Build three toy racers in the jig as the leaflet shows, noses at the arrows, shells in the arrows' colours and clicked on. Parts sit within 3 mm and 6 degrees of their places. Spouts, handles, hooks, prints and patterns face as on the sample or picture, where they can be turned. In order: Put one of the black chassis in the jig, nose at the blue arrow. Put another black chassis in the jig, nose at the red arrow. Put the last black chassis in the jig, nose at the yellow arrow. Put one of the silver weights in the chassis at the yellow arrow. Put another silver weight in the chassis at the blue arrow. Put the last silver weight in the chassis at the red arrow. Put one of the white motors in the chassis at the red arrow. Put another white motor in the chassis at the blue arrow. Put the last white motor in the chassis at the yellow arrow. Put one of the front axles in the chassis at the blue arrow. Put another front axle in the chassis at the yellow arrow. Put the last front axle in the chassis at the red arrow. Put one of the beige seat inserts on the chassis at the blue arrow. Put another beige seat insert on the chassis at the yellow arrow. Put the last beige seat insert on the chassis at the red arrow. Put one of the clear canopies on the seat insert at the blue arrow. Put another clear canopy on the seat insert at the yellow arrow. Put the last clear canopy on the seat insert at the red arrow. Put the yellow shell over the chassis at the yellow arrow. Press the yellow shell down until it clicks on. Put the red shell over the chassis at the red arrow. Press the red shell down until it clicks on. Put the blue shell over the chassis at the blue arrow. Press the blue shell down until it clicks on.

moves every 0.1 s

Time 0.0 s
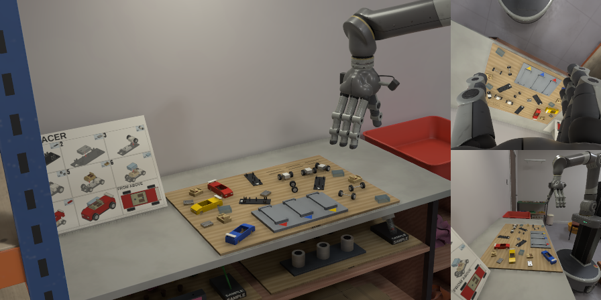C522 R587649651500600500434500425153t500408676i530590678m500590678r470590678e664564591

hold
B500500503
B501500512
B502500524
R499500499 B504500536
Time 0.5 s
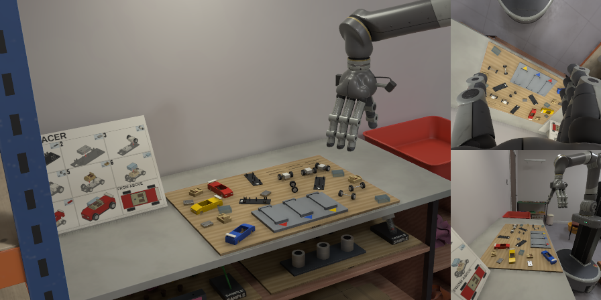C522 R583649646500600500438500422153t500408676i530590678m500590678r470590678e663564590

B505500546
B505500555
B505500563
R500500499 B506500569
R499500499 B507500573
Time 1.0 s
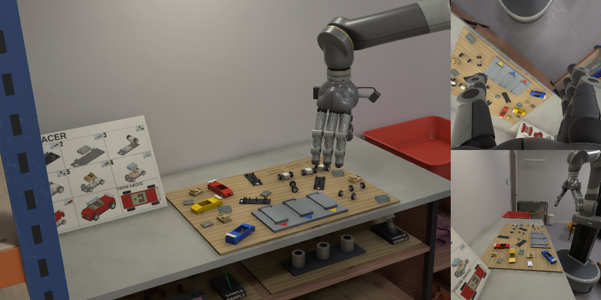C522 R565649620500600500458500409153t500408676i530590678m500590678r470590678e657564585

B508500575
B507500575
B507500574
B507500571
B506500566
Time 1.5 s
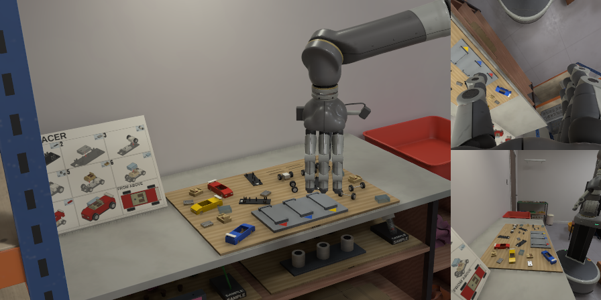C522 R552649584500600500485500401153t500408676i530590678m500590678r470590678e650564577

B505500559
B505500550
R500500501 B504500540
B503500529
R501500501 B502500518
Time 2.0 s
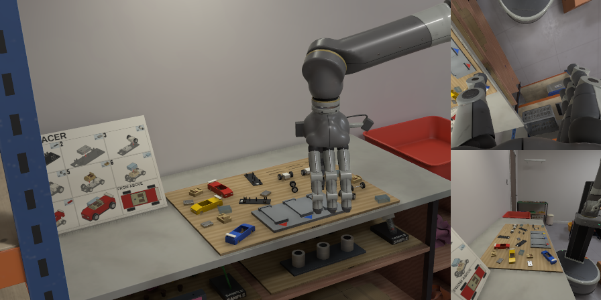C522 R550649564500600500500500400153t500408676i530590678m500590678r470590678e647564570

R501499502 B502500507
B508500500
B520500498
B534500500
R497502500 B545500501
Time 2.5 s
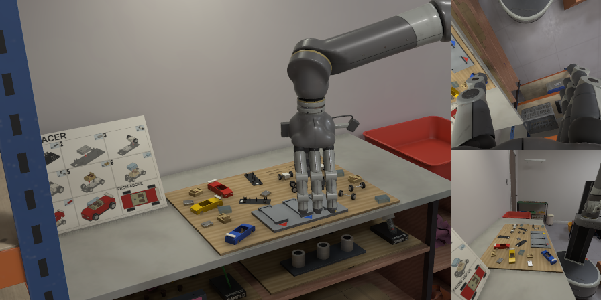C522 R539649563500600500501500400153t500408676i530590678m500590678r470590678e639563570

B552500502
B557500502
B560500501
B560500501
B556500501
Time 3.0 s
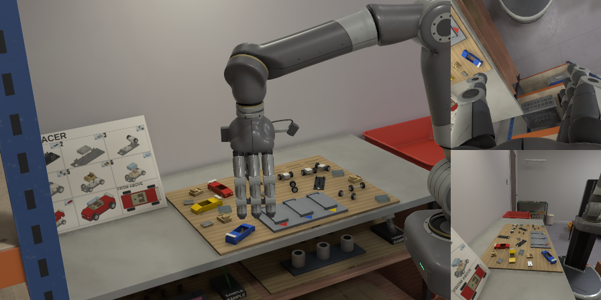C522 R507649562500600500501500400153t500408676i530590678m500590678r470590678e607564570

B548500500
B538500500
B527500500
B514500500
B503500497
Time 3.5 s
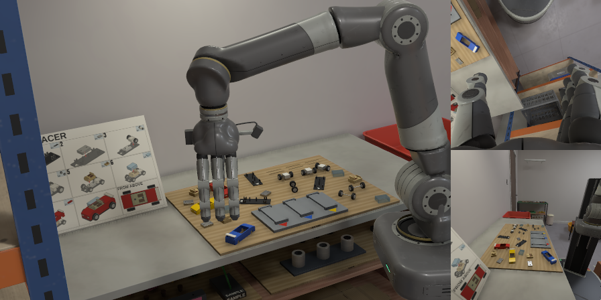C522 R491649562500600500501500400153t500408676i530590678m500590678r470590678e588564569

B500500489
B501500478
B502500467
B503500459
R501499501 B504500451
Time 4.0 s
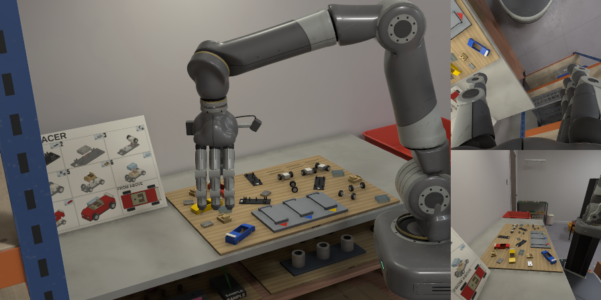C522 R490649574500600500492500400153t500408676i530590678m500590678r470590678e588564573

B504500443
R500501502 B505500437
B505500432
B505500427
B505500424
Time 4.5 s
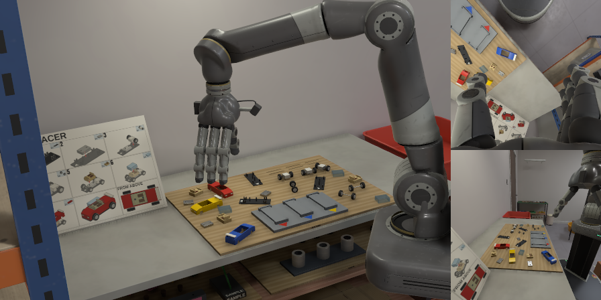C522 R494649612500600500465500406153t500408676i530590678m500590678r470590678e587564582

B506500422
B506500422
B506500423
B506500425
B505500429
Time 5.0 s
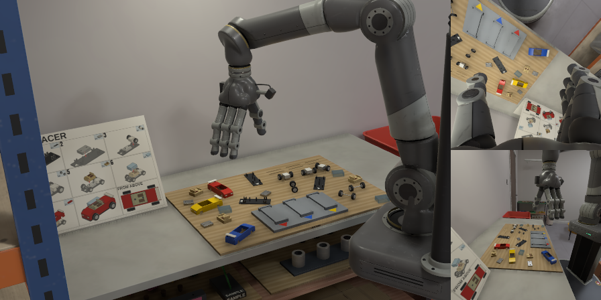C522 R508649649500600500439500421153t500408676i530590678m500590678r470590678e588564593

B505500434
B504500440
B504500447
B503500455
R499499499 B503500464
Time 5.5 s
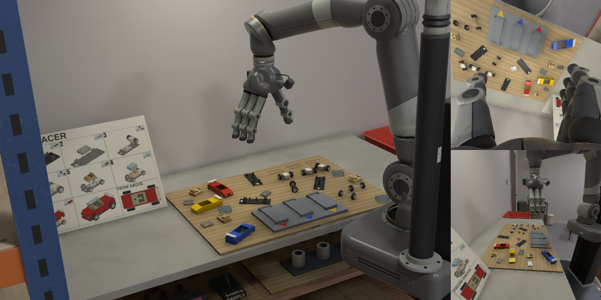C522 R525649672500600500424500435153t500408676i530590678m500590678r470590678e592564601

B502500474
B502500484
R499500499
hold
hold
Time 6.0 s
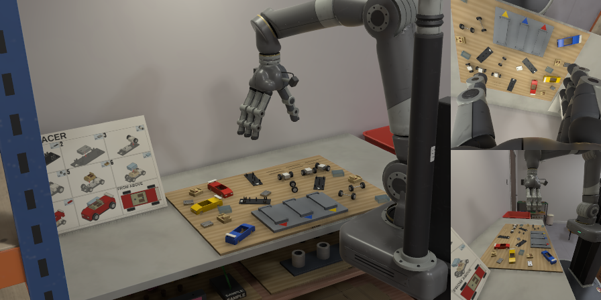C522 R528649675500600500421500438153t500408676i530590678m500590678r470590678e593564603

hold
hold
Ri500502499r500502499
Ri500511495r500511495
Ri500517491r500517491
Ri500523487r500523487
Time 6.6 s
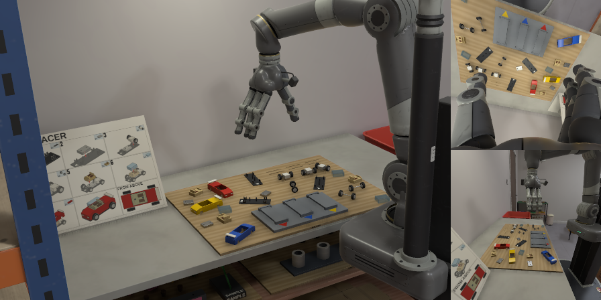C522 R528649675500600500421500438153t500408676i530602672m500590678r470602672e593564603

Ri500521487r500521487
Ri500518487r500518487
Ri500511491r500511491
hold
hold
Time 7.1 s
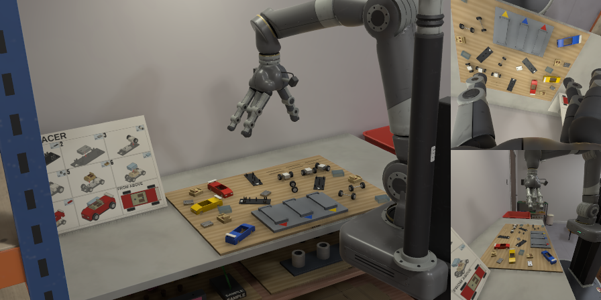C522 R528649675500600500421500438153t500407676i530624657m500590678r470624657e593564603

R500500501500504500500t500509500m500492500
R498500502500510500500t500512500m500488500
R495500503500521500500t500511500m500489500
R493500504500531500500t500509499m500490499
R492500505500536500500t500508499m500489499
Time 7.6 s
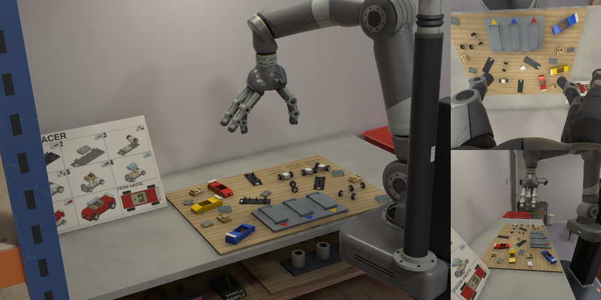C522 R525649677500600500404500472130t500421676i530625657m500575678r470625657e591564604

R492500505500538500500t500507500m500489500
R491501505500539500500t500507500m500488500
R491503505500540500500t500507500m500487500
R491513506500540500500t500507500m500488500
R491525505500539501500t500508499m500488500
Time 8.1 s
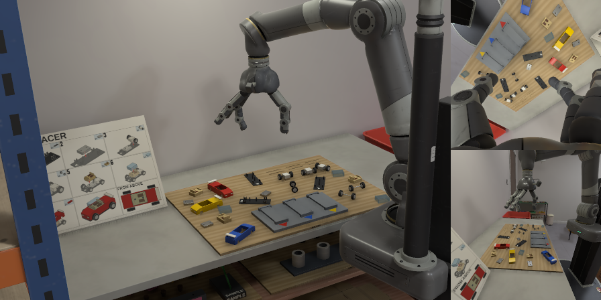C522 R520653680500600500411501547102t500431676i530625657m500556678r470625657e586566608

R491536505501539501500t500508499m500488500
R492541505501539500500t500509500m500488500
R491544505500539500500t500509500m500488500
R491544506500539501500t500510500m500488500
R492544505501539501500t500510500m500488500
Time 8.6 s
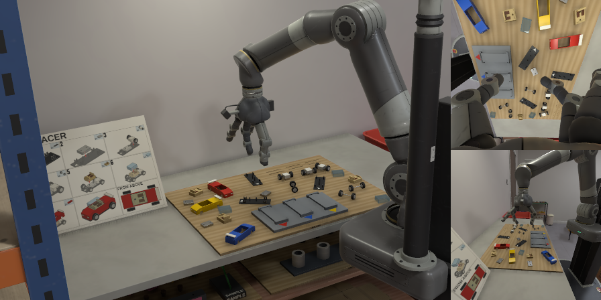C522 R515676682500600499468501595072t500443676i530625657m500539678r470625657e577570614

R493543505501538500500t500510500m500488500
R493542504501532500500t500512500m500488500
R495540503501524501500t500512500m500488500
R497529501500514501500t500512500m500495500
R499516500500505501500t500512500m500495500
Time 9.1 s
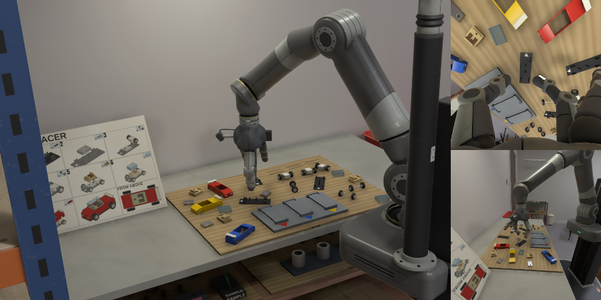C522 R512696684500600499514501599042t500459676i530625657m500524678r470625657e566576619

R500506500t500512500m500497500
Rt500512500
Rt500513500
R500500500t500507498i500498502m500488496r500498502
Rt500503500i500501500m500499500r500501500
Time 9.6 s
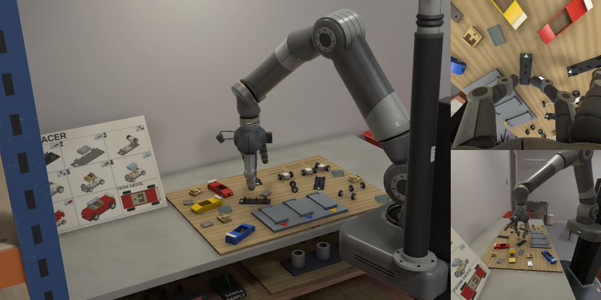C522 R512697684500600500514500599019t500474675i530624657m500517677r470624657e566576619

Rt500506498i500499501m500492497r500499501
R500503500t500502501i500500499m500506502r500500499
R499506499
R499511499t500500501i500504496r500504496
R499515499i500503497r500503497
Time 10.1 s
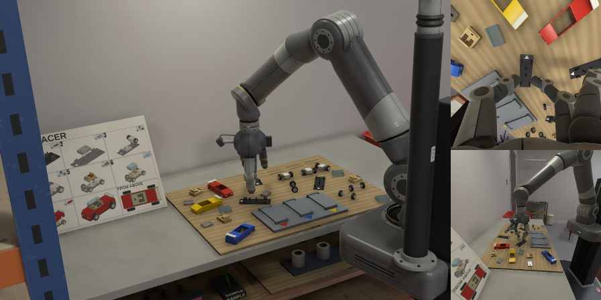C522 R512701684500600500514500599021t500476676i530621661m500521678r470621661e565577620

R500519500i500503497r500503497
R500520500i500503497r500503497
R500517500i500503497r500503497
R501513500i500503497r500503497
R501509500
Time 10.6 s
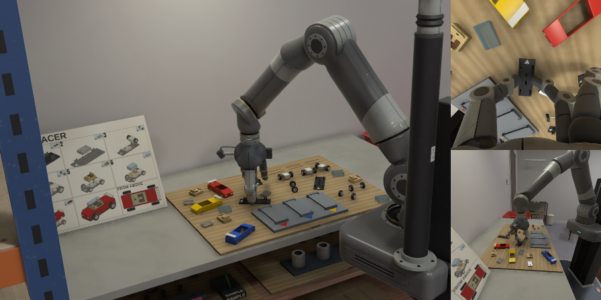C522 R512710684500600499514501599021t500477676i530618663m500521678r470618663e562580623

R500505500i500507494r500503497
Rr500503497
Rr500504496
Ri500503497
Rr500506495
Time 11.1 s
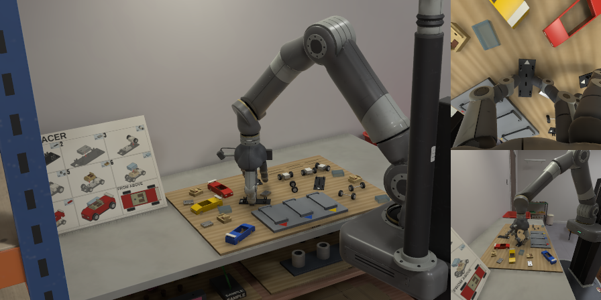C522 R512711684500600500514500599021t500477676i530624657m500521678r470615665e561581623

hold
hold
R500500500r500505496
Rr500505496
Rr500505496
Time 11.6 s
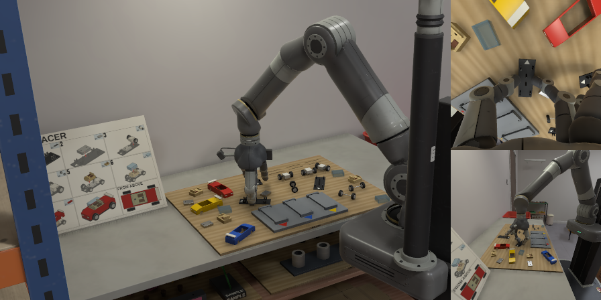C522 R512710683500600500514500599021t500477676i530625657m500521678r470621660e561581623

Rr500504496
Rr500503497
Rt500504500m500496500
Rt500505500m500495500
R501500501t500505500m500495500
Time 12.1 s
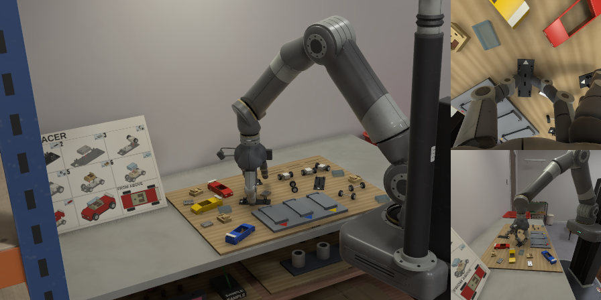C522 R512710683500600500514500599016t500479676i530625657m500518678r470624657e561581623

Rt500505500m500495500
Rt500501499m500498499
Rt500504499i500497502m500493498r500498502
Rt500507498i500493506m500489496r500493506
Rt500508497i500493506m500487495
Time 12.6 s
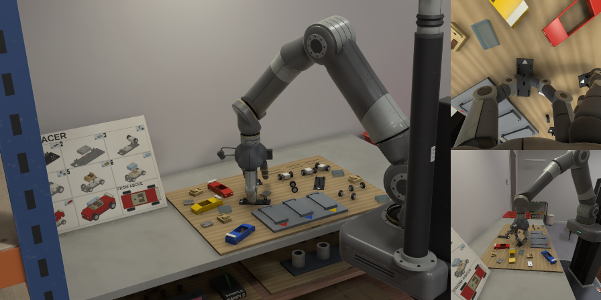C522 R512710684500600500514500599010t500482676i530621660m500516678r470621660e561581623

Ri500492506r500492506
R499501499i500492506r500492506
Ri500492506r500492506
Ri500492505r500492505
Ri500492505r500492505
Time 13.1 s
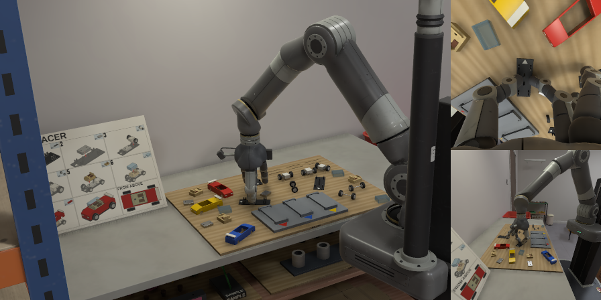C522 R512710684500600500514500599010t500482676i530609669m500516678r470609669e561581623

R500499500i500492505r500492505
R500492500i500492505r500492505
R501483500500499500500i500492504r500492504
R503475499500495500500
R506472496500489500500
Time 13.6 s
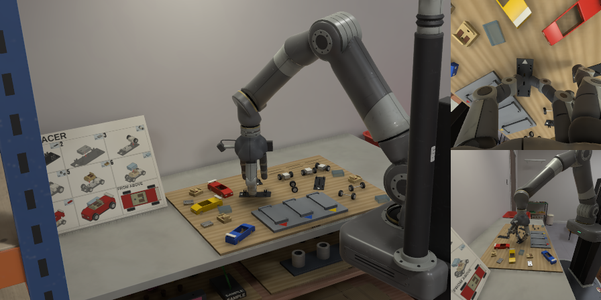C522 R513702683500600500508500600010t500482676i530598675m500516678r470598675e564578621

R512481491500477500500i500496501r500496502
R517493487500467500500
R519499486500462499500
R520500486500461499500
R521500485500460500500
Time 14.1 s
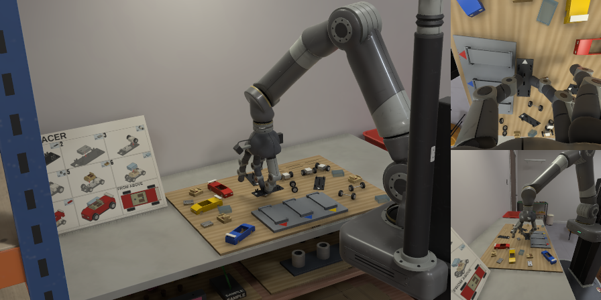C522 R523699676500600501445499583010t500482676i530594676m500516678r470595677e575572617

R521500485499460500500
R520500485499460499500
R519500485500460499500
R520500485500460500500
R521500485500460500500
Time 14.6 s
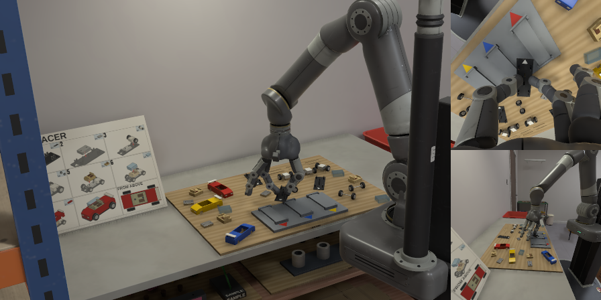C522 R533699669500600501404500528010t500482676i530594676m500516678r470594677e585567613

R520500485500460500500
R519501485499461499500
R517504488499466499500
R514508491500473500500
R508512494500484500500
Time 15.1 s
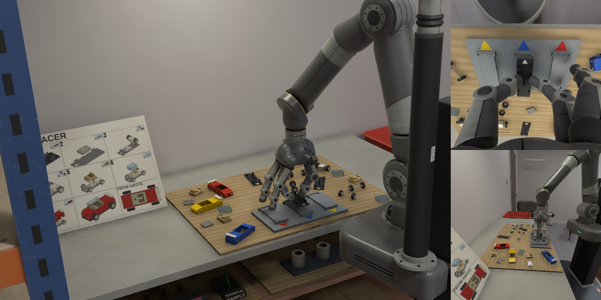C522 R544701662499600500409500459010t500482676i530594676m500516678r470594677e592565608

R503513497
R501509500500499499500
hold
hold
hold
R499500500
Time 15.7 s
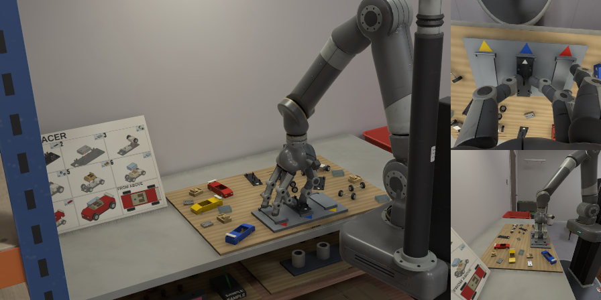C522 R545704662500600500410500456010t500482676i530594676m500516678r470594677e591565610

R499501499500501500500
R500502500
R500503500
R500504500
R500505500
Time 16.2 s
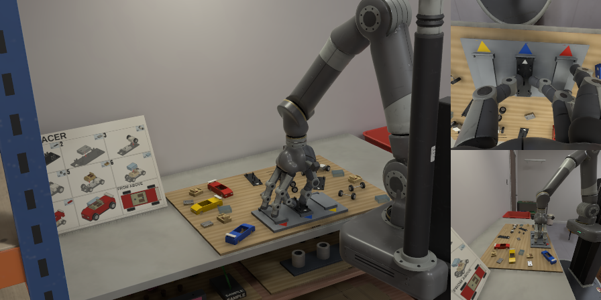C522 R544706662500600500410500457010t500482676i530594676m500516678r470594677e590566611

hold
R500501500
hold
hold
Rt500507498i500503499m500489496r500503498
Rt500502499i500515493m500495498r500515492
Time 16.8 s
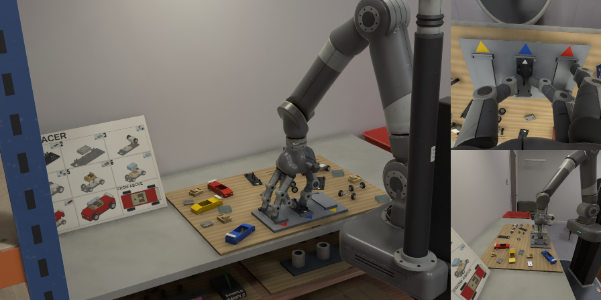C522 R544707662500600500410500457010t500482676i530594676m500516678r470595676e590566611

Rt500497500i500524486m500502500r500517491
Rt500495500i500521487m500505500r500521487
Rt500495500i500516489m500506500r500516489
Rt500497500i500510492r500512490
Ri500506495m500502500r500508493
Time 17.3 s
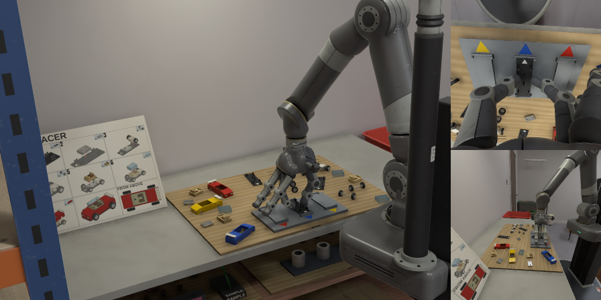C522 R544707662500600500410500457020t500477676i530623659m500521678r470620661e590566611

hold
Rr500503497
Rr500504496
Rr500504496
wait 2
R500492500t500499500
R499483502
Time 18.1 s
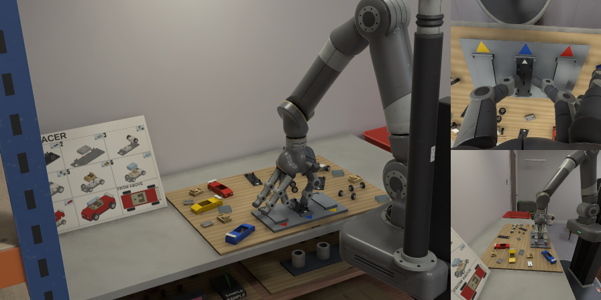C522 R544705662500600500410500457020t500477676i530624657m500521678r470621660e590566610

R496476510
R491475521499501500500
R484484536499503500500
R479495548500504500500
R476500554500503500500
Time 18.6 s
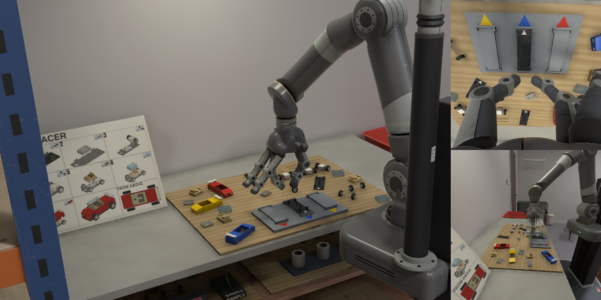C522 R537696677500600500408500460021t500477676i530624657m500521678r470621660e588568616

R476500555500503500500
R476500555501504500500
R476501555501503501500
R475501554501503501500e477528534
R477502553501503500500
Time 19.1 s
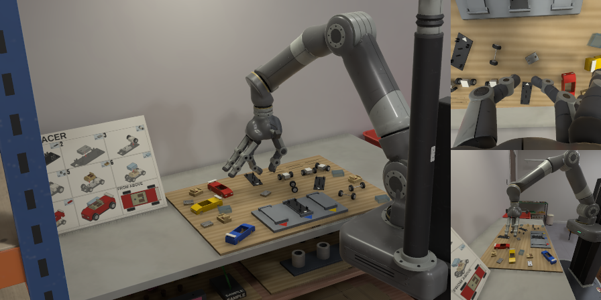C522 R522696707500600499406500466021t500477676i530624657m500521678r470621660e575581637

R479509545501503500500
R484516535
R491517520501501501500
R497514507
R500507501
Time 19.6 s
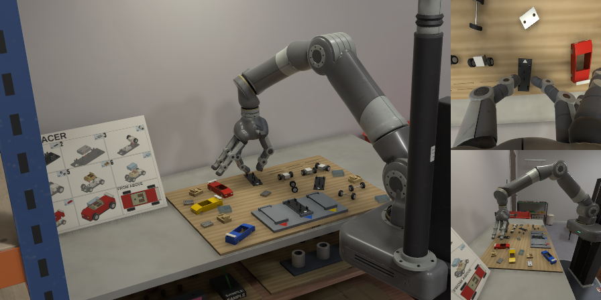C522 R514702722500600499405500469021t500477676i530624657m500521678r470621660e567595649

R500502500
hold
hold
R501504500
R501509501
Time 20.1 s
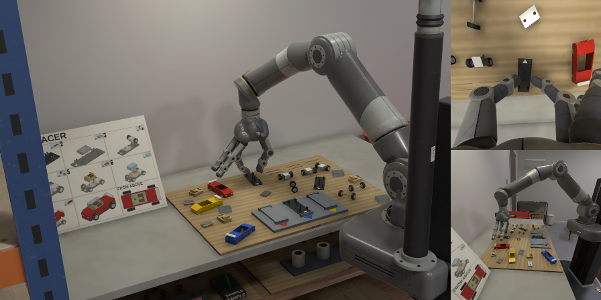C522 R514704722500600500405500469021t500477676i530624657m500521678r470621660e567595649

R501513501
R501514501501501500500
R500511500
R500506500500500500500
R500502499
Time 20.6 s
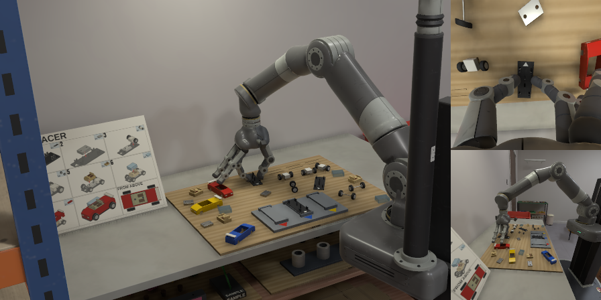C522 R514710722500600500405500470021t500477676i530624657m500521678r470621660e566597650

hold
hold
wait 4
R501500501
hold
hold
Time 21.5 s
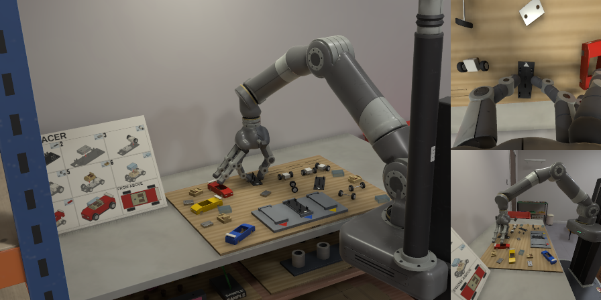C522 R515710723500600500405500470021t500477676i530624657m500521678r470621660e566597650

hold
Rt500507500i500502498m500492500r500506494
hold
Rt500506500
hold
Rt500503500m500496500
Rt500504499m500493499
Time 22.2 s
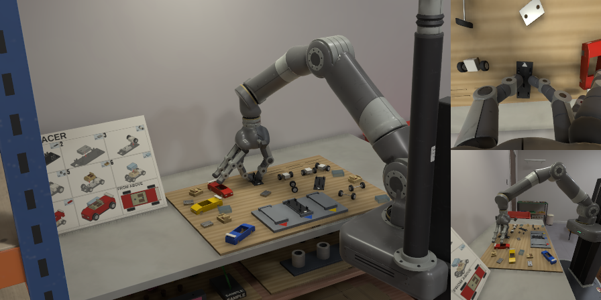C522 R515710723500600500405500470010t500482677i530626655m500515679r470622659e566597651

Rt500506499m500491498
Rt500507498m500490497
Rt500509497m500488495
Rt500510496m500487494
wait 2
R500493498
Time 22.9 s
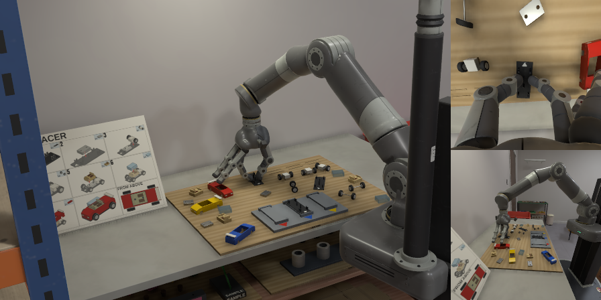C522 R515710723500600500405500470010t500482677i530626655m500515679r470622659e566597650

R501484493
R502472480500499500500
R504467465500498500500
R505475451500497500500
R506489443500496500500
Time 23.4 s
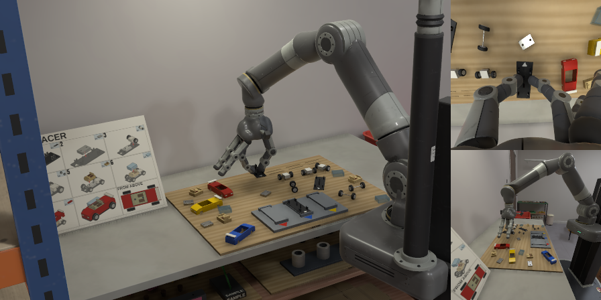C522 R517697708499600501406500467010t500482677i530626655m500515679r470623659e572584638

R507497441499496499500
R508499441499497499500
R507500441499497500500
R507500440499497500500
R507500441499497499500
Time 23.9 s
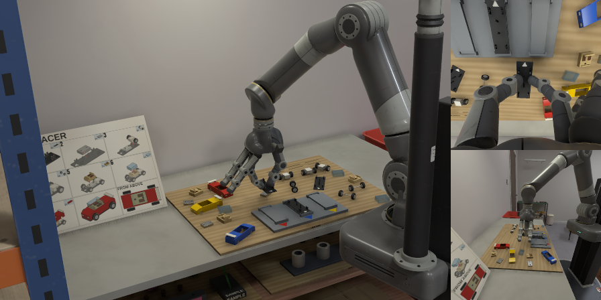C522 R522697678499600501408500462010t500482677i530626655m500515679r470623659e581570619

R507502443499497499500
R505508451499497500500
R504514463499498500500
R503516479
R501514491499499500500
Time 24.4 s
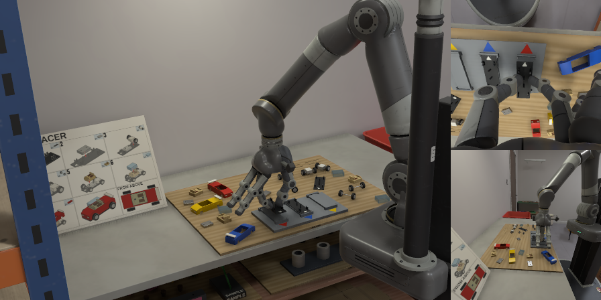C522 R526702652500600501410500457010t500482677i530626655m500515679r470623659e585566608

R499508498
hold
hold
hold
R501501500
hold
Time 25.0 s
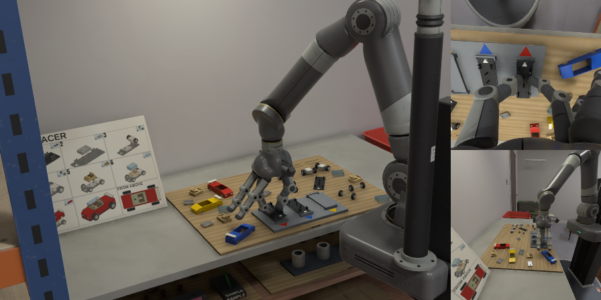C522 R526704651500600500410500457010t500482677i530626655m500515679r470623659e584567609

R500502500
R500503500
R500505500
R500505499
hold
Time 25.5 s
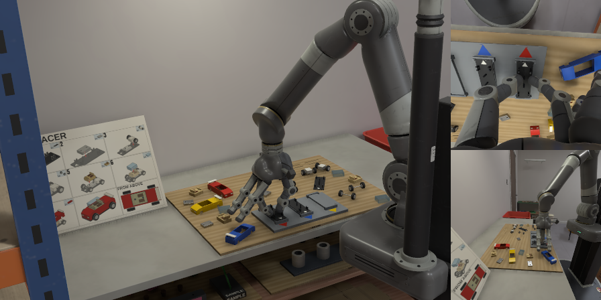C522 R526706651500600500410500457010t500482677i530626655m500515679r470623659e583567610

R500501500
hold
hold
Rt500501499m500498499r500504496
Rt500501500m500499500r500502499
Rt500499500m500501500r500501500
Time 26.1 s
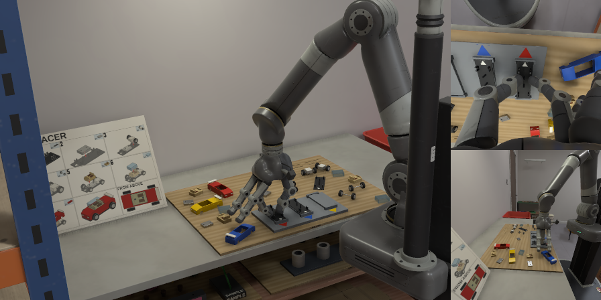C522 R526706651500600500410500457010t500482677i530626655m500515679r470623659e583567611

Rt500498500m500502500
Rt500496500m500504500
Rt500494500m500507500
Rt500496499i500499501m500505499r500501499
Rr500502498
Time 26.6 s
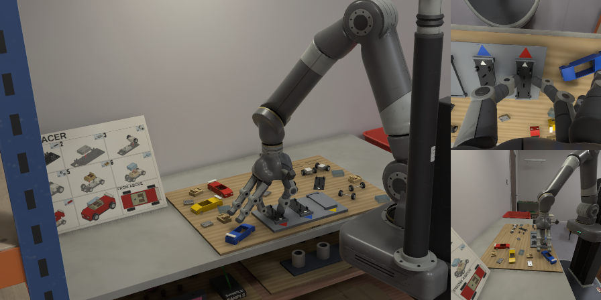C522 R526706651500600500410500457021t500477676i530626656m500521679r470622659e583567611

Rm500500499
Ri500499501r500503497
hold
Rr500504496
Rt500501500
hold
Rr500503497
R500498500t500499500
R500491500t500499500
R502483502500501500500
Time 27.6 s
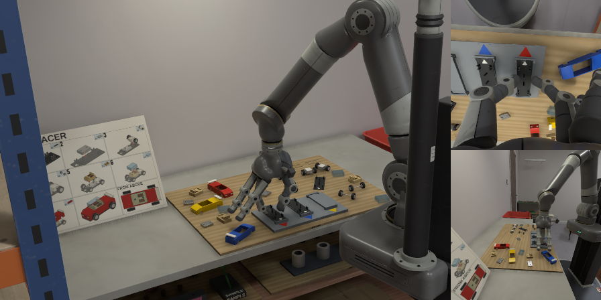C522 R526704651500600500410500457021t500477676i530625657m500521678r470621661e584567610

R509477511500504500500r500503497
R517476522500507500500
R526485535500511499500
R533495546500515499500r500503497
R537500550500516500500
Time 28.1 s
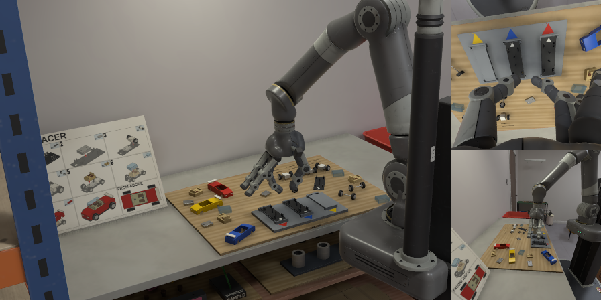C522 R537696667500600500404500472021t500477676i530625657m500521678r470619662e589565609

R538500550500516500500r500503497
R538500550500516500500r500503497
R538500551500516500500r500503497
R538500550501516499500r500503497
R537502548501516499500
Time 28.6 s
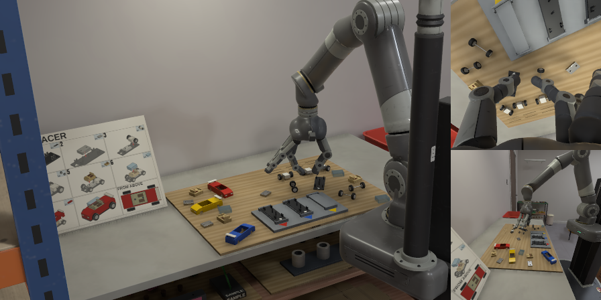C522 R558696698500600500400500506021t500477676i530625657m500521678r470616664e590569622

R532509542501514500500r500505496
R525516534501510500500
R515517519501506500500
R505515507r500505496
R500508501r500505496
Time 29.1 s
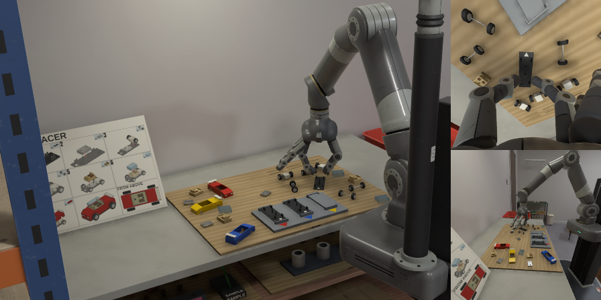C522 R567703711500600500402500520021t500477676i530625657m500521678r470622660e589575634

R499502500
hold
R500500499r500502498
hold
R499500499
R499502499
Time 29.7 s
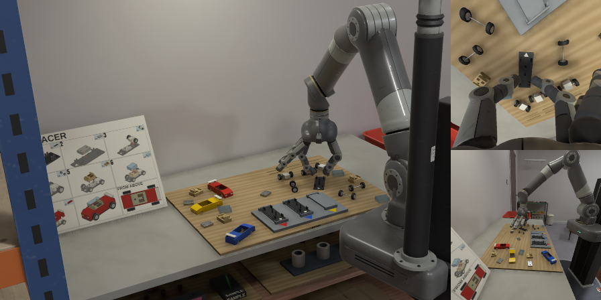C522 R567703711500600500402500520021t500477676i530625657m500521678r470623659e589575634

R500507499
R501512500
R501514500
R500512500
R500507500500500500500
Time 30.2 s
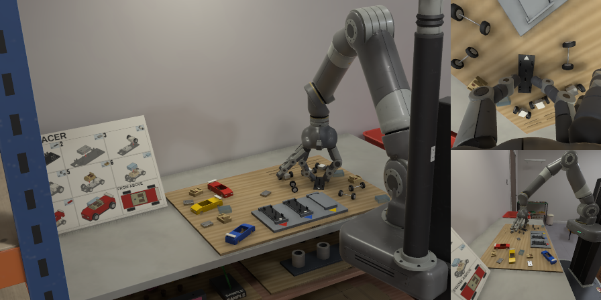C522 R567709711500600500402500520021t500477676i530625657m500521678r470623659e588577637

R500504500
hold
hold
hold
Rt500507500i500501499m500492500r500504496
hold
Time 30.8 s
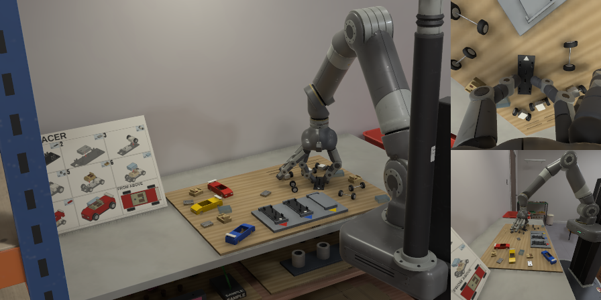C522 R567710711500600500402500520016t500479676i530625656m500518678r470623658e588578638

Rm500493500
hold
Rt500503500m500496499
Rt500504500m500494498
Rt500505499m500491497
Rt500507498m500489496
Rt500508497m500487495
Rt500509496m500485494
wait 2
R500493499
R500484498
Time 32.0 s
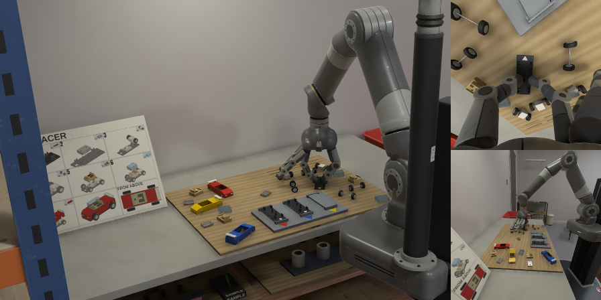C522 R567710711500600500402500520010t500482677i530626656m500515679r470623658e588577637

R499475490500496500500
R497470480500490500500
R494479464500482499500
R491491451500476499500
R490498445499473500500
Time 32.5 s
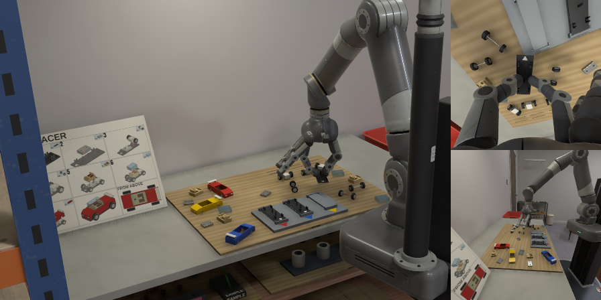C522 R566698696500600501400500494010t500482677i530626656m500515679r470623658e593569622

R490501445499473500500
R493506452499477500500
R494511463499482500500
R496513480499490500500
R499512493
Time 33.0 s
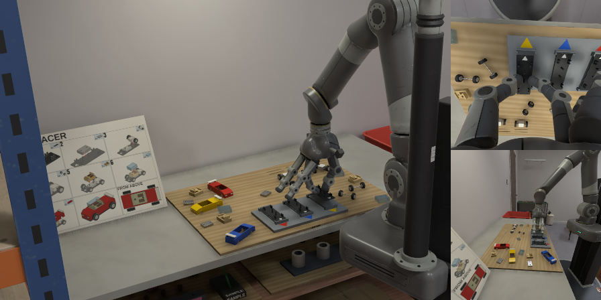C522 R563702673500600501410500457010t500482676i530626656m500515679r470623658e596564610

R500508498499499500500
hold
R499500500
hold
hold
hold
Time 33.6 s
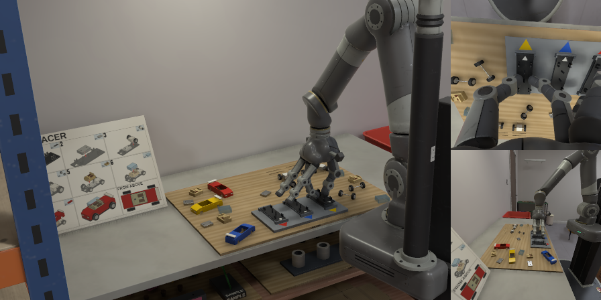C522 R563704672500600500410500456010t500482676i530626656m500515679r470623658e596565611

hold
R500501500
R500503499
R500504499
R500505500
R501505500
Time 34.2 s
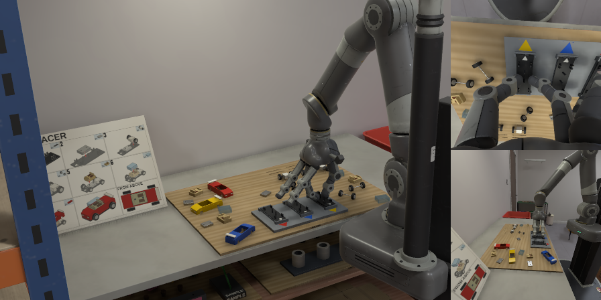C522 R563706672500600500410500456010t500482676i530626656m500515679r470623658e595565612

hold
R500500500
hold
R500500500500501500500
hold
hold
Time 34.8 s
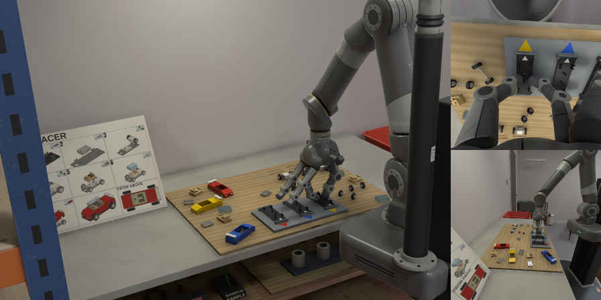C522 R563706672500600500410500457010t500482676i530626656m500515679r470624658e595565613

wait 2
Rt500501500m500499500r500502498
Rt500501500m500499500r500501500
Rt500498500m500502500
Rt500497500m500503500
Rt500495500m500505500r500499501
Rm500506500r500500501
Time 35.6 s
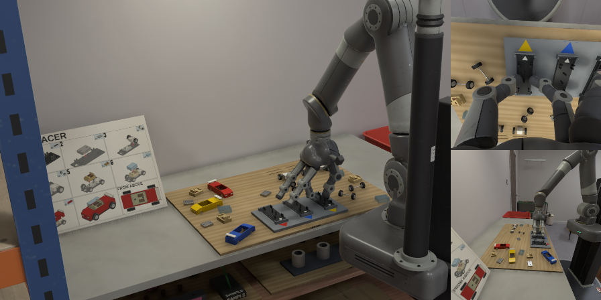C522 R563706672500600500410500457015t500480677i530626656m500518679r470623658e595565613

Rt500497499i500499501m500504499r500501499
Rt500499499m500502499
Rm500500499
hold
Rr500503497
Rr500503497
Rr500503497
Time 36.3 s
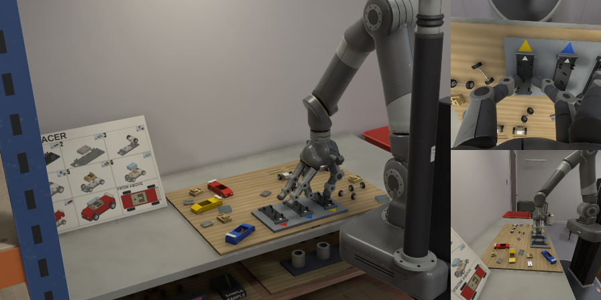C522 R563706672500600500410500457020t500477676i530625657m500521678r470618662e595565613

Rr500503497
Rr500507494
R500496500t500503499i500499501m500496499r500507494
R500489500t500513495i500495504m500480492r500504497
R496482503500503500500t500503499i500499500m500495498r500503497
R489477507500508500500t500514495i500496504m500480492r500499501
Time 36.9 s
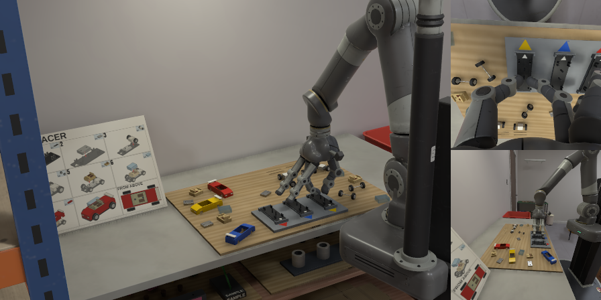C522 R562702673500600500409500459002t500484673i530622659m500509674r470622659e596565610

R478481514500517500500t500497503i500503497m500508505r500503497
R467491521500527500500t500504499i500499501m500494499r500501499
R459498526500533500500t500495503i500502498m500510505r500503497
R456500528500535500500r500504496
R456500529500536500500i500505496m500508503
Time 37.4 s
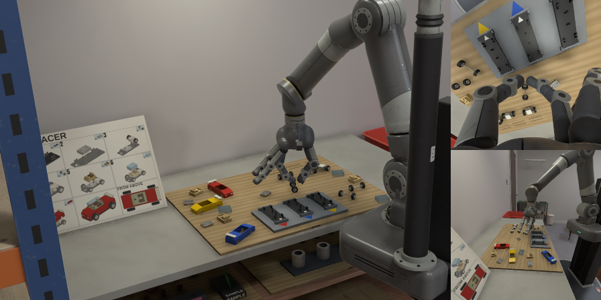C522 R546697682500600500400500502003t500485674i530620661m500511676r470621660e587568618

R455501528500536500500i500505496
R459505525501532501500i500503497e469517519
R468512520501525501500i500501499m500501500
R480515513501517501500i500501499
R491515506501508501500i500503497
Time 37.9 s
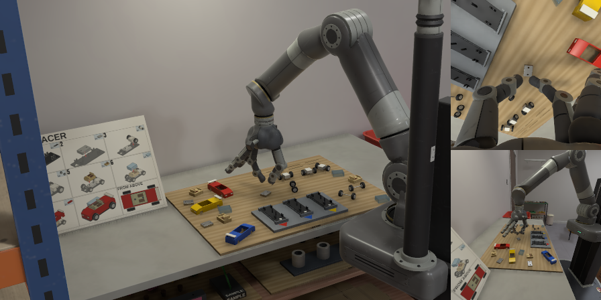C522 R523701695501600500419501559012t500482676i530623659m500517678r470621660e572578628

R498509502i500503498
R500503500
R501501500500500500500i500501499
hold
hold
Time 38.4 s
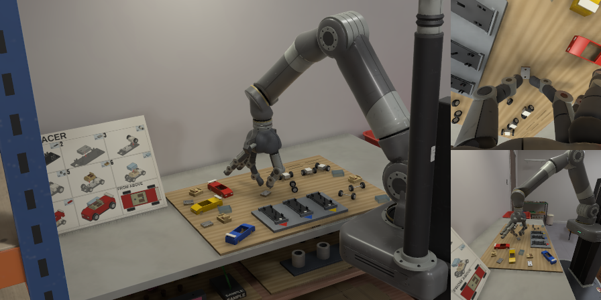C522 R522704695500600500421500561012t500482676i530625657m500517678r470621660e571579629

R501504500
R500508500
R500511500500499500500
R500512499
R500509499
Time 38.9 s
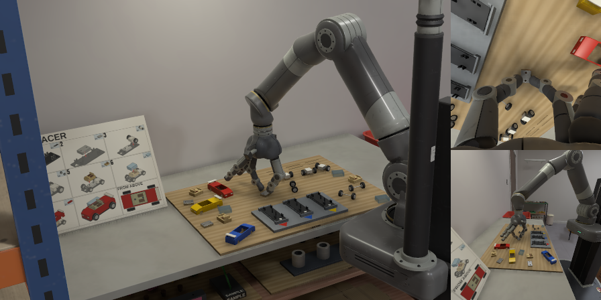C522 R523708695500600500420500560012t500482676i530625657m500517678r470621660e569580631

R500505500
hold
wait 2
Rt500505500m500494500r500503497
hold
R499500500t500505500m500494500
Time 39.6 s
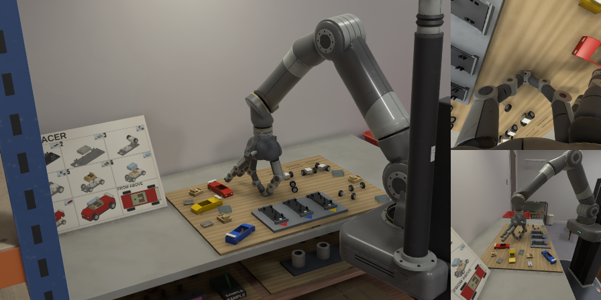C522 R523709695500600500420500560008t500483676i530625657m500515678r470621660e569581631

Rt500505500m500494500
Rt500505500m500494500
Rt500502499m500496498
Rt500505498i500497502m500492496r500502498
Rt500508496i500493506m500488494r500498502
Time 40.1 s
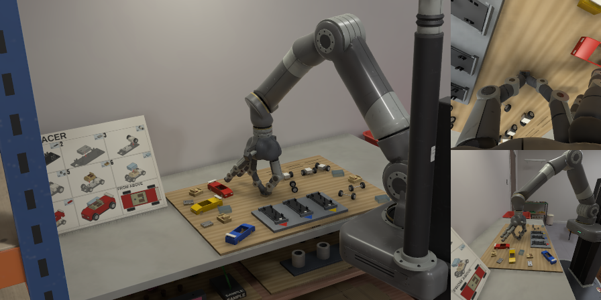C522 R522709695500600500420500560000t500488676i530623659m500510679r470620661e569581631

Ri500493506m500487494r500494505
Ri500492506r500492506
Ri500492506r500492506
Ri500492506r500494504
Ri500492505r500495503
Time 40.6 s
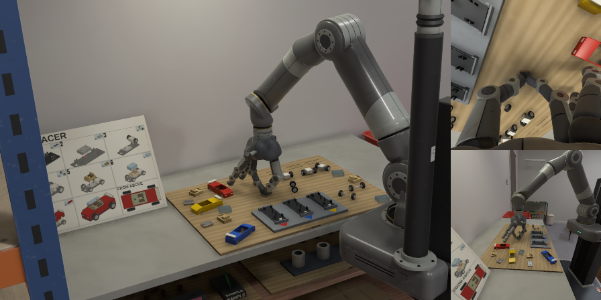C522 R522709695500600500420500560000t500488676i530612667m500510679r470611668e569581631

R501497500i500492505r500496503
R500489500i500492505r500495503
R502478499500502500500i500492505
R504467498500506500500r500499501
R510470494500514500500i500497502r500498501
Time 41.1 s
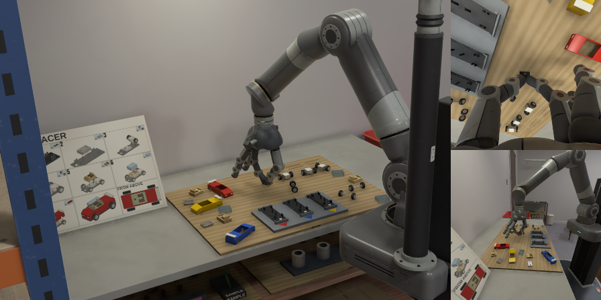C522 R524698695500600500425500566000t500488676i530600675m500510679r470606672e572577628

R518483489500525500500
R524494485500534500500r500499500
R527498484500538500500i500501499r500499500
R527500483500538500500r500498501
R527500483499538500500r500496502
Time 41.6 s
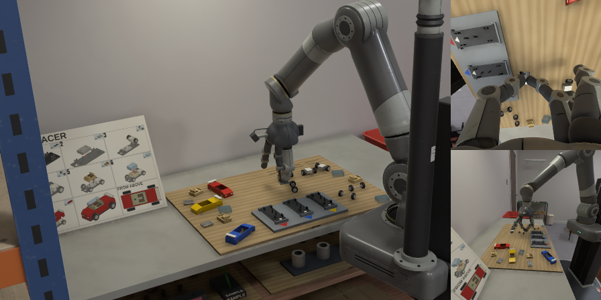C522 R538696687500600501482499598000t500488676i530600674m500510679r470602673e579570617

R527500483499539500500i500498500r500496502
R528500483500539500500
R528500483500538499500i500496502r500497501
R527499483499538499500i500496502r500497501
R527500484499539500500
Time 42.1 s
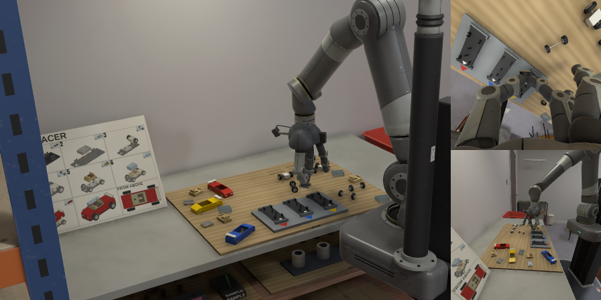C522 R552696679500600500548500588000t500488676i530597675m500510679r470597675e586566608

R527500484500539500500r500497501
R525501485500535499500
R521503487500529499500
R514507491500520500500
R506510496500509500500
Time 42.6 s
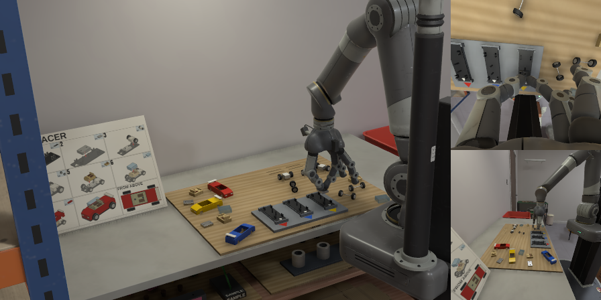C522 R565697672500600501589500546000t500488676i530595676m500510679r470594676e594563603

R502510499
R500505500500500499500
hold
hold
hold
hold
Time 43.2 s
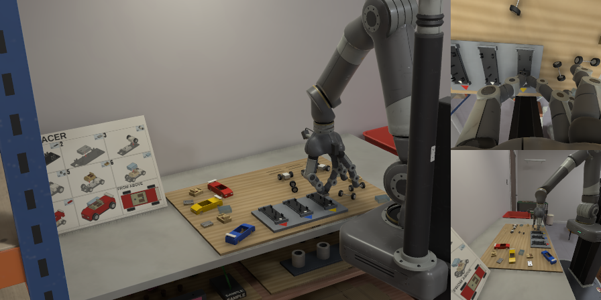C522 R565700672500600501590499544000t500488676i530595676m500510679r470594676e592564604

R500501500499499500500
R500502501
R500502501500499501500
R500503500
R500505500
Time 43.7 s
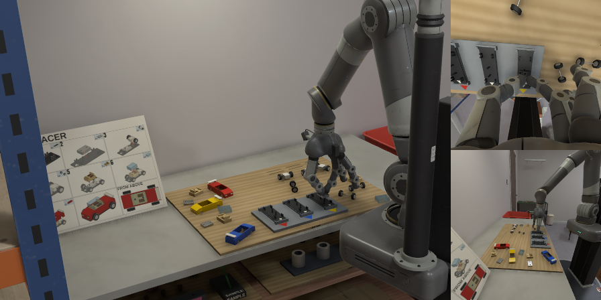C522 R565701672500600500589501545000t500488676i530595676m500510679r470594676e592564605

R500507500
R500508500
R500507500
R501504501
hold
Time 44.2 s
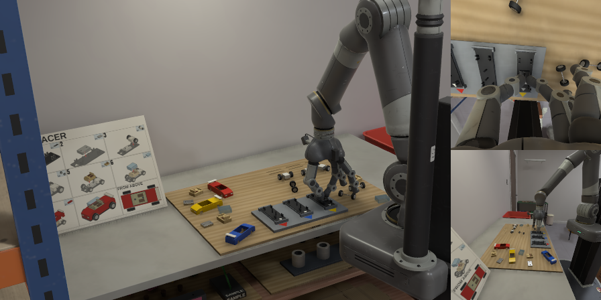C522 R565705672500600500589501545000t500487676i530595676m500510678r470594676e589565607

R501500500
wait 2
Rr500501500
R500500500t500505497i500508496m500492496r500508496
Rt500499499i500518490m500501499r500520489
Rt500495500i500522486m500506500r500520488
Rt500494500i500520486m500508500r500516489
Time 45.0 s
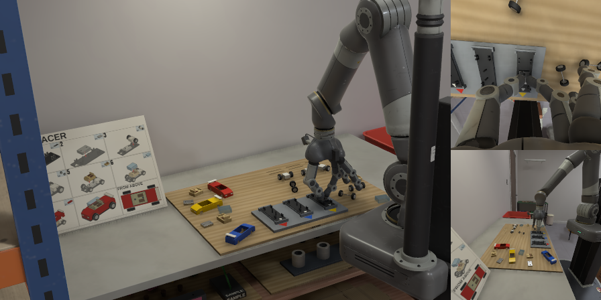C522 R565705672500600500589500545002t500486676i530610668m500511678r470610668e589565607

Ri500514489r500514489
Rm500503500
Rt500499500i500505496
hold
hold
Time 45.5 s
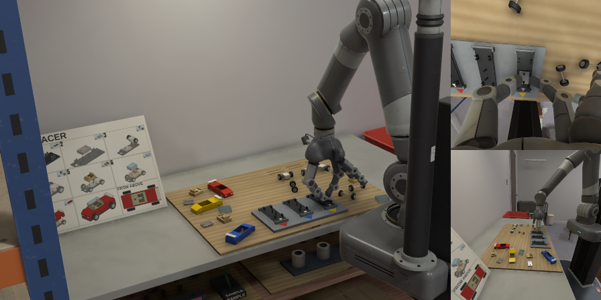C522 R565705672500600500589500545013t500481676i530625657m500517678r470624657e589565607

R499491500
R495482501500498500500
R481478504500493500500
R464479507500488499500
R450487509500483499500
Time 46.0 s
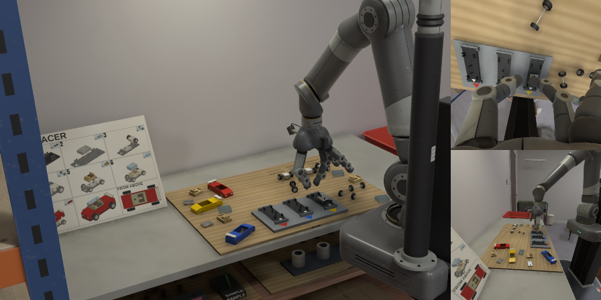C522 R557696673500600500584500554013t500481676i530625656m500517678r470624657e590564604

R442496511500480500500
R439500513499479500500
R438501513500479501500
R437501512500479501500
R438500511500479501500
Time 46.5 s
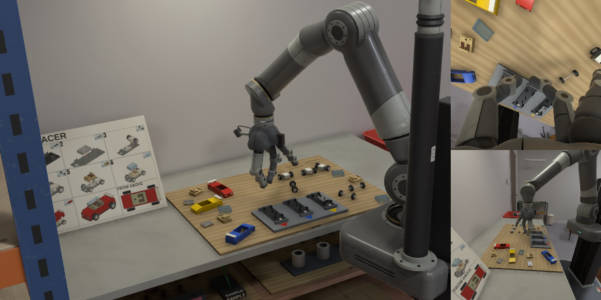C522 R519695679501600500553500585013t500481676i530625656m500517678r470624657e572571613

R437500512500479501500
R438500512501479501500
R438500512501478501500
R438500512500479501500
R439500513500479501500
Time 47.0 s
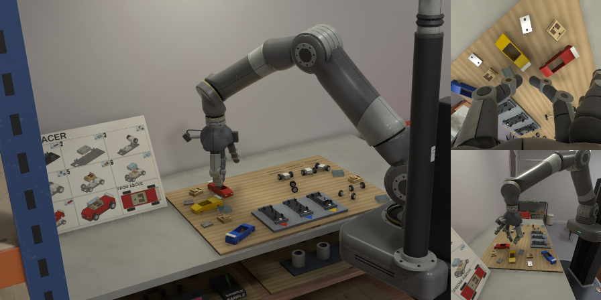C522 R484695683501600499515500599013t500481676i530625656m500517678r470624657e554585622

R440502512500479501500
R448511510500482501500
R458520509501486501500
R476520507501492502500
R492515504
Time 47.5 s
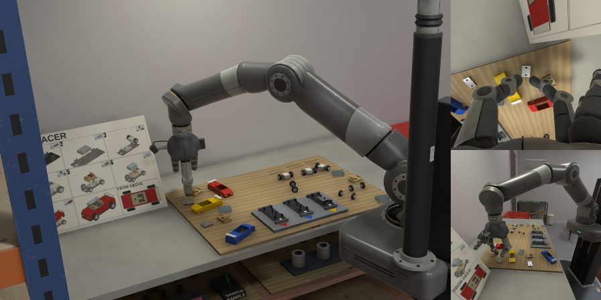C522 R462702687501600500488500599013t500481676i530625656m500517678r470624657e538605631

R500507502
hold
R500500499500500500500
hold
hold
R500504500
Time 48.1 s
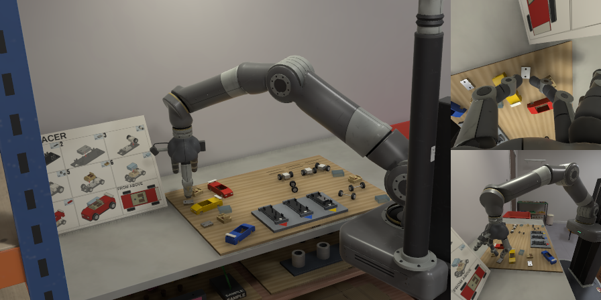C522 R462703687500600500489500599013t500481676i530625656m500517678r470624657e538605631

R499509500
R499512500
R500511500
R500508500
R500505501
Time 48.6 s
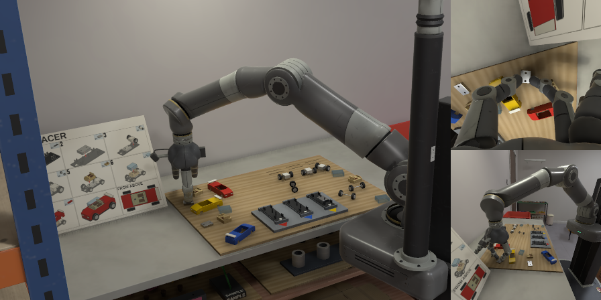C522 R462708687500600500489500599013t500481676i530625656m500517678r470624657e537608632

hold
hold
R500500499
hold
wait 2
Rt500506500i500501499m500491499r500502498
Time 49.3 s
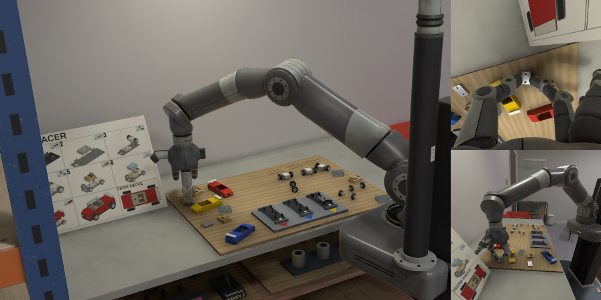C522 R461709687500600500489500599013t500481676i530625656m500517678r470624657e537608632

hold
Rm500493499
Rt500504500m500496499
Rt500504500m500494498
Rt500504500m500493497
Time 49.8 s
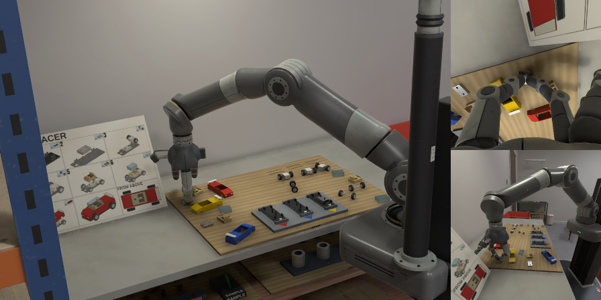C522 R461709687500600500489500599000t500487676i530626656m500510678r470626655e537608632

Rt500504499m500492496
Rm500490495
Rt500504497m500489494
Rt500505497m500488494
Rt500506496m500487494
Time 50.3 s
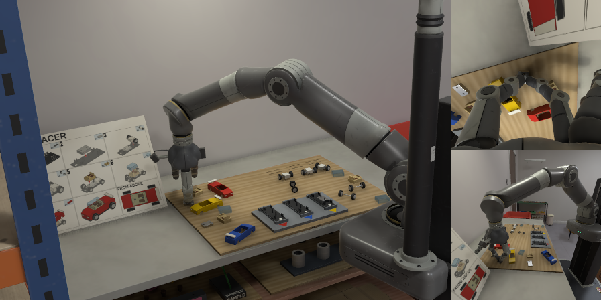C522 R462709687500600500489500599000t500486676i530626656m500509677r470626655e537608632

hold
R500499500
R500491500
R502481499
R512468496500505500500
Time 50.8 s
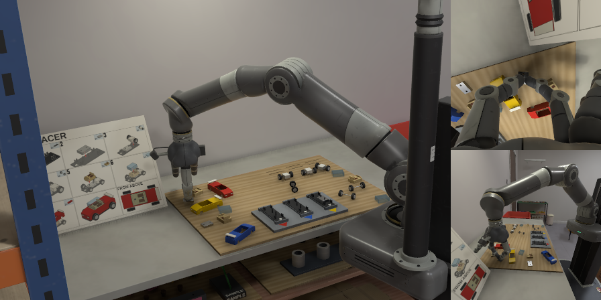C522 R462707687500600500489500599000t500485676i530626656m500508676r470626655e538606631

R524462492500510500500
R539473488500516500500
R550489485500521500500
R556497482500524500500
R560498480499525499500
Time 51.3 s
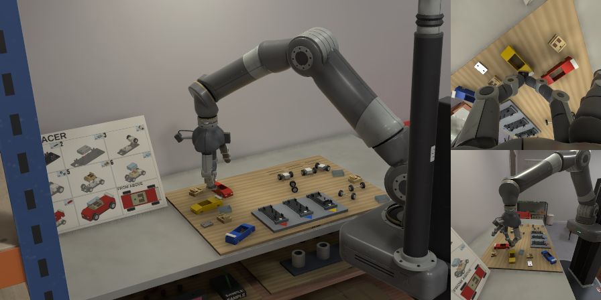C522 R484694680499600501522500598000t500485676i530626656m500508676r470626655e553585621

R562499479499526499500
R561500480500526499500
R561500480500525499500
R561500479499526499500
R561500480499526499500
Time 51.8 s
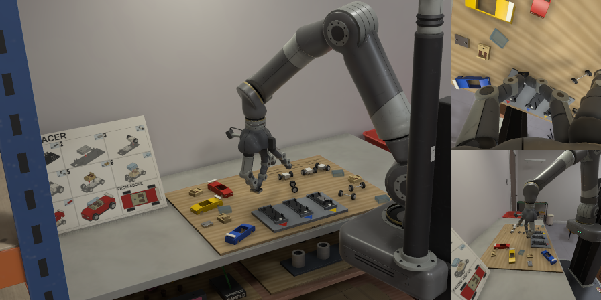C522 R519694670499600501566500575000t500485676i530626656m500508676r470626655e573570608

R560500480499525499500
R555504482499523499500
R546508486500519499500
R529512492500512498500
R512514497499505498500
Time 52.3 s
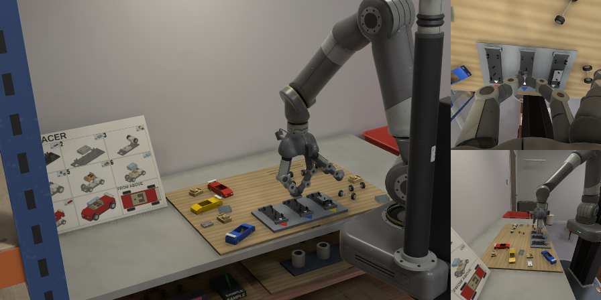C522 R546697663499600500590501545000t500485676i530626655m500508676r470626655e589564601

R503510500499502499500
R500504500
R501500500
hold
hold
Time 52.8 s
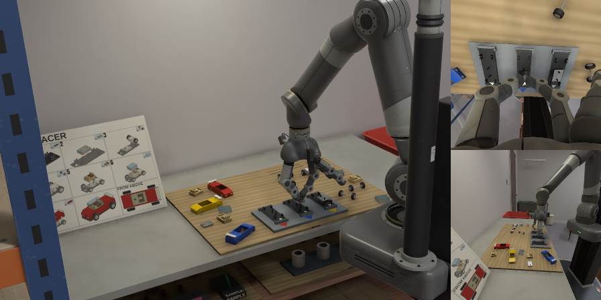C522 R547700663500600500590500543000t500485676i530626655m500508676r470626655e587564602

R499499499
R499500500500499500500
R500501501
R501501502501499500500
R500502501
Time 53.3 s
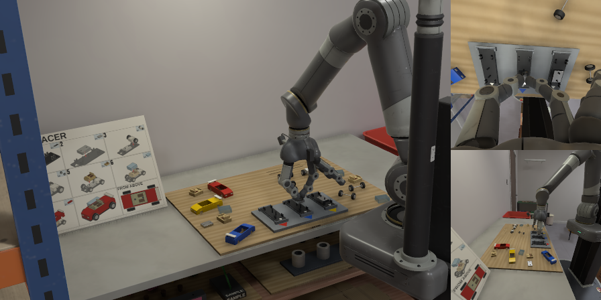C522 R547700663500600500590500544000t500485676i530626655m500508676r470626655e587564602

R500504500500499500500
R500506500
R500507500
R500508500
R500507500
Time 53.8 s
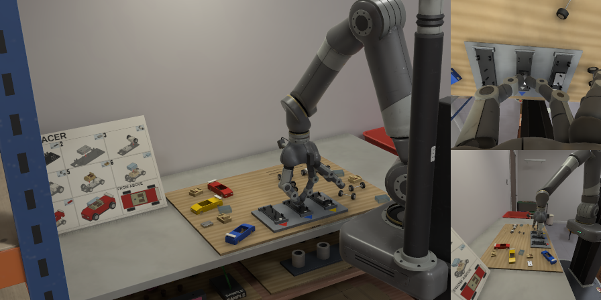C522 R546704663500600500589500545000t500485676i530626655m500508676r470626655e585565604

R501504501
hold
R500500500
hold
Rt500502500m500501500
Rt500501500m500500501
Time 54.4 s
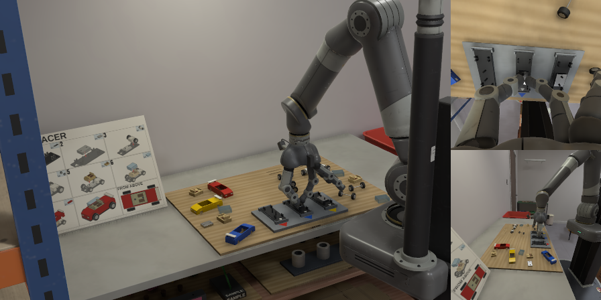C522 R546704663500600500589500545000t500485676i530626655m500508676r470626655e584565604

Rt500499500m500501500
R501500501t500497500m500502500
R500500500t500495500m500504500
Rt500497500i500499501m500506501r500499501
Rm500506501
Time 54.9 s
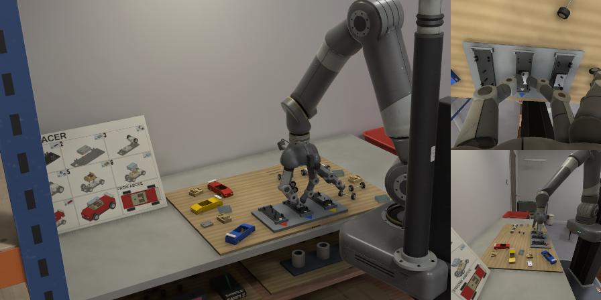C522 R546704663500600500589500545006t500482676i530626656m500511677r470626655e584565604

R500497500
R499489500500499500500m500503501r500499501
R492482499500494500500
R478480496500485500500
R463484494500475500500
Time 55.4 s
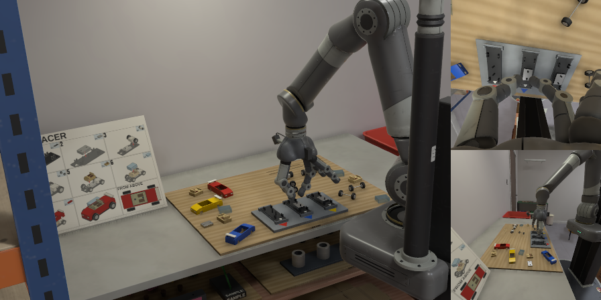C522 R542698662500600501584500555012t500481676i530625656m500516678r470625657e587564602

R450492492500466499500
R444498491499461499500
R442501491499460500500
R442500492500460501500
R442500491500460501500
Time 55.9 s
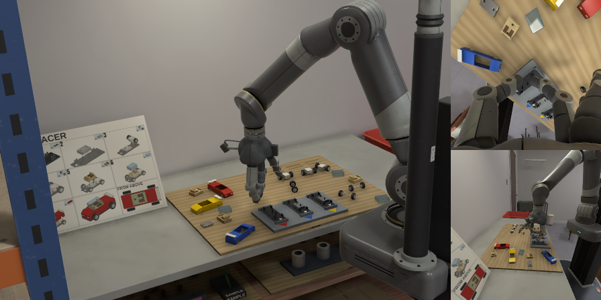C522 R512696656501600500526499597012t500481676i530625656m500516678r470625657e573569605

R442500490500460501500
R442500491500460501500
R446503491500462501500
R454512493500468501500
R466517495500477501500
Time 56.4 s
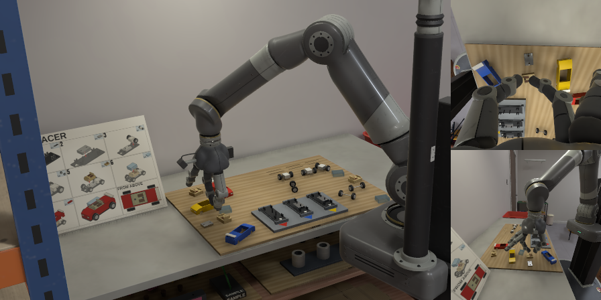C522 R482698650501600500454500589012t500481676i530625656m500516678r470625657e557578611

R482517498500488501500
R495512500500496501500
R501506501
hold
hold
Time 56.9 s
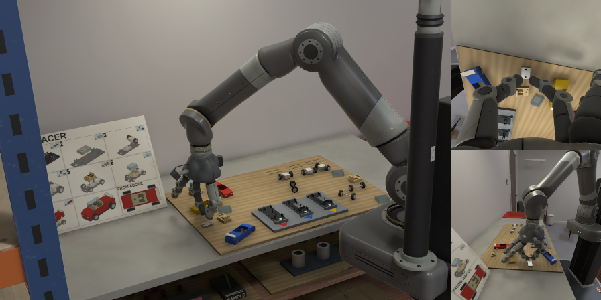C522 R477703649500600500444500583012t500481676i530625656m500516678r470625657e553582613

R500504500
R499508500
R499511500
R500511500
R501509500
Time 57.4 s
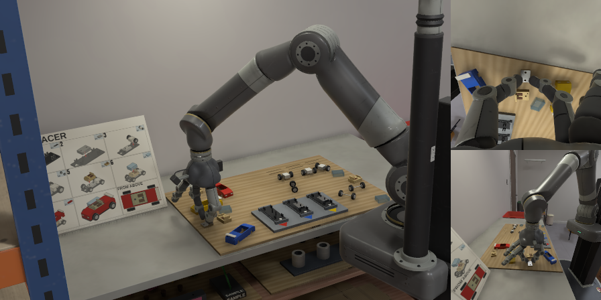C522 R477708649500600500445500583012t500481676i530625656m500516678r470625657e551583614

R501505500
R500502501
hold
hold
hold
R500500499t500508499i500501499m500490497r500502499
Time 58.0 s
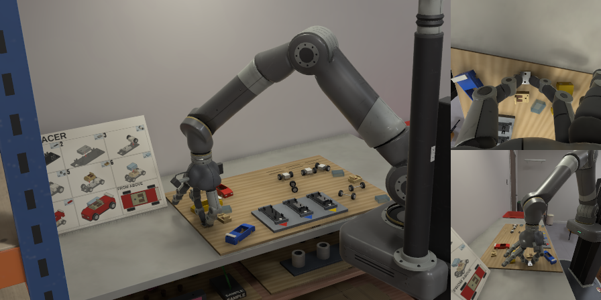C522 R477709649500600500445500583012t500481676i530625656m500516678r470625657e550584614

hold
hold
Rt500506499m500491497
Rt500507498m500488496
R500500500t500509497m500485494
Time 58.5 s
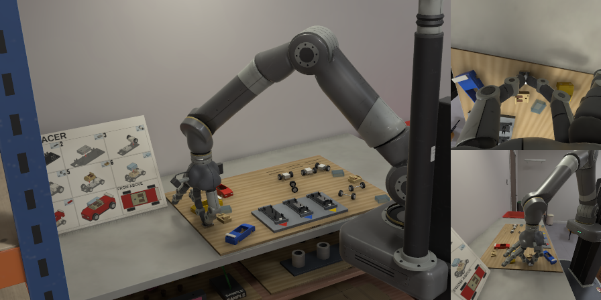C522 R477709649500600500445500583000t500487676i530626656m500510677r470626655e550584614

Rt500511496m500482492
Rt500513494m500482491
Rt500515492
hold
hold
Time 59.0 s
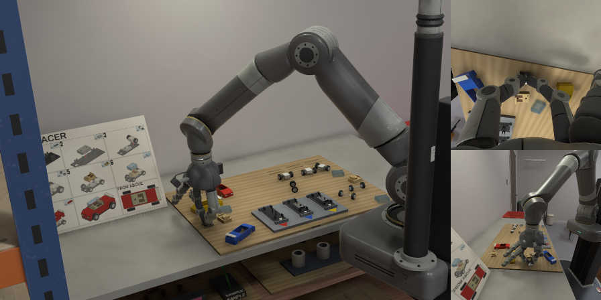C522 R477709649500600500445500583000t500488676i530626656m500511678r470626655e550584614

R500493500
R501484500
R507472501500495500500
R515467501500488500500
R527475501500478500500
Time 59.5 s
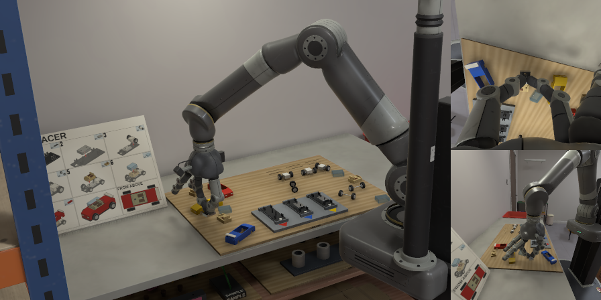C522 R480699649499600500438499578000t500488675i530626655m500511678r470626655e557579612

R537489501500469499500
R542497502499464499500
R544499502499463499500
R545499501500463500500
R545500501500462500500
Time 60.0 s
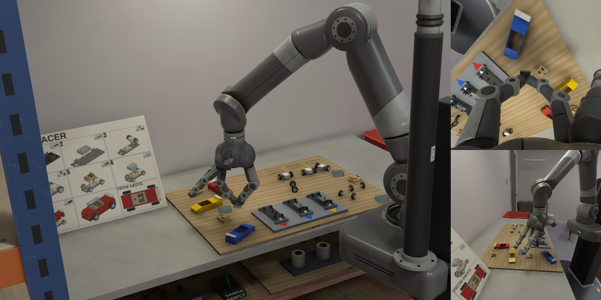C522 R500696651499600500404499529000t500488675i530626655m500512678r470626655e574570611

R545500501500462499500
R543500502500464499500
R537502501500469499500
R528506501500476499500
R516509501500486499500
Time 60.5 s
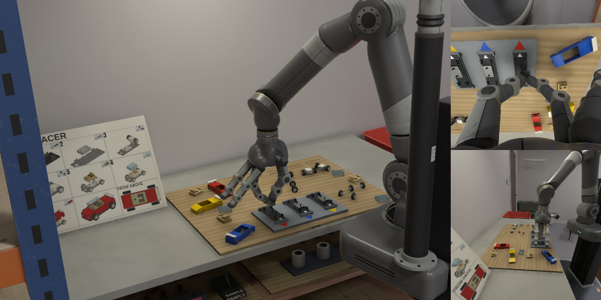C522 R524697653499600500408499461000t500488675i530626655m500512678r470626655e587565607

R506510500500495499500
R502507500
hold
hold
hold
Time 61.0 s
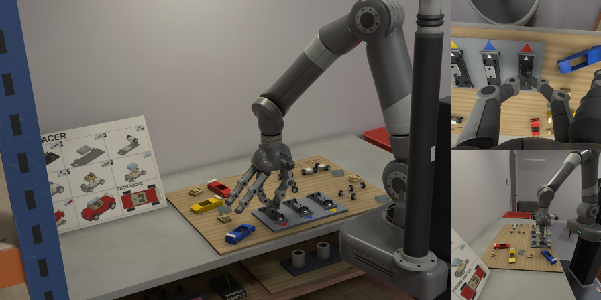C522 R526700653500600500410500457000t500488675i530626655m500512678r470626655e586566609

R499500500
hold
R500500500
R500501500499499500500
R500502500
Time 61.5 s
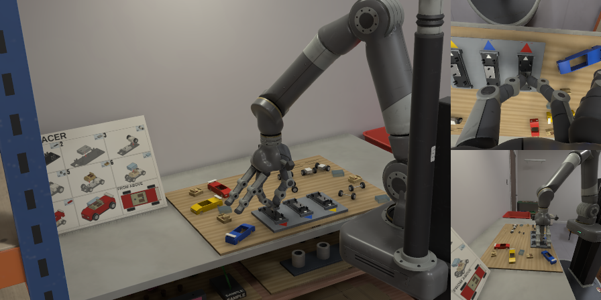C522 R526700653500600500410500456000t500488675i530626655m500512678r470626655e586566609

R500503500
R500504499
R500506499
R500508500
R500508501
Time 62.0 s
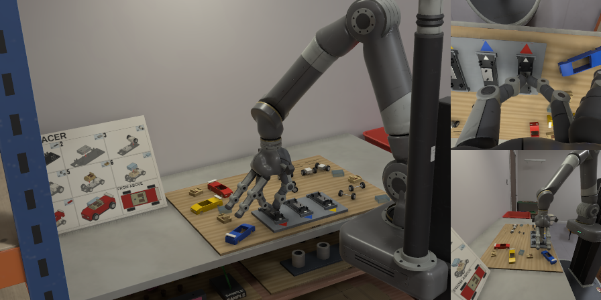C522 R526704653500600500410500456000t500488675i530626655m500512678r470626655e585567611

R500506500
hold
hold
hold
Rt500501500m500496498
Rm500498499
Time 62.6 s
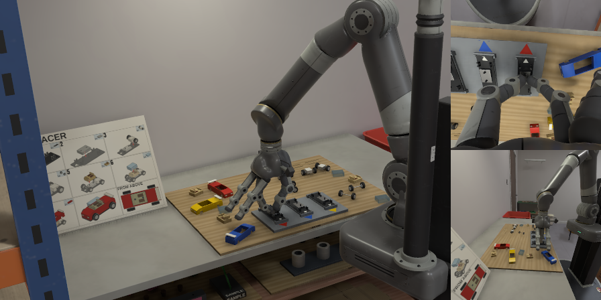C522 R526705653500600500410500456000t500488675i530626655m500512678r470626655e584567611

Rt500499500m500501500
Rt500498499m500503500
Rt500496499m500504500
Rt500494500m500505500
Rt500495501i500499501r500499501
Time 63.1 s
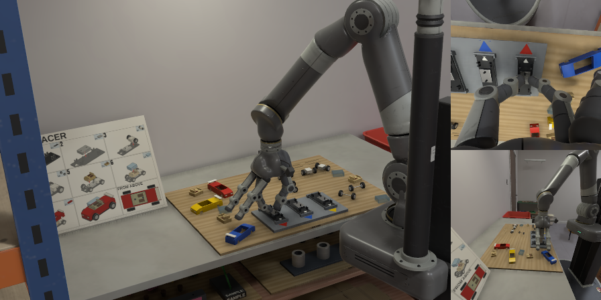C522 R526705653500600500410500456007t500485675i530626655m500515678r470626655e584567611

R501499501t500494501m500504500
R501492501t500487501m500511501
R501484504t500480500m500519500r500499501
R504480517t500477500m500522500
R509481533500501500500
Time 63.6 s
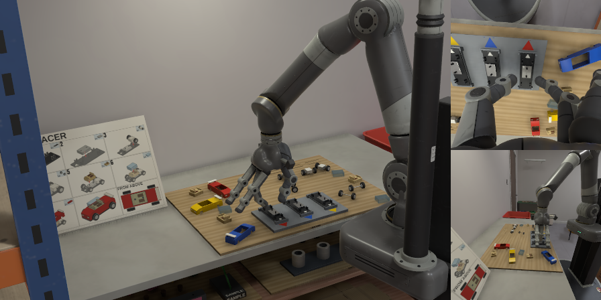C522 R526699656500600500410500456043t500467676i530625656m500533678r470625656e586566610

R512489547m500509500
R515497556500501501500
R515501560
R516500559500501500500
R516500559500501500500e494515531
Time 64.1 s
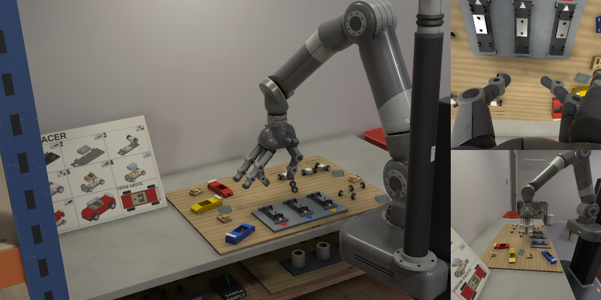C522 R532696683499600499410499457061t500457676i530625656m500541678r470625657e585571623

R515500560500501501500
R515500560
R516502558501501501500
R514510550
R510517539501501500500
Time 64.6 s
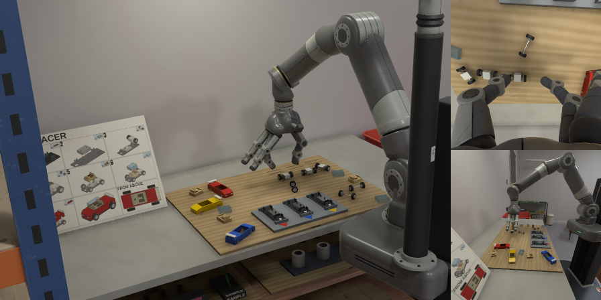C522 R540697718498600498409497459062t500457676i530625656m500541678r470625657e582582642

R505518522501501500500
R501514508
R499507501
R499502499
hold
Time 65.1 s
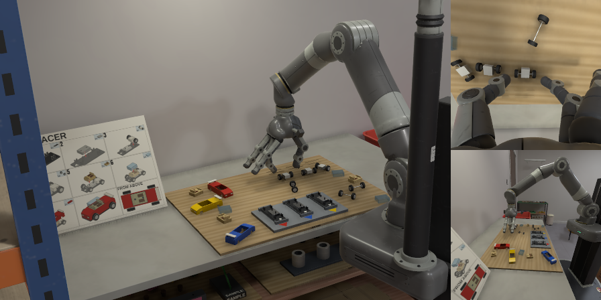C522 R541704725498600499409497460062t500457676i530625656m500541678r470625657e581587648

hold
hold
R500505500
R501509500
R501512500
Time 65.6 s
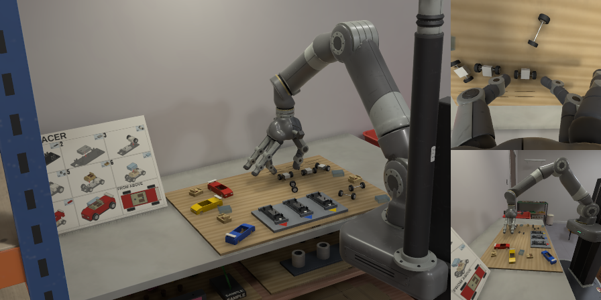C522 R541706725498600499409497459062t500457676i530625656m500541678r470625657e581588649

R500513500
R500510500
R500506500
hold
hold
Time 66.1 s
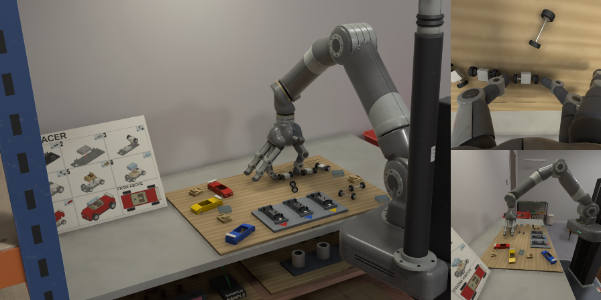C522 R541710725498600499409497460062t500457676i530625656m500541678r470625657e581589650

hold
Rt500509500i500501499m500491500r500501499
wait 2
Rm500497500r500501499
Rt500504500m500497500
Rt500506499m500495499
Rt500507499m500493498
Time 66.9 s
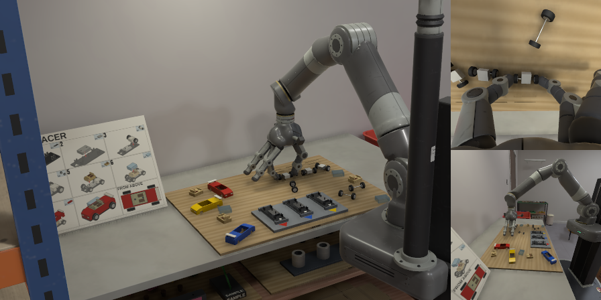C522 R541710725498600499409497459047t500465676i530626655m500535679r470626655e581589650

Rt500507499m500491498
Rt500507499m500489498
Rm500487497
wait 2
R500492499
R500483498
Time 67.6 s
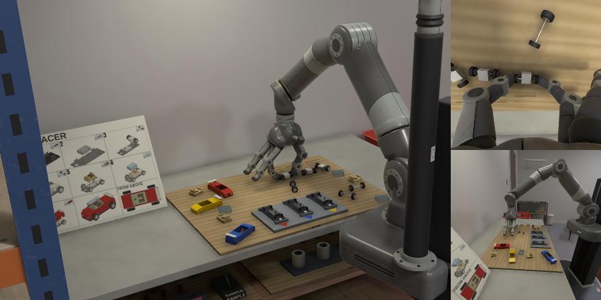C522 R541709725498600499409497459046t500465676i530626655m500534678r470626655e581589650

R497471491
R493465481
R488474464
R484488451500499500500
R481497445
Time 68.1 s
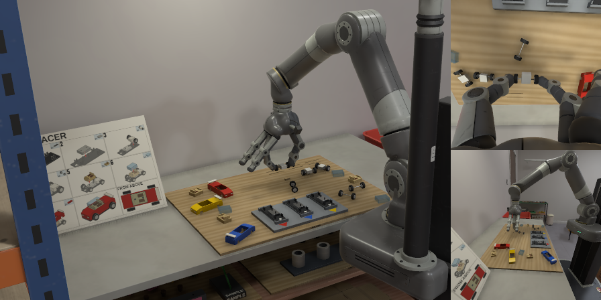C522 R537696709497600500409497459046t500465676i530626655m500534678r470626655e583578636

R481499444499499499500
R480500443
R480500443499499500500
R480500443
R481502446499499500500
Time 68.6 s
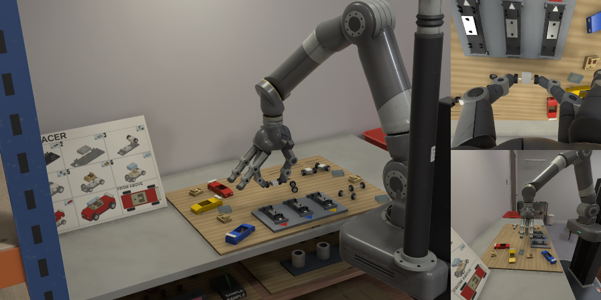C522 R527696677498600499409498458046t500465676i530626655m500534678r470626655e584569619

R485510456
R489518468
R493518482
R497514494
R500508499
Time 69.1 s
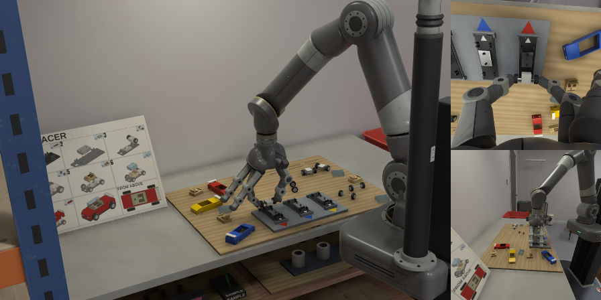C522 R522703662498600499410498457046t500465676i530626655m500534678r470626655e582569616

hold
hold
hold
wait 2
R500500501
hold
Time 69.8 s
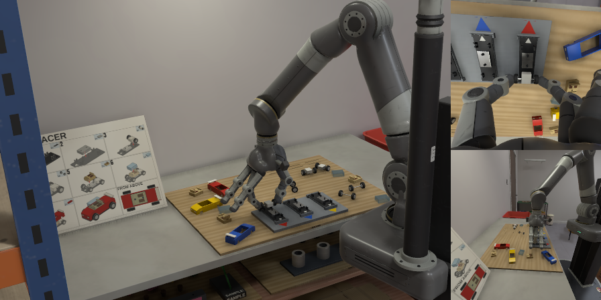C522 R522704662498600499410497457046t500465676i530626655m500534678r470626655e581569616

hold
hold
R499500500500499500500
R499501500
R499502500
R500503500
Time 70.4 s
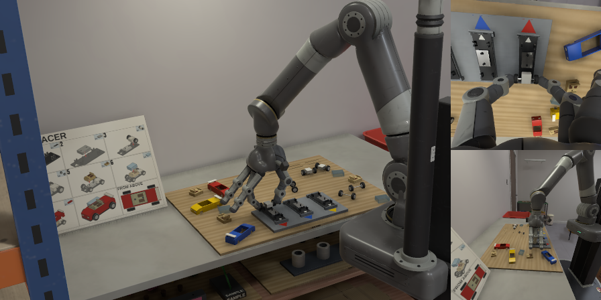C522 R522704662498600498410497456046t500465676i530626655m500534678r470626655e581570617

R500504500
R500504500
R500504500
R500504500
R500503500
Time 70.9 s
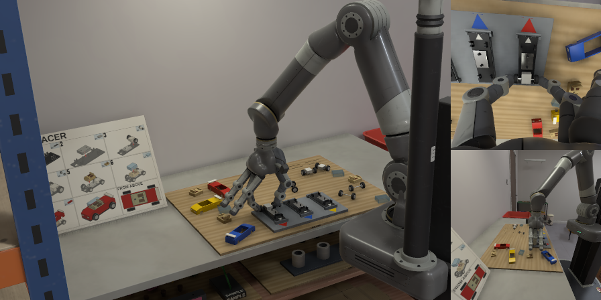C522 R522707662498600498410497456046t500465676i530626655m500534678r470626655e580570618

hold
hold
Rt500500499m500499500
Rt500500499
Rt500499500m500501500
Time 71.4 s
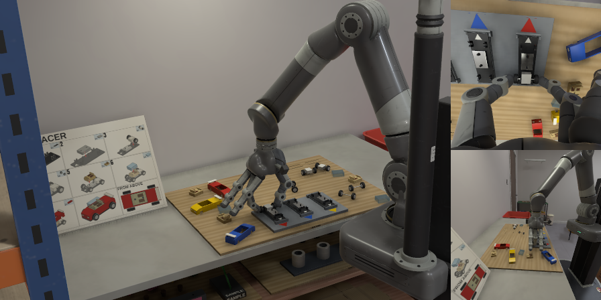C522 R522707662498600498410497456048t500464676i530626655m500535678r470626655e580570618

Rt500499500m500502500
Rt500497501m500503500
Rt500496500m500504500
Rt500493500i500499501m500505500r500499501
Rt500495500m500503500
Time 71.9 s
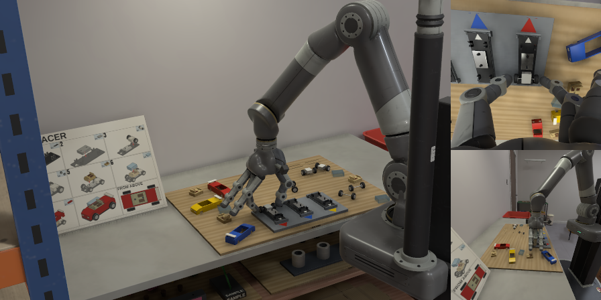C522 R522707662498600499410497456058t500459676i530626656m500540678r470626656e580570618

hold
Rr500499501
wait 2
R500492500
R501483501
R506474506500506500500
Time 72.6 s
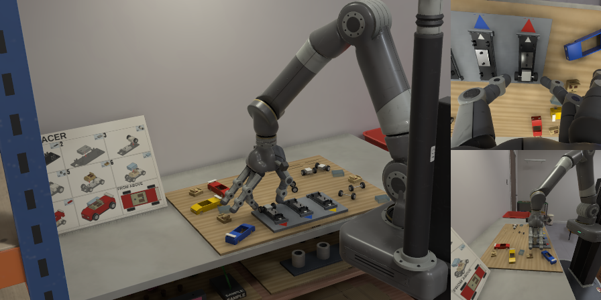C522 R522703662498600499410497456060t500457676i530625656m500540678r470625657e582569616

R511470513500515500500
R519480522500525500500
R525493530500534500500
R528499535500538500500
R530500535500539500500
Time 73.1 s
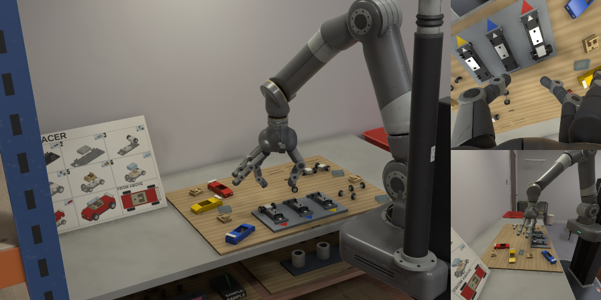C522 R532695676497600500400497507060t500457676i530625656m500540678r470625657e586568615

R530501534500539500500
R529501535500538500500
R529500535500538500500
R529499535501539500500
R529500535501539500500
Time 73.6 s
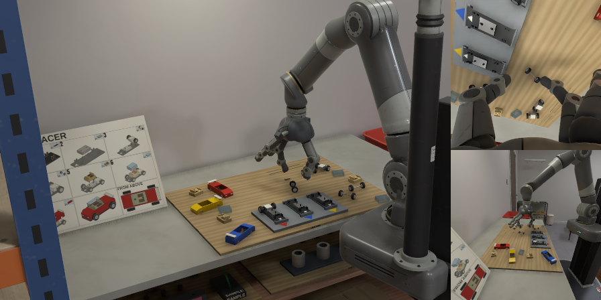C522 R548695696497600502432497574060t500457676i530625656m500540678r470625657e585570621

R529501535500539500500
R530500535500539500500
R530500535501538499500
R529500534501538499500
R528500534501539500500
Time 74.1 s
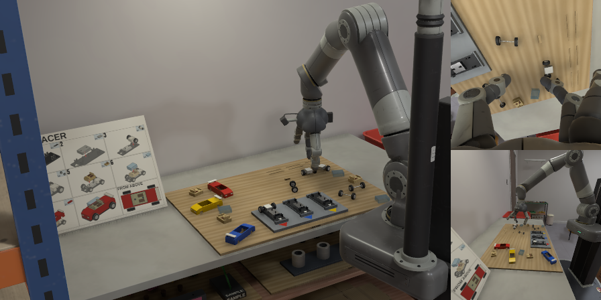C522 R564695717500600503502497600060t500457676i530625656m500540678r470625657e582576632

R528500534501539500500e490515521
R528502534500537500500
R523511529500531500500
R519520523501524499500
R511520512501514499500
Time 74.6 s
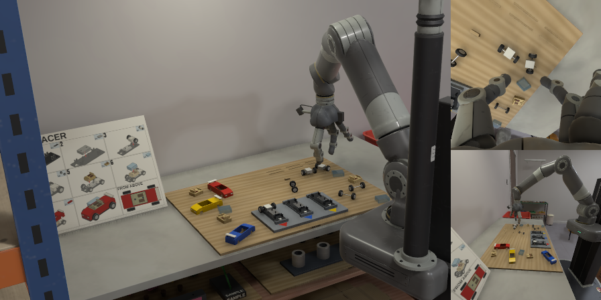C522 R577700734502600502562497578060t500457676i530625656m500540678r470625657e577586644

R503514504501505500500
R501507500
hold
hold
R500500500
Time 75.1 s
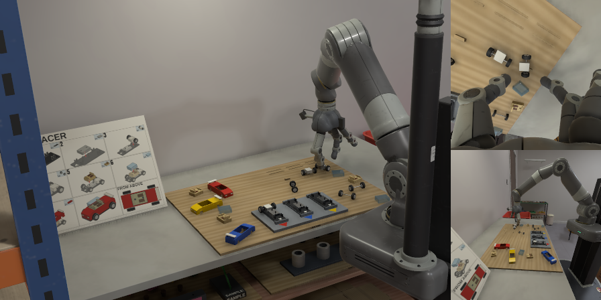C522 R578704735502600503565497576060t500457676i530625656m500540678r470625657e577588646

R500500500
hold
R499500499
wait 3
R499501500t500509500m500491500
R499502499500501500500t500513500m500487500
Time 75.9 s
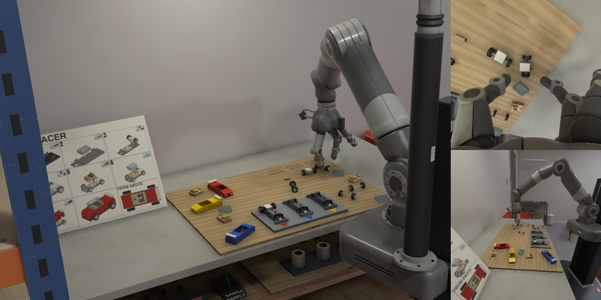C522 R578704735502600503565497576060t500457676i530625656m500540678r470625657e576588646

R500505499t500513499
R500507500t500510497i500497503m500486496r500498501
R500509500t500504499i500499500m500497499r500499500
R500509500t500509498i500497503m500486496r500497502
R500508500t500500501i500501499m500503502r500502499
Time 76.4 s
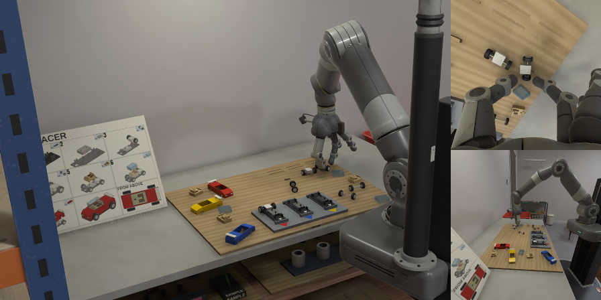C522 R577708735502600502566497575028t500472675i530623658m500523676r470623658e576589648

R500506500t500505499i500498502m500492498r500499502
R500504500t500497501i500501499m500507502r500502499
R500502500
Rm500507502
Rm500506502
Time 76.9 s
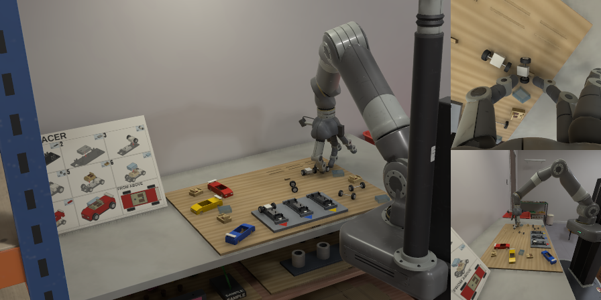C522 R577710735502600503566497575030t500472675i530623659m500525678r470624657e576590648

Rm500502501
Rm500501500
hold
hold
hold
R501500500
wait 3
Rt500508500i500504496m500489500r500501498
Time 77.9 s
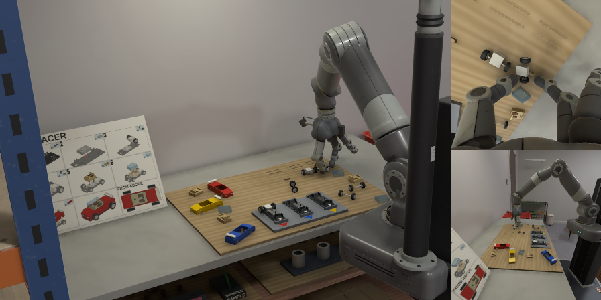C522 R578710735502600503566497575032t500472676i530623659m500527678r470625657e576590648

hold
Rm500491500r500502498
hold
Rm500497499
Rt500503500m500495499
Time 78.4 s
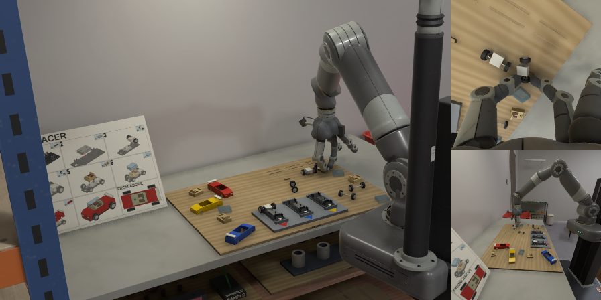C522 R578710735502600503566497575017t500478676i530623658m500518679r470627655e576590648

Rt500504500m500494498
Rt500505500m500492498
Rt500506500m500491498
Rt500506499m500490497
Rt500505498m500489496
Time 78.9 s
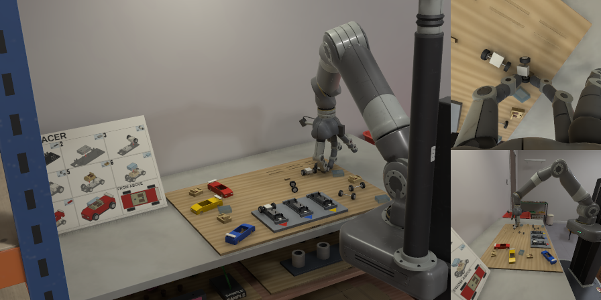C522 R578710735502600503566497575015t500480677i530623658m500518679r470627655e576590648

Rt500505497m500488495
R500499500t500504495m500488494
R500492500
R498482498500499500500
R494470490500495500500t500504497m500489495
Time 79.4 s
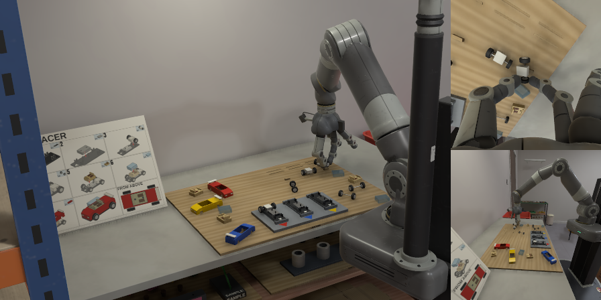C522 R577706735502600503565496576014t500478674i530624658m500516677r470627655e576588647

R489465480500489500500t500505499m500490496
R481475465500481500500t500507500m500491497
R474489452500474500500t500508502m500492499
R470497447499471500500t500510502m500493500
R469499446499470500500
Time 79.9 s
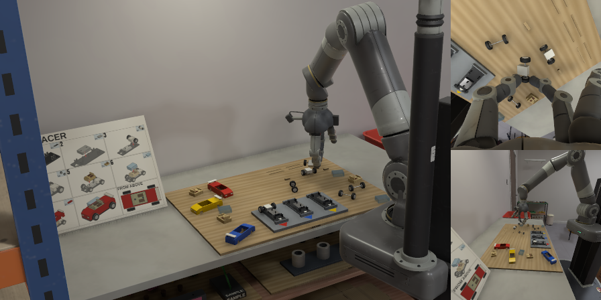C522 R565695710500600504526496596014t500480678i530624658m500517679r470627655e581574628

R469500446499470499500
R469500445499470499500
R469500446499470500500
R471502448499471500500
R475509456499476500500
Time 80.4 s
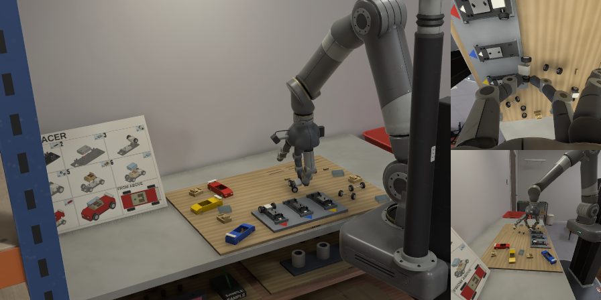C522 R550696680499600504469496595014t500481679i530624658m500518680r470627655e588566610

R481517466499482500500
R489519481499490501500
R496515494
R500508499499500500500
hold
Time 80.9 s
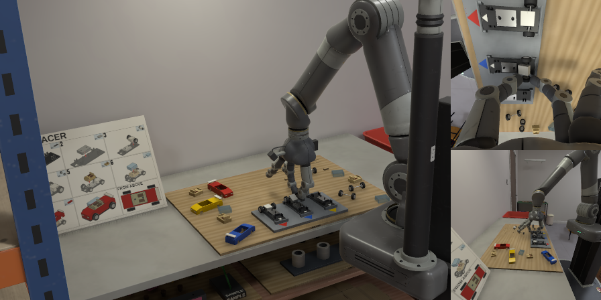C522 R546703673499600503457497590014t500481679i530624658m500518680r470627655e586566610

R500500501
R500500501
hold
hold
R500500500500503500500
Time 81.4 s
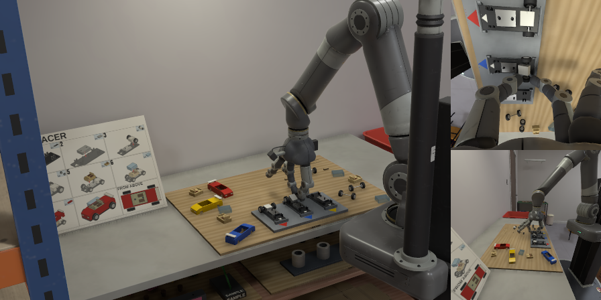C522 R546703673499600503458497591014t500481679i530624658m500518680r470627655e586566610

R501501500500505500500
R501503500
R500503500
R500503500
R500503500
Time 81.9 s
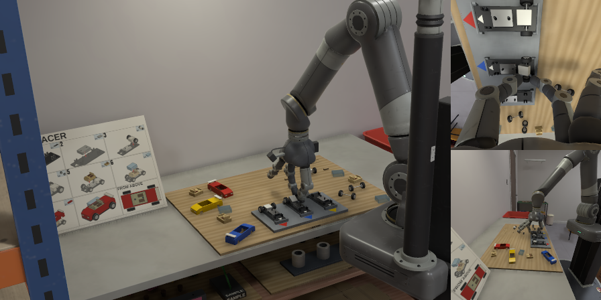C522 R546705673499600503461497592014t500481679i530624658m500518680r470627655e585567611

R501503500
R500503500
R500503500
Rt500496495m500498497
Rt500489495m500499497
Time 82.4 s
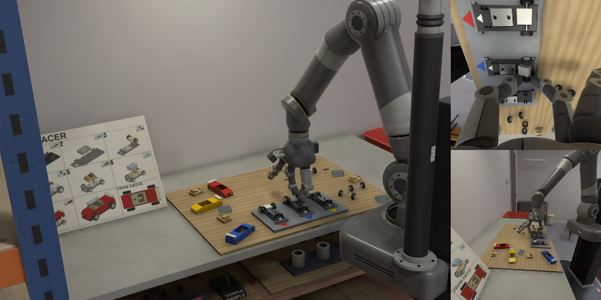C522 R546706673499600503461497592015t500480677i530624658m500519679r470627655e584567611

Rt500489495m500500497
Rt500491495m500497497
Rt500501500m500498499
Rt500506502m500499501
Rt500507503
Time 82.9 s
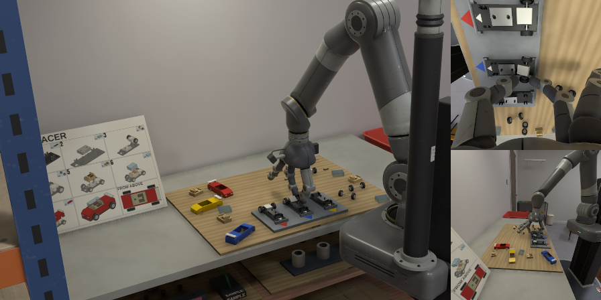C522 R546706673499600503461497592019t500475674i530624658m500517677r470627655e584567611

Rt500498502i500502498m500509501r500498502
Rm500509500
R499499500m500508500
hold
R500500500m500501500
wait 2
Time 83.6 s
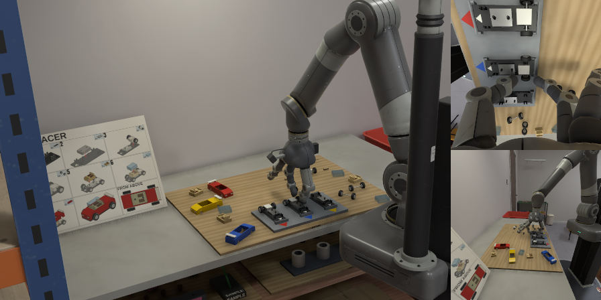C522 R546706673499600503461497592031t500472676i530624658m500526678r470625657e584567611

hold
R500491500t500491500m500509500
R501483502500502500500t500484500m500516500
R504478511500510500500
R507478522500518500500
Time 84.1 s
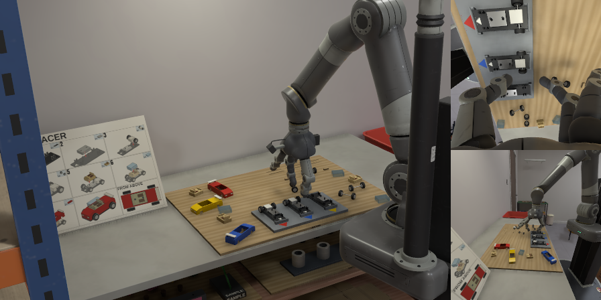C522 R547698676499600504471496596058t500459676i530623658m500540678r470625657e587566609

R511487536500528500500
R514496545499536500500
R514500549499540500500
R514501548500540500500
R515500548501540500500
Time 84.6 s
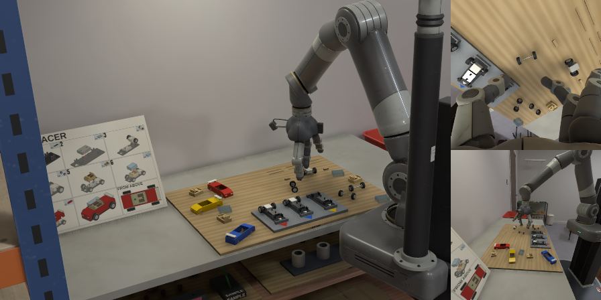C522 R554696702501600502541498591062t500456676i530623658m500542678r470625657e579571620

R515500549501540500500
R515500548500539500500
R515502547500538500500
R513508542501534500500
R510515533501527500500
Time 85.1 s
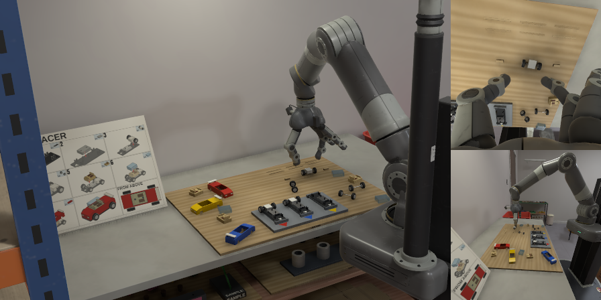C522 R560697725502600500589498546063t500456676i530623658m500542678r470625657e570584638

R506516518501515500500
R502514507501505500500
R500508501502501500500
R499503499501500500500
hold
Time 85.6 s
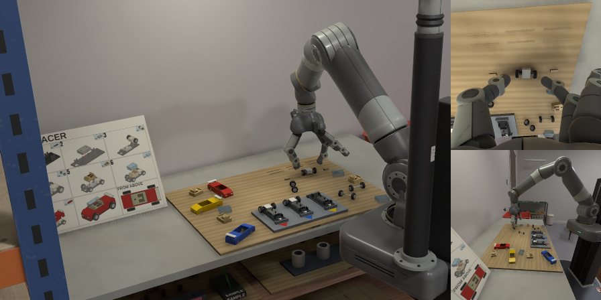C522 R561704730502600501595498533063t500456676i530623658m500542678r470625657e567589642

R501499500
R501500500
R500504500
R499509500
R499513500
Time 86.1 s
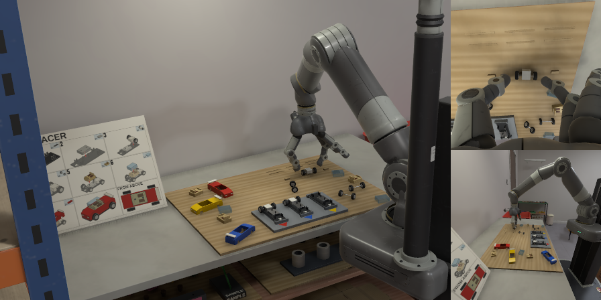C522 R561706730502600501594497533063t500456676i530623658m500542678r470625657e567590643

R499513499
R500510499
R500506500
hold
hold
hold
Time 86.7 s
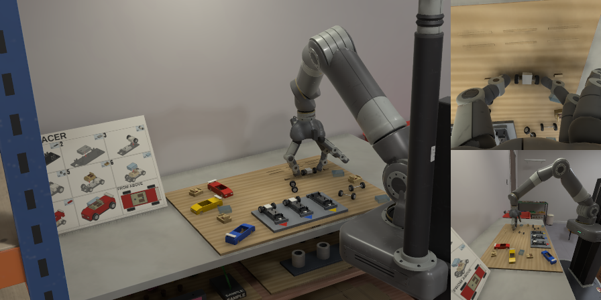C522 R561710730502600501594497533063t500456676i530623658m500542678r470625657e566591645

Rt500509500i500503497m500491500r500502498
hold
hold
hold
Rt500504500m500497500
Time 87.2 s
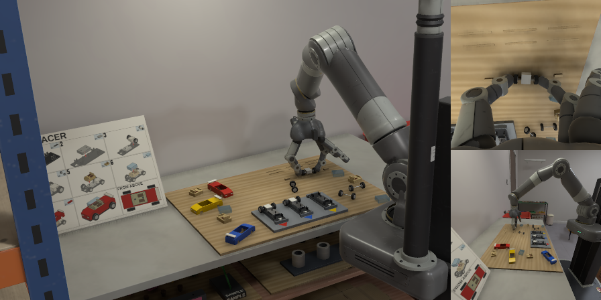C522 R561710730502600501594497533048t500464676i530623658m500535678r470627655e566591644

Rt500505500m500494500
Rt500506500m500492499
Rt500507500m500490499
Rm500489498
Rt500507499m500488498
R501501500
hold
R501499500
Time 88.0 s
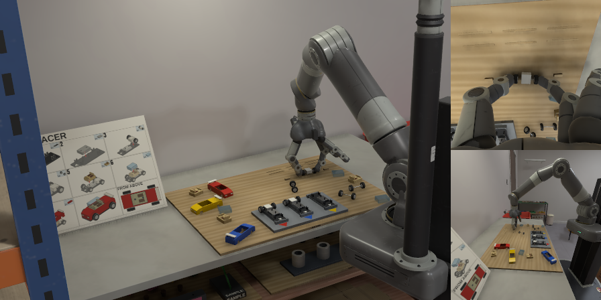C522 R561710730502600501594497533046t500465677i530623658m500534679r470627655e566591644

R500492499500499500500
R500483497500495500500
R499472492500485500500
R498467486500475500500
R499476481500467500500
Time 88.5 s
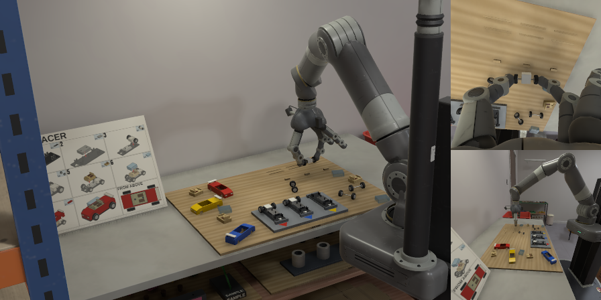C522 R561697726502600502581497559046t500465677i530623658m500534679r470627655e571584638

R499490479500462500500
R499498479499460500500
R499500478499460500500
R499500478500461500500
R499500478500460500500
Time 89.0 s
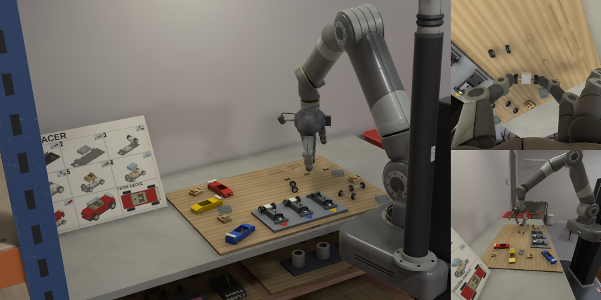C522 R561696715500600503525497597046t500465677i530623658m500534679r470627655e580576631

R499500479499460500500
R499500479499461500500
R499500479500461500500
R499499478500460500500
R499499478500460500500
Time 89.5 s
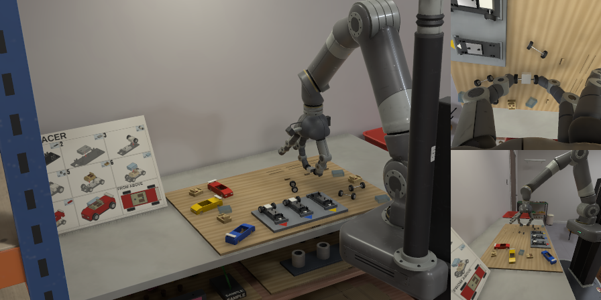C522 R561696703498600503449497586046t500465677i530623658m500534679r470627655e588571624

R499500479499460500500
R499500479499460499500
R499500479500460500500
R500500478500460500500
R500500478500461500500
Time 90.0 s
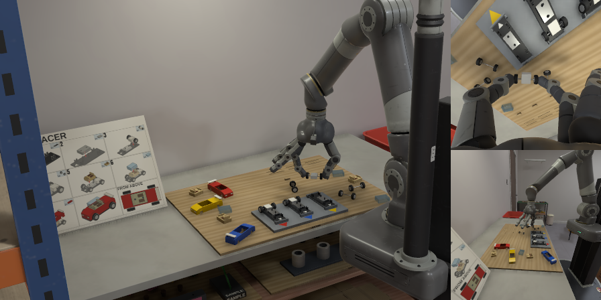C522 R561696689497600501402497518046t500465677i530624658m500534679r470627655e594567618

R499500479499461500500
R499501480499462500500
R499508483500467500500
R499515487500475500500
R498516493499487500500
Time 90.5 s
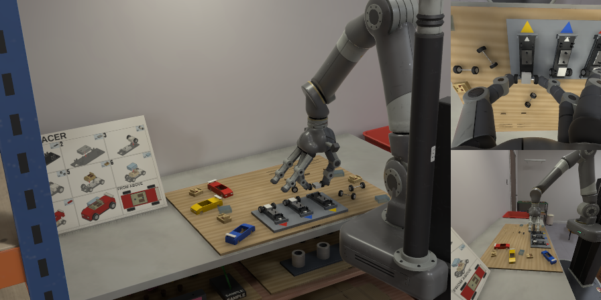C522 R561699681497600499408497461046t500465677i530624658m500534679r470627655e596566614

R499514497499496500500
R500508499500499500500
hold
R500500500
hold
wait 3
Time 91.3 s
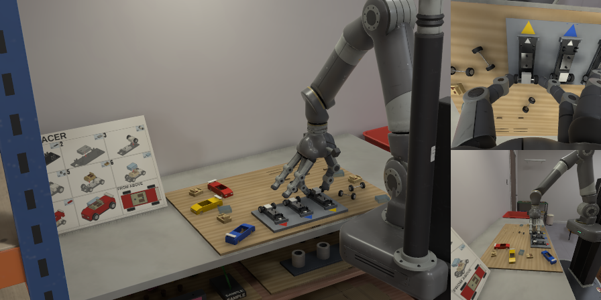C522 R560703680497600499410497457046t500465677i530624658m500534679r470627655e595567617

R500501500501499500500
R500503500
R500503500
R500504500
R500505500
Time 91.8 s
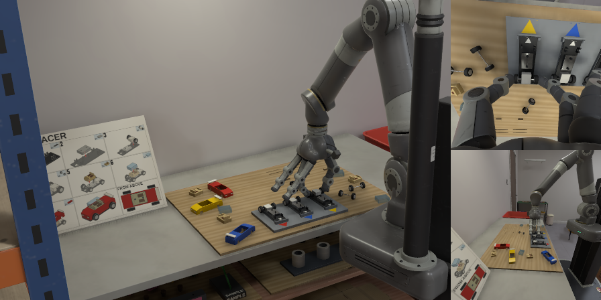C522 R560705680497600499410497456046t500465677i530624658m500534679r470627655e595567617

R500505500
R500504500
hold
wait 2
Rt500500499i500502498m500499500
Rt500499500i500501500m500499500
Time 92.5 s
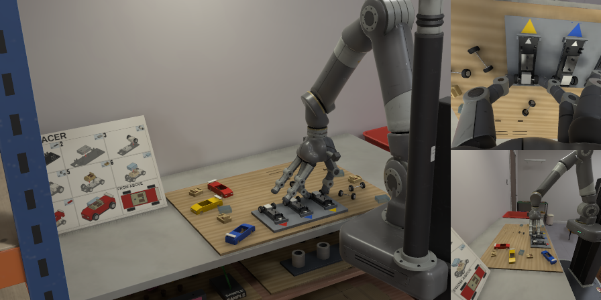C522 R560707680497600499410497456047t500465677i530624658m500534679r470627655e594567618

Rt500499500m500501500
Rt500498500m500503500
Rt500497500m500504500
Rt500492499m500507499
Rt500494499m500505499r500499501
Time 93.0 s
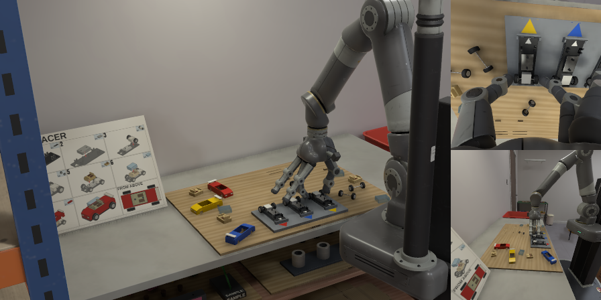C522 R560707680497600499410497456055t500461677i530624657m500539679r470627655e594567618

Rm500503499
Rt500499500r500498502
Rm500499500
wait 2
R500493500t500499500m500501500
R502485500
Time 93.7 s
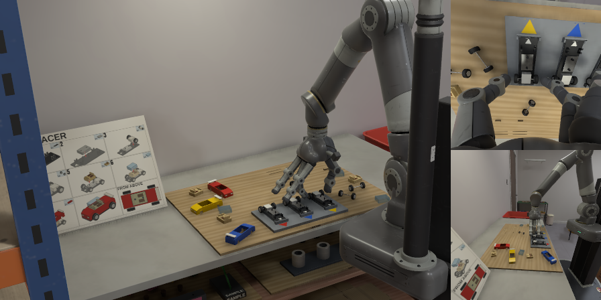C522 R560706680497600499410497456061t500457676i530624657m500541678r470625657e595567618

R509478503
R518477508499501500500
R533485514499502500500
R545496519500502500500
R551500521500502500500
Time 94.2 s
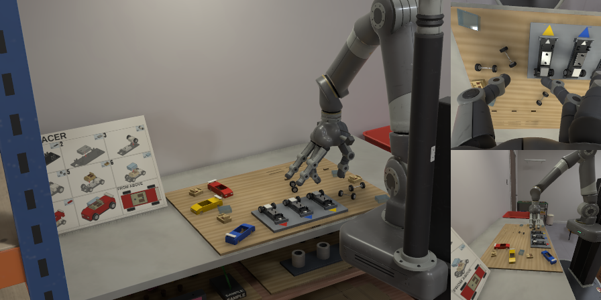C522 R574697686497600499409497458063t500456676i530624657m500542678r470625657e600565614

R551502521500503499500
R544507519
R533513514500502500500
R519515508
R507513503
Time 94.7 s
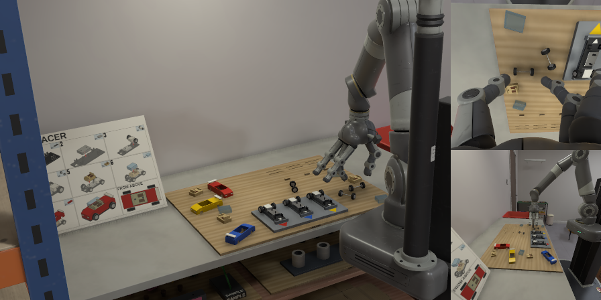C522 R594702696497600499408496461063t500456676i530624657m500542678r470625657e603568622

R501507500
hold
hold
hold
R500500500
hold
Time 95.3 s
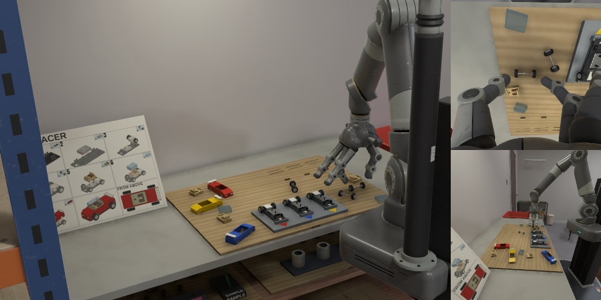C522 R595703696497600499408497461063t500456676i530624657m500542678r470625657e603568623

R500502500
R500507500
R500511500
R500513500
R500512500
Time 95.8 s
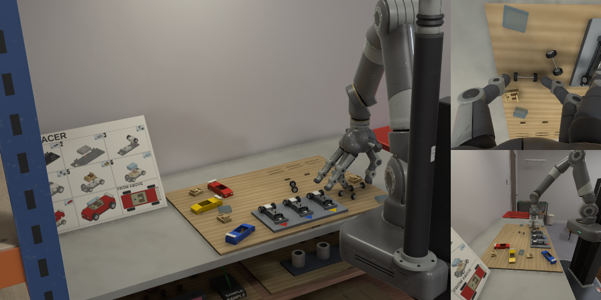C522 R595708696497600499408497462063t500456676i530624657m500542678r470625657e603569626

R500508500
hold
R500501500
hold
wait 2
Rt500509500i500502498m500491500r500502498
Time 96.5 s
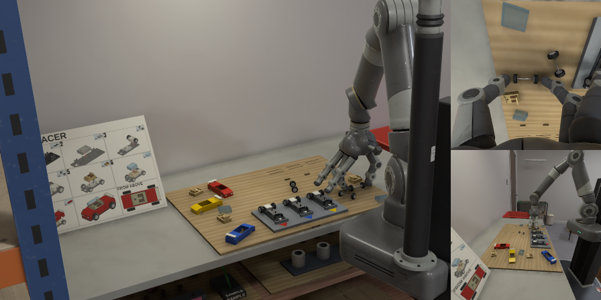C522 R595710696497600499408497461063t500456676i530624657m500542678r470625657e603570628

hold
hold
hold
Rt500504499m500497499
Rt500505499m500495499
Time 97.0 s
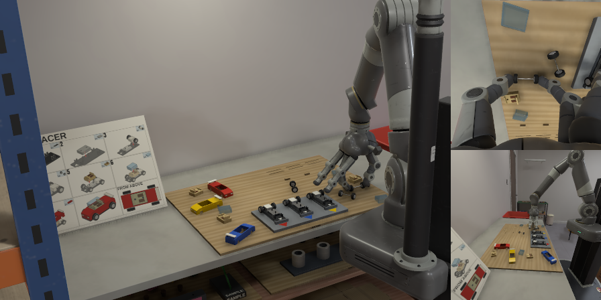C522 R595710696497600499408497461048t500464676i530626655m500535678r470627655e603570628

Rt500507498m500493498
Rt500508498m500491498
Rt500508498m500490498
Rm500488498
hold
hold
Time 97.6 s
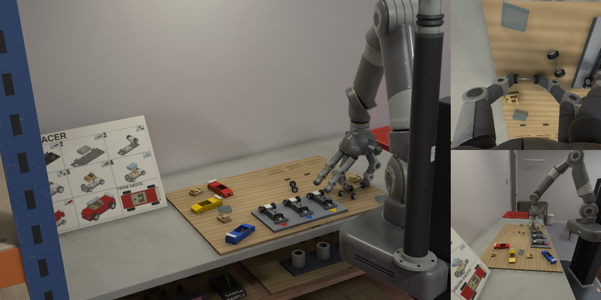C522 R595710696497600499408497461046t500465676i530626655m500534678r470627655e603570628

R500493499
R499484499
R494473495
R486466490500499499500
R473474480
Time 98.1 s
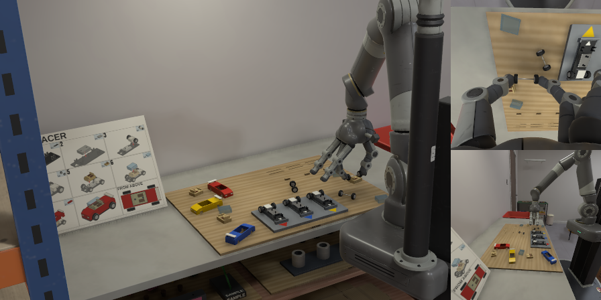C522 R592699693497600500408498461046t500465676i530626655m500534678r470627655e603566618

R462487471499499500500
R456496466
R455500465500499500500
R454501465500498500500
R454500465
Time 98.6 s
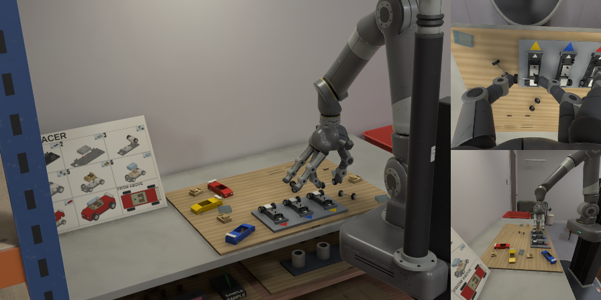C522 R567696672498600500409498459046t500465676i530626655m500534679r470627655e600563605

R455500465499498501500
R457502467
R465511474
R475518482499499501500
R487518490
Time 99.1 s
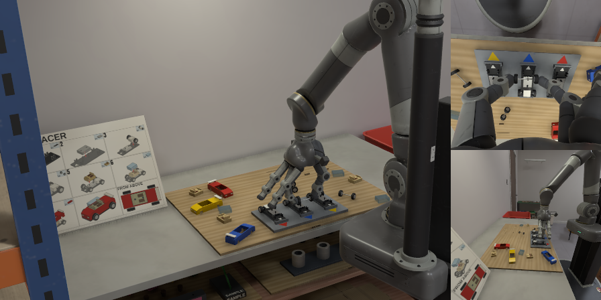C522 R548701657498600499410498457046t500465676i530626655m500534679r470627655e596563603

R496514497
R500507500
hold
hold
R500501500
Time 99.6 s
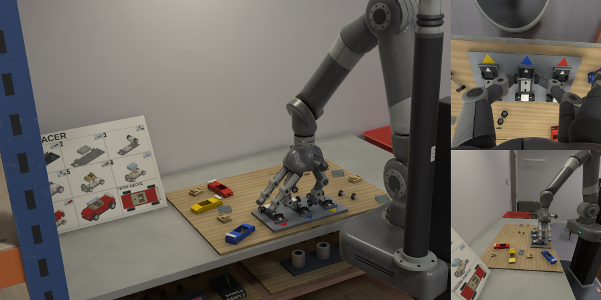C522 R548704657497600499410497457046t500465676i530626655m500534679r470627655e595564606

R500502499
R500502499
R500502500
R500503500
R501504500
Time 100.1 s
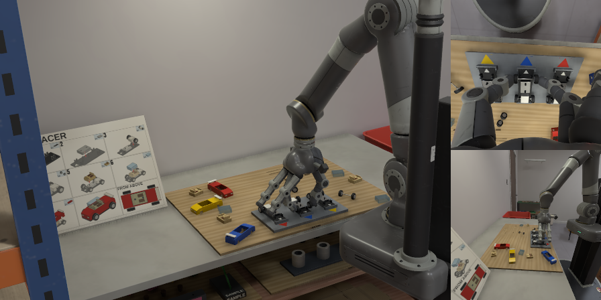C522 R548705657497600499410497457046t500465676i530626655m500534679r470627655e594564607

R501505500
R500505500
hold
hold
hold
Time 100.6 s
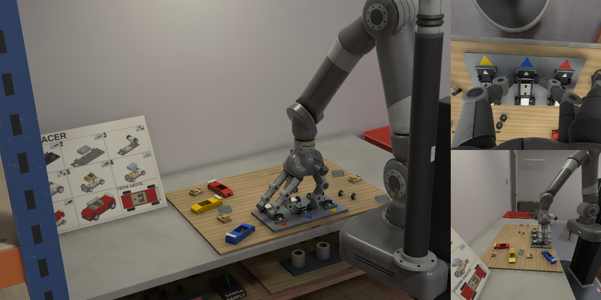C522 R548707656497600499410497457046t500465676i530626655m500534679r470627655e594564608

Rt500500501m500499500
Rt500501500m500499500
Rt500499500m500501500
Rt500498500m500502500
Rt500496500m500504500
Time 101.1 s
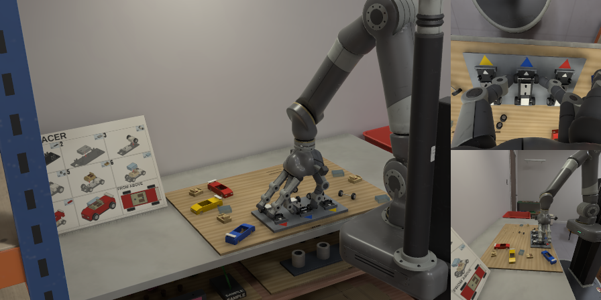C522 R548707657497600499410497457050t500463676i530626655m500536679r470627655e594564608

Rt500493500m500506500
Rt500495500i500499501r500499501
Rm500502499
Rr500498502
Rt500499500r500499501
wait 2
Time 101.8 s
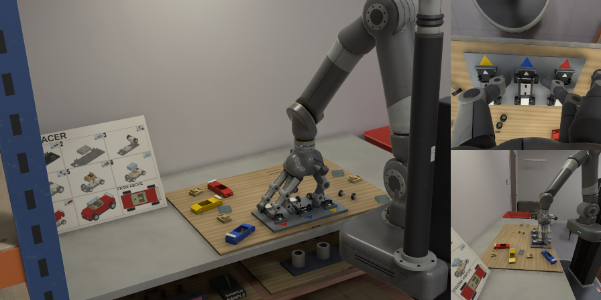C522 R548707657497600499410497457060t500458676i530625656m500540678r470625657e594564608

R500493500t500498500m500501500
R501485501500501500500
R506478504500505500500
R513476509500511499500
R525484516500521499500
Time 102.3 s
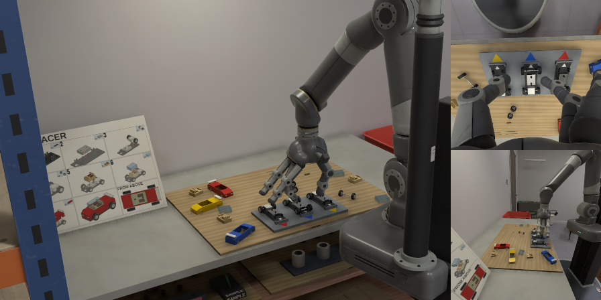C522 R551698659497600499407497465062t500456676i530625656m500541678r470625657e598563601

R536494523500529500500
R542499527500534500500
R544500528500536500500
R544501528500536500500
R542502527500535499500
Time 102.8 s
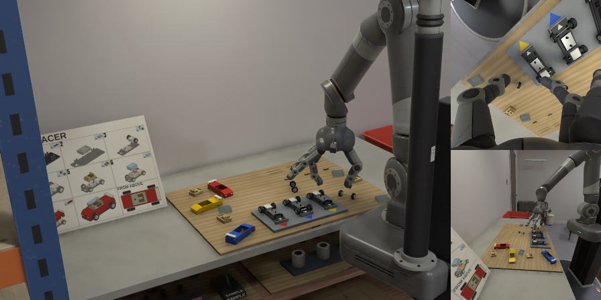C522 R575697676497600501406497534062t500456676i530625656m500541678r470625657e601563604

R535508522500529499500
R526514517501521499500
R514515510501511499500
R506512503501504499500
R501507500
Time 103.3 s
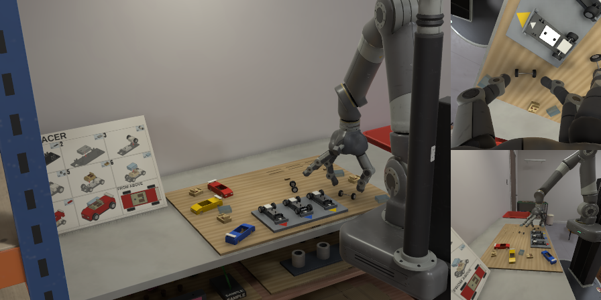C522 R585703682498600502419498559062t500456676i530625656m500541678r470625657e601565612

hold
hold
hold
hold
R499500500
hold
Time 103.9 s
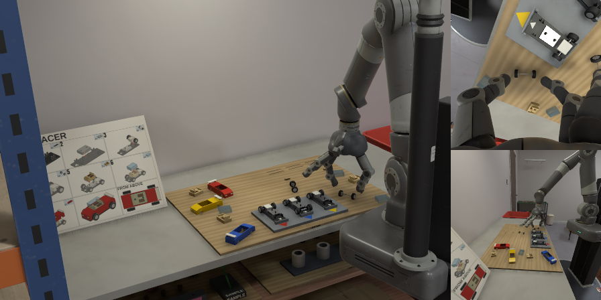C522 R585704682498600502419497559062t500456676i530625656m500541678r470625657e600565612

R499500500
hold
hold
R500504499
R501509499
R501512499499500501500
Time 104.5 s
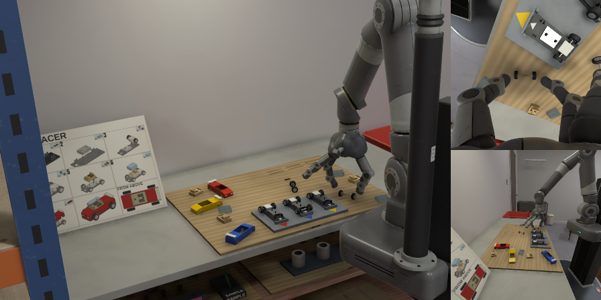C522 R584705682498600502419497559062t500456676i530625656m500541678r470625657e600565614

R500513500
R500510500500500500500
R500506499
hold
hold
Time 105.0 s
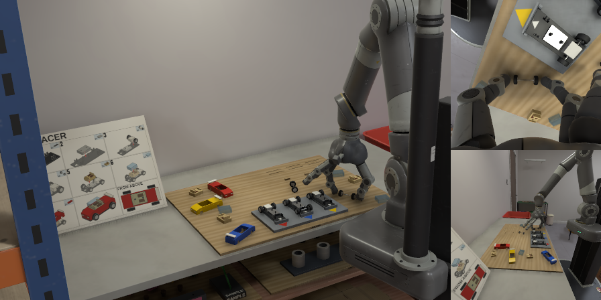C522 R585710682498600501419498559062t500456676i530625656m500541678r470625657e599566617

hold
Rt500509500i500501499m500491500r500501499
hold
hold
Rm500497500
Rt500504499m500497500
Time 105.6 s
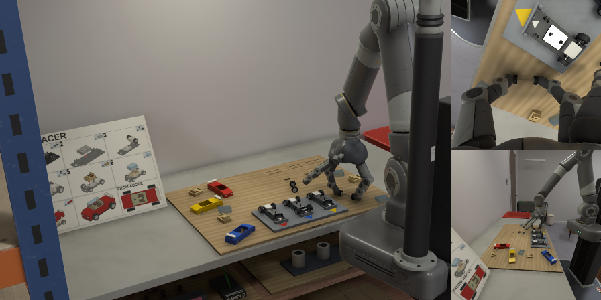C522 R585710682498600501419497559048t500463676i530626655m500534678r470626656e599566617

Rt500506499m500495500
Rt500507499m500493500
Rt500508499m500492499
Rt500508498m500490498
Rm500488497
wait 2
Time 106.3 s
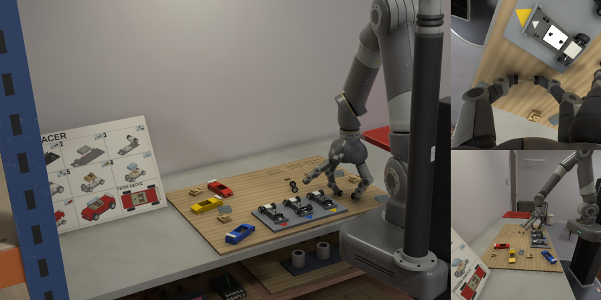C522 R585710682498600501419497559046t500465676i530626655m500534679r470626656e599566617

R499492500
R498481499500497500500
R493472494500487500500
R487470488500477500500
R481480483500468500500
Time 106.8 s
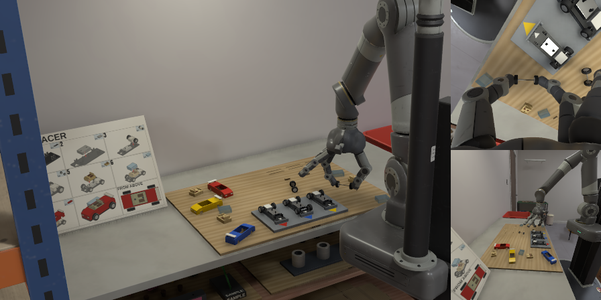C522 R582701680497600501412497547046t500465676i530626655m500534679r470626656e601563607

R477493480500461500500
R476500479499459500500
R478501480499460500500
R481506483500466500500
R485511487500473500500
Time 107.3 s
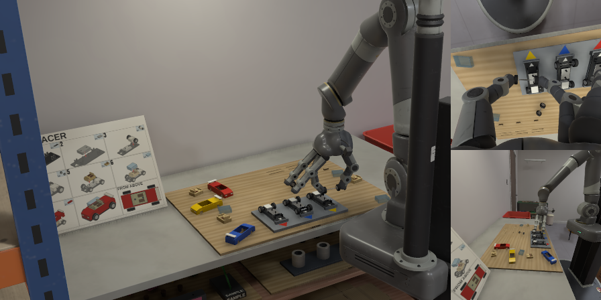C522 R571698668498600500403498476046t500465676i530626655m500534679r470626656e601562601

R491514492499485500500
R496514497500495500500
R499509499500499501500
hold
hold
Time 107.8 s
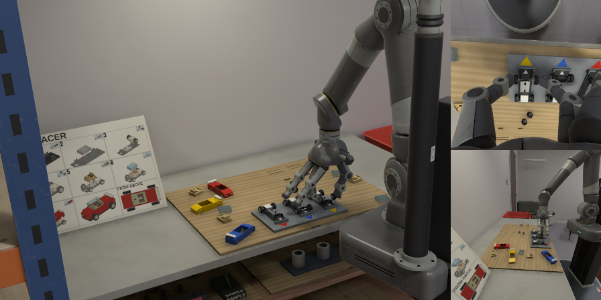C522 R567704665497600499410497457046t500465676i530626655m500534679r470626656e599563605

hold
hold
hold
R501500501
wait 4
R500501499500499499500
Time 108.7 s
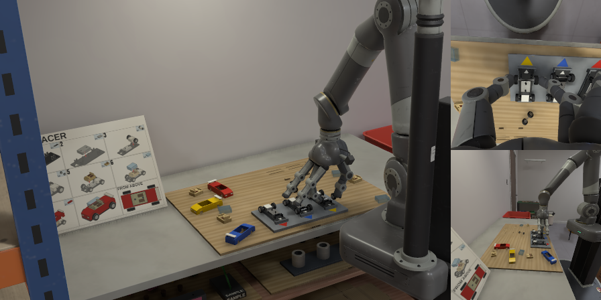C522 R568704666497600499410497457046t500465676i530626655m500534679r470626656e599563605

R500502499
R500503500500500500500
R500504500
R500505500
R500505500
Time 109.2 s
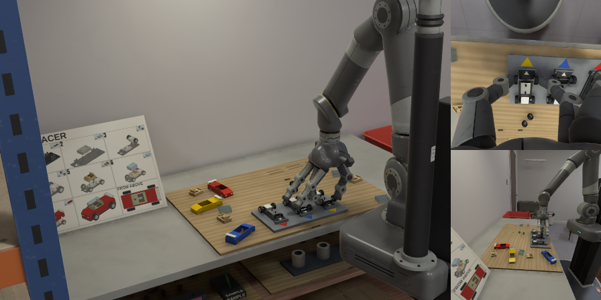C522 R567706665498600499410498456046t500465676i530626655m500534679r470626656e599564607

R500504500
R500502500
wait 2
Rt500499500m500499500
Rt500499500m500499500
Rt500499500m500501500
Rt500498500m500502500
Rt500497500m500504500
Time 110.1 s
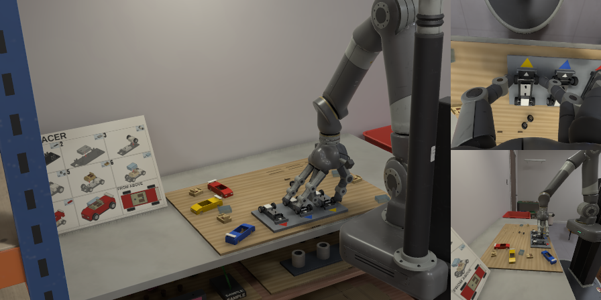C522 R567707665498600499410498456049t500464676i530626655m500536679r470626656e598564608

Rt500493500m500506500
Rt500494500i500499501m500504499r500499501
hold
Rt500498500
Ri500499501
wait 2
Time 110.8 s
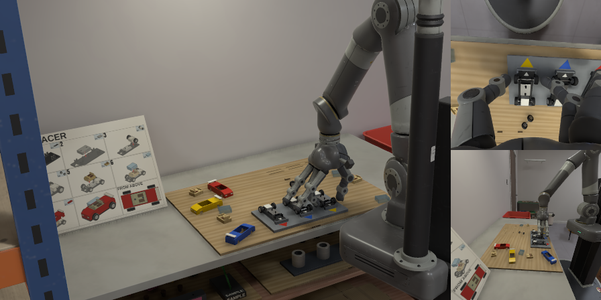C522 R567707665498600499410498456060t500457676i530625657m500541678r470625656e598564607

R500491500t500499500m500501500
R500482501500502500500
R498477505500508500500
R494478511500517500500t500499500
R489487519500528500500
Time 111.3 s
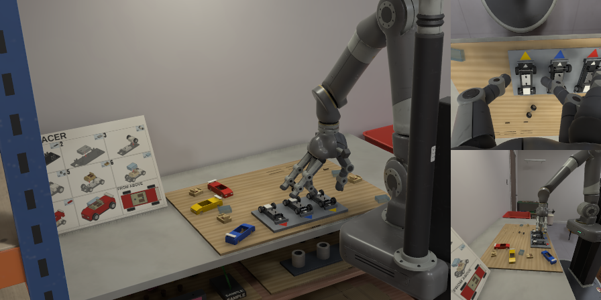C522 R566698668498600500405498469062t500457676i530625657m500541678r470625656e600563602

R486496525500536500500
R485501527499540500500
R486501527500541500500
R486500527501541500500
R485500527501541500500
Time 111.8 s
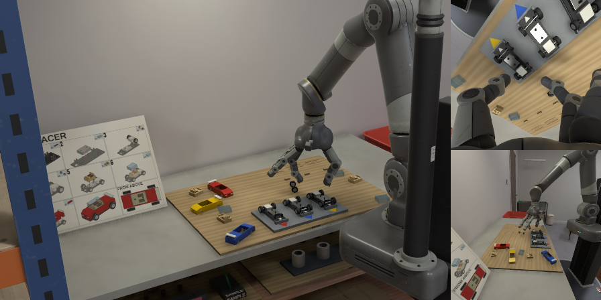C522 R558697682498600501410498543062t500457676i530625657m500542678r470625656e594566613

R485500527500541501500
R485500527500541501500
R485500527501540500500
R485501526501539500500
R488506523501535500500
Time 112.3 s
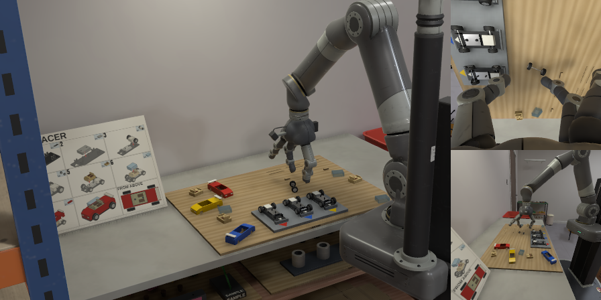C522 R549697697499600502467498594062t500457676i530625657m500542678r470625656e585571623

R491512518501528500500
R494514511501517500500
R497514504501507500500
R500508500
R500502500
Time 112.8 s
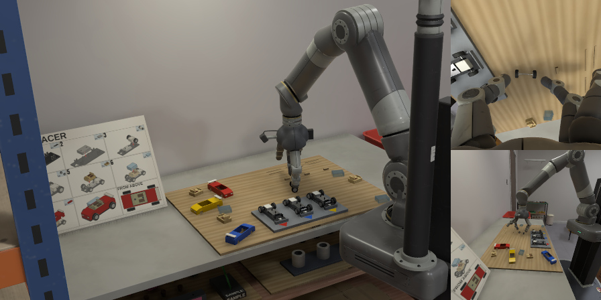C522 R546703702501600502496498600062t500457676i530625657m500542678r470625656e579575629

hold
R500500500
hold
R500504499
R500509499
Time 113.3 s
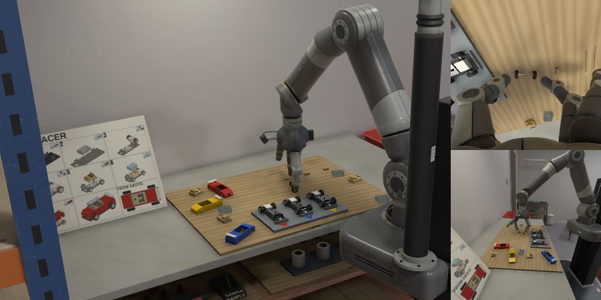C522 R545705702500600503495497600062t500457676i530625657m500542678r470625656e579575629

R500513500
R500513500
R501510500
R500505500500500501500
R500502499
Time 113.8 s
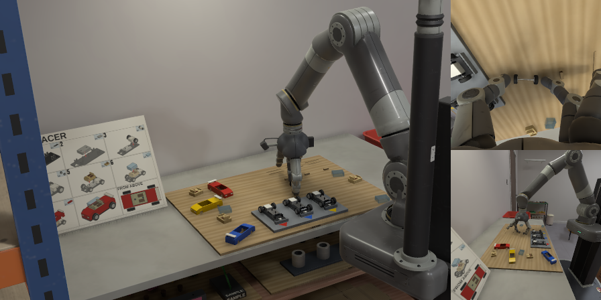C522 R546710702500600503495497600062t500457676i530625657m500542678r470625656e578577632

hold
R499500500
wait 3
Rt500509500i500502499m500491500r500501499
hold
hold
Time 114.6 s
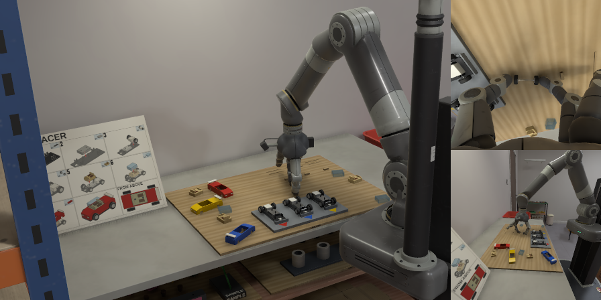C522 R545710702500600503495497600051t500461676i530627655m500536678r470626656e578577632

hold
Rt500504500m500496500
Rt500505500m500494500
Rt500506499m500492499
Rt500507499m500491498
Rt500508498m500490497
Rm500488497
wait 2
R500492499
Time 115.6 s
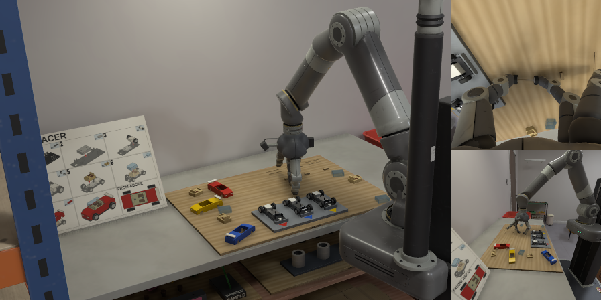C522 R545710702500600503495497600046t500465676i530625657m500534678r470626656e578577632

R499482496500502500500
R495471484500510500500
R490466470500519500500
R484475456500527499500
R482489448499532499500
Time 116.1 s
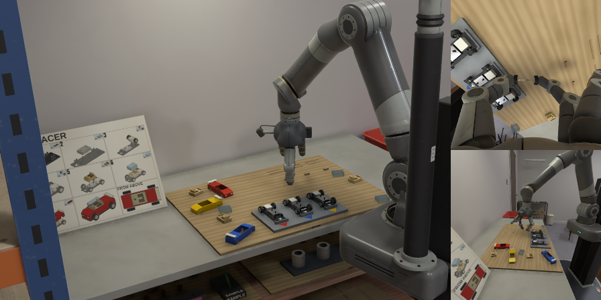C522 R543697692500600503516497599046t500465676i530625657m500534678r470626656e581570617

R481498447499533500500
R482500447499533500500
R482500447499533500500
R481501447499533500500
R483506453499529500500
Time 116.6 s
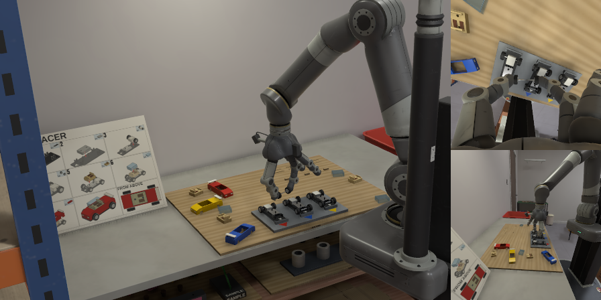C522 R533696659502600502576497565046t500465676i530625657m500534678r470626656e585565602

R486514462499524500500
R491518475499516500500
R496517489500507500500
R500511497
R500504500
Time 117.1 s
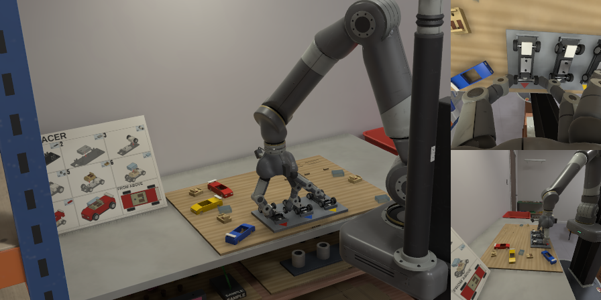C522 R529704647503600502590497544046t500465676i530625657m500534678r470626656e582565601

hold
R500500500
hold
hold
R499501501
R499502501
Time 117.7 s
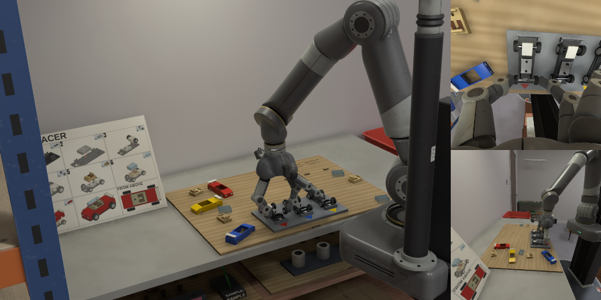C522 R529704647502600501590497544046t500465676i530625657m500534678r470626656e581566601

R499503501
R500503500
R500504500
R501504500
R501504501
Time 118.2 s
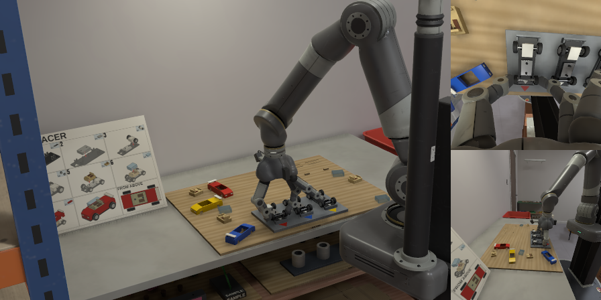C522 R529706647502600501590497544046t500465676i530625657m500534678r470626656e580566602

R500503500
R500502500
hold
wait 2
Rt500500499i500501499m500499500
Rt500501500i500501500m500499500
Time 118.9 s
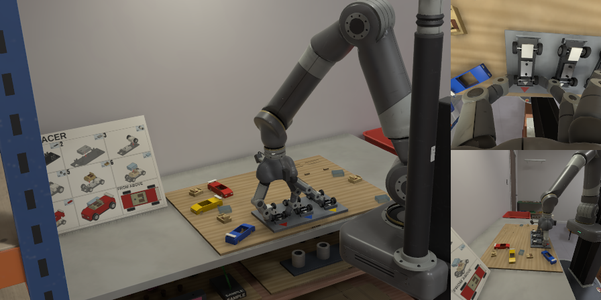C522 R529707648502600501590497544046t500465676i530625657m500534678r470626656e579566602

Rt500499500m500501500
Rt500498500m500502500
Rt500496500m500504500
Rt500493500m500506500
Ri500499500r500499501
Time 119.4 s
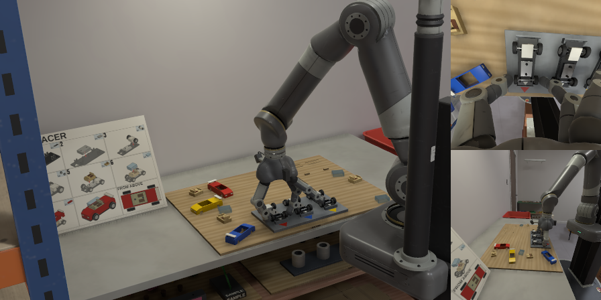C522 R529707648502600501590497544055t500461676i530626656m500538679r470626656e579566602

Rt500496500m500503500
hold
Ri500501500
hold
hold
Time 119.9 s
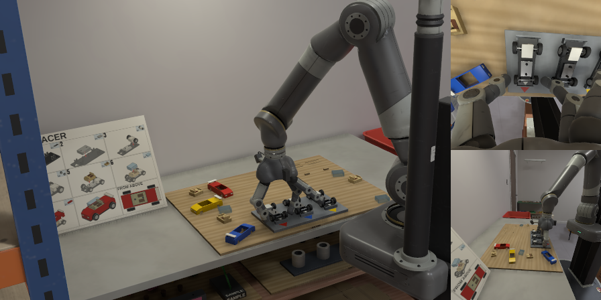C522 R529707648502600501590497544061t500457676i530626656m500541679r470625656e579566602

R499491500
R498482501499498500500
R492474507500492500500
R482472516500484500500
R469482528500474499500
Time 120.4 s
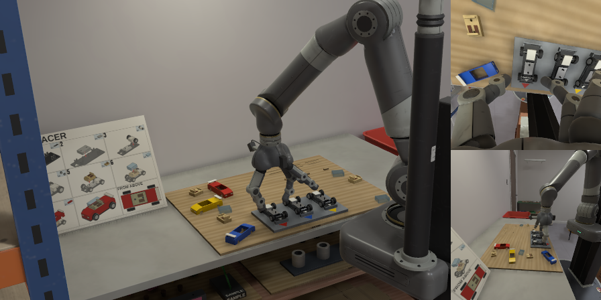C522 R525697651502600502583498555061t500457676i530625657m500541679r470625656e583565601

R460494537500465499500
R455501541500460499500
R456501541501460500500
R456500541501460501500
R455500542501460501500
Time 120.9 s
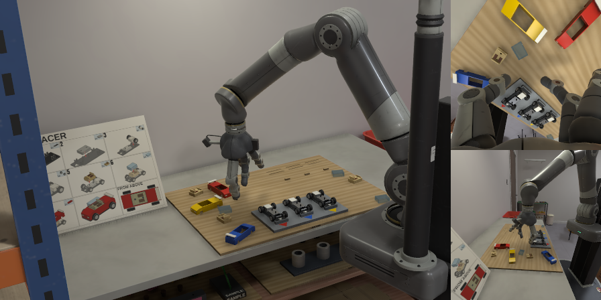C522 R500695671502600503525496597061t500457676i530625657m500541679r470625656e565575616

R454501542501460501500
R454501541501460501500
R456501541501461501500
R458502540501462502500
R462510535501466502500
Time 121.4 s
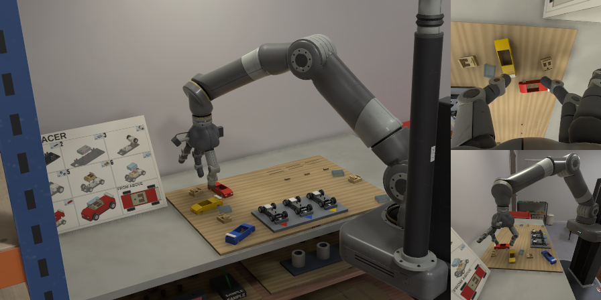C522 R474695693498600504451496587061t500457676i530625657m500541679r470625656e551595634

R469518529502473502500
R481520517501483501500
R492516507501493501500
R498509502
hold
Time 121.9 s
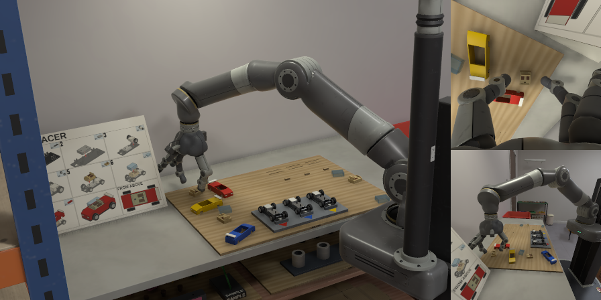C522 R465703701496600504428494570061t500457676i530625657m500541679r470625656e544608642

R500501499
R500500499
Rt500504500m500496500
R500501500t500512500m500487500
R500502500t500512500
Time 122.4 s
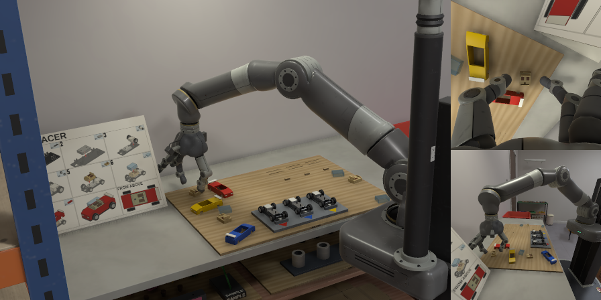C522 R464704700496600504429494570054t500460676i530625657m500537679r470625656e544607642

R500504500t500505499m500493498r500499501
R500506500t500516496i500497503m500478493r500495504
R500508500t500503499i500499500m500495499r500499500
R500509500t500512497i500497502m500483495r500496503
R500508500t500497502i500502498m500509503r500503498
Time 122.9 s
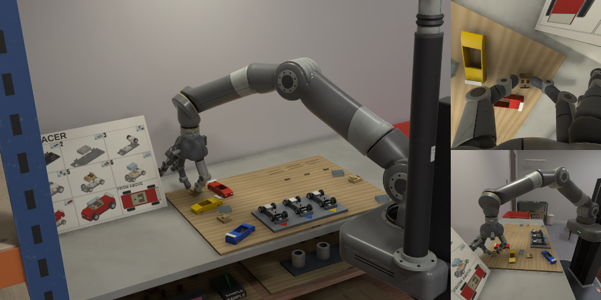C522 R464707700496600504429494570023t500473674i530622659m500519676r470622659e544609642

R500506500
R500504500m500513504
Rm500505502
Rm500501500
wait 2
Rt500506500i500501499m500491500r500502498
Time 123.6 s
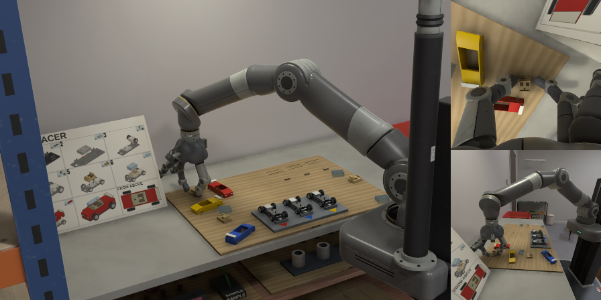C522 R464709700496600504429494570033t500471676i530625656m500527678r470624658e544610642

hold
Rt500506500
hold
Rt500503500m500497500
Rt500504499m500496500
Rt500505498m500494499
Rt500505498m500493498
Rt500506497m500493497
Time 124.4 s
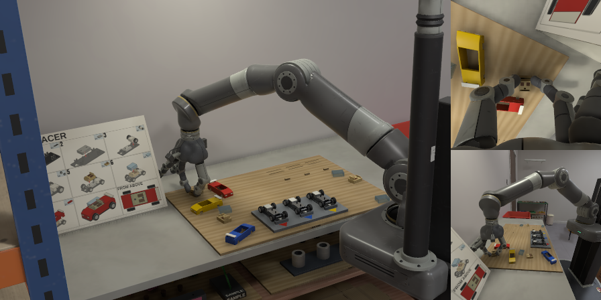C522 R464709700496600504429494570019t500477676i530626656m500519679r470624658e544609642

Rm500492496
hold
hold
R502493499500501500500
R506483497500504500500
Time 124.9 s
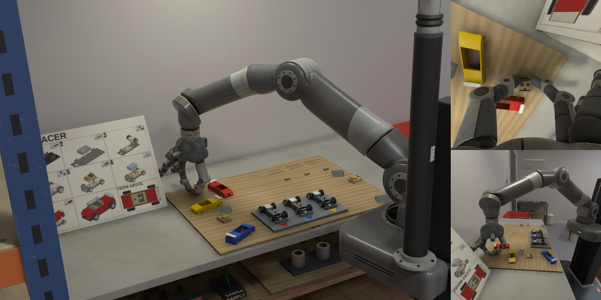C522 R465707700496600504430494571019t500477675i530626656m500519678r470624658e544609642

R519470491500513500500
R533464484500523500500
R544471478500532500500
R551485474499537499500
R554496472499539499500
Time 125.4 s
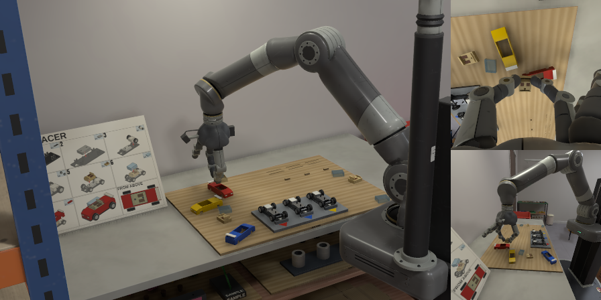C522 R487694690498600506477494597019t500477675i530626655m500519678r470624658e556587630

R555499473499539499500
R555500473499539499500
R554500473499539499500
R554500473500539499500
R554500473500539499500
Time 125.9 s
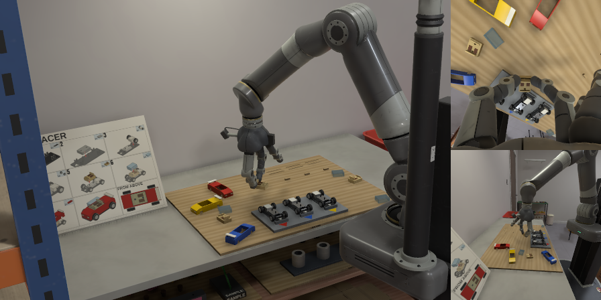C522 R518694677502600506550494586019t500477675i530626655m500519678r470624658e572572614

R554501473499539499500
R552502474499538499500
R544506477499533499500
R535510482499526499500
R520513490499515499500
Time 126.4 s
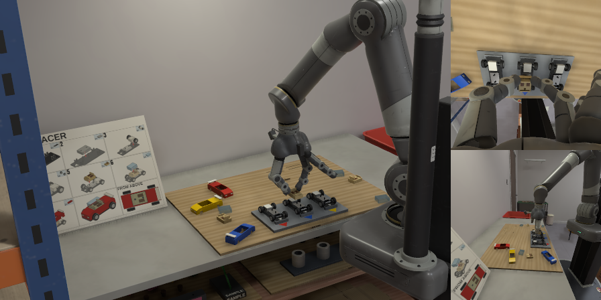C522 R543697666504600503591495542019t500477675i530626655m500519678r470624658e585565604

R508513497500505499500
R502508500
hold
hold
R500501500499498500500
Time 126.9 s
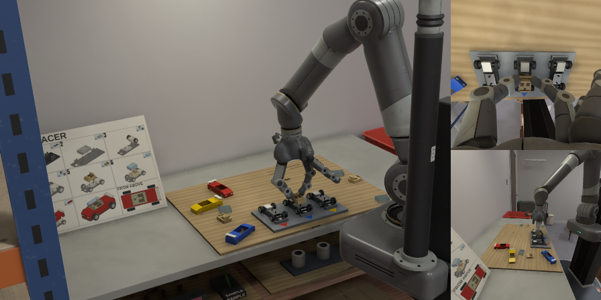C522 R543700666505600503591494541019t500477675i530626655m500519678r470624658e584565605

R500502500499497500500
R500502500500498500500
R500503500
R500504500
R500504500
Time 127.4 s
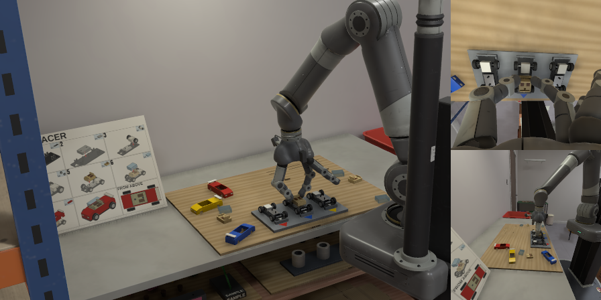C522 R543702666505600502590494543019t500477675i530626655m500519678r470624658e583566605

R500503500
R500503500
hold
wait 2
Rt500500501m500499500r500501499
Rt500499500m500499500r500501500
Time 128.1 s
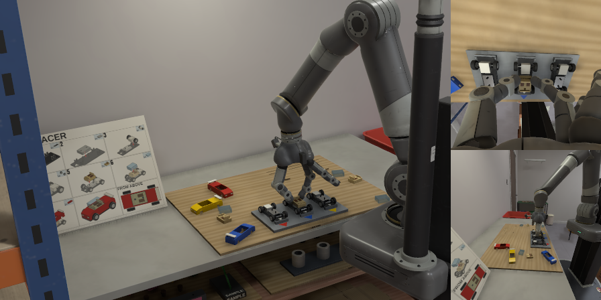C522 R543703666505600502590494543019t500477675i530626655m500519678r470624658e583566606

Rt500499500m500501500r500501500
Rt500498500m500503500
Rt500496500m500504500
Rt500494500m500507500
Rt500496500i500499501
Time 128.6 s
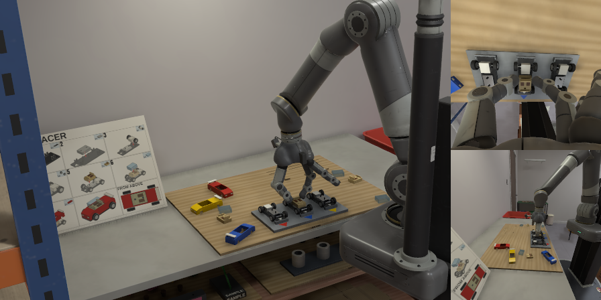C522 R543703666505600502590494543026t500474676i530626655m500523678r470625657e583566606

hold
R500499500t500499500
R500493500
R502486501500498500500
R508478506500493500500
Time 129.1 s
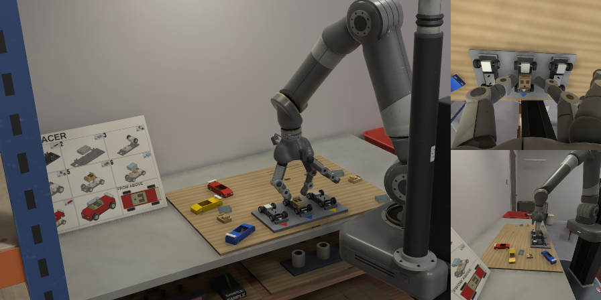C522 R544700666505600503590494544034t500471676i530625656m500528678r470624657e585565605

R515476512500486500500
R524484519500477500500
R532494526500470499500
R535499529500468499500
R535500528500468500500
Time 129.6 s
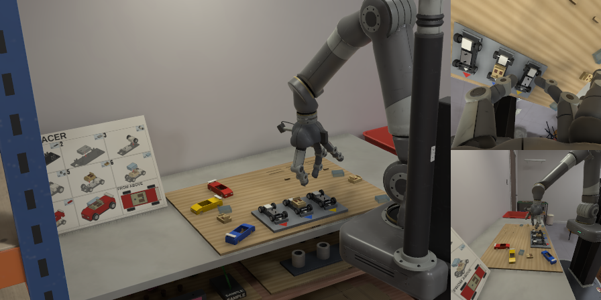C522 R557692678504600505561494579034t500471676i530625656m500528678r470624657e592564605

R535500527500467500500
R535500527500467500500
R534500528500468500500
R534500528501468500500
R535501527501468499500
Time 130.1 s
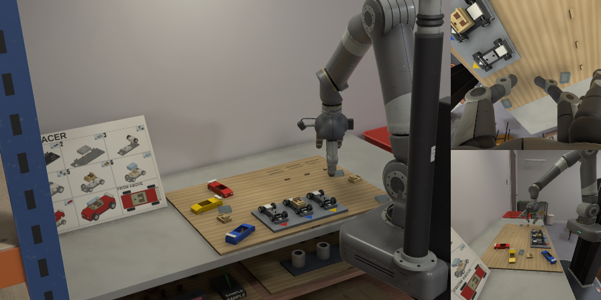C522 R576693694499600506503494600034t500471676i530625656m500528678r470624657e594565612

R535503527500468499500
R534505527500468500500
R531514524501472500500
R524524519501477500500
R515524512500485500500
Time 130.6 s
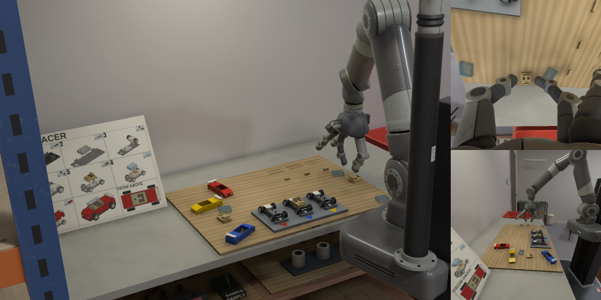C522 R591697707497600505453494588034t500471676i530625656m500528678r470624657e596570626

R506517506500494500500
R501508501
hold
hold
hold
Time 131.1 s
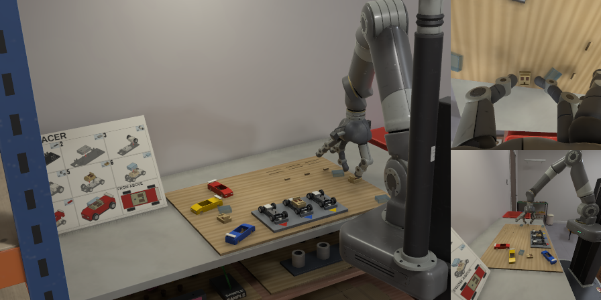C522 R594704710496600504445494583034t500471676i530625656m500528678r470624657e596572630

R500504499
R500508499
R500511500
R500511500
R500508500
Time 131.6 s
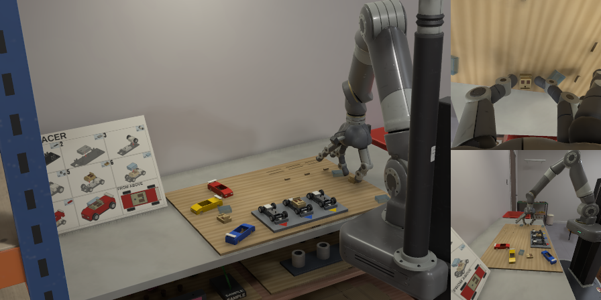C522 R594708710497600504445494584034t500471676i530625656m500528678r470624657e595573633

R500505500
hold
hold
hold
Rt500507500i500501499m500491500r500502498
hold
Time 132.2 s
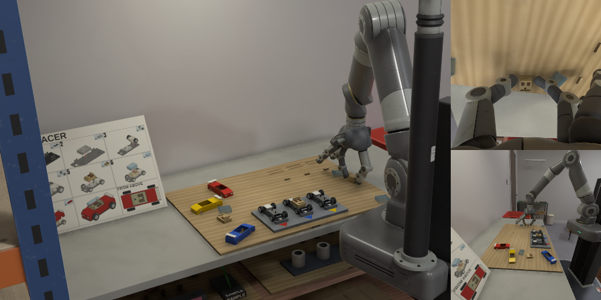C522 R594709710496600505445494584034t500471676i530625656m500528678r470624657e595574633

Rt500506500
hold
Rt500502500m500496500
Rt500503500m500495499
Rt500505499m500493498
Rm500492498
Rt500506498m500491497
Rm500491496
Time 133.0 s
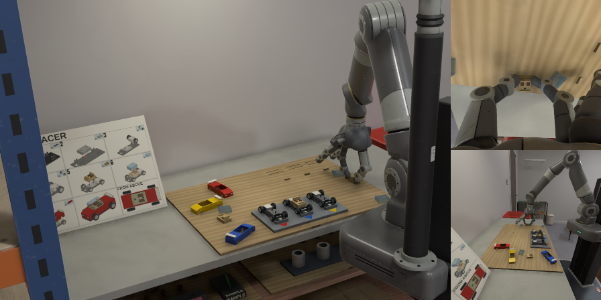C522 R594709710496600505445494584019t500477676i530626655m500519679r470624657e595574633

hold
hold
R500491499
R499481498501502500500
R493471493501510500500
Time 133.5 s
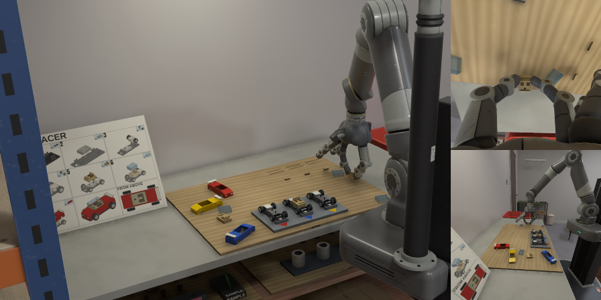C522 R593704709497600506448493585019t500477676i530626655m500519678r470624657e596572630

R486467486500520500500
R481477480499528500500
R478492477499533500500
R477500476499535499500
R477500476500535499500
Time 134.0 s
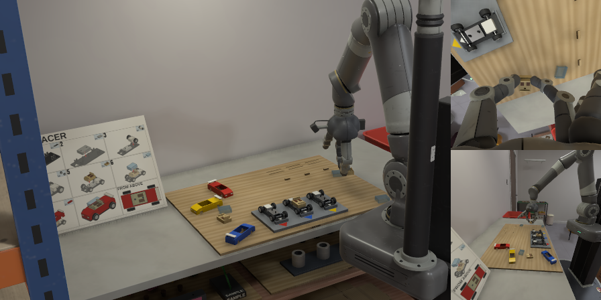C522 R583696697501600506504494600019t500477676i530626655m500519678r470624657e593567616

R477499476500535500500
R477500477499534500500
R477501477499534500500
R476500476500535500500
R476500475500536500500
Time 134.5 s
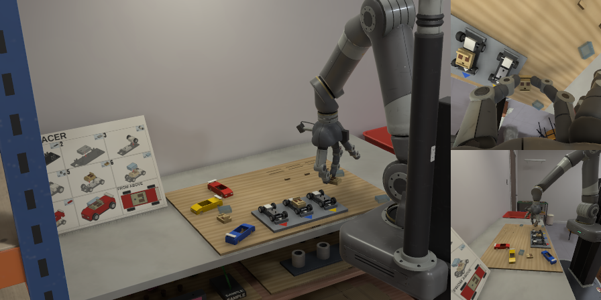C522 R570696683504600505565493575019t500477676i530626655m500519678r470624657e592565608

R477501476500534500500
R479503479500531500500
R486507485500522501500
R493512493499511501500
R498510498
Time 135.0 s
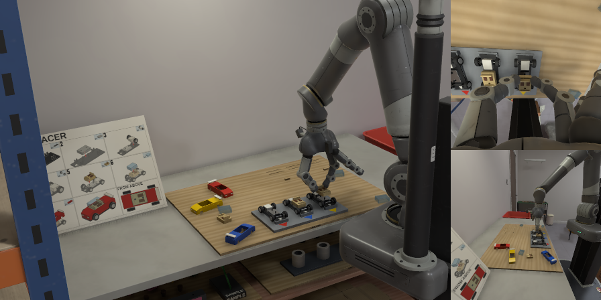C522 R563700674506600502590494543019t500477676i530626655m500519678r470624657e590564605

R500505500
hold
hold
hold
R499500501501501500500
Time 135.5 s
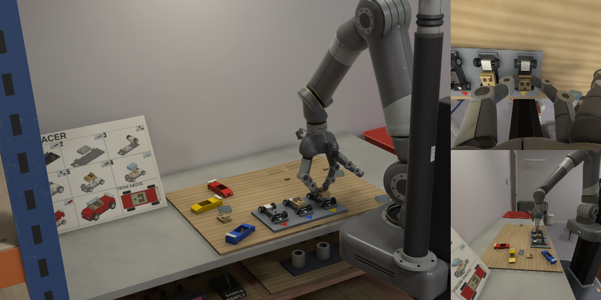C522 R563700674505600502590494543019t500477676i530626655m500519678r470624657e589565606

R499501502
R500502501
R500503501
R500503500
R500503500
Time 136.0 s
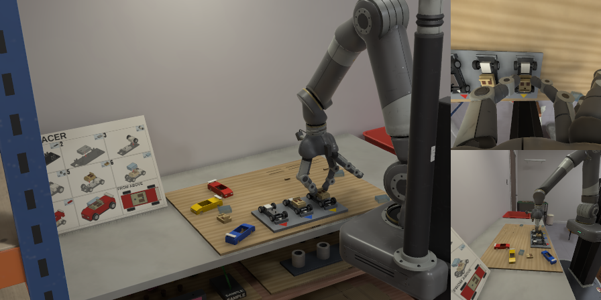C522 R563702675505600503590494542019t500477676i530626655m500519678r470624657e588565607

R500504500
R500504500
hold
hold
hold
Rt500500499m500500501r500501499
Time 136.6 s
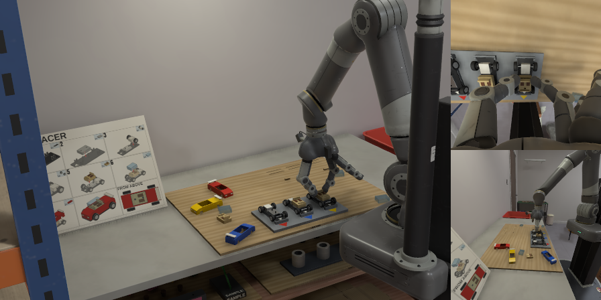C522 R563703675505600503590494542019t500477676i530626655m500519678r470624657e587565607

Rt500499500m500499500r500501500
Rt500499500m500501500
Rt500498500m500502499
Rt500496500m500504499
Rt500493500m500507500
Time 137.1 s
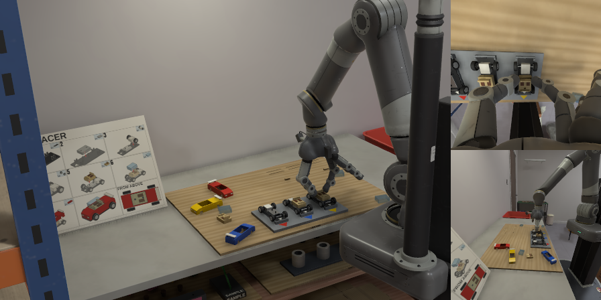C522 R563703675505600503590494542024t500474676i530626655m500521678r470625657e587565607

Rt500495500i500499501
hold
R500498500
R500491500
R497483499
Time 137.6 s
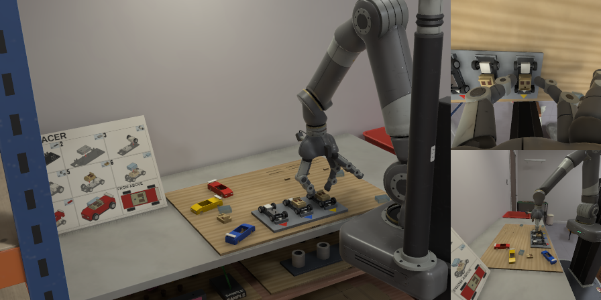C522 R563701675505600503590494542034t500470676i530625656m500527678r470625657e588565606

R486477496500499500500t500501500
R472476493500498500500
R455485488500497499500
R443495485499496499500
R438501484499496500500
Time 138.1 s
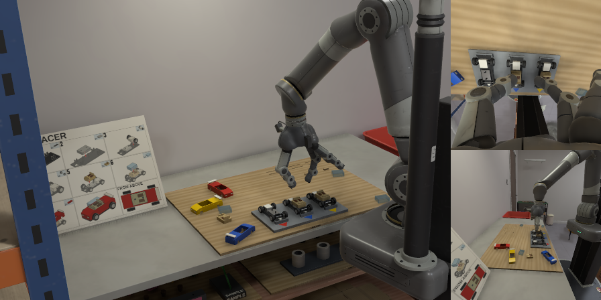C522 R544692669506600503588493546034t500470676i530625656m500527678r470625657e587565603

R438501484500496501500
R439500483500496501500
R438500484500495501500
R438502483500495501500
R440505484500496501500
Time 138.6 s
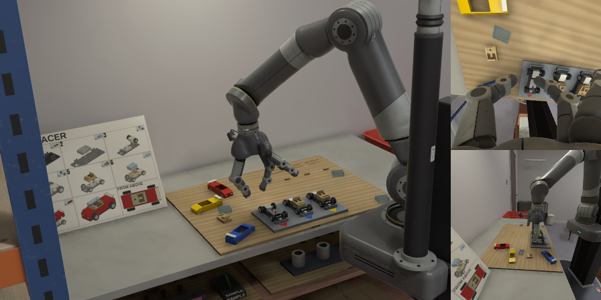C522 R510692658506600504584493553034t500470676i530625656m500527678r470625657e571570604

R448516486500496501500
R459527489500497501500
R477525494
R492517499500499501500
R500508501
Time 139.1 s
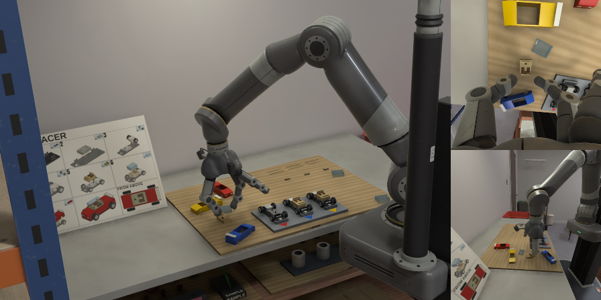C522 R491703652506600504582493557034t500470676i530625656m500527678r470625657e556578606

hold
R501500500
hold
hold
R500504500
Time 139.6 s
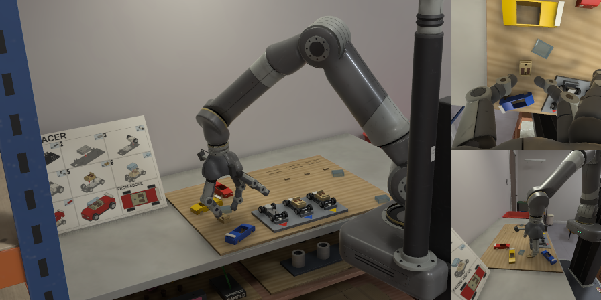C522 R492704652505600504582494557034t500470676i530625656m500527678r470625657e556578606

R500508500
R499511501
R499511501
R500508500
R501505500
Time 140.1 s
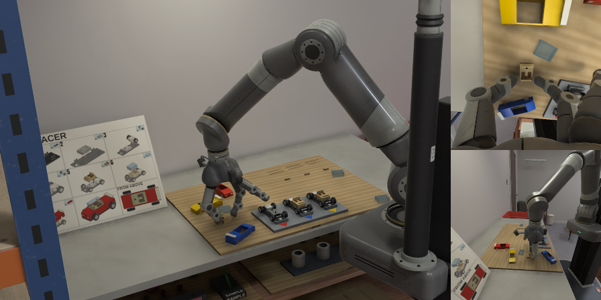C522 R491709652505600504582494557034t500470676i530625656m500527678r470625657e553580607

hold
hold
hold
Rt500507500i500501499m500491500r500502498
R499500499
Rr500501499
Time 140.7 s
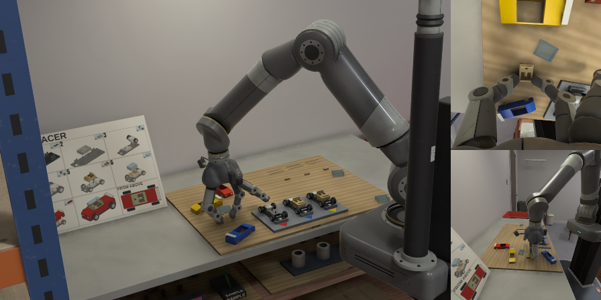C522 R491709652505600504582494557022t500475676i530626656m500521678r470626655e553580607

R500500500m500497500
Rt500503499m500496499
Rt500505498m500494499
Rt500506497m500493498
Rt500507497m500492497
Rm500491497
Rm500490496
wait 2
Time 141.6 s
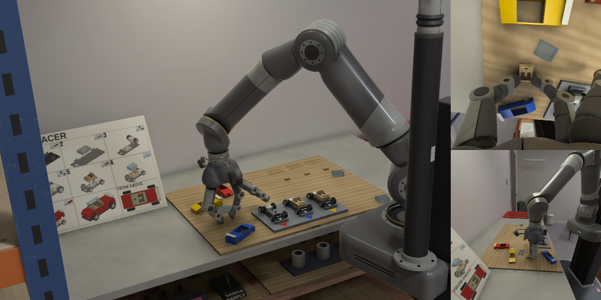C522 R491709652505600504582494557019t500478675i530626655m500519678r470626655e553580607

R500491500
R501481500500498500500
R505471500500489500500
R508468500500480500500
R512479501500470500500
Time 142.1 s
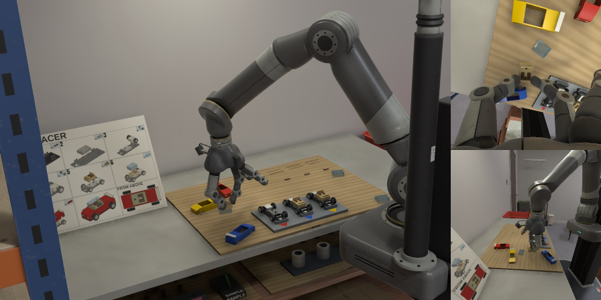C522 R494697653503600505567494574019t500477675i530626655m500519678r470626655e560575605

R515493501499462500500
R517499501499460499500
R517499501500460499500
R517500501500459500500
R517500501500459500500
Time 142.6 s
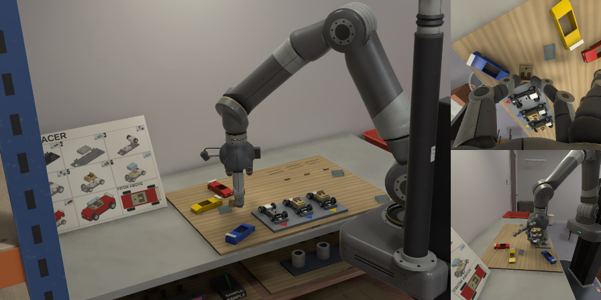C522 R503696654500600506495494600019t500477675i530626655m500519678r470626655e571570607

R516500502500459500500
R516500501500459500500
R517500501499460500500
R517500502499459499500
R516500502500459500500
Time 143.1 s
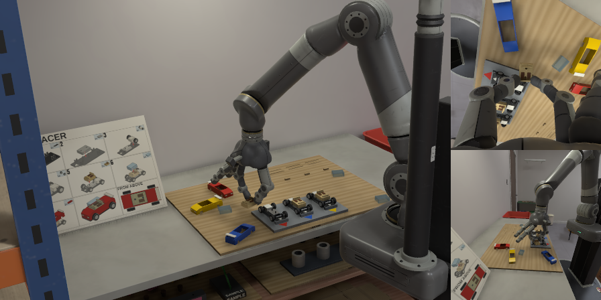C522 R512696655496600504425494566019t500477675i530626655m500519678r470626655e580568608

R516500501500459500500
R517499501500459500500
R517500502500459500500
R516500502500459499500
R516500502500460499500
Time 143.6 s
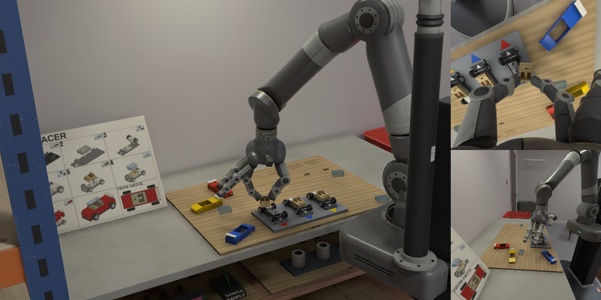C522 R521696656494600500400494492019t500477675i530626655m500519678r470626655e586566609

R514501501499465500500
R511504501499471500500
R507509501500482500500
R503512500500493500500
R500507500
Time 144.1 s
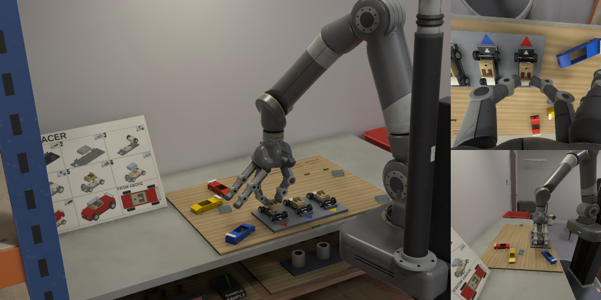C522 R525700656494600497410494457019t500477675i530626655m500519678r470626655e587566611

hold
R500500500
hold
R500500500500499500500
R500500500501498500500
R499501500501498500500
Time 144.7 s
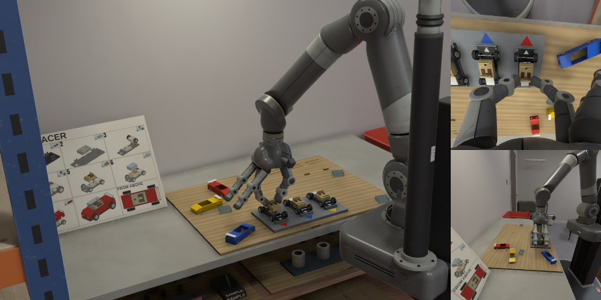C522 R525700656494600498411494456019t500477675i530626655m500519678r470626655e587566612

R499503500500498500500
R500504500
R500503500
R500503500
R500504500
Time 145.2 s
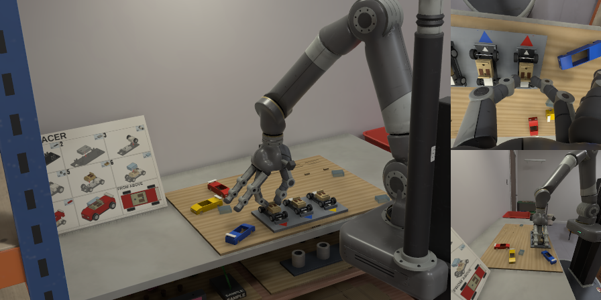C522 R525702656494600497411494454019t500477675i530626655m500519678r470626655e586567613

R500504500
hold
hold
hold
Rt500500501m500499500
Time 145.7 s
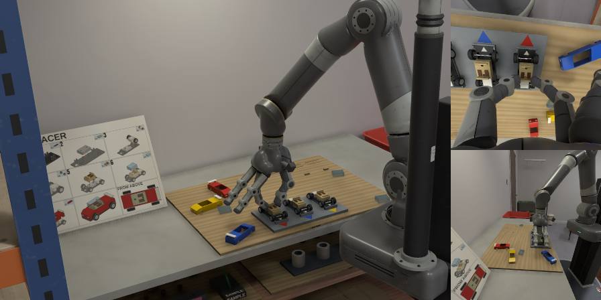C522 R525703656494600497411494454019t500477675i530626655m500519678r470626655e586567613

Rt500501500m500499500
Rt500499500m500501500
Rt500498499m500503499
Rt500496499m500504499
Rt500493500m500507500
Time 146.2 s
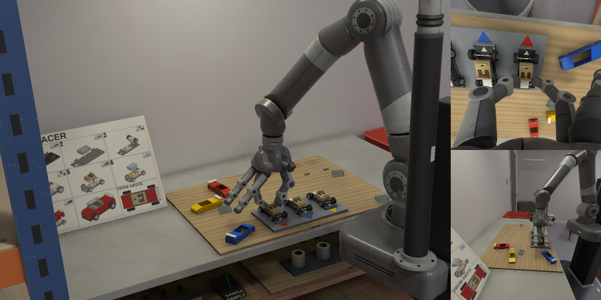C522 R525703656494600497411494454023t500476675i530626655m500521678r470626655e586567613

Rt500495500i500499501r500499501
hold
R500499500t500496500m500504500
R501492500
R502484502500502500500m500503500
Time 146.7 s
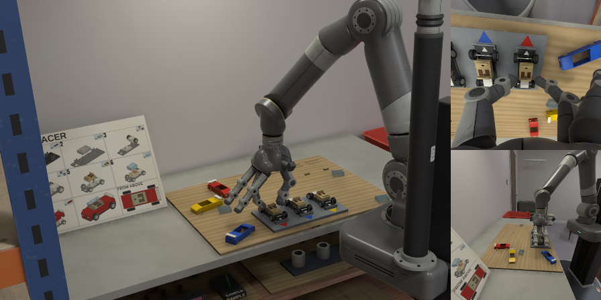C522 R525702656495600497411494454036t500469675i530625656m500528678r470625656e587567612

R508476508500507500500
R515473516500514500500
R526481528500524499500
R536493537500532499500
R540500542499535499500
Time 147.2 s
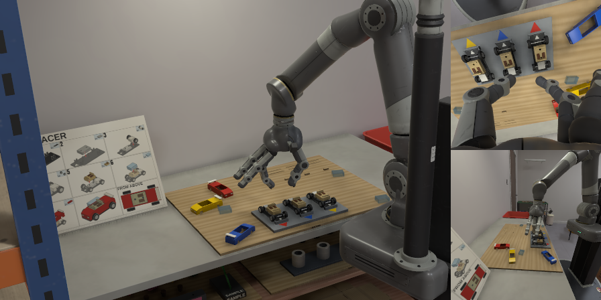C522 R535691669494600500401494488040t500467675i530625656m500531678r470625656e592565608

R540500543500536500500
R540500542500537499500
R541500542500537499500
R541500542500536499500
R541500542501536499500
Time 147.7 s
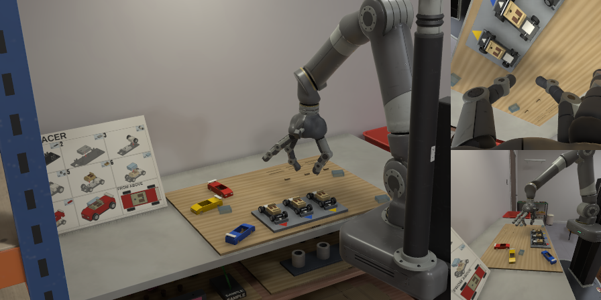C522 R557691693496600502417496556040t500467675i530625656m500531678r470625656e593567617

R541500543501537499500
R540500543500537500500
R540503542500536500500
R539509540500534499500
R532519534500529499500
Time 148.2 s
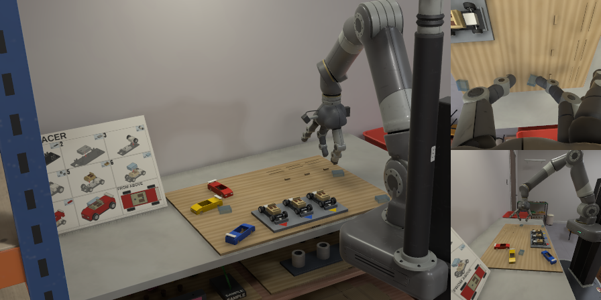C522 R579693718499600503474497596040t500467675i530625656m500531678r470625656e592573632

R524528526501521500500
R512524514501511500500
R503515504501504499500
R499506500
R499502499501499500500
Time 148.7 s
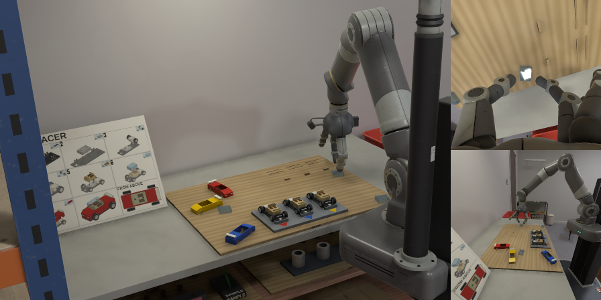C522 R585703725500600503495497600040t500467675i530625656m500531678r470625656e590579641

R501500499
hold
R500500500
R499500500
R498500500
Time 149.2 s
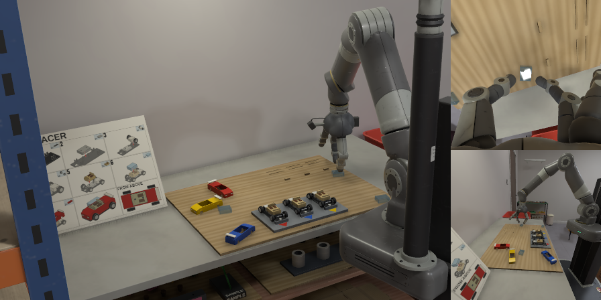C522 R585703725500600504495496600040t500467675i530625656m500531678r470625656e590579641

hold
hold
hold
R500505500
R500510499
R500513499500501500500
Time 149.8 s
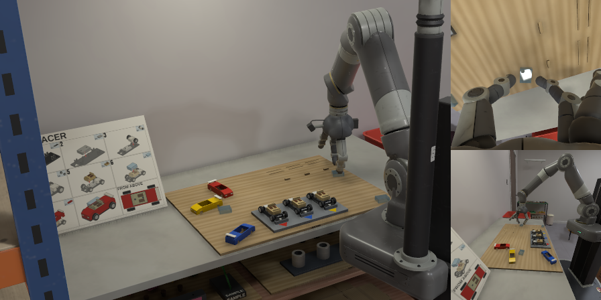C522 R585706725500600504494496600040t500467675i530625656m500531678r470625656e590580642

R500512500
R500509500
R500506500
hold
hold
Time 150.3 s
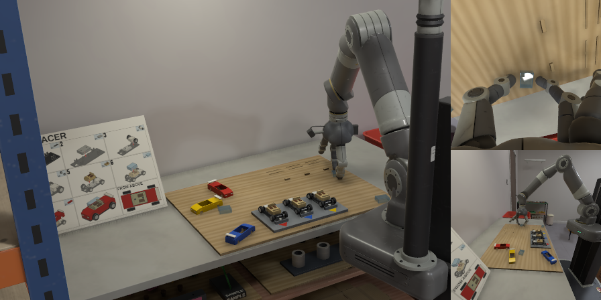C522 R585710725500600504495496600040t500467675i530625656m500531678r470625656e589581644

hold
hold
hold
R501500500
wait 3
Rt500508501i500501499m500490500r500501499
hold
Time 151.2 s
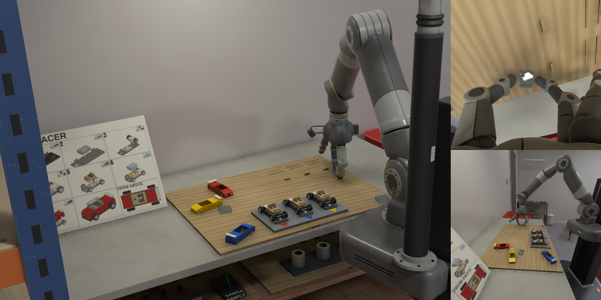C522 R585710725500600504495496600033t500470676i530625656m500527678r470626656e589581644

Rt500507500
hold
Rt500503499m500497499
Rt500504499m500495499
Rt500505499m500493498
Rt500506499m500492498
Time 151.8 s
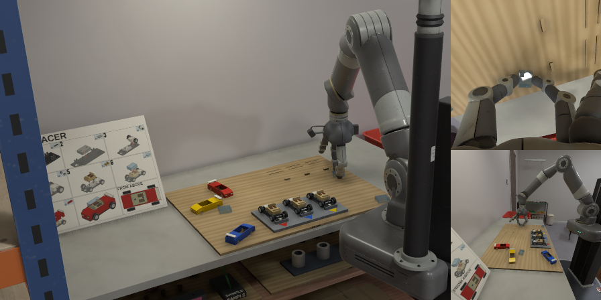C522 R585710725500600504495496600024t500475676i530626655m500522678r470626655e589581644

Rt500506499m500491497
Rt500507499m500489497
hold
hold
R499492498
R497483494500503500500
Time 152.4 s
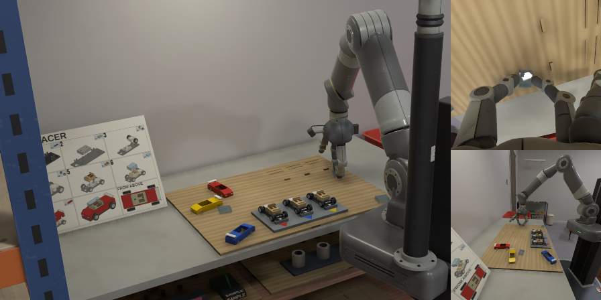C522 R585710725500600504495496600023t500475677i530626655m500521679r470626655e589581643

R488469482500510500500
R478460470500517500500
R470466458500522500500
R466479452499526500500
R465491450499528500500
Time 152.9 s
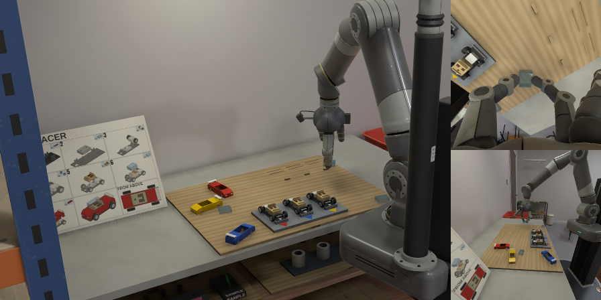C522 R573692707501600505529495596023t500475677i530626655m500521679r470626655e588570622

R465497449499528500500
R465500449499528500500
R465500449499528500500
R464500449499527500500
R465501451499527500500
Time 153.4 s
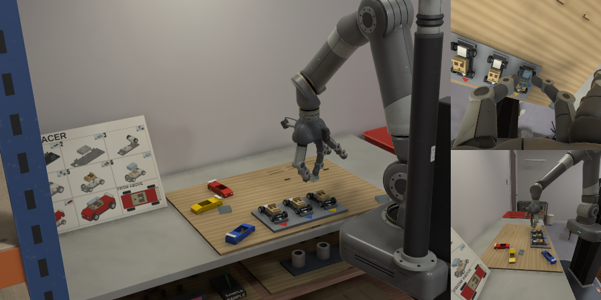C522 R555692678503600504574496567023t500475677i530626655m500521679r470626655e591564605

R470505458499523500500
R477508467499518501500
R487511481499511501500
R495512493
R498508499499501500500
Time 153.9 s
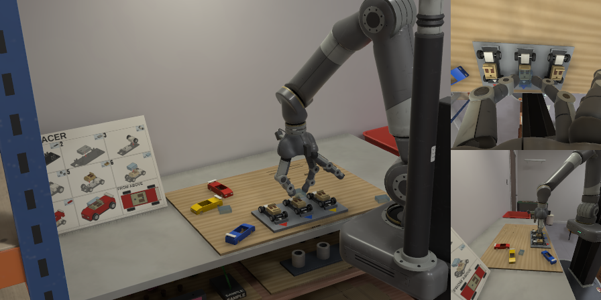C522 R545696662503600502590496543023t500475677i530626655m500521679r470626655e590564601

R500502500
hold
hold
R500501500500499500500
R501502500
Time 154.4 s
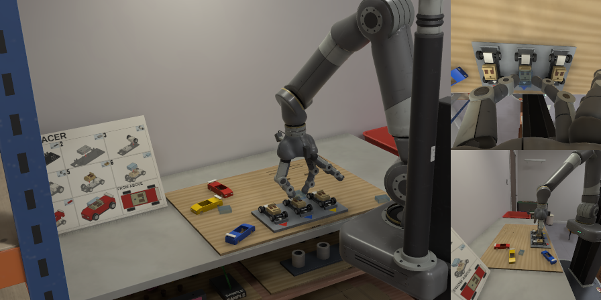C522 R545697662503600502590496543023t500475677i530626655m500521679r470626655e589564602

R501502500500499500500
R500502500
R500503500
R500505500
R500506501
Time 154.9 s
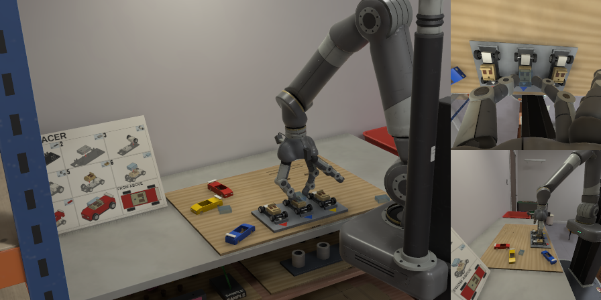C522 R545699662503600502590496544023t500475677i530626655m500521679r470626655e588564602

R500505500
R500503500
hold
hold
Rt500500499m500499499
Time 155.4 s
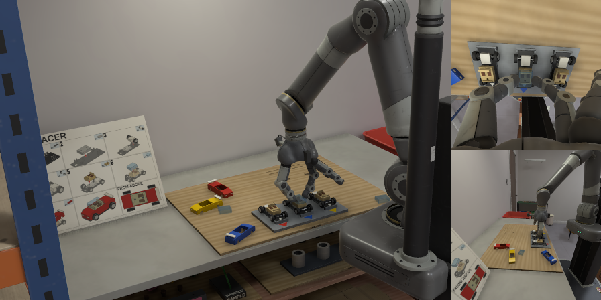C522 R545700662503600502590496544023t500475677i530626655m500521679r470626655e587565603

Rt500500499m500499500
R500499500t500499500m500501500
Rt500498500m500501500
Rt500497500m500503499
Rt500496500m500504500
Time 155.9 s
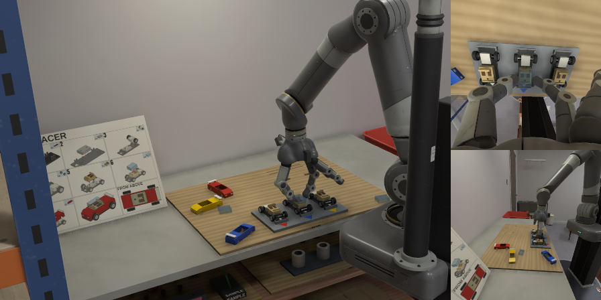C522 R545700662503600502590496544027t500473677i530626655m500523679r470626655e587564603

Rt500494500i500499501m500507500r500499501
hold
Rt500497499
Rm500501499
hold
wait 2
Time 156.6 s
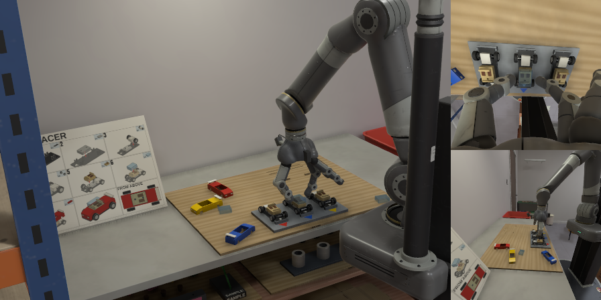C522 R545700662503600502590496544039t500467676i530625656m500530678r470625656e587564603

hold
R500493500
R503485500500498500500
R514480501500492500500
R527480504500485500500
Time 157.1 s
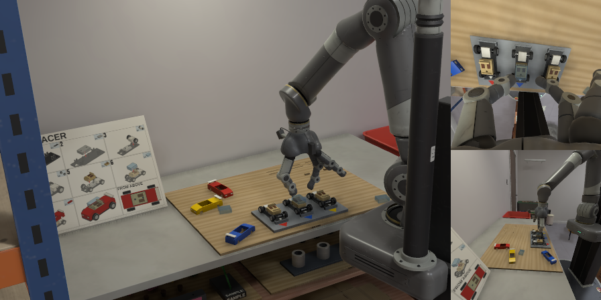C522 R549693663503600502585496552040t500467676i530625656m500530678r470625656e592563600

R541487506500476500500
R552496506499470500500
R555500507499468500500
R555500507500468499500
R553500507500469499500
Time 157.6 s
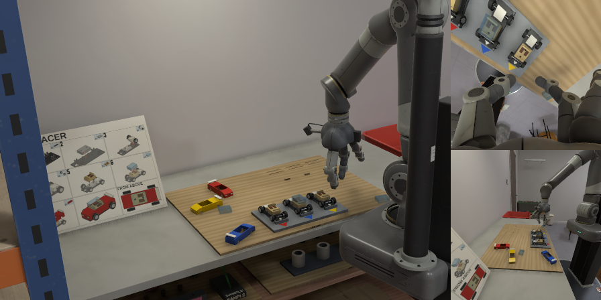C522 R578691668501600503543497590040t500467676i530625656m500530678r470625656e605561594

R551500507500470499500
R549502507500471499500
R547506506500472499500
R545511506500474499500
R539521505500478499500
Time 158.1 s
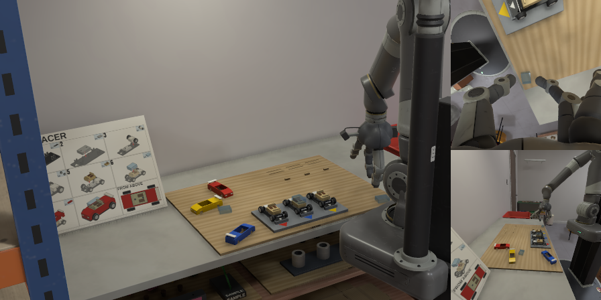C522 R604695673499600503492497600040t500467676i530625656m500530678r470625656e608561594

R529527504500483499500
R515522502501491499500
R505513501501497499500
R501505500
hold
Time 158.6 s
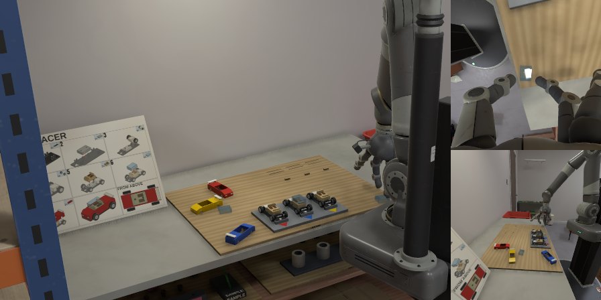C522 R610704674499600503480497598040t500467676i530625656m500530678r470625656e602563604

hold
hold
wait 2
R499500500
hold
R499500500
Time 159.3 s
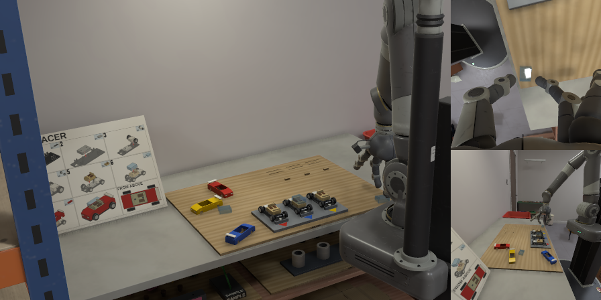C522 R610704674500600504480496598040t500467676i530625656m500530678r470625656e602563604

hold
hold
R500504500
R500509499500499500500
R500513499
R500513500
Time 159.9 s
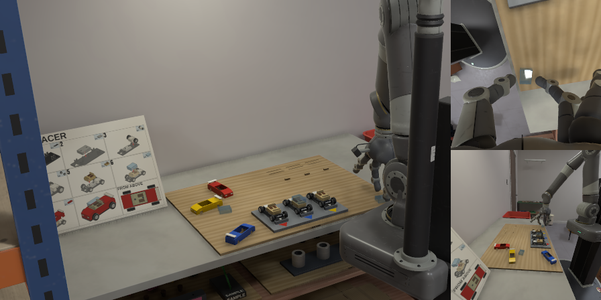C522 R609706674500600503479496598040t500467676i530625656m500530678r470625656e600563607

R500510500
R500506500
hold
hold
hold
Rt500508500i500501499m500491500r500501499
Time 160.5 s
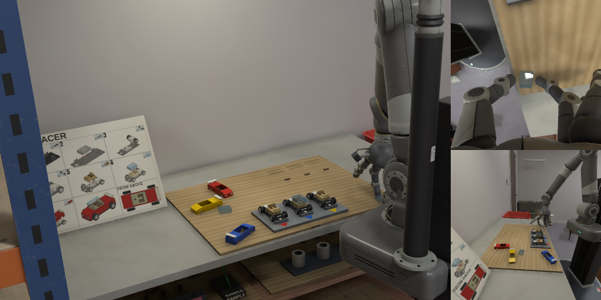C522 R609710674500600503479497598040t500467676i530625656m500530678r470625656e599564610

hold
Rm500492500
hold
Rt500503500m500497500
Rt500504500m500495500
Rt500505500m500493499
Rt500505499m500491498
Rt500506499m500490497
Rt500506498m500489496
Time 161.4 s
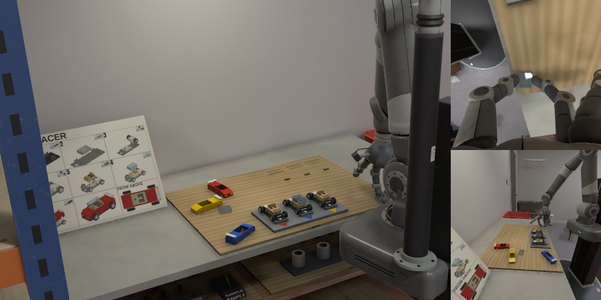C522 R609710674500600504479496598023t500475677i530626655m500521679r470626655e599564610

hold
hold
R499493500500501500500
R496484500500504500500
R486473499500512501500
R477465499500519500500
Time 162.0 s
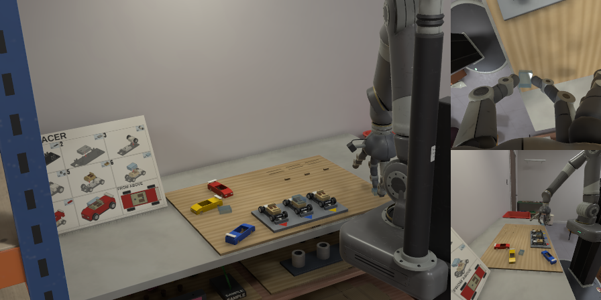C522 R605701673499600504492496600023t500475677i530626655m500521679r470626655e603563603

R470469500499525500500
R465481500499529500500
R463490501499531500500
R461496500500532500500
R460499500500534500500
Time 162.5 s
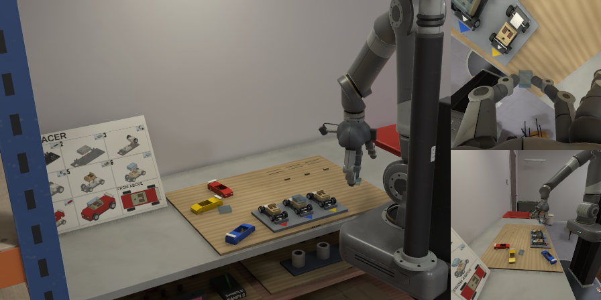C522 R585693672502600503548496588023t500475677i530626655m500521679r470626655e605562596

R458500500500535501500
R457500500500536501500
R462502499500532501500
R468504500500527501500
R480508500500517501500
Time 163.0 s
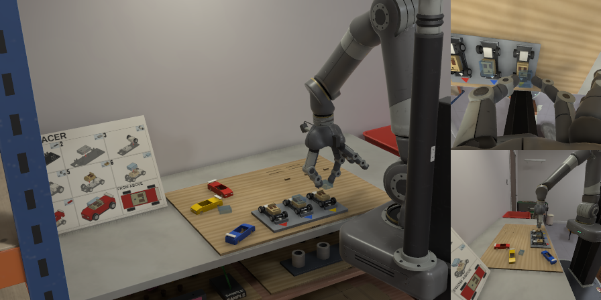C522 R565694671503600501589496546023t500475677i530626655m500521679r470626655e596563600

R491511500500507500500
R499508500
hold
R501500500501500501500
hold
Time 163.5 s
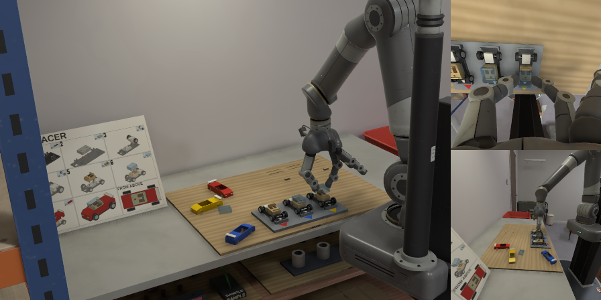C522 R564697671503600502590496543023t500475677i530626655m500521679r470626655e593563602

hold
R500500501500499500500
R500501502
R500502502
R500503501
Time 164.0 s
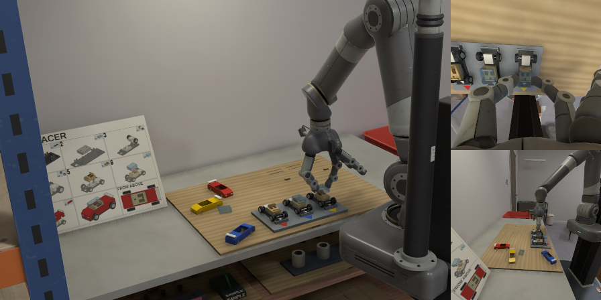C522 R564698672503600502590496544023t500475677i530626655m500521679r470626655e593563603

R500504500
R500505500
R500505500
R500505500
hold
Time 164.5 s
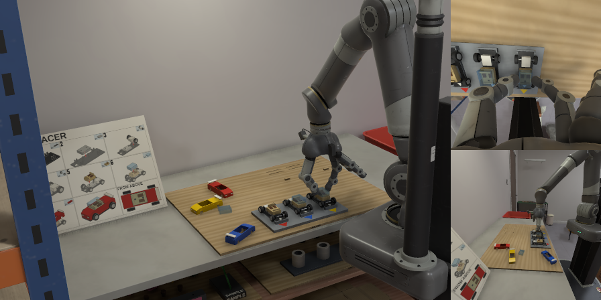C522 R564700672503600502590496544023t500475677i530626655m500521679r470626655e591564604

hold
hold
hold
Rt500500499m500499500
Rt500500499m500499500
Rt500499500m500501500
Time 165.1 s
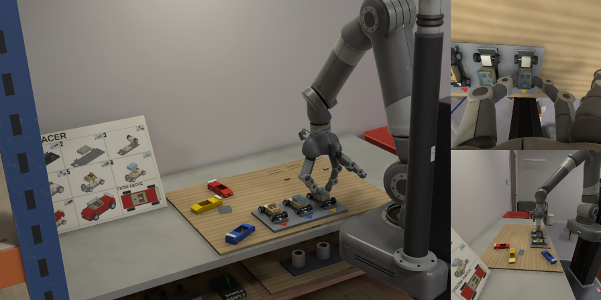C522 R564700672503600502590496544025t500474676i530626655m500522679r470626655e591564604

Rt500499500m500502499
Rt500497500m500503499
Rt500496500m500504500
Rt500494500i500499501m500507500r500499501
Rt500496500
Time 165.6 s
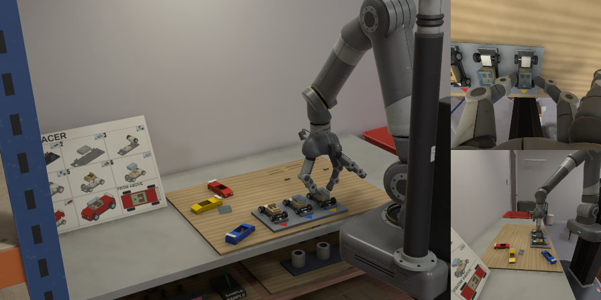C522 R564700672503600502590496544036t500469676i530626656m500528678r470626656e591564604

hold
Rm500501500
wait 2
R499491500500499500500
R496483500500497500500m500501500
R483479499500491500500
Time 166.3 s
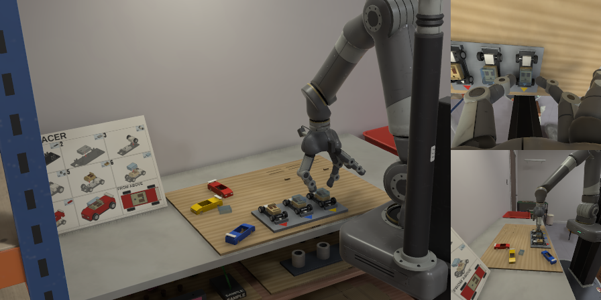C522 R564698672503600502589496545039t500468676i530625656m500530678r470625656e593563602

R468480500499484500500
R453488501499476500500
R443496501500470500500
R439500500500467500500
R438500501500467500500
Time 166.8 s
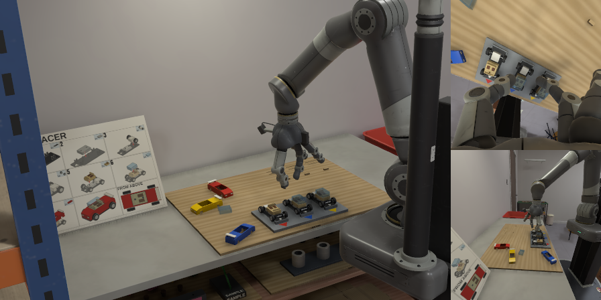C522 R540691671502600503563496578040t500468676i530625656m500531678r470625656e585565605

R439500501500468501500
R438501501500467501500
R439503501500467501500
R440508501500469501500
R449520501500474501500
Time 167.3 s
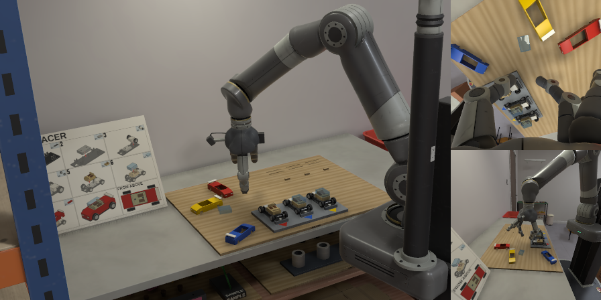C522 R506692670501600503504497600040t500468676i530625656m500531678r470625656e567573612

R461529501500479501500
R478526501500488501500
R493516501
R500507501501500502500
hold
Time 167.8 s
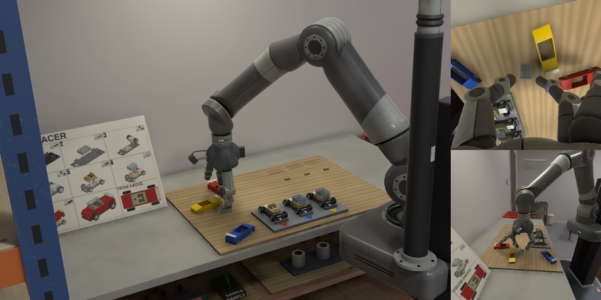C522 R491703669500600503478497598040t500468676i530625656m500531678r470625656e558580618

hold
R501500500500500500500
hold
R500504500
R500509500
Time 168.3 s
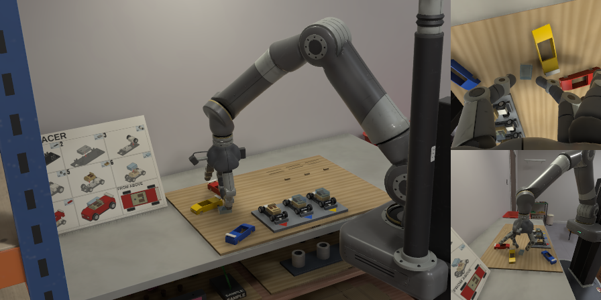C522 R492705669499600503478497598040t500468676i530625656m500531678r470625656e558580618

R500513500
R500513501
R501510501
R501506500
hold
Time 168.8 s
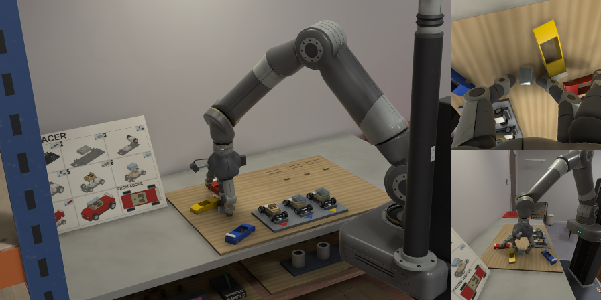C522 R492710670499600503478497598040t500468676i530625656m500531678r470625656e556582619

hold
R499500499
hold
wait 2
Rt500508500i500501499m500490500r500501499
hold
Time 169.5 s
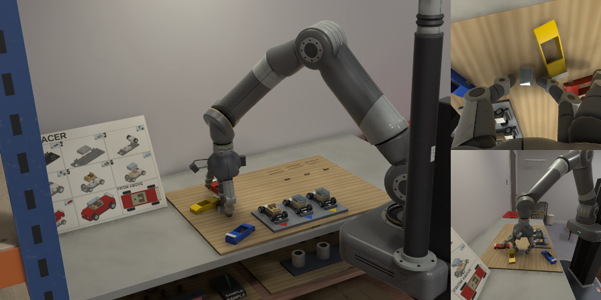C522 R491710669499600503478496598038t500468676i530625656m500529678r470625656e556582619

hold
hold
Rt500503499m500496499
Rt500503498m500494498
Rt500504498m500492498
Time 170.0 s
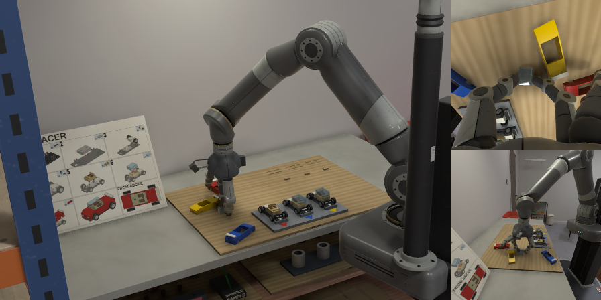C522 R491710669499600503478496598025t500474676i530626655m500522679r470626655e556582619

Rt500505497m500491497
Rm500490497
Rt500506498m500489497
hold
hold
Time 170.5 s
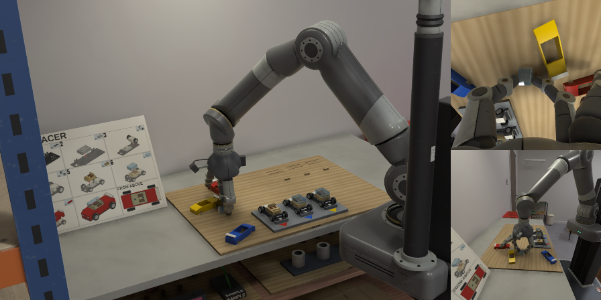C522 R491710669499600503478496598023t500475675i530626655m500521678r470626655e556582619

R500493500
R501484500
R503472499500503500500
R508464496500509500500
R517468490500518500500
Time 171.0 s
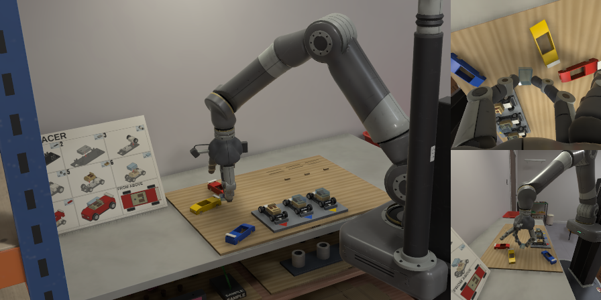C522 R493699669499600504485496599023t500474675i530626655m500521679r470626655e561577615

R525479485500528500500
R530491483499534499500
R532498482499536499500
R533501482500536499500
R533500482500537499500
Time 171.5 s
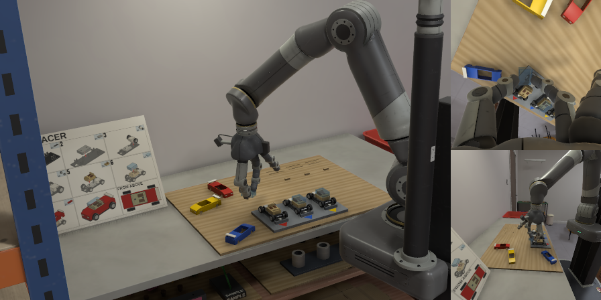C522 R512693659502600503552496585023t500474675i530626655m500521679r470626655e572569605

R533500482500537500500
R531501482500535500500
R526502484499529499500
R520504489499522499500
R511508494500513499500
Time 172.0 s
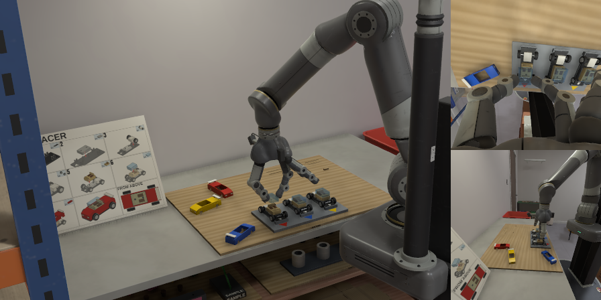C522 R526695652503600502589497545023t500475675i530626655m500521679r470626655e583565599

R505510498
R501507500
R500502500499500500500
hold
R500500500500500500500
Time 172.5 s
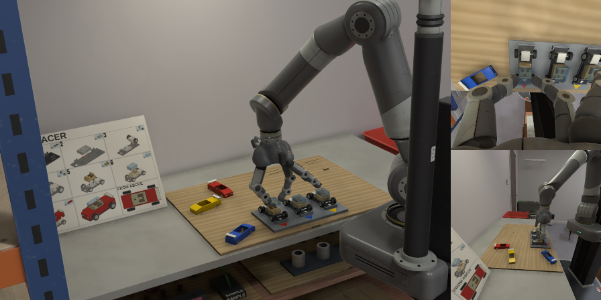C522 R527697652503600501590497543023t500475675i530626655m500521679r470626655e582565599

hold
hold
R499500500503499496500
R498500501504498493500
R498501500503499495500
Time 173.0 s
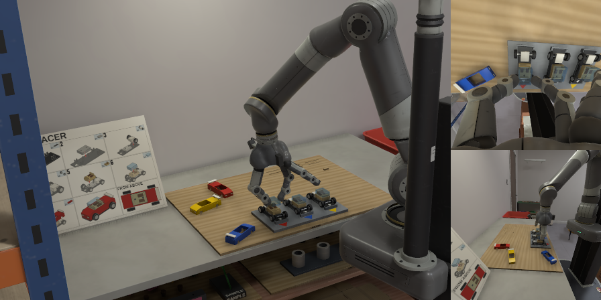C522 R526697652509599505589489544023t500475675i530626655m500521679r470626655e580566599

R499502501
R501502501
R500503500
R500504499
R500505500
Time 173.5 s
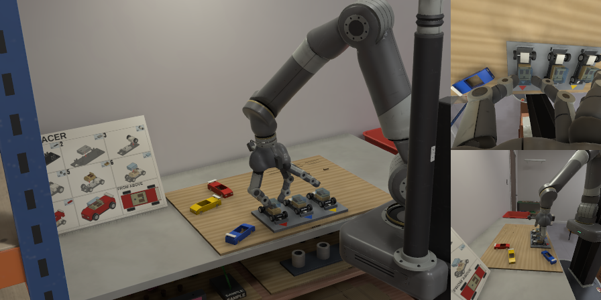C522 R527699652510599506589489544023t500475675i530626655m500521679r470626655e578566599

R500505500
R500505500
R500503500
R500501500
hold
hold
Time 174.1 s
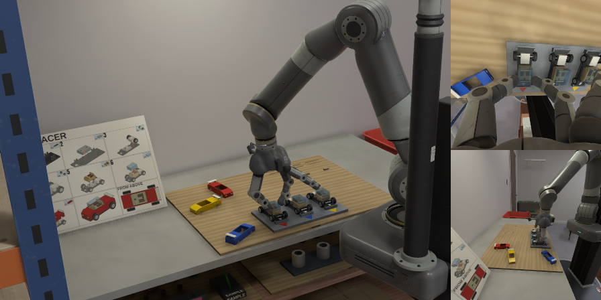C522 R527701652510599506589489544023t500475675i530626655m500521679r470626655e577567599

R501495499502499501500
R501492499504499502500
hold
R501500500
R500504500
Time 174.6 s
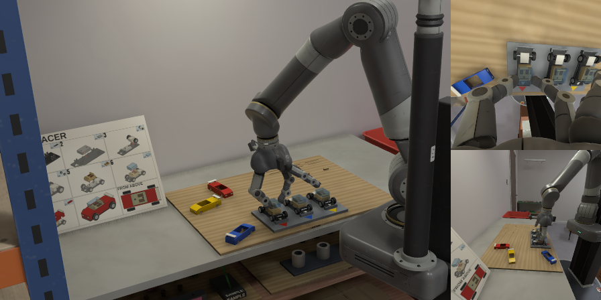C522 R527699652508599510589489544023t500475675i530626655m500521679r470626655e580566598

R500505500
R500505500
R500505500
hold
hold
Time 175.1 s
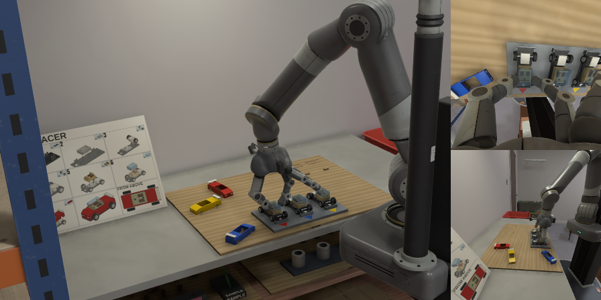C522 R527701652508599510589489544023t500474675i530626655m500521679r470626655e578566598

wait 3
Rt500500501m500500499
Rt500499500m500499500
Rt500499500m500501500
Rt500498499m500502500
Rt500496500m500504500
Rt500493500m500509500
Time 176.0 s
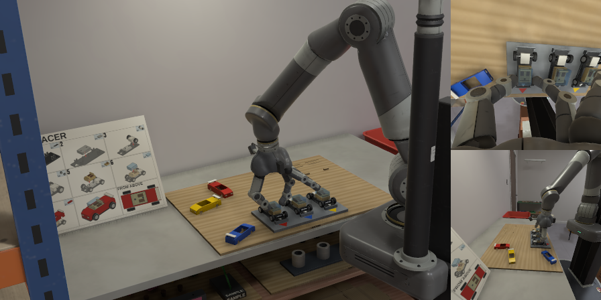C522 R527701652508599510589489544030t500471675i530626655m500525679r470626655e578566598

Rt500495500i500499501m500507499r500499501
Rt500498500
hold
Ri500499501r500499501
hold
Rm500499500
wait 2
R500493500t500497500m500503500
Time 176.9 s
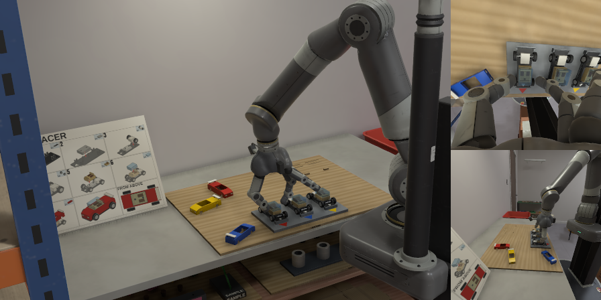C522 R527701652508599510589489544039t500468675i530625657m500530678r470625657e578566598

R499485501500502500500
R492479505500507500500
R482478510499514500500
R470487516499524501500
R460496522499532502500
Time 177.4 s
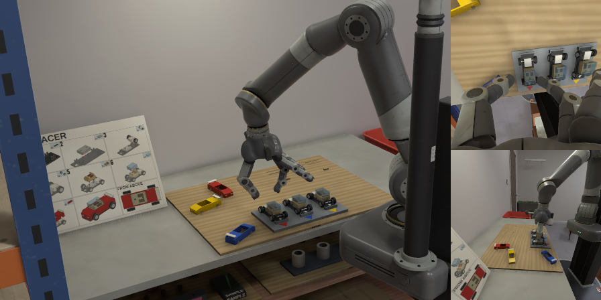C522 R519692655508599507597490523045t500465676i530625657m500533678r470625657e576567599

R455500525498535502500e454521513
R455500526498536502500
R456500525499536503500
R456501526500536503500
R456505526501536503500
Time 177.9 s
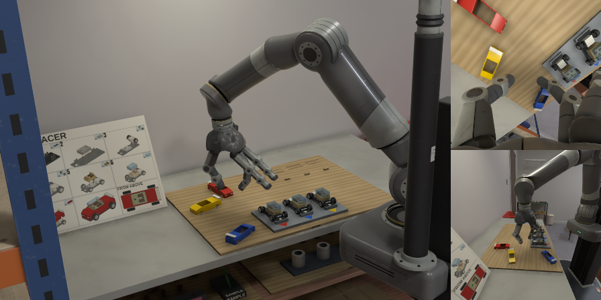C522 R496692667508600499592493462045t500465676i530625657m500533678r470625657e551581606

R457510524501535503500
R465519519501528503500
R475527514501520503500
R487523509501512502500
R496514504
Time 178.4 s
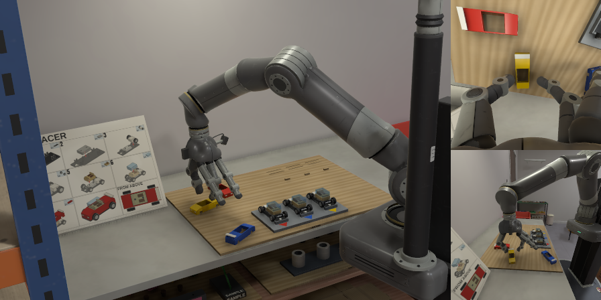C522 R476702676503600497559495419045t500465676i530625657m500533678r470625657e536596611

R500506501
hold
hold
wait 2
R501500500
R500502501500499500500
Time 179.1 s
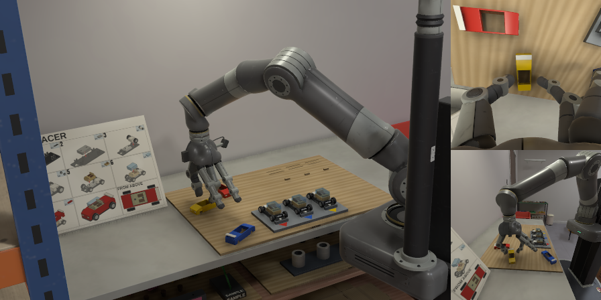C522 R476704677502600497559496419045t500465676i530625657m500533678r470625657e536596611

R498506502500496500500
R498510502500495500500
R498513501500496500500
R499511500
R499507500
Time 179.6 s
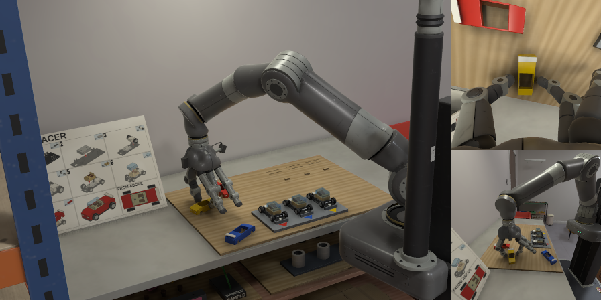C522 R475708677503600497564496423045t500465676i530625657m500533678r470625657e534599613

R500503500
hold
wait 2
Rt500508500i500502499m500492500r500501498
hold
hold
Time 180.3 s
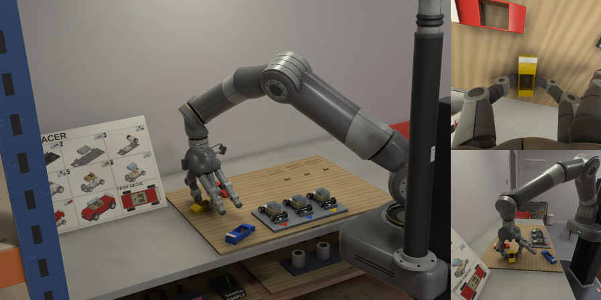C522 R475710677502600497564496423035t500469676i530626655m500528678r470625656e534599613

hold
Rt500503500m500497500r500501500
Rt500505500m500496500r500500501
Rt500506500m500494500r500501500
Rt500506501m500492500
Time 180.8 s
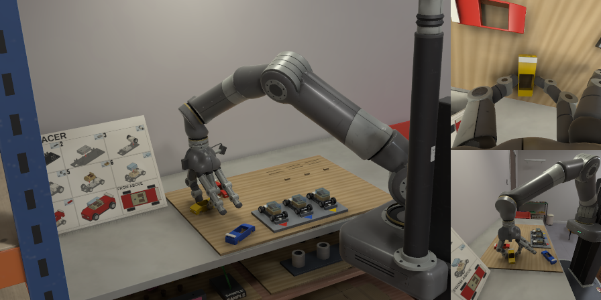C522 R475709677502600497564496423030t500473676i530625656m500526679r470626655e534599613

Rt500506500m500491499
Rt500506499m500490498
hold
hold
R503494500500499500500
R507484499500497500500
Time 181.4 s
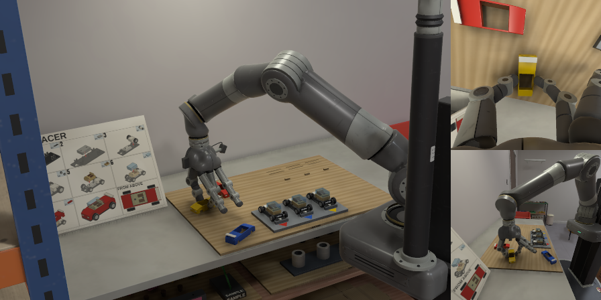C522 R476707677503600497565496424029t500473677i530625656m500526680r470627655e534599613

R521468498500491500500
R538458496500484500500
R552462495500479500500
R559473494500475500500
R561487494499474499500
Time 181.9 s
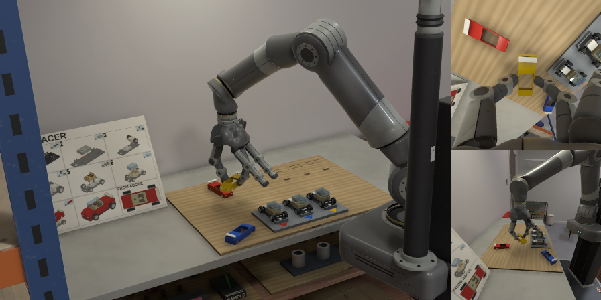C522 R500690676502600499588498453029t500473677i530625656m500526680r470627655e553580608

R562496493499474499500
R562500494500473499500
R562500494500473499500
R562500493500474499500
R562500493500474499500
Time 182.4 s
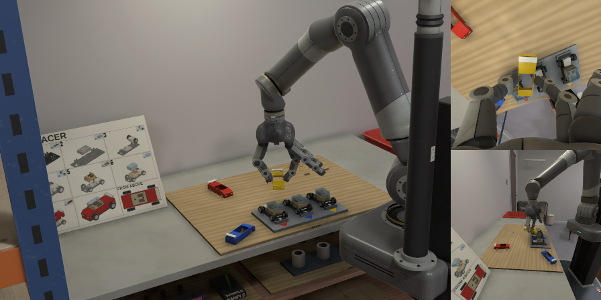C522 R535690674502600501600498502029t500473677i530625656m500526680r470627655e577568605

R562500494500474499500
R559501494500475499500
R552505495499478499500
R541509496499483498500
R523512498500490498500
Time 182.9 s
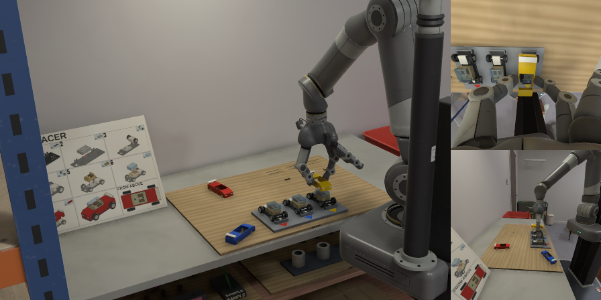C522 R562693672503600501591497542029t500473677i530625656m500526680r470627655e594563601

R509512499
R502508500
R501503500500500500500
hold
R500499500
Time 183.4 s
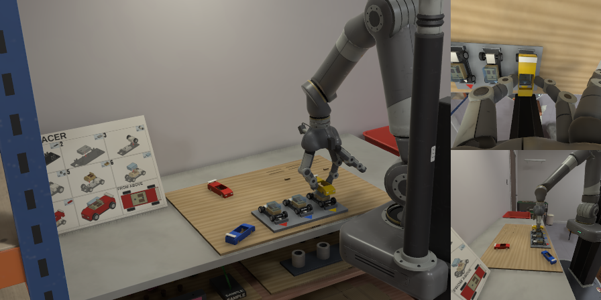C522 R564695672503600502590497543029t500473677i530625656m500526680r470627655e593563602

hold
R500501500
R501502500500499500500
R500502500
R500502500
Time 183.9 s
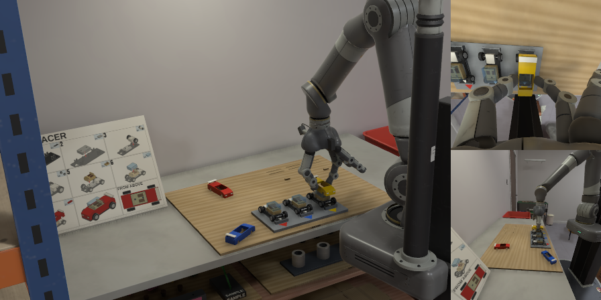C522 R564696672503600502590497544029t500473677i530625656m500526680r470627655e593563602

R500503499
R500505500
R500506500
R500508500
R500509500
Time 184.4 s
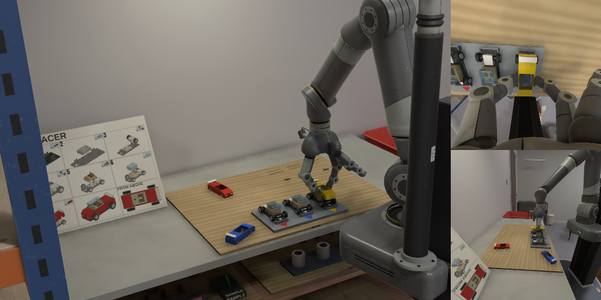C522 R564700672503600502590497544029t500473677i530625656m500526680r470627655e591564603

R500509500
R500509500
R500508500
R500507500
R500505500
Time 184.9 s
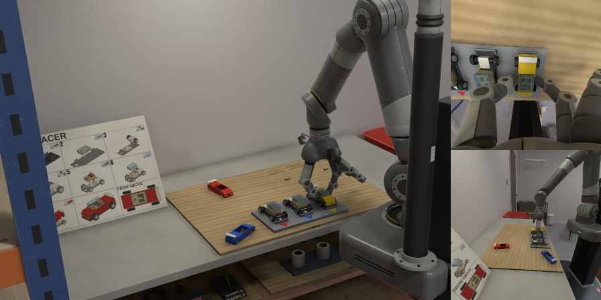C522 R564704672503600501590497544029t500473677i530625656m500526680r470627655e587565606

hold
hold
Rt500500499m500499499
hold
Rt500499500i500501500m500501500
Rt500498500m500502500
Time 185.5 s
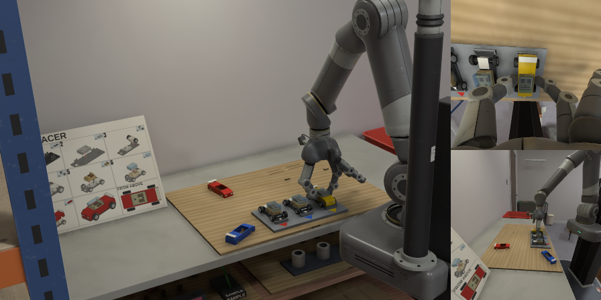C522 R564704672503600502590497544032t500472677i530625657m500527679r470627655e587565606

Rt500497500m500503500
Rt500496500m500504500
Rt500492499i500500501m500507499r500499501
Rt500494499m500504499
Rt500496499r500498501
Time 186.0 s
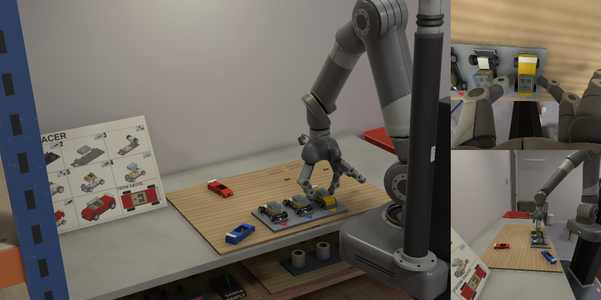C522 R564704672503600502590497544044t500466677i530626656m500533679r470626656e587565606

Rt500499499r500499501
hold
hold
R500492500r500499501
R500483500500499500500
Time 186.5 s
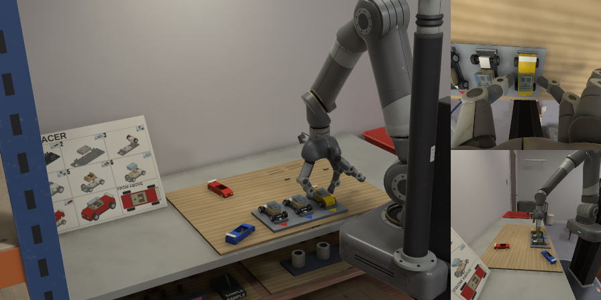C522 R563702672503600502590497544045t500465676i530624658m500533679r470625657e588565605

R500481500500493500500
R500485500500486500500
R500492500500475500500
R500497499500466500500
R500500499500462499500
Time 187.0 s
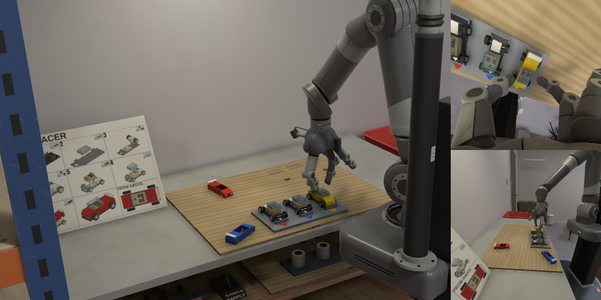C522 R564697672502600503568497574046t500465676i530624658m500533679r470625657e594563602

R501501499500460499500
R501500499500460500500
R500500499500460500500
R500500499500460500500
R500500499500461500500
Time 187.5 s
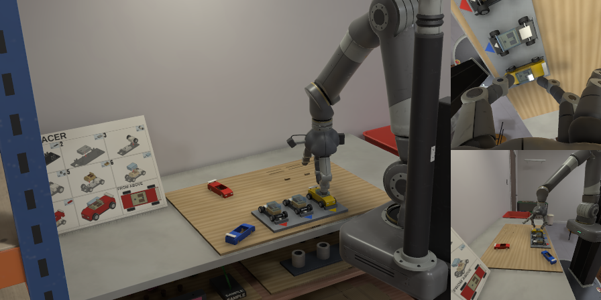C522 R564697671500600504489496599046t500465676i530624658m500533679r470625657e596563601

R501501500500467500500
R500503500500474500500
R500507500500484500500
R501510500500494500500
R500509500
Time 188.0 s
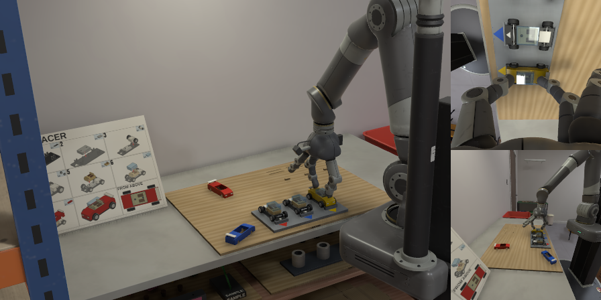C522 R564700671498600504456496590046t500465676i530624658m500533679r470625657e595563603

R500507500
R500505500
R500505500
R500507500
R501508499m500501500
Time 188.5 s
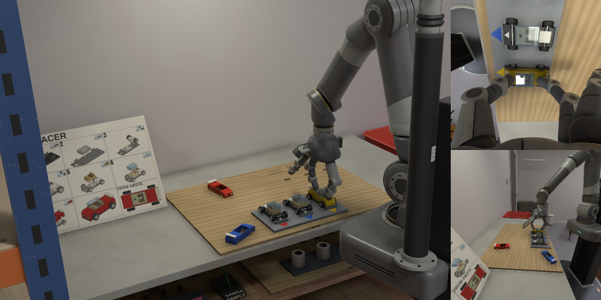C522 R564702671498600504457495590046t500464676i530624658m500533677r470625657e593564604

R501510499
R501511499t500501501
R501511500t500502500m500496500
Rt500508499i500497502m500488498r500496503
Rt500514497i500493505m500479495r500493506
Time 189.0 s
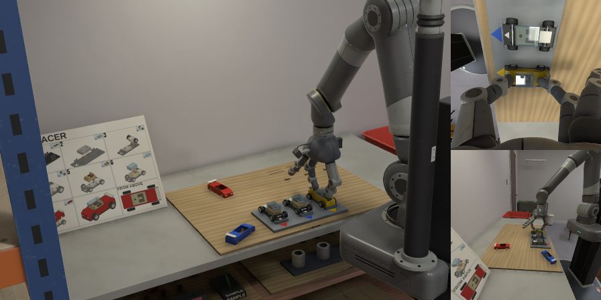C522 R564702671498600504457496590044t500464675i530621660m500531676r470622659e593564605

Rt500518496i500491508m500474493r500492507
Ri500493505m500481495r500492506
Rt500514498i500497502m500485497r500493505
R500507501t500510499i500501499m500492499r500499501
R501504501t500502500i500509493m500503502r500507494
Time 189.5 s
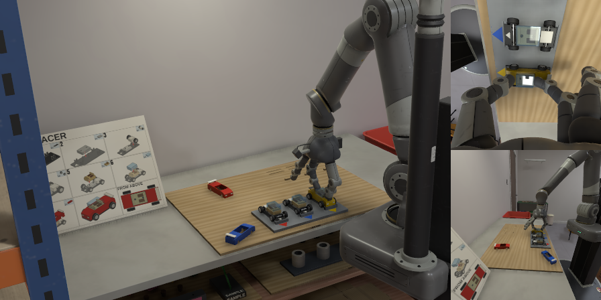C522 R564702671499600502457497590036t500466675i530613667m500525675r470615665e592564605

R501501500t500496501i500511491m500511503r500511491
R501499500t500495501i500511491m500513503r500505495
R500497500t500494501m500514503r500505496
R499496500t500497500i500503497m500512502r500505496
R499490500m500503500
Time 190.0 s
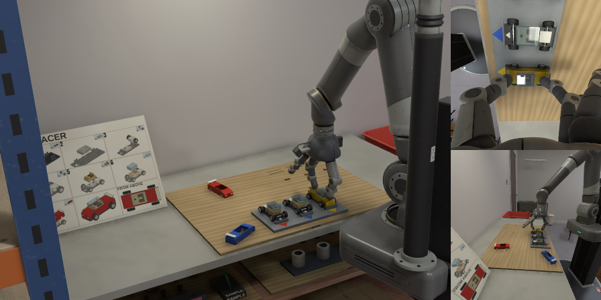C522 R564700671498600504457496590056t500461676i530624657m500540679r470621660e594564603

R497483502500501500500m500499500r500504496
R487478507500507500500m500497499r500503497
R474476513500514500500r500503497
R460485519500521500500r500505496
R450496524499526500500
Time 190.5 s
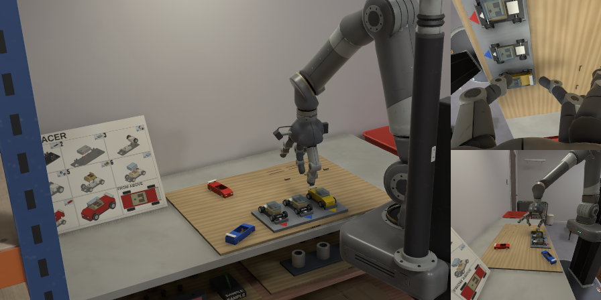C522 R550690677499600504481496598054t500461676i530625657m500537678r470623658e592564603

R444501527499529500500r500503497
R444501527500529500500
R445500526501529500500
R445500527501529501500e456523517
R444501527501529501500
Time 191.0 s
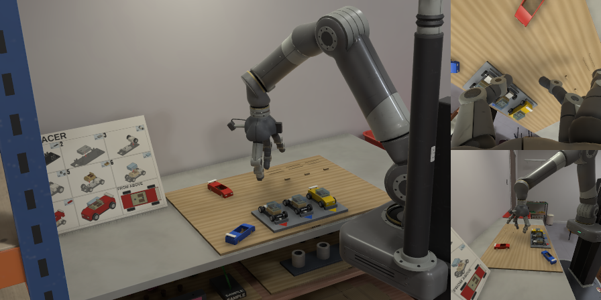C522 R518691691502600503537497593054t500461676i530625657m500537678r470625657e567574615

R445501526501529501500
R446504527501529501500
R447509526501528501500
R455521523501524501500
R466530517500518501500
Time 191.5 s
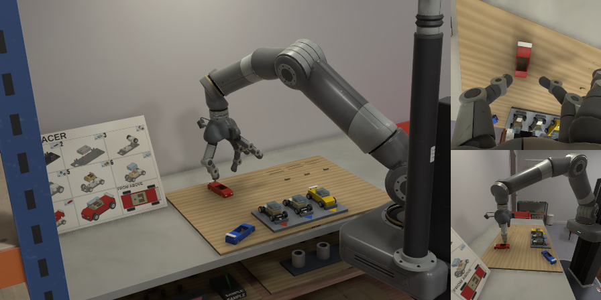C522 R489697703504600502578496562054t500461676i530625657m500537678r470625657e544595625

R482526511501510501500
R494516505
R500506501
R502502501500500501500
hold
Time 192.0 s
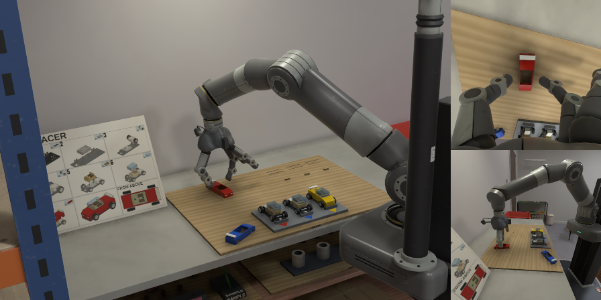C522 R486704704503600502582496558054t500461676i530625657m500537678r470625657e539602628

hold
hold
hold
R500501500t500501500m500499500
R500503500t500509498i500497503m500486497r500497503
R499505500t500503500i500500501m500497500r500500501
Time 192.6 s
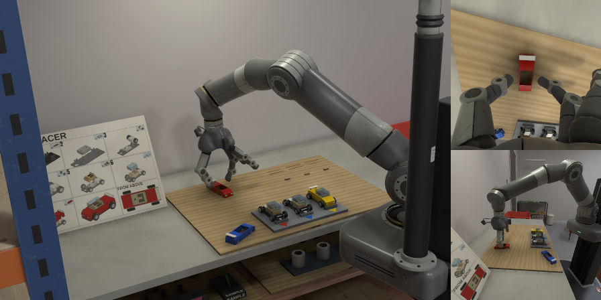C522 R486704704503600502582497558044t500464675i530624658m500531677r470624657e539602628

R500507500t500509499i500498502m500488498r500498502
R500509500t500499501i500501499m500503502r500501499
R500510500m500503501
R500508500i500504496
R500505499
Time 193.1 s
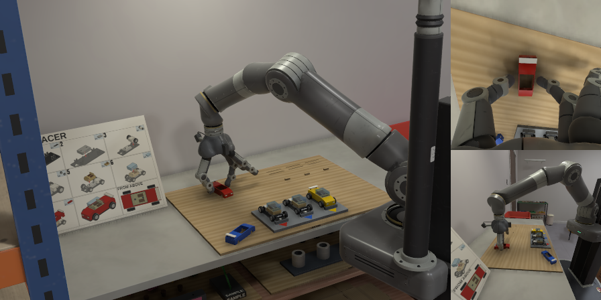C522 R486709704503600502582496558044t500465676i530622660m500532678r470623658e538604629

R500503499
R499502500i500504496
hold
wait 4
R501500500
hold
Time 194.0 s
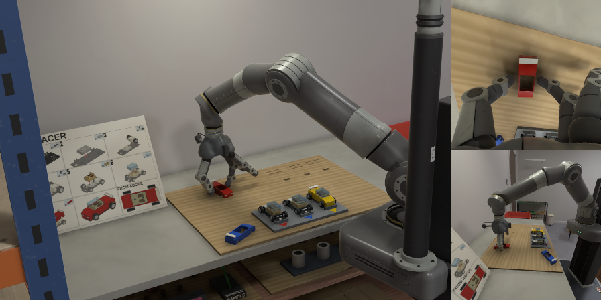C522 R486710704503600502582497558045t500465676i530622660m500533678r470623658e538604629

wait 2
Rt500509500i500506495m500492500r500503497
hold
Ri500504496
Ri500501499r500503497
Rt500503500m500497500
Rt500504500m500495500
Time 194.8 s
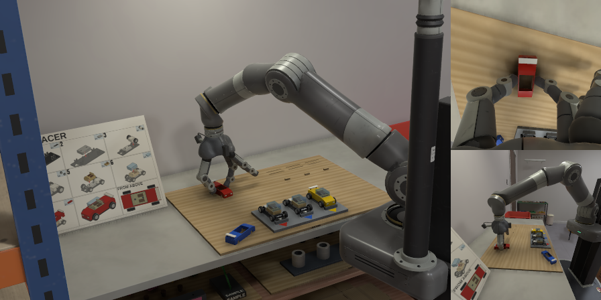C522 R486710704503600502582497558031t500473676i530626655m500526679r470623658e538604629

Rm500493500
Rt500505499m500491499
Rm500490498
Rt500505498m500489497
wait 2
R501492498
R504481494500501500500
R514466482500502500500
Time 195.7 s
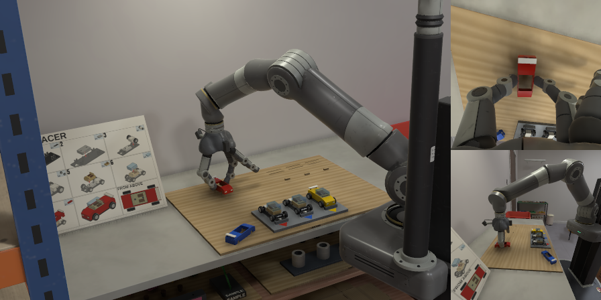C522 R488704702503600502582497557029t500472676i530626655m500525679r470623658e539601627

R524459468500503500500
R531464456500504500500
R536478450500505499500
R537490449499505499500
R538497448499504499500
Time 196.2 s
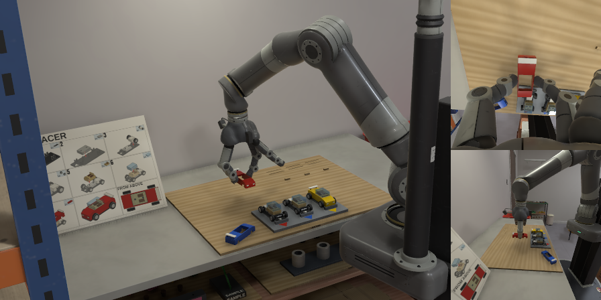C522 R507691678502600502587497550029t500472676i530626655m500525679r470623658e556578608

R538500448499504499500
R536501449499505499500
R532504455499504499500
R526507464499503499500
R515511478
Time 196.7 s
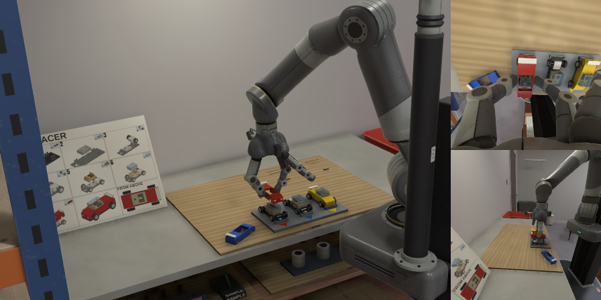C522 R525693655502600502590497544029t500472676i530626655m500525679r470623658e578566596

R506513490
R501508498
hold
R501500500
hold
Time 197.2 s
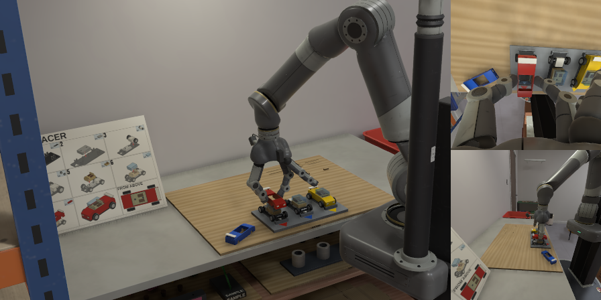C522 R526696654503600501590497544029t500472676i530626655m500525679r470623658e577566596

hold
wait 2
R500501501500499499500
R500503501
R500504500
R500503500
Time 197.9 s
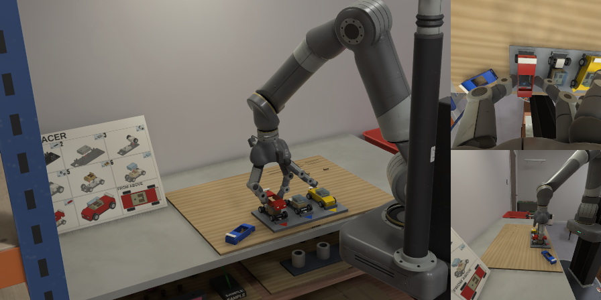C522 R526697654504600501589496545029t500472676i530626655m500525679r470623658e576567596

R500504500
R500506500
R500508500
R500509500
R501509500
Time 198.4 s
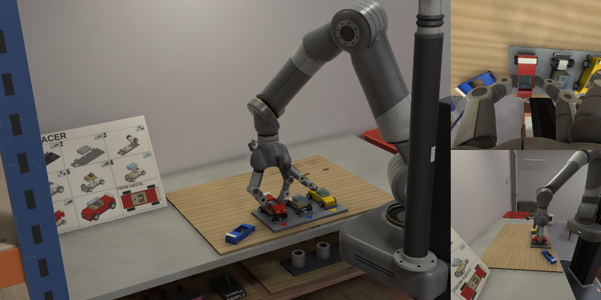C522 R526701654504600501589496545029t500472676i530626655m500525679r470623658e573568597

R500509500501500501500
R500508500
R500506500
R500505500
hold
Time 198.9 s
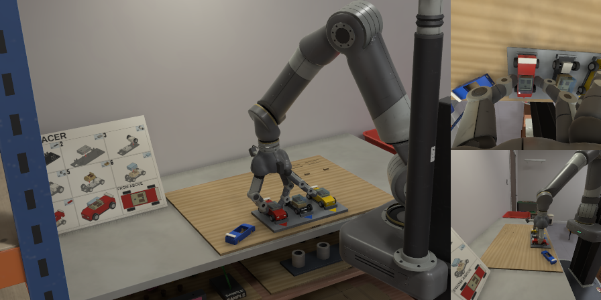C522 R526705654503600502589496545029t500472676i530626655m500525679r470623658e571569597

hold
hold
hold
Rt500501500m500500499r500502498
Rt500499500m500499500r500501500
Rt500498500m500501500
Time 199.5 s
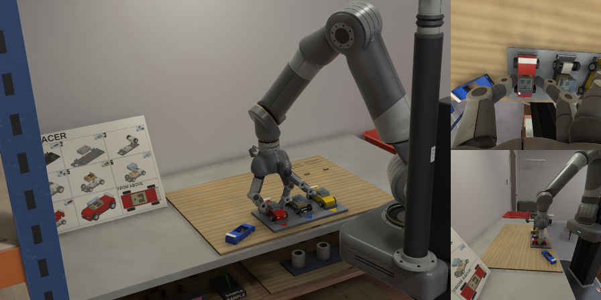C522 R526705654503600502589496545031t500472676i530626655m500526679r470623658e571569598

Rt500497500m500502500
Rt500496500m500504500
Rt500493500m500508500
Rt500495499i500499501m500506499
Rt500497499r500501499
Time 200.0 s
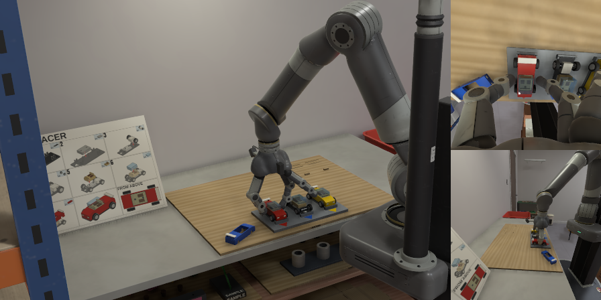C522 R526705654503600502589497545044t500465676i530626655m500532679r470624658e571569598

Rm500501499
Ri500499501
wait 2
R500491500
R500483500500499500500
R501481500500494500500
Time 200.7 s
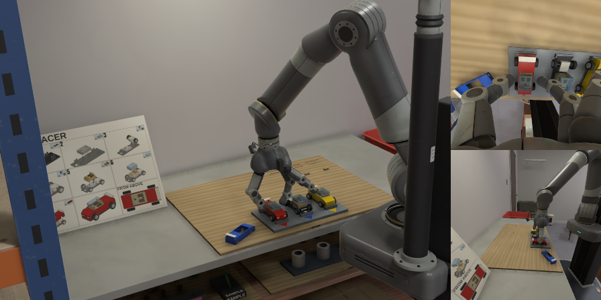C522 R526701654503600502589497545045t500465676i530625657m500533678r470625657e574568597

R500484500500486500500
R499491499499475499500
R500497499500465499500
R500500499500461500500
R500500498500461500500
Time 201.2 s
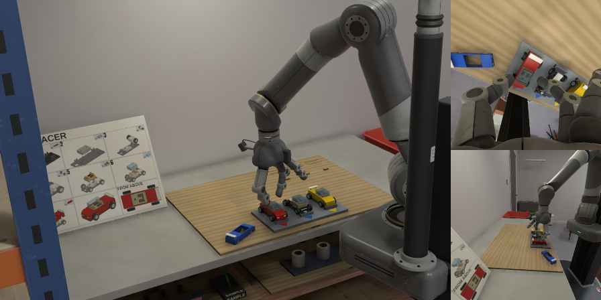C522 R526697654502600503555496584045t500465676i530625657m500533678r470625657e579566597

R500500499500460500500
R501500499500460500500
R501500499500460500500
R500500499500461500500
R500501499500467500500
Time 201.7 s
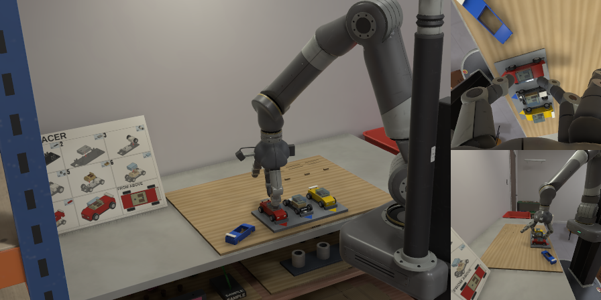C522 R526697653499600504481496598045t500465676i530625657m500533678r470625657e582565598

R500503499500474500500
R501507500500485500500
R501511500500495500500
R500509500500499500500
R500506500
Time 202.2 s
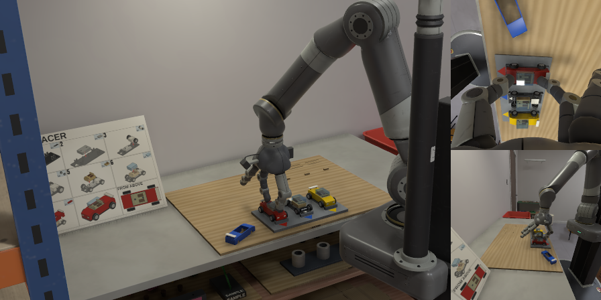C522 R526701653498600504456496590045t500465676i530625657m500533678r470625657e581566600

R500505500
R500505500
R500506500
R500508500m500501501
R500510499
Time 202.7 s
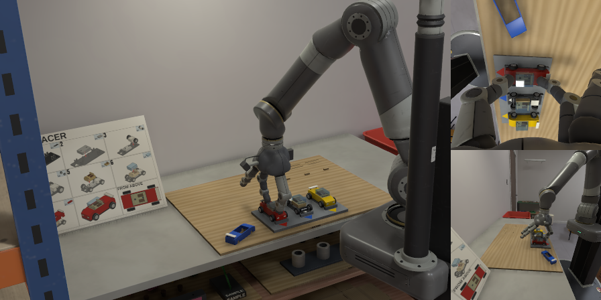C522 R526702653498600504456495590046t500464675i530625657m500533677r470625657e580566600

R500512499t500503500i500499501m500497500r500499501
Rt500507499i500496503m500491499r500494505
Rt500512498i500493506m500483497r500493506
Rt500516496i500493506m500476494r500492506
Ri500492506r500492506
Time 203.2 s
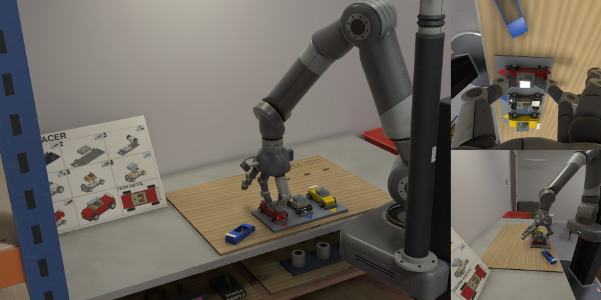C522 R526702653498600503456496590037t500466675i530618662m500526675r470617663e579566601

R500510501t500512498i500492506m500487497r500492506
Rt500510499m500491499r500493505
R500507501t500507499i500501500m500496500r500499500
R500504500t500500501i500508494m500505502r500508494
R501501501t500496501i500511491m500511503r500513490
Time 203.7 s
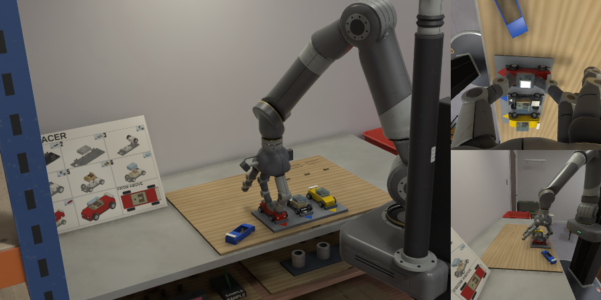C522 R526702653499600503456497590038t500466675i530617664m500527676r470615664e579566601

R501499501t500495501m500512503r500510492
R500498500t500494501i500506495m500512503r500507494
R500496500t500497500m500510502
R500489500500500500500
R497482498500499500500m500500499
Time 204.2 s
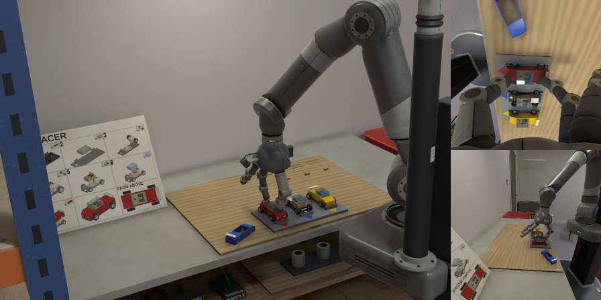C522 R526698653498600504456496590057t500461676i530625657m500540679r470624657e582566600

R487481489500493500500m500498499
R474484479500486500500m500497499
R461492469500480499500
R455502463500477499500
R458515465500478500500e472507497
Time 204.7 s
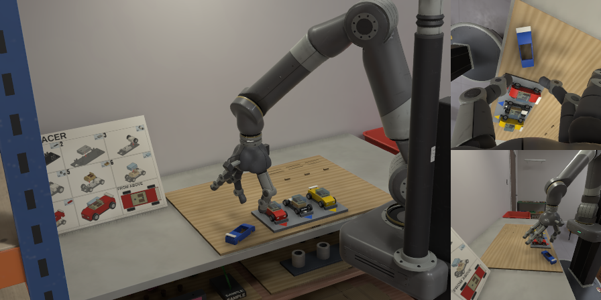C522 R508694637498600503429496571054t500461676i530625657m500537678r470624657e580566597

R466525471499482500500
R480525484499489501500
R492518495500496501500
R500508499
hold
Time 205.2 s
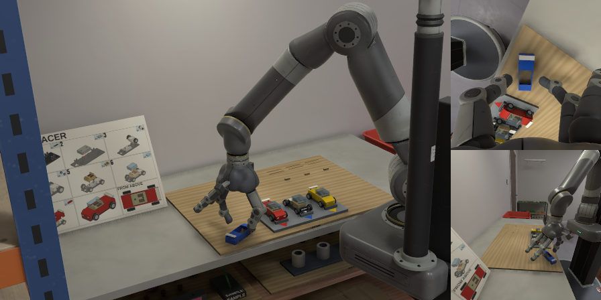C522 R501703630498600503420497560054t500461676i530625657m500537678r470624657e569569596

hold
R500500501
hold
hold
R500502500t500501500m500499500
R500503500t500509498i500498501m500486497r500498502
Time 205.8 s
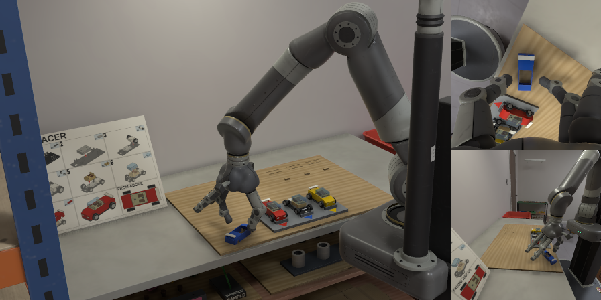C522 R501704631497600503420496560054t500461676i530625657m500537678r470624657e569569596

R500505500t500503500i500500499m500497500r500501500
R500507500t500509499i500499500m500488498r500498502
R501509500t500500501i500502498m500504502r500501499
R501509500t500499501m500503501
R500508500
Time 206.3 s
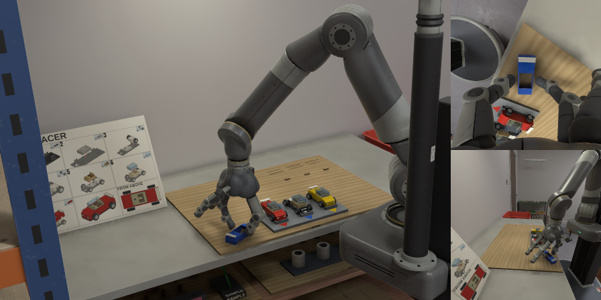C522 R501708631497600503420496560041t500466676i530624657m500531678r470624657e567570597

R500506500
R500504500
hold
R500501500
hold
hold
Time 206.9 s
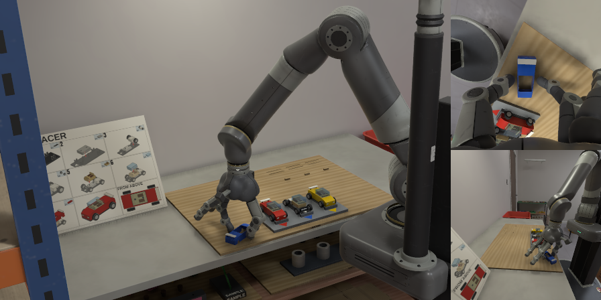C522 R501710631497600503420496560045t500465676i530625657m500533678r470625656e565571597

hold
Rt500508500i500502499m500492500r500501499
hold
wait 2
Rt500503500m500497500
Rt500504499m500495500
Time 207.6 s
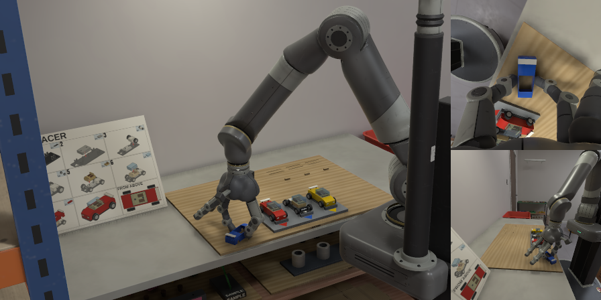C522 R501710631497600503420496560032t500472676i530627655m500526678r470626656e565571597

Rt500506499m500494500
Rm500492499
Rt500507498m500491498
Rm500490497
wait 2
R500493500
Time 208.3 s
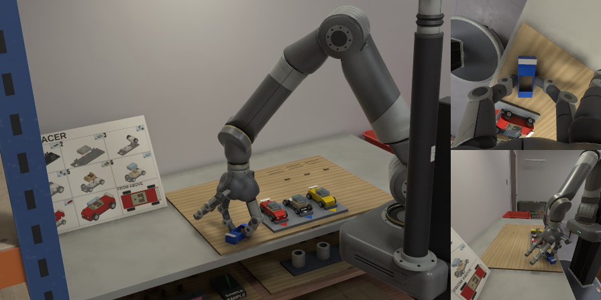C522 R501710631497600503420496560029t500473676i530627655m500525679r470626656e565571597

R501483500
R504469502499504500500
R508461505499510500500
R515466511500521500500
R523477516500531500500
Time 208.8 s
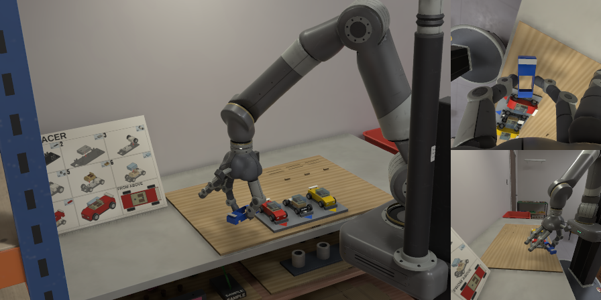C522 R505694633497600503432496573029t500473676i530626655m500525679r470626656e577566595

R527488519500536500500
R529496520500538499500
R529500520500538499500
R529501520500538499500
R529500520500538500500
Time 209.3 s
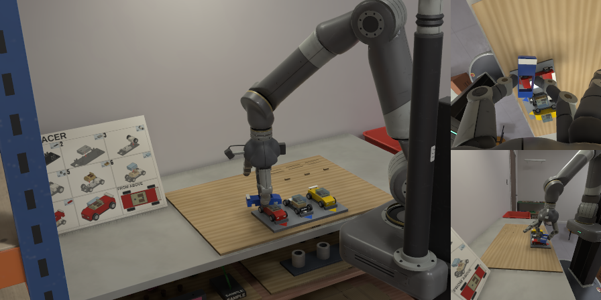C522 R520691645500600503498497600029t500473676i530626655m500525679r470626656e585564595

R529500521500538500500
R529500521500539499500
R529500520500539499500
R529500520500538500500
R528501520501537500500
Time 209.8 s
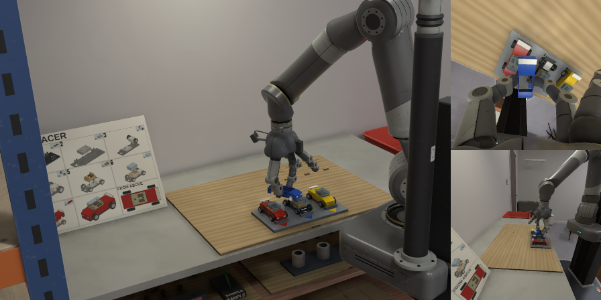C522 R536691657502600502567497574029t500473676i530626655m500525679r470626656e588563597

R524503517501532499500
R519507513500525499500
R511510507500514500500
R504511503500505500500
R501507501
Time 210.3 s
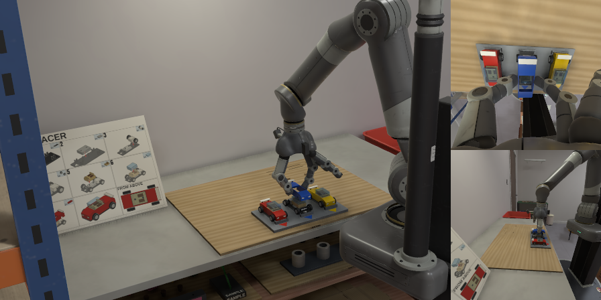C522 R544695663503600501590497543029t500473676i530626655m500525679r470626656e586564599

hold
R501500500
hold
hold
hold
R500501500
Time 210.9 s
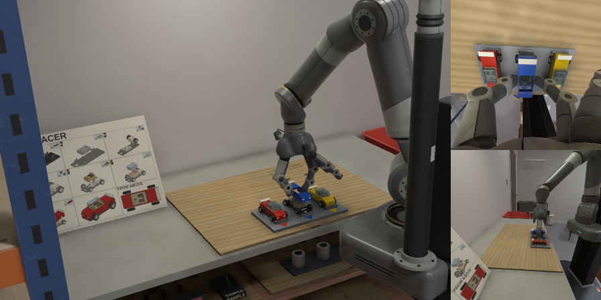C522 R544696663503600501590497543029t500473676i530626655m500525679r470626656e586564599

R500503500
R500504500
R500504500
R500504500
R500506499
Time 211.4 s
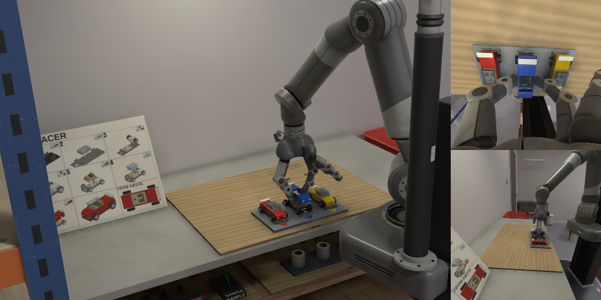C522 R544698664503600501590497543029t500473676i530626655m500525679r470626656e584565600

R500509500
R500509500
R500509500e491503500
R501509500
R500509500
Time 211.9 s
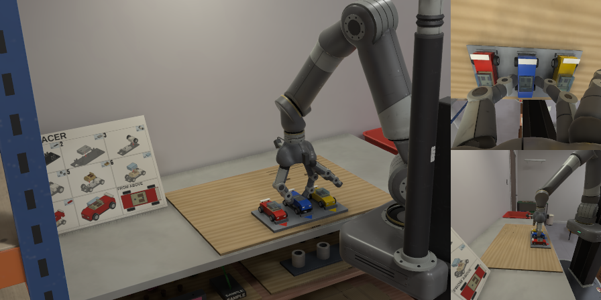C522 R544703663503600501590497543029t500473676i530626655m500525679r470626656e580566601

R500507500
R500504500
R500502500
hold
hold
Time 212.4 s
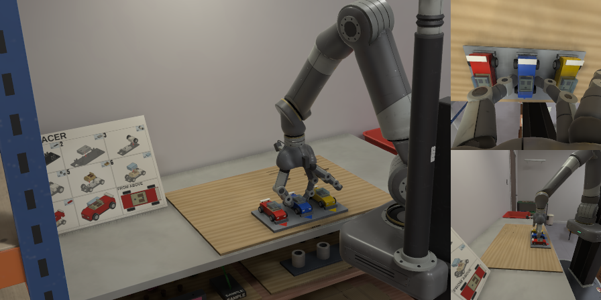C522 R544705663503600501590497543029t500473676i530626655m500525679r470626656e578567602

Rt500500499m500499500
Rt500500499
R500500500t500499500m500501500
Rt500499500m500502500
Rt500497500m500503500
Rt500496500m500504500
Rt500494500i500499501m500506499r500500501
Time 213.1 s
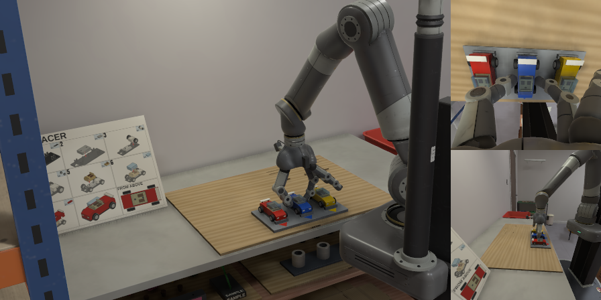C522 R544705663503600501590497543036t500470676i530626655m500529679r470626656e578567602

Rm500504499r500499501
hold
Ri500499501
hold
hold
R500491500t500499500m500501500
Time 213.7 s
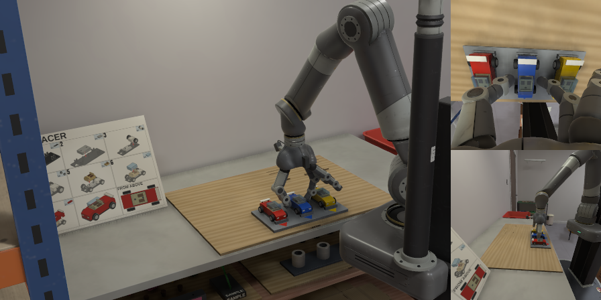C522 R544705663503600501590497543045t500465676i530625657m500533678r470625657e578567602

R500483500500499500500
R501481500500493500500
R500483500500485499500
R500490499500475499500
R500497498500466500500
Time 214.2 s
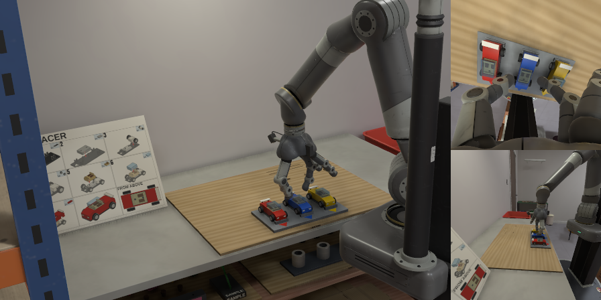C522 R544697663503600503573496568046t500464676i530625657m500534678r470625657e586564599

R501501498500461500500
R501500499500460500500
R501500499500460500500
R500500499500460500500
R500500499500460500500
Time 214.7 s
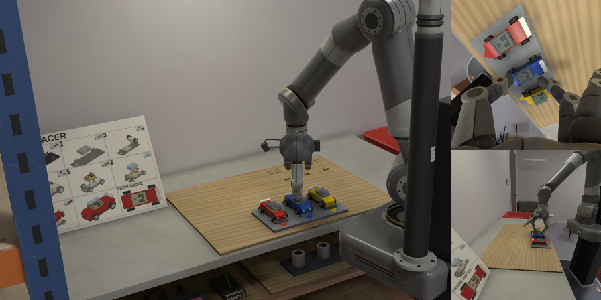C522 R545697662500600504504496600046t500464676i530625657m500534678r470625657e589564599

R501500499500461500500
R501501499500466500500
R501503499500474500500
R500507499500485500500
R500510500500494500500
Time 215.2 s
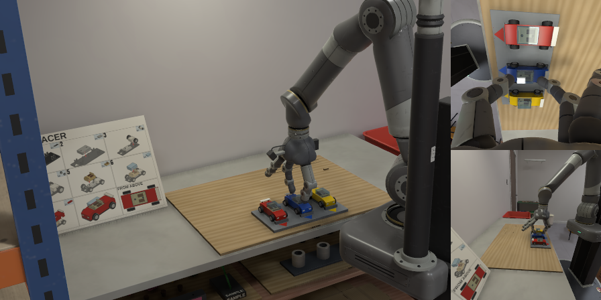C522 R545699662498600504457496590046t500464676i530625657m500534678r470625657e590564600

R500509500
R500507500
R500505500
R500505500
R500507499
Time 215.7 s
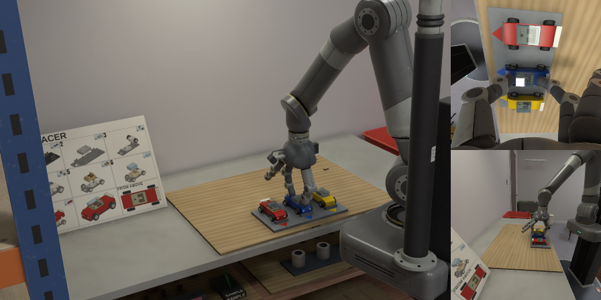C522 R545702662498600504456496590046t500464676i530625657m500533677r470625657e587564601

R500509499
R500511499
R501512499t500501500
Rt500506499i500498502m500493500r500497503
Rt500511498i500494505m500485497r500493506
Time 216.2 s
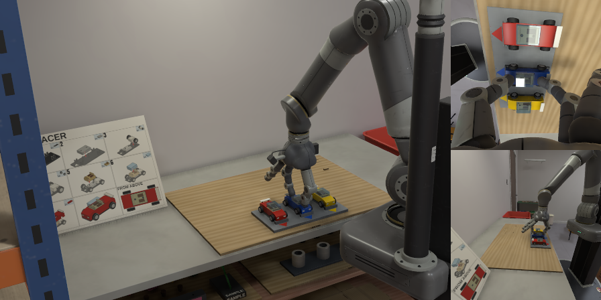C522 R545702662498600504456496590046t500464675i530624658m500534677r470624658e587564602

Rt500517496i500491508m500476494r500493506
Ri500492507m500475494r500492506
Ri500494505m500483496r500494505
R500507501t500510498i500499501m500490498r500498501
R500504501t500502500i500505496m500502501r500505496
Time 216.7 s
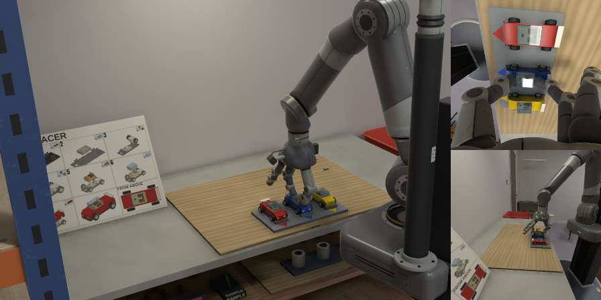C522 R545702662499600503456497590035t500467674i530615665m500525675r470615665e587565602

R500502500t500495501i500505496m500511503r500510492
R500499500t500493501i500505496m500512503
R500498500t500492502i500505495m500513503
R500496500t500496501i500505495m500511502
R500492500m500508501
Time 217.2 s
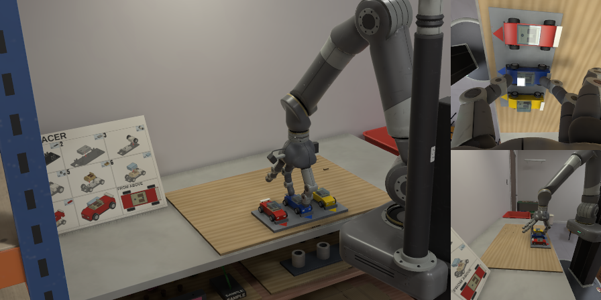C522 R545701662498600504456496590056t500460676i530620661m500540678r470625657e588564601

R500485500m500501500
R502472501m500497500
R505461502499500499500
R509456504498500499500
R510456505497500499500
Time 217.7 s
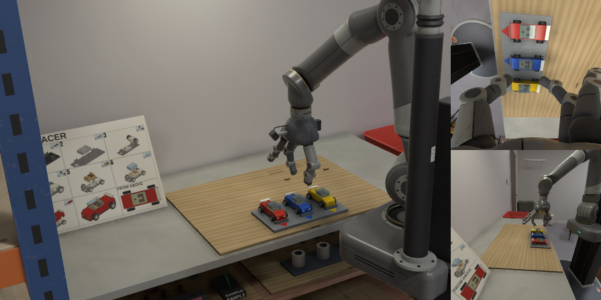C522 R548682663499600502456497590054t500460676i530620661m500538679r470625657e599562595

R508456504
R505459503498500499500
R503475501
R501492501
hold
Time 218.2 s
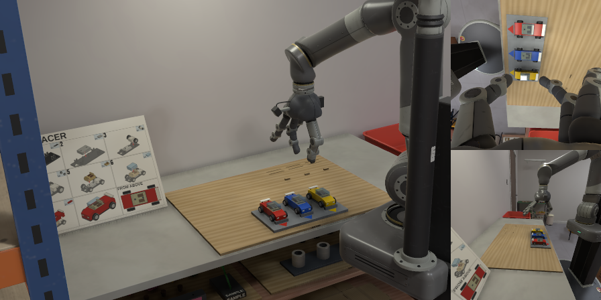C522 R550668664499600500456500590054t500460676i530620661m500538679r470625657e606561592

hold
hold
hold
hold
hold
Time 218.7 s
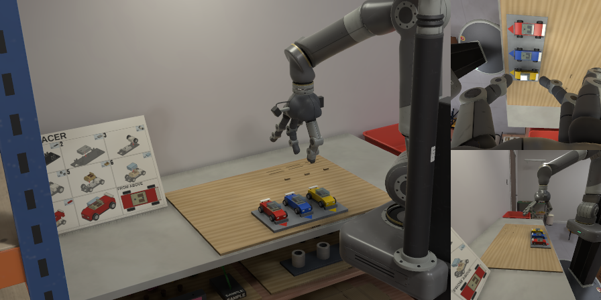C522 R550668664500600500456500590054t500460676i530620661m500538679r470625657e606561592

hold
hold
hold
hold
hold
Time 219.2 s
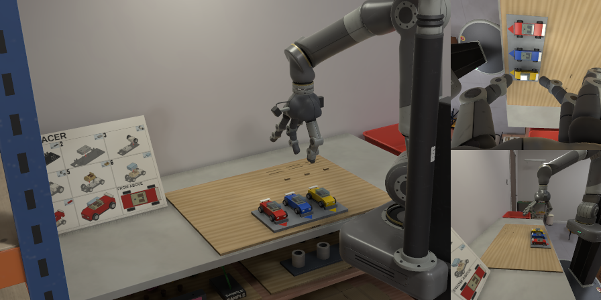C522 R550668664500600500456500590054t500460676i530620661m500538679r470625657e606561592

done
